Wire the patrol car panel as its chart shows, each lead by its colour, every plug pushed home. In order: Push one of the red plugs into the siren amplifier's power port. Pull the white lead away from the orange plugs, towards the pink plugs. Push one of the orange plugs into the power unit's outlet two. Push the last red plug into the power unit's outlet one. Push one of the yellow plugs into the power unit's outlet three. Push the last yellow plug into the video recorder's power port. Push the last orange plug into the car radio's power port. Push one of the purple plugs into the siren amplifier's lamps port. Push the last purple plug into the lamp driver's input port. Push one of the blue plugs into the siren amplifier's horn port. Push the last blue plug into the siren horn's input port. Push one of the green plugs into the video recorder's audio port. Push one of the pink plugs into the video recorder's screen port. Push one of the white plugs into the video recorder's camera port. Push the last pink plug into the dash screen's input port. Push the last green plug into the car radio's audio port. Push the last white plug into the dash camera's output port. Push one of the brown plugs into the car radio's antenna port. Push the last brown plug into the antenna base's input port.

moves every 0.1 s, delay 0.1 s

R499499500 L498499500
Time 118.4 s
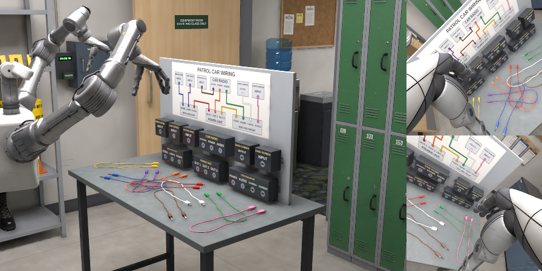C514 R450575730500600500591500542104t509490633i525612635m507613635r489613631e417566643 L388564820500600500409500458104t509510633i525388635m506387635r489387631e309548865

R499497500 L499498500
R498493500e501494501 L499493500e502494500
R498486500e501487500 L499487500e501487500
R498480499e501481501 L498480499e501481500
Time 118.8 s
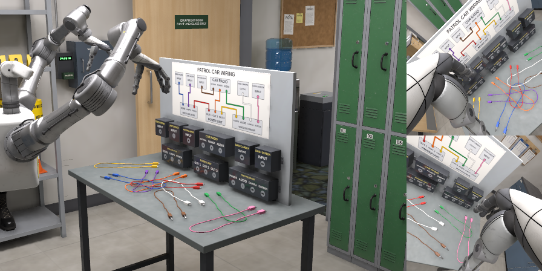C514 R451573730500600500591500542104t509490633i525612635m507613635r489613631e417565644 L389562820500600500409500458104t509510633i525388635m506387635r489387631e309548865

R498475499e501479502 L497476499e502479499
R498472500e501477504 L498472499e503478499
R499475500e501478503 L499475500e503478499
R499478500e501479502 L499478501e502479500
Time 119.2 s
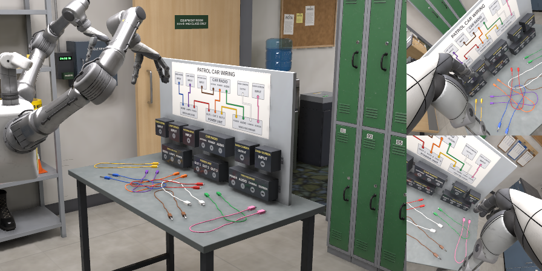C514 R450563729500600500591500542104t509490633i525612635m507613635r489613631e417557644 L388551819500600500409500458104t509510633i525388635m506387635r489387631e309539864

R499479500e501479501 L499479500e501479500
R498479500e501480501 L498479500e501480501
R498479500e501480501 L498479500e502480501
R498478500e501479501 L498478500e502479500
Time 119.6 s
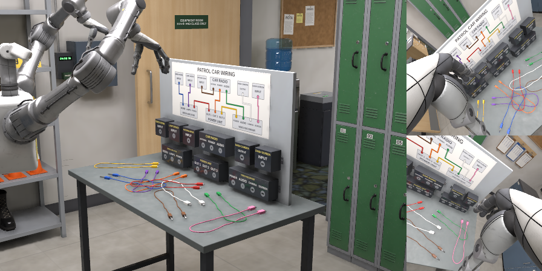C514 R450555729500600500591500542104t509490633i525612635m507613635r489613631e417548644 L388543820500600500409500458104t509510633i525388635m506387635r489387631e309530864

R499477500e501479501 L499478500e502479500
R499478500e501480501 L499479499e501479500
R499480500e502480501 L499480499e501480500
R498479500e501480501 L498479500e501480501
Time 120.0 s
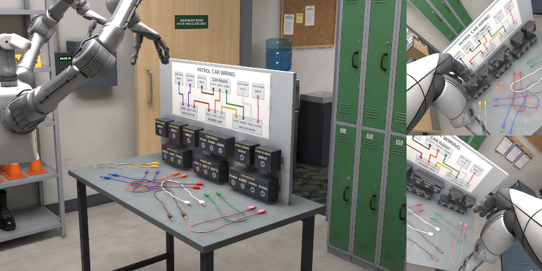C514 R451546730500600500591500542104t509490633i525612635m507613635r489613631e417539644 L389534820500600500409500458104t509510633i525388635m506387635r489387631e309521864

R498478499e501480501 L498478500e502480501
R498477500e501479501 L498478500e502479500
R499480500e501480500 L498480500e501479501
R499485500e501482499 L498485500e500482502
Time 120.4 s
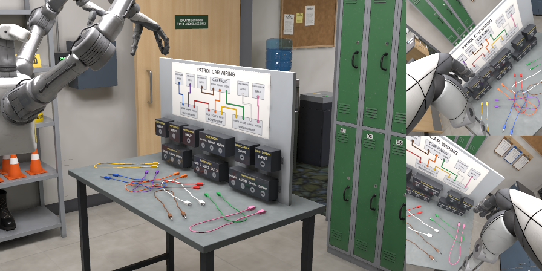C514 R451536730500600500591500542104t509490633i525612635m507613635r489613631e417528644 L388524820500600500409500458104t509510633i525388635m506387635r489387631e309510865

R498492500e501490499 L499492500e501489502
R498497500
hold
hold
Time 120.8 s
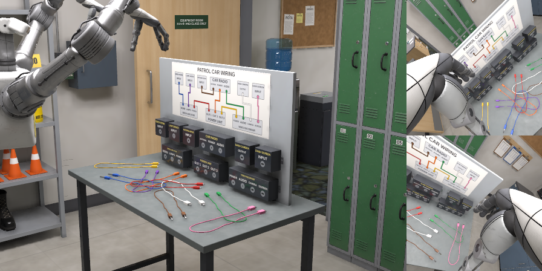C514 R450534730500600500591500542104t509490633i525612635m507613635r489613631e417525643 L388523820500600500409500458104t509510633i525388635m506387635r489387631e309507865

hold
hold
L498499499
L500501497497500499500
L503505493493500499500
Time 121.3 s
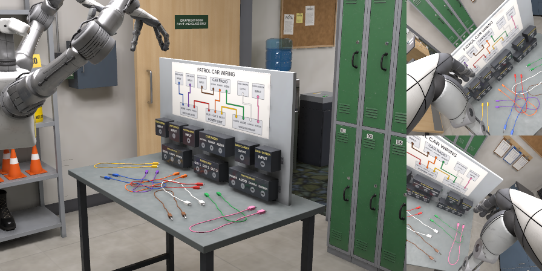C514 R450534730500600500591500542104t509490633i525612635m507613635r489613631e417525643 L389523819500600500409500458104t509510633i525388635m506387635r489387631e309507865

L505509489488499499500
R499499500 L508511484483498499500
L509513480478497500500
L510513475472495500500
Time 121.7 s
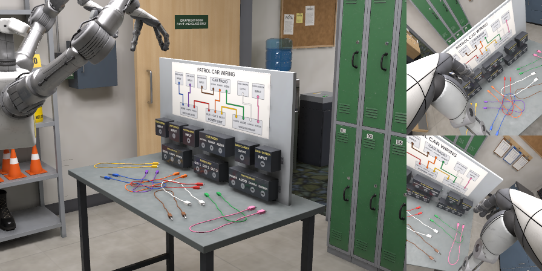C514 R451534730500600500591500542104t509490633i525612635m507613635r489613631e417525643 L392527813501598480410492457104t509510633i525388635m506387635r489387631e311511868

L510512472467493501500
L510508471461491504500
L510503471456488507500e510530518
L512498474451485510500e509534519
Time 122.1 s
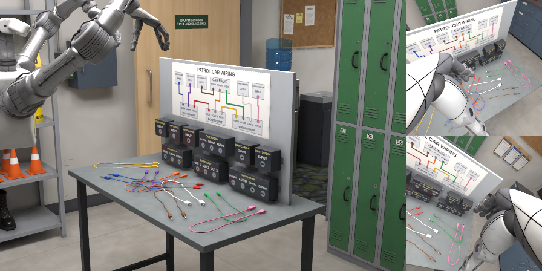C514 R451534729500600500591500542104t509490633i525612635m507613635r489613631e417525643 L396530801503582443414472456104t509510633i525388635m506387635r489387631e313518872

L514492480447482514500e506536519
L516485489443480519500e502538519
L519481501439477524500e500541519
L525481516436475529500e497543518
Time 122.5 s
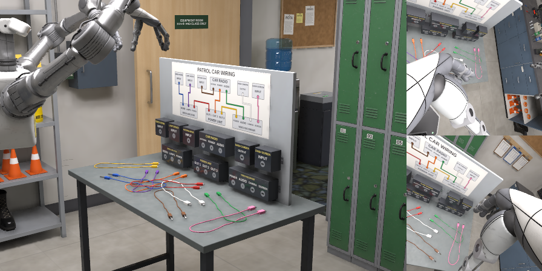C514 R451534730500600500591500542104t509490633i525612635m507613635r489613631e417525643 L404524791516514402438424479104t509510633i525388635m506387635r489387631e315535882

L530485532435475534500e494543517
L535494549433474538500e490544516
L537506564431473540500e487544514
L537523575430473542500e485544512
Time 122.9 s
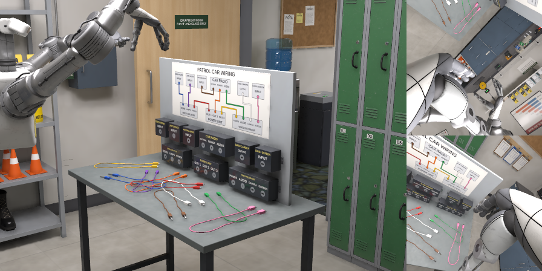C514 R451534730500600500591500542104t509490633i525612635m507613635r489613631e417525643 L417516804553456428474410536104t509510633i525388635m506387635r489387631e313547886

L533541582430474543500
L527560586429473542500
L517578585430472541500
L505589579432471539500
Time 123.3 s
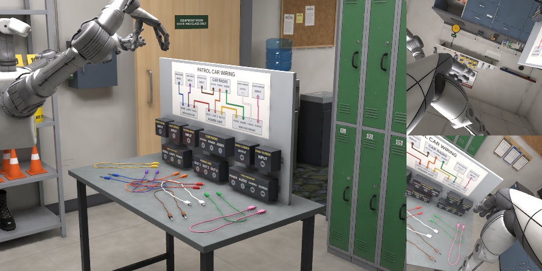C514 R450534730500600500591500542104t509490633i525612635m507613635r489613631e417525643 L435537845596476512484483597104t509510633i525388635m506387635r489387631e302567891

L493592572435469536500
L483587564439467532500
Re502500503 L474578555445467528500e478523499
L466569544450468525500e481521499
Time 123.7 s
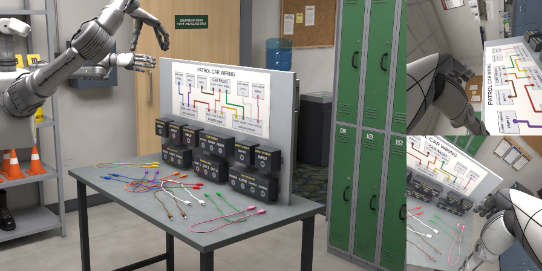C514 R450534730500600500591500542104t509490633i525612635m507613635r489613631e417525643 L430577875577550540438545564104t509510633i525388635m506387635r489387631e291578891

L461564534455469524500e481518498
L458559524460470522500e481518497
L456552516465473521500e483514497
L456546508470476520500e486511497
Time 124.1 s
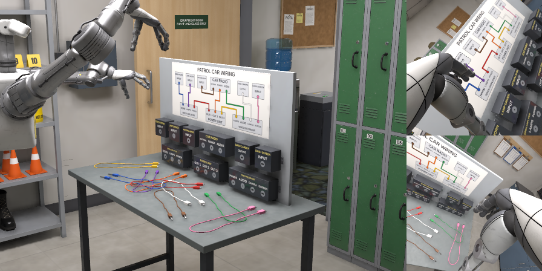C514 R450534730500600500591500542104t509490633i525612635m507613635r489613631e417526644 L416602887545587523411544507104t509510633i525388635m506387635r489387631e284583891

L460540502475480518500e488512497
L464531500480482516500e490509497
L469524498484486514500e493506498
L476517496488490511500e496504499
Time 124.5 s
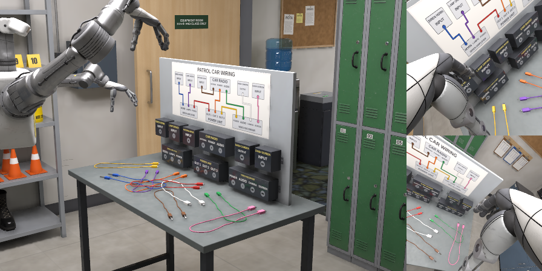C514 R450534730500600500591500542104t509490633i525612635m507613635r489613631e417525643 L398619888518598496407516467104t509510633i525388635m506387635r489387631e277587889

L483511496492493508500e497505499
L490505497496496505500
hold
L498500499
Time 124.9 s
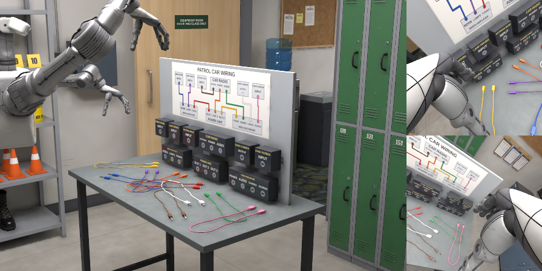C514 R450534730500600500591500542104t509490633i525612635m507613635r489613631e417525643 L390625887508598484410500456104t509510633i525388635m506387635r489387631e274588888

hold
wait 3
L499498498
L498498498
L498498498
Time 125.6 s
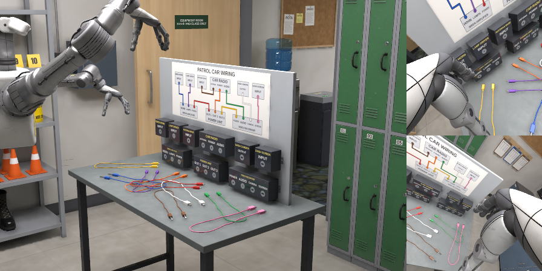C514 R450534730500600500591500542104t509490633i525612635m507613635r489613631e417525643 L390625887507599484410500456104t509510633i525388635m506387635r489387631e274588888

hold
hold
hold
R498500500501500500500
R497501503503500502500
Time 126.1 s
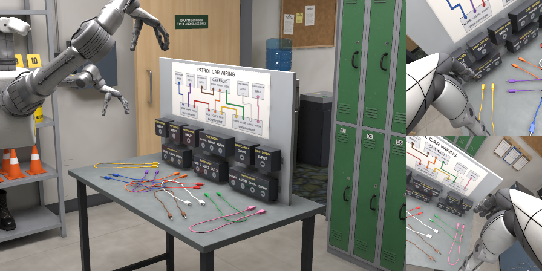C514 R450534730500600500591500542104t509490633i525612635m507613635r489613631e417525643 L390625886507599484410500456104t509510633i525388635m506387635r489387631e274588888

R494503509507500504500
R490506516511500508500
R486507523516501512500
R481507529521502516500
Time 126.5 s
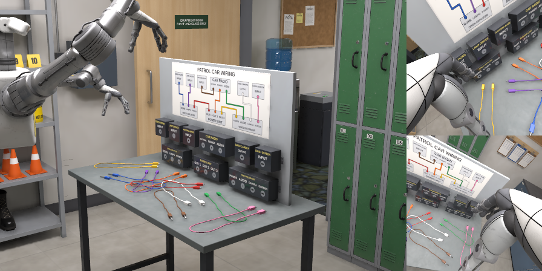C514 R447536736492599511591503542104t509490633i525612635m507613635r489613631e418526643 L389625886507599484410500456104t509510633i525388635m506387635r489387631e274588888

R476504532526504522500
R471499534529505528500
R470492534531507535500
R470483532533510543500
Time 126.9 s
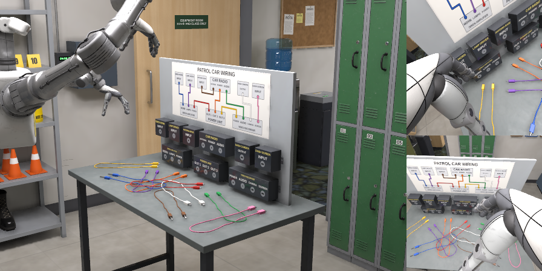C514 R436536752463580546590518540104t509490633i525612635m506613635r489613631e421533642 L390625886507598484410500456104t509510633i525388635m506387635r489387631e274588888

R475474527534513551500
R484465519533514559500
R498459510532515567500
R515458501530516574500
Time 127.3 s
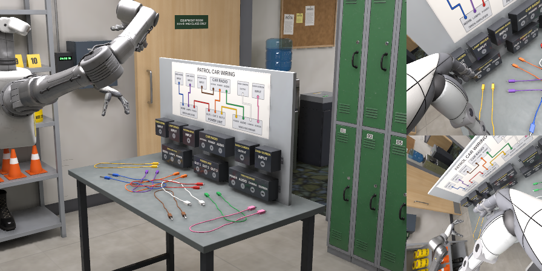C514 R426522764439510579566561543104t509490633i525612635m506613635r489613631e424543639 L390625886507598484410500456104t509510633i525388635m506387635r489387631e274588888

R535463492528516580500e501537487
R554474483526516585500e500539487
R570492475524515588500
R579514468524514591500
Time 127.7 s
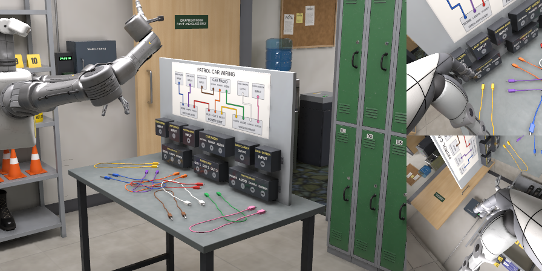C514 R445505760497436577490576564104t509490633i525612635m506613635r489613631e424557634 L390625886507598484410500456104t509510633i525388635m506387635r489387631e274588888

R582539464524514591500
R578563462524515591500 L499499499
R567582461524516588500
R553598459523519585500
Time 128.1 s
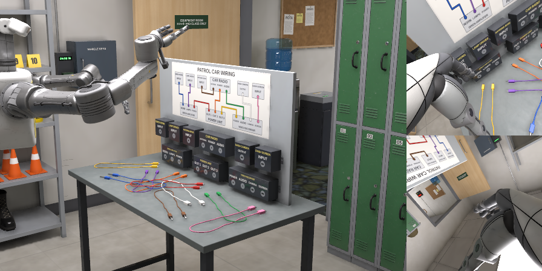C514 R482525745582473550448500585104t509490633i525612635m506613635r489613631e420569626 L390625886508598484410500456104t509510633i525388635m506387635r489387631e274588888

R538607457521522580500
R520609456519525575500e486523486
R503606457517527569500e486520487
R488601459513528564500e486517488
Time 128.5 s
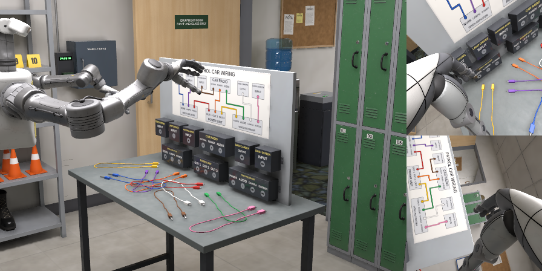C514 R495579725569567527522445581104t509490633i525612635m506613635r489613631e412581618 L390625886507598484410500456104t509510633i525388635m506387635r489387631e274588888

R478590462509528556500e487514490
R471577465506527549500e488512491
R470563468503524541500e490510493
R474549471500521532500e492507494
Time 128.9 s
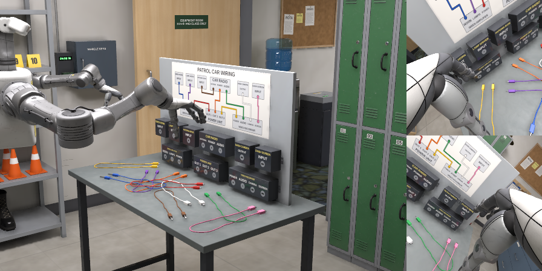C514 R483613710516597520579475556104t509490633i525612635m506613635r489613631e406587613 L390625886507598484410500456104t509510633i525388635m506387635r489387631e274588888

R481534474498517523500e495506497
R488523479497513516500e497506498
R493513485498509510500e500502500
R496507492498505505500e501503501
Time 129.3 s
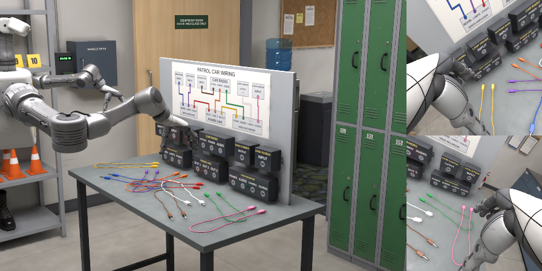C514 R477624702496598517592497540104t509490633i525612635m506613635r489613631e404588611 L390625886507599484410500456104t509510633i525388635m506387635r489387631e274588888

R497502496499502502500
R498499499
hold
hold
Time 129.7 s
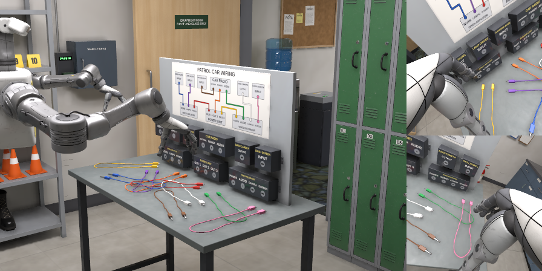C514 R476625701493598516593500537104t509490633i525612635m506613635r489613631e404588611 L390625886507599485410500456104t509510633i525388635m506387635r489387631e274588888

hold
hold
R499498499
R498498499
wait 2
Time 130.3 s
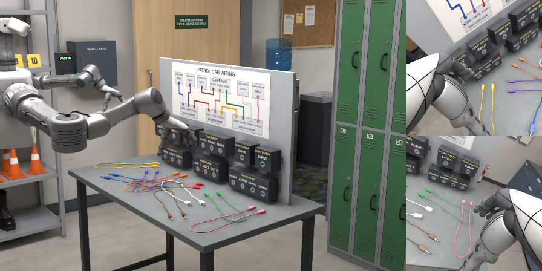C514 R476625701493598516593500537104t509490633i525612635m506613635r489613631e404588611 L390625886507599485410500456104t509510633i525388635m506387635r489387631e274588888

R499499499
hold
B502496498
B506488494
B511478489
B516468484
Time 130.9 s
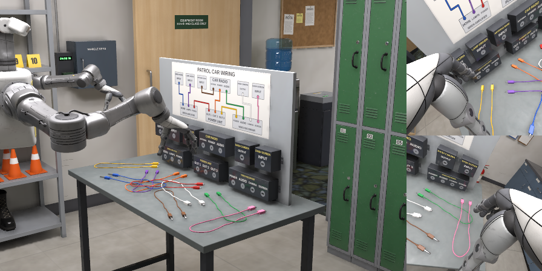C514 R477624697494599516593500536104t509490633i525612635m506613635r489613631e406588606 L393625884508598484410500457104t509510633i525388635m506387635r489387631e281588886

B521459479
B524451475
B527445472
B529441470
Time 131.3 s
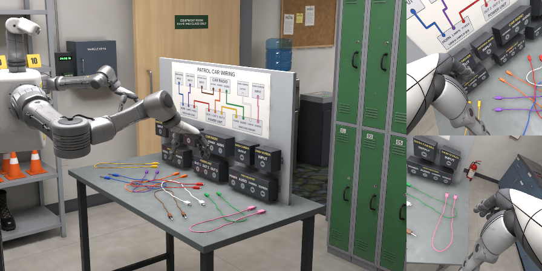C514 R490625677494598516595500531104t509490633i525612635m506613635r489613631e411588592 L415625868507598484408500462104t509510633i525388635m506387635r489387631e301588877

B530439469
B530438469
B529438469
B528441470
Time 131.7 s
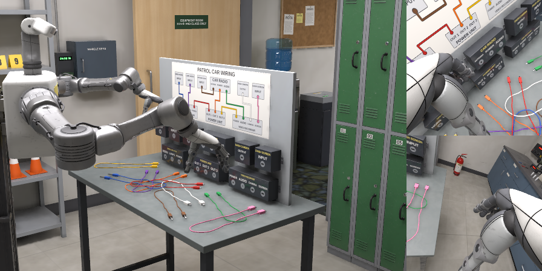C514 R505625643496598517597500523104t509490633i525612635m506613635r489613631e420588565 L448625839505598483405500470104t509510633i525388635m506387635r489387631e334588859

B526446473
B523453476
B519462480
B515471484
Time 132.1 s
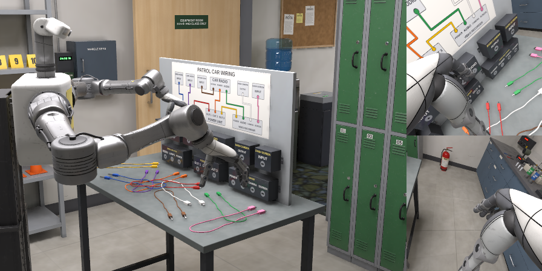C514 R517625609497598518599500515104t509490633i525612635m506613635r489613631e425588540 L476625810503599484403500478104t509510633i525388635m506387635r489387631e363588840

B510480490
B505490495
hold
hold
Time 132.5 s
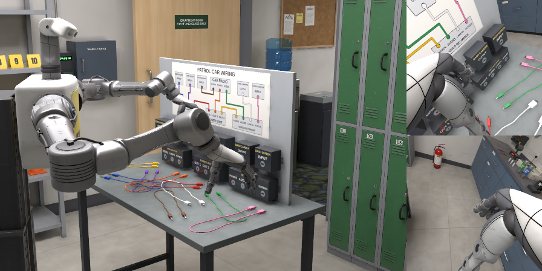C514 R521625596498598518599500512104t509490633i525612635m506613635r489613631e427588529 L486625798503599483402500481104t509510633i525388635m506387635r489387631e374588831

hold
hold
hold
hold
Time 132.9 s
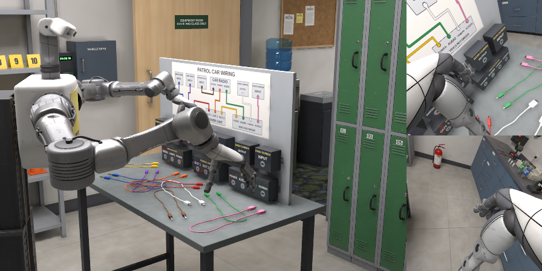C514 R520625597498598517599500512104t509490633i525612635m506613635r489613631e427588529 L485625799503598483402500481104t509510633i525388635m506387635r489387631e375588831

hold
hold
hold
Li499500500m500504500
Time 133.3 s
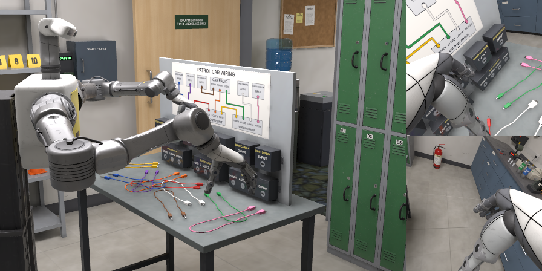C514 R520625597498598517599500512104t509490633i525612635m506613635r489613631e427588529 L486625799503599483402500481104t509510633i525388635m506387635r489387631e375588831

Li497500500m499525496r499517501
Li494500500m499554477r499546491
Li493500500m500557458r500566460
Lm501536454r501550443
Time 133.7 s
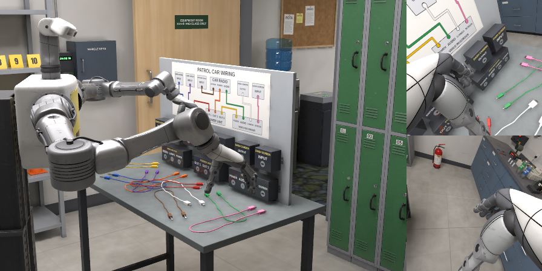C514 R520625597498598517599500512104t509490633i525612635m506613635r489613631e427588530 L486625799503599483402500481093t509510633i522388635m506415630r488406632e375588831

Lm501514471r502523452
hold
Lm500502493r500500493
Lt500497500i499501500
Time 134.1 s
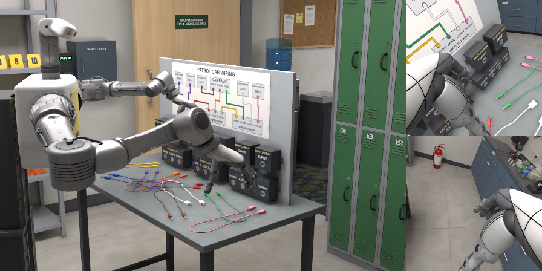C514 R520625597498598517599500512104t509490633i525612635m506613635r489613631e427588529 L486625799503599483402500481073t509510633i517389635m506453585r489457573e375588831

L499503502499497500500t501494501i499505501
L498508504497492499500t501491500i499507500r500500499
L498514507496487499500t502490500i500508499
L498518510495484498500t502489500
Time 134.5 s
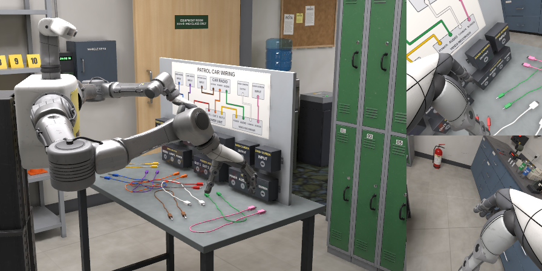C514 R520625597498598517599500512104t509490633i525612635m506613635r489613631e427588529 L486627800505598481404500474061t510502634i516397637m506453580r489457572e374591831

L497521511495483498500t502489497i500506499
L497522511495482497500t502489494i500508497
L497523511495482497500t503490491i500510493
L498524511495482497500t502490491i500510490
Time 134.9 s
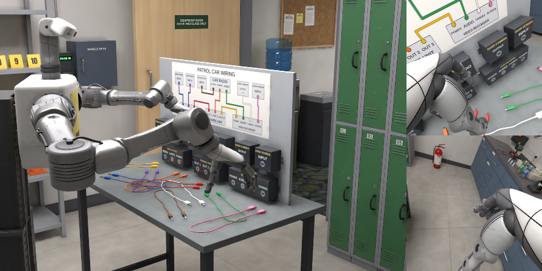C514 R520625597498598517599500512104t509490633i525612635m506613635r489613631e427588530 L486635804512596476412500453044t512490631i516405635m506453580r489457571e371598830

L498525511496482496500t502490494i500510491
L497525512496482496500t502491497i501510495
L497527512496482496500i501510498
L498528513496482496500i501505500
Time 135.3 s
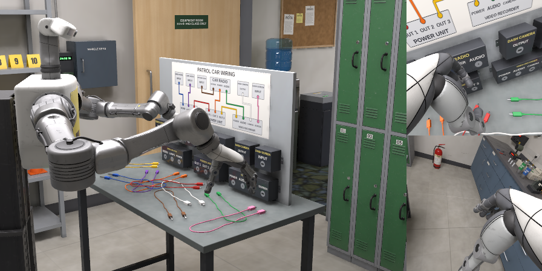C514 R520625597498598517599500512104t509490633i525612635m506613635r489613631e427588530 L485645809524594474427500432025t515478622i516419624m506453580r489457571e368610826

L498530513497482495500t500498500i500505500
L497531514497482495500t500497500i500504500
L497533514498482495500t500498500
L498535515498482494500t500496500e498536478
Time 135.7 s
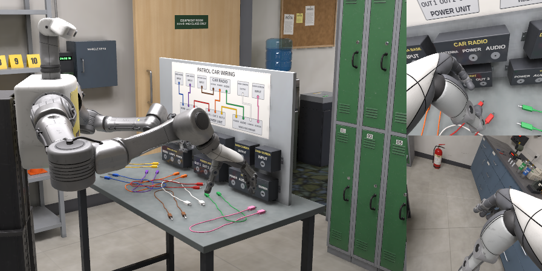C514 R520625597498598517599500512104t509490633i525612635m506613635r489613631e427588530 L485657815536590476447499416018t516474622i517426624m506453580r489457571e365625820

L498538515498482494500t500496499i501505498e499535476
L498540516498482494500t500499500i500501500e501536473
L498543516499481494500t500499500i500501500e503537469
L498545514500482494500t501494499i501505499m500500498r500500498e504535467
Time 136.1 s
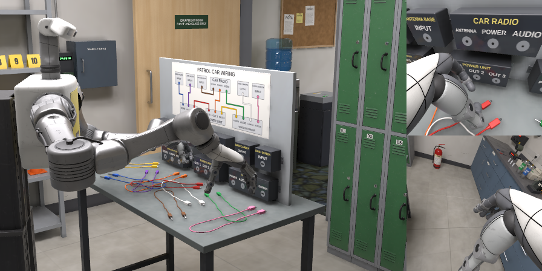C514 R520625597498598517599500512104t509490633i525612635m506613635r489613631e427588530 L485673822549586484470499405013t516470622i518430623m506453580r489457571e364639810

L498540509500485495500t500499500i500499500m500500501r501500500
L498531504500489497500m500500501r500500501
L499518501500494498500i499497501r500500501
hold
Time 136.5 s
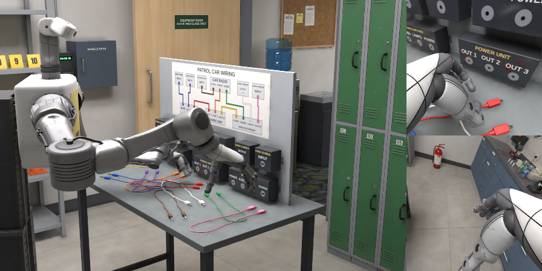C514 R520625597498598517599500512104t509490633i525612635m506613635r489613631e427588530 L485690826557582495492500400012t517469622i518429623m507453580r489457571e366652797

L499500500
hold
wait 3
L500499501
hold
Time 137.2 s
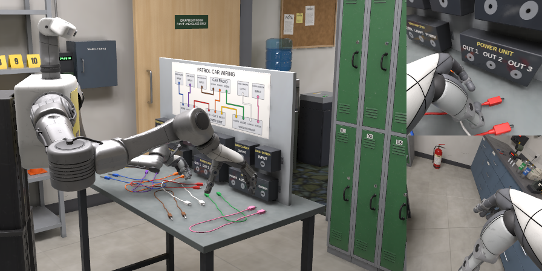C514 R520625597498598517599500512104t509490633i525612635m506613635r489613631e427588530 L485691826557582496493500400012t516469622i518429624m507453580r489457571e366653797

hold
hold
L505501501500499500500
L511503501500498500500
L518506500500497500500
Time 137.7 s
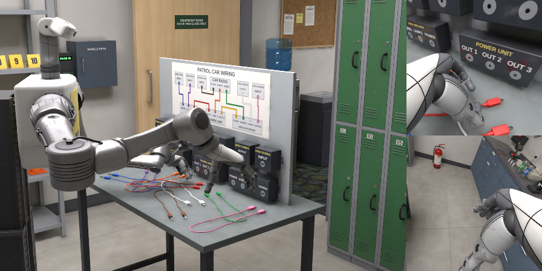C514 R520625597498598517599500512104t509490633i525612635m506613635r489613631e427588530 L488691827557582497494500400012t516469622i518429624m507453580r489457571e369653796

L521508500500497500500
L519512500500497500500e524504493
L514515500e519504494
L507514500e511504494
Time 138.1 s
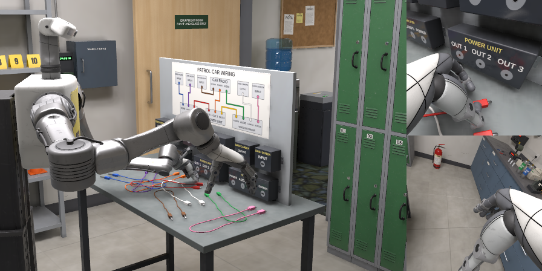C514 R521625597498598517599500512104t509490633i525612635m506613635r489613631e427588530 L496697827557582499498500400012t516469622i518429624m507453580r489457571e378655793

L502510501500499499500e506503495
L499505502500498499500
L499502504500497500500
L499501505500496500500
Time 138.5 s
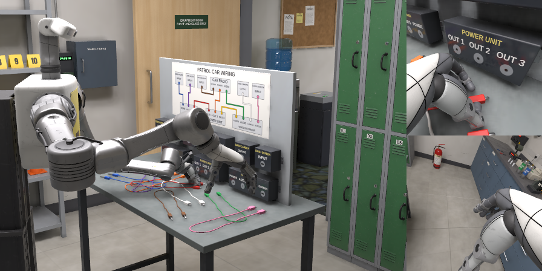C514 R520625597498598517599500512104t509490633i525612635m506613635r489613631e427588529 L496699828558582500500500400012t516470622i518429624m507453580r489457571e379656792

L499502505500495500500
hold
hold
L499500501t500500501
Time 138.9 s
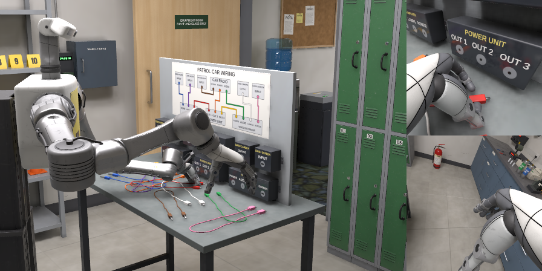C514 R520625597498598517599500512104t509490633i525612635m506613635r489613631e427588529 L497700829557582503505500400012t516470622i518429623m507453580r489457571e381657791

hold
Lt500499501i500501501
L499499501t501496500i501505500
L499498501t501495500
Lt501495500i501506500
Lt501495500i500505500
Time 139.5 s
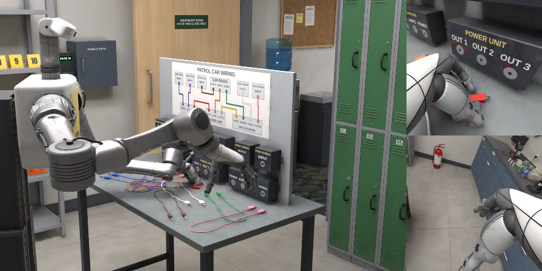C514 R520625597498598517599500512104t509490633i525612635m506613635r489613631e427588530 L496700829557582503505500400007t517466622i519433624m507453580r489457571e381657791

Lt501495500i500505500
Lt501495500i500506500
Lt501491497i502510495m500500499r500500499
L500497500t502481491i504520488m500500497r500500497
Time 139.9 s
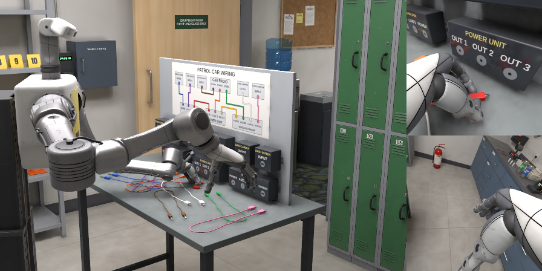C514 R520625597498598517599500512104t509490633i525612635m506613635r489613631e427588529 L496699829557582503505500400002t517463623i518436625m507454580r489457571e381657791

L500488500t503473486i506526481m500500496
L497477499t503473486i505525483r500500497
L488468492t503472487i505525484m500500497r500500497e490495508
L478463487t503472487m500500497r500500497e482496509
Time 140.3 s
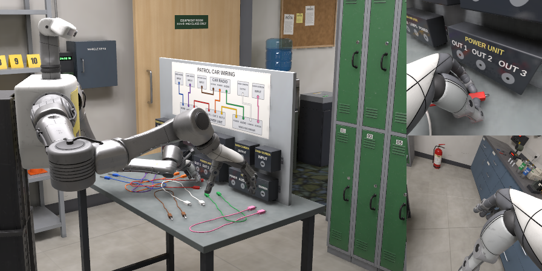C514 R520625597498598517599500512104t509490633i525612635m506613635r489613631e427588529 L496695829557582503505500400000t518462622i519438623m507453576r489457568e380656792

L465470494500497500500t503472487m500500497r500500497e474498506
L457481506500493500500t503472486m500500497r500499497e469499504
L456492520499488500500t503472486m500500497r500499497e474499501
L459497531499483500500t503472486m500500497r500499497e483500499
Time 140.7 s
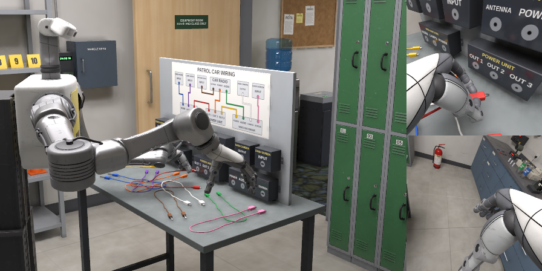C514 R520625597498598518599500512104t509490633i525612635m506613635r489613631e427588529 L481682828557582507511500401000t518462622i519438623m507453572r489456564e367655794

L463500537499480500500t503472486m500500497e490501498
L465501539499480501500t503472486m500499498r500499498e495501498
L466502540499480501500t503472486m500499498e498500499
L467503542500480500500t503472486m500499499r500498499e501500501
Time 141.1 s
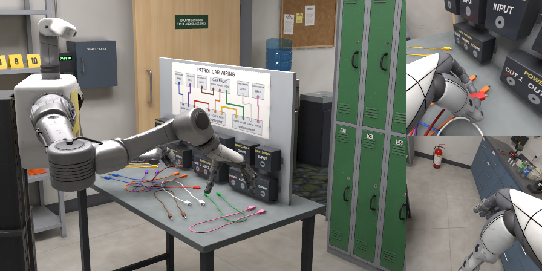C514 R520625597498598517599500512104t509490633i525612635m506613635r489613631e427588530 L468682841554582518534498406000t518462622i519438623m507453569r489455561e363655794

L469503543500479500500t503472486m500499499e505499502
L472504544500480500500t503472486e510498504
L478506548500484500500t503472486e513494507
L487509550500488501500t503472486e517492511
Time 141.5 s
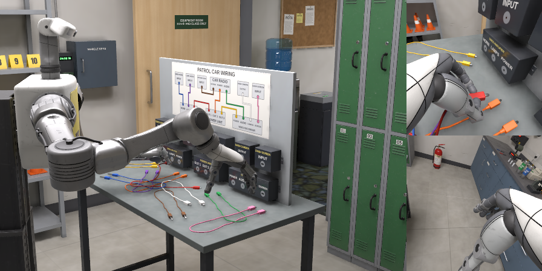C514 R520625597498598517599500512104t509490633i525612635m506613635r489613631e427588530 L455683860547582532559497419001t518462622i519438623m507452568r489453560e364654795

L505512548500493500500t503472486e529489513
L521513542t503472486
L526511530t503472486
L521508520t503472486
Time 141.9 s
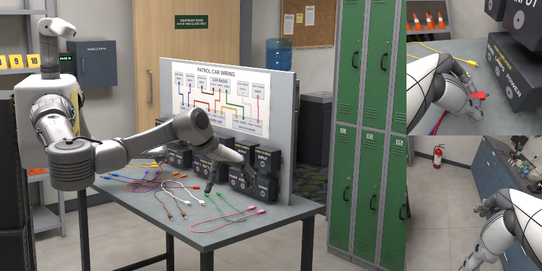C514 R520625597498598517599500512104t509490633i525612635m506613635r489613631e427588530 L456688879544582536567497426001t518462622i519438623m507452568r489453560e374650800

L511504509t503472486
Lt503472486
L499499500t503472486
Lt503472486
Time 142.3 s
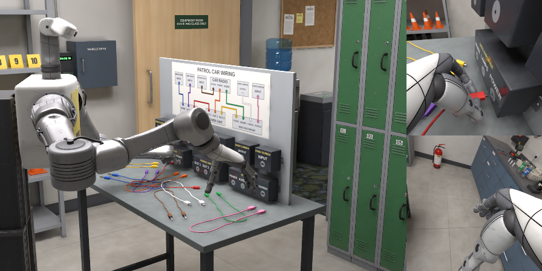C514 R520625597498598517599500512104t509490633i525612635m506613635r489613631e427588529 L462691884544582537567497426001t518462622i519438623m507452568r489453560e382648801

Lt503472486
Lt503472486
L500500500t503472486
L502500501t503472486
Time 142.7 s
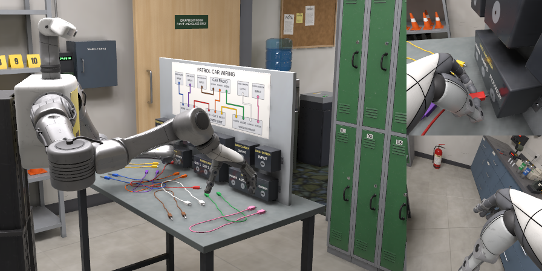C514 R520625597498598517599500512104t509490633i525612635m506613635r489613631e427588530 L462691885544582537567497426001t518462622i519438623m507452568r489453560e383648801

L503499502t503472486
L504499503501501500500t503472486
L504499504t503472486
L505499505t503472486
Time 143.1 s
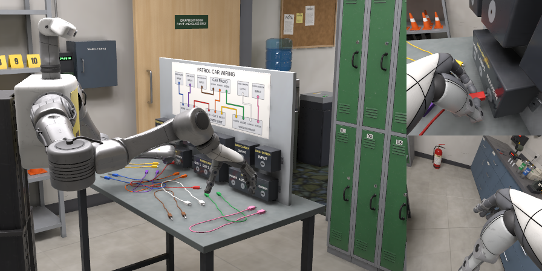C514 R520625597498598517599500512104t509490633i525612635m506613635r489613631e427588529 L464691885544582537567498426001t518462622i519438623m507452568r489453560e384648801

L507499506t503472486
L508499506t503472486
L508499506t503472486
Lt503472486
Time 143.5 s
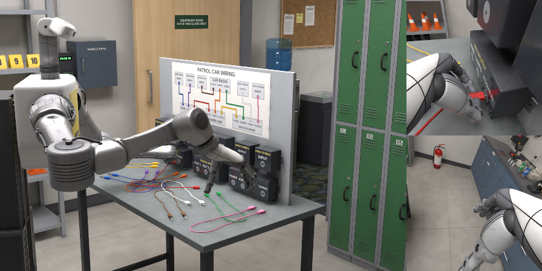C514 R520625597498598518599500512104t509490633i525612635m506613635r489613631e427588530 L465691887544582537567498425001t518462622i519438623m507452568r489453560e387647801

L504499504500500499500t503472487
Lt503472487i506526483
Lt503472487
L502499502t502485495i503514493
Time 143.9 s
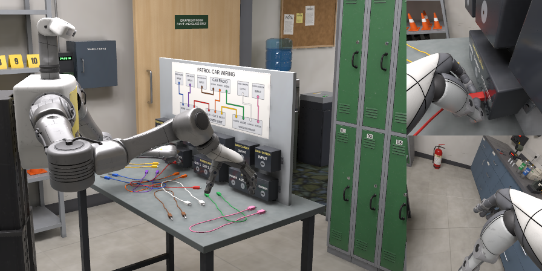C514 R520625597498598518599500512104t509490633i525612635m506613635r489613631e427588530 L466691887544582537567498426001t518462622i519438623m507452568r489453560e388647801

L500498500t500499500i500501500
L498498499t500501500i500499500
L497496499
L494492496499502501500t500501499i500500499
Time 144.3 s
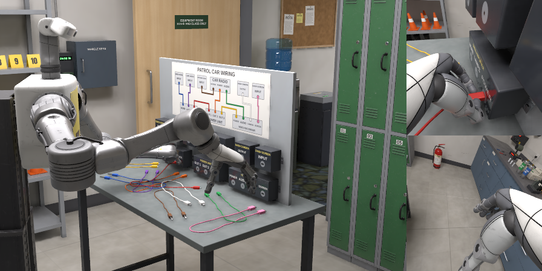C514 R521625597498598517599500511104t509490633i525612635m506613635r489613631e427588530 L466690887544582537567498425004t517463622i519436624m507452568r489453560e386647801

L490484492498505502500t500501499i500500499e482497507
L486480490498510503500t499505500i499495500m500500501
L483483490497514505500i499494500m500501506r500502505
L482487490496517506500
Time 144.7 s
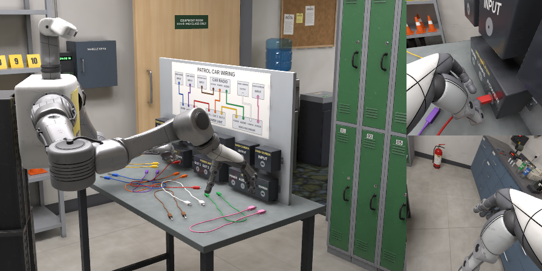C514 R520625597498598517599500512104t509490633i525612635m506613635r489613631e427588530 L461685884545584531559498419008t517466622i518433623m507452568r489453560e379647803

L482490489496519507500i500498500m500500506r500501506
L482492487496519507500m500500506r500501506
L482493486497519507500m500500506r500501505e465485511
L483494483498519507500r500501504e467483511
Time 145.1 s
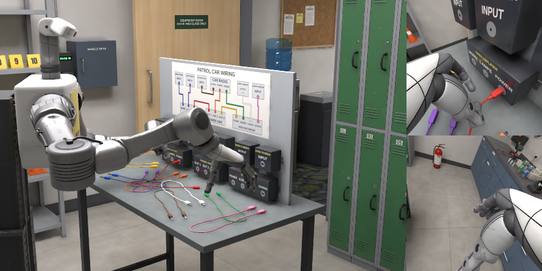C514 R520625597498598517599500512104t509490633i525612635m506613635r489613631e427588530 L454681878542589515537499407011t517469622i518430623m507453577r489456568e364643807

L487494479498519507500
L494494475498519507500m500500501
L500494473499519508500
L506495471499519508500
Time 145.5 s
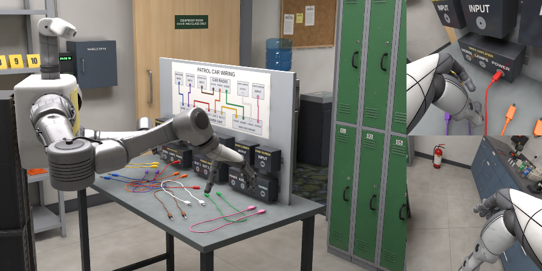C514 R520625597498598517599500512104t509490633i525612635m506613635r489613631e427588530 L450679867533594502507500400011t517469622i518430623m507453580r489456571e351636811

L510495470500519508500
L513495469500519507500e502487510
L516495469501518507500e506487510
L518496468501518507500
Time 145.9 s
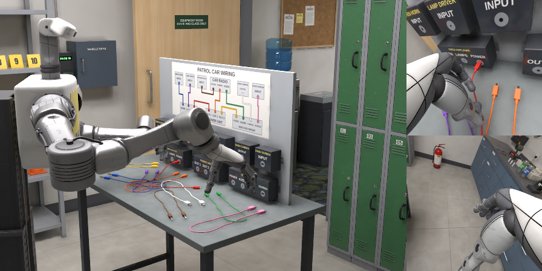C514 R520625597498598517599500512104t509490633i525612635m506613635r489613631e427588530 L454678856524597496484500401011t517469622i518430623m507453580r489456571e350632814

L520498466502519507500
L520504465502519507500
L519512466503518506500
L514519474503516505500
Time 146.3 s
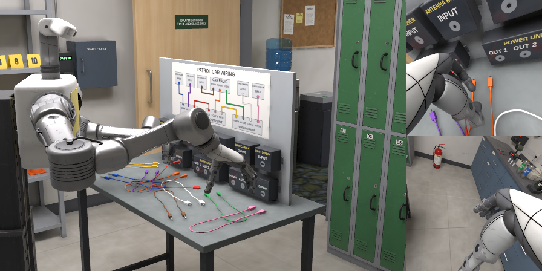C514 R520625597498598517599500512104t509490633i525612635m506613635r489613631e427588530 L462679841512599495458500409011t517469622i518430623m507453580r489456571e355629816

L506523487502513504500
L501518497501508502500
L499509500
L499502500500501500500
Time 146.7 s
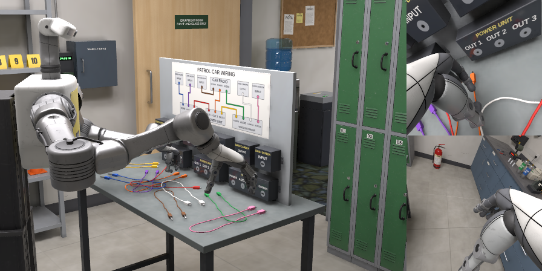C514 R520625597498598517599500512104t509490633i525612635m506613635r489613631e427588530 L465687837506600497444500417011t517469622i518430623m507453580r489456571e358631816

hold
L499499500
L500501499
L503506498e506503499
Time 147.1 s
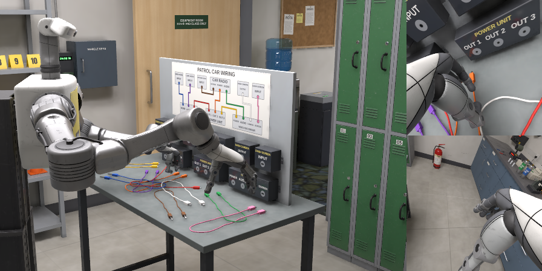C514 R520625597498598517599500512104t509490633i525612635m506613635r489613631e427588530 L465688836505600497444500417011t517469622i518430623m507453580r489456571e359631815

L507512496e509507497
L510516495e512511493
L510519494500500499500e512513491
L507520496
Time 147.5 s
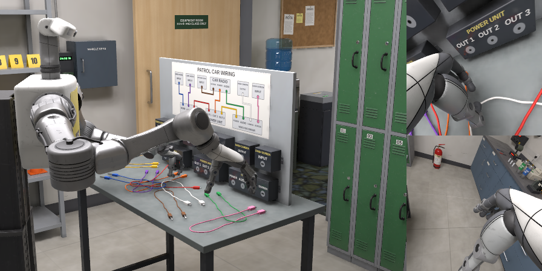C514 R520625597498598517599500512104t509490633i525612635m506613635r489613631e427588530 L469693835505600496444500417011t517469622i518430623m507453580r489456571e362634814

L503518498
L500513499
L499508499
hold
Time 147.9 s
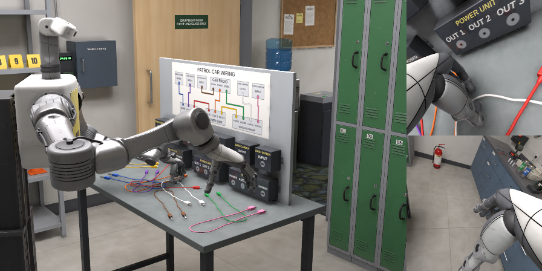C514 R520625597498598517599500512104t509490633i525612635m506613635r489613631e427588530 L470700834506600496444500417011t517469622i518430623m507453580r489456571e364638811

hold
Li499499501
hold
Lt501497500i500502501
Lt501495500i501504501
hold
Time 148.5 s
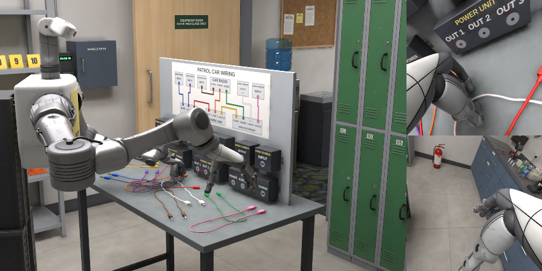C514 R520625597498598517599500512104t509490633i525612635m506613635r489613631e427588530 L470700834506600497444501417008t517467622i518431623m507453580r489456571e364638811

Lt501495500i501505500
Lt501496500i500505500
Lt501496500
Lt501496500i500504501
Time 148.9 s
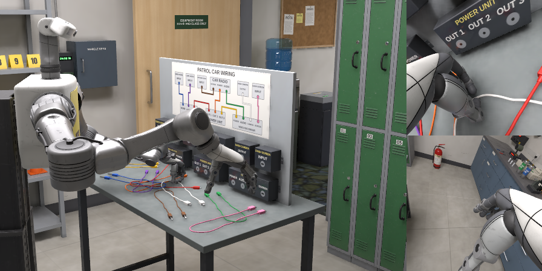C514 R520625597498598517599500512104t509490633i525612635m506613635r489613631e427588530 L470700834506600497444501417000t518461622i519437623m507453580r489456571e364638811

L498501500t501496500i500504501
Lt500496501i500504501
Lt500496500i500504500
Lt501495500i501504500
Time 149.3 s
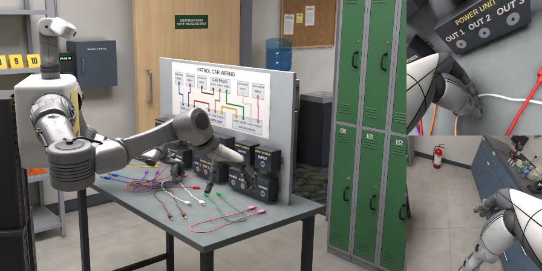C514 R520625597498598517599500512104t509490633i525612635m506613635r489613631e427588530 L470700834506600497444501417000t518457623i519442624m507453580r489456571e364638811

Lt501494500i501504500
L499502500
L499503500t501489495i501510495m500500499r500500499
Lt503478488i504521487m500500496r500500497
Lt504470481i506528479
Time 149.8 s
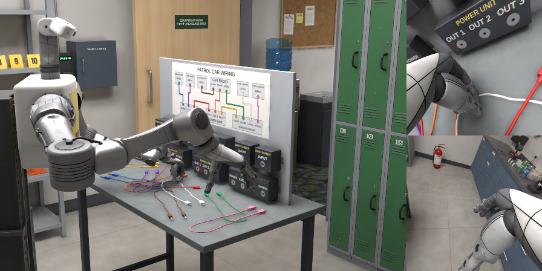C514 R520625597498598517599500512104t509490633i525612635m506613635r489613631e427588530 L470700834507600497444501417000t519455624i519442624m507453580r489456571e364638811

Lt504470482m500500497r500500497
Lt504470482i506527480m500500497r500500497
Lt504470482m500500497r500500497
L498500499t504471482m500500497r500500497
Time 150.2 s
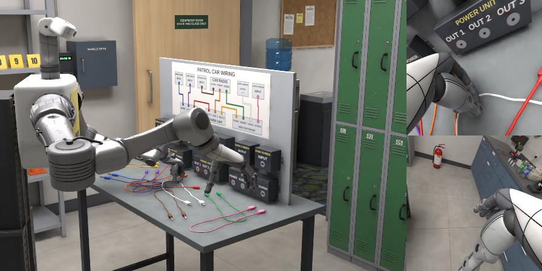C514 R520625597498598517599500512104t509490633i525612635m506613635r489613631e427588530 L470700834506600497444501417000t519454623i520443624m507453576r489456567e364638811

L498496499t504471482m500500497r500499497
L498488500t504471482m500500497r500499497
L498478501t504471482m500500497r500499497
L498473500t504471482m500500497
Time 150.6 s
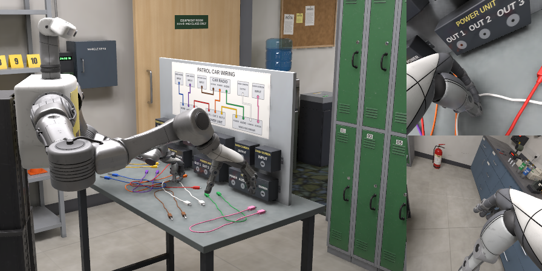C514 R520625597498598517599500512104t509490633i525612635m506613635r489613631e427588530 L470698834506600496444501417000t519454623i520443624m507453572r489455563e364638811

L498472500t504471482m500499497r500499498
L498475500t504471482
L498481500t504471482r500499499
L499488500t504471482
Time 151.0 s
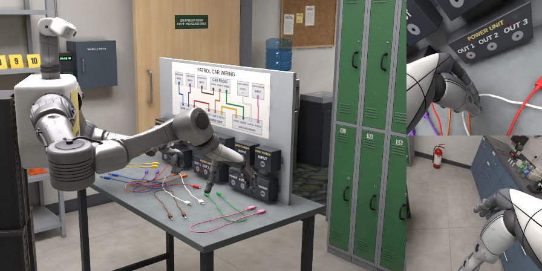C514 R520625597498598517599500512104t509490633i525612635m506613635r489613631e427588530 L470688834506600497444501417000t519454623i520443624m507452568r489454561e362633815

Lt504471482
Lt504471482
Lt504471482
Lt504471482
Lt504471482
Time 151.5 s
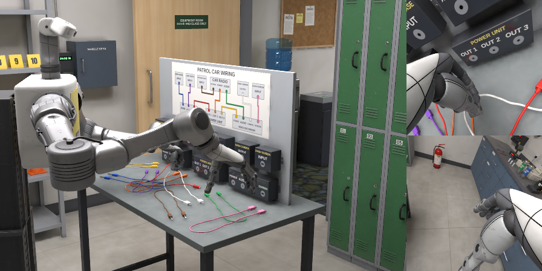C514 R520625597498598517599500512104t509490633i525612635m506613635r489613631e427588530 L470685834506600497444500417000t519454623i520443624m507452568r489454560e362632815

Lt504471482
Lt504471482
L499499499t504471482
Lt504471482
Lt504471482
Lt504471482
L498498500t504471482
L495491500t504471482e498493505
L492482500500499500500t504471482e495487508
L488471501t504471482
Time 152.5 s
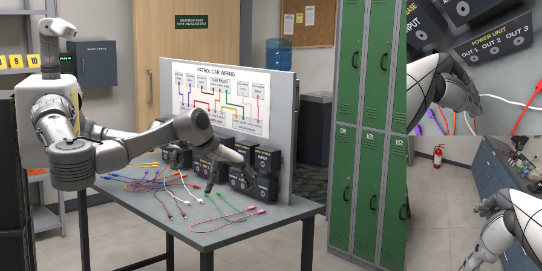C514 R520625597498598517599500512104t509490633i525612635m506613635r489613631e427588530 L468681834506600497444501417000t519454623i520443624m507452568r489454560e361629817

L484464501499499500500t504471482
L483461501500499500500t504471482
L483460501500499500500t504471482
L483460501500498501500t504471482
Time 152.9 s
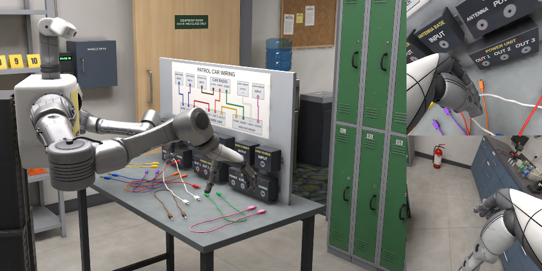C514 R520625597498598517599500512104t509490633i525612635m506613635r489613631e427588530 L462666834507600497445501416000t519454623i520443624m507452568r489454560e355620821

L484460501t504471482
L485459500499499501500t504471482e491473510
L486459500499499500500t504471482e492473509
L486458499t504471482
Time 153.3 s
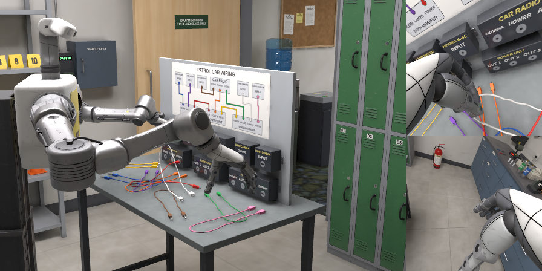C514 R520625597498598517599500512104t509490633i525612635m506613635r489613631e427588530 L456652834507600496447500415000t519454623i520443624m507452568r489454560e351613824

L487458499500499501500t504471482
L490457498500498501500t504471482
L492458498t504471482
L493457497t504471482
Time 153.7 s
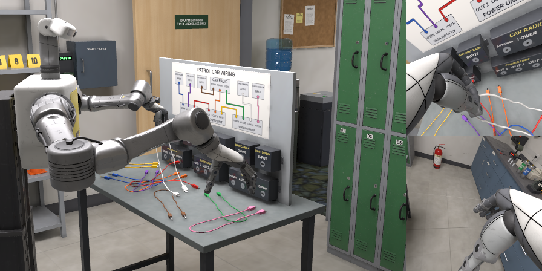C514 R520625597498598517599500512104t509490633i525612635m506613635r489613631e427588530 L452635834507600496449500414000t519454623i520443624m507452568r489454560e348604826

L493457497500499500500t504471482
L493457496500498500500t504471482
L494457496t504471482e509476505
L495457496500499501500t504471482
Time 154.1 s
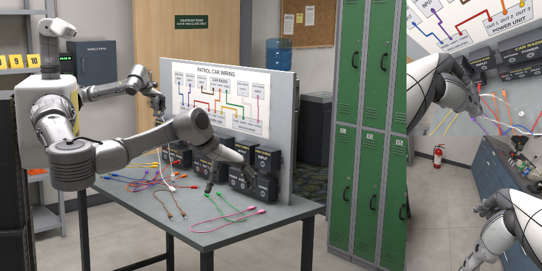C514 R520625597498598517599500512104t509490633i525612635m506613635r489613631e427588530 L449618832507600497451501413000t519454623i520443624m507452568r489454560e349597828

L496456496500499501500t504471482
L495457496t504471482e505465504
L496460496500499500500t504471482e502463503
L496468496500498500500t504471482e504473502
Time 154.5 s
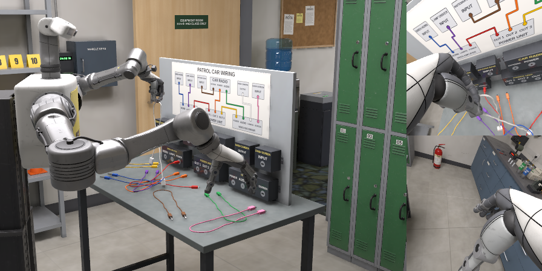C514 R520625597498598517599500512104t509490633i525612635m506613635r489613631e427588530 L448600831506600497452500413000t519454623i520443624m507452568r489454560e351586830

L497478497t504471482e506486501
L498488499t504471482e502491501
L499495500t504471482
Lt504471482
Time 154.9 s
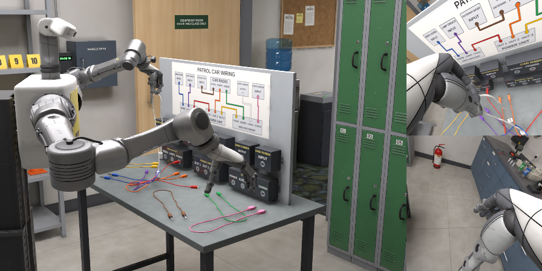C514 R520625597498598517599500512104t509490633i525612635m506613635r489613631e427588530 L447592830506600497453500412000t519454623i520443624m507452568r489454560e352579830

Lt504471482
Lt504471482
Lt504471482
Lt504471482
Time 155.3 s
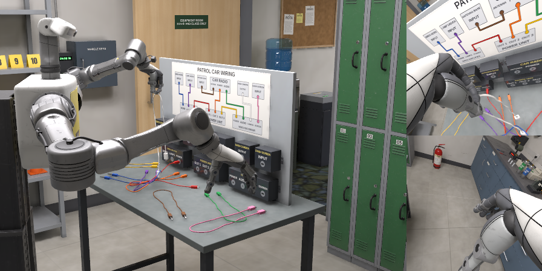C514 R520625597498598517599500512104t509490633i525612635m506613635r489613631e427588530 L448592830506600497453500412000t519454623i520443624m507452568r489454560e352578830

Lt504471482
Lt504471482
Lt504471482
Lt504471482
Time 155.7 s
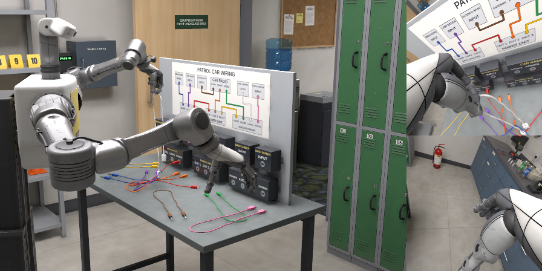C514 R520625597498598517599500512104t509490633i525612635m506613635r489613631e427588530 L448592830506600497453500412000t519454623i520443624m507452568r489454560e352578830

Lt504471482
Lt504471482
Lt504471482
Lt504471482
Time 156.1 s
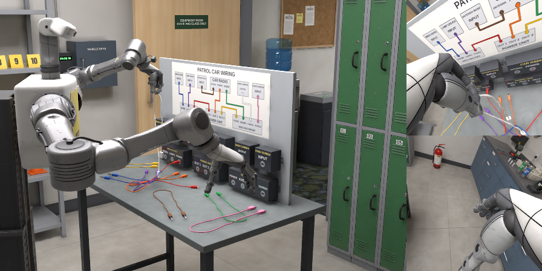C514 R520625597498598517599500512104t509490633i525612635m506613635r489613631e427588530 L448592830506600497453500412000t519454623i520443624m507452568r489454560e352578830

Lt504471482
Lt504471482
Lt504471482
Lt504471482
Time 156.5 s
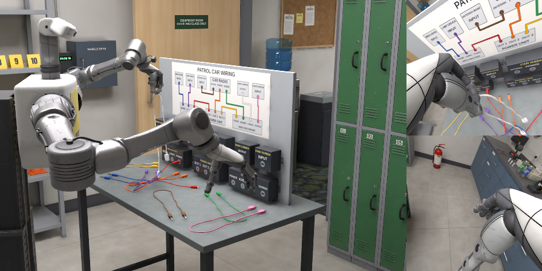C514 R520625597498598517599500512104t509490633i525612635m506613635r489613631e427588530 L448592830506600497453500412000t519454623i520443624m507452568r489454560e352578830

Lt504471482
Lt504471482
Lt504471482
Lt504471482
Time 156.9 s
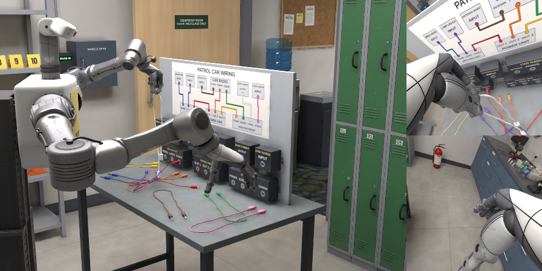C514 R520625597498598517599500512104t509490633i525612635m506613635r489613631e427588530 L448592830506600497453500412000t519454623i520443624m507452568r489454560e352578830

Lt504471482
Lt504471482
Lt504471482
Lt504471482
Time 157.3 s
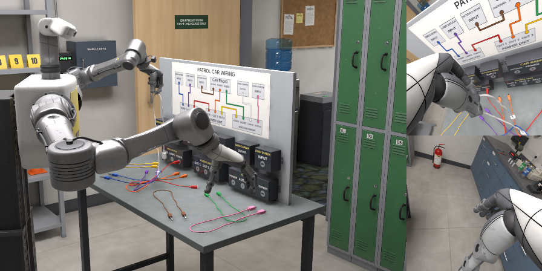C514 R520625597498598517599500512104t509490633i525612635m506613635r489613631e427588530 L448592830506600497453500412000t519454623i520443624m507452568r489454560e352578830

Lt504471482
Lt504471482
Lt504471482
Lt504471482
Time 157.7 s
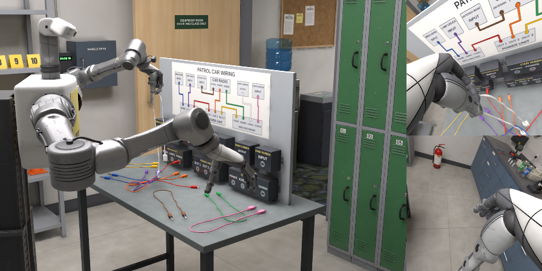C514 R520625597498598517599500512104t509490633i525612635m506613635r489613631e427588530 L448592830506600497453500412000t519454623i520443624m507452568r489454560e352578830

Lt504471482
Lt504471482
Lt504471482
Lt504471482
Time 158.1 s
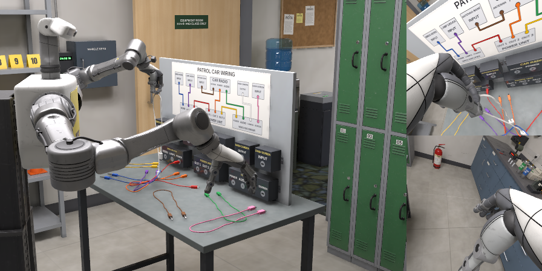C514 R520625597498598517599500512104t509490633i525612635m506613635r489613631e427588530 L448592830506600497453500412000t519454623i520443624m507452568r489454560e352578830

Lt504471482
Lt504471482
Lt504471482
Lt504471482
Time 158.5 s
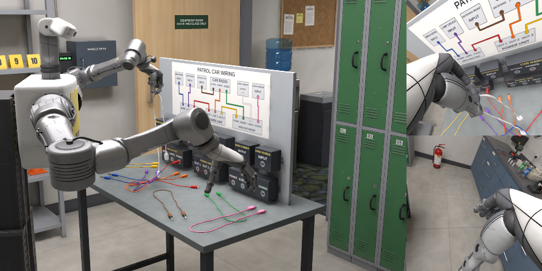C514 R520625597498598517599500512104t509490633i525612635m506613635r489613631e427588530 L448592830506600497453500412000t519454623i520443624m507452568r489454560e352578830

Lt504471482
Lt504471482
Lt504471482
Lt504471482
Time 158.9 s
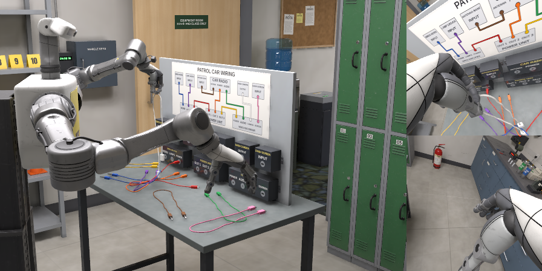C514 R520625597498598517599500512104t509490633i525612635m506613635r489613631e427588530 L448592830506600497453500412000t519454623i520443624m507452568r489454560e352578830

Lt504471482
Lt504471482
Lt504471482
Lt504471482
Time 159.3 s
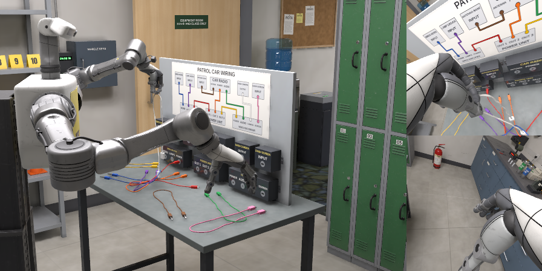C514 R520625597498598517599500512104t509490633i525612635m506613635r489613631e427588530 L448592830506600497453500412000t519454623i520443624m507452568r489454560e352578830

Lt504471482
Lt504471482
Lt504471482
L495497500500502500500t504471482
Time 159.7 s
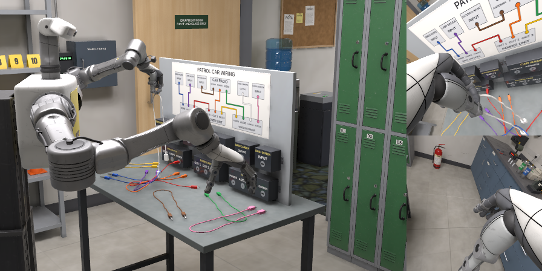C514 R520625597498598517599500512104t509490633i525612635m506613635r489613631e427588530 L448592830506600497453500412000t519454623i520443624m507452568r489454560e352578830

L489491501500507500500t504471482
L482485502500512500500t504471482e488509498
L477481502500516500500t504471482e483509496
L474479502500518500500t504471482e481506496
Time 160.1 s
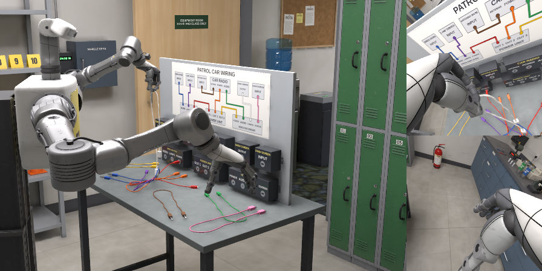C514 R520625597498598517599500512104t509490633i525612635m506613635r489613631e427588530 L441587831506600496440500420000t519454623i520443624m507452568r489454560e348583829

L474478502500518500500t504471482e484507496
L477482502500516501500t504471482e489505497
L484483502500513501500t504471482e491497498
L489491501499508501500t504471482e491495498
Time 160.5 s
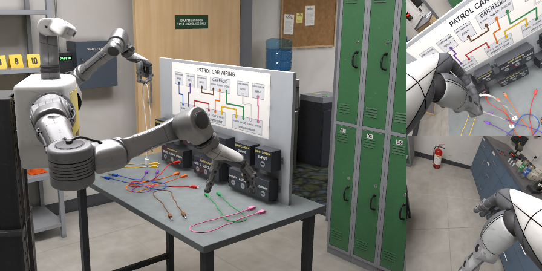C514 R520625597498598517599500512104t509490633i525612635m506613635r489613631e427588530 L433580832505600495424501435000t519454623i520443624m507452568r489454560e343585828

L494494500t504471482e495496499
L497497499500501500500t504471482
L499500499t504471482
Lt504471482
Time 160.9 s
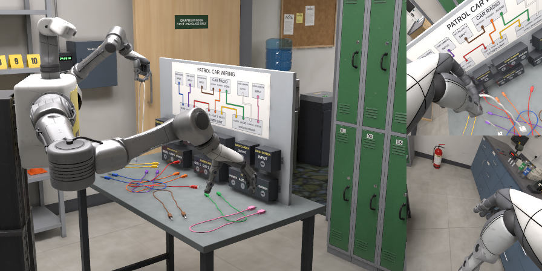C514 R520625597498598517599500512104t509490633i525612635m506613635r489613631e427588530 L431579832504600494421500439000t519454623i520443624m507452568r489454560e340584827

L499499500t504471482
Lt504471482
Lt504471482
Lt504471482
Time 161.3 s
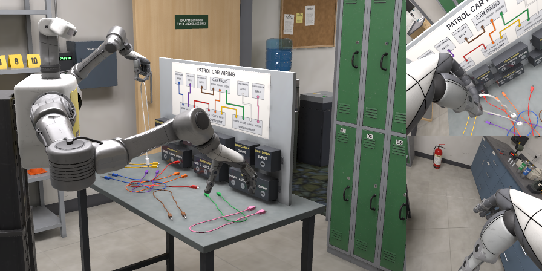C514 R520625597498598517599500512104t509490633i525612635m506613635r489613631e427588530 L431579832504600494421500439000t519454623i520443624m507452568r489454560e340584827

Lt504471482
L501499498499503499500t504471482
L504499496497510497500t504471482
L507500494495516496500t504471482
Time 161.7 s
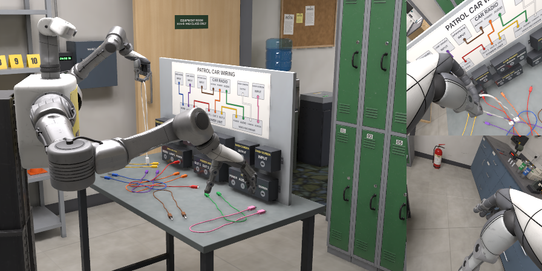C514 R520625597498598517599500512104t509490633i525612635m506613635r489613631e427588530 L432579831505600493419500441000t519454623i520443624m507452568r489454560e340585827

L510500492493519496500t504471482
L512501490493519497500t504471482
L515501488493519497500t504471482
L519501486493518497500t504471482
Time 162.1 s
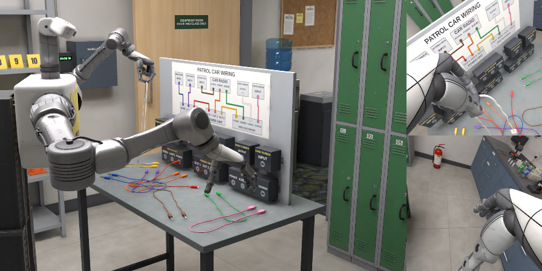C514 R520625597498598517599500512104t509490633i525612635m506613635r489613631e427588530 L437579828506598483406499465000t519454623i520443624m507452568r489454560e343588828

L522502484493518498500t504471482
L525503482493519498500t504471482
L527503481492519498500t504471482
L527503480494518499500t504471482
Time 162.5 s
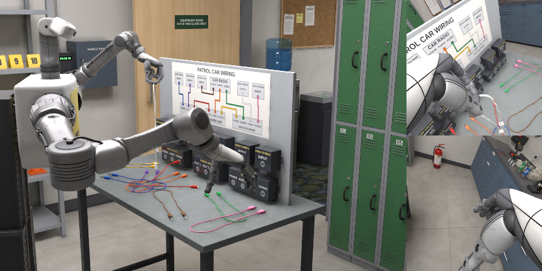C514 R520625597498598517599500512104t509490633i525612635m506613635r489613631e427588530 L447581821502596472400499492000t519454623i520443624m507452568r489454560e348585829

L526504480497518500500t504471482e519473503
L525505480499519499500t504471482e520468502
L523506480499519499500t504471482
L522507482499518499500t504471482
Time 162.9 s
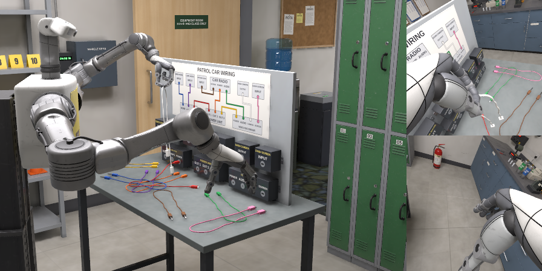C514 R520625597498598517599500512104t509490633i525612635m506613635r489613631e427588530 L459583811492594468403499523000t519454623i520443624m507452568r489454560e359570831

L521508484500517499500t504471482e527479500
L520510486500517499500t504471482e536506503
L520513485500518499500t504471482e545528504
L520515484500519499500t504471482
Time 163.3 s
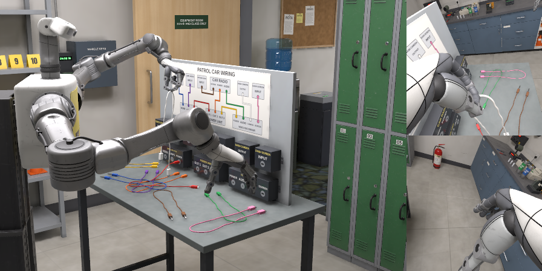C514 R520625597498598517599500512104t509490633i525612635m506613635r489613631e427588530 L467587806485594471410499544000t519454623i520443624m507452568r489454560e368567831

L520516483500519499500t504471482
L518517482500517499500t504471482
L517518480500514500500t504471482
L516519480500509500500t504471482
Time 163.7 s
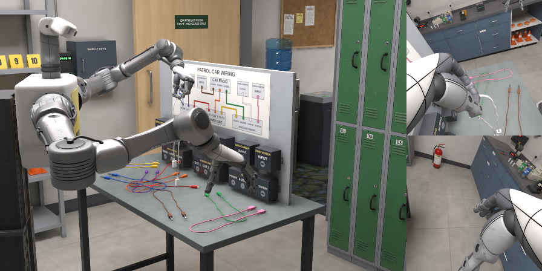C514 R520625597498598517599500512104t509490633i525612635m506613635r489613631e427588530 L476595799478594476426500567000t519454623i520443624m507452568r489454560e390581830

L514521478500505499500t504471482
L509524475500503499500t504471482
L503529470t504471482
L499533467500502500500t504471482
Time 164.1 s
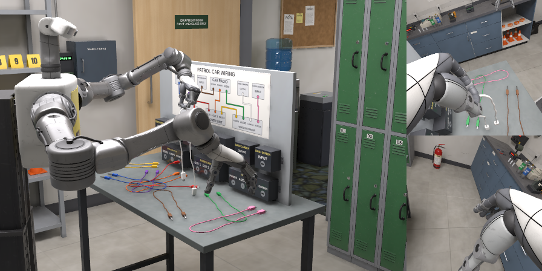C514 R520625597498598517599500512104t509490633i525612635m506613635r489613631e426588529 L481606788476594477430500572000t519454623i520443624m507452568r489454560e395588828

L498536465t504471482
L501536465500502499500t504471482
L506536468t504471482
L510536469499502500500t504471482
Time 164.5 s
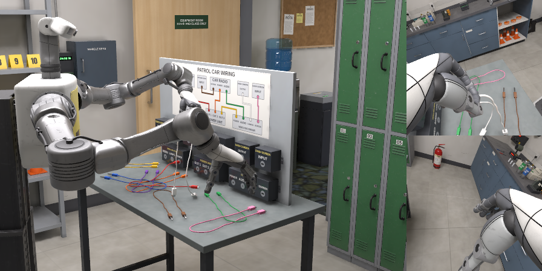C514 R520625597498598517599500512104t509490633i525612635m506613635r489613631e426588529 L481619776476595478432500573000t519454623i520443624m507452568r489454560e396595827

L513536469499502500500t504471482
L514536468500502499500t504471482
L515536468t504471482
L515536469500501499500t504471482
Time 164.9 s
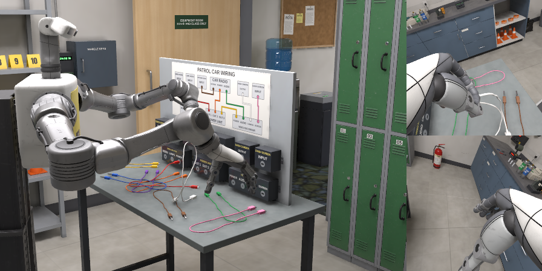C514 R520625597498598517599500512104t509490633i525612635m506613635r489613631e427588530 L487635762475594479434500575000t519454623i520443624m507452568r489454560e403606822

L515537470501502498500t504471482
L515538470501502498500t504471482
L516539469502502497500t504471482
L516541469502502497500t504471482
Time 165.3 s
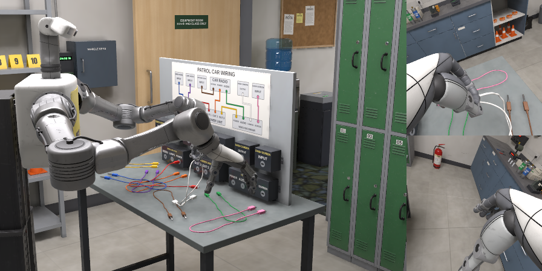C514 R520625597498598517599500512104t509490633i525612635m506613635r489613631e426588529 L494651750475595480437500577000t519454623i520443624m507452568r489454560e411616814

L517542469503502496500t504471482
L517543469503501496500t504471482
L517543470502501496500t504471482
L516542472502502496500t504471482
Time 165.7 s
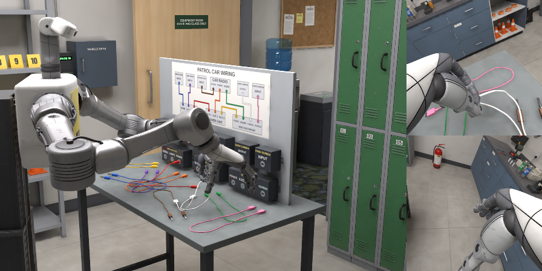C514 R520625597498598517599500512104t509490633i525612635m506613635r489613631e426588529 L502669736478596484439499579000t519454623i520443624m507452568r489454560e419626804

L514539475502502496500t504471482
L512535478503501496500t504471482
L509531481503501496500t504470482
L508528484502502496500t504470482
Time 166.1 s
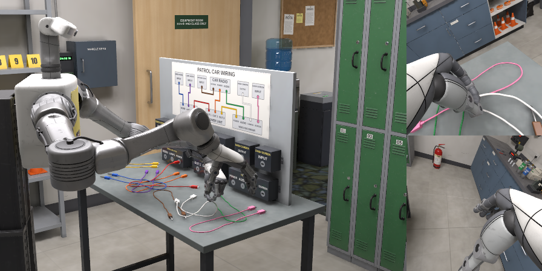C514 R520625597498598517599500512104t509490633i525612635m506613635r489613631e426588529 L509686725482598488441499581000t519455623i520443624m507452568r489454560e426635790

L507526486502502496500t504470482
L506523489502501496500t504471482
L504521491502502496500t504471482
L503516494502501497500t504471482
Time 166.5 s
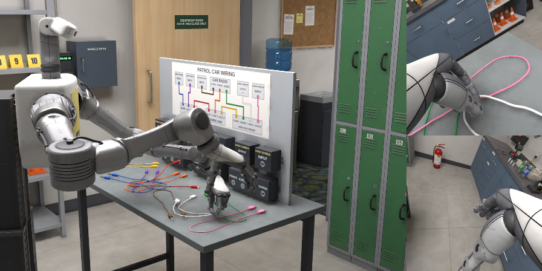C514 R520625597498598517599500512104t509490633i525612635m506613635r489613631e426588529 L512697719486599491444500583000t519454623i520443624m507452568r489454560e428639783

L501508498t504470482
L499501500500500499500t504470482
Lt504471482
L499499501t504471482
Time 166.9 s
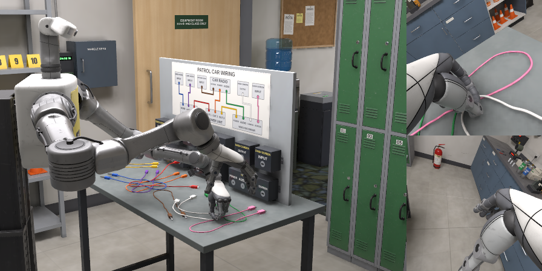C514 R520625597498598517599500512104t509490633i525612635m506613635r489613631e426588529 L513699719488599492444500583000t519454623i520443624m507452568r489454560e428640782

Lt504470482
Lt504470482
Lt504470482
Lt504471482
L500498500t504470482
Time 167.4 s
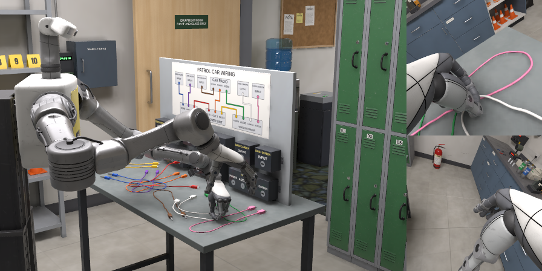C514 R520625597498598518599500512104t509490633i525612635m506613635r489613631e426588529 L513699719488599492444500583000t519454623i520443624m507452568r489454560e428640782

L506496497500498500500t504470482
L514492493500496500500t504470482
L523488489500495499500t504470482
L528488486500494499500t504470482
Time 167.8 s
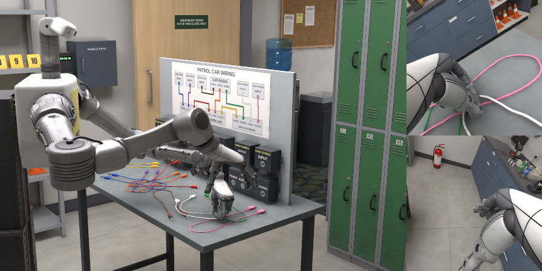C514 R520625597498598517599500512104t509490633i525612635m506613635r489613631e426588529 L519696716488599491440500580000t519454623i520443624m507452568r489454560e432639779

L531492484500493500500t504470482
L531498484500492500500t504470482
L530504484500492499500t504470482
L527509485500493499500t504470482
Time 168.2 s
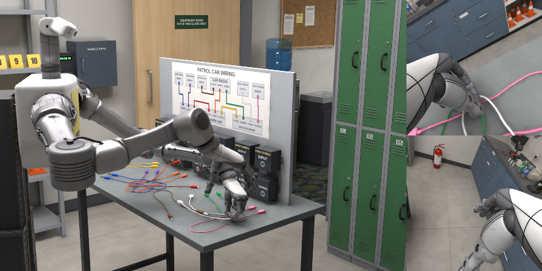C514 R521625597498598517599500512104t509490633i525612635m506613635r489613631e426588529 L532696709489599490432500574000t519454623i520443624m507452568r489454560e442636767

L521509488501495499500t504470482
L514507493501496498500t504470482
L506503497t504470482
L500500500500499499500t504470482
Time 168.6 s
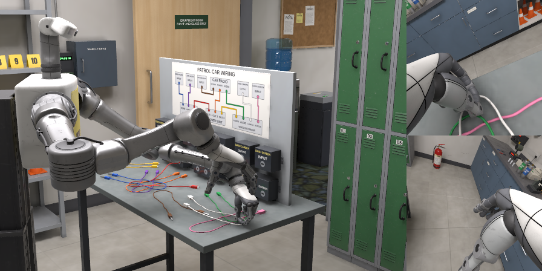C514 R521625597498598517599500512104t509490633i525612635m506613635r489613631e426588529 L539699705490599490428500570000t519454623i520443624m507452568r489454560e446634759

Lt504470482
Lt504470482
Lt504470482
Lt504470482
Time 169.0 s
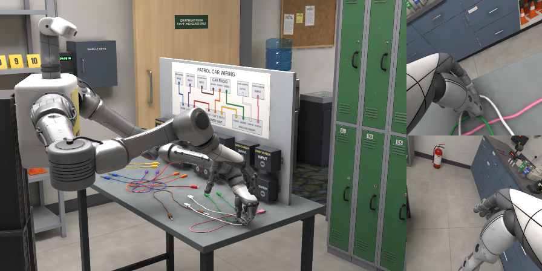C514 R520625597498598517599500512104t509490633i525612635m506613635r489613631e426588529 L539699705490599490428500570000t519454623i520443624m507452568r489454560e446634759

Lt504471482
Lt502480488i504519486m500500502r500501502
L499500501t499500496i500500496m500501507r500502506
L498500502t497516498i498485499m500500508r500503508
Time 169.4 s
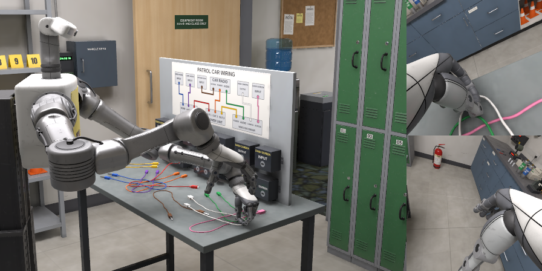C514 R520625597498598517599500512104t509490633i525612635m506613635r489613631e426588529 L539699705490599490428500570000t519455623i520443624m507452569r489454561e446634759

L497500502t497519499i498481500m499501509r500501506
L497499503t497519501i498482502r500501506
L497499503t499508501i499493501m500501504r500500504
L496498504m500500502
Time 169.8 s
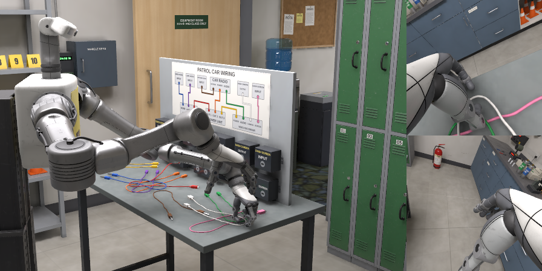C514 R520625597498598518599500512104t509490633i525612635m506613635r489613631e426588529 L538699706490599490428500570020t516474622i518424624m506453579r489457571e445635760

L495496505i500501500
L495492505500498500500i500501500
L495488506500496500500
L493482508500493500500
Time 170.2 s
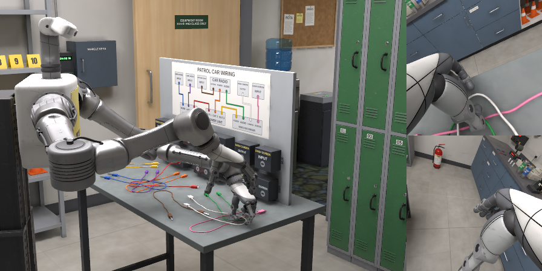C514 R520625597498598518599500512104t509490633i525612635m506613635r489613631e426588529 L537697708491599490427500568019t516474622i517425624m507453580r489457572e444635762

L491478511500490500500
L488477515500487500500
L486478518499485500500e483508522
L485482518499484500500
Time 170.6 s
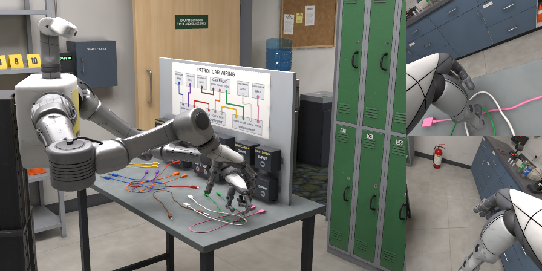C514 R520625597498598518599500512104t509490633i525612635m506613635r489613631e426588529 L533688713493599488415500553019t516474622i517425624m507453580r489457572e436639772

L487487516500485500500
L491493510500491500500
L496497504
hold
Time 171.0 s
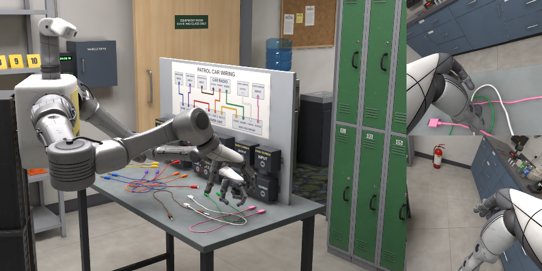C514 R520625597498598517599500512104t509490633i525612635m506613635r489613631e426588529 L529684718495599487409501541019t516474622i517425624m507453580r489457572e431642776

hold
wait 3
L498499501
hold
hold
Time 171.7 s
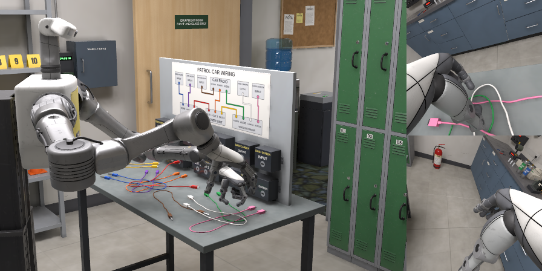C514 R520625597498598517599500512104t509490633i525612635m506613635r489613631e426588529 L529684718495599487409500541019t516474622i517425624m507453580r489457572e431642776

hold
L499494501499495501500t500497500i500503500
L498488503499490501500t500496499i500504499
L495485508498485501500t501488497i502512496m500500498r500500497
L492486514497483500500t500498500i500502500m500500501r500500499
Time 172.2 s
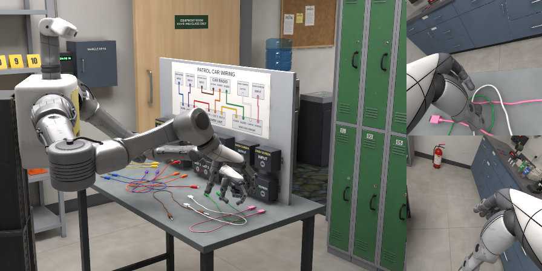C514 R520625597498598517599500512104t509490633i525612635m506613635r489613631e426588529 L529682718495599486406500535016t516472622i517427624m507453580r489457572e431642776

L489490520497481500500t500494499i501506499m500500499r500500499
L488493522497481501500t499504501i499496502m500500501r500500502
L487496523497481501500
L487498524497481500500t499504501r500500501
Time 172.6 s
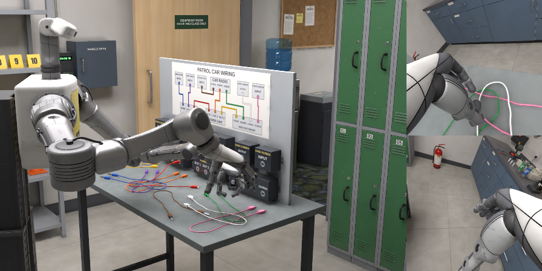C514 R520625597498598518599500512104t509490633i525612635m506613635r489613631e426588529 L525677726499598480400500506008t517467621i518432623m507453579r489457571e422649777

L486499525497481500500
L486499525497481500500
L486499526497481499500
L486500526497481499500
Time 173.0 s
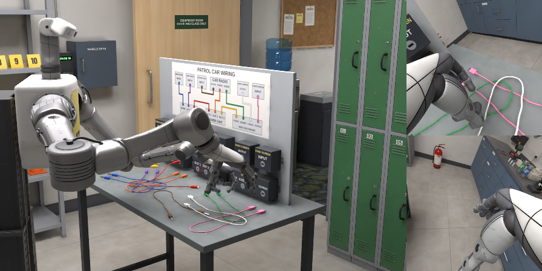C514 R520625597498598518599500512104t509490633i525612635m506613635r489613631e426588529 L520677736506597476402500478012t516470622i518429623m507453580r489457571e413654777

L486500526497480499500
L485500525497481499500e484509498
L484500526498481499500
L485500528498481499500
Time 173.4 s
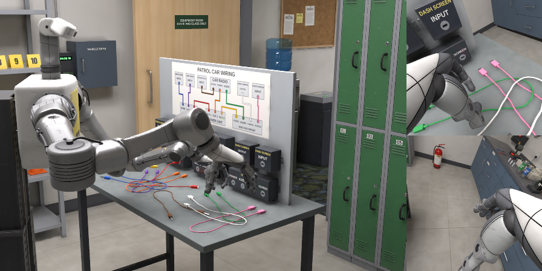C514 R520625597498598518599500512104t509490633i525612635m506613635r489613631e427588529 L515677747515595474412500452012t516470622i518429623m507453580r489457571e405659776

L484501528498481499500
L484501528498481498500
L484500528498480498500
L484500529498480498500
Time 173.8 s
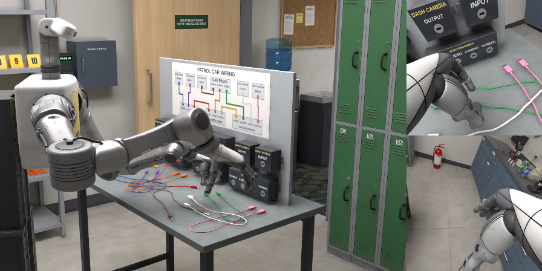C514 R520625597498598518599500512104t509490633i525612635m506613635r489613631e427588529 L510677757523594475427500432012t516470622i518429623m507453580r489457571e399662775

L483501530498481498500e486506495
L483501530499481497500e487505496
L482501531499481497500e488505495
L482502531499481497500e489506494
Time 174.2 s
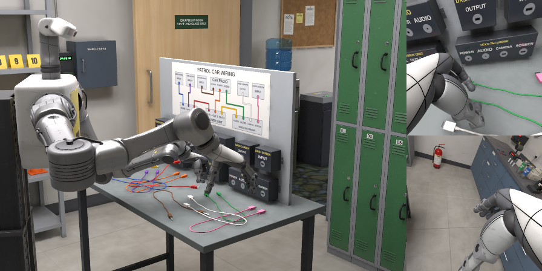C514 R520625597498598518599500512104t509490633i525612635m506613635r489613631e427588529 L503677769533592480448500414012t516470622i518429623m507453580r489457571e393665772

L482502532499481497500e491505494
L482502533499480498500e492504494
L481501534500480497500
L481501534500481497500
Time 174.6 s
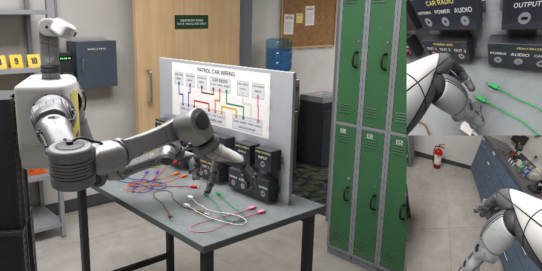C514 R520625597498598518599500512104t509490633i525612635m506613635r489613631e427588529 L496677783541590488474499403012t516470622i518429623m507453580r489457571e388667770

L480502536500481497500
L481502537500480497500e496502498
L480502538500480497500e497501500
L480503539501481497500e498500500
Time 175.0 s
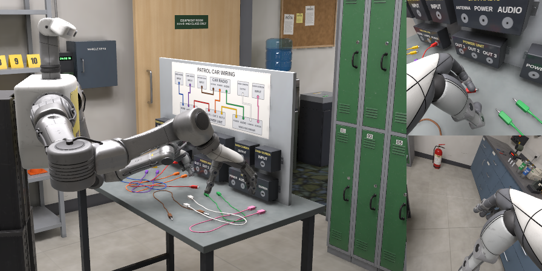C514 R520625597498598518599500512104t509490633i525612635m506613635r489613631e427588529 L488678800548588502505499400012t516470622i518429623m507453580r489457571e384668768

L479503540501481497500e498500500
L479503541501480497500e500499502
L478503543502480497500e502499504
L478504544502481498500e503498505
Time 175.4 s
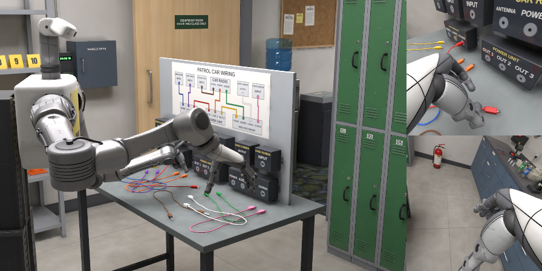C514 R520625597498598517599500512104t509490633i525612635m506613635r489613631e427588529 L480679815549586514529499404012t516470622i518429623m507453580r489457571e383668768

L478505546502481498500e504497506
L479506547502481497500e506495508
L481512547502482497500e507495509
L485518544502484498500e509495509
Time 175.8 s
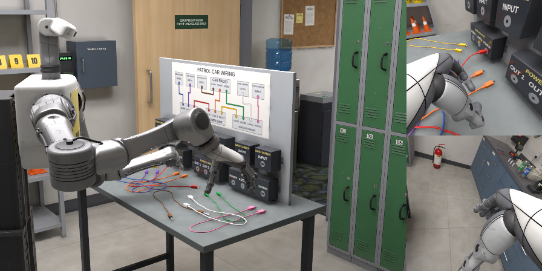C514 R520625597498598517599500512104t509490633i525612635m506613635r489613631e427588529 L470681837546583531557499418012t516470622i518429623m507453580r489457571e384667772

L493522531501489499500e511496506
L501521516501494500500
L503513506
hold
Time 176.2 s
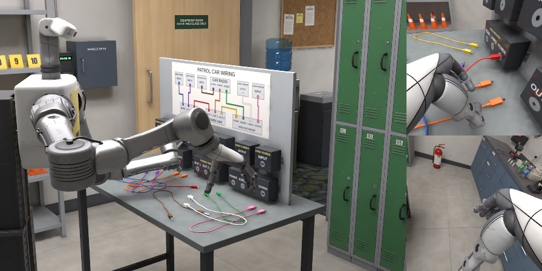C514 R520625597498598517599500512104t509490633i525612635m506613635r489613631e427588529 L468690848542582538568500426012t516470622i518429623m507453580r489457571e387666773

hold
hold
hold
hold
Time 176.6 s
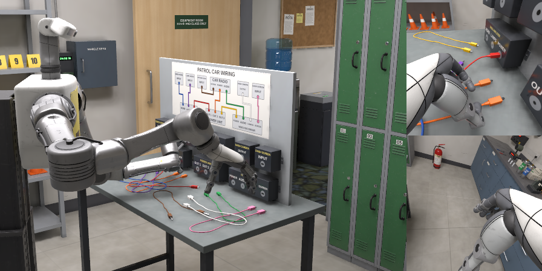C514 R520625597498598517599500512104t509490633i525612635m506613635r489613631e427588529 L468690848542582539568500426012t516470622i518429623m507453580r489457571e387666773

L501500500
L501500500
hold
hold
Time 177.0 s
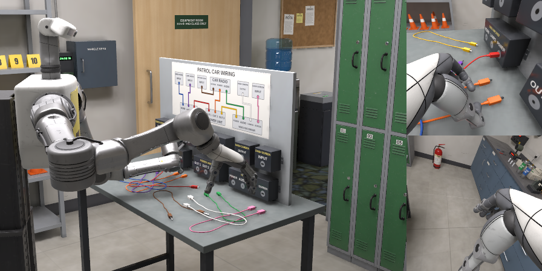C514 R520625597498598517599500512104t509490633i525612635m506613635r489613631e427588529 L469691848542582539568500426012t516470622i518429623m507453580r489457571e387666773

L503502505500499499500
L508504509500497499500
L513506514500496500500
L515508516500496500500
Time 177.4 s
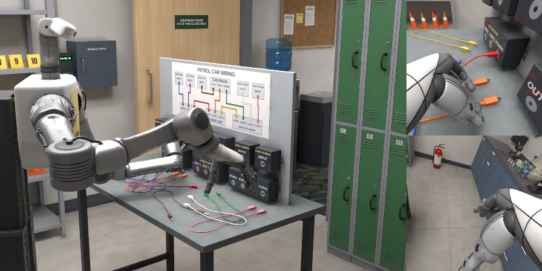C514 R520625597498598517599500512104t509490633i525612635m506613635r489613631e427588529 L472692851541582540570500429012t516470622i518429623m507453580r489457571e392664774

L513513515500497500500
L509516511500497500500
L504514505
L501510501
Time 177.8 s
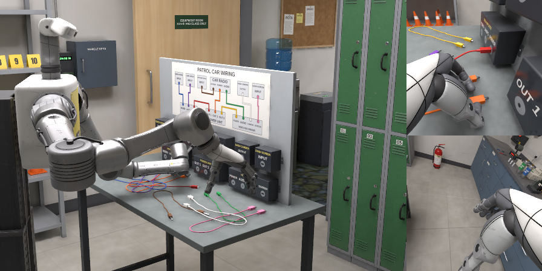C514 R520625597498598517599500512104t509490633i525612635m506613635r489613631e427588529 L477698857539582542573500432012t516470622i518429623m507453580r489457571e399661776

L499506500500500499500
hold
hold
Li500499500
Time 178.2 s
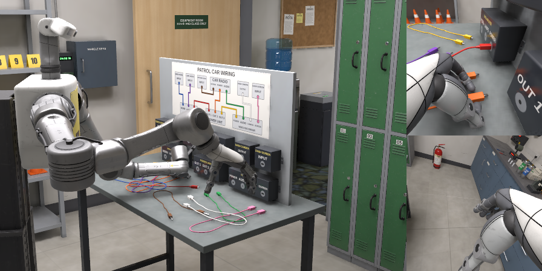C514 R520625597498598517599500512104t509490633i525612635m506613635r489613631e427588529 L477700856540582542573500432012t516470622i518429623m507453580r489457571e399661775

Lt500499500i500501500
L499499500t501496500i501504500
L499498500
Lt500496500i500505500
Lt501496500i500504500
Lt501496500i500504500
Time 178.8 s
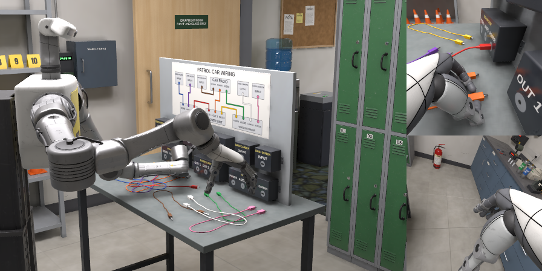C514 R520625597498598517599500512104t509490633i525612635m506613635r489613631e427588529 L477699856540582542573500432007t517466622i519433623m507453580r489457571e399661775

Lt501496500i501505500
Lt500501500i500502500
L499498501t501491497i502510495m500500499r500500499
L499490501t502480492i504519489m500500497r500500497
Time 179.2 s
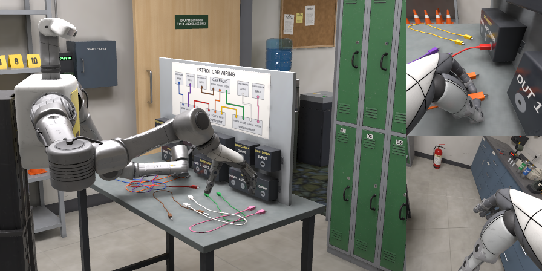C514 R520625597498598517599500512104t509490633i525612635m506613635r489613631e427588529 L477699856540582542573500432003t517464622i519436624m507453580r489457571e399661775

L498479499t503472487i505525483m500500496e498498505
L491468494500501500500t503474487r500500497
L484464488499502500500t503473487m500500497r500500497
L483469476499502499500t503473487i505525484m500500497r500500497
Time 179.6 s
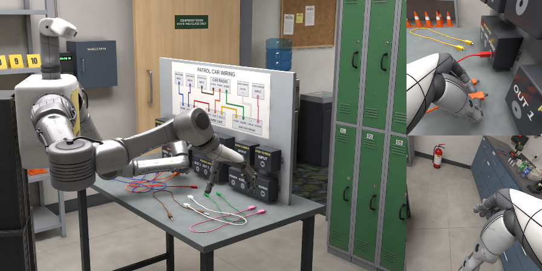C514 R521625597498598517599500512104t509490633i525612635m506613635r489613631e427588529 L475690855540582541572500431000t518462621i520437623m507453576r489457568e395662776

L488479464t503473487m500500497r500500497
L503491457500502500500t503473487m500500497r500499497
L519499458499502500500t503473487m500500497r500499497e511504482
L533506467499502500500t503473487m500500497r500499497
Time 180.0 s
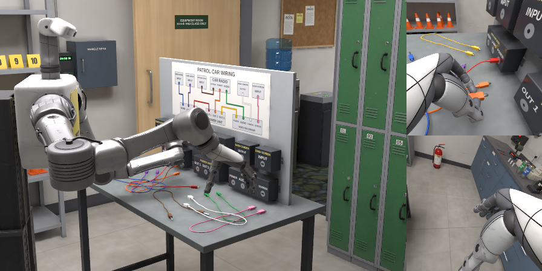C514 R520625597498598517599500512104t509490633i525612635m506613635r489613631e427588529 L472682842542582540571499429000t518461622i519437623m507453572r489456565e392666770

L540511481499502500500t503473487m500499497r500499497
L542514500499502500500t503473487
L538515515499502499500t503473487r500499499
L529512520499502499500t503473487m500499499r500499499
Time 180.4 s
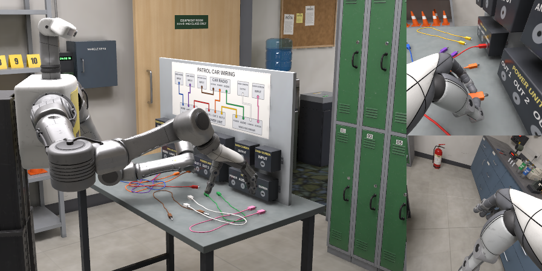C514 R521625597498598517599500512104t509490633i525612635m506613635r489613631e427588530 L488687834542582538569498427000t518461622i519437623m507452569r489455561e404663767

L519508517t503473487
L509503510500501499500t503473487
Lt503473487
Lt503473487
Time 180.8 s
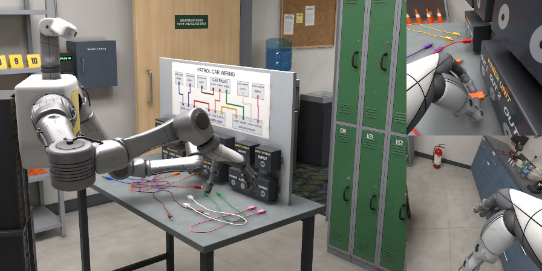C514 R520625597498598517599500512104t509490633i525612635m506613635r489613631e426588529 L497691840543582537567497426001t518461622i519437623m507451568r489454560e412658770

Lt503473487
Lt503473487
L501500502t503473487
L503499503500499500500t503473487
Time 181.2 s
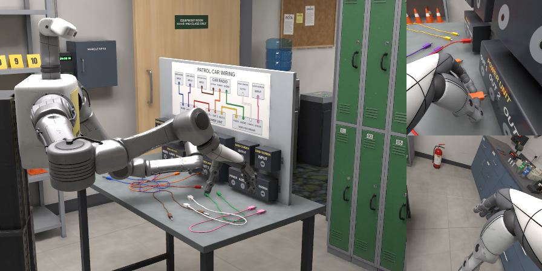C514 R520625597498598517599500512104t509490633i525612635m506613635r489613631e426588529 L498691840544582537567497426001t518461622i519437623m507451568r489454560e412658770

L504499504t503473487
L504499504t503473487
L504499505t503473487
L505499506t503473487
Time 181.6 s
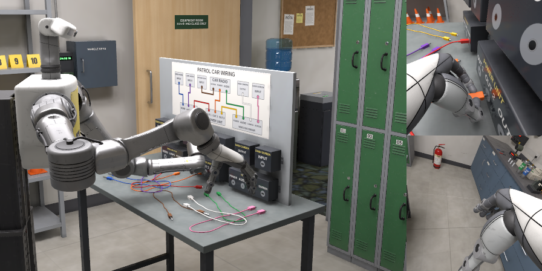C514 R520625597498598517599500512104t509490633i525612635m506613635r489613631e426588529 L499691842543582537568497427001t518461622i519437623m507451568r489454560e415657770

L507499506t503473487
L508499507t503473486
Lt503473487
Lt503473487
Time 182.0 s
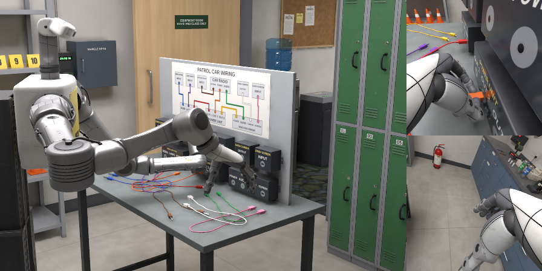C514 R520625597498598518599500512104t509490633i525612635m506613635r489613631e427588529 L501690843543582537568497427001t518461622i519437623m507451568r489454560e416655771

Lt503473487
Lt503473487
Lt502479491i504520489
L501499501t501493498i501507497
L498498500t500501500i500500501
L497497499i500499500
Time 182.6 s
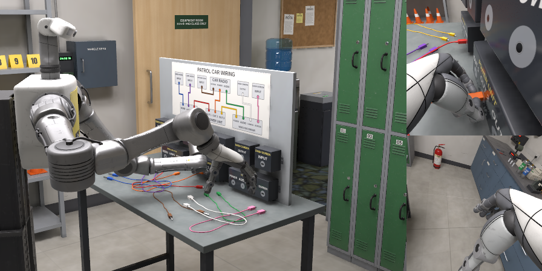C514 R520625597498598517599500512104t509490633i525612635m506613635r489613631e427588530 L501690843544582537568497427002t518462622i519436624m507451568r489454560e416656771

L496495497t500501500e497501502
L491487493t500501500i500499499
L483479488500502500500t499503500i500498499
L473476480500505500500t499506500i499494500m500501504r500501503
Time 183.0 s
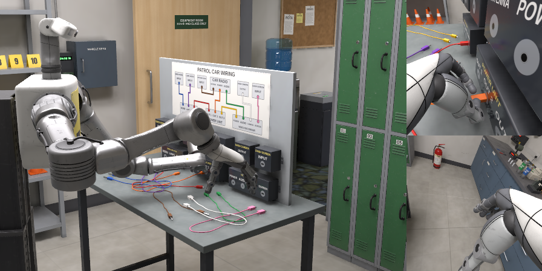C514 R521625597498598517599500512104t509490633i525612635m506613635r489613631e426588529 L499687841544582537568497426004t517463622i519435623m507451568r489454560e414657771

L465479473500508500500m500501506r500502506
L466487465500512501500t499504500m500500506r500502508e456520490
L472494462500516501500m500500507r500502507e456517491
L481500464500518501500m500500506r500501505e460514493
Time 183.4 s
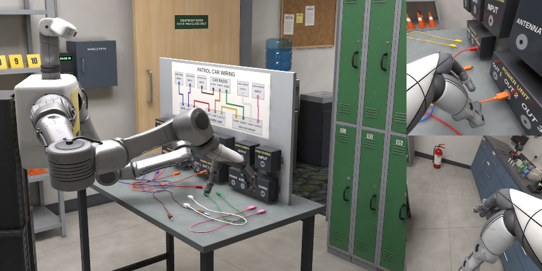C514 R520625597498598517599500512104t509490633i525612635m506613635r489613631e426588529 L486680828548582531556498417012t517469622i518429624m507452574r489456567e399665768

L488504469500519500500m500501505r500500503e464510496
L493508477500519500500m500500502
L494511483500520500500m500500501r500500501
L495514491501520500500m500500501
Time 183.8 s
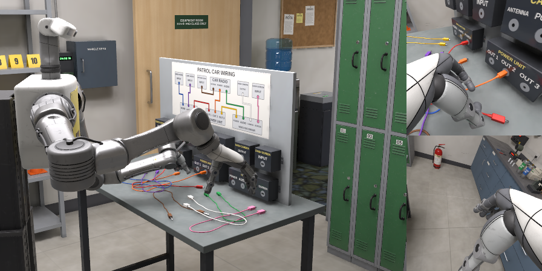C514 R520625597498598518599500512104t509490633i525612635m506613635r489613631e427588530 L482682815554582517533498406013t516470622i518429624m507453579r489456571e383669766

L496516496501519500500
L498516500500519500500
L498514502500519499500e475492521
L498510502500515499500
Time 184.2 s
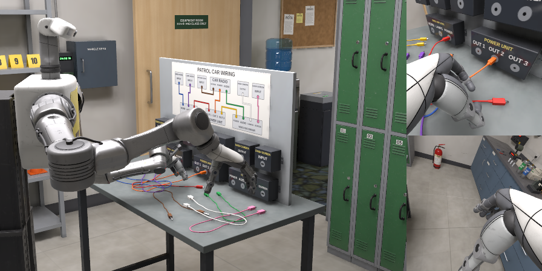C514 R520625597498598518599500512104t509490633i525612635m506613635r489613631e427588530 L482689813557582501502500400012t516470622i518429624m507453580r489457571e369668772

L498506501500511499500
hold
L499500501
hold
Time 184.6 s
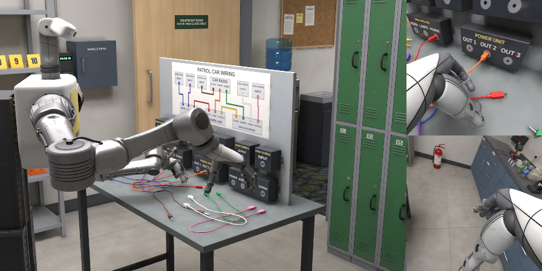C514 R520625597498598517599500512104t509490633i525612635m506613635r489613631e427588530 L482690813557582496493500400012t516470622i518429624m507453580r489457571e365666775

hold
L506502502500502500500
L515503504500503500500
L523505505500504500500
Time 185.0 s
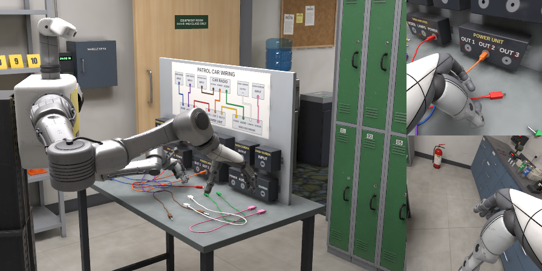C514 R520625597498598517599500512104t509490633i525612635m506613635r489613631e427588530 L483691813557582495491500400012t516470622i518429624m507453580r489457571e365666776

L526507505500504500500e523495509
L525510504500505500500
L521513504500505500500
L511514503
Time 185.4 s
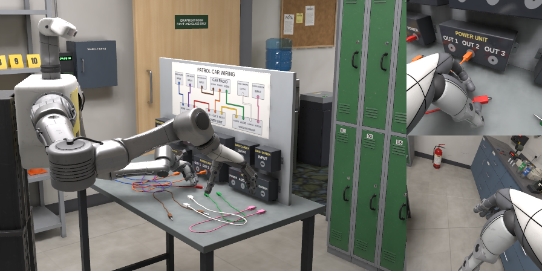C514 R521625597498598517599500512104t509490633i525612635m506613635r489613631e427588530 L494695815556582491485500401012t516470622i518429624m507453580r489457571e374665779

L503512501
L499507500
hold
hold
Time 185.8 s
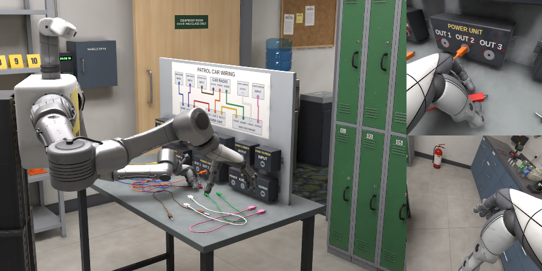C514 R520625597498598517599500512104t509490633i525612635m506613635r489613631e427588529 L496699815556582490483500401012t516470622i518429624m507453580r489457571e377665778

hold
L499500500t500497500i500503500
Lt501496500i501505500
Lt501496500
L499500501t501496500i501505500
Lt500496500i500505500
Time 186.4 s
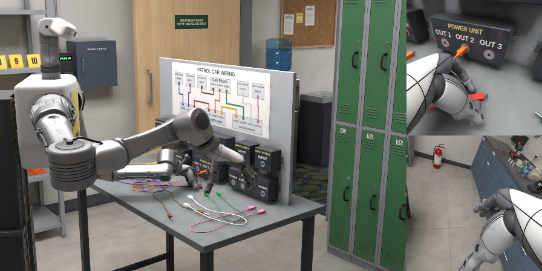C514 R520625597498598517599500512104t509490633i525612635m506613635r489613631e427588529 L496699815556582490483500401006t517465622i519434624m507453580r489457571e377665778

Lt501496500i500505500
Lt500496500i500505500
Lt501491497i502509495m500500499r500500499
Lt502481492i504519488m500500497r500500497
Lt503473487i506526482m500500496
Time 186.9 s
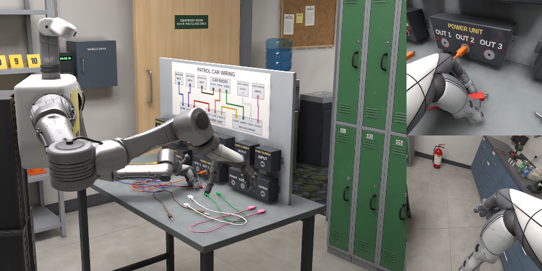C514 R520625597498598517599500512104t509490633i525612635m506613635r489613631e427588530 L496699815556582490483500401001t518463622i519437624m507453579r489457571e377665778

Lt503474487i505524484r500500497
Lt503473487i505525484m500500497r500500497
L499499500t503473487m500500497r500500497
Lt503473487m500500497r500500497
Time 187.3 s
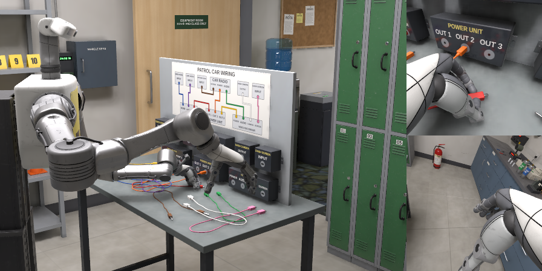C514 R520625597498598517599500512104t509490633i525612635m506613635r489613631e427588530 L496700815556582490483500401000t518462622i519438623m507453576r489457567e377665778

Lt503473487m500500497r500499497
Lt503473487m500500497r500499497
L499493500t503473487m500500497r500499497
L499483500500498500500t503473487m500500497r500499498
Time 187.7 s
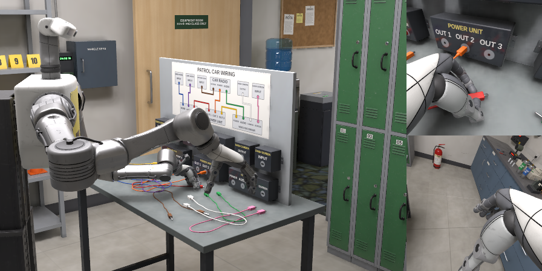C514 R520625597498598517599500512104t509490633i525612635m506613635r489613631e427588529 L496699815556582490483500401000t518462622i519438623m507453572r489456563e377665778

L495470498500494500500t503473487m500499498r500499498
L488459494500489500500t503473487m500499498r500499499e504502496
L477462501499485500500t503473487m500499499r500498499e500503495
L467477517499483500500t503473487m500499499e493502497
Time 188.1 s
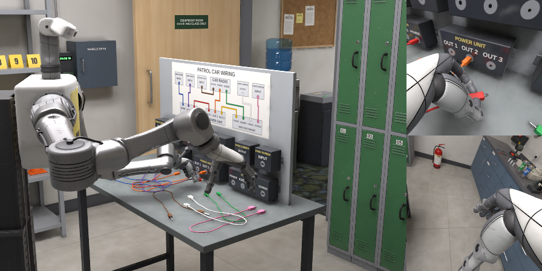C514 R520625597498598517599500512104t509490633i525612635m506613635r489613631e427588529 L494688815557582495491500400001t518462622i519438623m507452569r489455561e377665777

L463492533499482500500t503473487
L464500540499481501500t503473487
L470504542499480501500t503473487
L478507542500480501500t503473487e509499502
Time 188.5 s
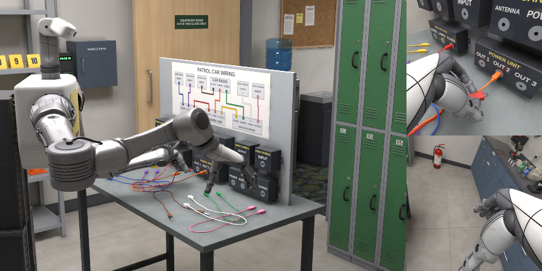C514 R520625597498598517599500512104t509490633i525612635m506613635r489613631e427588530 L479683828556582510520498402001t518462622i519438623m507451568r489453560e374666776

L491508539500480500500t503473487e522497504
L506510535500479500500t503473487e537494503
L518511530500479500500t503473487
L524511525500479501500t503473487
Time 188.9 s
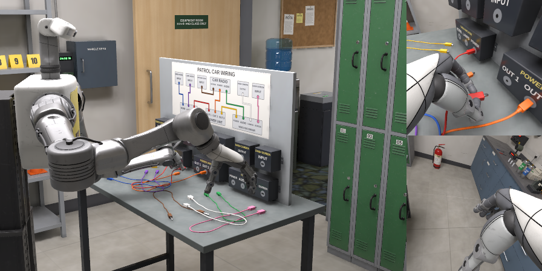C514 R520625597498598517599500512104t509490633i525612635m506613635r489613631e427588530 L476686842552582523543497410001t518462622i519438623m507451568r489453560e381665777

L524510519500482500500t503473487
L520507515500486500500t503473487
L512504510500491500500t503473487
L505501505t503473487
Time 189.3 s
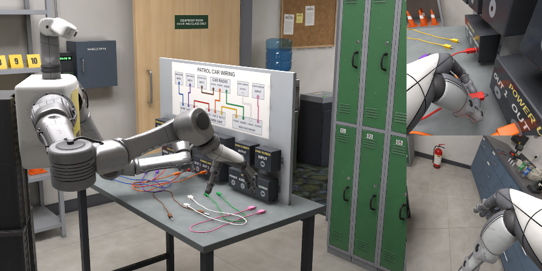C514 R521625597498598517599500512104t509490633i525612635m506613635r489613631e427588529 L486690852545582535564497424001t518462622i519438623m507451568r489453560e401660777

Lt503473487
Lt503473486
Lt503473486
L500499501t503473486
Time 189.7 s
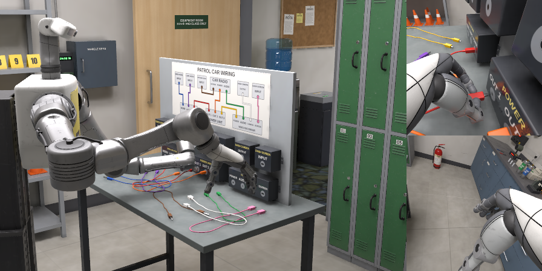C514 R520625597498598517599500512104t509490633i525612635m506613635r489613631e426588529 L487691853543582536567497426001t518462622i519438623m507451568r489453560e404659777

L502499503500501500500t503473487
L504499505t503473487
L504499505t503473486
L505499504t503473486
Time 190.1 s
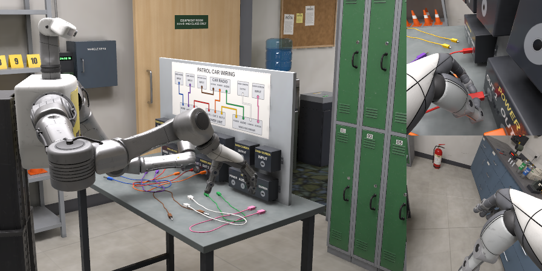C514 R520625597498598517599500512104t509490633i525612635m506613635r489613631e426588529 L488691854544583536566497425001t518462622i519438623m507451568r489453560e405658777

L505499505t503473486
L506499506t503473487
L508499507t503473487
L508499506t503473487
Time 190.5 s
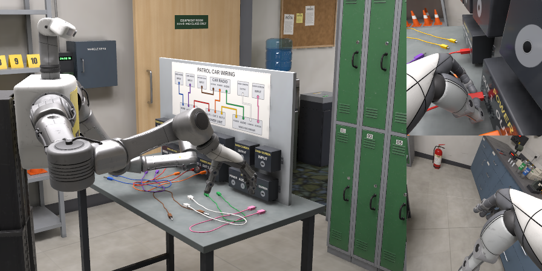C514 R520625597498598518599500512104t509490633i525612635m506613635r489613631e427588529 L490691855543583536566497425001t518462621i519438623m507451568r489453560e407657778

L506500505t503473487
Lt503473487
Lt503473487
Lt503473487
L502499502t501486495i503514494
L500499500t500499500i500501500
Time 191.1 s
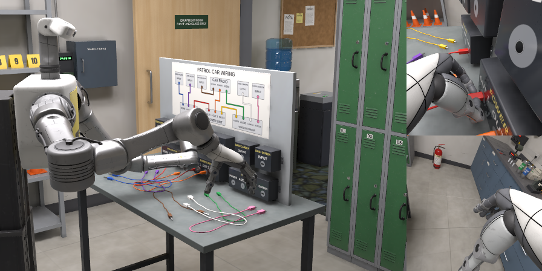C514 R520625597498598518599500512104t509490633i525612635m506613635r489613631e427588530 L491691856543583536567498425001t518462622i519438623m507451568r489453560e409656778

L498498499t500501500i500499500
L497496498
L493491495t500501499i500500499
L487482490i500500499
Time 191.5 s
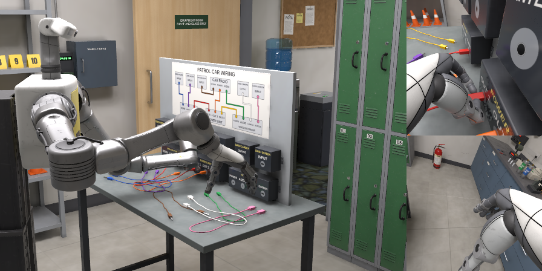C514 R521625597498598517599500512104t509490633i525612635m506613635r489613631e427588530 L490690855544582536566497425004t517464622i519435624m507451568r489453560e408656778

L477478483500501500500t499505500i499496500m500500501e479510498
L467479475500502500500t499506501i499493501m500501506r500502505e468515494
L457484481500503500500m500502508e460516494
L450490497500503500500m500502508r500501506e456513499
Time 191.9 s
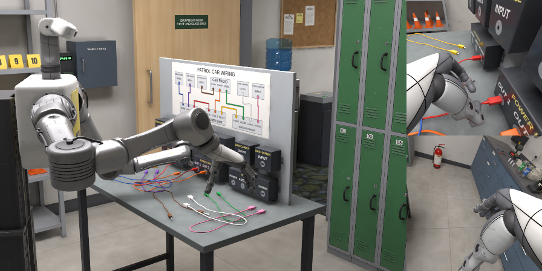C514 R520625597498598517599500512104t509490633i525612635m506613635r489613631e426588529 L480681847545582535565497424010t517468622i518431624m507452571r489454563e398661776

L449495516500503501500m500500506r500501506e456506508
L453498530500504501500m500500504r500501505e458500514
L457499539500505500500r500502504e461495518
L460499542500506500500m500500502r500501502e462492520
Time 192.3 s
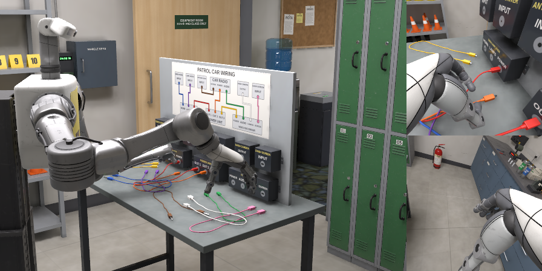C514 R520625597498598517599500512104t509490633i525612635m506613635r489613631e427588529 L460679854546582533560498420012t516470622i518429624m507453579r489456570e380664778

L461499544500508500500e463489521
L462499544500509500500e463486521
L462500545501510500500e462484521
L462501546501512500500e462481522
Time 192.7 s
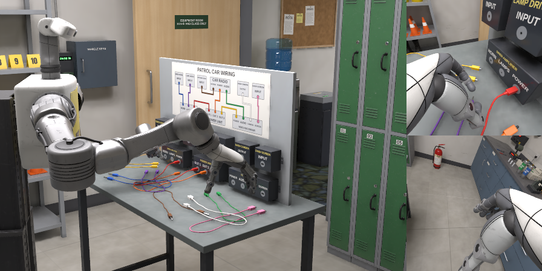C514 R520625597498598518599500512104t509490633i525612635m506613635r489613631e427588530 L445679872550583527551498414012t516470622i518429624m507453580r489457571e364660787

L463503545501515500500e462477522
L464505545501517499500e463473522
L469510539501519499500
L475518530501519499500
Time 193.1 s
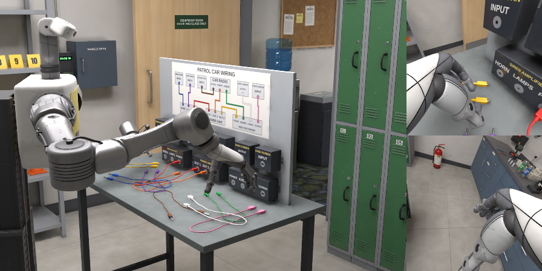C514 R520625597498598517599500512104t509490633i525612635m506613635r489613631e427588530 L430682891554582516530498405012t516470622i518429624m507453580r489457571e348650796

L483521519501517500500
L491520509501513500500
L497513503501508499500
L498506500
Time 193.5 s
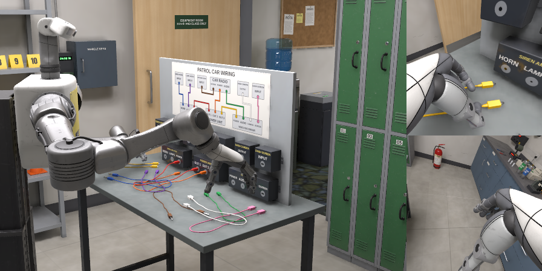C514 R520625597498598517599500512104t509490633i525612635m506613635r489613631e427588530 L425690897557582504507499400012t516470622i518429624m507453580r489457571e340641803

hold
hold
hold
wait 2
L500499498
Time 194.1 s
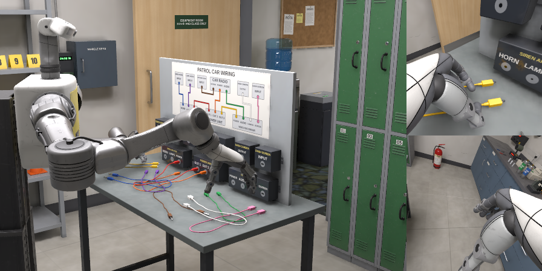C514 R520625597498598517599500512104t509490633i525612635m506613635r489613631e427588530 L425691897558582504507500400012t516470622i518429624m507453580r489457571e340642802

hold
hold
hold
L505501500500501500500
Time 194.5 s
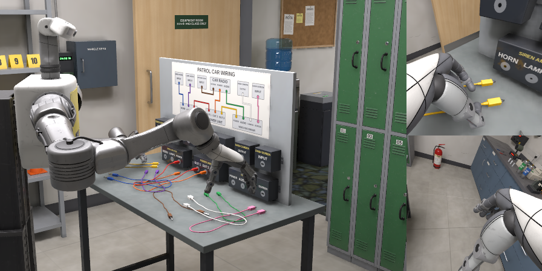C514 R520625597498598517599500512104t509490633i525612635m506613635r489613631e427588530 L425691897557582504507500400012t516470622i518429624m507453580r489457571e340642802

L512502500
L519504501500502500500
L522507501501502500500
L519511501501502500500
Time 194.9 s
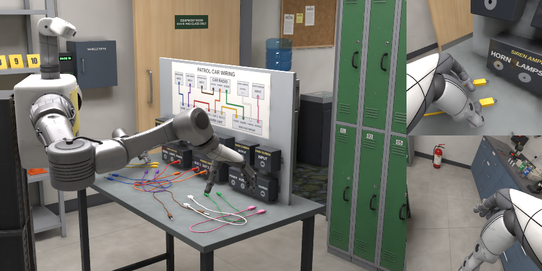C514 R520625597498598517599500512104t509490633i525612635m506613635r489613631e427588530 L432693898558582502504500400012t516470622i518429624m507453580r489457571e347643804

L513515500500502500500
L506513500
L502510499
L499505499
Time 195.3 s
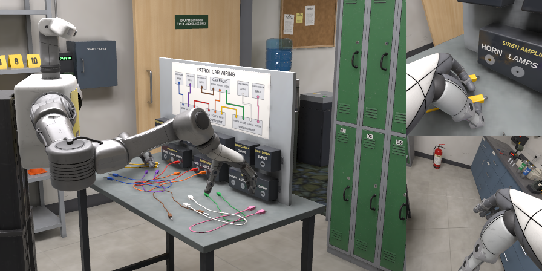C514 R520625597498598517599500512104t509490633i525612635m506613635r489613631e427588530 L436698898558582501503500400012t516470622i518429624m507453580r489457571e351644804

hold
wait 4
L499498500
hold
hold
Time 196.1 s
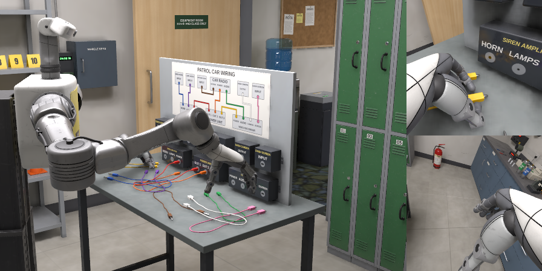C514 R520625597498598517599500512104t509490633i525612635m506613635r489613631e427588530 L436699898558582501503500400012t516470622i518429624m507453580r489457571e352645803

hold
Lt500497500i500504500
Lt501495500i501506500
L499500500
Lt501495500i501506500
Lt501495500i500506500
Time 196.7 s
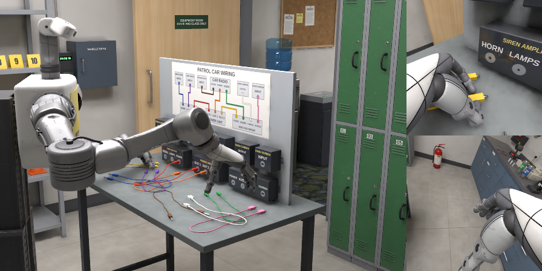C514 R520625597498598517599500512104t509490633i525612635m506613635r489613631e427588530 L436699898557582501503500400006t517466622i519434624m507453580r489457571e352645803

Lt501495500i500506500
Lt501495498i501506497
Lt501485493i503515490m500500497r500499497
Lt503475488i506524483r500500497
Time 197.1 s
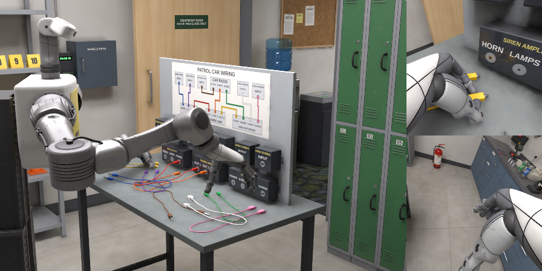C514 R520625597498598517599500512104t509490633i525612635m506613635r489613631e427588530 L436699898557582501503500400002t517463623i519437625m507453580r489457571e352645803

Lt503473487i506525483m500500496r500500497
Lt503472487m500500497r500500497
Lt503472487m500500497r500500497
Lt503472487m500500497r500500497
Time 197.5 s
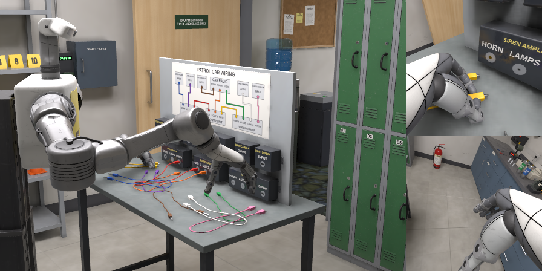C514 R520625597498598517599500512104t509490633i525612635m506613635r489613631e427588530 L436699898557582501503500400001t518463622i519438623m507453576r489456567e352645803

Lt503473487m500500497r500499497
Lt503473487m500500497r500499497
Lt503473487m500500497r500499497
L499492499t503473487m500500497r500499497
L499482499500498500500t503473487m500500497
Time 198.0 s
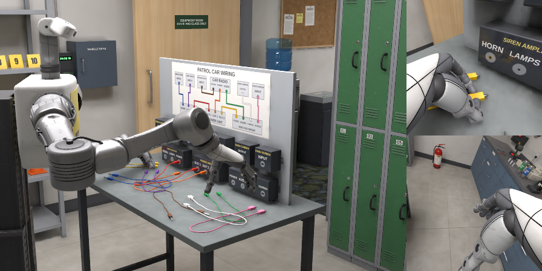C514 R520625597498598517599500512104t509490633i525612635m506613635r489613631e427588530 L436699898557582501503500400001t518462622i519438623m507453571r489455562e352645804

L495470495500496500500t503473487m500499498r500499499e485496501
L488460487500494500500t503473487r500499499e475496497
L492463474500492500500t503473487m500499499e479504489
L507476460499491500500t503473487
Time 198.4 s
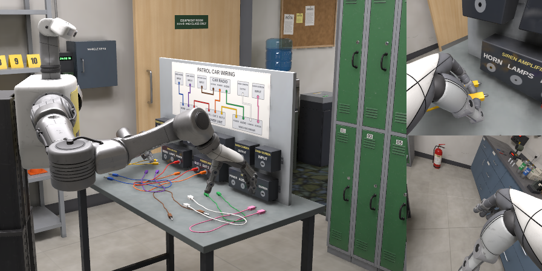C514 R520625597498598517599500512104t509490633i525612635m506613635r489613631e427588530 L433686895557582506510500400001t518462622i519438623m507452568r489454560e344644801

L522490451499491500500t503473487
L530496450499491500500t503473487
L533499450499491500500t503473487e526526476
L534500451499491500500t503473487e530523477
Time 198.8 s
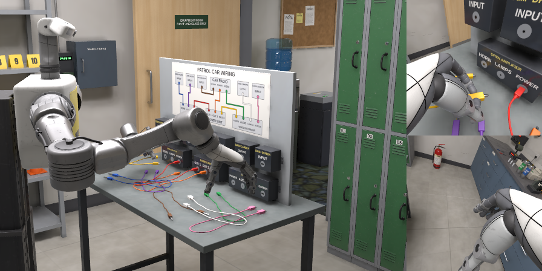C514 R520625597498598517599500512104t509490633i525612635m506613635r489613631e427588530 L440682878556582512521499402001t518462622i519438623m507452568r489454560e347653793

L534500451500491500500t503473487e534522477
L535500452500492500500t503473487e538520476
L536501452499492500500t503473487e540518475
L537501452499491500500t503473487e543514475
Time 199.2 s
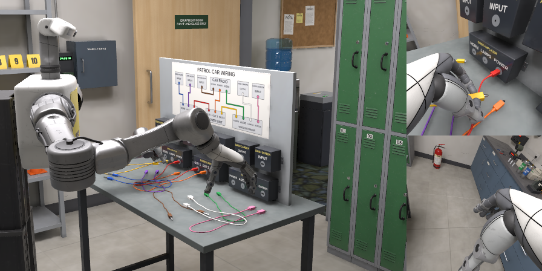C514 R520625597498598517599500512104t509490633i525612635m506613635r489613631e427588530 L456682856554582520536499407001t518462622i519438623m507452568r489454560e364664781

L538502453499491500500t503473487e545512474
L539502454499491500500t502473487e546509473
L539503455499491500500t502473487e547506474
L540503456499491500500t502473487e548502474
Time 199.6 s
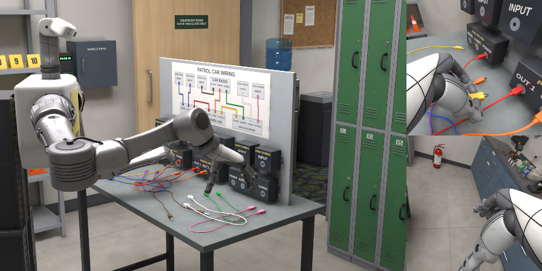C514 R520625597498598517599500512104t509490633i525612635m506613635r489613631e427588530 L472683837551582526548498412001t518462622i519438623m507452568r489454560e382668770

L542504460500491500500t502473487e550498475
L546505465500491500500t502473487e553493477
L548509478499491500500t502473487e555487484
L549512498499491500500t502472487e556479495
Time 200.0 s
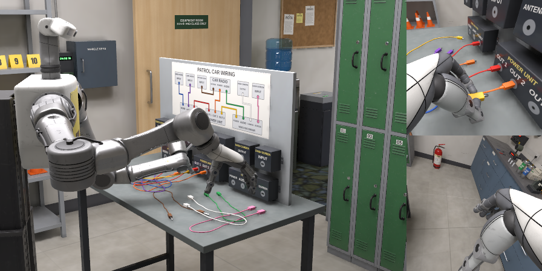C514 R520625597498598517599500512104t509490633i525612635m506613635r489613631e427588530 L490685822547582533559498419001t518462622i519438623m507452568r489454560e403665761

L542513512499493500500t502472487
L530510517499495499500t502473487
L517506513t502473487
L506501507t502473487
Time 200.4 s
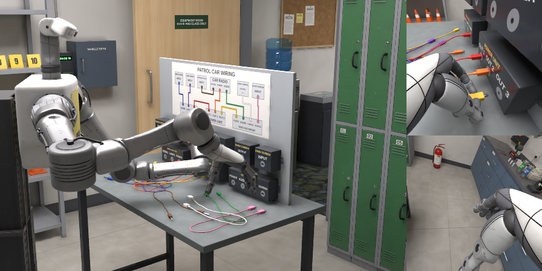C514 R521625597498598517599500512104t509490633i525612635m506613635r489613631e427588529 L505690825543582536566498425001t518462622i519438623m507452568r489454560e418658762

L499500503500500500500t502472487
L498499501t502472487
Lt502473487
Lt502473487
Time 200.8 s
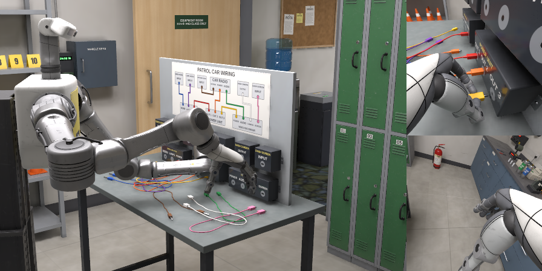C514 R520625597498598517599500512104t509490633i525612635m506613635r489613631e426588529 L507690827543582536567498426001t518462622i519438623m507452568r489454560e420657762

L500500502t502473487
L500500504500500499500t502473487
L501500504t502473487
L502500504t502473487
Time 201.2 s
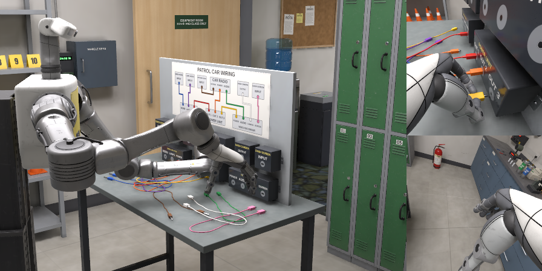C514 R520625597498598517599500512104t509490633i525612635m506613635r489613631e426588529 L508690827544582536567497426001t518462622i519438623m507452568r489454560e420657763

L503499504t502472487
L503499504t502472487
L503499504t502473487
L505499505t502473487
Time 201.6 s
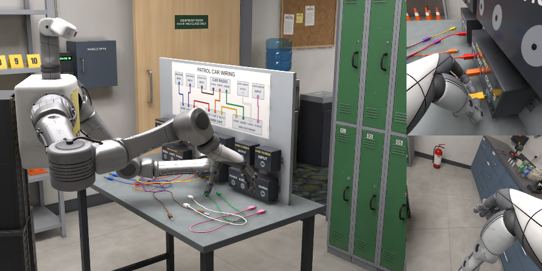C514 R520625597498598517599500512104t509490633i525612635m506613635r489613631e426588529 L509691829544582536567497426001t518462622i519438623m507452568r489454560e421655763

L507499506t502473487
L508499507t502473487
L507500506t502473487
L505501505t502473487
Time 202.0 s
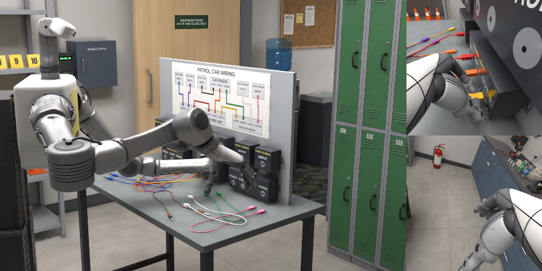C514 R520625596498598518599500512104t509490633i525612635m506613635r489613631e427588530 L511690830544582537567497426001t518462622i519438623m507452568r489454560e424653764

Lt502473487
Lt503473487i506525483
L503499503t503477490i505522486
L501499502t501490497i502510496
L499498500t500501500i500501500
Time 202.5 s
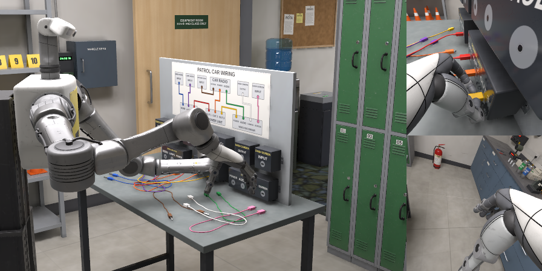C514 R520625597498598518599500512104t509490633i525612635m506613635r489613631e427588530 L511691830544582537567497426001t518462622i519438623m507452568r489454560e424654764

L497497498i500499500
L497496498t500501500
L492488494i500499499
L485480489500499500500t500502500i500499499
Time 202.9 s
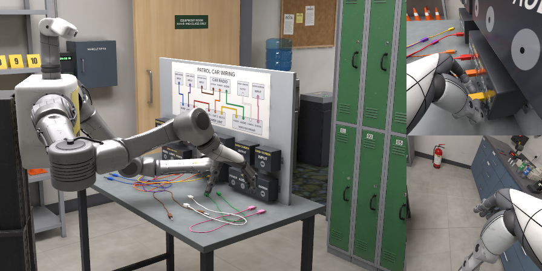C514 R521625597498598517599500512104t509490633i525612635m506613635r489613631e426588529 L510690830544582536567497426004t517464622i519436624m507452568r489454560e422655763

L474478481500498500500t499506500i499493500m500501502r500501502
L465481475500497500500t499508500i499492500m500501506r500501506e476517489
L457486485501497501500t499505500i499493500m500502508r500501507
L452492502501496501500m499501508r500501506
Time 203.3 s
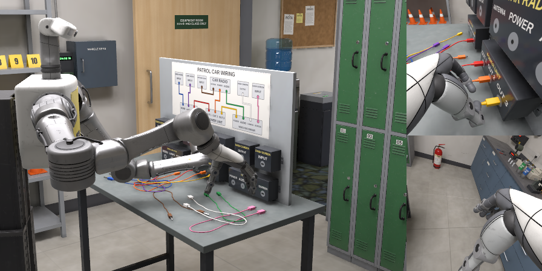C514 R520625597498598518599500512104t509490633i525612635m506613635r489613631e426588529 L501682822544582537568497427011t517469622i518431623m507453570r489455562e415660760

L452497521500496501500m499500506r500501505
L455498533500496501500r500502504
L458499539500496501500m500499502r500501503e474503520
L461499540e475501521
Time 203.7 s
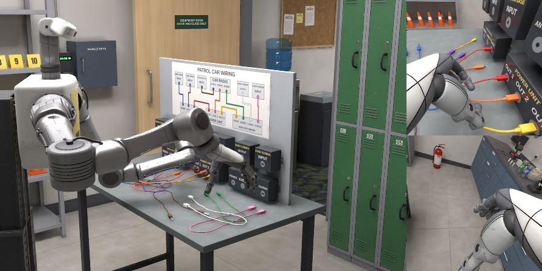C514 R520625597498598518599500512104t509490633i525612635m506613635r489613631e427588529 L482679828541582540572498430014t516471622i518427623m506454579r489456570e402665762

L462499541501497500500m500500501e476500521
L462499542501497500500m500500501
L463499543500497501500
L465499543500497500500
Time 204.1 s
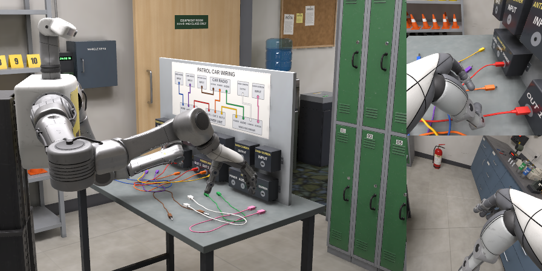C514 R520625597498598518599500512104t509490633i525612635m506613635r489613631e427588529 L466679845539582542575499433015t516471622i518427623m507453580r489457571e391666771

L465500543501497500500e481494521
L465500543501498500500e480493522
L465500544500498500500e482492521
L465500544500498500500e484492520
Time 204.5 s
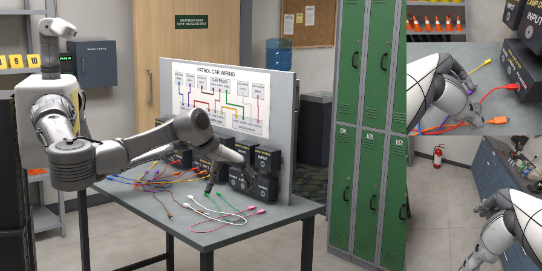C514 R520625597498598518599500512104t509490633i525612635m506613635r489613631e427588529 L450679865537582544577499436015t516471622i518427623m507453580r489457571e380663781

L466501543501498500500e485491520
L467502544501498500500e486489520
L468503544501498500500e488488520
L469504544500498500500e491487520
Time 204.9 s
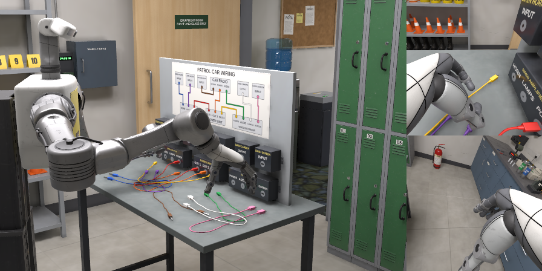C514 R520625597498598517599500512104t509490633i525612635m506613635r489613631e427588530 L438680882536582545578499438015t516471622i518427623m507453580r489457571e375660787

L474511543500498501500e497487519
L482517542501498501500e505486518
L494521531
L504520518
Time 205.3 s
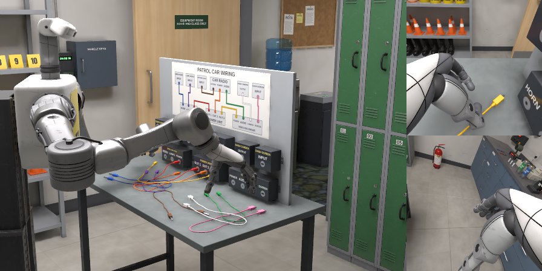C514 R520625597498598517599500512104t509490633i525612635m506613635r489613631e427588530 L427685900534582546580500440015t516471622i518427623m507453580r489457571e374654795

L506514506
hold
hold
hold
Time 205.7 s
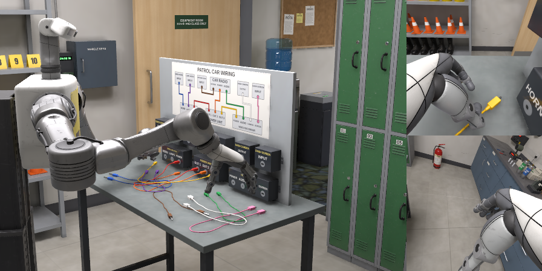C514 R520625597498598517599500512104t509490633i525612635m506613635r489613631e427588530 L429691905534582546580500441015t516471622i518427623m507453580r489457571e378652797

hold
hold
L501500500
hold
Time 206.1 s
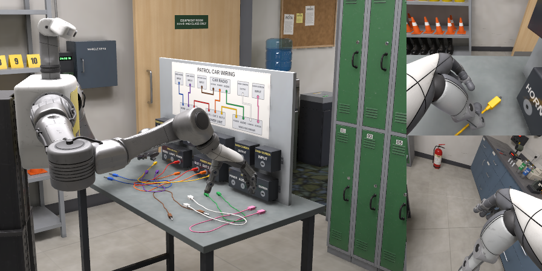C514 R520625597498598517599500512104t509490633i525612635m506613635r489613631e427588530 L429691905534582546580500441015t516471622i518427623m507453580r489457571e378652797

hold
hold
L503501504
L507503509
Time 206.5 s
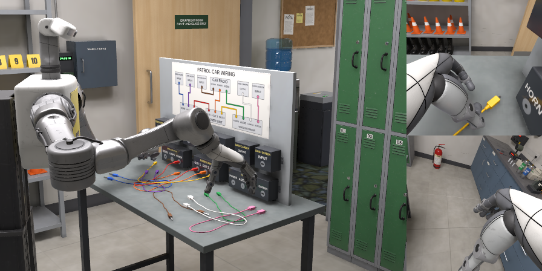C514 R520625597498598517599500512104t509490633i525612635m506613635r489613631e427588530 L429691905534582546580500441015t516471622i518427623m507453580r489457571e378652797

L511505514500499499500
L513507517
L512511515
L508514510500500500500
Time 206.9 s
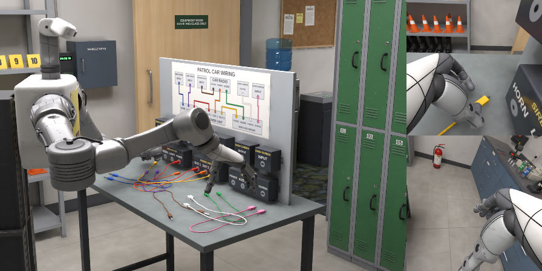C514 R520625597498598517599500512104t509490633i525612635m506613635r489613631e427588530 L434694912534582546581500441015t516471622i518427623m507453580r489457571e386648800

L503513505
L501509501
L499504499
hold
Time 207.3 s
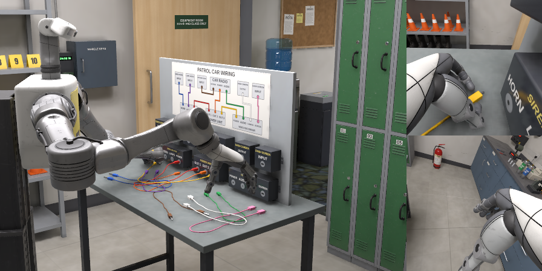C514 R520625597498598517599500512104t509490633i525612635m506613635r489613631e427588529 L436699914534582546581500441015t516471622i518427623m507453580r489457571e392645802

L499500499
hold
Lt500499500i500501500
Lt501496500i501504500
hold
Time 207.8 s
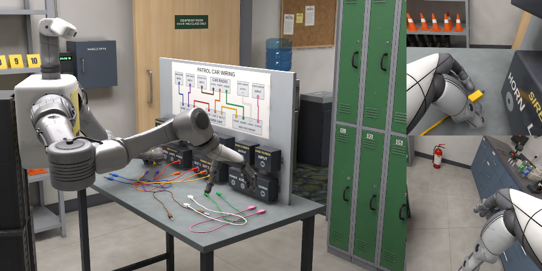C514 R520625597498598517599500512104t509490633i525612635m506613635r489613631e427588529 L436699914534582547581500441014t516471622i518427623m507453580r489457571e392645802

Lt501496500i501504500
Lt501496500i500504500
Lt501496500i500504500
Lt501496500i500504500
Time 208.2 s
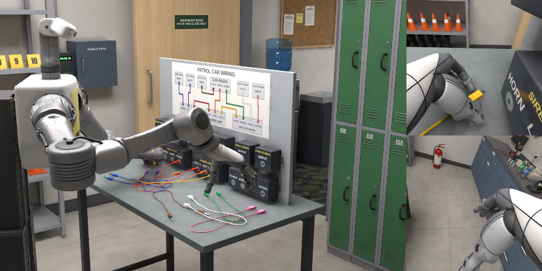C514 R520625597498598517599500512104t509490633i525612635m506613635r489613631e427588529 L436699914534582547581500441008t517466622i519432623m507453580r489457571e392645802

Lt500496500i500505500
Lt500497499i500504498
Lt501486495i503514493m500500497r500500498
Lt502477489i505523486r500500497
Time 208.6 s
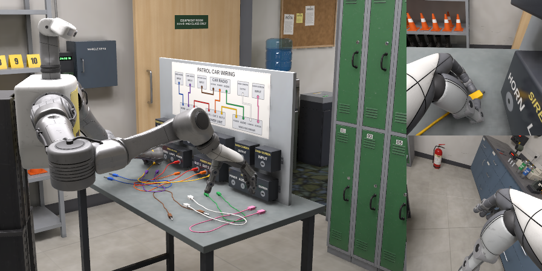C514 R520625597498598517599500512104t509490633i525612635m506613635r489613631e427588529 L436699914534582547581500441003t517463622i518434624m507453580r489457571e392645802

Lt502474488i505524485m500500496r500500497
Lt503474488i505524485m500500497r500500497
Lt503474488m500500497r500500497
Lt503474488m500500497r500500497
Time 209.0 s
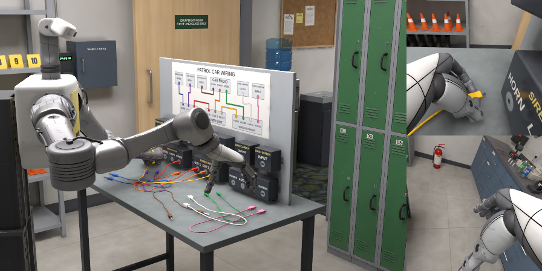C514 R520625597498598517599500512104t509490633i525612635m506613635r489613631e427588529 L436699914534582547581500441000t518461621i519437622m507453575r489456567e392645802

Lt502474488m500500497r500499497
Lt502474488m500500497r500499497
Lt502474488m500500497r500499497
Lt502474487m500500497r500499497
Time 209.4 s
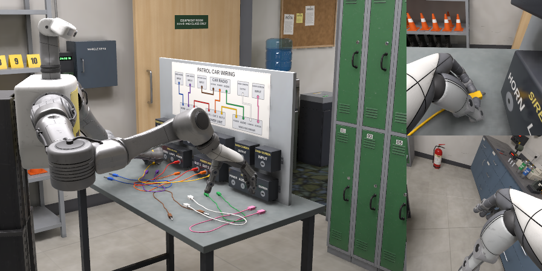C514 R520625597498598517599500512104t509490633i525612635m506613635r489613631e427588529 L436699914534582547581500441000t518461622i519436623m507453572r489456563e392645802

Lt502474487m500499497
L499497499t502474487r500499499
L499488499t502474487r500499499
L496477498t502474487m500499499
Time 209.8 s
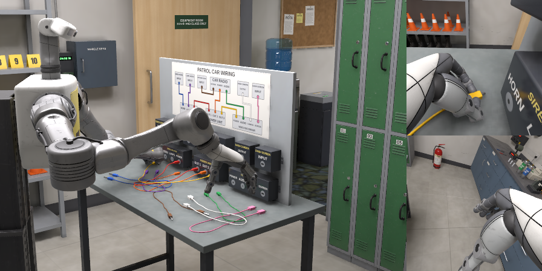C514 R520625597498598517599500512104t509490633i525612635m506613635r489613631e427588529 L436699914534582546581500441000t518461622i519436623m507452568r489454561e392645802

L486467491500501500500t502474487
L478464480500502500500t502474487e459516492
L481471465499502500500t502474487
L493481454499502500500t502474487
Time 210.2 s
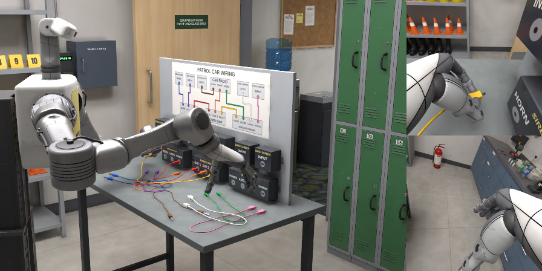C514 R520625597498598517599500512104t509490633i525612635m506613635r489613631e427588529 L429685906535582546580500440001t518461622i519436623m507451568r489454560e377651798

L510492448499502500500t502474487
L523496448500502500500t502474487e500518475
L530498450500502500500t502474487e507515477
L531499450499502500500t502474487e511513478
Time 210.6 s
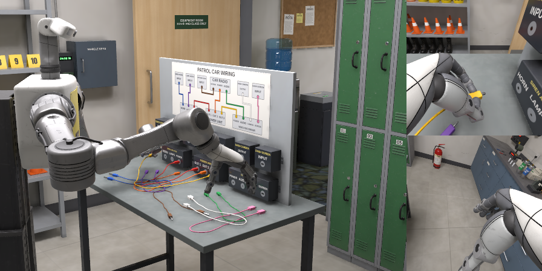C514 R520625597498598517599500512104t509490633i525612635m506613635r489613631e427588530 L435682887536582545578500438001t518461622i519436623m507451568r489454560e374658790

L532500451499502500500t502474487
L533500451499502500500t502474487
L534500451499502500500t502474487
L535500452500503499500t502474487e519508479
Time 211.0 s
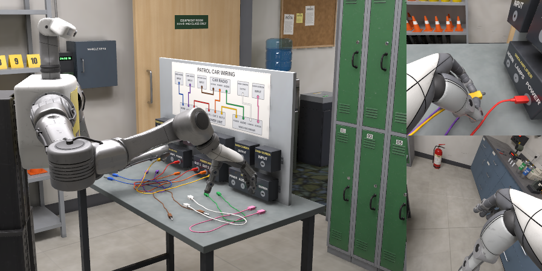C514 R520625597498598517599500512104t509490633i525612635m506613635r489613631e427588530 L449682867537582543577499436001t518461622i519436623m507451568r489454560e380663780

L536500452500503499500t502474487e520506480
L535501453t502474487e522505479
L536501453499502500500t502474487e525503478
L536501453499502500500t502474487e525502478
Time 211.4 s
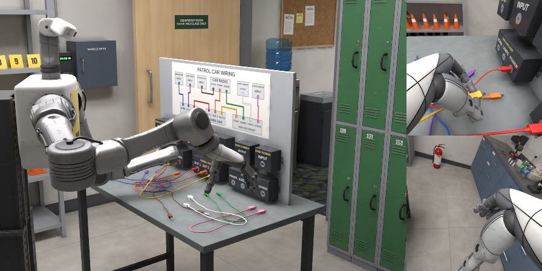C514 R520625597498598517599500512104t509490633i525612635m506613635r489613631e427588530 L464682847539582542575499434001t518461622i519436623m507451568r489454560e387666771

L536501454499502500500t502474487
L535501455499502500500t502474487
L536501455500503499500t502474487
L537501455t502474487e527496479
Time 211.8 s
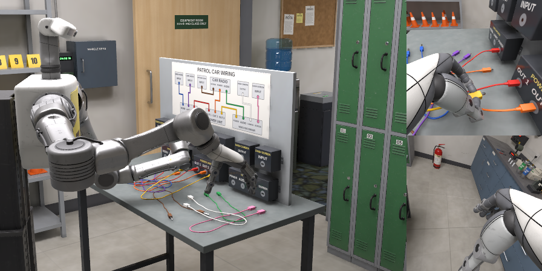C514 R520625597498598517599500512104t509490633i525612635m506613635r489613631e427588529 L481683825541582541572498431001t518461622i519436623m507451568r489454560e401667759

L537501456499502500500t502474487
L537501457499502500500t502474487
L538502458499502500500t502474487
L540503459499503499500t502474487
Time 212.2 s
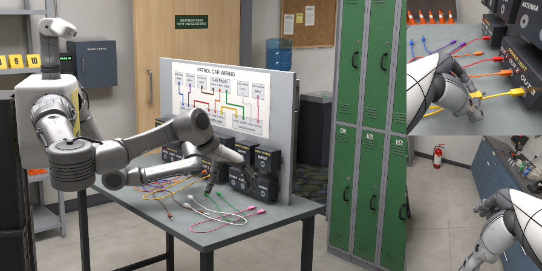C514 R520625597498598517599500512104t509490633i525612635m506613635r489613631e427588529 L497684807541582539571498429001t518461622i519436623m507451568r489454560e413664750

L542504463t502474487
L545506469499502499500t502474487
L547509486499502500500t502474487e541473496
L547512503499503500500t502474487e541469506
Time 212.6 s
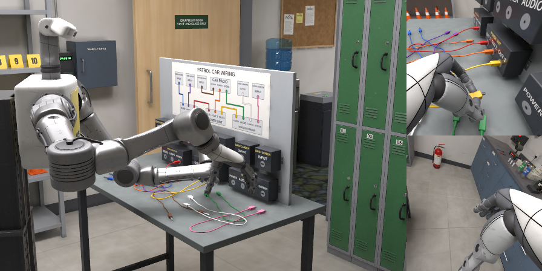C514 R520625597498598517599500512104t509490633i525612635m506613635r489613631e427588529 L514686794543582538569497428001t518461621i519436623m507451568r489454560e424658744

L537511514t502474487
L525508516t502474487
L511503512t502474487
Lt502474487
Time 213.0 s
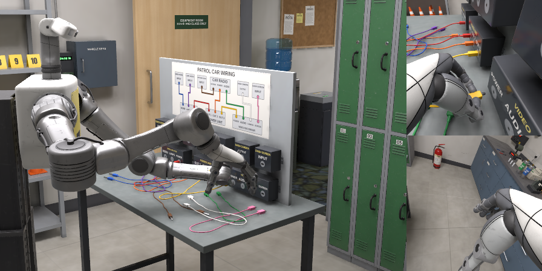C514 R521625597498598517599500512104t509490633i525612635m506613635r489613631e426588529 L529691799543582537568498426001t518461622i519436623m507451568r489454560e438647746

L498499502500501499500t502474487
Lt502474487
L499499501500501499500t502474487
L499499502500505499500t502474487
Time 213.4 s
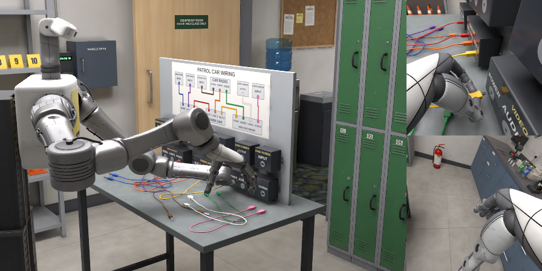C514 R520625597498598517599500512104t509490633i525612635m506613635r489613631e426588529 L529691799544582537567497426001t518461622i519436623m507451568r489454560e439646747

L499499503500509499500t502474487
L498499503500510499500t502474487
L499499502501509499500t502474487i505524486
Lt502474487
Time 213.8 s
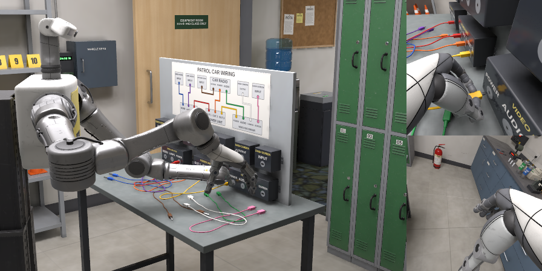C514 R520625597498598517599500512104t509490633i525612635m506613635r489613631e426588529 L529691800549581531557497418001t518461622i519436623m507451568r489454560e433651749

L499499501500502500500t502474487
Lt502474487i505524485
Lt502474487
Lt502474487
Lt502474487
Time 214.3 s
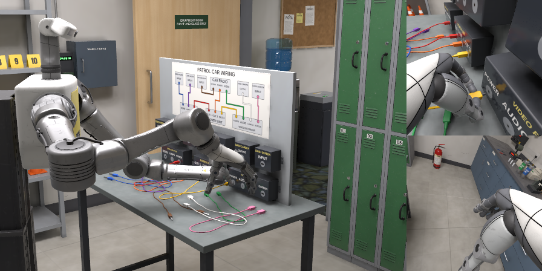C514 R520625597498598517599500512104t509490633i525612635m506613635r489613631e426588529 L529691800550581530555497417001t518461622i519436623m507451568r489454560e432651749

L498499501t502474487
L497499502t502474487
Lt502474487
Lt502474487
Lt502474487
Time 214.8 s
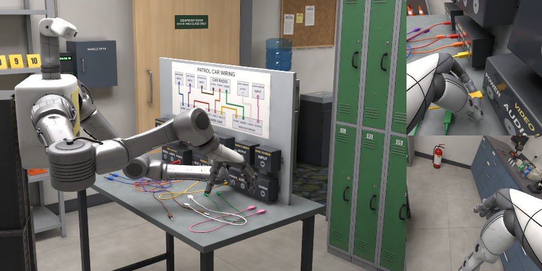C514 R520625597498598517599500512104t509490633i525612635m506613635r489613631e426588529 L529691800550581530555497417001t518461622i519436623m507451568r489454560e432652750

Lt502474487
L500499501t502474487
L502499502500499500500t502474487
L503499504t502474487
L503499504t502474487
L503499504t502474487
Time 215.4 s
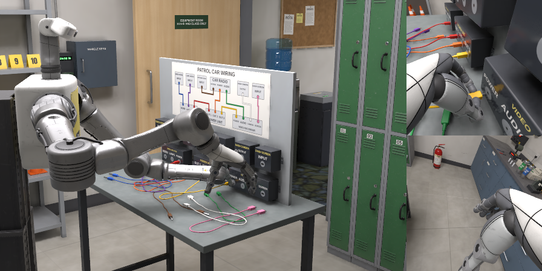C514 R520625597498598517599500512104t509490633i525612635m506613635r489613631e426588529 L530691801549581531556497417001t518461622i519436623m507451568r489454560e433650750

L503499503499500500500t502474487
L502499503t502474487
Lt502474487
Lt502474487
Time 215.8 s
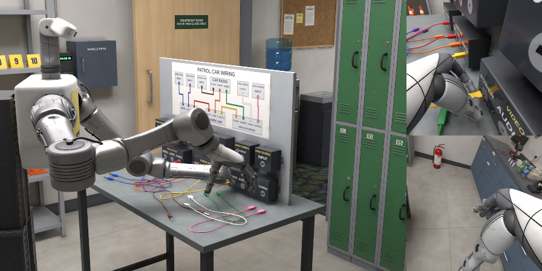C514 R520625597498598518599500512104t509490633i525612635m506613635r489613631e426588529 L531690802549582530556497417001t518461621i519437623m507451568r489454560e435649750

Lt502474487
Lt502474487
L501499503t502474487
L503499504t502474487
L505499505t502474487
L506499506t502474487
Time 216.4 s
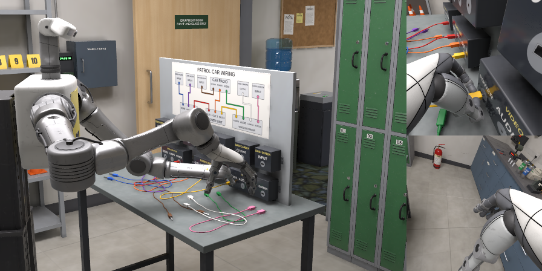C514 R520625597498598518599500512104t509490633i525612635m506613635r489613631e427588529 L532691802549582530556497417001t518461621i519437623m507451568r489454560e436648750

L506499507t502474487
Lt502474487
Lt502474487i505524486
Lt502474487
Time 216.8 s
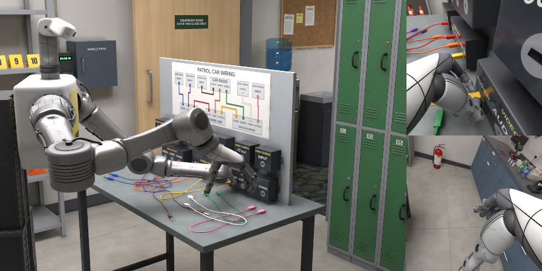C514 R520625597498598518599500512104t509490633i525612635m506613635r489613631e427588530 L533690803549582530556497417001t518461621i519437623m507451568r489454560e437647751

Lt502474487
L504499504t502474487
Lt502474487
L505500504t502474487
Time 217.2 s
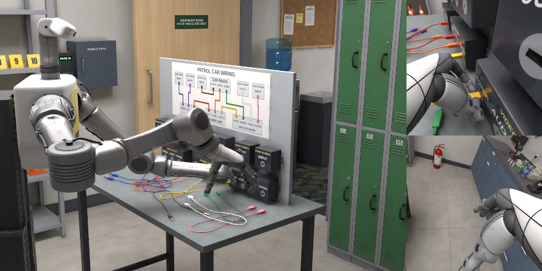C514 R520625597498598518599500512104t509490633i525612635m506613635r489613631e427588530 L533690803549582530556497418001t518461621i519437623m507451568r489454560e438647751

Lt502474487
L504499504t503474488i506525485
Lt503474488
Lt503474488
L503498503t501484494i503516492
L500498501t500497499i500503499
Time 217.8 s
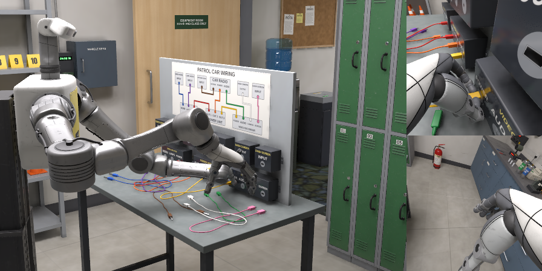C514 R520625597498598518599500512104t509490633i525612635m506613635r489613631e427588530 L533691803549582530557497418001t518461621i519437623m507451568r489454560e438646751

L497497500t500501500i500499500
L496496499
L493492497500500500500t500500499i500499500
L487484492t500500499i500499500
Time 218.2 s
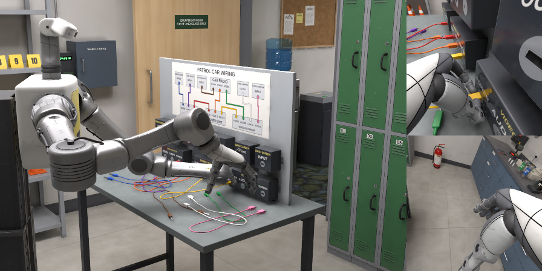C514 R521625597498598517599500512104t509490633i525612635m506613635r489613631e427588529 L532689803549582530556497417004t517463622i519435623m507451568r489454560e436648750

L479478486500499500500t499504500i499496500
L468479478500497500500t499506501i499495500m500501505r500502505
L459483480501496501500t499506501i499495500m500502508r500503507
L453490493501496501500m500501509r500503507
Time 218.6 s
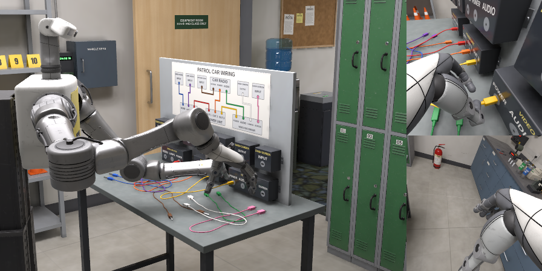C514 R520625597498598518599500512104t509490633i525612635m506613635r489613631e426588529 L522682796549582531558496419009t517467622i518431623m507452570r489455563e430654748

L451494512501496501500m500500507r500501506e467520506
L453498527500496501500m500500505r500500504e468516515
L456499536500496501500r500499503
L458499540
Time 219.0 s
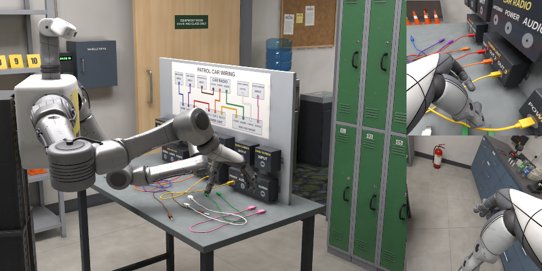C514 R520625597498598518599500512104t509490633i525612635m506613635r489613631e427588529 L501679804546582534563498422012t516469622i518429623m507453579r489457570e412664750

L461499541501497500500r500500501
L462500542501497500500
L463500543501496501500e477503523
L464500544
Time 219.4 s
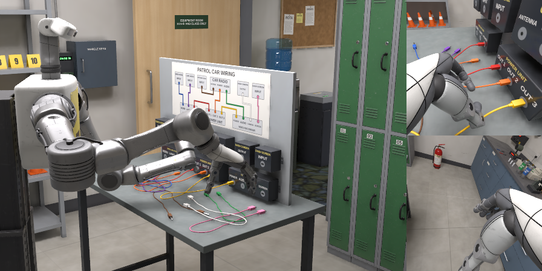C514 R520625597498598518599500512104t509490633i525612635m506613635r489613631e427588529 L485679821544582537565499424012t516469622i518429623m507453580r489457571e401667758

L464500545500497500500
L464501544500497500500
L465501544e477499521
L465503544501498501500e476497523
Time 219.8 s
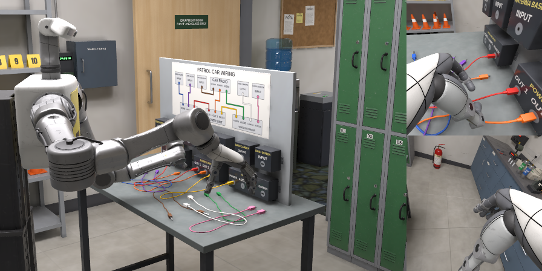C514 R520625597498598518599500512104t509490633i525612635m506613635r489613631e427588529 L472680837543582538568499427012t516469622i518429623m507453580r489457571e394667765

L466506544501498500500e478497521
L470513543501498500500e481497517
L478520536500498500500e487497513
L490523522e496497506
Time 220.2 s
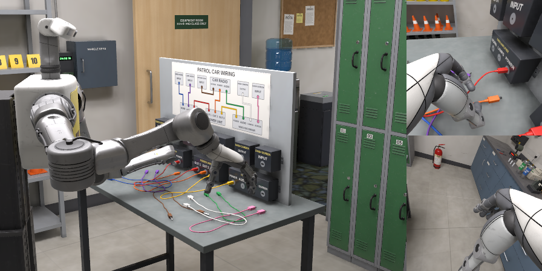C514 R520625597498598517599500512104t509490633i525612635m506613635r489613631e427588529 L459684855542582540570500428012t516469622i518429623m507453580r489457571e384666773

L499520509501499500500e501499501
L502511502
hold
hold
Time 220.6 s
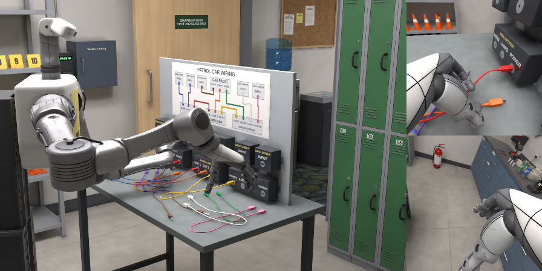C514 R520625597498598517599500512104t509490633i525612635m506613635r489613631e427588530 L459690859541582541571500429012t516469622i518429623m507453580r489457571e383666775

L499500499
hold
hold
L500500499
L501500499
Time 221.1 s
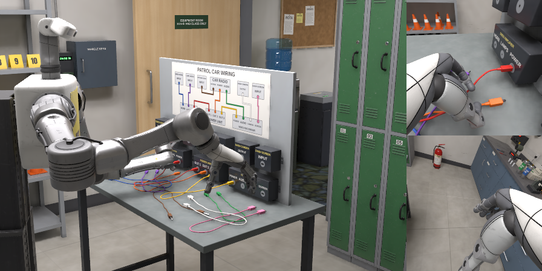C514 R520625597498598517599500512104t509490633i525612635m506613635r489613631e427588530 L459690859541582541570500429012t516469622i518429623m507453580r489457571e383666775

hold
hold
hold
L503501505
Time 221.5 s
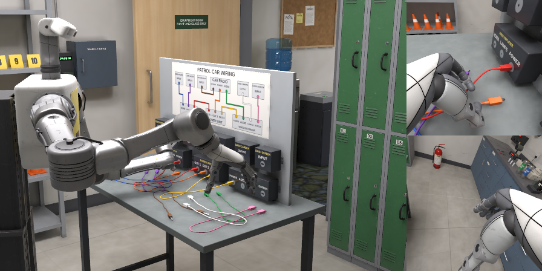C514 R520625597498598517599500512104t509490633i525612635m506613635r489613631e427588530 L459691859541582541570500429012t516469622i518429623m507453580r489457571e383666774

L508503510500501500500
L512505514
L515507516500502500500
L513511515500502500500
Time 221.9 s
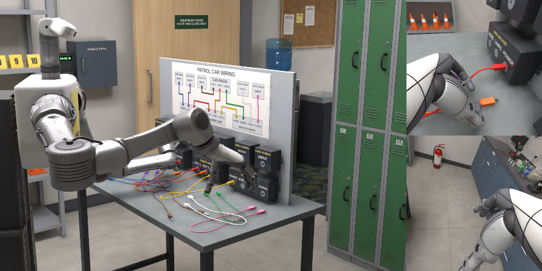C514 R520625597498598517599500512104t509490633i525612635m506613635r489613631e427588530 L464693864541582540569500428012t516469622i518429623m507453580r489457571e388663777

L510514511500502500500
L504514506
L501511502
hold
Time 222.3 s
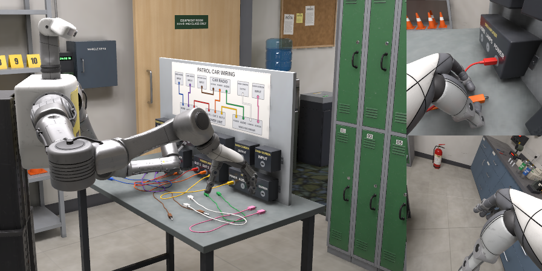C514 R520625597498598517599500512104t509490633i525612635m506613635r489613631e427588529 L467698867542582539568500427012t516469622i518429623m507453580r489457571e391662779

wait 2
L499500500
Lt500499500i500501500
L499500500t501495500i501504500
L499500500
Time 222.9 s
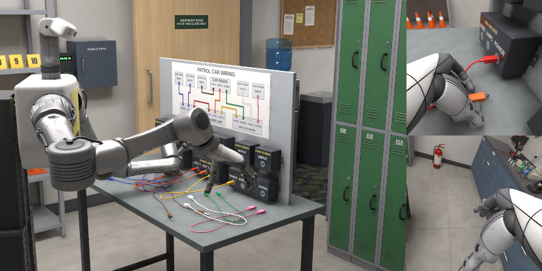C514 R520625597498598517599500512104t509490633i525612635m506613635r489613631e427588529 L467699867542582539568500427012t516469622i518429623m507453580r489457571e391662779

Lt501495500i501504500
Lt501495500i500504500
Li500504500
Lt501496500i500504500
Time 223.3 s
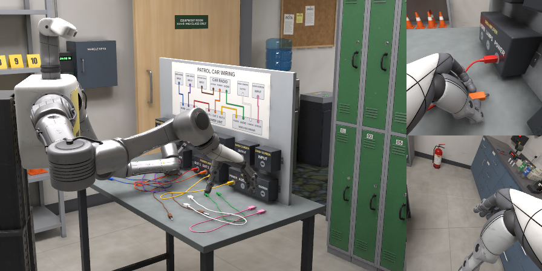C514 R520625597498598517599500512104t509490633i525612635m506613635r489613631e427588529 L467699867542582539568500427003t518462622i519434624m507453580r489457571e391662779

Lt500495498i500505498
Lt502484494i503515493m500500498r500500497
Lt503475488i505524485m500500496
Lt503472486i505526483r500500497
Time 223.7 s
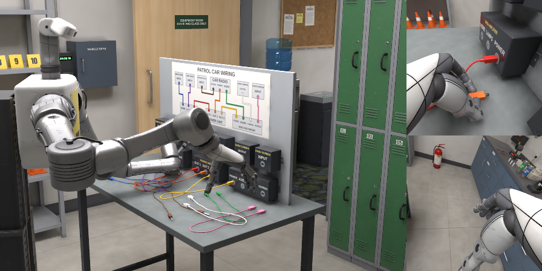C514 R520625597498598517599500512104t509490633i525612635m506613635r489613631e427588529 L467699867542582539568500427000t518460622i520436623m507453578r489457569e391662779

Lt503473487i505526484m500500497r500500497
Lt503473487m500500497r500500497
Lt503473486m500500497r500500497
Lt503472486m500500497r500499497
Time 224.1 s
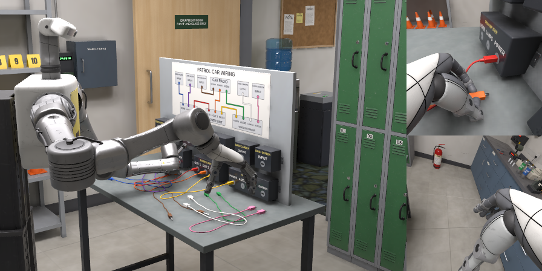C514 R520625597498598517599500512104t509490633i525612635m506613635r489613631e427588529 L467699867542582539568500427000t518460622i519436623m507453574r489456566e391662779

Lt504472486m500500497r500499497
L499498500t504472486m500500497r500499497
L499489500t504472486m500500497r500499497
L497477498t504472485i506526483m500499497
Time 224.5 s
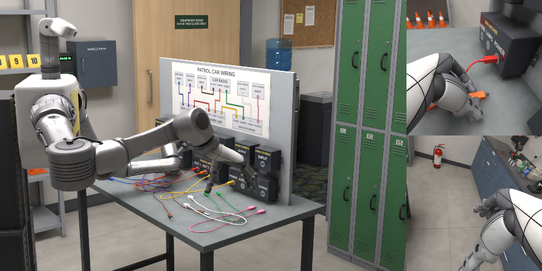C514 R520625597498598517599500512104t509490633i525612635m506613635r489613631e427588529 L467699867542582539568500427000t518460622i519436623m507453571r489455563e391662779

L489467492t504472485r500499498e489502502
L481462483499500500500t504472485m500499499r500499499e482505498
L482464471t504472486m500499499e485508491
L491468462t504472486e494508484
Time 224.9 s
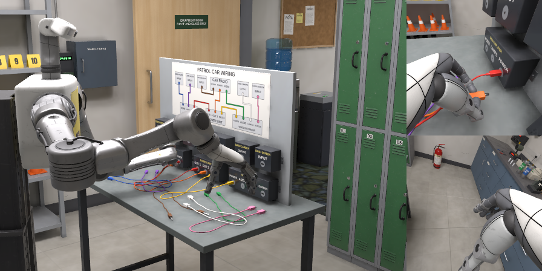C514 R520625597498598517599500512104t509490633i525612635m506613635r489613631e427588529 L462685862542582539568500427000t518460622i519436623m507452568r489454560e386663779

L506472456500500500500t504472486e507506483
L519474456t504472485e519503484
L527475457499500500500t504472485e528501485
L529476458t504472485e532498485
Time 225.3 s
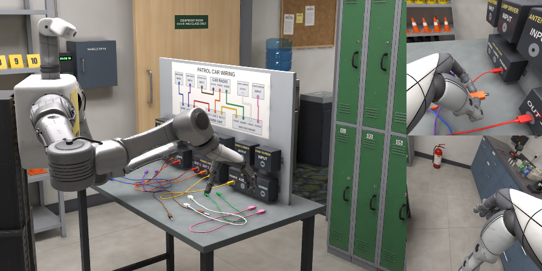C514 R520625597498598517599500512104t509490633i525612635m506613635r489613631e427588530 L466674844543582539568499427000t518460622i519436623m507451567r489454560e387666772

L532475459t504472486e535495486
L534476462t504472486e541494479
L539477467499501500500t504472485e547490475
L544479476t504472485
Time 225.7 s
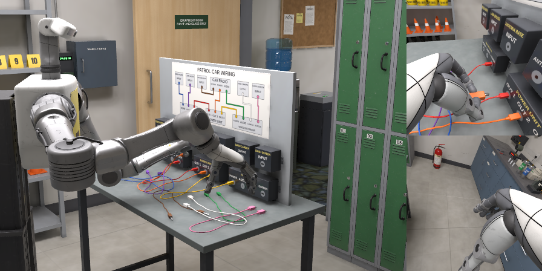C514 R520625597498598517599500512104t509490633i525612635m506613635r489613631e427588529 L482663826543582538568499426000t518460622i519436623m507451567r489454560e406664762

L547484495t504472485
L545491513499500499500t504472485
L536495521t504472486
L524498518t504472486
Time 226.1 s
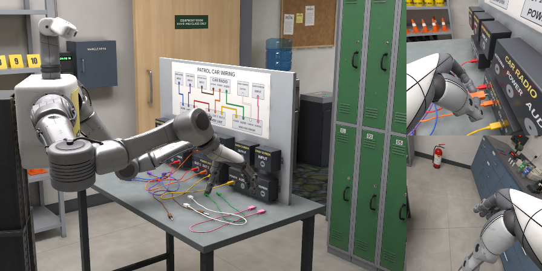C514 R521625597498598518599500512104t509490633i525612635m506613635r489613631e427588529 L499658827543582537568498426000t518460622i519436623m507451567r489454560e420657762

L512499511t504472485
Lt504472485
L499498501t504472485
Lt504472485
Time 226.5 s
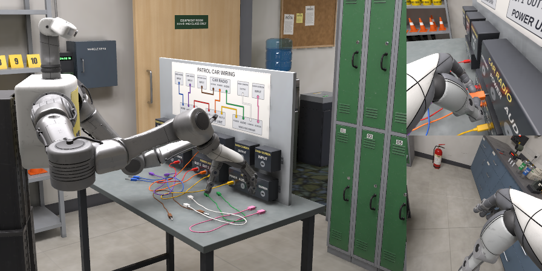C514 R520625597498598517599500512104t509490633i525612635m506613635r489613631e426588529 L504658831543582537568498426000t518460622i519436623m507451567r489454560e425652764

Lt504472485
Lt504472486
Lt504472486
L498499502t504472485
Lt504472485
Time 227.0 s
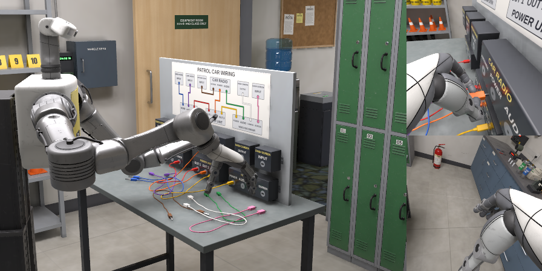C514 R520625597498598517599500512104t509490633i525612635m506613635r489613631e426588529 L504658831544582537567497426000t518460622i519436623m507451567r489454560e425653764

Lt504472485
Lt504472485
Lt504472485
Lt504472485
L500500501t504472486
L501500501499501501500t504472486
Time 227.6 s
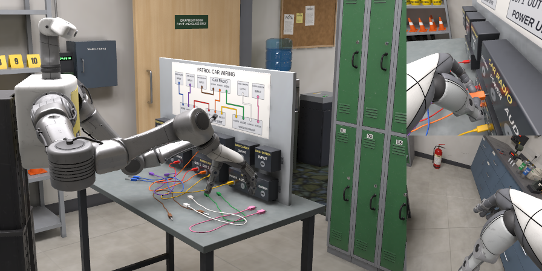C514 R520625597498598517599500512104t509490633i525612635m506613635r489613631e426588529 L504658831544582537567497426000t518460622i519436623m507451567r489454560e425653764

L502499502t504472485
L502499503t504472485
L502500503t504472485
L502500504t504472485
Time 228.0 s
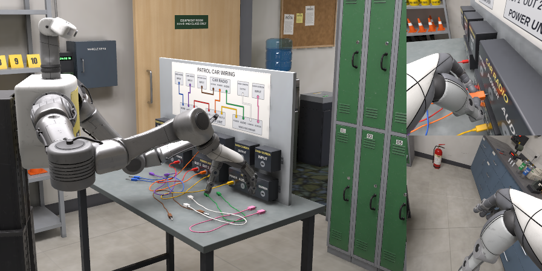C514 R520625597498598517599500512104t509490633i525612635m506613635r489613631e426588529 L505658832543583536567498426000t518460622i519436623m507451567r489454560e426651765

L504499505t504472485
L505499506t504472486
L506499507t504472486
L508499507t504472486
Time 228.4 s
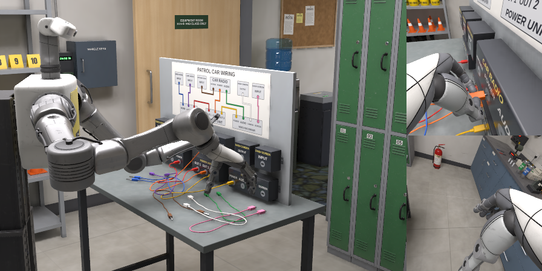C514 R520625597498598518599500512104t509490633i525612635m506613635r489613631e427588529 L506658833543583536567498426000t518460622i519436623m507451567r489454560e428650766

L507500507t504472486
Lt503472486
Lt504472486
Lt504472486
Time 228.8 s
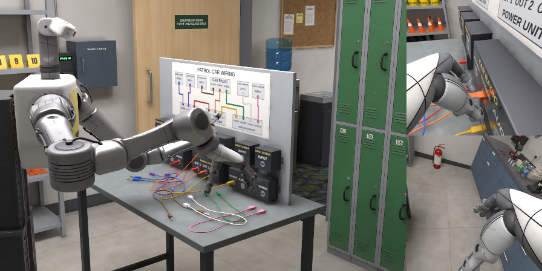C514 R520625597498598518599500512104t509490633i525612635m506613635r489613631e427588530 L507658833543583536567498426000t518460622i519436623m507451567r489454560e428649766

Lt503477490i505522488
L501500502t501491497i502509496
L498499500t500501500i500500501
L497498499i500499500
L496496498500501500500t500501500e497502503
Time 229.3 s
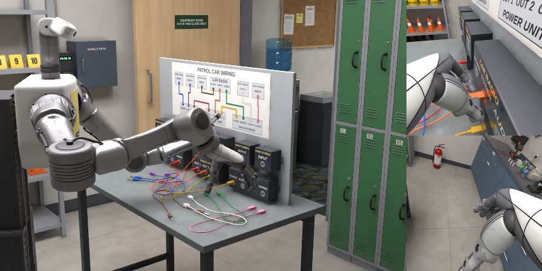C514 R521625597498598517599500512104t509490633i525612635m506613635r489613631e427588530 L507658833543583536567498426002t518462622i519435624m507451567r489454560e428650766

L490488494500503500500i500499499
L483479489500505500500t500503500i500498499
L473477482499510501500t499506500i499495500m500501503r500501503
L465481478499516502500t499506500i499496500m500501506r500501506
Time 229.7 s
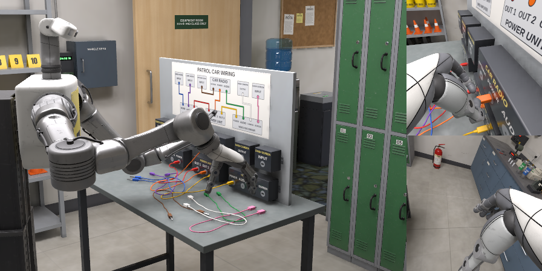C514 R520625597498598517599500512104t509490633i525612635m506613635r489613631e426588529 L503652830545583534563498422005t517463622i519433623m507451567r489454560e425652766

L458487483499519503500m500501506r500501506e462521504
L454491491498520503500m500500507r500501506e458519509
L451494502498520503500t500501500m500500506r500501505e455515514
L451495510499520503500m500500506r500501504e454512517
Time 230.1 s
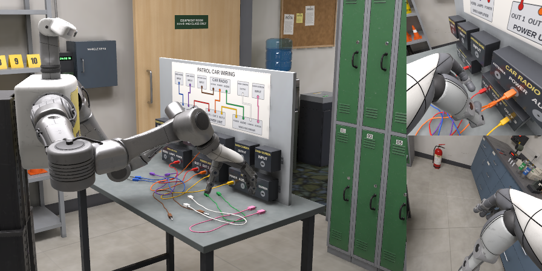C514 R520625597498598518599500512104t509490633i525612635m506613635r489613631e426588529 L486647823550585519539498408011t517468622i518430623m507453575r489456568e410660767

L451496515499519503500e453508519
L452496516499519503500e453505520
L453495518500520503500
L453495519500520503500
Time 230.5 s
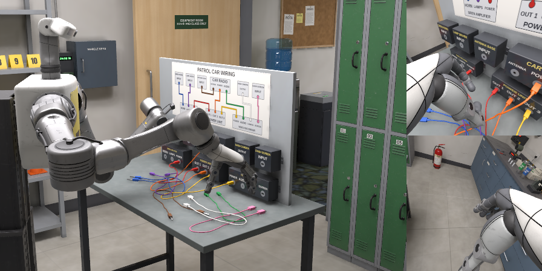C514 R520625597498598518599500512104t509490633i525612635m506613635r489613631e427588529 L466646827549587505512498401012t516469622i518430623m507453580r489456571e390664775

L453496520500519503500
L454496520500519502500
L454496520501519502500r500500501
L455496520501519502500
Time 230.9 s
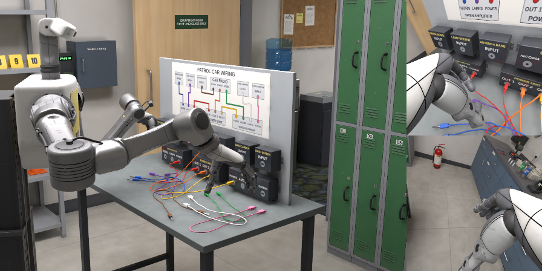C514 R520625597498598518599500512104t509490633i525612635m506613635r489613631e427588530 L447644835545589491484499401012t516469622i518430623m507453580r489456571e370663782

L455496520501519503500
L455496521501520503500
L456496520501520502500
L455496520501519502500
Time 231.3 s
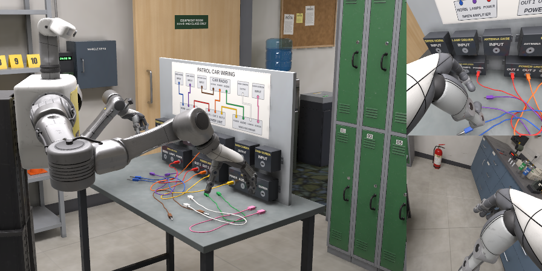C514 R520625597498598518599500512104t509490633i525612635m506613635r489613631e427588530 L426643844536591480453499412012t517469622i518430623m507453580r489456572e346656789

L455496520501519502500
L456496520502519501500
L456497520502519501500
L455497520502519502500
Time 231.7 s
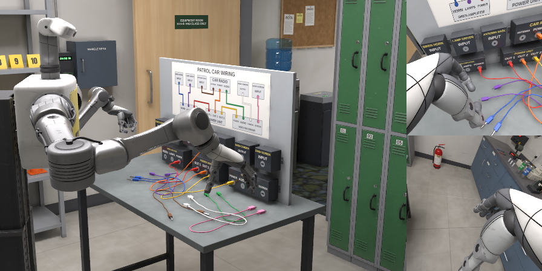C514 R520625597498598517599500512104t509490633i525612635m506613635r489613631e427588530 L410642851529592474433500426012t517469622i518430623m507453580r489456572e334649792

L456496520502519502500
L458496519502518501500
L465497515502515501500
L474497510501511501500
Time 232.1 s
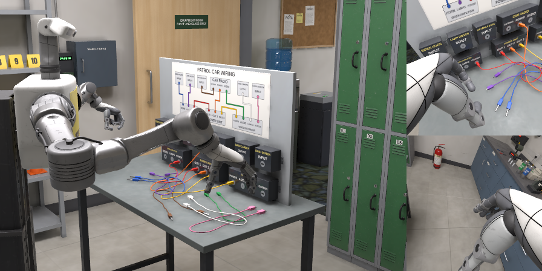C514 R520625597498598517599500512104t509490633i525612635m506613635r489613631e427588530 L392640859519593470416500446012t517469622i518430623m507453580r489456572e324639796

L485498505501507501500
hold
hold
hold
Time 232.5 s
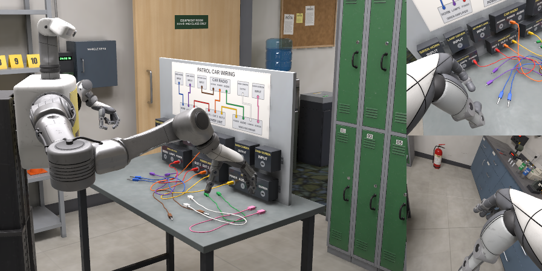C514 R520625597498598517599500512104t509490633i525612635m506613635r489613631e427588530 L387640861516594470411500454012t517469622i518430623m507453580r489456572e321635798

L499499500
hold
B500503503
B500509508
B499516514
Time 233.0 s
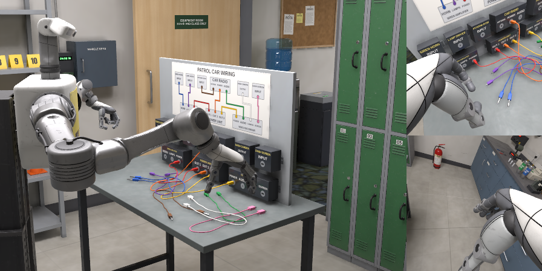C514 R521625598498598518599500512104t509490633i525612635m506613635r489613631e428588532 L386640861516594470412500453012t517469622i518430623m507453580r489456572e320635799

B498524521
B497531527
B497537533
B496543539
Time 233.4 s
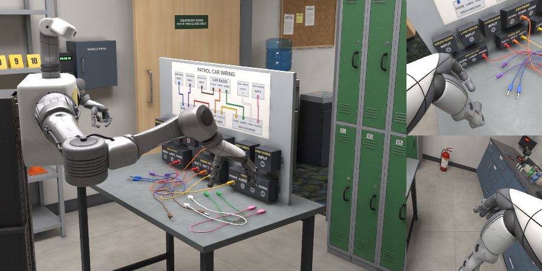C514 R522625616497598518598500517104t509490633i525612635m506613635r489613631e433588543 L373640871517594471414500448012t517469622i518430623m507453580r489456572e311635805

B496549544
B495555549
B494560553
B493564557
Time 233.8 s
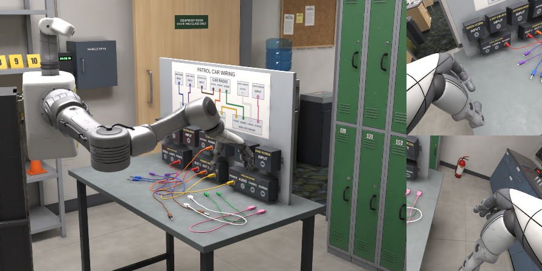C514 R523625655495598517596500530104t509490633i525612635m506613635r489613631e443588572 L343640890521594473421500438012t517469622i518430623m507453580r489456572e290635817

B493567560
B493569563
B492571564
B492573566
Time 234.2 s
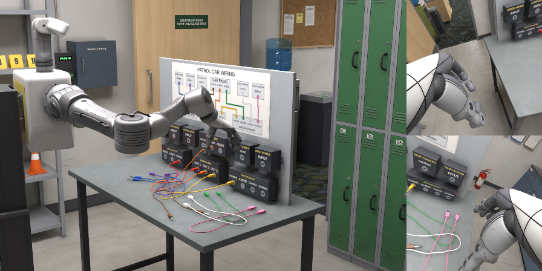C514 R515625710492598515589500546104t509490633i525612635m506613635r489613631e451588614 L298640910525594477433500425012t517469622i518430623m507453580r489456572e258635829

B491574566
B492573566
B492572565
B492571564
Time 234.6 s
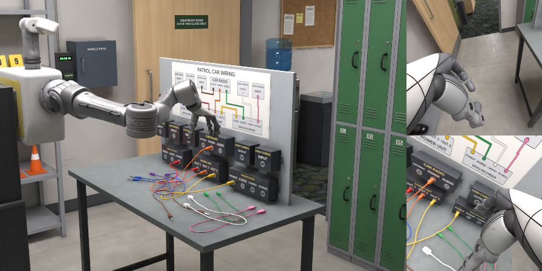C514 R492625775489598513577500564104t509490633i525612635m506613635r489613631e450588673 L237640924530594483451500413012t517469622i518430623m507453580r489456572e211635836

B492568561
B493565559
B494562556
B494557551
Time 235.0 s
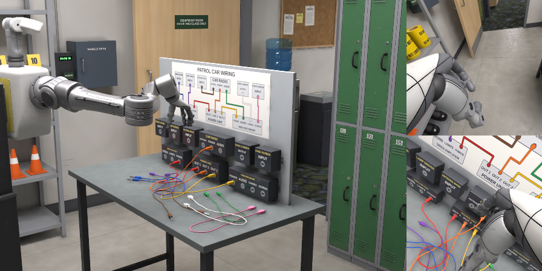C514 R467625818487598511566500575104t509490633i525612635m506613635r489613631e443588705 L192640925532594488465500406012t517469622i518430623m507453580r489456572e185635835

B495552546
B496546542
B497540537
B497534531
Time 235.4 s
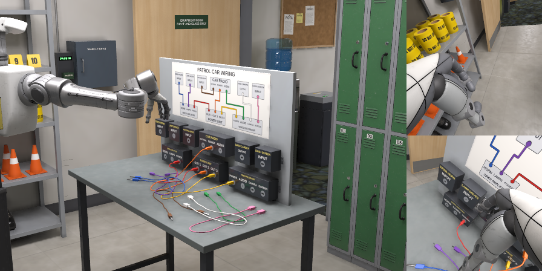C514 R440625853486599509555500583104t509490633i525612635m506613635r489613631e431588737 L152640921534594492478500402012t517469622i518430623m507453580r489456572e158635830

B498528524
B499521518
B499513512
hold
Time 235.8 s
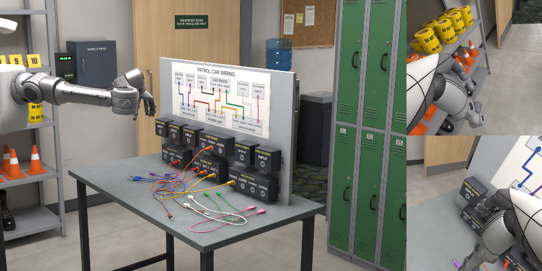C514 R423625870485599508549500587104t509490633i525612635m506613635r489613631e423588754 L131640916534594495486500401012t517469622i518430623m507453580r489456572e144635826

hold
hold
hold
hold
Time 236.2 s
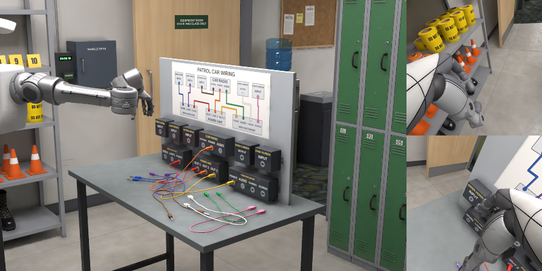C514 R422625871485598508548500588104t509490633i525612635m506613635r489613631e422588756 L129640915534594495487500401012t517469622i518430623m507453580r489456572e142635826

hold
hold
hold
hold
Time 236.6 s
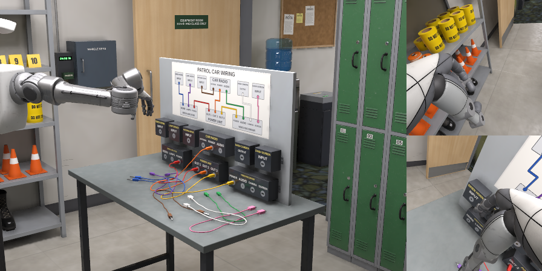C514 R421625871485598508548500588104t509490633i525612635m506613635r489613631e422588756 L129640915534594495487500401012t517469622i518430623m507453580r489456572e142635826

Rm500499500
Ri498500500m499487501r500493501
Ri495500500m499454486r499465497
Ri493500500m499442464r499435471
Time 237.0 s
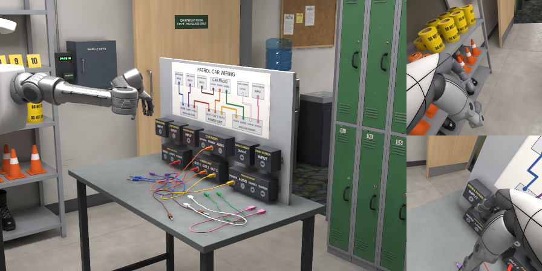C514 R421625871485598508548500588104t509490633i525612635m506610636r489612632e422588756 L129640915534594495487500401012t517469622i518430623m507453580r489456572e142635826

Ri494500499m501452451r500442448
Rm501478462r500468446
Rm501494483r501492471
Rm501498492
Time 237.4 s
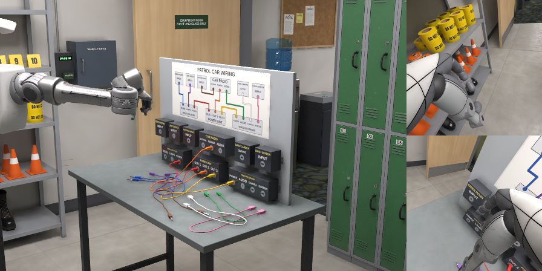C514 R421625871485598508548500588073t509490633i517609635m506548589r488544584e422588756 L129640915534594495487500401012t517469622i518430623m507453580r489456572e142635826

Rm500500495r501500495
R499502495t501505501i499500500 L505498501500502500500
R498509487501500501500t501508501i499496500 L517497506500506501500
R505520481501501502500t502511501i500493500 L531495512501510502500
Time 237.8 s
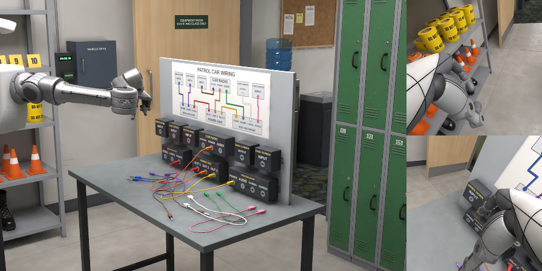C514 R421625871485598508548500588071t509491633i517607636m507547581r489543572e422588755 L130640915534594495486500401012t517469622i518430623m507453580r489456572e142635826

R519533479501502503500t502511500i500491500 L543493516501514503500
R531541480502502503500t502510500i500491499 L550491519501515503500
R537545481503502504500t502509496i500490495 L553491521501515503500
R537544482503502504500t502509493i500490493 L552491521502515502500
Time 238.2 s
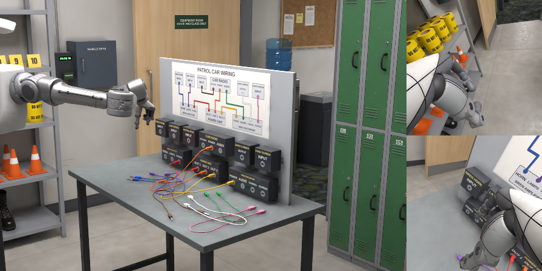C514 R430640863481597511550500587049t511506634i516596636m506547580r489544571e419592745 L148637923528595489466499406012t517469622i518430623m507453580r489456572e142634835

R537543482503503504500t503510490i500491490 L552491520502514502500
R537542483503504505500t502510491i500491492 L551492520502513502500e506499532
R537543483504504506500t502510495i500491495 L551492520502513501500
R537544484505504506500t502508498i501490498 L552492521502512501500
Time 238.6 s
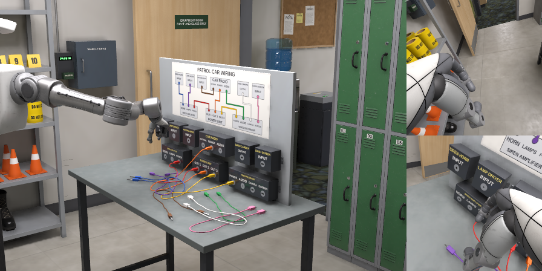C514 R445658856473595516553501585030t514519623i516582625m506547580r489544571e416600743 L170634932521597486448499415012t517469622i518430623m507453580r489456572e144633848

R536545484506505507500i501494499 L552492520502511501500
R535546486507506509500t501503500i501495500 L551491520502511501500
R533546489508507510500t501503500i501496500 L551491520502510501500
R527544493508507510500t501504499i500496500 L551491520502509501500e516495539
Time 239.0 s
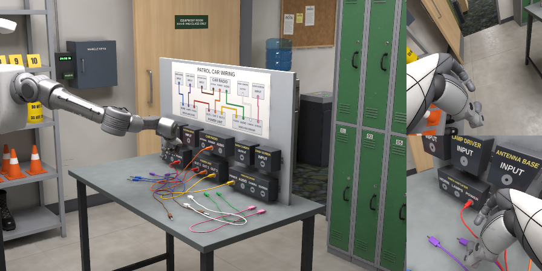C514 R460677851463589527559500581020t515525623i518574624m506547580r489544571e414614748 L191631941516597485434499425012t517469622i518430623m507453580r489456572e147630863

R517536498507506508500t501504500 L551492520502509500500
R508524501505504505500t500505499i500495499m500500499 L550492520502509500500
R502511500t500501500i500499500m501500500 L550492520502508500500
R500501499500501500500t500501500m500500501 L550491520502507500500
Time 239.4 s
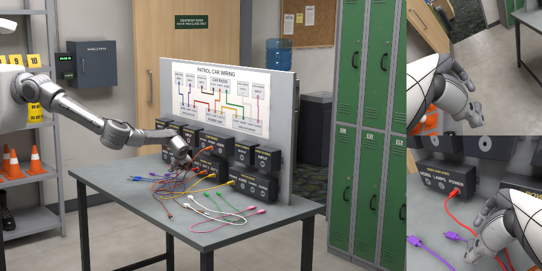C514 R466690851456582537564500577014t516530622i518571623m507547580r489544571e411623755 L210629949513598484425499433012t517469622i518430623m507453580r489456572e153628875

Rm500500501 L550492520502507500500
R499499499i500501500 L545492518502506500500
L535494514502505499500e526499526
L522496509502503499500
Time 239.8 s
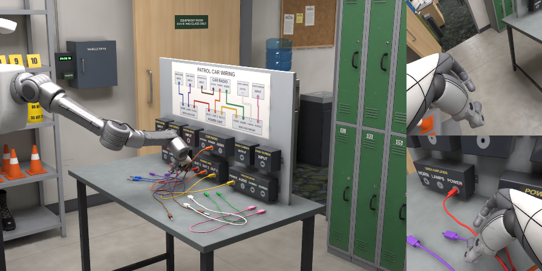C514 R466691851456582537565500576013t516530622i518571623m507547580r489544571e411624755 L232625958509598485418499442012t517469622i518430623m507453580r489456572e165623893

L510498503
hold
hold
hold
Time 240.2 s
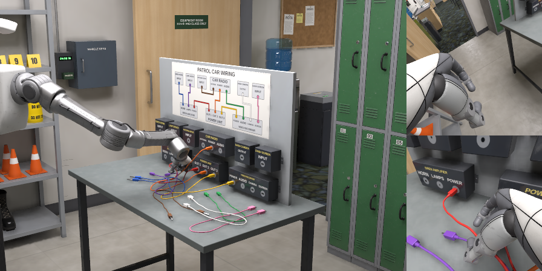C514 R466691850456582537565500576013t516530622i518571623m507547580r489544571e411624755 L236625959510599486417500444012t517469622i518430623m507453580r489456572e167624895

hold
hold
R499499501
hold
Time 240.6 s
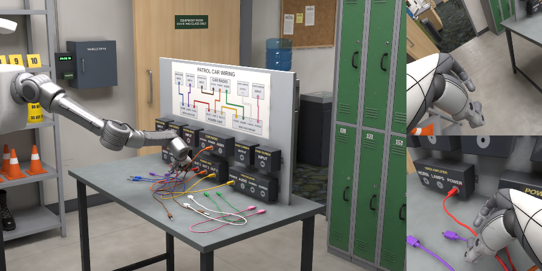C514 R466691851456582537565500576013t516530622i518571623m507547580r489544571e411624755 L237625960510599486417500444012t517469622i518430623m507453580r489456572e167624895

hold
hold
R495499502497503497500
R491500505494506495500
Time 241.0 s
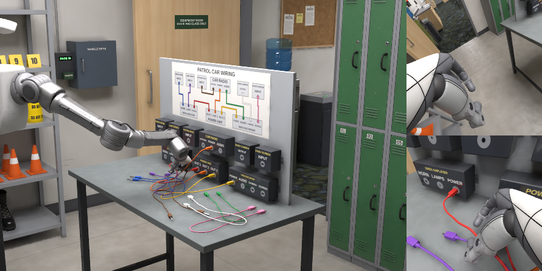C514 R466691851457582537565500576013t516530622i518571623m507547580r489544571e411623754 L237625959510599486417500444012t517469622i518430623m507453580r489456572e167624895

R486500508492508493500
R483501510490509492500
R481502512489509491500
R482504513490510491500
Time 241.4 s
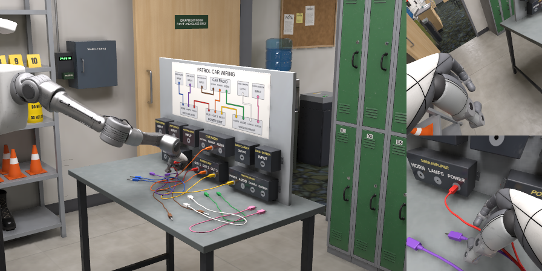C514 R461692854469590530574503567013t516530622i518571623m507547580r489544571e412620751 L236625959510599486417500444012t517469622i518430623m507453580r489456572e167624895

R485508511490510492500
R490511508490510493500
R494511505493506495500
R497510502
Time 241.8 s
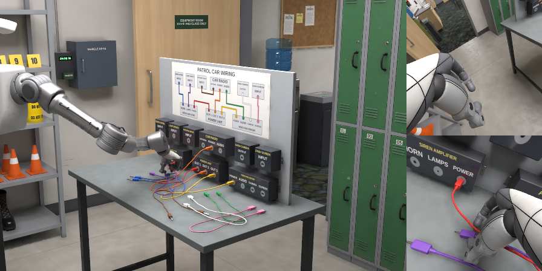C514 R457695858482596521582503557013t516530622i518571623m507547580r489544571e408628753 L236625959510599486417500444012t517469622i518430623m507453580r489456572e167624895

R499507499 L499499499
hold
hold
hold
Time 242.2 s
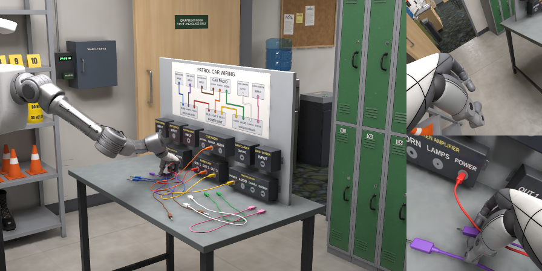C514 R457698858484597518583503556013t516530622i518571623m507547580r489544571e407631755 L236625960510599486417500444012t517469622i518430623m507453580r489456572e167624895

Rt500502500i500499500
Rt501505500i501495500
hold
Rt501505500i500495500
Rt501505500i500495500
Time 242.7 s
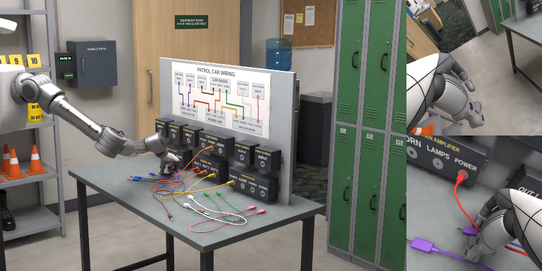C514 R456698858484597518583503556007t517534622i519568624m507547580r489544571e406631755 L236625960510599486417500444012t517469622i518430623m507453580r489456572e167624895

Rt501505500i500495500
Rt501505500i501495500
Rt501510496i502490495m500500498r500500499
Rt502521491i504479488m500500496r500500497
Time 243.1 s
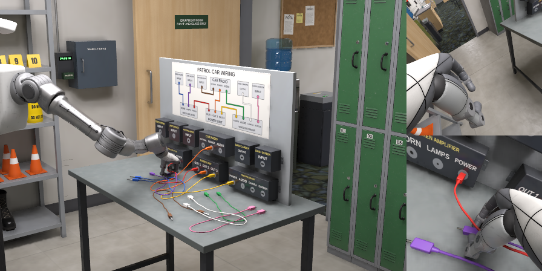C514 R456698858484597519583503556002t518538623i519565625m507547580r489544571e406631755 L236625960510599486417500444012t517469622i518430623m507453580r489456572e167624895

Rt504529485i506472481
Rt503529486m500500497r500500497
Rt503529486i505473483m500500497r500500497
Rt503529486m500500497r500500497
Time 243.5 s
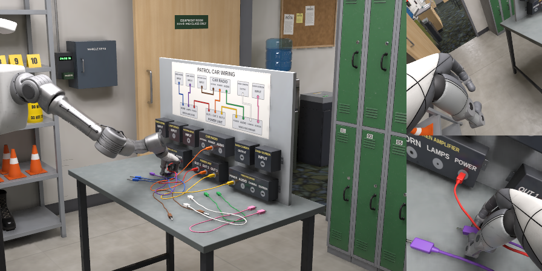C514 R457698858484597518583503556000t518539622i519563623m507547576r489544568e406631755 L236625960510599486417500444012t517469622i518430623m507453580r489456572e167624895

Rt504528486m500500497r500500497
Rt504528486m500500497r500501497
Rt504529486m500500497r500501497
R500497499500501500500t504529486m500500497r500501497
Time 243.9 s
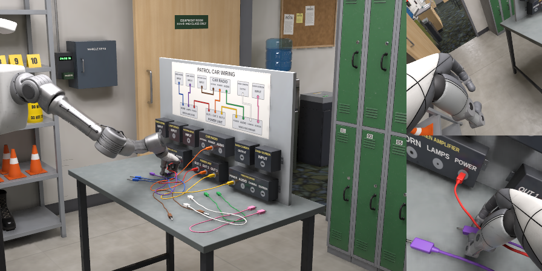C514 R456698858484597518583503556000t518539622i519563623m507547573r490544564e406631755 L236625960510599486417500444012t517469622i518430623m507453580r489456572e167624895

R499489499501504500500t504529486m500500497
R498480500501507501500t504529485m500501497r499501498
R492475505502512502500t504529485
R486474512503516502500t504529485m500501499r500502499
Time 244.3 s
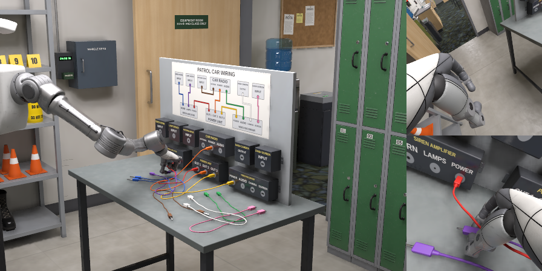C514 R456695858484597520586503551000t518539622i519563624m507547569r489545561e406631754 L236625960510599486417500444012t517469622i518430623m507453580r489456572e167624895

R481481517504519501500t504529485
R478488519505520501500t504529485
R477493520505520501500t504529485e484526523
R478495520504520500500t504529485
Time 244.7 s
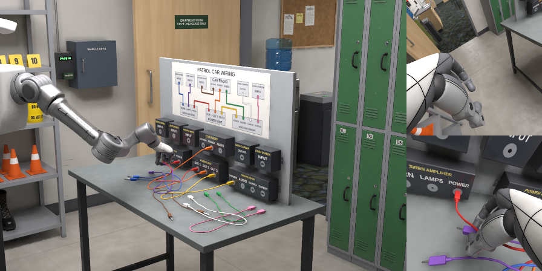C514 R449686866489595531597503525000t518539622i519563624m507548568r489547560e400641760 L236625960510599486417500444012t517469622i518430623m507453580r489456572e167624895

R479497520504520500500t504529485
R480498520504520500500t504529485
R482499520504519500500t504528485
R485500521504519499500t504528485
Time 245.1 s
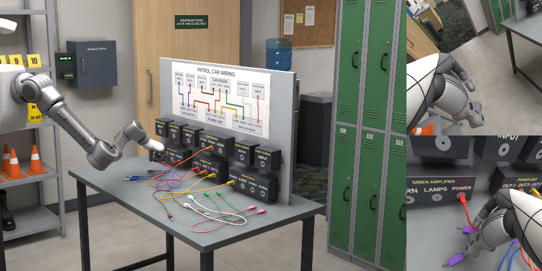C514 R441685874499592538600503496000t518540622i519563624m507548568r489547560e392651772 L236625960510599486417500444012t517469622i518430623m507453580r489456572e167624895

R490501521504520499500t504528485
R494502521504520498500t504528486e484511540
R500503520504520498500t504528486e487507539
R505505518504520498500t504529486e488504539
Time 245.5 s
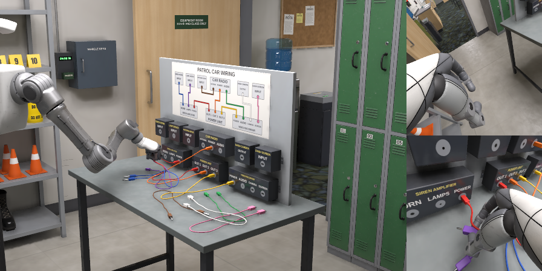C514 R438685882510590542596503472000t518539622i519563624m507548568r489547560e386656783 L236625960510599486417500444012t517469622i518430623m507453580r489456572e167624895

R508505515504520498500t504529485e488501538
R510505513504520497500t504529485
R511505512504520496500t504529485
R511506511503520496500t504529485
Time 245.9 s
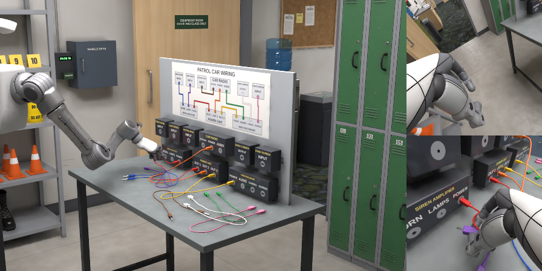C514 R442687889525587542584503446000t518539622i519563624m507548568r489547560e381657798 L236625960510599486417500444012t517469622i518430623m507453580r489456572e167624895

R511506511503519497500t504529485
R511505510503519497500t504529485
R510504509502516497500t504529485
R508503507501511498500t504529485
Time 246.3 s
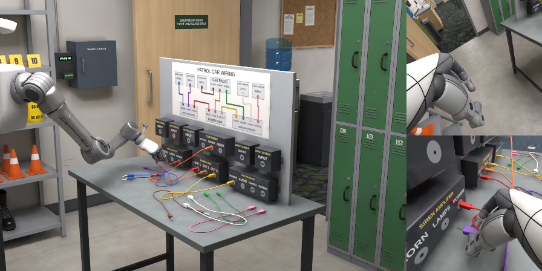C514 R448690893540584537566502425000t518539622i519563624m507548568r489547560e377654813 L236625960510599486417500444012t517469622i518430623m507453580r489456572e167624895

R505502503501506499500t504529485
R502500500t504529485
Rt504529485
Rt504529485
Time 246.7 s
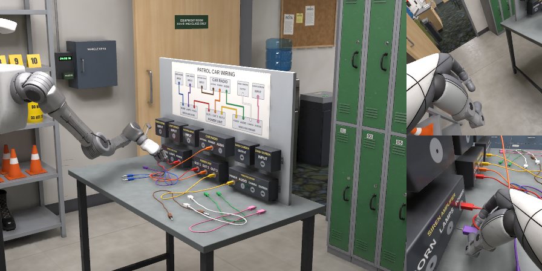C514 R450691895545582534557502418000t518539622i519563624m507548568r489547560e377651820 L236625960510599486417500444012t517469622i518430623m507453580r489456572e167624895

Rt504529485
Rt504529485
R501500499t504529485
R501500498t504529485
R501500498t504529485
Rt504529485
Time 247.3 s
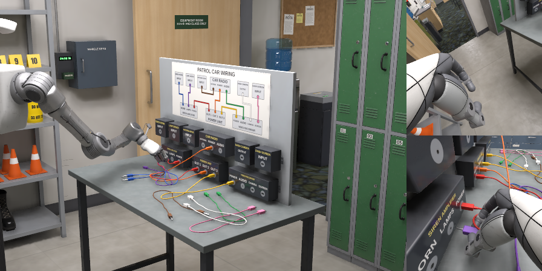C514 R450691895545582534558502418000t518539622i519563624m507548568r489547560e377651820 L236625960510599486417500444012t517469622i518430623m507453580r489456572e167624895

Rt504529485
Rt504529485
Rt504529485
Rt504529485
R501500501499501501500t504529485
R502500503498501502500t504529485
R503500503t504529485
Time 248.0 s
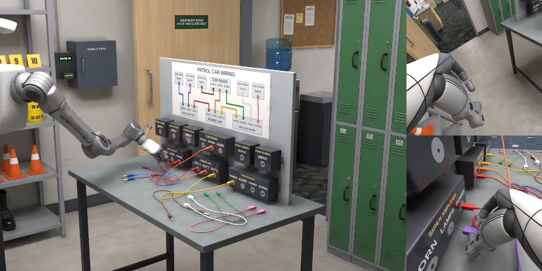C514 R451691896545583533557501418000t518539622i519563624m507548568r489547560e377651820 L236625960510599486417500444012t517469622i518430623m507453580r489456572e167624895

R503500502t504529485
R504499501t504529485
R504499501t504529485
R504499501t504529485
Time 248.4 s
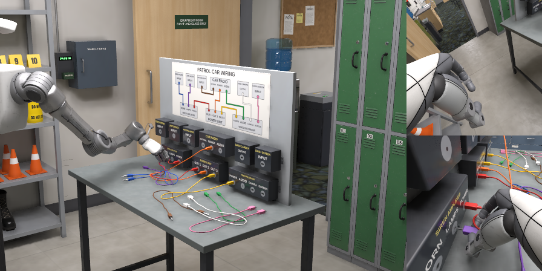C514 R452691897544584532557501418000t518539622i519563624m507548568r489547560e377648824 L236625960510599486417500444012t517469622i518430623m507453580r489456572e167624895

R503499502t504529485
R503499502t504529485
R503499501t504529485
Rt504529485
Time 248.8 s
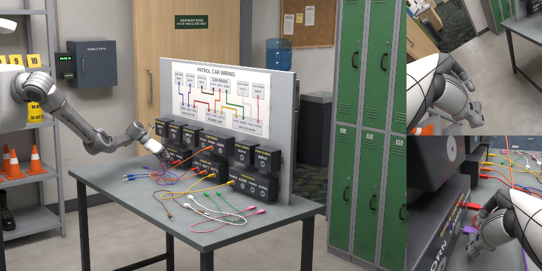C514 R453691898544584532557501418000t518539622i519563624m507548568r489547560e377648825 L236625960510599486417500444012t517469622i518430623m507453580r489456572e167624895

R502499500t504529485
Rt504529485
Rt504529485
Rt504529485
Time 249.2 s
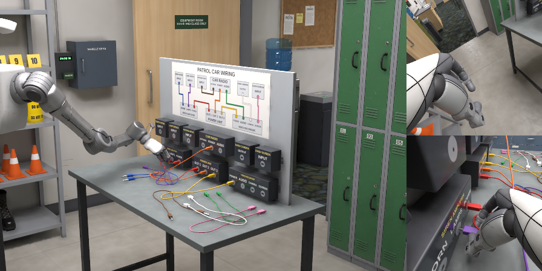C514 R453691898544584532557501418000t518540622i519563624m507548568r489547560e377647825 L236625960510599486417500444012t517469622i518430623m507453580r489456572e167624895

Rt504529485
Rt504528486
Rt504528486
R503499501t504528486
R506499504t504528486
R509499505t504528486
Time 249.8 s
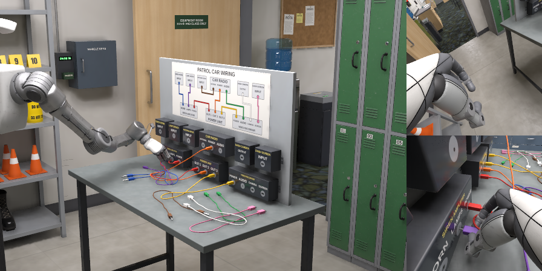C514 R454691899544584532557501418000t518539622i519563624m507548568r489547560e378647825 L236625960510599486417500444012t517469622i518430623m507453580r489456572e167624895

R509499506t504529486
R509499505t503529486
Rt503528486
Rt503529486
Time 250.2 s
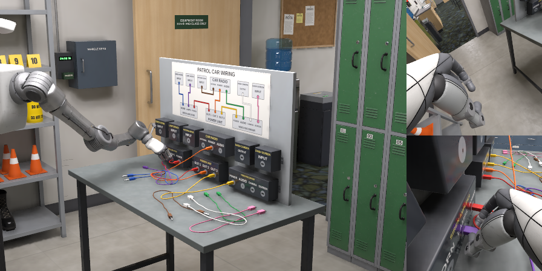C514 R455691900544584532557501418000t518539622i519563624m507548568r489547560e378645828 L236625959510599486417500444012t517469622i518430623m507453580r489456572e167624895

Rt503529486
Rt503528486
R503499501t502521491i504479488m500500501r500499501
R500498498t499503499i501498499m500499506r500498505
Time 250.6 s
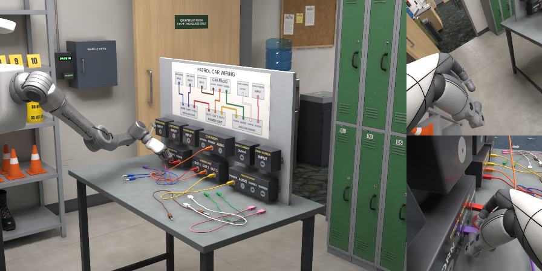C514 R455691900544584532557501418000t518539622i519563624m507548568r489547560e378645828 L236625960510599486417500444012t517469622i518430623m507453580r489456572e167624895

R498497497t496481505i498519505m500501508r500496508
R498496497t496479504i497525505m500499510r500498507
R495495496t496475503i497527504m500499507r500499506
R493493493t498487500i498519500r500500504e502503495
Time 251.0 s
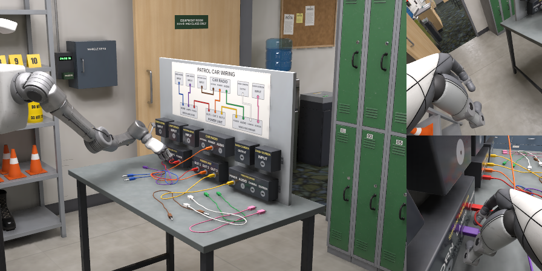C514 R455690900544584532557501418026t515523626i517582629m507548578r489544568e378646827 L236625960510599486417500444012t517469622i518430623m507453580r489456572e167624895

R491493490i499511499e502505491
R491494487t500499500i499506499
R491495485t500500501i499501500
R492495483i500499500
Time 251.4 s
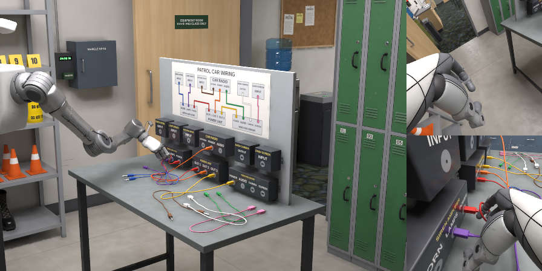C514 R450687895544584532557501418041t513514627i515596628m507547580r489543571e378650820 L236625960510599486417500444012t517469622i518430623m507453580r489456572e167624895

R493494483i500497500
R493491484i500496500
R493487485500499500500i500495500
R493482488500496500500i501495501
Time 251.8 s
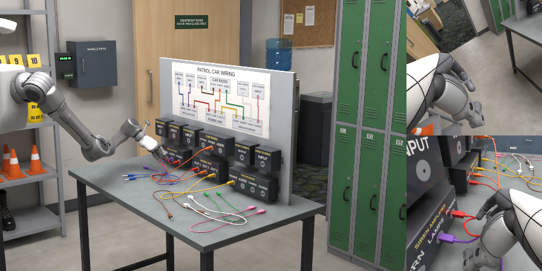C514 R448685889544584532557501418039t513514627i515592628m507547580r489543571e377653815 L236625960510599486417500444012t517469622i518430623m507453580r489456572e167624895

R493478490500491501500i501496500
R491475492500486501500e509503478
R490477494500483500500i500499500e511502475
R490481496500482500500
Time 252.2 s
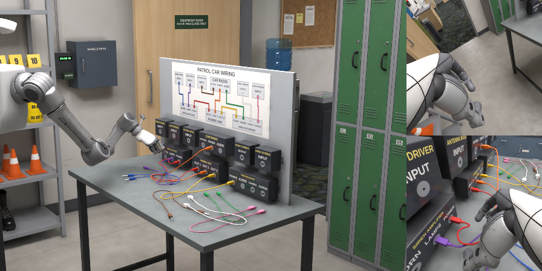C514 R444675886538584538569502427037t513514627i516588628m507547580r489543571e379656806 L236625960510599486417500444012t517469622i518430623m507453580r489456572e167624895

R494487497500486500500
hold
hold
R490497496500495500500i500499499
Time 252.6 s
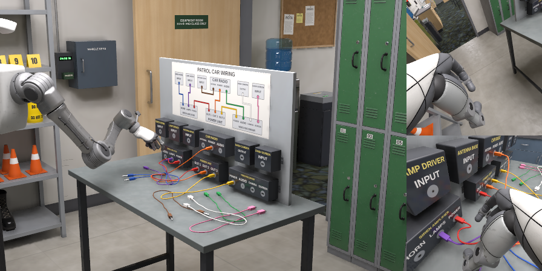C514 R441671885532584544579501439037t513514627i516588629m507547580r489543571e382656798 L236625960510599486417500444012t517469622i518430623m507453580r489456572e167624895

R481493492500490500500t501504496i500496496
R475491489501485500500t502507495i501493495
R474492489501482500500t502510495i501491496
R477499491500480499500t502508498i501490499e504502466
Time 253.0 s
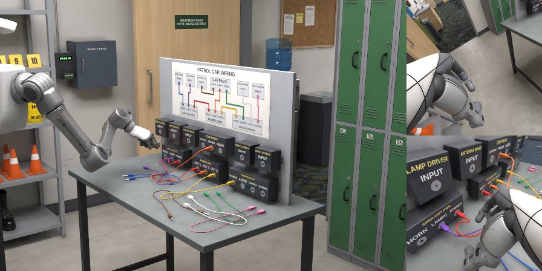C514 R433669883525584549588501453029t514519623i517582624m507547580r489543571e381658792 L236625960510599486417500444012t517469622i518430623m507453580r489456572e167624895

R483506495500479499500i500495500e506499466
R492513498501479500500t500503500i500495500e507496467
R499517500501479501500t500503500i500496500e509493470
R503517500501479500500t501505500e512491472
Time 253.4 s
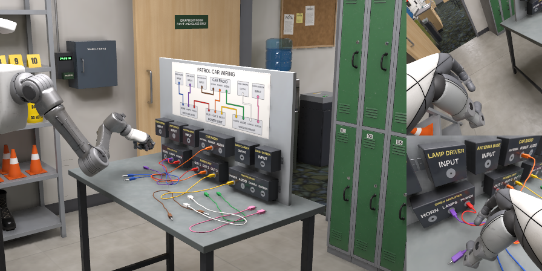C514 R426673882508584554599500484018t516526622i517573624m507547580r489543571e384657775 L236625960510599486417500444012t517469622i518430623m507453580r489456572e167624895

R505515500501480500500e513489475
R506513501502480500500t500502500i501497499e515486478
R506513501502480500500t500501500i500500499
R506512501501479500500
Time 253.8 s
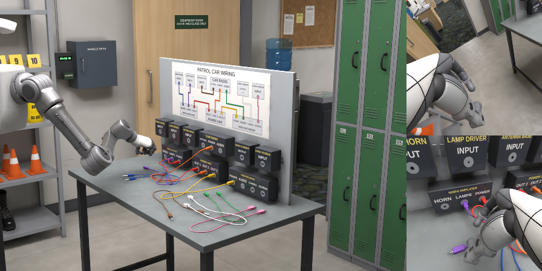C514 R427679883493583555599500513013t516530622i518570623m507547580r489543571e390652765 L236625960510599486417500444012t517469622i518430623m507453580r489456572e167624895

R506511501501479501500i499501500
R506509501501480501500i500500501
R506509501501480500500
R506509502501480500500
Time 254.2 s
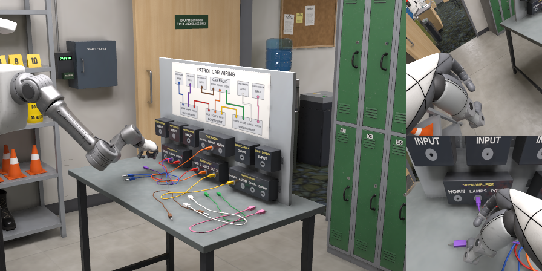C514 R428683884478583552592500538013t516530622i518571624m507547580r489543571e396646761 L236625960510599486417500444012t517469622i518430623m507453580r489456572e167624895

R506510502501481500500
R508514502501486500500
R508516503501492501500
R505511502
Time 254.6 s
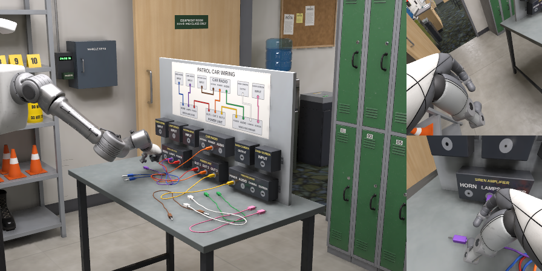C514 R430689885467582546581500559013t516530622i518571624m507547580r489543571e404637760 L236625960510599486417500444012t517469622i518430623m507453580r489456572e167624895

R502503500
hold
hold
hold
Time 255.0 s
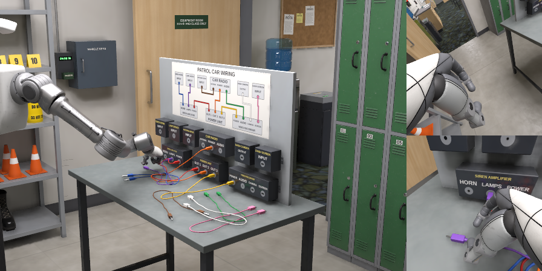C514 R431691885465582546580500560013t516530622i518571624m507547580r489543571e405636762 L236625960510599486417500444012t517469622i518430623m507453580r489456572e167624895

hold
R497502504
R493504508e499504510
R490507512500499499500e497507513
R489509513
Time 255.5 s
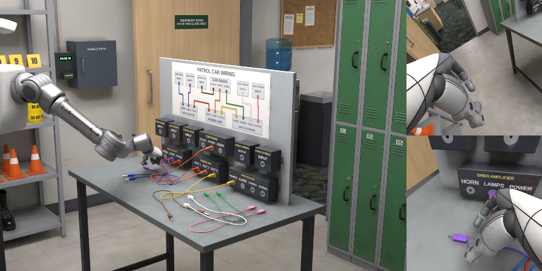C514 R430692887465582546580500560013t516530622i518571624m507547580r489543571e404637763 L236625960510599486417500444012t517469622i518430623m507453580r489456572e167624895

R491513511501499500500
R493516507501499500500
R497514502500499500500
R498509500
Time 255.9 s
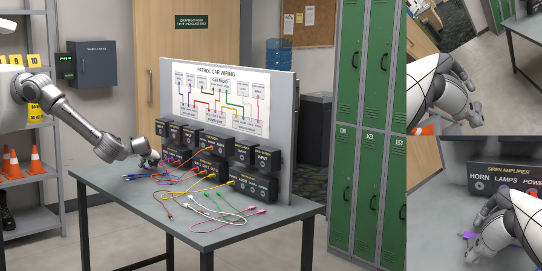C514 R426698892465582545579500562013t516530622i518571624m507547580r489543571e401642769 L236625960510599486417500444012t517469622i518430623m507453580r489456572e167624895

R500504499
hold
hold
hold
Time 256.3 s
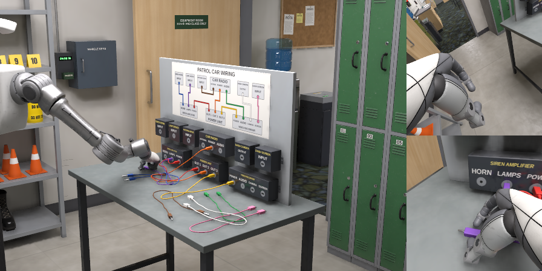C514 R426700892465582545579500562013t516530622i518571624m507547580r489543571e401642769 L236625960510599486417500444012t517469622i518430623m507453580r489456572e167624895

R500499499t500501501i500498500
R500498499t500504500i500495500
Rt501504500
Rt501505500i501495500
Rt501505500i501495500
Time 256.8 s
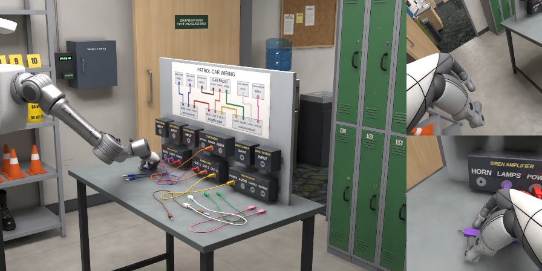C514 R426700892465582545579500562008t517533622i518567624m507547580r489543571e401642769 L236625960510599486417500444012t517469622i518430623m507453580r489456572e167624895

Ri501495500
Rt501505500i501495500
R500497499t501510497i502489495m500500499r500500499
R500487499500501500500t502521491i504479488m500500497r500500497
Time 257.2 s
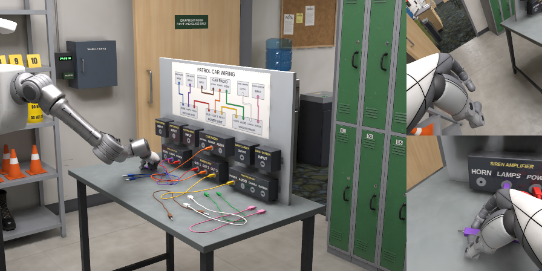C514 R426699892465582545579500562003t517537623i519564625m507547580r489543571e401642769 L236625960510599486417500444012t517469622i518430623m507453580r489456572e167624895

R501475498500503500500t504530485i506472480m500500496
R506461495500508500500t504529486r500500497
R511452491500512500500t503529486i506473482m500500497r500500497
R515452488500516500500t503529486m500500497r500500497
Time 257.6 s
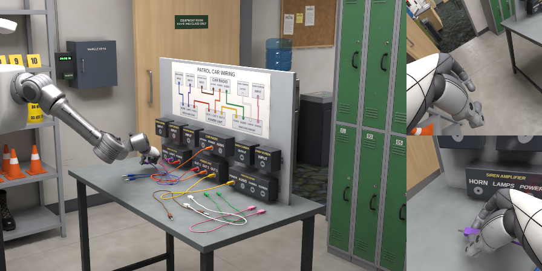C514 R427690891467582547582500557000t518538622i519562624m507547576r489544568e402640766 L236625960510599486417500444012t517469622i518430623m507453580r489456572e167624895

R517458488500519500500t503529486m500500497r500500497e500498496
R516465489500520500500t504529486m500500497r500501497
R514471491500520500500t504529486m500500497r500501497
R512476493500520500500t504529486m500500497r500501497
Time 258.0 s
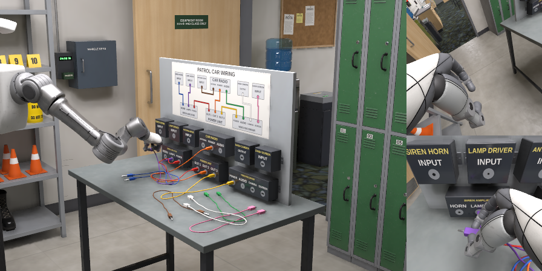C514 R435672887480582554594500535000t518538622i519562624m507547573r489544564e402640764 L236625960510599486417500444012t517469622i518430623m507453580r489456572e167623895

R510479495499520500500t504529486m500500497
R510483497499520500500t504529486m500501498r500501498
R510485499500521500500t504529486m500501498
R510488501500521500500t504529485m500501499r500501499e497506528
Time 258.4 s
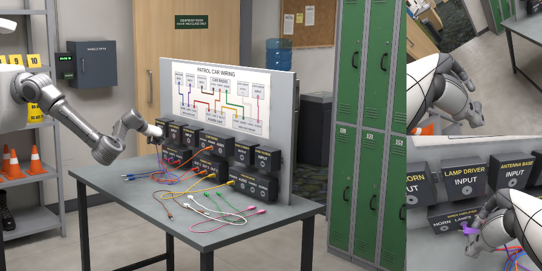C514 R440664885496582557600500507000t518538622i519562624m507547569r489545561e400643769 L236625960510599486417500444012t517469622i518430623m507453580r489456572e167624895

R510490502499520500500t504529485m500501499r500501499
R509492503499520500500t504529485
R509494505499520500500t504529486
R508496506500521500500t504529486
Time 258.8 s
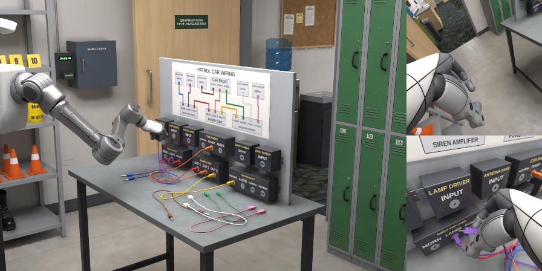C514 R446659886514582555597501474001t518538622i519562624m507549568r489546560e397646783 L236625960510599486417500444012t517469622i518430623m507453580r489456572e167624895

R507497507500521500500t504529486
R507498507499521500500t504529486e494498539
R507499507499520500500t504529485e495496539
R506499507500520500500t504529485e493495539
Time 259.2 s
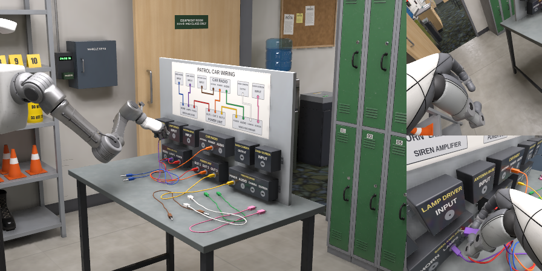C514 R449658888527582550587501450001t518538622i519562624m507549568r489546560e395647794 L236625960510599486417500444012t517469622i518430623m507453580r489456572e167624895

R505499507500521500500t504529486e491494540
R506499507500521500500t504529486e492491540
R506499507499519500500t504529486
R506499506499516500500t504529486
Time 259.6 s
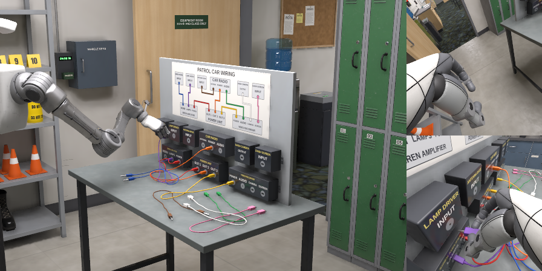C514 R452658891540582540569502427001t518538622i519562624m507549568r489546560e392645809 L236625960510599486417500444012t517469622i518430623m507453580r489456572e167624895

R505499505500512500500t504529486
Rt504529485
R501499500t504529485
Rt504529486
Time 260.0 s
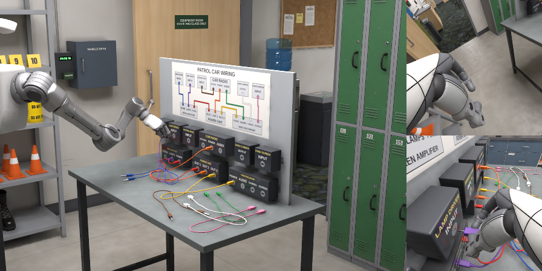C514 R455658893547582532555502417001t518538622i519562624m507549568r489546560e390641819 L236625960510599486417500444012t517469622i518430623m507453580r489456572e167624895

Rt504529486
Rt504529486
Rt504529486
R501499499500501500500t504529486
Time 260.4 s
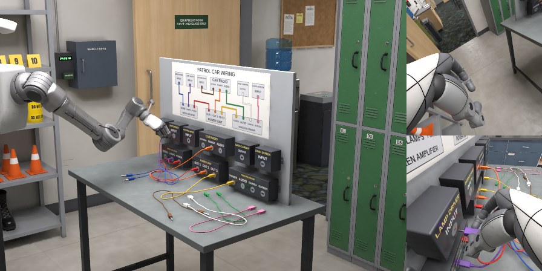C514 R455658893547582532555501417001t518538622i519562624m507549568r489546560e390641819 L236625960510599486417500444012t517469622i518430623m507453580r489456572e167624895

R502499500t504529485
R504499502t504529485
R505499502t504529486
R505499503t504529486
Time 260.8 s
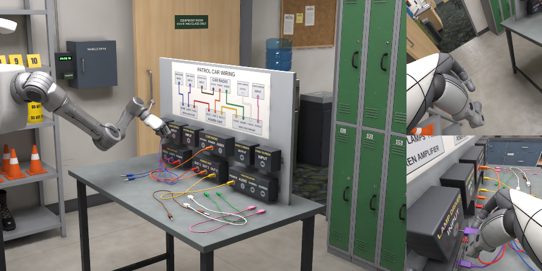C514 R456658894547582532555501416001t518538622i519562624m507549568r489546560e390641820 L236625960510599486417500444012t517469622i518430623m507453580r489456572e167624895

R505499503t504529486
R506499503t504529486
R507499504t504529486
R507500505t504529486
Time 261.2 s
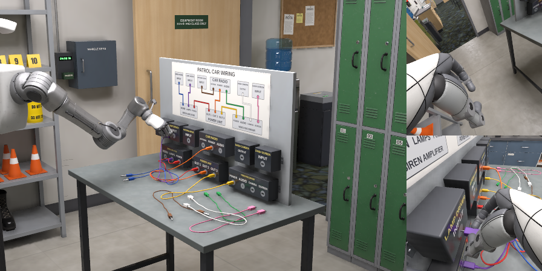C514 R458658895547582532554501416001t518538622i519562624m507549568r489546560e390639822 L236625960510599486417500444012t517469622i518430623m507453580r489456572e167624895

R508500505t504529486
R509500505t504528486
R507500504t504528486
Rt503529486
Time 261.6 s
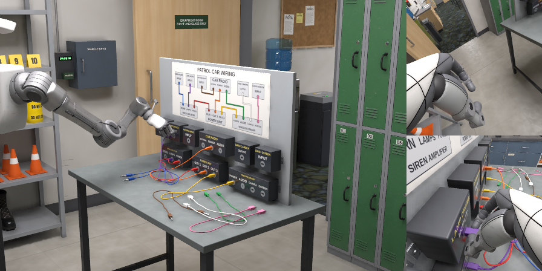C514 R459658896547583531554501416001t518538622i519562624m507549568r489546560e390638823 L236625959510599486417500444012t517469622i518430623m507453580r489456572e167624895

Rt503529486
Rt503529486
Rt503525489i505476485
R502499501t501511496i502489495
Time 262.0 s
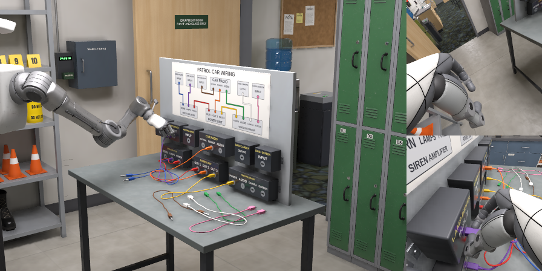C514 R459658896547582531554501416001t518538622i519562624m507549568r489546560e390638824 L236625959510599486417500444012t517469622i518430623m507453580r489456572e167624895

R500498499t500499500i500499500
R498497498i500501500
R497496497t500499500
R492488494500498500500t500499500i500500499
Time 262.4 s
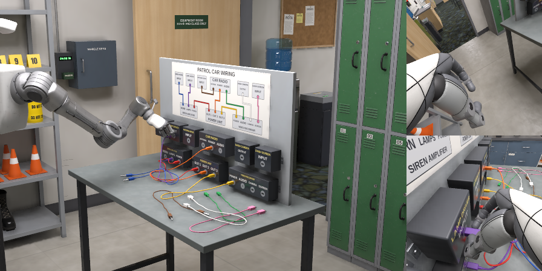C514 R459658896547582532555501416004t517537622i518564625m507549568r489546560e390638823 L236625960510599486417500444012t517469622i518430623m507453580r489456572e167624895

R487480489500494500500t500498500i500501499
R483478486500488500500t499494500i499505499m500499502r500499502e508507475
R483482483500483500500t499494500i499507500m500499506r500499506
R483489482500481500500r500499507
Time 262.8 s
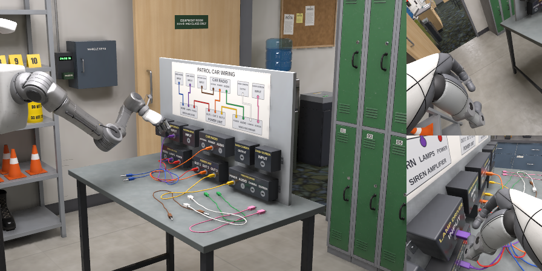C514 R453650892543582537564501423008t517533622i518567624m507548569r489546561e392641817 L236625960510599486417500444012t517469622i518430623m507453580r489456572e167624895

R483496482500480500500m500500507r500499506
R484503483500479500500m499500506r500499505
R485508483500479500500m499500506r500498504e504509456
R486511484500480500500r500499503e504507456
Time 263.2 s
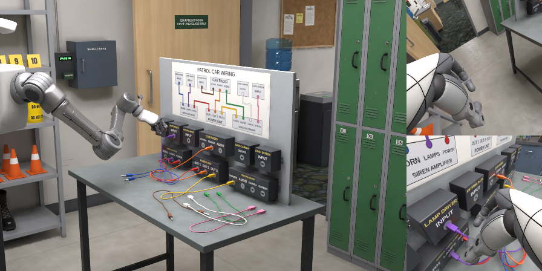C514 R446650886531582548584501445013t516530622i518571624m507547577r489544569e394646800 L236625960510599486417500444012t517469622i518430623m507453580r489456572e167624895

R487512485500480501500m500500502e503504457
R489513485500479501500
R490513486500479500500
R490513487501480500500
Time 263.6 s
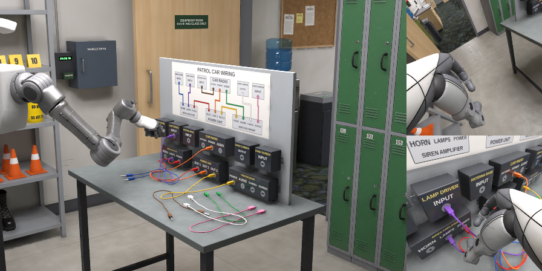C514 R440655881515582555596501472013t516530622i518572624m507547580r489543571e395648781 L236625960510599486417500444012t517469622i518430623m507453580r489456572e167624895

R490513488501480500500
R491513489500479501500e505491462
R492512489500479501500e506487464
R493512489501479500500e506486466
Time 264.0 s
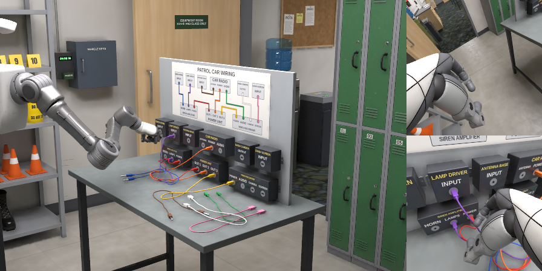C514 R435661876499583556600501501013t516530622i518572624m507547580r489543571e396646765 L236625960510599486417500444012t517469622i518430623m507453580r489456572e167624895

R493512489501480500500e506484469
R493512490501480500500
R493511491501480500500
R494511491500479501500
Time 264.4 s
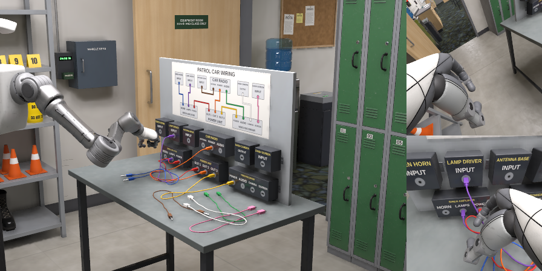C514 R431666873483582554595500530013t516530622i518572624m507547580r489543571e399640752 L236625960510599486417500444012t517469622i518430623m507453580r489456572e167624895

R494511491500479501500
R495511492500480500500
R495511493501480500500
R495511493500480500500
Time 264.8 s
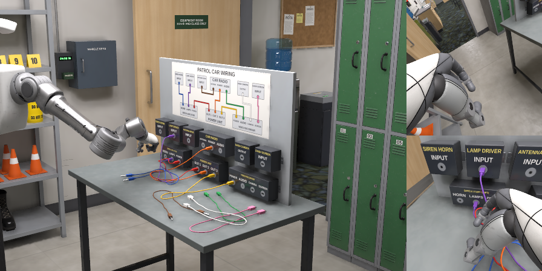C514 R428671869468582546582500557013t516530622i518572624m507547580r489543571e404630744 L236625960510599486417500444012t517469622i518430623m507453580r489456572e167624895

R495510493500480501500
R495510494500479501500
R495510494500479500500
R497510494500480500500
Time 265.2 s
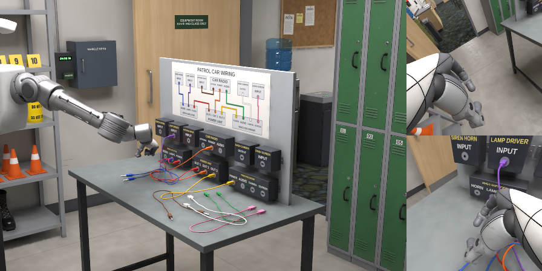C514 R424676867455582535562501579013t516530622i518572624m507547580r489543571e412614744 L236625960510599486417500444012t517469622i518430623m507453580r489456572e167624895

R499510494500481500500
R499509495500480500500
R496509496500479500500
R495509498500479500500
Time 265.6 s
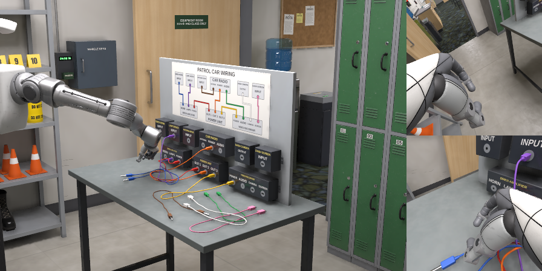C514 R423681864447582521537500593013t516530622i518572624m507547580r489543571e419601753 L236625960510599486417500444012t517469622i518430623m507453580r489456572e167624895

R497510498500479500500
R498510500500479500500
R498511501500479500500
R499511501499479500500
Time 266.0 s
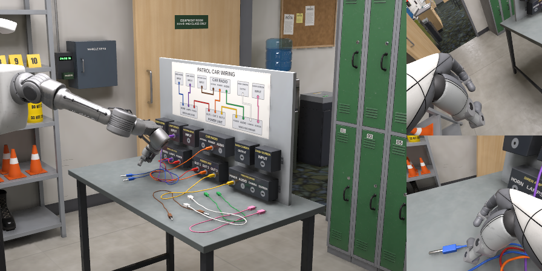C514 R421686863443582505508499600013t516530622i518572624m507547580r489543571e418612759 L236625959510599486417500444012t517469622i518430623m507453580r489456572e167624895

R500510501499480500500
R499508501500483500500
R499506501500487500500
R499503500499493500500
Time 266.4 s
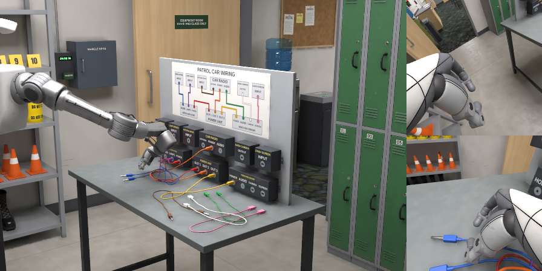C514 R421690863444582490482499598013t516530622i518572624m507547580r489543571e416619772 L236625960510599486417500444012t517469622i518430623m507453580r489456572e167624895

hold
hold
hold
hold
hold
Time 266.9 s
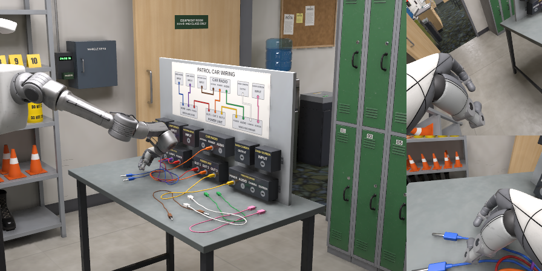C514 R421691863444582487478500598013t516530622i518572624m507547580r489543571e416620775 L236625960510599486417500444012t517469622i518430623m507453580r489456572e167624895

R499499500
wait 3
R493501497500499500500
R485503496500497500500
R478505494500496500500
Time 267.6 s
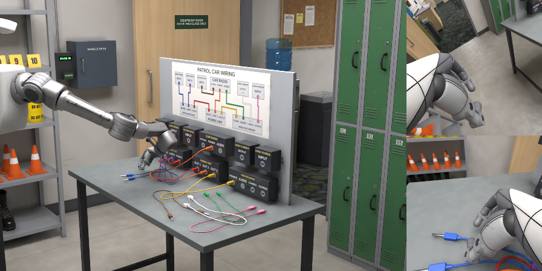C514 R419691863444582487477500597013t516530622i518572624m507547580r489543571e416620774 L236625960510599486417500444012t517469622i518430623m507453580r489456572e167624895

R475507494501496500500
R477511494501496500500e497505497
R481515495500497500500
R489514497500498500500
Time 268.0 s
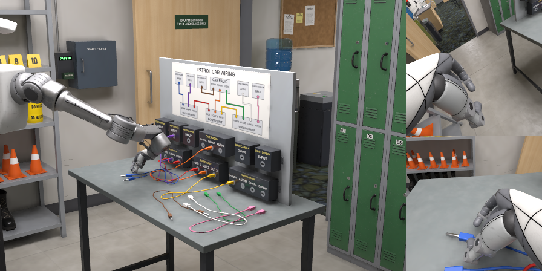C514 R411695861445582484472500596013t516530622i518572624m507547580r489543571e415621772 L236625960510599486417500444012t517469622i518430623m507453580r489456572e167624895

R496512499
R500506499
R500502499
hold
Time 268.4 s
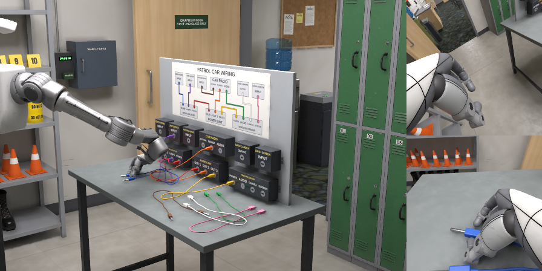C514 R408700860445582483470500595013t516530622i518572624m507547580r489543571e414624773 L236625960510599486417500444012t517469622i518430623m507453580r489456572e167624895

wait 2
R499499499t500503500i500497500
R499498499t501505500i501495500
R500497499i501495500
Rt501505500i501495500
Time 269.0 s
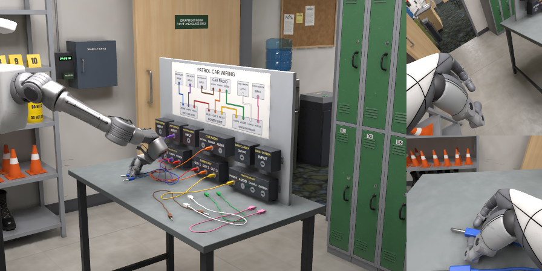C514 R408699860445582483470500595008t517534622i518569624m507547580r489543571e414624772 L236625960510599486417500444012t517469622i518430623m507453580r489456572e167624895

Rt501505500i500495500
Rt501505500i500495500
Rt500501500i500499500
R499498499t501510496i502489494m500500499r500500499
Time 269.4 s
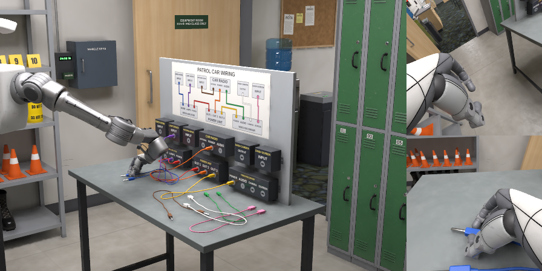C514 R408699860445582483470500595002t518538623i518565625m507547580r489543571e414623772 L236625960510599486417500444012t517469622i518430623m507453580r489456572e167624895

R499488499t502520491i504480488m500500496r500500497
R499475499500501500500t503527486i506473482
R500460499500504500500t503527487i505475484m500500497r500500497
R500451498500509500500t503527487i505475484m500500497r500500497e512467478
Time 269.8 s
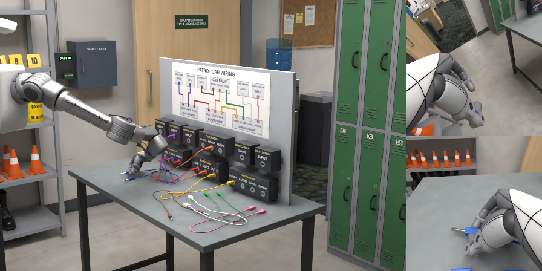C514 R408694860445582484471500596000t518539622i519563623m507547577r489544569e415621770 L236625960510599486417500444012t517469622i518430623m507453580r489456572e167624895

R500452498500514500500t503527487m500500497r500500497e510464472
R500458498500518500500t503527487m500500497r500500497
R500464500500520501500t503527487m500500497r500501497
R501466503500521501500t503527487m500500497r500501497
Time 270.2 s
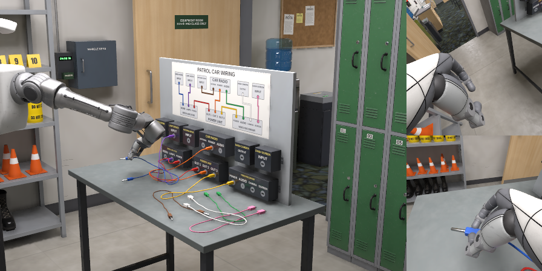C514 R409674860444583495492501600000t518539622i519563623m507547573r489544565e420603756 L236625959510599486417500444012t517469622i518430623m507453580r489456572e167624895

R502469507500521500500t503527487m500500497r500501497
R503471510500520500500t503527487m500500497r500501498
R504473513501520500500t503527487m500501498r500501498
R505475515501521500500t503527487m500501498r500501499
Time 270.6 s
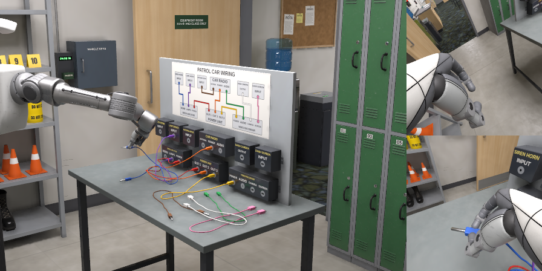C514 R410663864444583509518501598000t518539622i519563623m507547569r489545562e421592752 L236625960510599486417500444012t517469622i518430623m507453580r489456572e167624895

R504477516501521500500t503527487m500501499r500501499
R503478517501520500500t503527486
R503480517500520500500t503527486
R505482518500521500500t503527486
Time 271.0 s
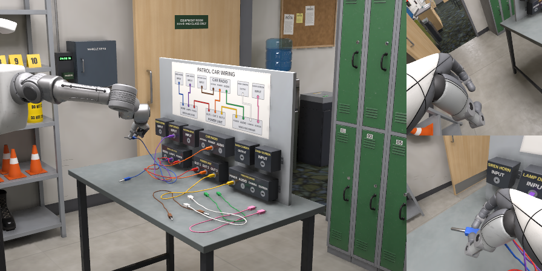C514 R412653871449582525546501589000t518539622i519563623m507548568r489546560e421586751 L236625960510599486417500444012t517469622i518430623m507453580r489456572e167624895

R506484519501521500500t503527486
R507487519501521500500t503527486
R508490520500521500500t503527486
R509494520500521499500t503527486
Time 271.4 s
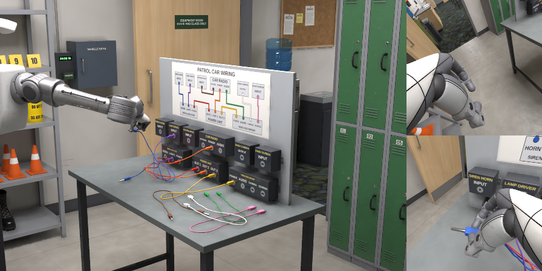C514 R415646880458582539569501572000t518539622i519563623m507548568r489546560e419599752 L236625960510599486417500444012t517469622i518430623m507453580r489456572e167624895

R510499520500521499500t503527486
R510503519500521499500t503527486
R510508516500521500500t503527486
R510511514499521500500t503527486
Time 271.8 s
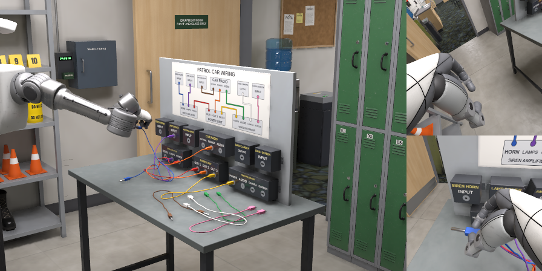C514 R419645889471582550587501549000t518539622i519563623m507548568r489546560e417614762 L236625960510599486417500444012t517469622i518430623m507453580r489456572e167624895

R510514513499521499500t503527486
R509516512499521499500t503527486e488527532
R508518510499521500500t503527486e487525532
R508518508499521500500t503527486e486524531
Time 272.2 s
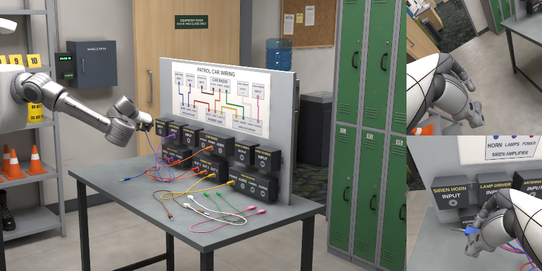C514 R424650895487582556598501521000t518539622i519563623m507548568r489546560e413626773 L236625960510599486417500444012t517469622i518430623m507453580r489456572e167624895

R507518507499521500500t503527486e485523532
R507518506499521499500t503527486e484521532
R506518506499521499500t503527486e483519533
R506519506499521500500t503527486e483517533
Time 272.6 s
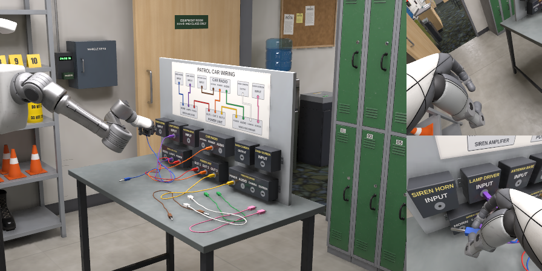C514 R428657898503582557600502492000t518539622i519563623m507548568r489546560e407634785 L236625960510599486417500444012t517469622i518430623m507453580r489456572e167624895

R506518506499521500500t503527486e482514534
R506518506499521500500t503527486e482513534
R505517506499521500500t503527486e481510535
R505517505499521500500t503527486i505475484e481508535
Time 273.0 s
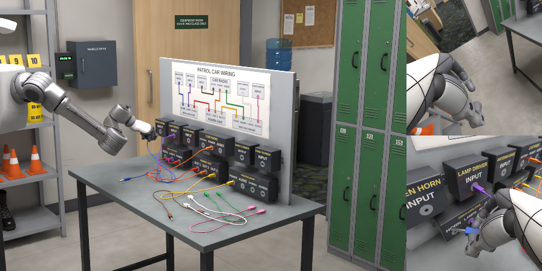C514 R431664901519582554593502463000t518539622i519563623m507548568r489546560e400640797 L236625960510599486417500444012t517469622i518430623m507453580r489456572e167624895

R505516505499521500500t503527486e481506535
R505517505500521500500t503527486e481504536
R505518506500521500500t503527486
R505519506499520500500t503527486
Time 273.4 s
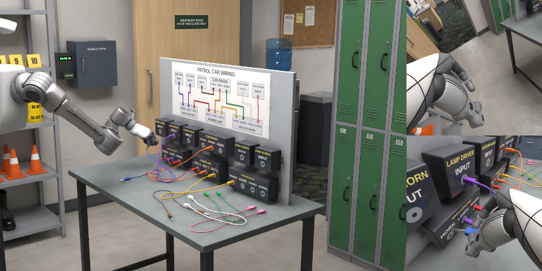C514 R434671904534582545578502437000t518539622i519563623m507548568r489546560e393643810 L236625960510599486417500444012t517469622i518430623m507453580r489456572e167624895

R506526507499519500500t503527486
R508533507500517500500t503527486
R506534504500510500500t503527486e476501527
R503528500t503527486e482504515
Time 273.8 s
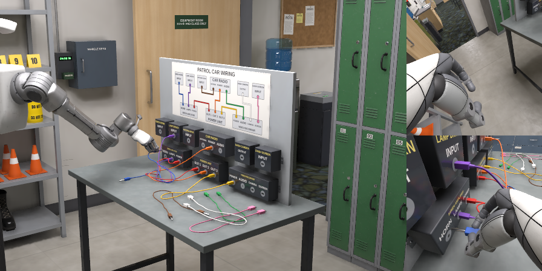C514 R438684907546582533556502417000t518539622i519563623m507548568r489546560e381643827 L236625960510599486417500444012t517469622i518430623m507453580r489456572e167624895

R501516498t503527486
R500505498501500500500t503527486
Rt503527486
Rt503527486
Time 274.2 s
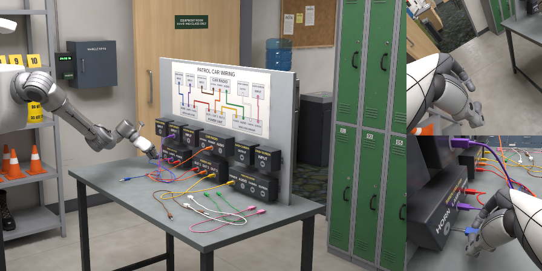C514 R439690907546582533555502417000t518539622i519563623m507548568r489546560e379644828 L236625960510599486417500444012t517469622i518430623m507453580r489456572e167624895

R501500499t503527486i505475485
R502500501t503527486
R504499502501499499500t503527486
R504499503t503527486
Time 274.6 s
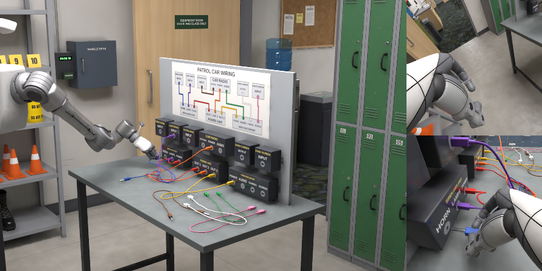C514 R439690908546582533556502417000t518539622i519563623m507548568r489546560e379644829 L236625960510599486417500444012t517469622i518430623m507453580r489456572e167624895

R505500502t503527486
R504499502t503527486
R503499501t503527486
Rt503527486
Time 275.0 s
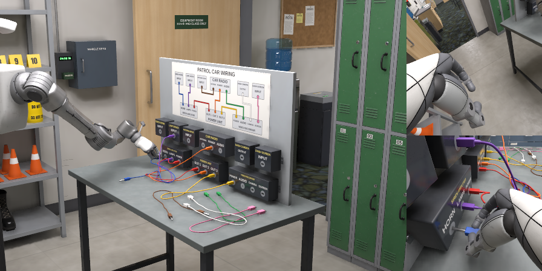C514 R441690909547582534556502417000t518539622i519564623m507548568r489546560e379643830 L236625960510599486417500444012t517469622i518430623m507453580r489456572e167624895

Rt503527486
Rt503527486
Rt503527486
Rt503527486
Rt503527486
Rt503527486
Rt503527486
R501499499t503527486
R503499501t503527486
R506499503t503527486
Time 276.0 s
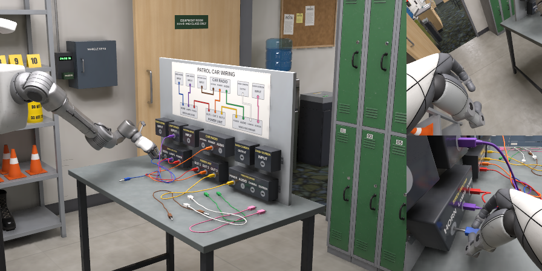C514 R441690910547582534556502417000t518539622i519564623m507548568r489546560e379642831 L236625960510599486417500444012t517469622i518430623m507453580r489456572e167624895

R508500504t503527486
R508499505t503527486
R509500505t503527486
R509499505t503527486
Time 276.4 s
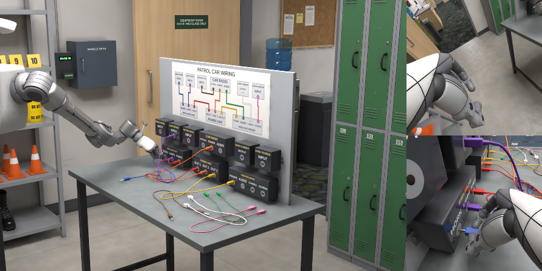C514 R443690911547582534556502417000t518539622i519564623m507548568r489546560e379640833 L236625960510599486417500444012t517469622i518430623m507453580r489456572e167624895

R510499506t502527486
R511500507t502527486
R509500505t502527486
Rt503526487i506474483
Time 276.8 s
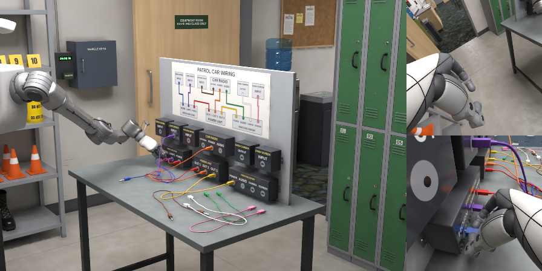C514 R446691914547582533556502417000t518540621i519564623m507548568r489546560e378637837 L236625960510599486417500444012t517469622i518430623m507453580r489456572e167624895

Rt503526487
Rt503526487
R504499502t502522491i504478488
R502499501t501509497i502491496
R499498498t500499500i500499500
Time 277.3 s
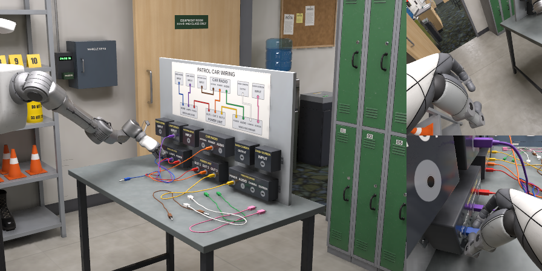C514 R446690914547582534556502417000t518539621i519564623m507548568r489546560e378637837 L236625959510599486417500444012t517469622i518430623m507453580r489456572e167624895

R498497497i499501500
R497495497t500499500
R492488493500497500500t500499500i500501500
R487481488500492500500t500497500i500501499
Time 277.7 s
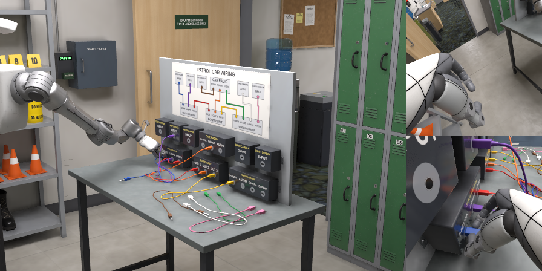C514 R446690913547582534556502417003t518538622i518566624m507548568r489546560e379638835 L236625960510599486417500444012t517469622i518430623m507453580r489456572e167624895

R484481484500487500500t499494500i499505499m500499503r500499503e517516461
R484484483500483500500t499494500i499505500m500499506r500499506
R484489482500480500500m500500507r500499506
R484490483500480500500m500500507r500499506
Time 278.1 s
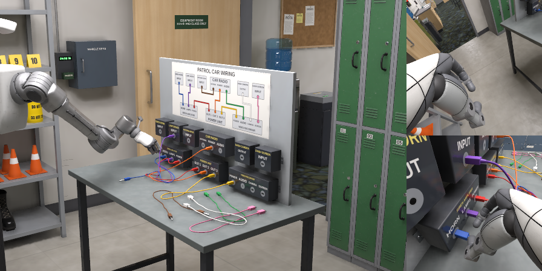C514 R439682908540582541569502428010t517533622i518570623m507547570r489545563e385645820 L236625960510599486417500444012t517469622i518430623m507453580r489456572e167624895

R483491483500480500500t500499500m500500506r500499505
R483491484500479500500m500499505r500499504
R483492483500479500500t500499500m500500502e515499460
R483491483500480500500m500500502e516495461
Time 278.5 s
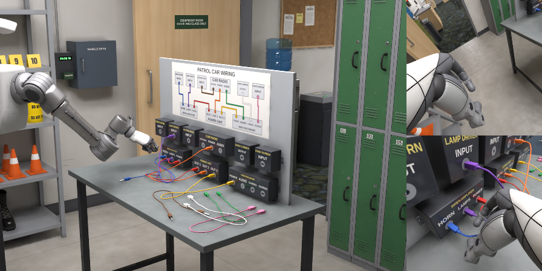C514 R431679902527582551587502451012t516531622i518571624m507547579r489544570e391649802 L236625960510599486417500444012t517469622i518430623m507453580r489456572e167624895

R483492483500480500500r500500501
R483492484500479500500m500500501
R484492484500479501500
R484492483500480501500
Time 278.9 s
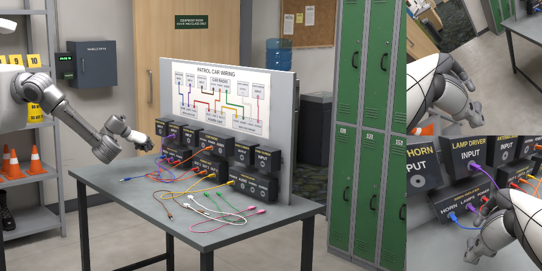C514 R424675896512582556598501478013t516530622i518571624m507547580r489544571e396647786 L236625960510599486417500444012t517469622i518430623m507453580r489456572e167624895

R484491483500480500500e515483465
R485491483500479500500e516479466
R486491482500479501500e516477466
R487491481501479501500e515476466
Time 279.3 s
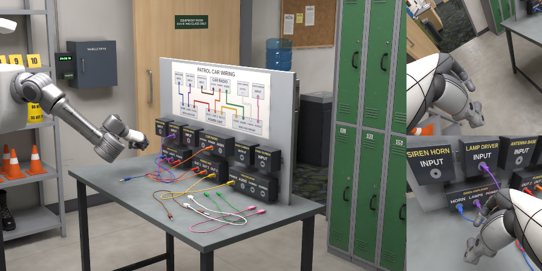C514 R416672890496582557600501507013t516530622i518571624m507547580r489544571e402640771 L236625960510599486417500444012t517469622i518430623m507453580r489456572e167623895

R488490480501480500500e515472467
R489490479500480500500e514469469
R491490479500479501500e514464470
R494490478500479501500e514460471
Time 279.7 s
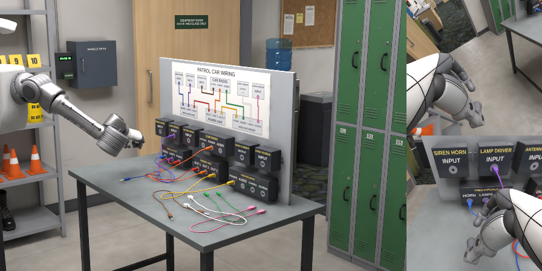C514 R410668882480582553594500535013t516530622i518571624m507547580r489544571e408630758 L236625960510599486417500444012t517469622i518430623m507453580r489456572e167624895

R498490477500479500500e514456474
R501490476500480500500e514451477
R504490477500480501500e514446482
R507491477500479501500e514440490
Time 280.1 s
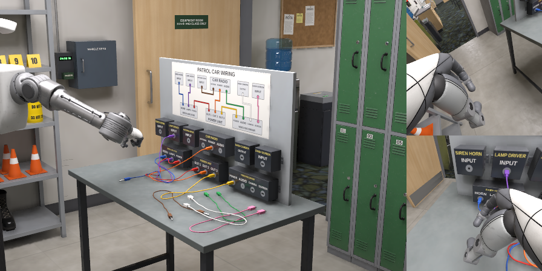C514 R408665873465582545579500561013t516530622i518571624m507547580r489544571e414612746 L236625960510599486417500444012t517469622i518430623m507453580r489456572e167624895

R510491478500479501500
R512492479500480500500
R511494484501485500500
R508496489501491500500
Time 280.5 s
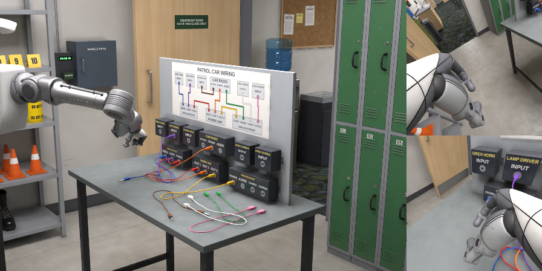C514 R411662864453582532558501581013t516530622i518571624m507547580r489544571e419588744 L236625960510599486417500444012t517469622i518430623m507453580r489456572e167624895

R505498492500494500500
R504498493499494500500
R503499494500494500500
R502499495500494500500
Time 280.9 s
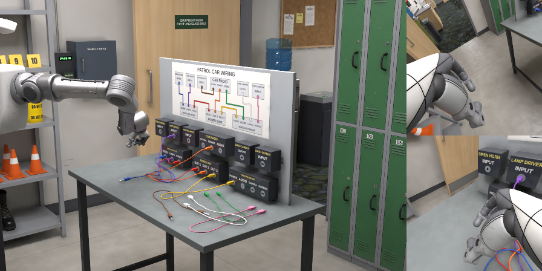C514 R413661860450582527548501588013t516530622i518571624m507547580r489544571e421576748 L236625959510599486417500444012t517469622i518430623m507453580r489456572e167624895

R503499493500495500500
R505499492500494500500
R504502490500493500500
R504503490500492500500
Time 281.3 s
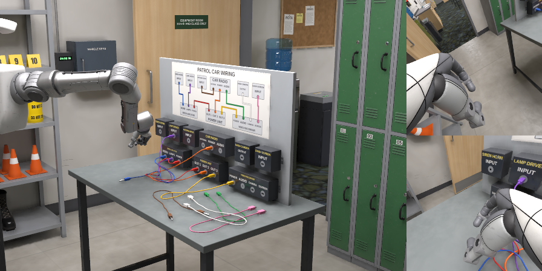C514 R415661858447582524541500591013t516530622i518571624m507547580r489544571e422565755 L236625960510599486417500444012t517469622i518430623m507453580r489456572e167624895

R503505490499491500500
R504507491499489500500
R504513491500486500500
R505519492500482500500
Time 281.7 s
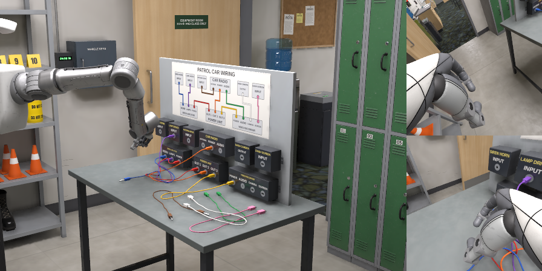C514 R417663854445582516529500596013t516530622i518571624m507547580r489544571e423562761 L236625959510599486417500444012t517469622i518430623m507453580r489456572e167624895

R503523494500480500500
R502524497500480501500
R501524499500480501500
R500524500500480500500e503528533 Le501500501
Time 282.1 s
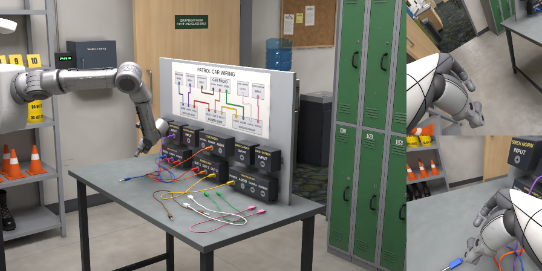C514 R419672851443582501502500600013t516530622i518571624m507547580r489544571e425568772 L236625960510599486417500444012t517469622i518430623m507453580r489456572e167624895

R499524501500480499500e502532531
R499524501500480499500
R499524501500480500500
R498522501500481500500
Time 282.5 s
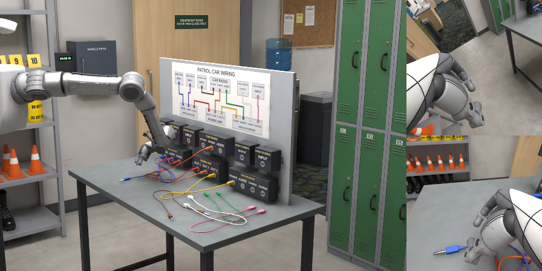C514 R419682851445582485473500596013t516530622i518571624m507547580r489544571e426579785 L236625960510599486417500444012t517469622i518430623m507453580r489456572e167624895

R498517501500485500500e495527524
R499511500500490500500e495520514
R499506499e497513507
Re499506505
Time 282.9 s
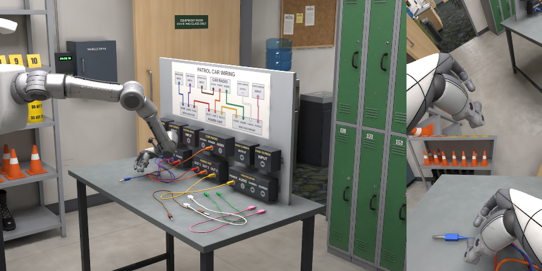C514 R419690851449582473452499588013t516530622i518571624m507547580r489544571e424590795 L236625960510599486417500444012t517469622i518430623m507453580r489456572e167624895

hold
R499498500500500499500
hold
hold
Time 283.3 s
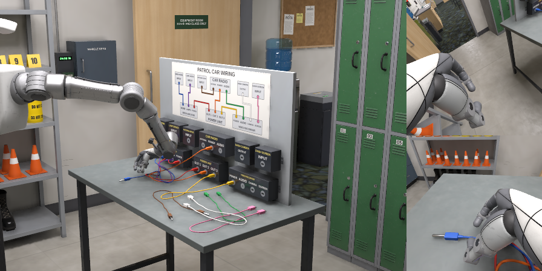C514 R419691851450582473452500588013t516530622i518571624m507547580r489544571e424590795 L236625960510599486417500444012t517469622i518430623m507453580r489456572e167624895

R494501496500498500500
R487503493500495500500
R481504490500493500500
R478506489500492500500
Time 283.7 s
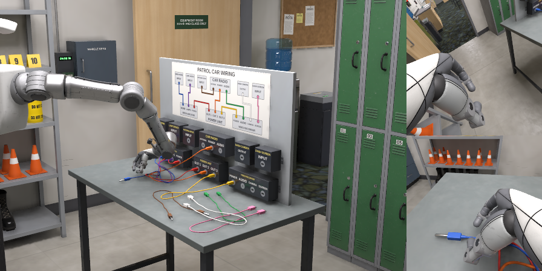C514 R417692850451582471449500586013t516530622i518571624m507547580r489544571e424590795 L236625960510599486417500444012t517469622i518430623m507453580r489456572e167624895

R479510489500491500500
R483514491500492500500
R490514495500495500500
R496511498
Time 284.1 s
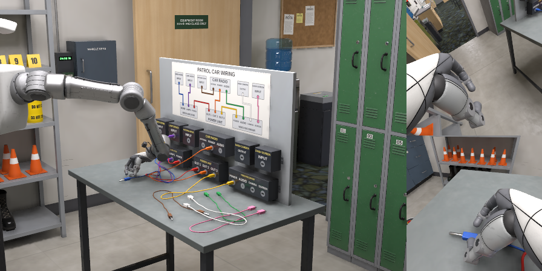C514 R409696845455582465439500579013t516530622i518571624m507547580r489544571e424591796 L236625960510599486417500444012t517469622i518430623m507453580r489456572e167624895

R499506499
R499501500500500500500
R499499500
hold
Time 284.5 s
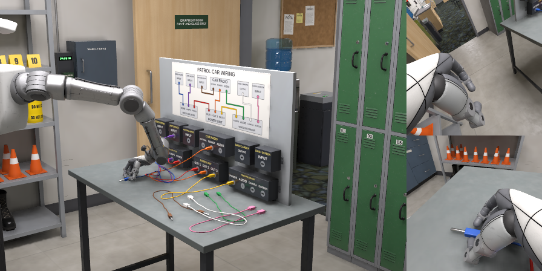C514 R408699845455582464438500578013t516530622i518571624m507547580r489544571e423594797 L236625960510599486417500444012t517469622i518430623m507453580r489456572e167624895

Rt500501500i500498500
Rt501504500i501495500
hold
R499500499t501504500i501495500
Rt500504500i500495500
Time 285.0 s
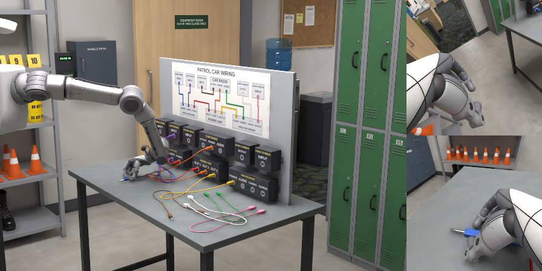C514 R408699845455582464438500578007t517533622i519567624m507547580r489544571e423594797 L236625960510599486417500444012t517469622i518430623m507453580r489456572e167624895

Rt500504500i500495500
Rt500504500i500495500
Rt500504499i501495498
Rt501514495i503486492m500500497r500500497
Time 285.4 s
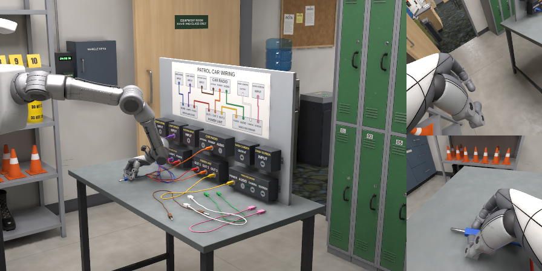C514 R408699845455582464438500578003t517536622i519564624m507547580r489544571e423594797 L236625960510599486417500444012t517469622i518430623m507453580r489456572e167624895

R500499499t502524489i505477484
Rt503527487i506475483m500500496r500500497
Rt503527488i505475484m500500497r500500497
Rt503527488m500500497r500500497
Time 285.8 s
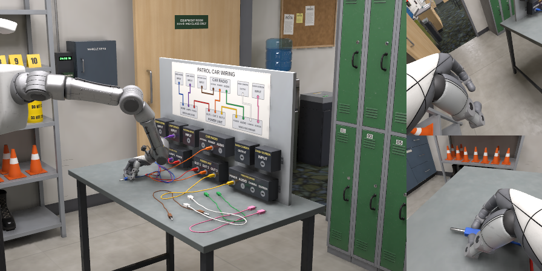C514 R408699845455582464438500578001t518538622i519562623m507547577r489544569e423594797 L236625960510599486417500444012t517469622i518430623m507453580r489456572e167624895

Rt503527487m500500497r500500497
Rt503527487m500500497r500500497
Rt503527487m500500497r500501497
R499498499t503527487m500500497r500501497
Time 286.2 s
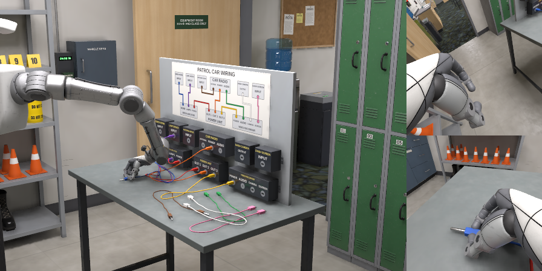C514 R408699845455582464438500578000t518538622i519562623m507547573r489544565e423594797 L236625960510599486417500444012t517469622i518430623m507453580r489456572e167624895

R499493499500504500500t503527487m500500497r500501497
R500487499500509500500t503527487m500501497
R501484499500514500500t503527487r500501498
R501484499500517500500t503527487r499502499
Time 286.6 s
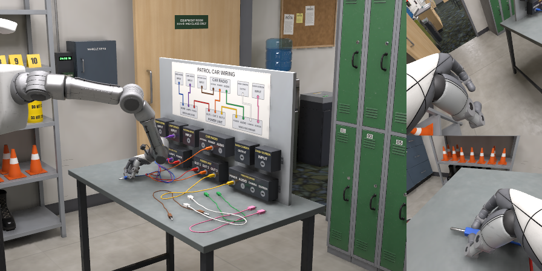C514 R408697845453582467442500582000t518538622i519562623m507547569r489545561e424591794 L236625960510599486417500444012t517469622i518430623m507453580r489456572e167624895

R501485501500520500500t503527487m500501499
R501487503500521500500t503527487
R501488505500520500500t503527487
R501489506501520500500t503527487
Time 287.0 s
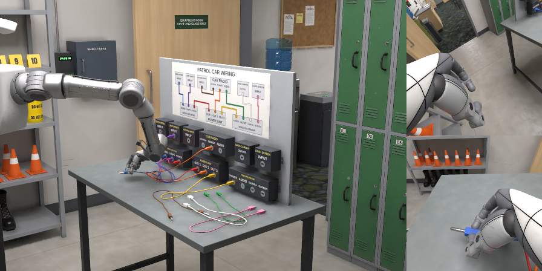C514 R408691846446582480467501594001t518538622i519562623m507549568r488547560e425585783 L236625959510599486417500444012t517469622i518430623m507453580r489456572e167624895

R500489507501521500500t503527487
R500490507500521500500t503527487
R501490508500520499500t503527487
R501491509501520499500t503527487
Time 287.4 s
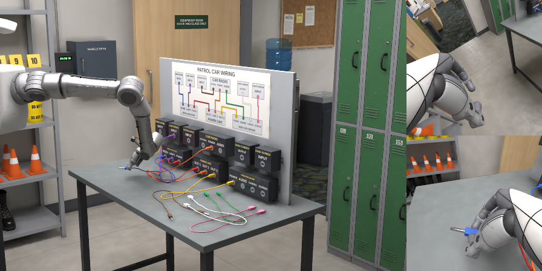C514 R409687850442582496495501600001t518538622i519562623m507549568r488547560e426581773 L236625960510599486417500444012t517469622i518430623m507453580r489456572e167624895

R500491510501521500500t503527487
R500491510500521500500t503527487
R500492509500519499500t503527487
R499493509500517499500t503527487
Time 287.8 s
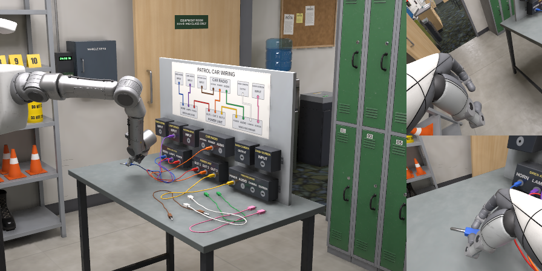C514 R409683856444582513524501597001t518538622i519562623m507549568r488547560e424581763 L236625960510599486417500444012t517469622i518430623m507453580r489456572e167624895

R499493509500517500500t503527487
R500492510500518500500t503527487
R501491510501520499500t503527487
R502491511501521499500t503527487
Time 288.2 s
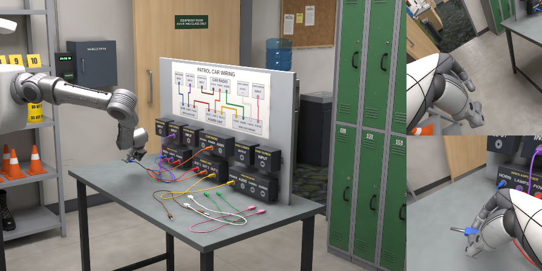C514 R409680860448582525547502588001t518538622i519562623m507549568r488547560e420594749 L236625960510599486417500444012t517469622i518430623m507453580r489456572e167624895

R502491512501522499500t503527487
R501491514500522499500t503527487
R501492514500521499500t503527487e481544503
R500491515501521500500t503527487e483540509
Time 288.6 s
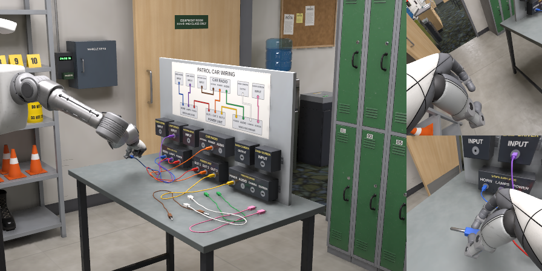C514 R410677866459582539571502570001t518538622i519562623m507549568r488547560e410616741 L236625959510599486417500444012t517469622i518430623m507453580r489456572e167624895

R500491515501521500500t503527487e483540515
R500490515500521499500t503527487e484539521
R500491516500521499500t503526487e485536526
R499491517500520499500t503526487
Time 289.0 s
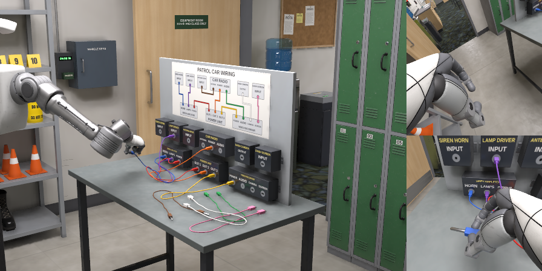C514 R411673872472582550589502546001t518538622i519562623m507549568r488547560e404631746 L236625960510599486417500444012t517469622i518430623m507453580r489456572e167624895

R499491518500520500500t503526487
R500490519500521500500t503526487
R501490519500521499500t503526487
R500490519500521499500t503526487
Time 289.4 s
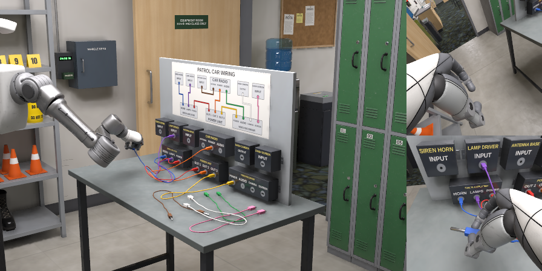C514 R412669880488582556598502519001t518538622i519562623m507549568r488547560e398643759 L236625960510599486417500444012t517469622i518430623m507453580r489456572e167624895

R500490520500520500500t503526487e489516549
R501490521500520500500t503526487e490512551
R502490522500521499500t503526487e488509554
R503490522499521499500t503526487
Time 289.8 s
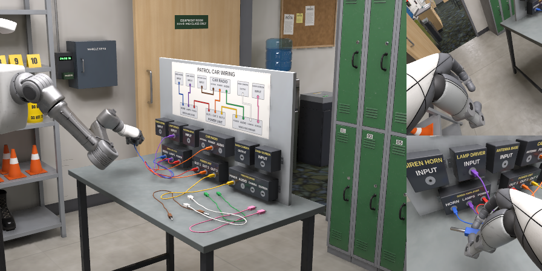C514 R414665889506582557599502486001t518538622i519562623m507549568r488547560e392651783 L236625960510599486417500444012t517469622i518430623m507453580r489456572e167624895

R504489523499521500500t503526487
R505490523500521500500t503526487
R506491524500521500500t503526487
R508491524500520500500t503526487
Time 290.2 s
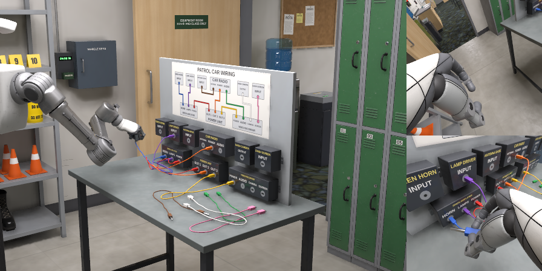C514 R416661897520582553592503461001t518538621i519562623m507549568r488547560e387652799 L236625960510599486417500444012t517469622i518430623m507453580r489456572e167624895

R511492524500520499500t503526487e490486551
R514493523500520499500t503526487
R518495522500521500500t503526487
R520496521500520500500t503526487e483480549
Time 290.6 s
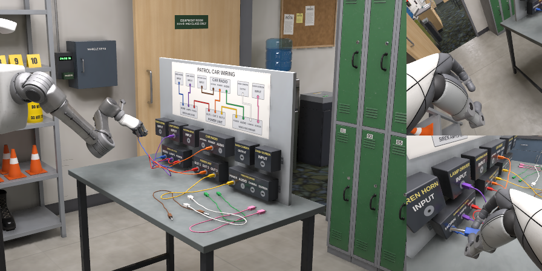C514 R422658908537582543574502433001t518538622i519562623m507549568r488547560e381645824 L236625960510599486417500444012t517469622i518430623m507453580r489456572e167624895

R520498518500518500500t503526487e480482545
R519499516500514500500t503526487e480483538
R513499511500508499500t503527487e486486527
R506498504501503499500t503527487
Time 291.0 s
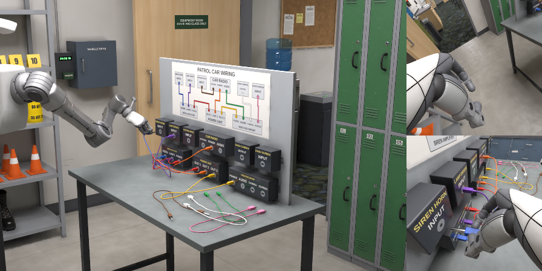C514 R430658915545583534558502418001t518538622i519562623m507549568r488547560e376640837 L236625960510599486417500444012t517469622i518430623m507453580r489456572e167624895

R502499499t503527487
Rt503527487
R500499499500500500500t503527487
Rt503527487
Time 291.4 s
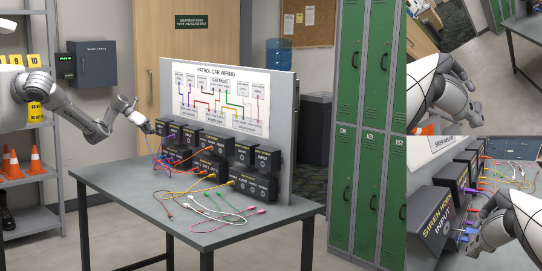C514 R432658916546582533555503417001t518538622i519562623m507549568r488547560e374639839 L236625960510599486417500444012t517469622i518430623m507453580r489456572e167624895

Rt503527487
R501500499t503527487
R503500500t503527487
R504499501500501501500t503527487
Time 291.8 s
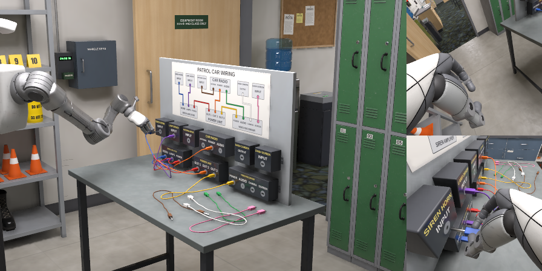C514 R431658916546582533555502417001t518538622i519562623m507549568r488547560e374638839 L236625960510599486417500444012t517469622i518430623m507453580r489456572e167624895

R505499502t503527487
R504499503t503527487
R504498502t503527486
R503498501t503527486
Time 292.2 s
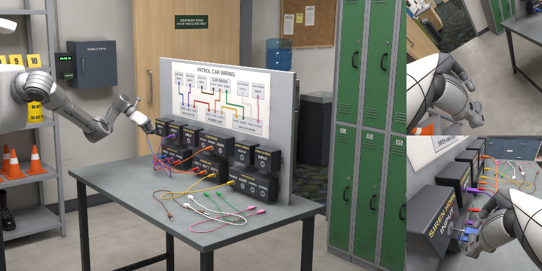C514 R433658918546583532555503416001t518538622i519562623m507549568r488547560e374637841 L236625960510599486417500444012t517469622i518430623m507453580r489456572e167624895

R503499500t503527486
Rt503527486
Rt503527486
Rt503527486
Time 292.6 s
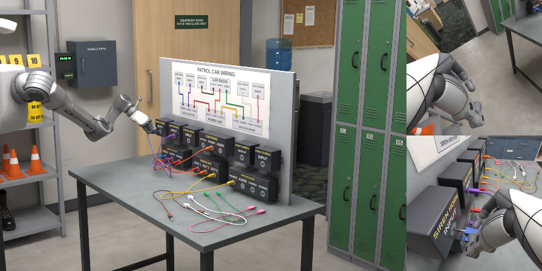C514 R434658918546583532554503416001t518538622i519562623m507549568r488547560e374636842 L236625960510599486417500444012t517469622i518430623m507453580r489456572e167624895

Rt503527486
R500499499t503527486
Rt503527486
R501499500t503527486
R504499502t503527486
R506499504t503527486
R508499504500500500500t503527486
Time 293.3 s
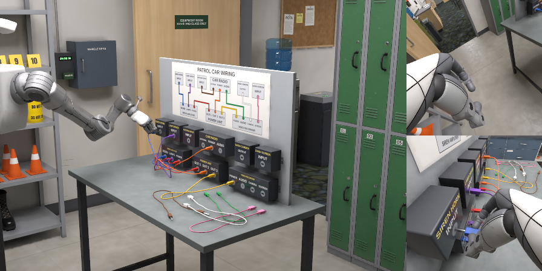C514 R435658919546583532554503416001t518538622i519562623m507549568r488547560e374634843 L236625960510599486417500444012t517469622i518430623m507453580r489456572e167624895

R509498505t503527486
R509499506t503526486
R509499506t503526487
R511499507t503526487
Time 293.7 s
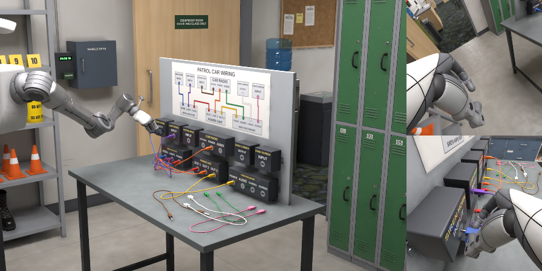C514 R437658921546583532554502416001t518538621i519563623m507549568r488547560e375632845 L236625959510599486417500444012t517469622i518430623m507453580r489456572e167624895

R511499507t503526487
Rt503526487
Rt503526488i506474483
Rt503526488
Rt503526488
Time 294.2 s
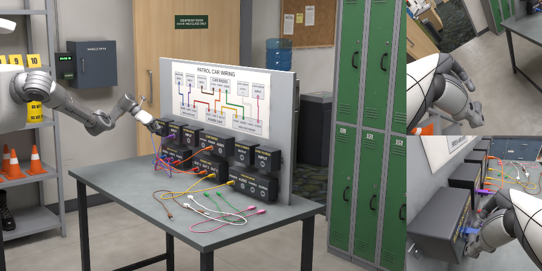C514 R439658922546583532554502416001t518538621i519563623m507549568r488547560e375630847 L236625959510599486417500444012t517469622i518430623m507453580r489456572e167624895

R504499502t501516494i503483491
R501499500t500503499i500497499
R499498498t500499500i499500500
R498496498i496501500
R495493495t500499500i499500500
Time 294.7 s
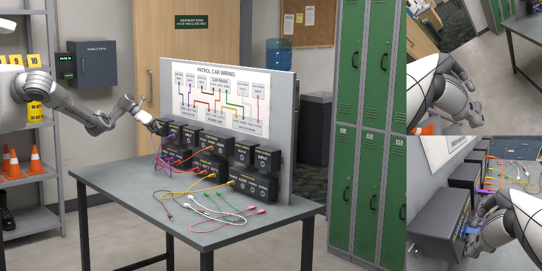C514 R439658922546583532554503416003t518538622i520564624m507549568r488547560e375631846 L236625960510599486417500444012t517469622i518430623m507453580r489456572e167624895

R490486492500498500500t500499500i499500499
R486480488500494500500t499496500i498503499
R484479485500489500500t499495500i499506499m500499505r500498504
R481484481500485500500m500498508r500499505
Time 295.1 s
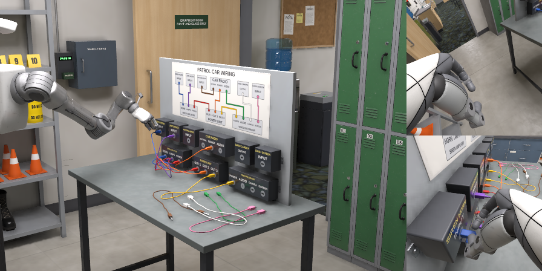C514 R434652919544583535559503420006t517535622i518566624m507549568r488547560e376636840 L236625960510599486417500444012t517469622i518430623m507453580r489456572e167624895

R477492477500483500500m500499509r501499506e508525466
R473503474499483500500t500498500m500500507r501499506e505527462
R472516473499484500500m500500505e500528460
R474522476500486500500r500498504
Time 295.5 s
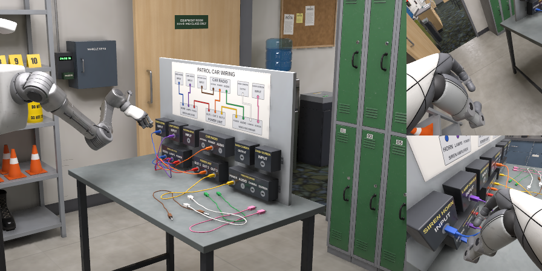C514 R424650910535583544577502436011t517532622i518571623m507547578r489545568e378648824 L236625960510599486417500444012t517469622i518430623m507453580r489456572e167624895

R481521481500490500500
R488514487500494501500r500499502
R495507494500497501500
hold
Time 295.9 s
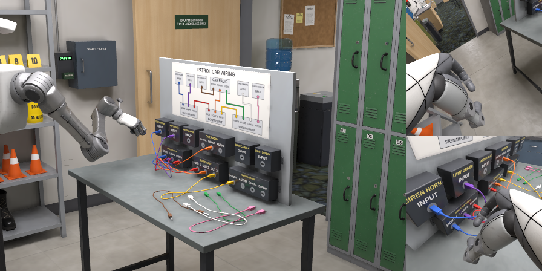C514 R416658904528583549584503446012t517531622i518571623m507547580r489543571e376654815 L236625960510599486417500444012t517469622i518430623m507453580r489456572e167624895

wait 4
R501500498
hold
R501499498
hold
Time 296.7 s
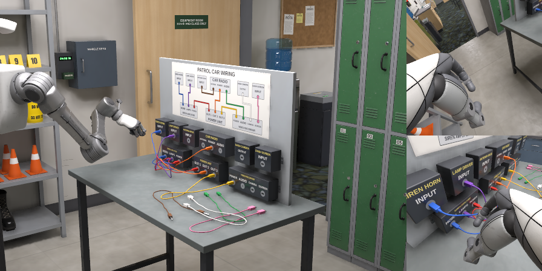C514 R416658904528583548585503447012t517531622i518571623m507547580r489543571e377654814 L236625960510599486417500444012t517469622i518430623m507453580r489456572e167624895

hold
hold
B500496498
B499489492
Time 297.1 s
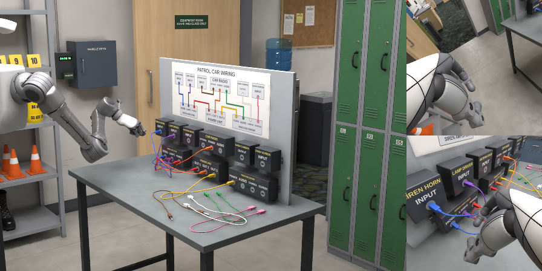C514 R417658904528583548584502446012t517531622i518571623m507547580r489543571e377654814 L236625960510599486417500444012t517469622i518430623m507453580r489456572e168624895

B498479485
R504501496 B497469478
B496459473
B495451467
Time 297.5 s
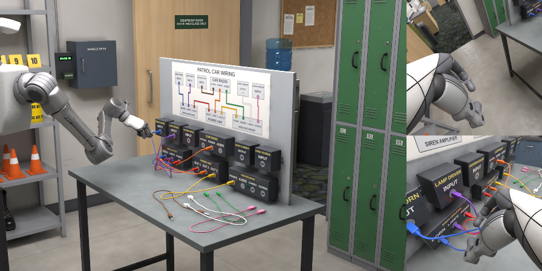C514 R430658891531583547582502442012t517531622i518571623m507547580r489543571e385654806 L253625956509598485415500448012t517469622i518430623m507453580r489456572e178624895

B494444462
B493439457
B492434454
B492431452
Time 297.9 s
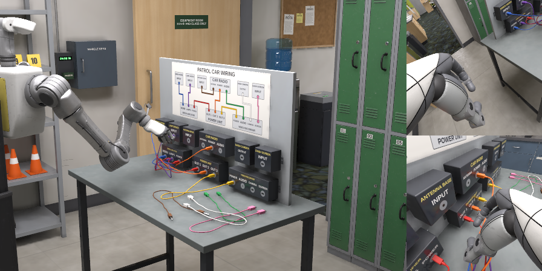C514 R462658859536583543575503434012t517531622i518571623m507547580r489543571e405654781 L293625943508599484409500458012t517469622i518430623m507453580r489456572e209624891

B492429451
B491429450
B491430451
B492433453
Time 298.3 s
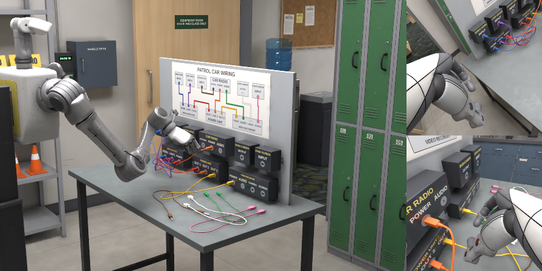C514 R495658814541583538565503424012t517531622i518571623m507547580r489543571e427654745 L340625921505599484404500471012t517469622i518430623m507453580r489456572e249624882

B493437457
B494442460
B495449465
B496457470
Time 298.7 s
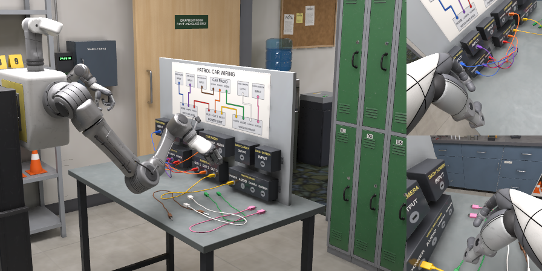C514 R520658767546583532554503416012t517531622i518571623m507547580r489543571e445654703 L381625894503599483401500484012t517469622i518430623m507453580r489456572e290624865

B496466476
B497475482
B499485489
hold
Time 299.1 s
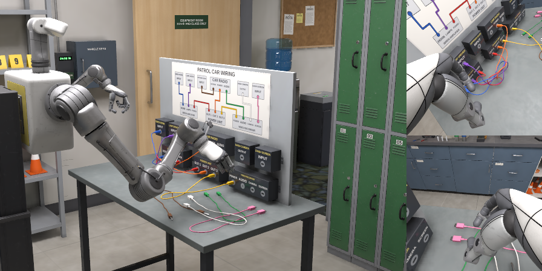C514 R528658747547583530549503413012t517531622i518571623m507547580r489543571e450654689 L396624882502599483401500490012t517469622i518430623m507453580r489456572e302624859

hold
hold
hold
hold
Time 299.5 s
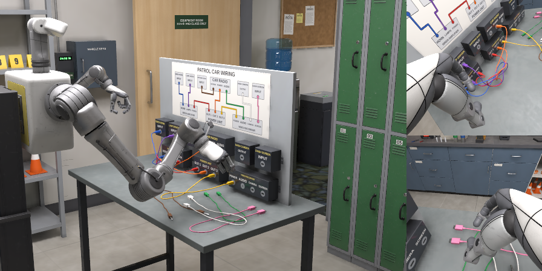C514 R528658747548583529549503413012t517531622i518571623m507547580r489543571e450654687 L396625883502599483401500490012t517469622i518430623m507453580r489456572e305624858

hold
hold
hold
R496507510500498500500t500499500
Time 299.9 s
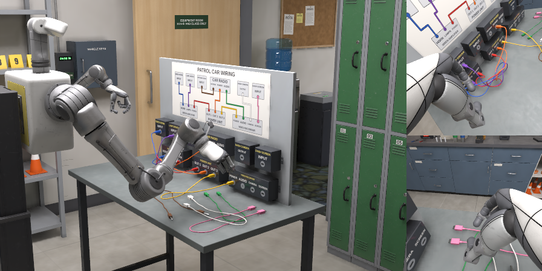C514 R528658747548583529549503413012t517531622i518571623m507547580r489543571e450654687 L396625882502599483401500490012t517469622i518430623m507453580r489456572e305624858

R492516521500495500500
R489524532500490500500
R487528537500485500500e493505505
R488528535500482499500e495504499
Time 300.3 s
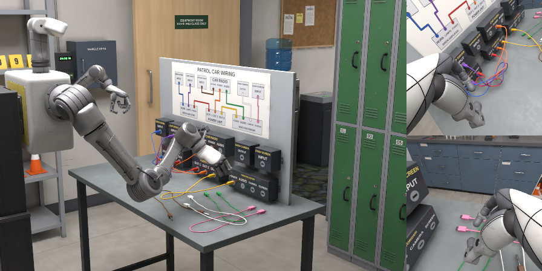C514 R525665758544583533557502418013t516530622i518571623m507547580r489543571e448655690 L396625882502599483401500490012t517469622i518430623m507453580r489456572e304624858

R490524529501480499500e497503493
R493518522501480500500e499501488
R495515518501479500500e502500486
R496514515501479500500e504499483
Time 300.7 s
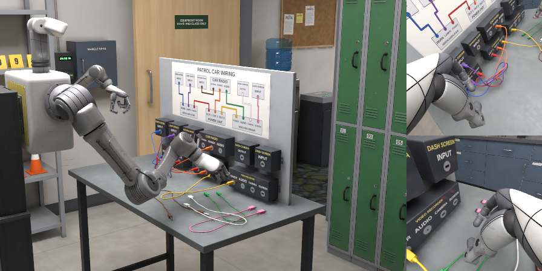C514 R520675770534583544577501437013t516530622i518571623m507547580r489543571e446657688 L396625882502599483401500490012t517469622i518430623m507453580r489456572e305624858

R498513512501479500500
R499511510501479499500
R501510507501480499500
R501510506501480500500
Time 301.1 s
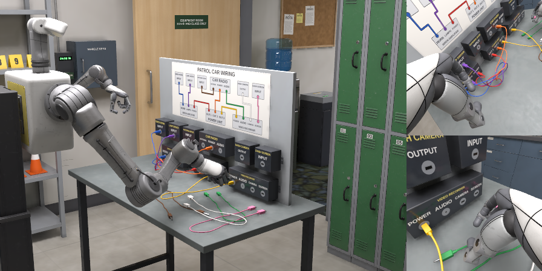C514 R519681776521583552592501462013t516530622i518571623m507547580r489543571e448656681 L396625882502599483401500490012t517469622i518430623m507453580r489456572e305624858

R502510504501479500500e513490481
R503509503501479500500e515487480
R505508502501479500500
R505507501501479500500
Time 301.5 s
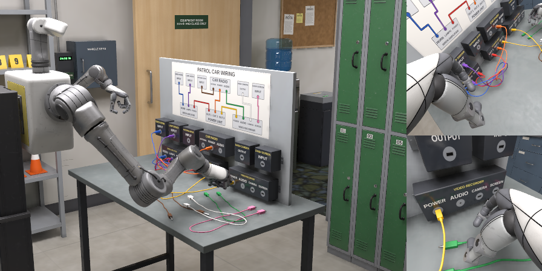C514 R520686779503583556600501494013t516530622i518571623m507547580r489543571e454651672 L396625882502599483401500490012t517469622i518430623m507453580r489456572e304624858

R505507500502480500500
R505506501502480500500
R505506500501480499500
R504504499501484499500
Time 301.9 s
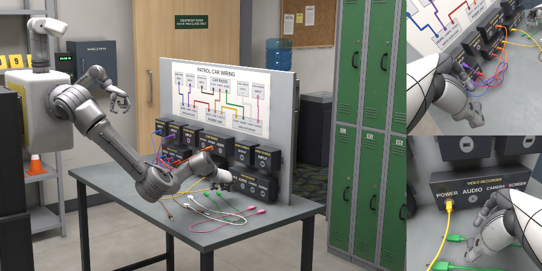C514 R521689780489582556598501519013t516530622i518571623m507547580r489543571e459646668 L396625882502599483401500490012t517469622i518430623m507453580r489456572e304624858

R503502498501489500500
R502499499500494500500
hold
R499499499
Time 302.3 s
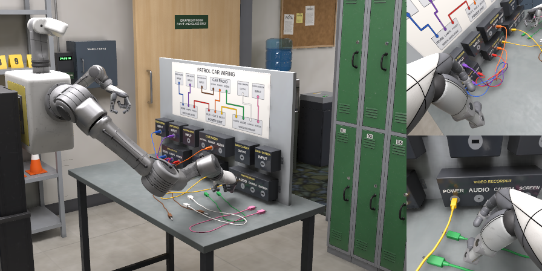C514 R522691780481582554595500533013t516530622i518571623m507547580r489543571e464640667 L396625882502599483401500490012t517469622i518430623m507453580r489456572e304624858

hold
R499500500
R498502506501501500500
R496506513501502500500e497506517
R495512517500504500500
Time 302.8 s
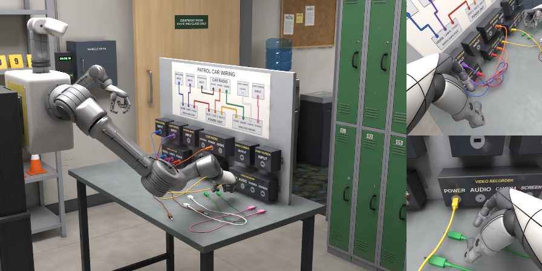C514 R521691782482582555595500532013t516530622i518571623m507547580r489543571e464641668 L396625882502599483401500490012t517469622i518430623m507453580r489456572e304624858

R495516517500505500500
R496516510
R498513503
R500508500500501500500
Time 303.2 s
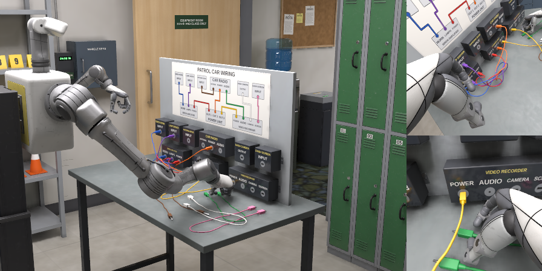C514 R520698788484582555596500527013t516530622i518571623m507547580r489543571e460646676 L396625882502599483401500490012t517469622i518430623m507453580r489456572e304624858

R499503502
R498499505
R497498506
R498498505
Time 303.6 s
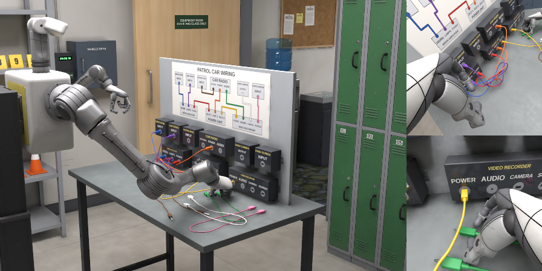C514 R519699790484582555596500527013t516530622i518571623m507547580r489543571e459647678 L396625882502599483401500490012t517469622i518430623m507453580r489456572e304624858

R498498503
hold
R499499500
hold
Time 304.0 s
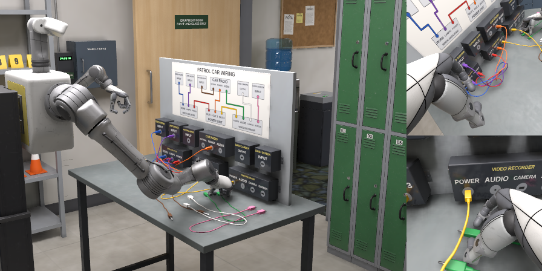C514 R519699791484582555596500527013t516530622i518571623m507547580r489543571e459647679 L396625882502599483401500490012t517469622i518430623m507453580r489456572e304624858

hold
Rt500501500i500499500
Rt500504501i500496501
hold
Rt501504500i501495500
Rt501505500i501494500
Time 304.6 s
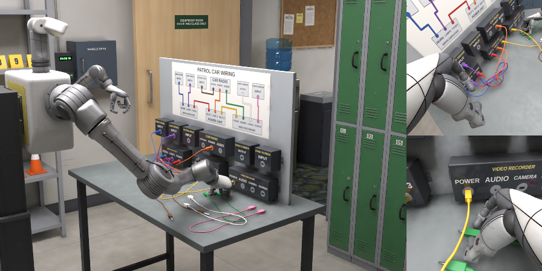C514 R519699792484582555596500527009t517533622i518568624m507547580r489543571e459647679 L396625882502599483401500490012t517469622i518430623m507453580r489456572e304624858

Rt501505500i501494500
Rt501505500i500495500
Rt501505498i501495497
Rt501515494i503485491m500500497r500500497
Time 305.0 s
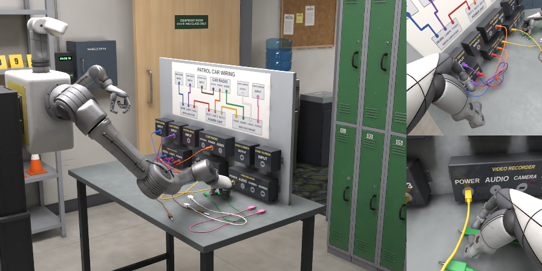C514 R519699792484582555596500527003t517537623i519564625m507547580r489543571e459647679 L396625882502599483401500490012t517469622i518430623m507453580r489456572e304624858

Rt502525488i505476484
Rt503527487i505474483m500500496r500500497
Rt503527487m500500497r500500497
Rt503527487m500500497r500500497
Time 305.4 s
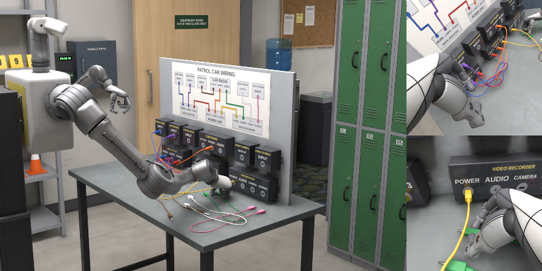C514 R519699792484582555596500527000t518538622i520562623m507547576r489543568e459647679 L396625882502599483401500490012t517469622i518430623m507453580r489456572e304624858

Rt503527487m500500497r500500497
Rt503527487m500500497r500500497
Rt503527487m500500497r500501497
R500499498t503527487m500500497r500501497
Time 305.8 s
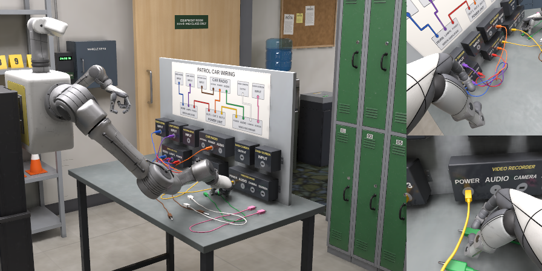C514 R519699792484582555596500527000t518538622i519562623m507547572r489543564e459647679 L396625882502599483401500490012t517469622i518430623m507453580r489456572e304624858

R501499493t503527487m500500497
R503498487t503527487m500501497r500501498
R506498481t503527487
R507496478t503527487r500501499
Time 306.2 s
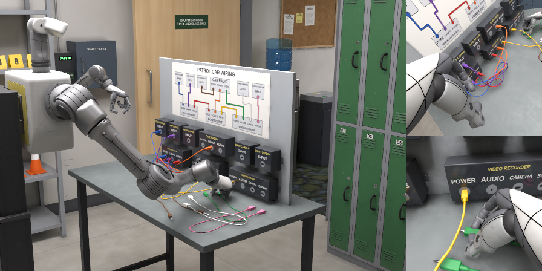C514 R519699789484582555596500527001t518538622i519562623m507548569r489545561e459647677 L396625882502599483401500490012t517469622i518430623m507453580r489456572e304624858

R504487484500502500500t503527487m500501499r500502499
R502477492500505500500t503527487e504495492
R504470496500510500500t503527487e502499498
R508469494500516500500t503527487e498503504
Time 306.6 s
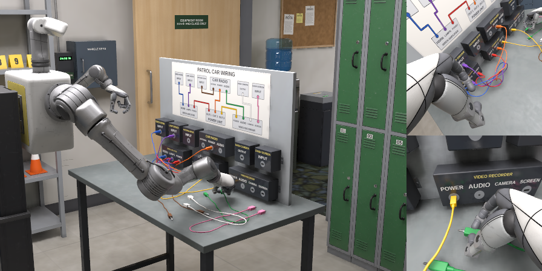C514 R522693783487582556598500522001t518538622i519562623m507549568r489547560e460645671 L396625882502599483401500490012t517469622i518430623m507453580r489456572e304624858

R512478492500519501500t503527487
R515488493500520501500t503527487
R514497498500520500500t503527487
R512502502500520500500t503527487
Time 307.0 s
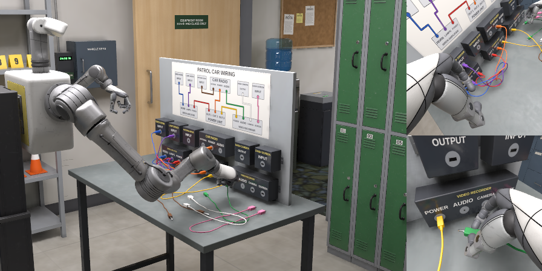C514 R528685781502582558600501495001t518538622i519562623m507549567r489547560e458648674 L396625882502599483401500490012t517469622i518430623m507453580r489456572e304624858

R509505504500520500500t503527487
R507505505500521500500t503527487e492505534
R505504506499521500500t503527487
R504504506499520500500t503527487
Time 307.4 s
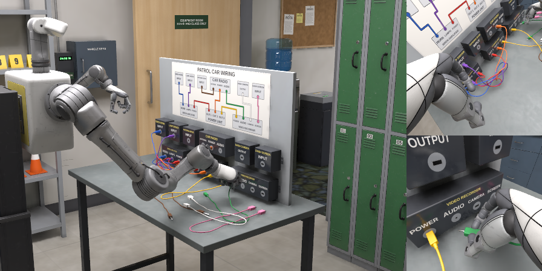C514 R532686783518582555594502467001t518538622i519562623m507549567r489547560e454651685 L396625882502599483401500490012t517469622i518430623m507453580r489456572e304624858

R503504505500520500500t503527487
R503504504500521500500t503527487
R503504504500521500500t503527487
R503503505500520500500t503527487
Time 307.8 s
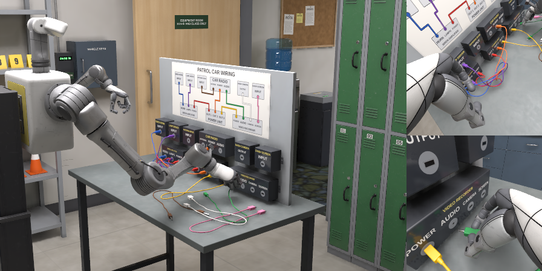C514 R535689785534582547579503439001t518538622i519562623m507549567r489547560e450651703 L396625882502599483401500490012t517469622i518430623m507453580r489456572e304624858

R502503505500520500500t503527487
R502503504500519500500t503527487
R503502504500516500500t503527487
R503502503500512500500t503527487
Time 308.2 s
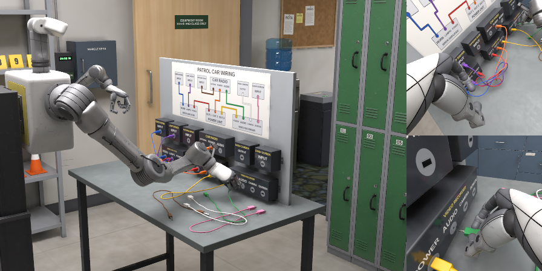C514 R537690786544582538562503422001t518538622i519562623m507549567r489547560e448648714 L396625882502599483401500490012t517469622i518430623m507453580r489456572e304624858

Rt503527487
R500500499499502500500t503527487
Rt503527487
Rt503527486
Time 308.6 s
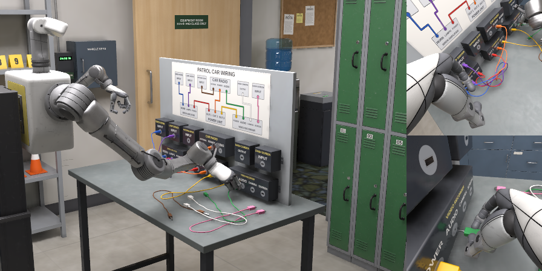C514 R538691787547582534556503417001t518538622i519562623m507549567r489547560e448645720 L396625882502599483401500490012t517469622i518430623m507453580r489456572e304624858

R499499499t503527486i505475484
Rt503527486
R500499499t503527487
R501498500500501501500t503527487
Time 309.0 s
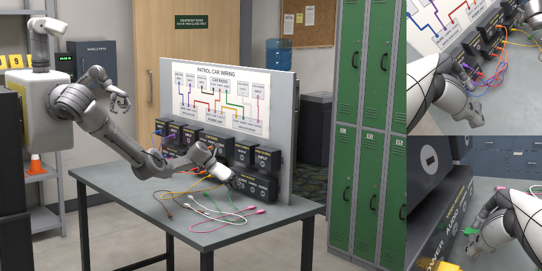C514 R538691787546582534556502417001t518538622i519562623m507549567r489547560e448644721 L396625882502599483401500490012t517469622i518430623m507453580r489456572e304624858

R503498501t503527486
R504498502t503527486
R505499502t503527486
R505499503t503527486
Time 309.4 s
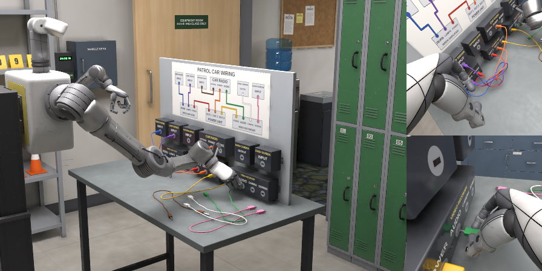C514 R539690788546582533555503416001t518538622i519562623m507549567r489547560e448642723 L396625882502599483401500490012t517469622i518430623m507453580r489456572e304624858

R505499503t503527486
R506498504t503527486
R506499504t503527486
R507498505t503527487
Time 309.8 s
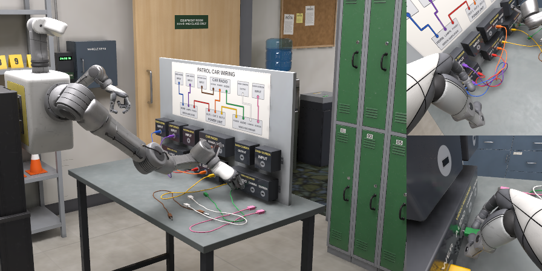C514 R541691789546583533555503416001t518538622i519562623m507549567r489547560e449640726 L396625882502599483401500490012t517469622i518430623m507453580r489456572e305624858

R507498505t503527487
Rt503527487
Rt503527487i506474483
R504499502t503527487
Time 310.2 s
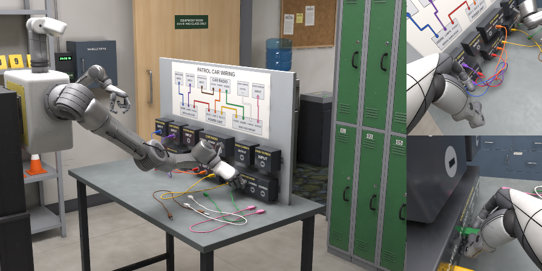C514 R542691790546583533555503416002t518538622i519562623m507549567r489547560e449638728 L396625882502599483401500490012t517469622i518430623m507453580r489456572e305624858

Rt503527487
Rt503527487
R502498502t501516494i503485492
R500498500t500501500i500498500
R497497498t500499500i500501500
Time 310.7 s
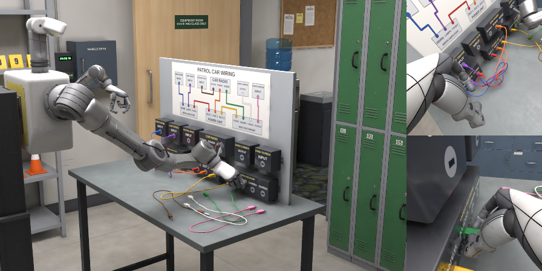C514 R542691790546582533555503416002t518538622i519562623m507549567r489547560e449638728 L396625882502599483401500490012t517469622i518430623m507453580r489456572e305624858

R496496497t500499500
R493491495t500499499i500500499
R488483491t500499500i500500499e500510483
R479478484500499499500t499495500i499503499e499519473
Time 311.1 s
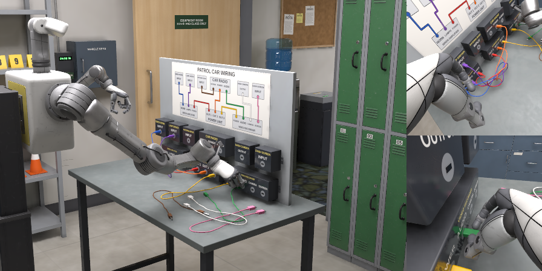C514 R540688789546582533555503417004t517537621i519564623m507549567r489547560e449640725 L396625883502599483401500490012t517469622i518430623m507453580r489456572e304624858

R468479475t499492501i499509500m500499505r500498505e492527465
R467484464500498500500m500498508r500497507
R475489455499498500500m500498508r500498508
R491494449499498500500t500498500m500500507r500499506
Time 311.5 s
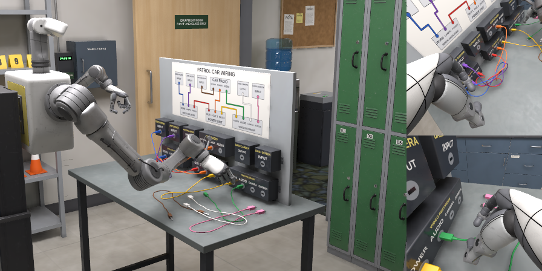C514 R528680778546582534557503418014t516529622i518572623m507547573r489544566e446651710 L396625882502599483401500490012t517469622i518430623m507453580r489456572e304624858

R508497448i500501500m500500505r500499504e502509457
R521499448499498500500
R528501450499498499500
R528506453500498499500r500500501
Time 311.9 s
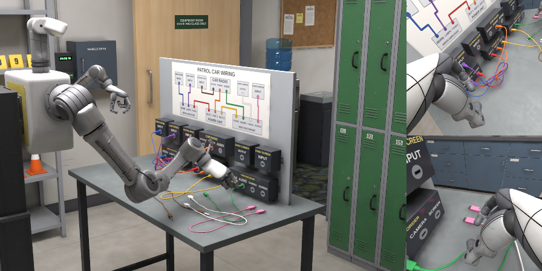C514 R532679757545582535559501420016t516528622i518574623m507547579r489543570e446657691 L396625882502599483401500490012t517469622i518430623m507453580r489456572e305624858

R526515457e506498469
R520522467500499499500
R510525481499499499500
R502520494
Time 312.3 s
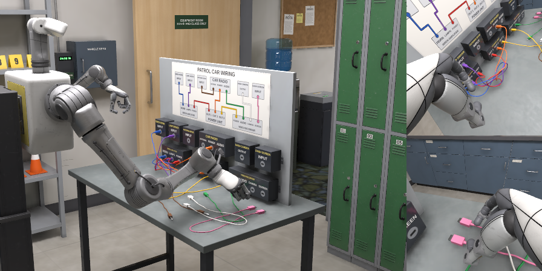C514 R543688742545582535561500421016t516528622i518574623m507547580r489543571e447657677 L396625882502599483401500490012t517469622i518430623m507453580r489456572e304624858

R499511499500499500500
hold
hold
hold
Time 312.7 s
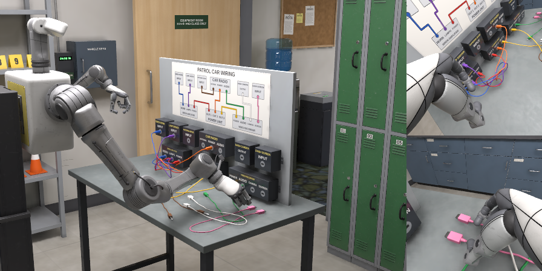C514 R543691742545582536562500422016t516528622i518574623m507547580r489543571e446657677 L396625882502599483401500490012t517469622i518430623m507453580r489456572e305624858

R504501502500502500500
R509502507500504500500
R513504511500505500500
R515507513500506500500
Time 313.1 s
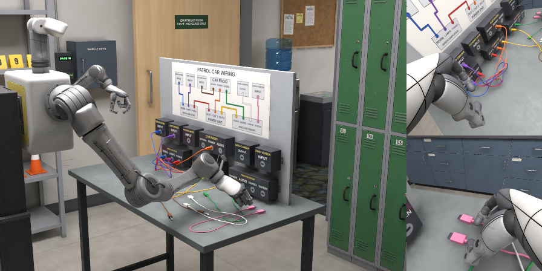C514 R546692744546582534558500419016t516528622i518574623m507547580r489543571e448656683 L396625882502599483401500490012t517469622i518430623m507453580r489456572e305624858

R513512510500506500500
R509515507500505500500
R505513503
R501509500
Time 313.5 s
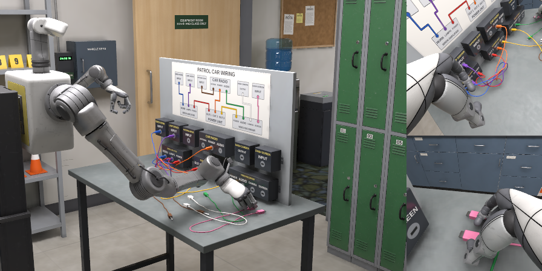C514 R550697748548582530553500415016t516528622i518574623m507547580r489543571e450654691 L396625882502599483401500490012t517469622i518430623m507453580r489456572e304624858

R499505498
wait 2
Rt500502500i500499500
Rt501505500i501496500
R500500498
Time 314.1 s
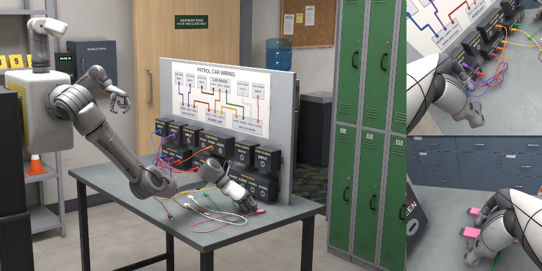C514 R550699748548582530553500415015t516529622i518573623m507547580r489543571e450653692 L396625882502599483401500490012t517469622i518430623m507453580r489456572e304624858

Rt501505500i500496500
Rt501505500i500496500
Rt501505500i500496500
Rt501505500i501496500m499500501
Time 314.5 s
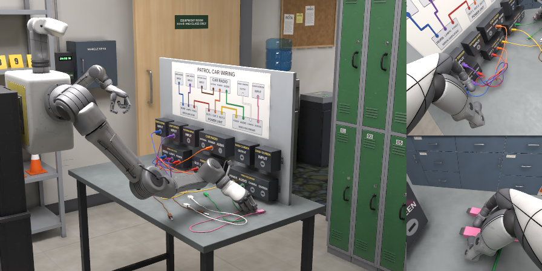C514 R551699748548582530553500415008t517534622i518569623m507547580r489543571e450653692 L396625882502599483401500490012t517469622i518430623m507453580r489456572e304624858

Rt500504498i501495498m499500500
Rt501515494i502485493m500500498r500500497
Rt502524489i504476486m500500496
Rt503527488i506475485r500500497
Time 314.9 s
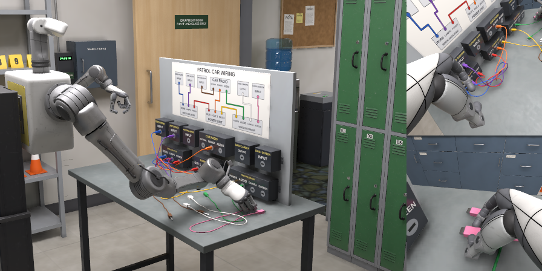C514 R551699748548582530553500415004t517537622i518567623m506547579r489543571e450653692 L396625882502599483401500490012t517469622i518430623m507453580r489456572e304624858

Rt503528487i505475485m500500497r500500497
Rt503527487m500500497r500500497
Rt503528487m500500497r500500497
Rt503527487m500500497r500500497
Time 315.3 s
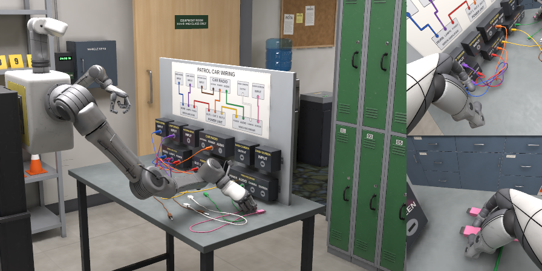C514 R551699748548582530553500415003t518537622i519566623m507547574r489543566e450653692 L396625882502599483401500490012t517469622i518430623m507453580r489456572e304624858

Rt503527487m500500497r500501497
R500498499t503527487m500500497r500501497
R500490499t503527487m500500497e505496499
R499479500t503527487m500501497r500501498
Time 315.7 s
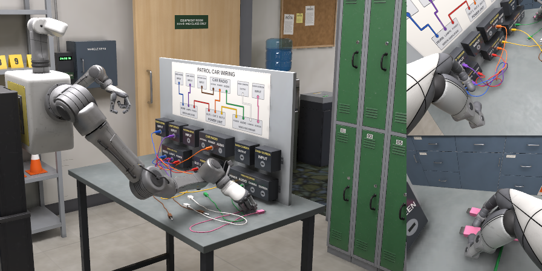C514 R551699748548582530553500415003t518537622i519566623m507547571r489544562e451653692 L396625882502599483401500490012t517469622i518430623m507453580r489456572e304624858

R497468507501499501500t503527487
R497464515t503527487m500501499r500501499
R507479525501498501500t503527487m500501499r499502499
R518499531501498501500t503527487
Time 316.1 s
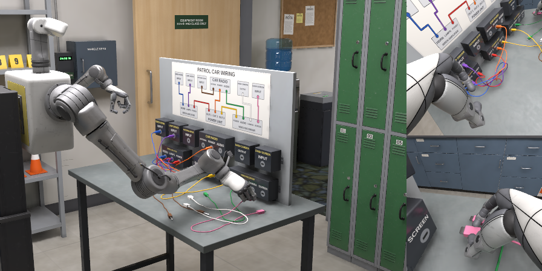C514 R550688751548582531553501415004t518537622i519566623m507548568r489545561e452652692 L396625882502599483401500490012t517469622i518430623m507453580r489456572e304624858

R520510526t503527487
R517510516501499500500t503527487
R509506506t503527487
Rt503527487
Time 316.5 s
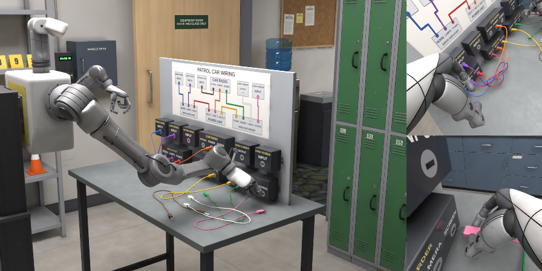C514 R557690762546583533555502417004t518537622i519566623m507548567r488547560e456645705 L396625883502599483401500490012t517469622i518430623m507453580r489456572e305624858

Rt503527487
Rt504527487
Rt504527487
R500500500t504527487
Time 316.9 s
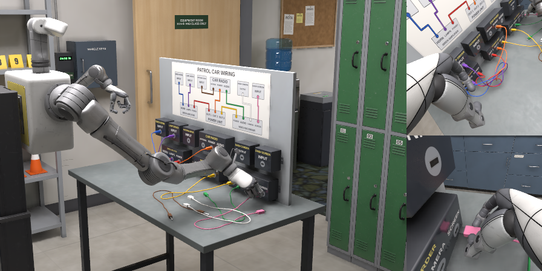C514 R558690762546582533555503417004t518537622i519566623m507548567r488547560e456644706 L396625882502599483401500490012t517469622i518430623m507453580r489456572e304624858

R501499502500501500500t504527487
R503499503501502499500t504527487
R503499503t504527487
R503500502t504527487
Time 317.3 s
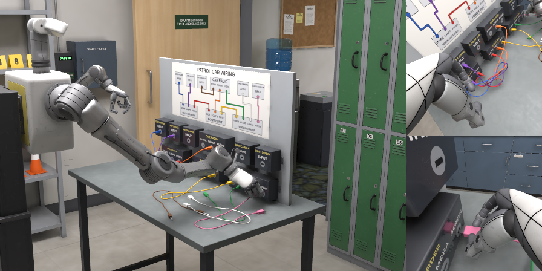C514 R559690763547582533554503416004t518537622i519566623m507548567r488547560e457643708 L396625882502599483401500490012t517469622i518430623m507453580r489456572e304624858

R503499501t504527487
R503498501t504527487
Rt504527487
Rt504527487
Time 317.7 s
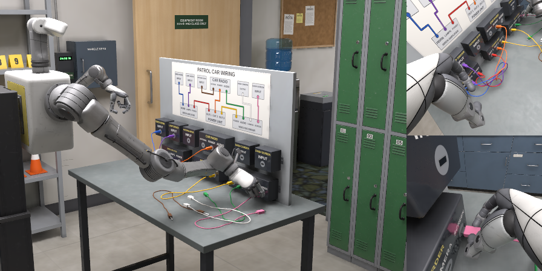C514 R560691764547582533554503416004t518537622i519566623m507548567r488547560e457642709 L396625882502599483401500490012t517469622i518430623m507453580r489456572e304624858

Rt504527487
Rt504527487
R501499500t504527487
Rt504527488
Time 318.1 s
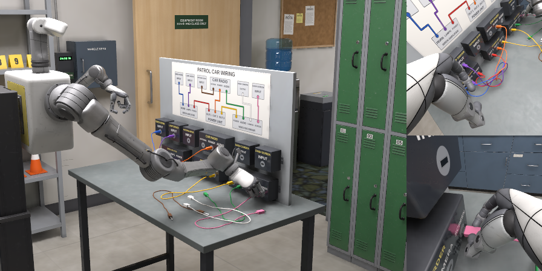C514 R560690764547582533554503416004t518537621i519566623m507548567r488547560e457642710 L396625882502599483401500490012t517469622i518430623m507453580r489456572e305624858

Rt504527488
Rt504527488
R502499501t504527488
R504499502t504527488
R506499504t504527488
R507499505t504527488
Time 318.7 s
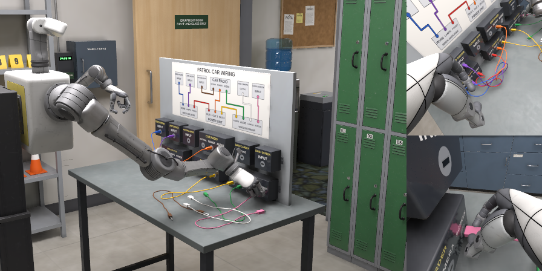C514 R560690764547582533554503416004t518537621i519566623m507548567r488547560e458641710 L396625882502599483401500490012t517469622i518430623m507453580r489456572e305624858

Rt504527488i505475486
Rt504527488
R503499502t504527488
Rt504527488
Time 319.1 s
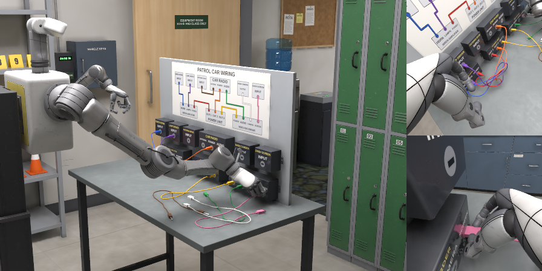C514 R561690765547582533554503416004t518537622i518566623m507548567r488547560e458640712 L396625882502599483401500490012t517469622i518430623m507453580r489456572e305624858

Rt504525489i505477488
R501499501t501512496i502489495
R499498499t500499500i500499500
R498497498i500501500
R497496497t500499500
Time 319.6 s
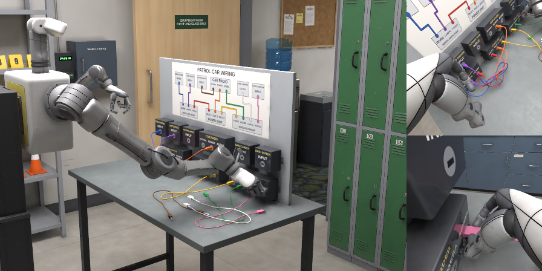C514 R561690765547582533554503416006t517536622i518567623m507548567r488547560e458640711 L396625882502599483401500490012t517469622i518430623m507453580r489456572e305624858

R491489494t500499500e501504488
R485480488500499500500t500498500i500500499e499511477
R474477480500497500500t499493500i499505500m500499502r500499502e492520465
R464480471500495500500t499493500m500499506r500498505e485527455
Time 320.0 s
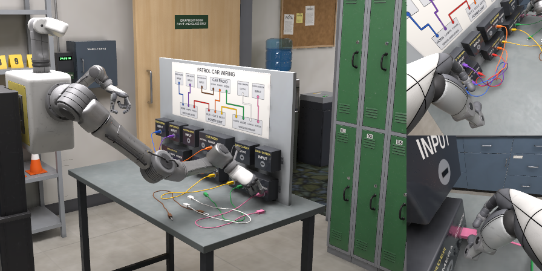C514 R557685762547581534555503416008t517534622i518568623m507548567r488547560e456646701 L396625882502599483401500490012t517469622i518430623m507453580r489456572e304624858

R454486473500493500500m500499509r500499506e479528454
R448492481499491501500m500499508r501499506e475526460
R446496494499488501500m500500506r501499505e475522469
R445498504500486500500m500500504r501498504e476518474
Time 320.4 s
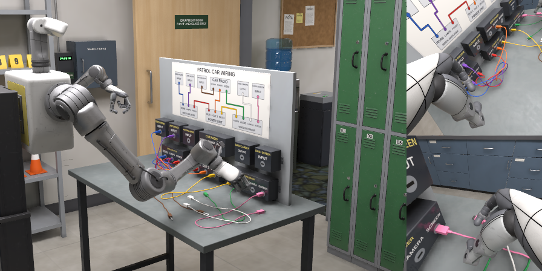C514 R540680754544582538562502422016t516528622i517573623m507547576r489545566e449655686 L396625882502599483401500490012t517469622i518430623m507453580r489456572e304624858

R447499510500484500500r500499503e479514477
R450500513499481500500
R457501512500480500500r500500501
R463501511500479501500
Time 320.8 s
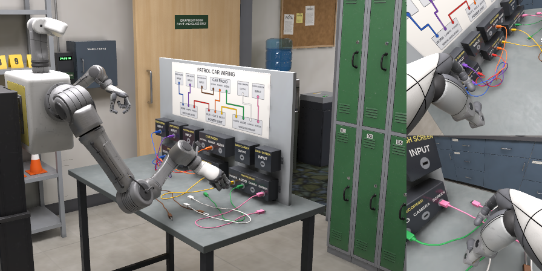C514 R518679758535582546578501438016t516528622i517574623m507547580r489544571e440661676 L396625882502599483401500490012t517469622i518430623m507453580r489456572e305624858

R468502509500479501500e496500477
R472502509500479500500e500497477
R476504507500480500500e502495477
R478504507500480500500e504494478
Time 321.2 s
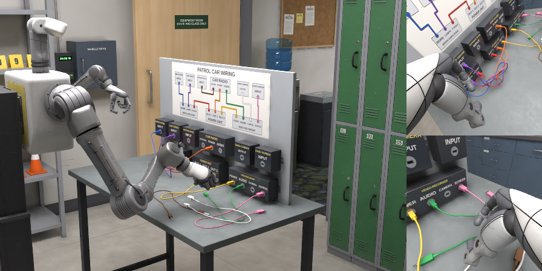C514 R502680763519582554594501466016t516528622i517574623m507547580r490544571e437662664 L396625882502599483401500490012t517469622i518430623m507453580r489456572e305624858

R481505505501479500500
R483507505501479500500
R487510503501479500500
R491513502500479500500
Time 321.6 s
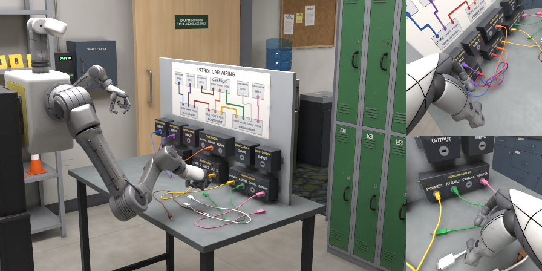C514 R495682766505582557600500491016t516528622i517574623m507547580r490544571e439660657 L396625882502599483401500490012t517469622i518430623m507453580r489456572e305624858

R496514500500480500500
R500514499501480501500
R501513499501483501500e520480486
R501509498501487500500
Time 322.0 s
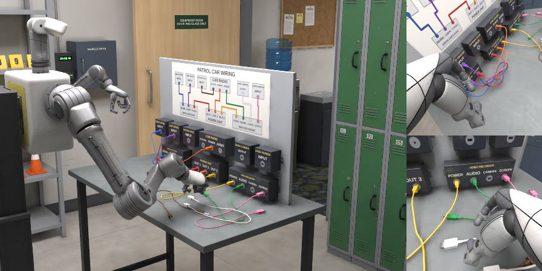C514 R492688767489582556598500519016t516528622i517574623m507547580r490544571e444654649 L396625882502599483401500490012t517469622i518430623m507453580r489456572e305624858

R501504498500492500500
hold
hold
hold
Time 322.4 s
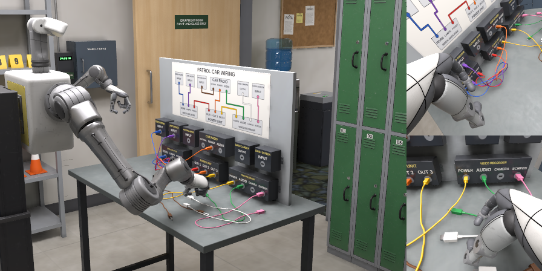C514 R492691767482582554595500532016t516528622i517574623m507547580r490544571e449649647 L396625882502599483401500490012t517469622i518430623m507453580r489456572e305624858

R498501506501496500500
R496503513501492500500
R494505519500489500500
R492507522500487500500
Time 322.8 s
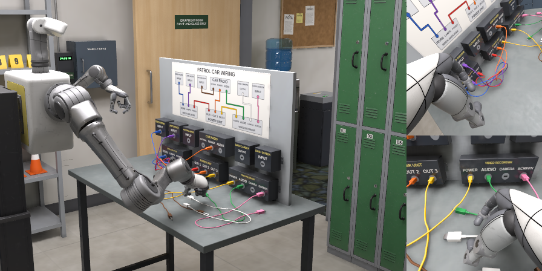C514 R491692770478582553592500539016t516528622i517574623m507547580r490544571e452647650 L396625882502599483401500490012t517469622i518430623m507453580r489456572e305624858

R493510521500486500500
R495513516500487500500
R498513508501492500500
R499511502501497500500
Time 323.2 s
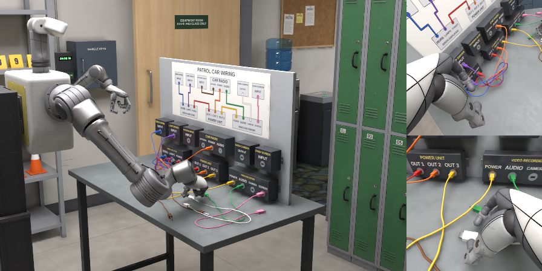C514 R488696778469582548584500554016t516528622i517574623m507547580r490544571e457644655 L396625882502599483401500490012t517469622i518430623m507453580r489456572e305624858

R499506499500499500500
hold
hold
hold
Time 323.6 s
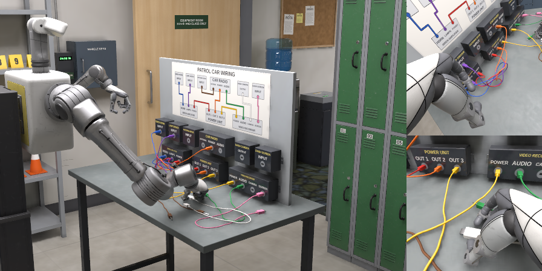C514 R488699779468582547583500556016t516528622i517574623m507547580r490544571e458644656 L396625882502599483401500490012t517469622i518430623m507453580r489456572e304624858

Rt500503500i500497500
R499500499t501504500i501496500
Ri501496500
Rt501504500i501495500
Rt500504500i500496500
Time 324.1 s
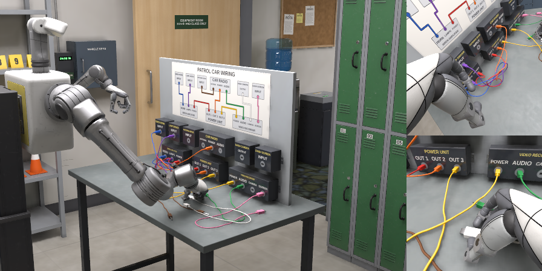C514 R488699779468582547583500556011t517532622i518570623m507547580r490544571e457645656 L396625882502599483401500490012t517469622i518430623m507453580r489456572e305624858

Ri500496500
Rt500504500i500495500
Rt500504499i501495498
Rt501515495i503485493m500500497r500500498
Rt502524490i505477486r500500497
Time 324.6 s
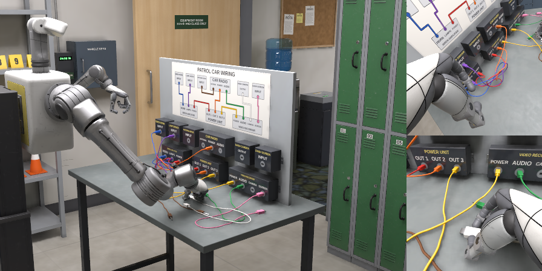C514 R488699779468582547583500556006t517535622i518566624m507547580r490544571e457645656 L396625882502599483401500490012t517469622i518430623m507453580r489456572e305624858

Rt503527488i505475484m500500496r500500497
Rt503528488i505474485m500500497r500500497
Rt503528488m500500497r500500497
Rt503527487m500500497r500500497
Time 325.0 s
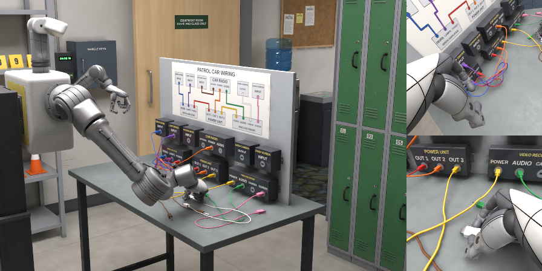C514 R488699779468582547583500556004t517536622i519565623m507547575r490544568e457645656 L396625882502599483401500490012t517469622i518430623m507453580r489456572e305624858

Rt503527487i506474484m500500497r500500497
Rt503527487m500500497r500501497
R500493498500502500500t503527487m500500497r500501497
R501482498500504500500t503527487m500500497
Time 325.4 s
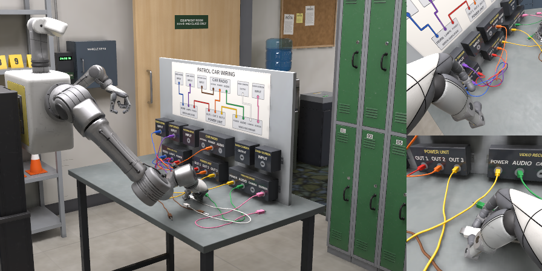C514 R488699779468582547583500556004t517536622i519565623m507547572r490544564e457645656 L396625882502599483401500490012t517469622i518430623m507453580r489456572e305624858

R507475495500509500500t503528487m500501497r499501498
R519473490500514500500t503528487e497502496
R528478486500518500500t503527487m500501499r500501499e496504498
R534485484500520500500t503527487r500501499e494506501
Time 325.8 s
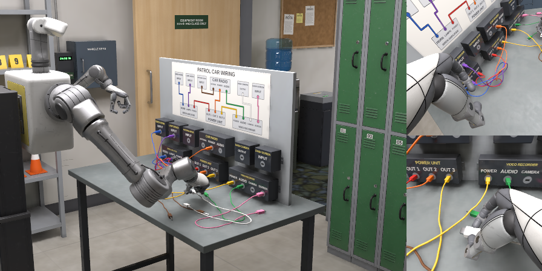C514 R492691777474582551589500545004t517536622i518565623m507548568r489545561e456645654 L396625882502599483401500490012t517469622i518430623m507453580r489456572e305624858

R534491483500521500500t503527487
R533494484500520500500t503528487
R531496485500520500500t503528487
R530497486499521500500t503528487
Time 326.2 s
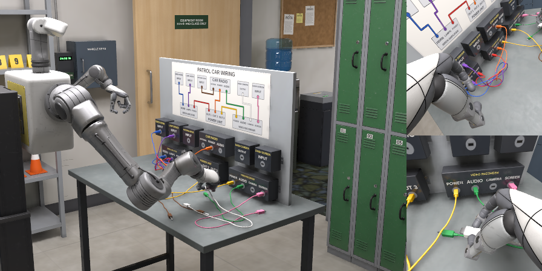C514 R508686770490582557599501515005t517536622i519565623m507548568r489546560e452649656 L396625882502599483401500490012t517469622i518430623m507453580r489456572e305624858

R529498489499521500500t503527487
R528498491500521500500t503527487e498507522
R527499493500521500500t503528487
R526499495500520499500t503528487
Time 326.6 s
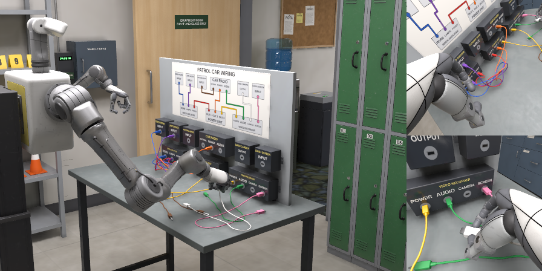C514 R520685766505582557599502489005t517536622i519565623m507548568r489546560e451652661 L396625882502599483401500490012t517469622i518430623m507453580r489456572e305624858

R525500498499520499500t503528487
R524502501499521500500t503528487
R523503505500521500500t503528487
R521504508500521500500t503528487e504497543
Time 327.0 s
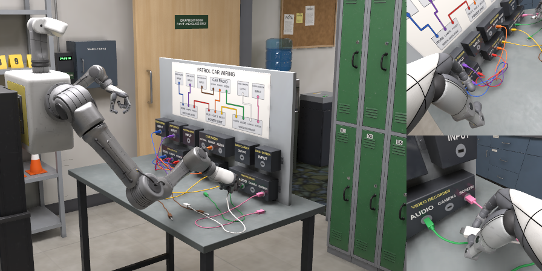C514 R531685765521582553592502461005t517536622i519565623m507548568r489546560e450654673 L396625882502599483401500490012t517469622i518430623m507453580r489456572e305624858

R519505510500521500500t503528487
R517505512500521500500t503528487
R516506514499520500500t503528487
R515505515499520500500t503528487
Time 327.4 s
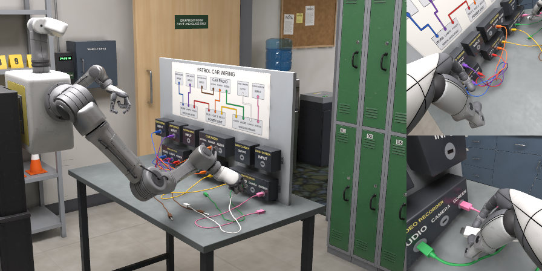C514 R540688768535582545577503436005t517536622i519565623m507548568r489546560e451653691 L396625882502599483401500490012t517469622i518430623m507453580r489456572e304624858

R514505513500518500500t503528487
R512504511500514499500t503528487
R509502507500509499500t503528487
R504500503500504500500t503528487
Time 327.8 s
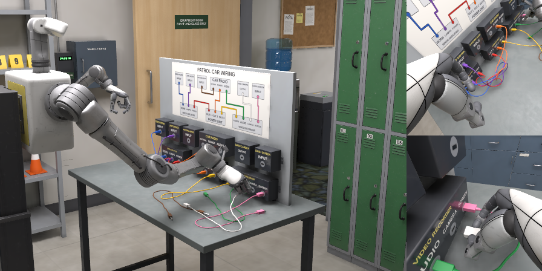C514 R548690775545582535557503418005t517536622i519565623m507548568r489546560e453645712 L396625882502599483401500490012t517469622i518430623m507453580r489456572e304624858

Rt503528487
Rt503528487
Rt502528487
R500499500t502528487
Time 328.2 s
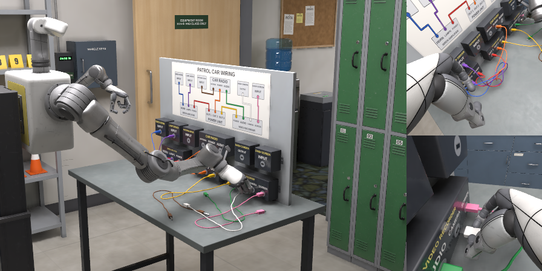C514 R548690775546582534556503417005t517536622i519565623m507548568r489546560e453644713 L396625882502599483401500490012t517469622i518430623m507453580r489456572e304624858

R502499501t502528487
R503499502501500499500t502528487
R503499502t502528487
R503499502t502528487
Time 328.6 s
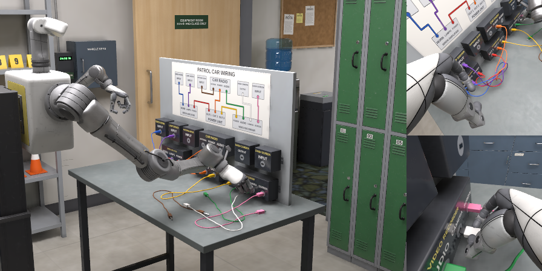C514 R549691776547582534556503417005t517536622i519565623m507548568r489546560e453643714 L396625882502599483401500490012t517469622i518430623m507453580r489456572e304624858

R503499501t502528487
R503498501t502528487
Rt502528487
Rt502528487
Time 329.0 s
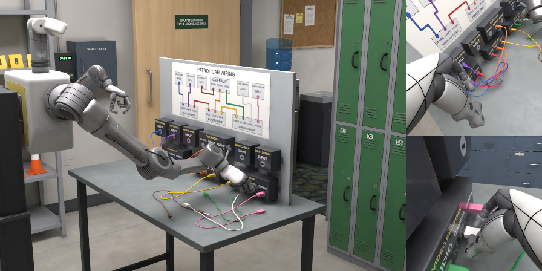C514 R550690777547582534556503417005t517536622i518565623m507548568r489546560e454642715 L396625882502599483401500490012t517469622i518430623m507453580r489456572e304624858

Rt502528487
Rt502527487
Rt502527487
Rt502527487
R503499501t502527488i505475485
R505499503t502527488
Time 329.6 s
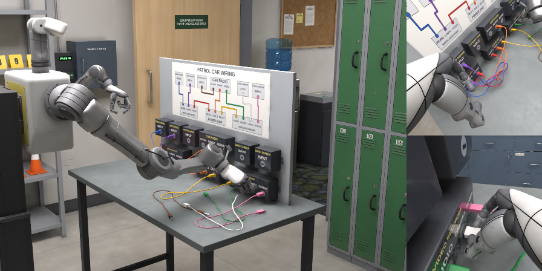C514 R550690777547582534556503417004t517536622i519565623m507548568r489546560e454642716 L396625882502599483401500490012t517469622i518430623m507453580r489456572e305624858

R506499504t502527488
R507498505t502527488
Rt502527487
Rt502527488
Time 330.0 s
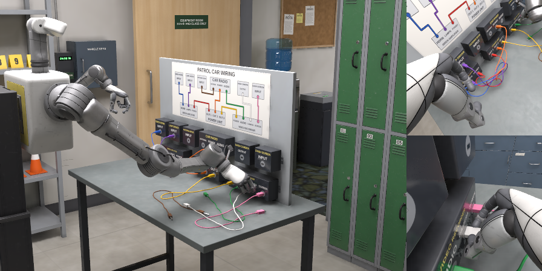C514 R552691778547582534555503417004t517536621i519565623m507548568r489546560e454640718 L396625882502599483401500490012t517469622i518430623m507453580r489456572e305624858

R504498502500499500500t503527488i505474484
Rt503527488
Rt503527488
R503499502t502522491i504479488
R501498500t501509497i502491496
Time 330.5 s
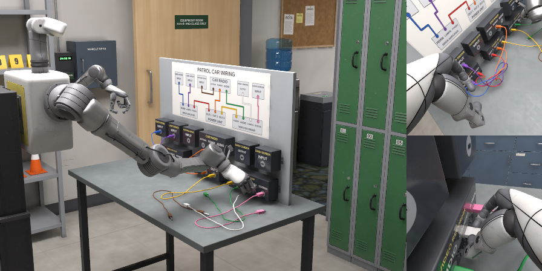C514 R552690778546582534556503417005t517536622i519565623m507548568r489546560e454640718 L396625882502599483401500490012t517469622i518430623m507453580r489456572e305624858

R498498498t500499500i500500501
R497496498i500501500
R496494497t500499500
R492487493t500499500i500500499
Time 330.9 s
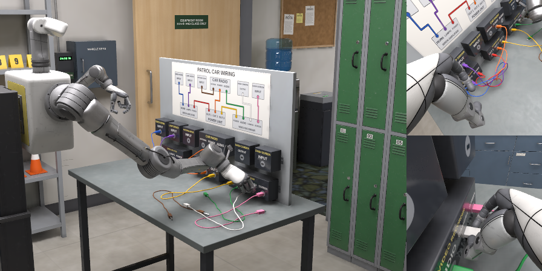C514 R551690777546582534556503417007t517534622i519567624m507548568r489546560e454641717 L396625882502599483401500490012t517469622i518430623m507453580r489456572e305624858

R485480488t500497500i500501499e500510482
R475479481500502500500t499494500i499506500m500499503r500499503e495517474
R467482473499503500500i499507500m500499506r500499506e489522470
R469487464499503500500m500500506r500499507
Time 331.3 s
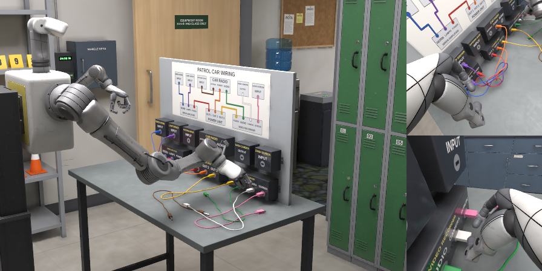C514 R545683773547582534555503417011t517532622i519569623m507548568r489546561e453646708 L396625882502599483401500490012t517469622i518430623m507453580r489456572e304624858

R476490457499503500500m500500507r500499506
R493495452499503500500m500500506r500499505
R508498450499503500500m500500505r500499504e501505467
R520501450499504500500m500500503e507499470
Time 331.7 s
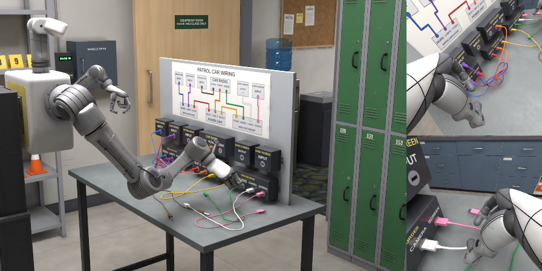C514 R536679757548582531552502415016t516528622i518574623m507547577r489544569e448655693 L396625882502599483401500490012t517469622i518430623m507453580r489456572e304624858

R525504452499504500500e508496474
R524512458499503499500e505497480
R519521465499503499500e502499485
R511525478
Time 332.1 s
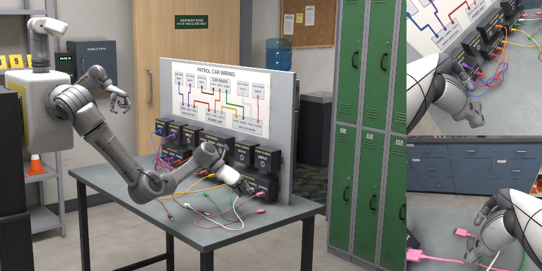C514 R546681738550582528548501412016t516528622i518574623m507547580r489544571e450654682 L396625882502599483401500490012t517469622i518430623m507453580r489456572e304624858

R504522490500502500500
R500514497
R499505499
R499500499
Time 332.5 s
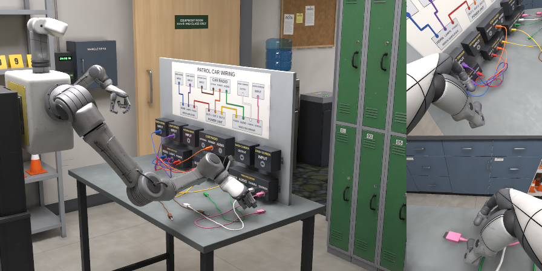C514 R549690732551582526546500411016t516528622i518574623m507547580r489544571e449655680 L396625882502599483401500490012t517469622i518430623m507453580r489456572e304624858

hold
hold
R504501502500501500500
R510503504
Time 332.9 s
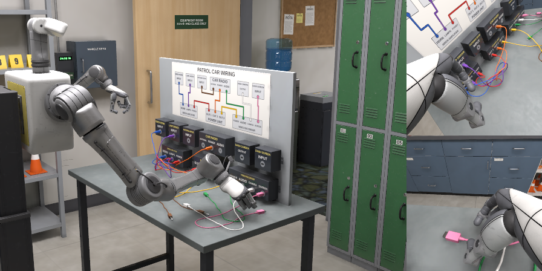C514 R549691732551582526545500411016t516528622i518574623m507547580r489544571e449655680 L396625882502599483401500490012t517469622i518430623m507453580r489456572e304624858

R516504507500501500500
R520506509500502500500
R518510508
R513514505500502499500
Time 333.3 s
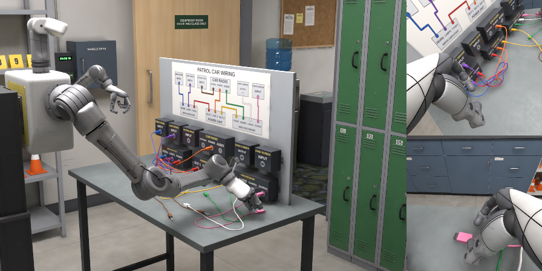C514 R556693736551582525543500410016t516528622i518574623m507547580r489544571e453652687 L396625882502599483401500490012t517469622i518430623m507453580r489456572e305624858

R507514502
R502510500
R499505499
hold
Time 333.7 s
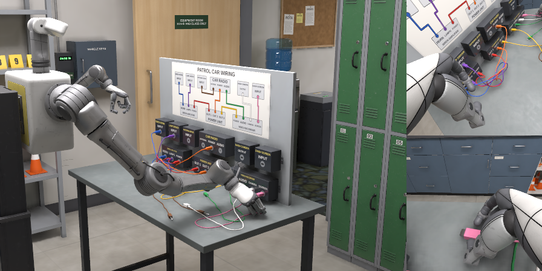C514 R559699737552582524542500409016t516528622i518574623m507547580r489544571e454650692 L396625882502599483401500490012t517469622i518430623m507453580r489456572e304624858

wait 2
R500500499t500502500i500497500
Rt501504500i500496500
Ri500496500
Rt500504500i500496500
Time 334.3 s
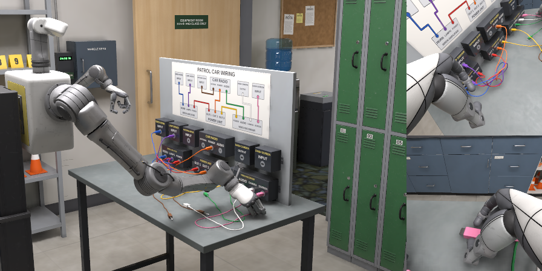C514 R559699737552582524542500409014t516530622i518572623m507547580r489544571e454650693 L396625882502599483401500490012t517469622i518430623m507453580r489456572e304624858

Rt501504500i501496500
Ri501495500
Rt501504500i501495500
Rt500502500i500497499
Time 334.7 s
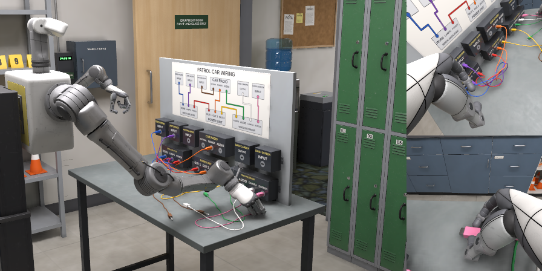C514 R559699737552582524542500409007t517534622i519568624m507547580r489544571e454650693 L396625882502599483401500490012t517469622i518430623m507453580r489456572e304624858

Rt501513496i502487494m500500498r500500498
Rt502523490i504478487m500500496r500500497
Rt503527487i505475484r500500497
Rt503528487i505475484m500500497r500500497
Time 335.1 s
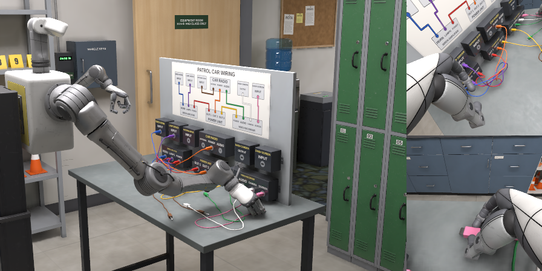C514 R559699737552582524542500409004t517536622i519565623m507547578r489544569e454650693 L396625882502599483401500490012t517469622i518430623m507453580r489456572e304624858

Rt503528488i504475485m500500497r500500497
Rt503528488m500500497r500500497
Rt503528488m500500497r500501497
Rt503527487m500500497r500501497
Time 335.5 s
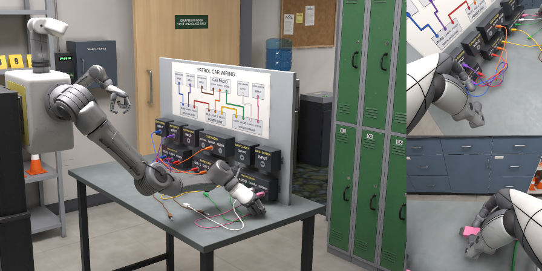C514 R559699737552582524542500409004t517536622i519565623m507547574r489544566e454650693 L396625882502599483401500490012t517469622i518430623m507453580r489456572e304624858

R499495498t503527487m500500497r500501497
R499487498500499500500t503527487m500500497r500501497
R497476500t503527487m500501497e505497493
R494464505500498501500t503527487r500501498
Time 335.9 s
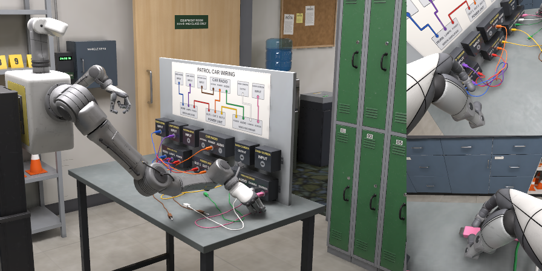C514 R559697737552582524542500409004t517537622i520565623m507547570r489545562e454650692 L396625882502599483401500490012t517469622i518430623m507453580r489456572e304624858

R489457509501497501500t503527487m500501498r500501499
R484455513501496501500t503527487
R480457516500496500500t503527487
R479458519500496500500t503527487e502497506
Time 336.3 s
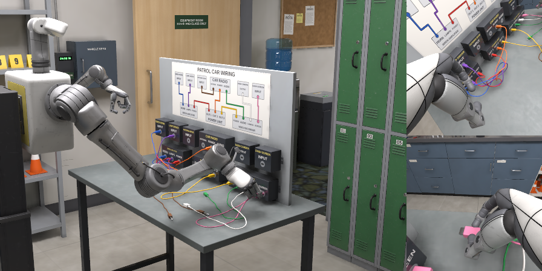C514 R554679742550582527547501412004t517537622i520565623m507548568r489546560e455650688 L396625882502599483401500490012t517469622i518430623m507453580r489456572e304624858

R481459522500496500500t503527487e505493511
R487459526501496501500t503527487e509489518
R499466529501497501500t503527487e512484525
R516477531500497501500t503527487e517477530
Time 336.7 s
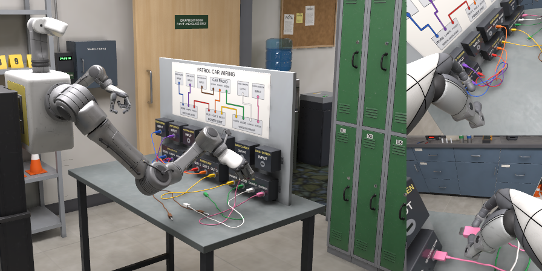C514 R547664750549582530551501414004t517537622i520565623m507548567r489547560e456648691 L396625882502599483401500490012t517469622i518430623m507453580r489456572e304624858

R525489529500497501500t503527487
R524495521500497500500t503527487
R515498511t503527487
R507498503t503527487
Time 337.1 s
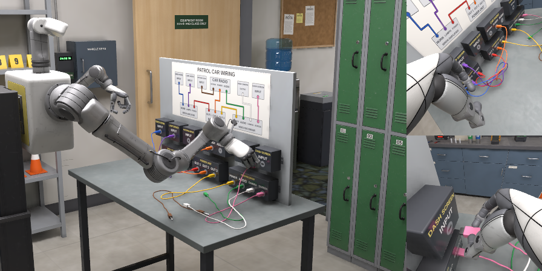C514 R555658762547583532554502416004t517537622i520565623m507548567r489547560e462639703 L396625882502599483401500490012t517469622i518430623m507453580r489456572e305624858

R501499499t504527487
Rt504527487
R499500499501500500500t504527487
R500500499501501500500t504527487
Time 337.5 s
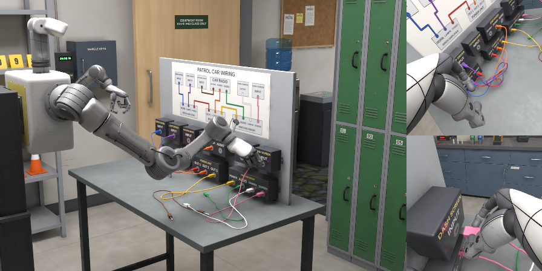C514 R557658763547582532555502416004t517537622i520565623m507548567r489547560e463638704 L396625882502599483401500490012t517469622i518430623m507453580r489456572e304624858

R502500500502502499500t504527487
R503499501502503499500t504527487
R503499502t504527487
R503499502t504527487
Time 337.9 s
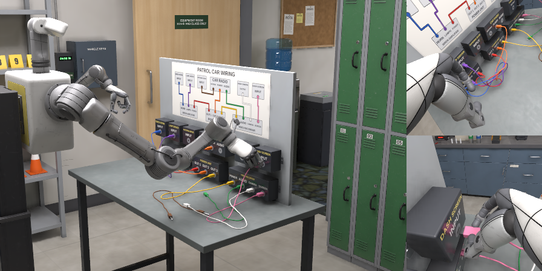C514 R558658764548581533553503415004t517537622i520565623m507548567r489547560e463638705 L396625882502599483401500490012t517469622i518430623m507453580r489456572e304624858

R503500501t504527487
R503499501t504527487
Rt504527487
Rt504527487
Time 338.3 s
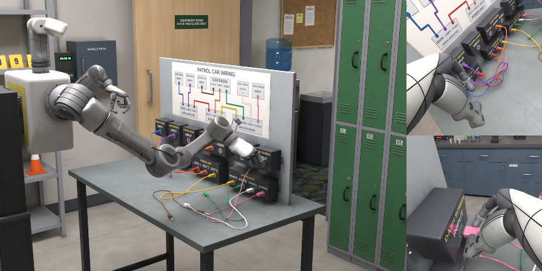C514 R559658765548581533552503415004t517537622i520565623m507548567r489547560e463636707 L396625882502599483401500490012t517469622i518430623m507453580r489456572e304624858

Rt504527487
R501500500t504527487
R502500501t504527487
R504500502t504527487
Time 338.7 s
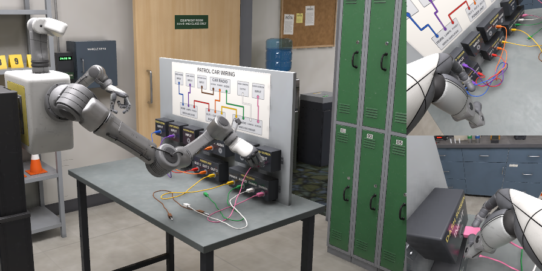C514 R559658765548581533552503415004t517537622i520565623m507548567r489547560e463636707 L396625882502599483401500490012t517469622i518430623m507453580r489456572e305624858

R505499503t504527487
R507499504t504527487
R507500505t504527488
Rt504527488
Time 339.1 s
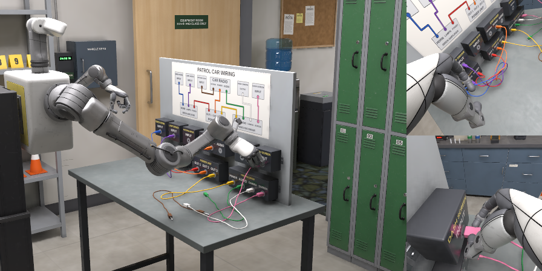C514 R560658766549581533552503415004t517537621i519565623m507548567r489547560e464635708 L396625882502599483401500490012t517469622i518430623m507453580r489456572e305624858

Rt504527487
Rt503527488i505474484
Rt503527488
R502500501t501516495i502484493
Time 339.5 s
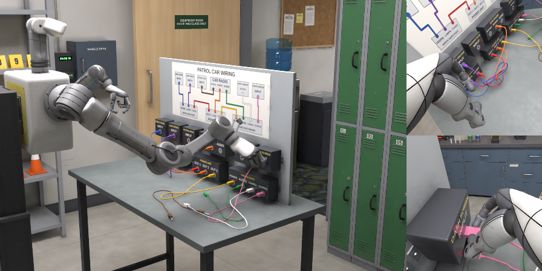C514 R560658766549581533552503415005t517536621i519565623m507548567r489547560e464635709 L396625882502599483401500490012t517469622i518430623m507453580r489456572e305624858

R500499499t500502500i501498500
R498498498t500499500i501500500
R497497497i501501500
R493492495t500499499
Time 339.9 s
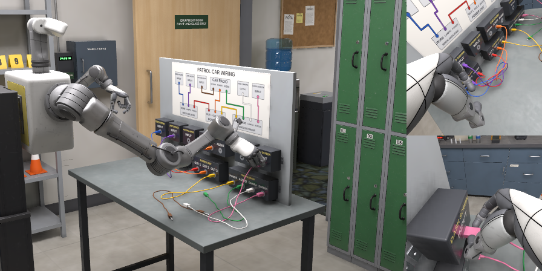C514 R560658766548581533552503415007t517535622i519567624m507548567r489547560e464636708 L396625882502599483401500490012t517469622i518430623m507453580r489456572e305624858

R487483491i500500499
R478477483500498500500t499496500i499503499e498509481
R467479474500496500500t499495501i499505500m500499505r500498505e494517469
R458488473500494500500t499495501m500499506e487524466
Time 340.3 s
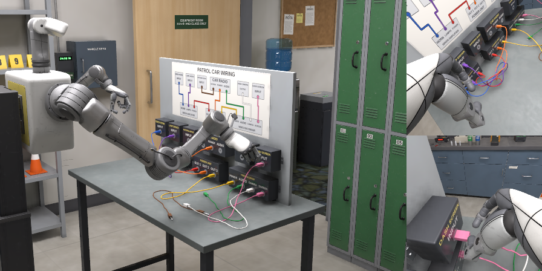C514 R553651762548581534554503416010t517533621i519569623m507548567r489546560e463638703 L396625882502599483401500490012t517469622i518430623m507453580r489456572e304624858

R453503483500492500500m500501508r500499506e480527472
R453517498499491501500i499501500m500500507r500499506e477526480
R456527512499489501500m500500506r500499505e477523487
R460531521499486501500m500499504r500499504e478520490
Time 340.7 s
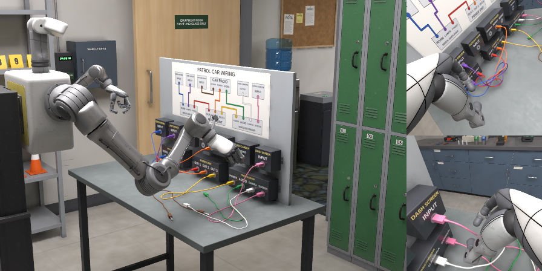C514 R534653757544581539563503423015t516529622i518572623m507548577r489544568e455649690 L396625882502599483401500490012t517469622i518430623m507453580r489456572e304624858

R464532524500483500500e480516489
R468531523500481500500e484513487
R473528520500480500500e488510485
R477525518500480500500e492507484
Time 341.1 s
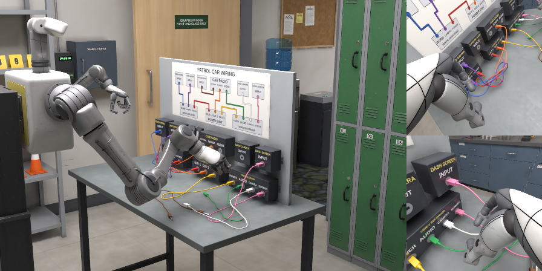C514 R520666768534581547580501440015t516529622i518573623m507547580r489544571e447657685 L396625882502599483401500490012t517469622i518430623m507453580r489456572e305624858

R481522515500480500500e496503482
R484520513500480500500
R487518510500480500500
R489517509501479500500
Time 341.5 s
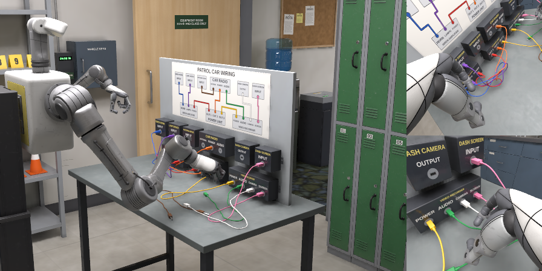C514 R511676775520582554594501465015t516529622i518573623m507547580r489544571e444659678 L396625882502599483401500490012t517469622i518430623m507453580r489456572e305624858

R491517507501479500500
R493517505500480500500
R496517503500480500500e512489481
R499516501501480500500e515486481
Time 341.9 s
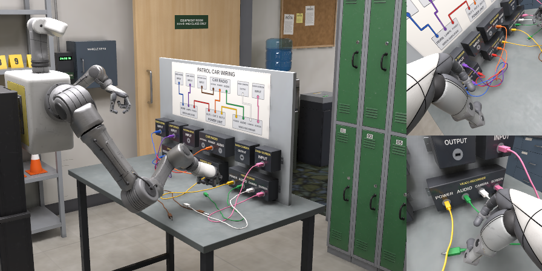C514 R507683779504582557600500493015t516529622i518573623m507547580r489544571e446657671 L396625882502599483401500490012t517469622i518430623m507453580r489456572e305624858

R500515499501480500500
R501513498500482500500
R502510498500486500500
R502506498501491500500
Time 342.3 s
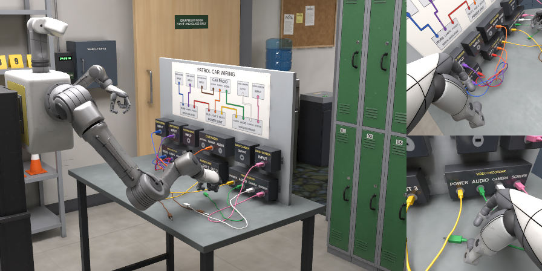C514 R506690779489582556598500520015t516529622i518573623m507547580r489544571e452652664 L396625882502599483401500490012t517469622i518430623m507453580r489456572e305624858

hold
hold
R500498499500500500500
hold
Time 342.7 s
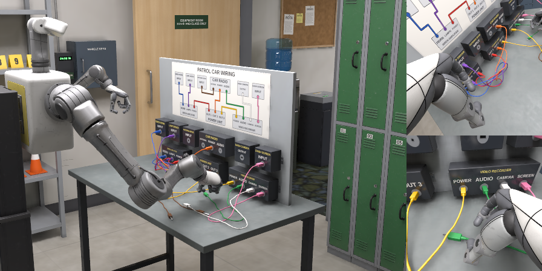C514 R507691779485582556597500525015t516529622i518573623m507547580r489544571e454650662 L396625882502599483401500490012t517469622i518430623m507453580r489456572e304624858

R499500502
R498504508
R497509513
R497514514500499500500
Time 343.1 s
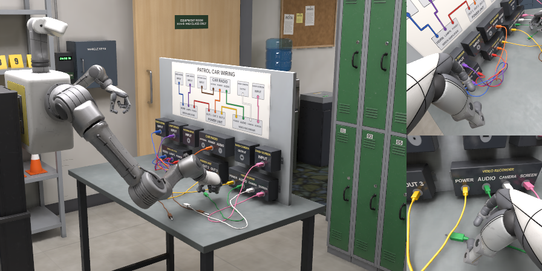C514 R506693782485582556597500525015t516529622i518573623m507547580r489544571e453651666 L396625882502599483401500490012t517469622i518430623m507453580r489456572e304624858

R497516511
R498515505
R499510501
R499505500
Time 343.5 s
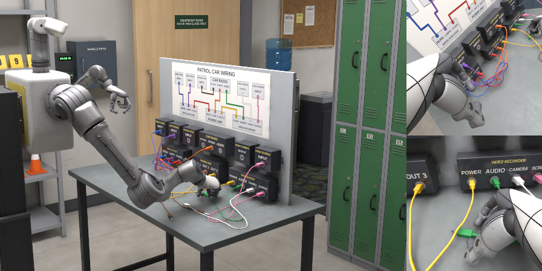C514 R505699786485582555597500526015t516529622i518573623m507547580r489544571e452653669 L396625882502599483401500490012t517469622i518430623m507453580r489456572e305624858

R499501502
R498500505
R497499507
R497498505
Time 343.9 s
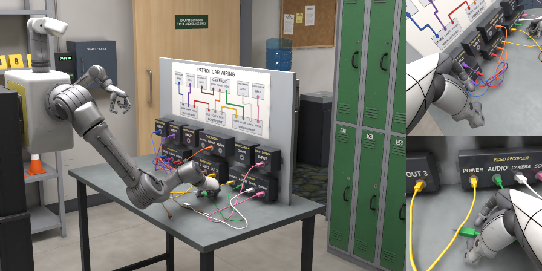C514 R505700787485582555597500526015t516529622i518573623m507547580r489544571e451654671 L396625882502599483401500490012t517469622i518430623m507453580r489456572e304624858

R499497502
R500498500
hold
hold
R499499499
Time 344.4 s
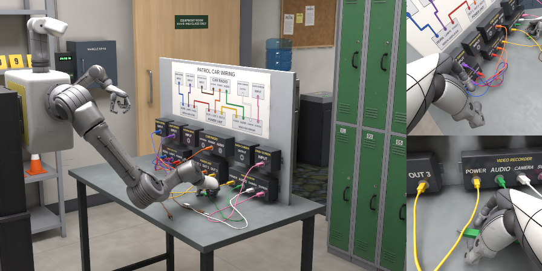C514 R504699789485582555597500526015t516529622i518573623m507547580r489544571e450654673 L396625882502599483401500490012t517469622i518430623m507453580r489456572e304624858

Rt500503500i500497500
Rt501505500i501495500
Rt501505500
Rt501505500i501495500
Rt501505500i500495500
Rt501505500
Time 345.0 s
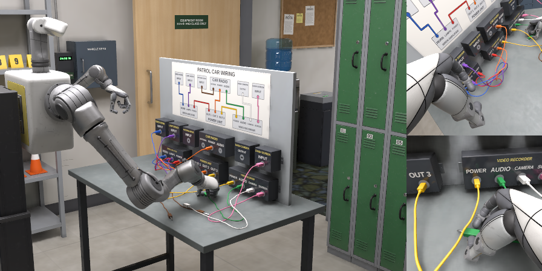C514 R504699789485582555597500526007t517534622i519568623m507547580r489544571e450654673 L396625882502599483401500490012t517469622i518430623m507453580r489456572e304624858

Rt501505500i500495500
Rt500504499i500496499
Rt501514494i503486493m500500498r500500498
Rt503524489i505477486m500500496r500500497
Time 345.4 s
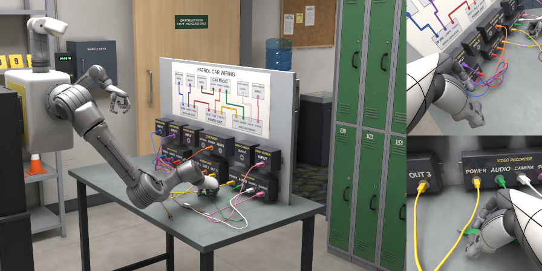C514 R504699789485582555597500526002t517538623i518564624m507547580r489544571e450654673 L396625882502599483401500490012t517469622i518430623m507453580r489456572e304624858

Rt503527486i506474483
Rt503528487m500500497r500500497
Rt503528487m500500497r500500497
Rt503528487m500500497
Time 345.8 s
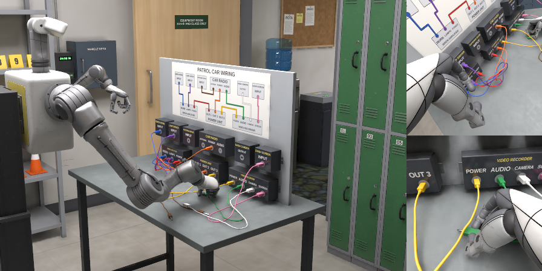C514 R504699789485582555597500526000t518539622i519563623m507547575r489544567e450654673 L396625882502599483401500490012t517469622i518430623m507453580r489456572e304624858

Rt503528486m500500497r500501497
Rt503527486m500500497r500501497
R501499496t503527486m500500497r500501497e504497499
R502499491t503527486m500500497r500501497e504497494
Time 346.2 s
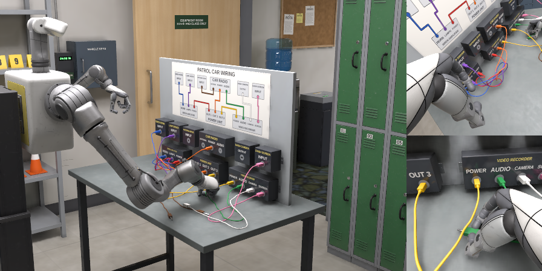C514 R504699789485582555597500526000t518539622i519563623m507547571r489545563e450654673 L396625882502599483401500490012t517469622i518430623m507453580r489456572e304624858

R504498484t503528486m500501497e504496488
R506498477t503528486r500501498e503496483
R506493478t503527486r500501499e504494483
R502484488500501500500t503527486e506493489
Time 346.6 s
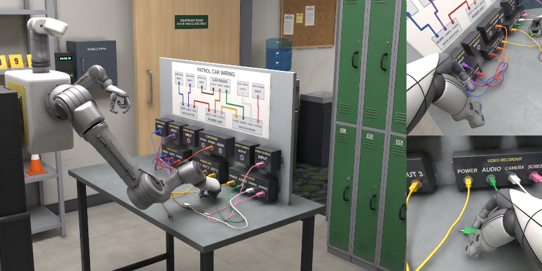C514 R507698781485582555597500526000t518539622i519563623m507548568r489546560e452652665 L396625882502599483401500490012t517469622i518430623m507453580r489456572e305624858

R499471500500503500500t503527486
R494460512500506500500t503528486
R490453521500509500500t503528486
R487453528500512500500t503527486e504501535
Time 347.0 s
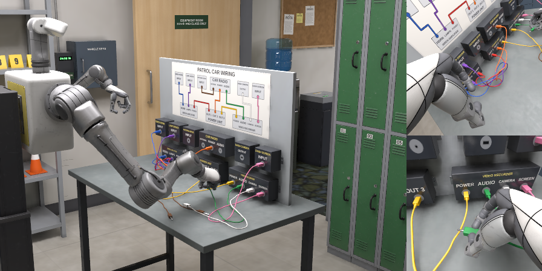C514 R505686783489582556598500520000t518539622i519563623m507548568r489546560e453651666 L396625882502599483401500490012t517469622i518430623m507453580r489456572e305624858

R486456532500514501500t503527486
R487461532499517501500t503527486
R489466530499519501500t503527486
R493471527500520500500t503527486
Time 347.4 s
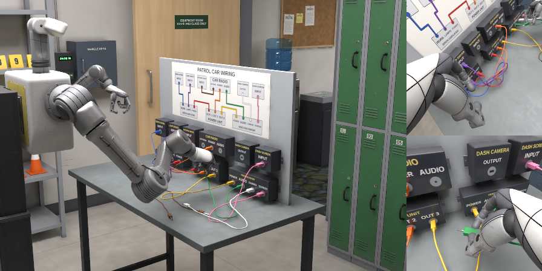C514 R501669796500582557600501498000t518539622i519563623m507548568r489546560e453652682 L396625882502599483401500490012t517469622i518430623m507453580r489456572e305624858

R497477524500520500500t503527486
R501482521500520500500t503527486e495491550
R505487519499520500500t503527486e496487547
R508491517499520500500t503527486e501482542
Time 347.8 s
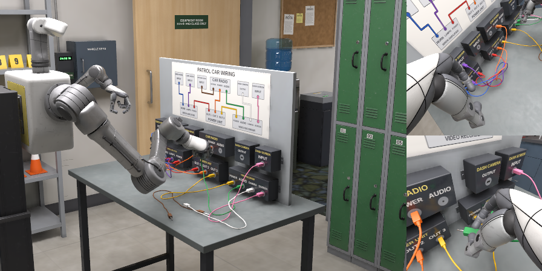C514 R502660807518582555594502467000t518539622i519563623m507548568r489546560e450649707 L396625882502599483401500490012t517469622i518430623m507453580r489456572e305624858

R509494515500520500500t503527486e504479538
R510496512500520500500t503527486e501480537
R510497511500520500500t503528486e495482538
R509497510500520500500t503528486
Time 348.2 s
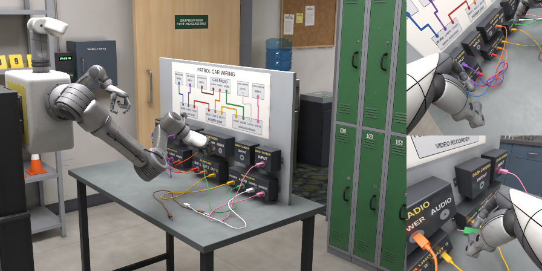C514 R506658813532582547581502441000t518539622i519563623m507548568r489546560e450642722 L396625882502599483401500490012t517469622i518430623m507453580r489456572e304624858

R509498509500520500500t503527486
R509499509500519500500t503527486
R509499508500517500500t503527486
R508498506500514500500t503528486
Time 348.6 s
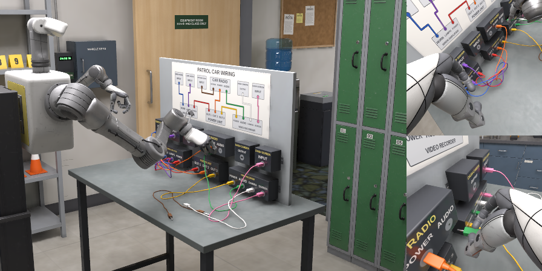C514 R511658817543582537562503422000t518539622i519563623m507548568r489546560e446634736 L396625882502599483401500490012t517469622i518430623m507453580r489456572e304624858

R506498504500509500500t503528486
Rt503527486
R500499498501501500500t503527486
Rt503527486
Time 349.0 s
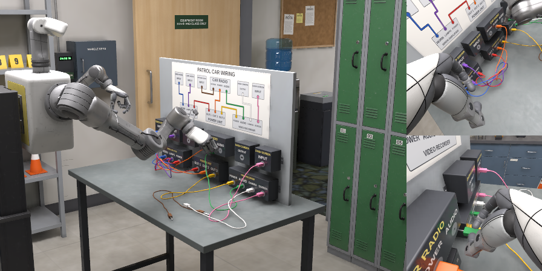C514 R513658818546582534555503417000t518539622i519563623m507548568r489546560e444630741 L396625882502599483401500490012t517469622i518430623m507453580r489456572e304624858

Rt503528486
Rt503528486
Rt503527486
Rt503527486
R500498499t503527486
R502498501t503528486
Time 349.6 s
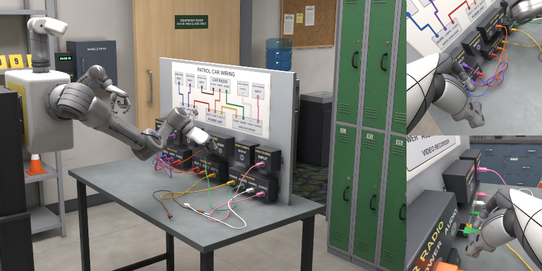C514 R513658818546582534555503417000t518539622i519563623m507548568r489546560e444630741 L396625882502599483401500490012t517469622i518430623m507453580r489456572e304624858

R503498502t503528486
R504498502t503527486
R505498502t503527486
R505499502t503527486
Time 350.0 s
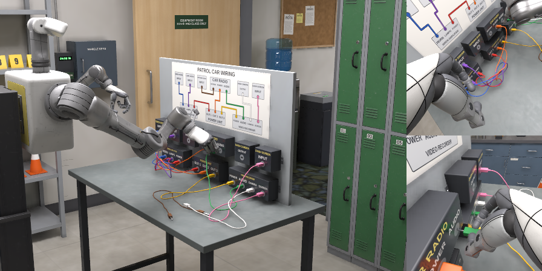C514 R514658819546582534555503417000t518539622i519563623m507548568r489546560e444628743 L396625882502599483401500490012t517469622i518430623m507453580r489456572e304624858

R505499503t503528486
R506499504t503527486e502487509
R506498504t503527486e505486508
R508499505t503527486e503485508
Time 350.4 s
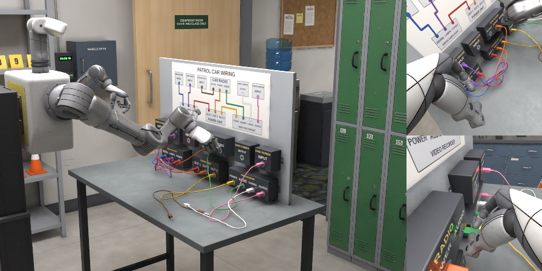C514 R516658820546582533555503417000t518539622i519563623m507548568r489546560e445625745 L396625882502599483401500490012t517469622i518430623m507453580r489456572e305624858

R508500504t503527487e502487509
R506500503t503527487
Rt503527487
Rt503527487
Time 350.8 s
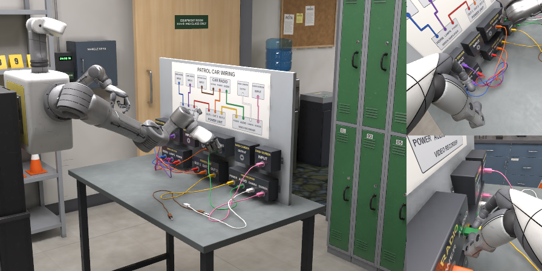C514 R517658821546582534555503417000t518539622i519563623m507548568r489546560e446622745 L396625882502599483401500490012t517469622i518430623m507453580r489456572e305624858

Rt503527487
R503499501500500500500t501516494i503485492
R500498499t500502500i500498500
R498498498t500499500i500501500
R497496497
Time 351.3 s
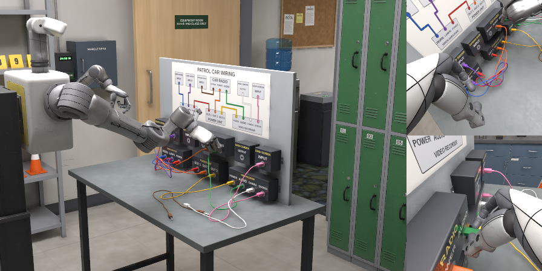C514 R517658821546582534555503417002t518539622i519564624m507548568r489546560e446623745 L396625882502599483401500490012t517469622i518430623m507453580r489456572e305624858

R494491495500499500500t500499499i500500499
R487482490500498500500t500499499i500500499
R478477482500494501500t499496500i499504500
R468478472499489501500t499492500i499508500m500499505r500498505
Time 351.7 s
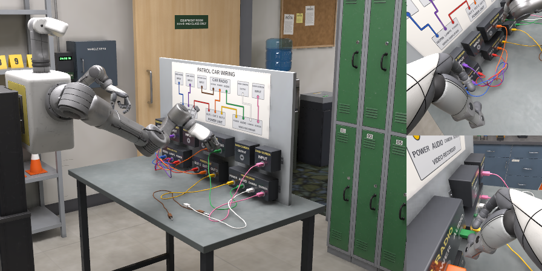C514 R512652818545582536559503419005t517537621i518566623m507548568r489546560e449628739 L396625882502599483401500490012t517469622i518430623m507453580r489456572e304624858

R464487463498486501500t499492501m500498508r500497507e508534456
R468499455498484501500t499494500i499505500m499499509r500498508e507535447
R475510451498482501500m499500507r500499506e506534440
R481517448498481501500t500498500r500500504e504531434
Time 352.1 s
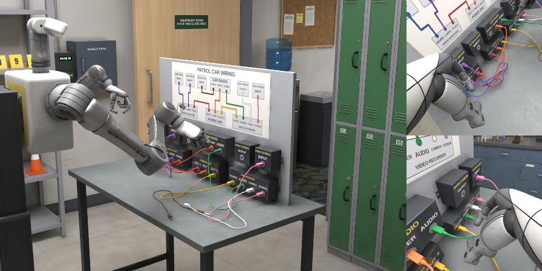C514 R500649804536583542573502432015t516529622i518573623m507547576r489543568e451640724 L396625882502599483401500490012t517469622i518430623m507453580r489456572e304624858

R486521449498480501500m500500503e504526432
R490522450498480502500e503519430
R493522453498480502500r500500501e502512431
R495521456498480501500e501505431
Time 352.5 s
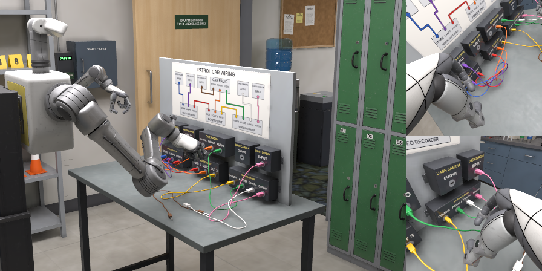C514 R494658784522585548589502455017t516528622i517574623m507547580r489543571e453651695 L396625882502599483401500490012t517469622i518430623m507453580r489456572e305624858

R496521458498480500500
R496520460498480500500
R496519462498480500500
R496518464498480500500
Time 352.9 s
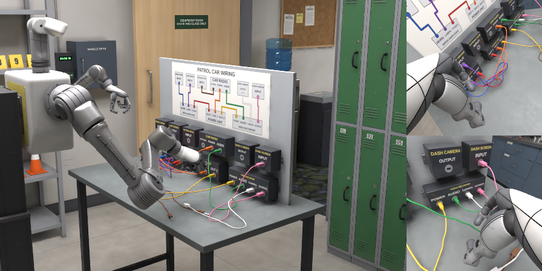C514 R491667766507586550599501486017t516528622i517574623m507547580r489543571e452651660 L396625882502599483401500490012t517469622i518430623m507453580r489456572e305624858

R497519465499480501500e499480442
R497519467499480500500e499476446
R498519469499480500500e499474453
R498521472499480500500e500473460
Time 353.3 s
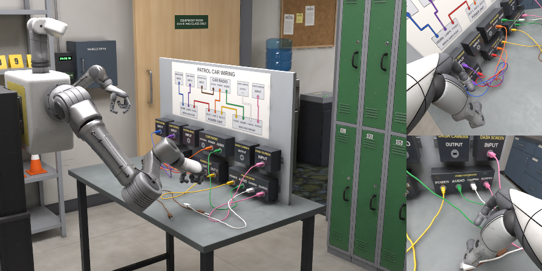C514 R490675752493588547599500515017t516528622i517574623m507547580r489543571e451642638 L396625882502599483401500490012t517469622i518430623m507453580r489456572e305624858

R499523476499481500500
R499525483499481499500
R500524490499482499500
R501520495499486500500
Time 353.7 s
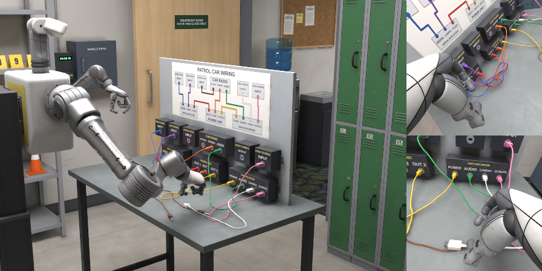C514 R489686745481589542591500541017t516528622i517574623m507547580r489543571e452633628 L396625882502599483401500490012t517469622i518430623m507453580r489456572e305624858

R501513498499491500500
R500506499
hold
hold
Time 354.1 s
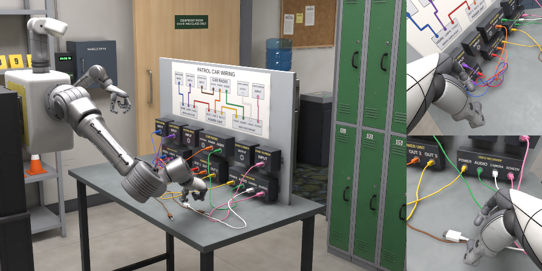C514 R489689745478589539588500548017t516528622i517574623m507547580r489543571e454631628 L396625882502599483401500490012t517469622i518430623m507453580r489456572e305624858

hold
R498502505499500501500
R495505511498500501500
R492508516497499502500
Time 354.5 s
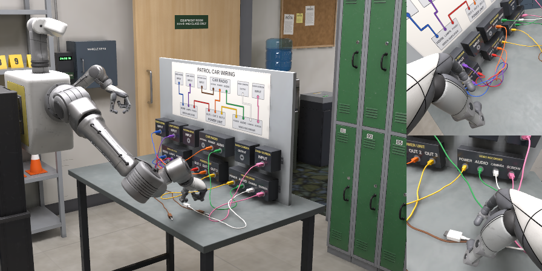C514 R488690747477590538588502548017t516528622i517574623m507547580r489543571e454633630 L396625882502599483401500490012t517469622i518430623m507453580r489456572e305624858

R491510518496499502500
R492513515495499502500
R494516511496499502500
R496515506e503505513
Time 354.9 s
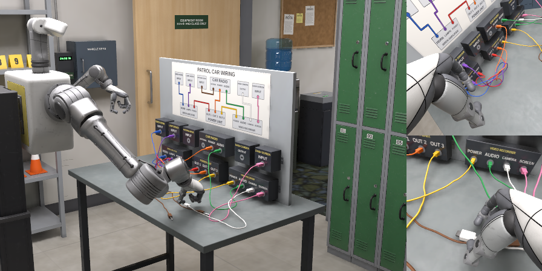C514 R485695753474591533587507549017t516528622i517574623m507547580r489543571e456636636 L396625882502599483401500490012t517469622i518430623m507453580r489456572e305624858

R498510501499500501500
R499505499
hold
hold
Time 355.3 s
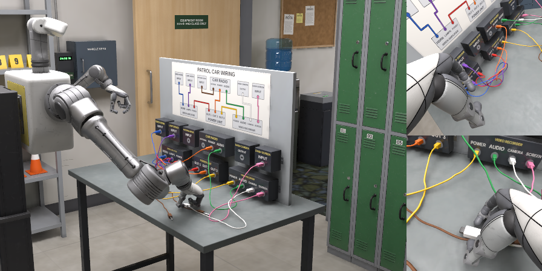C514 R484699754473591532587509549017t516528622i517574623m507547580r489543571e457637639 L396625882502599483401500490012t517469622i518430623m507453580r489456572e305624858

hold
Rt500503500i500497500
R500499499t501505500i501495500
hold
Rt501504500i501495500
Rt501504500i500495500
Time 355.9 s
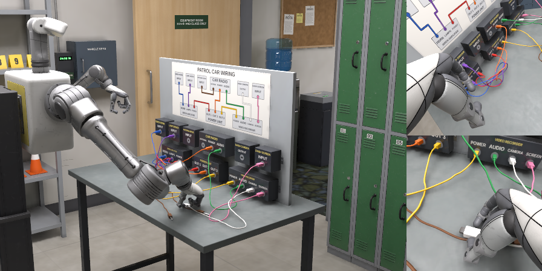C514 R484699754473591532587509549010t517532622i518570623m507547580r489543571e457637639 L396625882502599483401500490012t517469622i518430623m507453580r489456572e305624858

Rt501504500
Rt501504500i500495500
Rt500505499i501495498r500500499
Rt501515495i503484492m500500497r500500497
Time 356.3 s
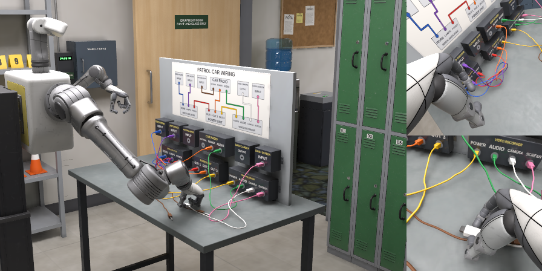C514 R485699754473591532587509549006t517535622i518567624m507547580r489543571e457637639 L396625882502599483401500490012t517469622i518430623m507453580r489456572e305624858

Rt502525489i505476485
Rt503527487i506475484m500500496r500500497
Rt503528486i505475485m500500497r500500497
Rt503528487m500500497r500500497
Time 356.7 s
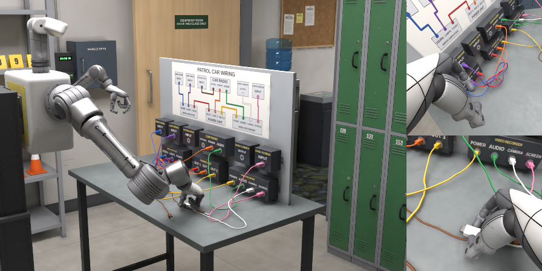C514 R485699754473591531587509549004t517535622i519565622m507547577r489543568e457637639 L396625882502599483401500490012t517469622i518430623m507453580r489456572e305624858

Rt503528487i505475486m500500497r500500497
Rt503528487m500500497r500501497
Rt503528487m500500497r500501497
R500493499500501499500t503529486m500500497r500501497
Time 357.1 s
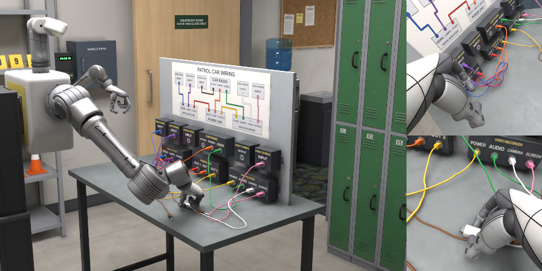C514 R485699754473591532587509549004t517535622i519564623m507547573r489544565e457637639 L396625882502599483401500490012t517469622i518430623m507453580r489456572e305624858

R500483499500502499500t503529486m500500497r500501497
R506471504500505500500t503529486m500501497
R517463511501509500500t503529486r500501499
R528460517501513500500t503529486m500501499r500502499
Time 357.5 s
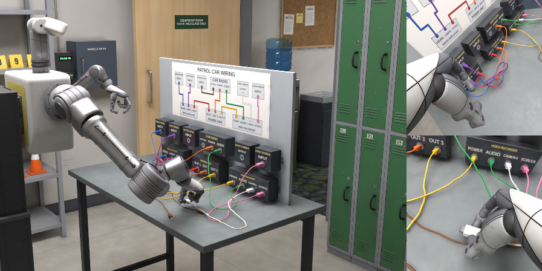C514 R486693754475591533589508546004t517535622i519564623m507547569r489545561e458636639 L396625882502599483401500490012t517469622i518430623m507453580r489456572e305624858

R534463521501517500500t503529486m500501499
R536467523500519499500t503529486e517499535
R534472521500519499500t503529486
R531475519501520499500t503529486
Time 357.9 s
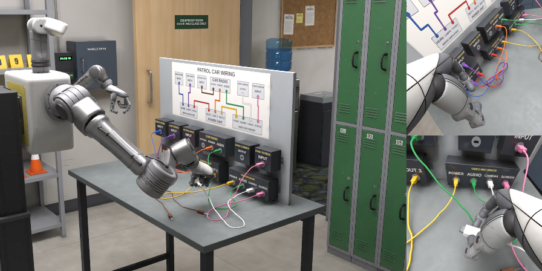C514 R499678763483591538596508525005t517536622i519564623m507548568r489547560e464635649 L396625882502599483401500490012t517469622i518430623m507453580r489456572e305624858

R527478517501520499500t504529486
R524481516500520498500t504529486
R522483515500520498500t504529486
R521485514500520498500t504529486e505500539
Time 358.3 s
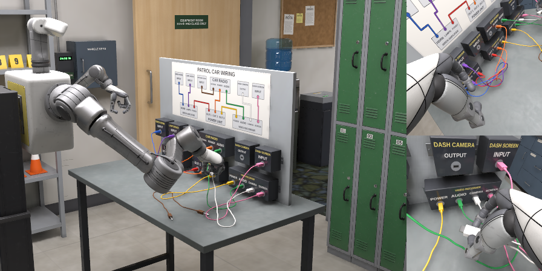C514 R513668772497590543600507494005t517536622i519564623m507548568r489547560e468636668 L396625882502599483401500490012t517469622i518430623m507453580r489456572e304624858

R519485513500521499500t504529486e505498539
R517487512500520499500t504529486e503498539
R516489512500520498500t504529486e502498539
R516490511500520498500t504529486
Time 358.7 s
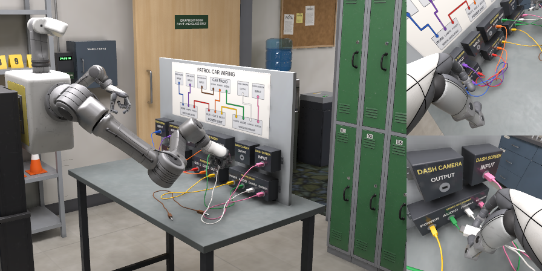C514 R520663777508590543595506469005t517536622i519564623m507548568r489547560e469636679 L396625882502599483401500490012t517469622i518430623m507453580r489456572e304624858

R515490510500520498500t504529486
R514491510500520498500t504529486
R513493510500521498500t504529486
R512495510500521499500t504529486
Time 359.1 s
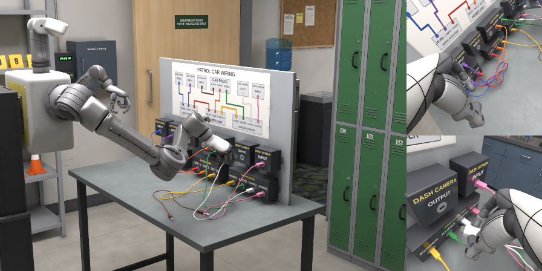C514 R527659782522590539582505444005t517536622i519564623m507548568r489547560e469634694 L396625882502599483401500490012t517469622i518430623m507453580r489456572e304624858

R512497510499520499500t504529486
R512499510499517499500t504529486
R511499509500513498500t504529486
R508499506500509499500t504529486
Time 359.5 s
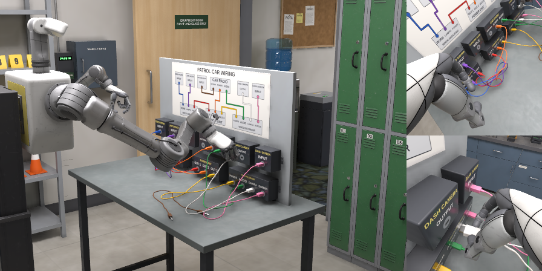C514 R533658786532590531564504423005t517536622i519564623m507548568r489547560e466630711 L396625882502599483401500490012t517469622i518430623m507453580r489456572e304624858

Rt504529486
Rt504529486
Rt504529485i505476486
Rt504529485
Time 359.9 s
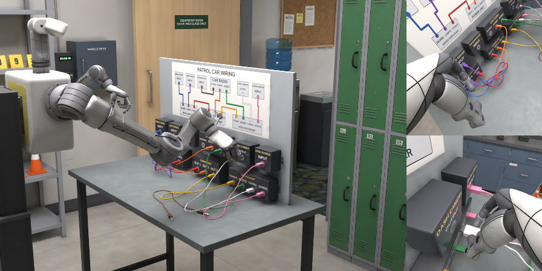C514 R535658788535589528557503418005t517536622i519564623m507548568r489547560e466628716 L396625882502599483401500490012t517469622i518430623m507453580r489456572e304624858

R502499500499500500500t504529485i505476486
R504499502497500501500t504529486
R505499502497500502500t504529486e503487512
R504500501t504529486
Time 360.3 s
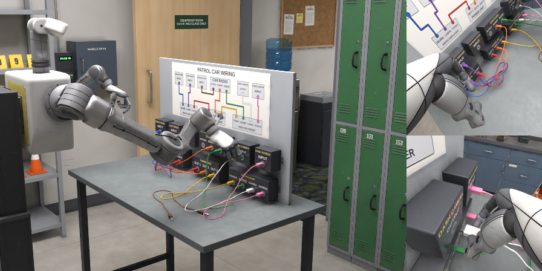C514 R536658788535590526557502418005t517536622i519564623m507548568r489547560e466627718 L396625882502599483401500490012t517469622i518430623m507453580r489456572e304624858

R503499501t504529485
R502499500500500500500t504529485
R502498501t504529485
R503499501t504529486i505476487
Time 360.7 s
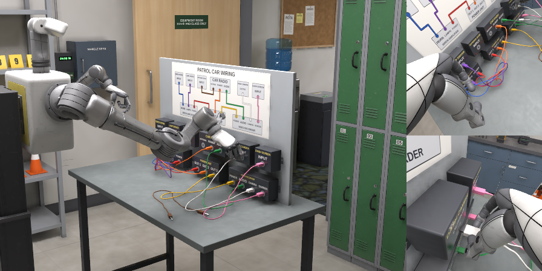C514 R538658790534591525557501418005t517536622i519564623m507548568r489547560e466624720 L396625882502599483401500490012t517469622i518430623m507453580r489456572e304624858

R503499501t504529486
R503498501t504529485
R503498501t504529485
Rt504529485
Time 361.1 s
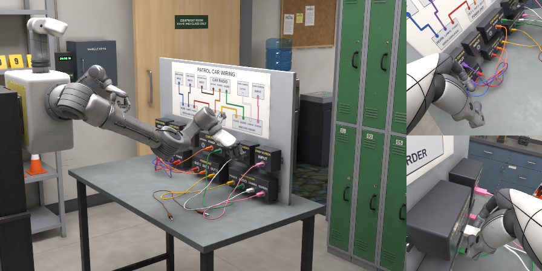C514 R539658790534591524557501418005t517536622i519564623m507548568r489547560e466623721 L396625882502599483401500490012t517469622i518430623m507453580r489456572e304624858

Rt504529485
Rt504529485
Rt504529485
R502499500t504529485
R504499501t504529485
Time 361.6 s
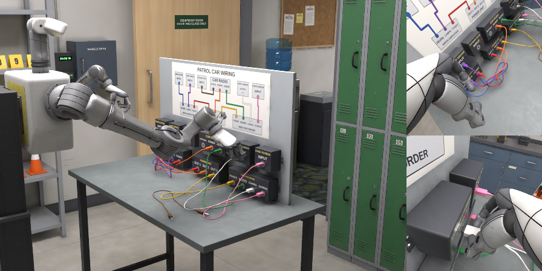C514 R539658790534591524557501418005t517536622i519565623m507548568r489547560e466623722 L396625882502599483401500490012t517469622i518430623m507453580r489456572e305624858

R505499503t504529486
R506499504t504529486
R508500504t504529485
Rt503528487i505474484
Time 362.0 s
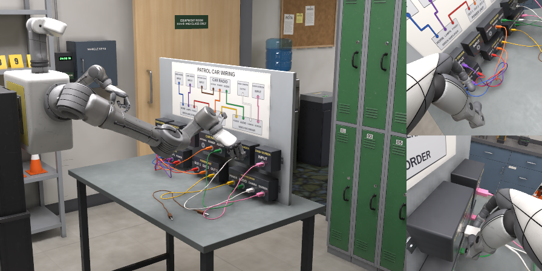C514 R540658791534591524557501418005t517536622i519565623m507548568r489547560e466622723 L396625882502599483401500490012t517469622i518430623m507453580r489456572e305624858

Rt503528487
Rt503528487
Rt503528487
Rt502523490i503479488 L501500498t500501500i500499500
R501498500t501509497i501491496 L507503489499498500500
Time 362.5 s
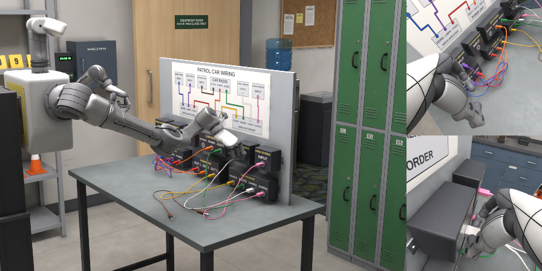C514 R541658791534591525557501418005t517536622i519564623m507548568r489547560e466621724 L396625882502599483401500490012t517469622i518430623m507453580r489456572e305624858

R499497499t500499500i499500500 L515508478498496500500
R498496498i499501500 L523512467496493500500
R497495496t500499500 L528515459496492499500
R492488493500497501500i501500500 L529516454496491498500e520525487
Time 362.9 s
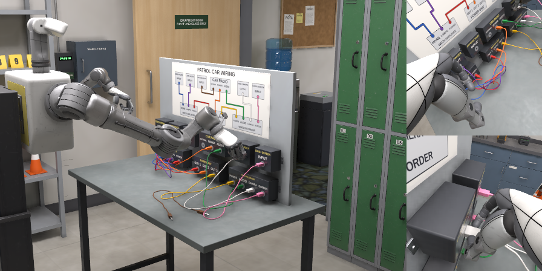C514 R540658791534591525557501418007t517534622i519566623m507548568r489547560e466622723 L402628875503598480401500484013t516470622i518429623m507453580r489456572e307627856

R488481489499493501500t500498500i500501500 L529516453496491498500e523526485
R484481486499487501500t499494500i499506500m500499503r500499503 L530516453495492499500e526525484
R484485485498483502500t499495500m500499507r500499505 L530516454496493499500e527524482
R483490484498481503500m500498508r500499506 L531517454496493498500
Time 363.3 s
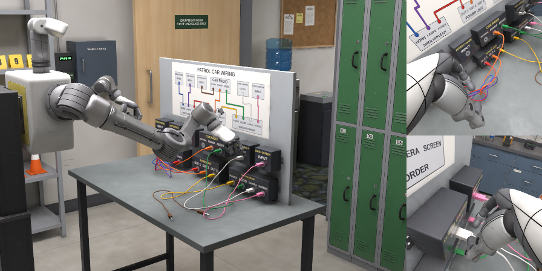C514 R535651788529591528567501426012t516531622i519570624m507548569r489546561e470626711 L416636854508596474404500471013t516470622i518429623m507453580r489456572e318640849

R483492484498481503500m500499508r500499506 L531517454496492498500
R482493482497481502500m500500506r500499505 L530517454496493498500
R483493481497480502500i499500500r500498504e508502463 L530516454497493498500
R484492478497480502500r500498503 L530516454497493498500
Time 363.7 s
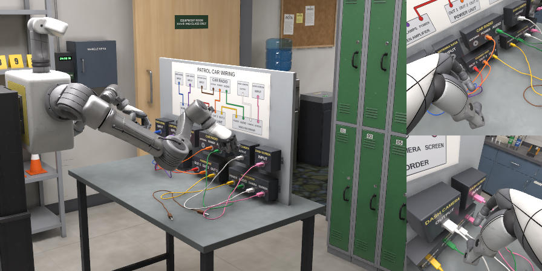C514 R528648781519593531585500447015t516529622i518573623m507547579r489545569e472628696 L430644835513594469408500461013t516470622i518429623m507453580r489456572e329649839

R487492476497481502500 L530517454497494498500
R489491474498481502500 L530518455497494498500
R491490473498480501500m500500501 L530517455497494498500
R493489471497480501500 L529517455498494498500
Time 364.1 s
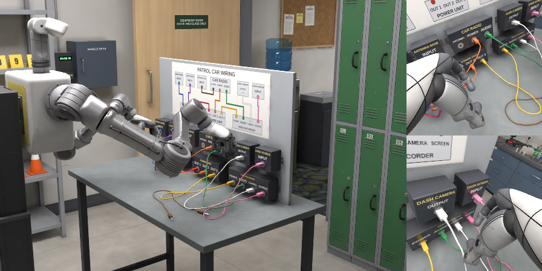C514 R523646773510595531595500469015t516529622i518573624m507547580r489543571e474628683 L441650818517593467412500453013t516470622i518429623m507453580r489456572e338656830

R494488470497480501500e504487457 L529517455498494498500
R494487469497481501500e503484456 L529518455498494498500
R495487468497481501500e501483455 L530517455498495498500e523506472
R496487466497480500500e499482455 L529518455498495498500e522497489
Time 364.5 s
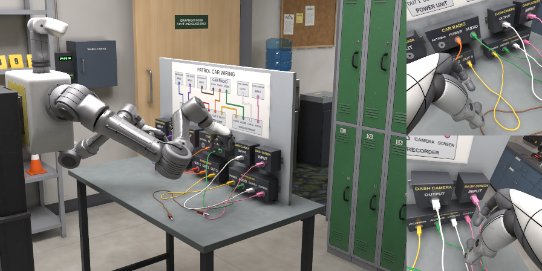C514 R520641761501596528600500497015t516529622i518573624m507547580r489543571e475624665 L454657800522591465416500446013t516470622i518429623m507453580r489456572e349661815

R496486466497480500500e497480455 L529518456498495498500e523490503
R496485464497481500500e494477455 L528518457497495498500e526486507
R496484462498481500500e492474454 L528519457497495498500e530483506
R496484460498481499500 L528520457498496498500e531486496
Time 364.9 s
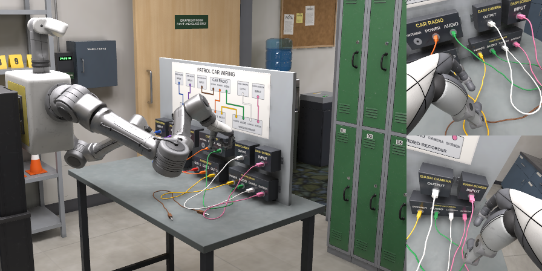C514 R519636746494597523597500524015t516529622i518573624m507547580r489543571e474615646 L468665781527590464420500440013t516470622i518429623m507453580r489456572e359658813

R496483458498481499500 L528520458498496498500e529494478
R496482456497481499500 L528520457497496498500e525500465
R496482455497481499500 L528521458498496498500e523500460
R496484461498484499500 L527525460498496498500e522498462
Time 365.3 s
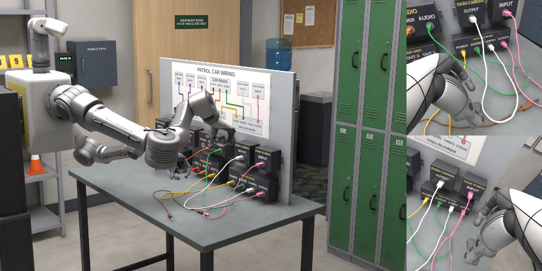C514 R518630729490598517587500550015t516529622i518573624m507547580r489543571e468602626 L480674762531588464424500435013t516470622i518429623m507453580r489456572e371655806

R497487471499489500500 L524528463e524491474
R498492484500494500500 L515529477499498499500e519488491
L507526492e512490502
L501517501e505495505
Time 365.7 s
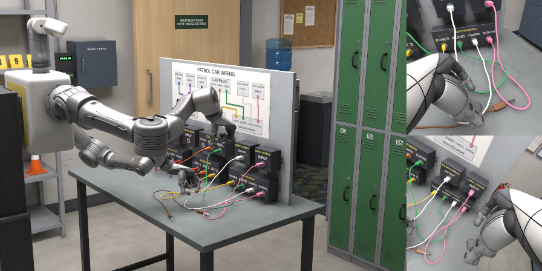C514 R517625716489598514577499564015t516529622i518573624m507547580r489543571e462591615 L491685747533587464426500432013t516470622i518429623m507453580r489456572e380652795

L498507503
hold
hold
L499499500
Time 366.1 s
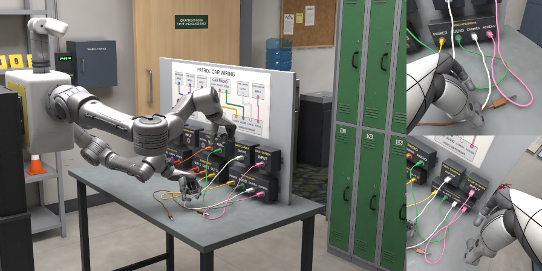C514 R517625716489598514576500564015t516529622i518573624m507547580r489543571e462591614 L491690747534587464427500432013t516470622i518429623m507453580r489456572e381652796

hold
R498499501
R497499502
hold
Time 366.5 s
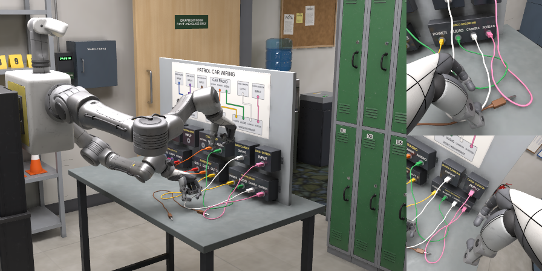C514 R517625716489598514577500564015t516529622i518573624m507547580r489543571e462591614 L491690747534587463427500432013t516470622i518429623m507453580r489456572e381652796

hold
hold
L503501494500498500500e509494496
L507503488500496500500e516488492
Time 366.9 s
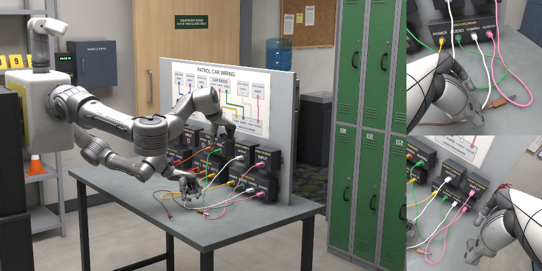C514 R516625716489598514577500564015t516529622i518573624m507547580r489543571e462591614 L491690747534587464427500432013t516470622i518429623m507453580r489456572e382651796

L511506483500495500500e521485486
L512508482500494500500e521485481
L511512483500493499500e520486478
L508514486500493499500e517488479
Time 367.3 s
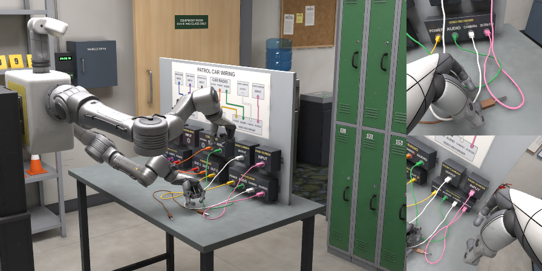C514 R517625716489598514577500564015t516529622i518573624m507547580r489543571e462591614 L496693741536587466432499427013t516470622i518429623m507453580r489456572e388647791

L504514492e511491485
L501511498e507494493
L499505501
hold
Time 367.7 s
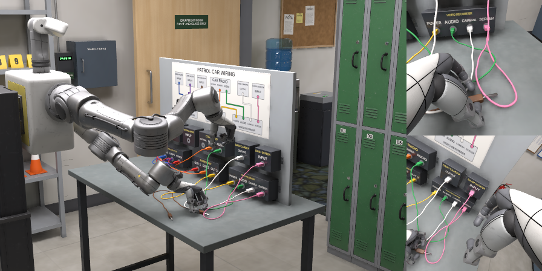C514 R517625716489598514577500564015t516529622i518573624m507547580r489543571e462591615 L499699737539586468436500423013t516470622i518429623m507453580r489456572e392643786

hold
hold
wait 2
L498498500
hold
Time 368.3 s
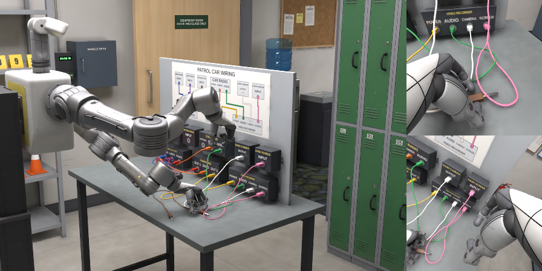C514 R517625716489598514577500564015t516529622i518573624m507547580r489543571e462591614 L499699737539586468436500423013t516470622i518429623m507453580r489456572e392643786

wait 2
L499499500t500497500i500503500
Lt501495500i500504500e505495500
Li501504500
Lt501495500i501504500
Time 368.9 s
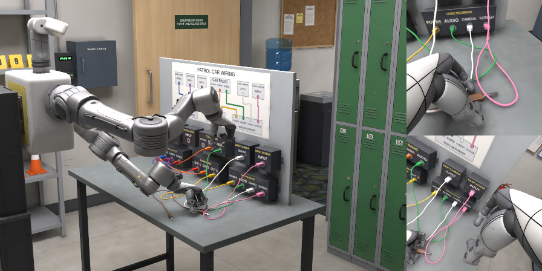C514 R516625716489598514577500564015t516529622i518573624m507547580r489543571e462591614 L499699737539586468436500423010t517467622i518430623m507453580r489456572e393642786

Lt501495500i501504500
Lt501495500i500504500
Lt501495500i500504500
L497499500t500494498i500505498r500500499
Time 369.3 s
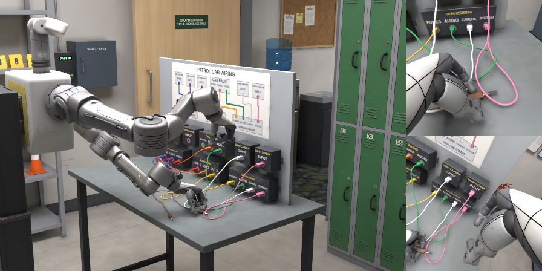C514 R516625716489598514577500564015t516529622i518573624m507547580r489543571e462591614 L499699737539586468436500423002t518462623i519435624m507453580r489456572e393642787

L488499502t502483493i503516492m500500497r500500497e501499509
L478498504t503473487i505525485e499497521
L467498506t504471486i506527483m500500496r500500497e493501528
L462496506t503472485m500500497r500500497e485508525
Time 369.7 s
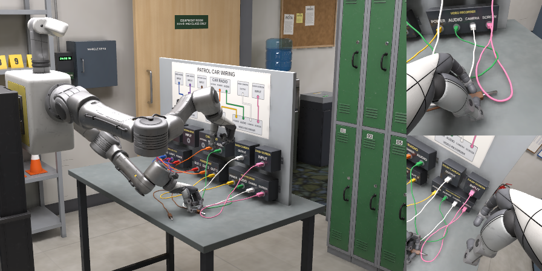C514 R517625716489598514577500564015t516529622i518573624m507547580r489543571e462591614 L493699738539586468437500423000t518460622i519436623m507453577r489456569e392642792

L472488505500499501500t503472485m500500497r500500497e489506516
L487478505500498501500t504472485m500500497r500500497e498498510
L493470515500497500500t504472485m500500497r500499497e501494516
L491466530500495500500t504472485m500500497r500499497e497493526
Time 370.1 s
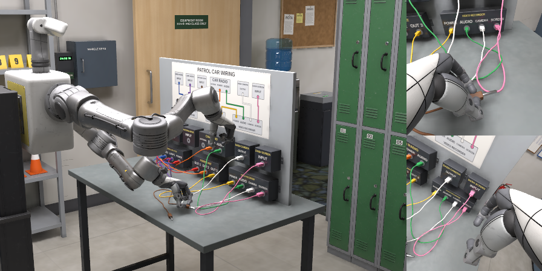C514 R516625716489598514577499564015t516529622i518573624m507547580r489543571e462591614 L484693740539586469438500422000t518460622i519436623m507453574r489456565e388643800

L487468541500493500500t504472485m500500497r500499497e492494531
R497498502499500500500 L485471546500492500500t504472485m500500497r500499497e489494531
L484474548500491500500t504472485m500500497e487495530
L484476548500490501500t504472485m500499498r500499498e486495528
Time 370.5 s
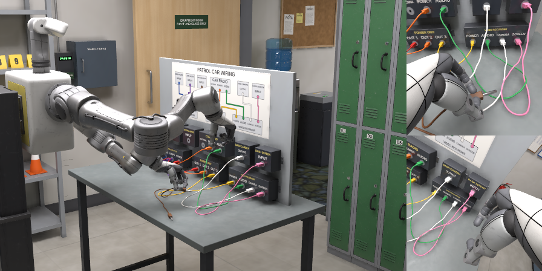C514 R516625716489598513577500564015t516529622i518573624m507547580r489543571e462591615 L479680758543586473446500416000t518460622i519436623m507452570r489455561e384641813

L484477549500489501500t504472485m500499498e486496526
R499499499 L484477549500488500500t504472485e486495524
L484478550500486500500t504472485e486495522
L485479550500485500500t504472485e487495519
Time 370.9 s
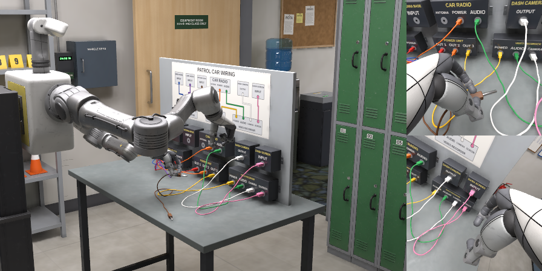C514 R517625716489598513577500564015t516529622i518573624m507547580r489543571e462591615 L472670781547586481463499407000t518460622i519436623m507451567r489454560e376639827

L487480550500484501500t504472485e490495516
L489480551500482501500t504472485e492495513
L492480551501481500500t504472485e496494510
L495482549501480500500t504472485e499494507
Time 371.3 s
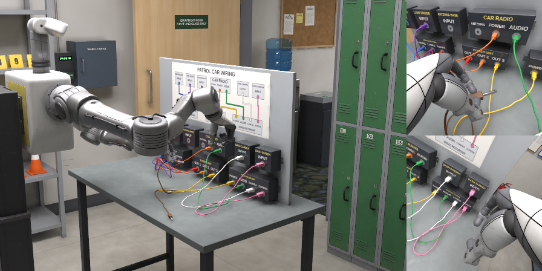C514 R516625716489598513577500564015t516529622i518573624m507547580r489543571e462591615 L468663799549587490483498401000t518460622i519436623m507451567r489454560e372638832

L499485546500480500500t504472485e505493503
L504488542500480501500t504472485e510493499
L510491538500480500500t504472485e516492494
L515494533500480500500t503472485e521491489
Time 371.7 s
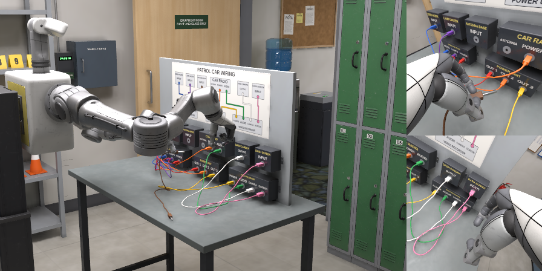C514 R516625716489598513577500564015t516529622i518573624m507547580r489543571e462591615 L469657818549587503511498401000t518460622i519436623m507451567r489454560e373635834

L519497529501480500500t503472485e525490485
L521498525501480500500t503472485e529489481
L522500522500480500500t503472485e531488478
L523501520500480500500t503472485e533485475
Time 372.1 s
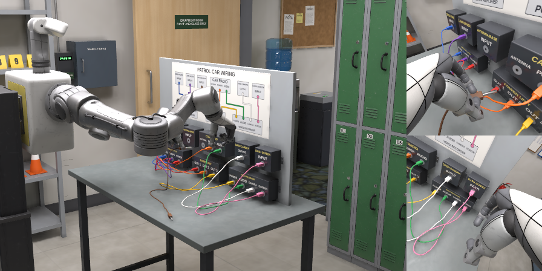C514 R517625716489598513577500564015t516529622i518573624m507547580r489543571e462591615 L479657831545587519541498409000t518460622i519436623m507451567r489454560e385630827

L523501518500480499500t503472485e534482472
L522501516500481499500t503472485e534479470
L519501514501485499500t503472485e530479472
L515500511501489499500t503472485
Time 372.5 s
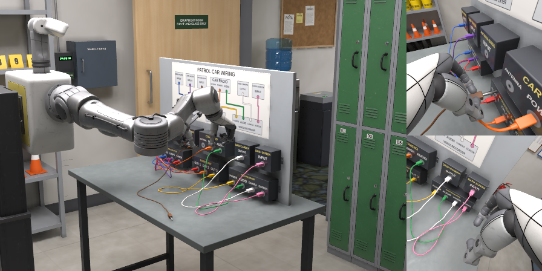C514 R517625716489598513577500564015t516529622i518573624m507547580r489543571e462591615 L488658839539587529563498423000t518460622i519436623m507451567r489454560e398622816

L507499506t503472485
L501499502t503472485
Lt503472485
Lt503472485
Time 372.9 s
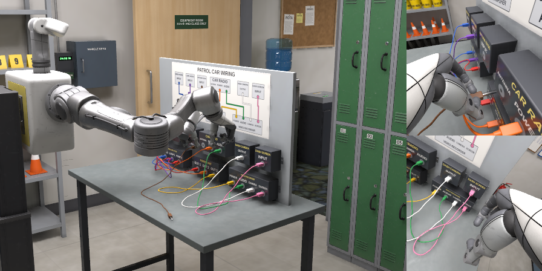C514 R516625716489598513577500564015t516529622i518573624m507547580r489543571e462591615 L490658841538587532567498426000t518460622i519436623m507451567r489454560e401620813

Lt503472485
L499499501500501500500t503472485
L500499502501503498500t503472485
L500499503502504498500t503472485
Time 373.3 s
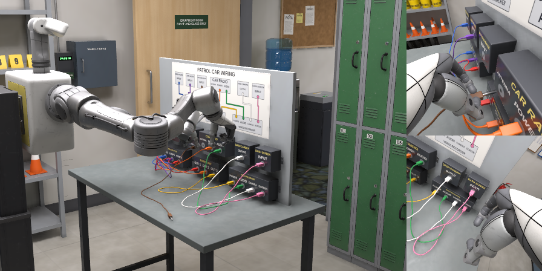C514 R517625716489598513577500564015t516529622i518573624m507547580r489543571e462591614 L491658841540586532566497425000t518460622i519436623m507451567r489454560e401620814

L501499503501503499500t503472485
L502498502t503472485
L502498502t503472485
L501499502t503472485
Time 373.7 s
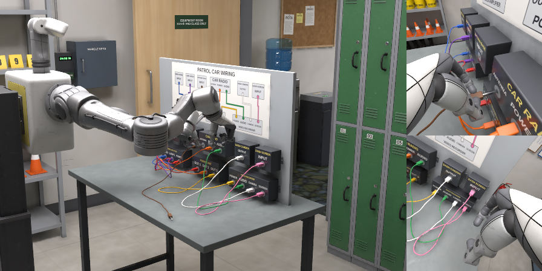C514 R516625716489598513577500564015t516529622i518573624m507547580r489543571e462591614 L492658842541586531564498423000t518460622i519436623m507451567r489454560e400620814

L501499502t503472485
L501499502t503472485
Lt503472485
Lt503472485
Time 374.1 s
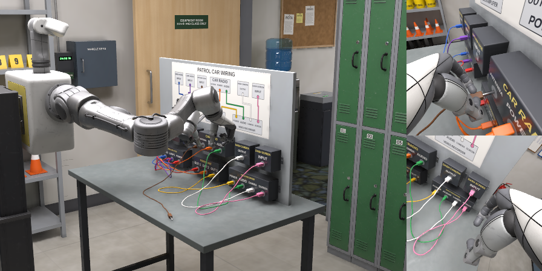C514 R516625716489598513577500564015t516529622i518573624m507547580r489543571e462591614 L493658843541586531564498423000t518460622i519436623m507451567r489454560e401619814

Lt503472485
Lt503472485
Lt503472485
L500499502t503472485
L503499504t503472485
L505498506t503472485
L506498507t503472485
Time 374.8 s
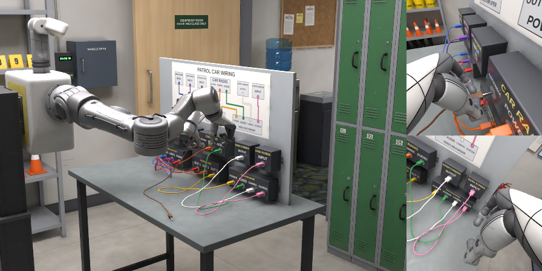C514 R516625716489598513577500564015t516529622i518573624m507547580r489543571e462591614 L494658843541586531564498423000t518460622i519436623m507451567r489454560e402618813

L507499508t503472485
L507500507t503472485
L508499507t503472486
L509500508t503472486
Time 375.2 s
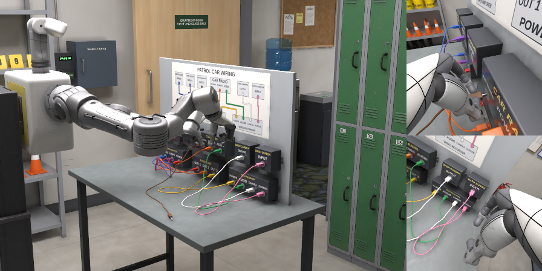C514 R516625716489598513577500564015t516529622i518573624m507547580r489543571e462591615 L497657846541586531564498423000t518460622i519436623m507451567r489454560e405615810

L506500507t503472486
Lt503472486
Lt503472486
Lt503472486
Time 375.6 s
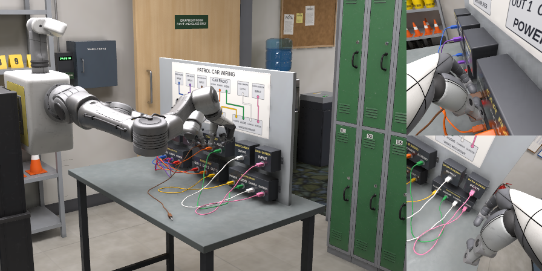C514 R516625716489598513577500564015t516529622i518573624m507547580r489543571e462591615 L498658847541586531564498423000t518460622i519436623m507451567r489454560e406613808

Lt503474488i505524486
L501499502t501488496i502512495
L498499500t500501500i500501500
L496498499i500499500
L495496498t500501500
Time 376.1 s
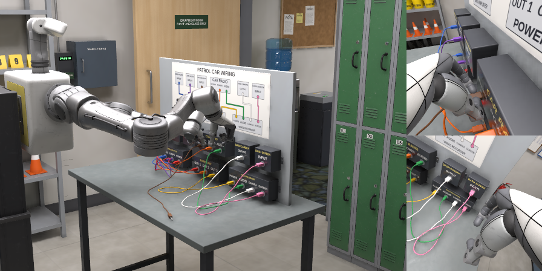C514 R516625716489598513577500564015t516529622i518573624m507547580r489543571e463591615 L498657847541586531564498423001t518460622i519436623m507451567r489454560e406614809

L491489494500503500500t500501500i500499500
L485481490500507500500t500502500i500499500e485507523
L479479487500512499500t499506500i499495500m500501502r500501502e477512532
L474482485500516499500t499507500i499495500m500501506r500501505
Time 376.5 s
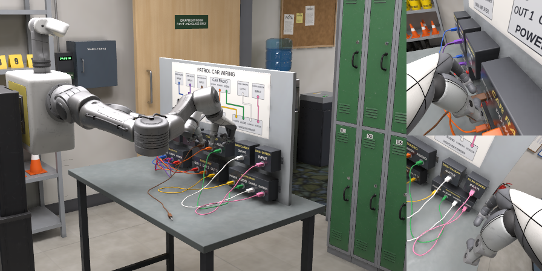C514 R517625716488598513577500564015t516529622i518573624m507547580r489543571e462591614 L496654844543585530560498420004t517463622i518434624m507451567r489454560e402617815

L473488484500519500500m500502508r500501507
L473492482501520500500m500501508r500501506
L476497478501520500500m500500507r500501506
L479501474500520500500r500501504e475511518
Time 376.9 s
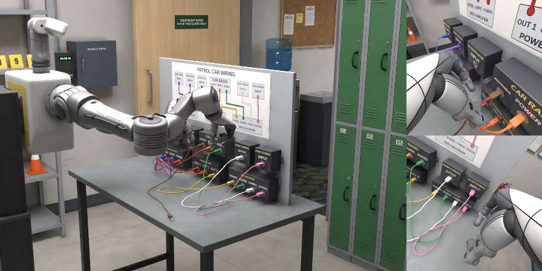C514 R516625716489598513577500564015t516529622i518573624m507547580r489543571e462591614 L484648836551585517535498406012t516469622i518429624m507454576r489456567e385626831

L483505471500520500500r500501503e479509514
L486507469500520500500e481508511
L487509467499520500500e483509508
L488509467499520499500e484508508
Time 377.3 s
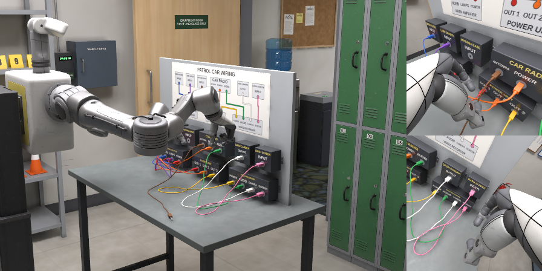C514 R516625716489598513577500564015t516529622i518573624m507547580r489543571e462591614 L479650825553584505510499401012t516469622i518429624m507453579r489457571e378629835

L489510465500520499500e485507507
L490510464500520499500
L491511462499521499500
L491513462499521499500
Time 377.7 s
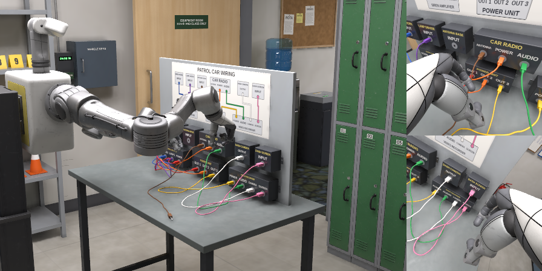C514 R516625716489598513577500564015t516529622i518573624m507547580r489543571e462591615 L475654810553584490482499402012t516469622i518429624m507453579r489457571e372632837

L491513461500520499500e493504502
L492514459500520499500
L492514457499520499500
L492515455499520500500
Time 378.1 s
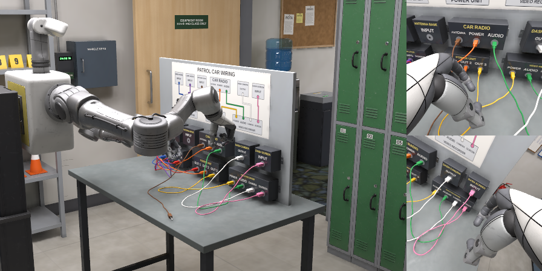C514 R516625716489598513577500564015t516529622i518573624m507547580r489543571e462591615 L472660793549583475455500411012t516469622i518429624m507453579r489457571e369635838

L492516453499521500500e501504495
L493517452499521499500e503503494
L492519451499520499500e505505491
L492520449499519499500e507506488
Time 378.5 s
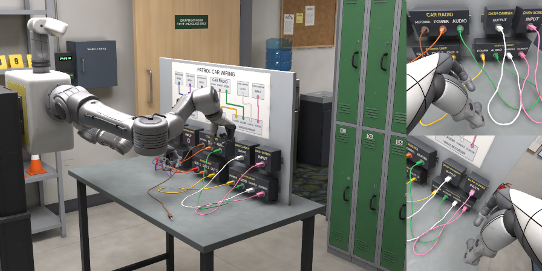C514 R516625716489598513577500564015t516529622i518573624m507547580r489543571e462591615 L469667773540583461431500428012t516469622i518429624m507453579r489457571e369637836

L492521448499519499500e508507486
L492521449499519499500e509507484
L493525452499517499500e508509482
L493530456499516500500e508509481
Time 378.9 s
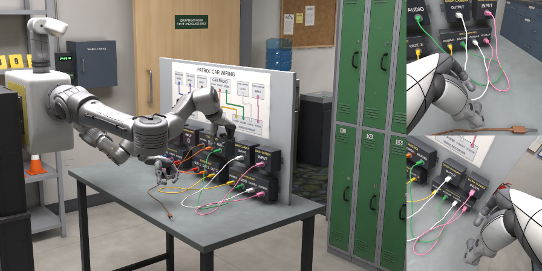C514 R516625716489598513577500564015t516529622i518573624m507547580r489543571e462591615 L466676751529583452414500449012t516469622i518429624m507453579r489457571e372640830

L495531469499514500500e504508486
L497529485499510500500e499506493
L498519497499506499500
hold
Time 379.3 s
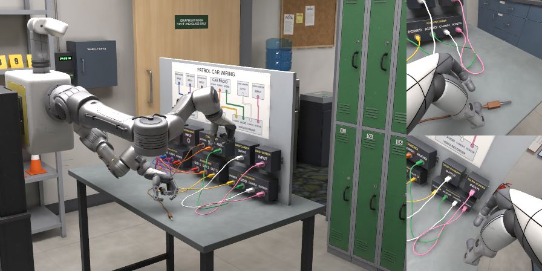C514 R517625716489598513577500564015t516529622i518573624m507547580r489543571e462591615 L464690737519582446406500467012t516469622i518429624m507453579r489457571e373644824

hold
hold
L502501494
L505503488
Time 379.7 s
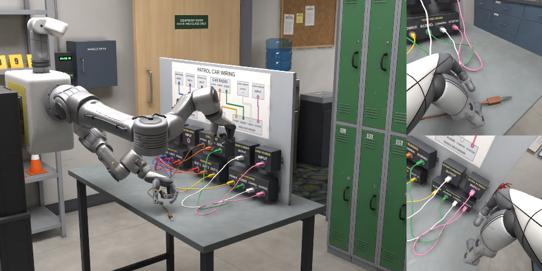C514 R516625716489598513577500564015t516529622i518573624m507547580r489543571e462591615 L464690737519582446405500468012t516469622i518429624m507453579r489457571e373644824

L507505483
L507507480e511504480
L506512482
L505515487
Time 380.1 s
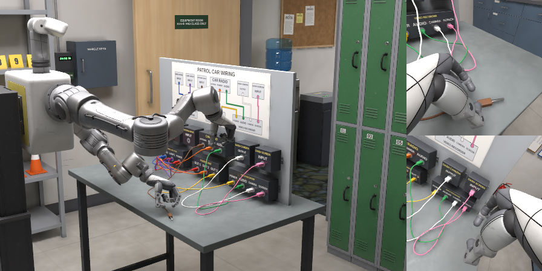C514 R516625716489598513577500564015t516529622i518573624m507547580r489543571e462591615 L467693730518582446405500468012t516469622i518429624m507453579r489457571e376646816

L501514493
L499510498500500500500
hold
hold
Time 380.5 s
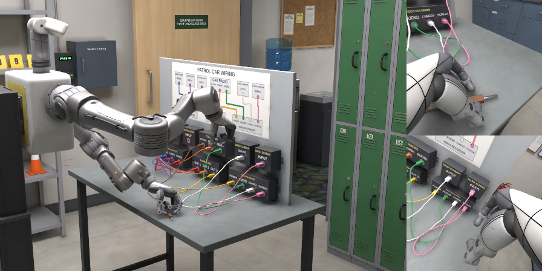C514 R516625716489598513577500564015t516529622i518573624m507547580r489543571e462591615 L468699727518582446405500468012t516469622i518429624m507453579r489457571e376649812

hold
L499500500t501496500i501504500
Lt501495500i501505500
Lt501495500i501505500
Lt501495500i500505500
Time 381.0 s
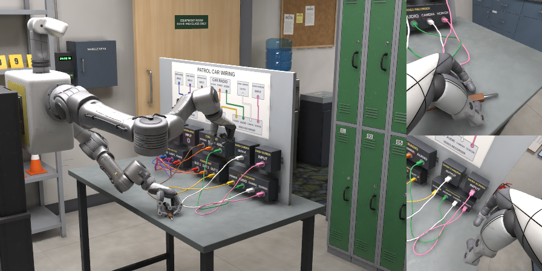C514 R516625716489598513577500564015t516529622i518573624m507547580r489543571e462591615 L468699727518582446405500468008t517467622i518432624m507453579r489457571e376649812

Lt501495500i500505500
Lt501495500i500505500
Lt500495498i501505497
Lt501485493i503515491m500500498r500499498
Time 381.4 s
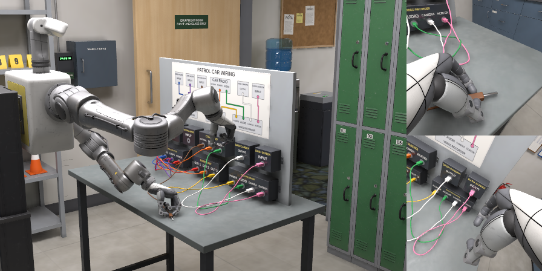C514 R516625716489598513577500564015t516529622i518573624m507547580r489543571e462591615 L468699727518582446405500468002t517462623i518436625m507453579r489457571e376649812

Lt503475488i506524484m500500496r500500497
Lt503473487i506525484r500500497
Lt503473487m500500497r500500497
Lt503473487m500500497r500500497
Lt503473487m500500497r500500497
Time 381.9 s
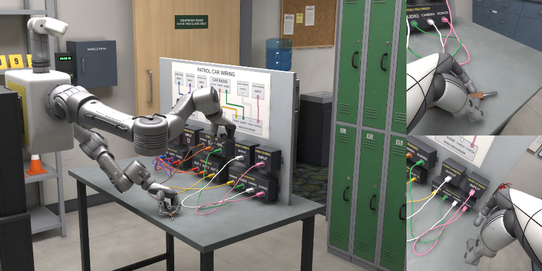C514 R516625716489598513577500564015t516529622i518573624m507547580r489543571e462591615 L468699727518582446405500468000t518461622i519437623m507453575r489456567e376649812

Lt503473487m500500497r500500497
Lt503473487m500500497r500499497
Lt503473487m500500497r500499497
L499493501500499500500t503473487m500500497r500499497
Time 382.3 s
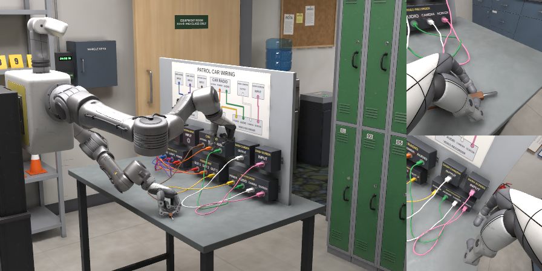C514 R516625716489598513577500564015t516529622i518573624m507547580r489543571e462591615 L468699727518582446405500468000t518461622i519437623m507453572r489456564e376649812

L498482502500497500500t503473487m500499497r500499498
L495473513500494500500t503473487e501492513
L492469529500491500500t503473487r500498499e494491523
L489470543500488500500t503473487e486493529
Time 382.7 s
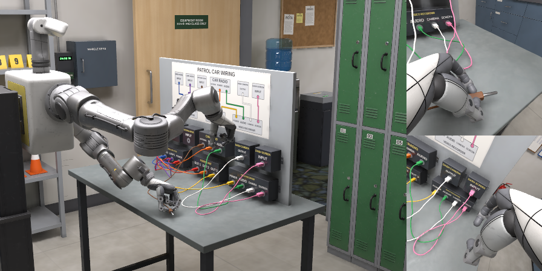C514 R517625716489598513577500564015t516529622i518573624m507547580r489543571e462591615 L468693729520582446407500464000t518461622i519437623m507452568r489455561e376648814

L486474550500486500500t503473487e480496529
L486478553500485500500t503473487e478496528
L486481553500485500500t503473487e477496526
L486482553500485500500t503473487e476496523
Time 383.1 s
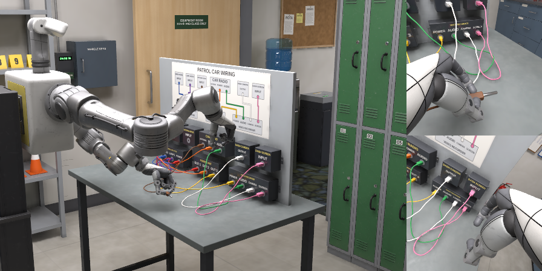C514 R516625716489598513577500564015t516529622i518573624m507547580r489543571e462591615 L463681752532582452417500445000t518461622i519437623m507452568r489453560e365645829

L486482554500484500500t503473487e477496521
L485482554500482501500t503473486e477496519
L485483554500481501500t503473486e479496517
L486483554500481500500t503473486e480495515
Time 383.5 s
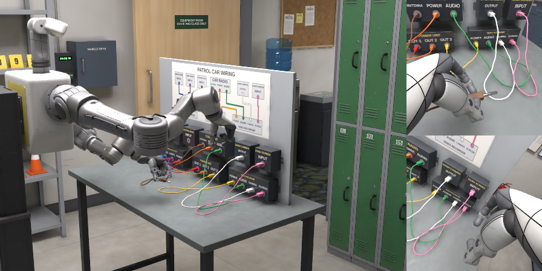C514 R516625716489598513577500564015t516529622i518573624m507547580r489543571e462591615 L458675771540582459430499429000t518461622i519437623m507452568r489453560e357644836

L486483554501481500500t503473486e481496514
L487483553501480500500t503473486e484496511
L488484553500479500500t503473486e487496509
L490485552500479500500t503473486e490495508
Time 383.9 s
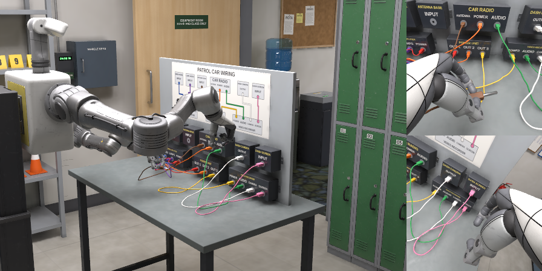C514 R516625716489598513577500564015t516529622i518573624m507547580r489543571e462591615 L453668794550582471451499413000t518461622i519437623m507452568r489453560e349642842

L491486551500479501500t503473486e494496506
L493487548500479501500t503473486e498496504
L494488547501479500500t503473486e501497503
L496488546501479500500t503473486e505497502
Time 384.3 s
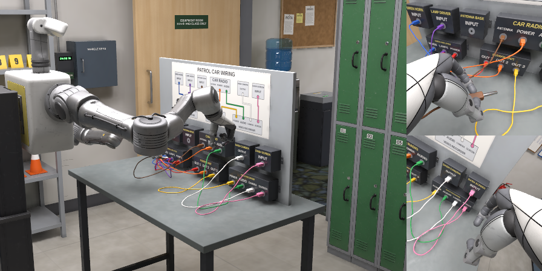C514 R516625716489598513577500564015t516529622i518573624m507547580r489543571e462591615 L450663815555582486479497402000t518461622i519437623m507452568r489453560e345640845

L498489545500479500500t503473486e509497500
L502490543500479500500t503473486e513496498
L506491542500479500500t503473486e518495497
L510493539500479500500t502473486e524495494
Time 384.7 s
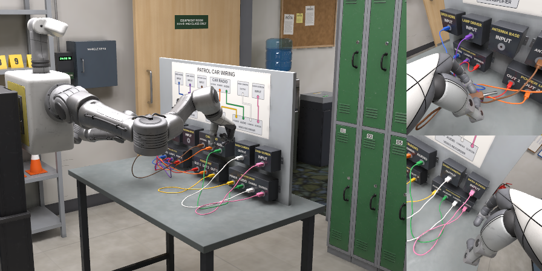C514 R516625716489598513577500564015t516529622i518573624m507547580r489543571e462591615 L450658837557582504511497401000t518461622i519437623m507452568r489453560e348639845

L515496536501479500500t502473486e530495491
L520498533501479500500t502473486e536494488
L525500529500479500500t502473486e541492485
L528501525500479500500t502473486e545490482
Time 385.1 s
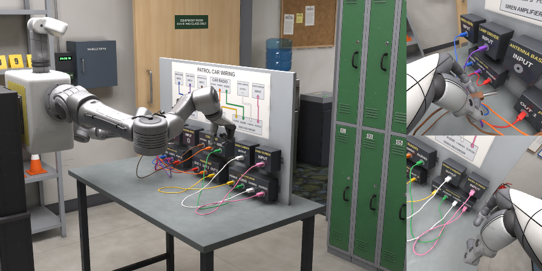C514 R516625716489598513577500564015t516529622i518573624m507547580r489543571e462591615 L456657851554582519536497407000t518461622i519437623m507452568r489453560e357637843

L529502523500479500500t502473486e547487479
L527502521500481500500t502473486
L523501518501486500500t502473486
L515501512501492499500t502473486
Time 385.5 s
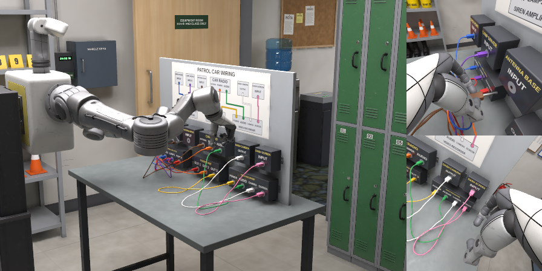C514 R517625716489598513577500564015t516529622i518573624m507547580r489543571e462591614 L469658862545583534563497423000t518461622i519437623m507452568r489453560e378631833

L506500506500496499500t502473486
L500499502t502473486
Lt502473486
Lt502473486
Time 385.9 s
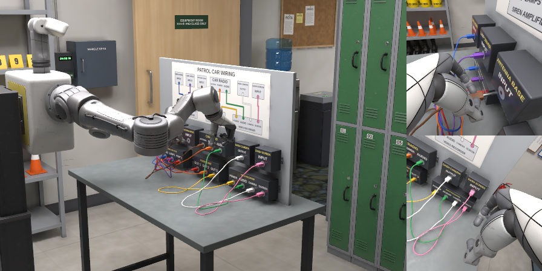C514 R516625716489598513577500564015t516529622i518573624m507547580r489543571e462591614 L472658865543582536567497426000t518461622i519437623m507452568r489453560e381630832

Lt502473486
Lt502473486
L500499500499502502500t502473486
L501499501498504503500t502473486
L501499502498503502500t502473486
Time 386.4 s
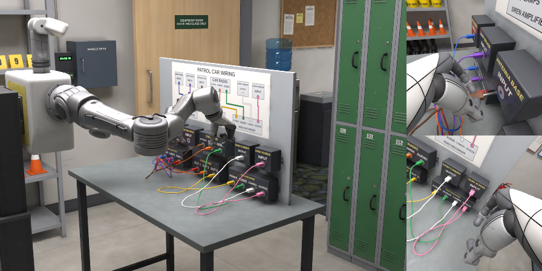C514 R516625716489598513577500564015t516529622i518573624m507547580r489543571e462591614 L472658865543583536567497426000t518461622i519437623m507452568r489453560e381629832

L501499503499501501500t502473486
L502499503t502473486
L502499502t502473486
L502499502t502473486
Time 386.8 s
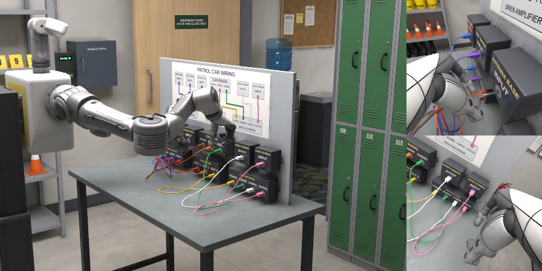C514 R516625716489598513577500564015t516529622i518573624m507547580r489543571e462591614 L473658866542585533565498424000t518461622i519437623m507452568r489453560e382628832

L502499502t502473486
Lt502473486
Lt502473486
Lt502473486
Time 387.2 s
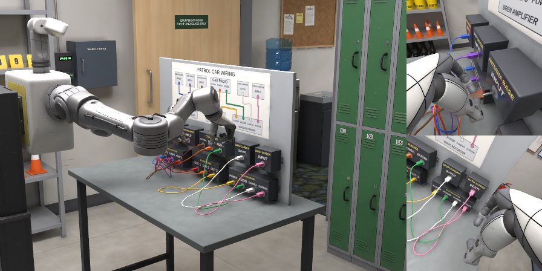C514 R516625716489598513577500564015t516529622i518573624m507547580r489543571e462591614 L474658866542585533565498424000t518461622i519437623m507452568r489453560e383627832

Lt502473486
L499499501t502473486
L501499503t502473486
L504499505t502473486
L506500505t502473486
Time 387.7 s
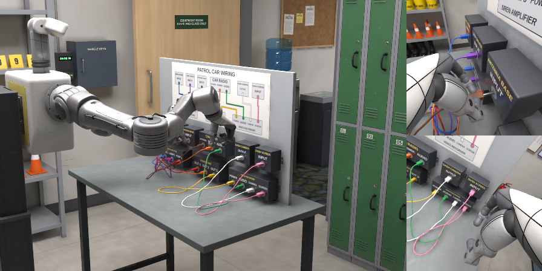C514 R516625716489598513577500564015t516529622i518573624m507547580r489543571e462591614 L475658867542585533565498424000t518461622i519437623m507452568r489453560e384627831

L507499506t502473486
L508499507t502473487
L508499507t502473487
L509499508t502473487
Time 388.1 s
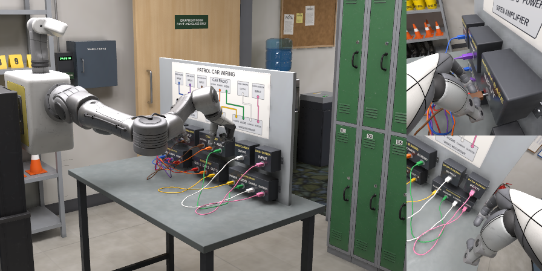C514 R516625716489598513577500564015t516529622i518573624m507547580r489543571e462591615 L477658869541585533565498424000t518461622i519437623m507452568r489453560e386625830

L510500509t502473487
L507500506t502473487
Lt503474487
Lt503474487
Lt503473487
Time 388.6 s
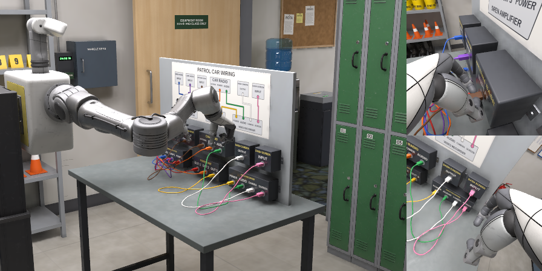C514 R516625716489598513577500564015t516529622i518573624m507547580r489543571e462591615 L479658871542585533565498424000t518461622i519437623m507452568r489453560e388623829

Lt502478490i504521488
L501499501t501491497i502509496e502495501
L498498499t500501500i500501500
L497497498i499499500
L496495497t500501500
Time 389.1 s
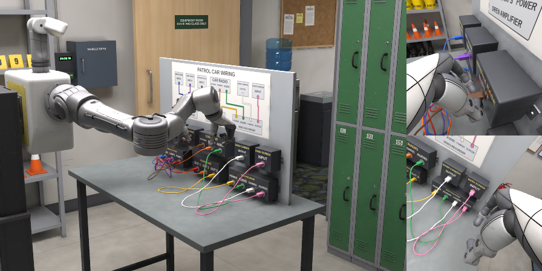C514 R517625716489598513577500564015t516529622i518573624m507547580r489543571e462591615 L479658870542584533565498424002t518462622i519435624m507452568r489453560e388623830

L491487493499503501500t500501500i500500499
L484479489499506501500t500503500i500499499
L477478486499511502500t499507500i499495499m500501503r500501503
L471483483498516503500t499510500i499491500m500501506r500501505
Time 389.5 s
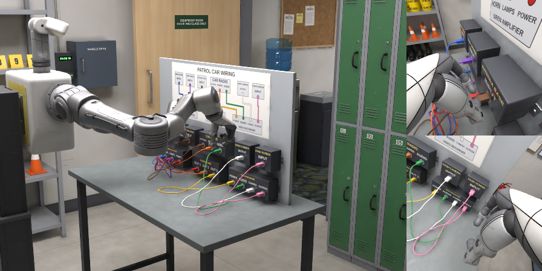C514 R517625716488598513577500564015t516529622i518573624m507547580r489543571e462590614 L474651866543585529558498419006t517465622i518433623m507452568r489453561e381625836

L467488483498519504500t498512500i498489500m500500506r500501506e464508525
L464491486498519504500t498512500i498488500m499500507r500501506e461505526
L461492495498519505500t498512503i499488503m499500506r500501505
L457492504499520505500t498510505i499489506m499500505r500502504
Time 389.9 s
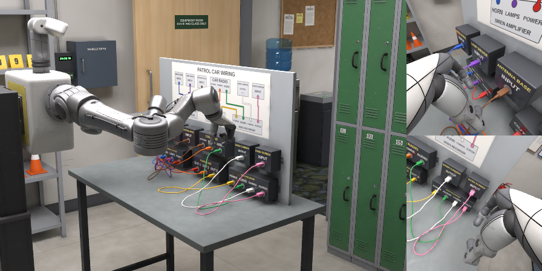C514 R516625716489598513577500564015t516529622i518573624m507547580r489543571e462591614 L460647859544588515534498406027t515479622i516418624m507453577r489455568e364628846

L454492513499520505500t499507505i500493506m500500503
L452493518499519505500t499505503r500501502e441491528
L451493523499519504500e437485527
L451493525500519504500t500501500e434480524
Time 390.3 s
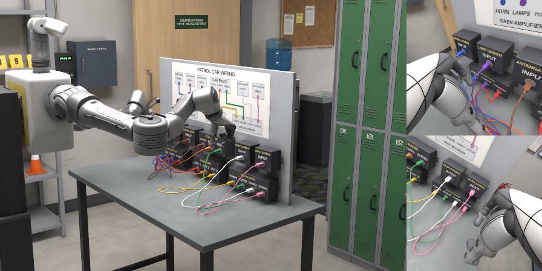C514 R516625716489598513577500564015t516529622i518573624m507547580r489543571e462591614 L441644865541591502507499400039t513487628i516411629m507453580r489457571e339625857

L450492527500519504500t500500501e431475520
L449492528500518504500
L449492529501517504500
L450492530501516503500
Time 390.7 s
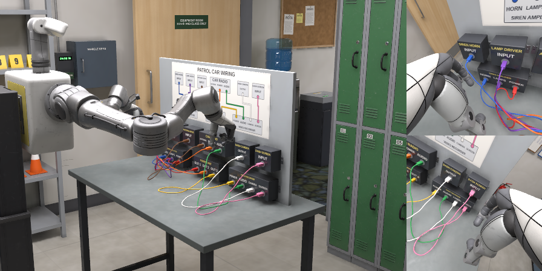C514 R516625716489598513577500564015t516529622i518573624m507547580r489543571e462591614 L421642876535593493481500402039t513487629i516411630m507453580r489457571e310614864

L451493530501515503500
L452493528501513503500e443458497
L460494522501510502500e457460496
L471495516500507501500e470472495
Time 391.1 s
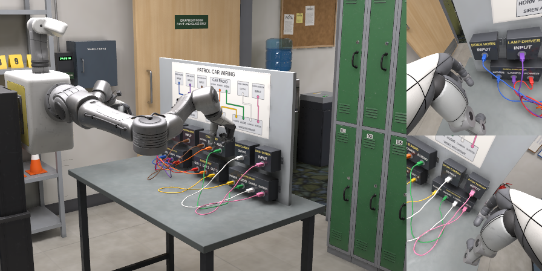C514 R516625716489598513577500564015t516529622i518573624m507547580r489543571e462591614 L403640886530595489464500407039t513487629i516411630m507453580r489457571e291602863

L484497509500504501500e486486497
Le496496499
hold
hold
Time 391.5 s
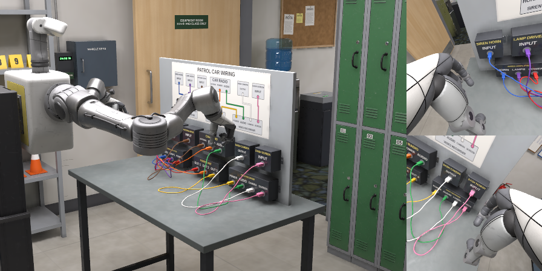C514 R516625716489598513577500564015t516529622i518573624m507547580r489543571e462591615 L398639890528595487459500409038t513487629i516411630m507453580r489457571e283593862

hold
hold
hold
hold
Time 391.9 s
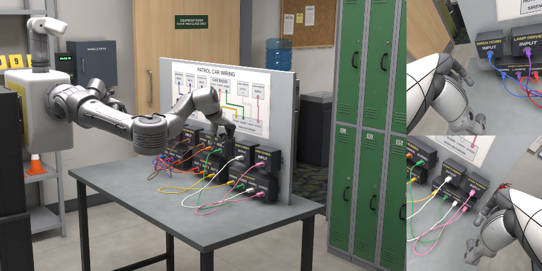C514 R516625716489598513577500564015t516529622i518573624m507547580r489543571e462591615 L398639890528595487459500409039t513487629i516411630m507453580r489457571e283593862

hold
hold
hold
hold
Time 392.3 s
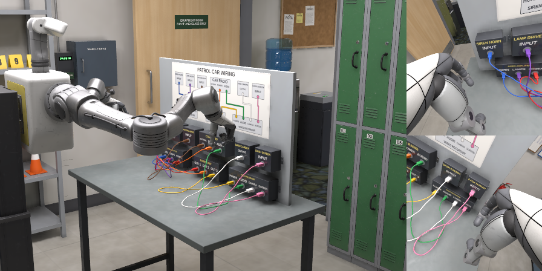C514 R516625716489598513577500564015t516529622i518573624m507547580r489543571e462591615 L398639890528595487459500409038t513487629i516411630m507453580r489457571e283593862

done
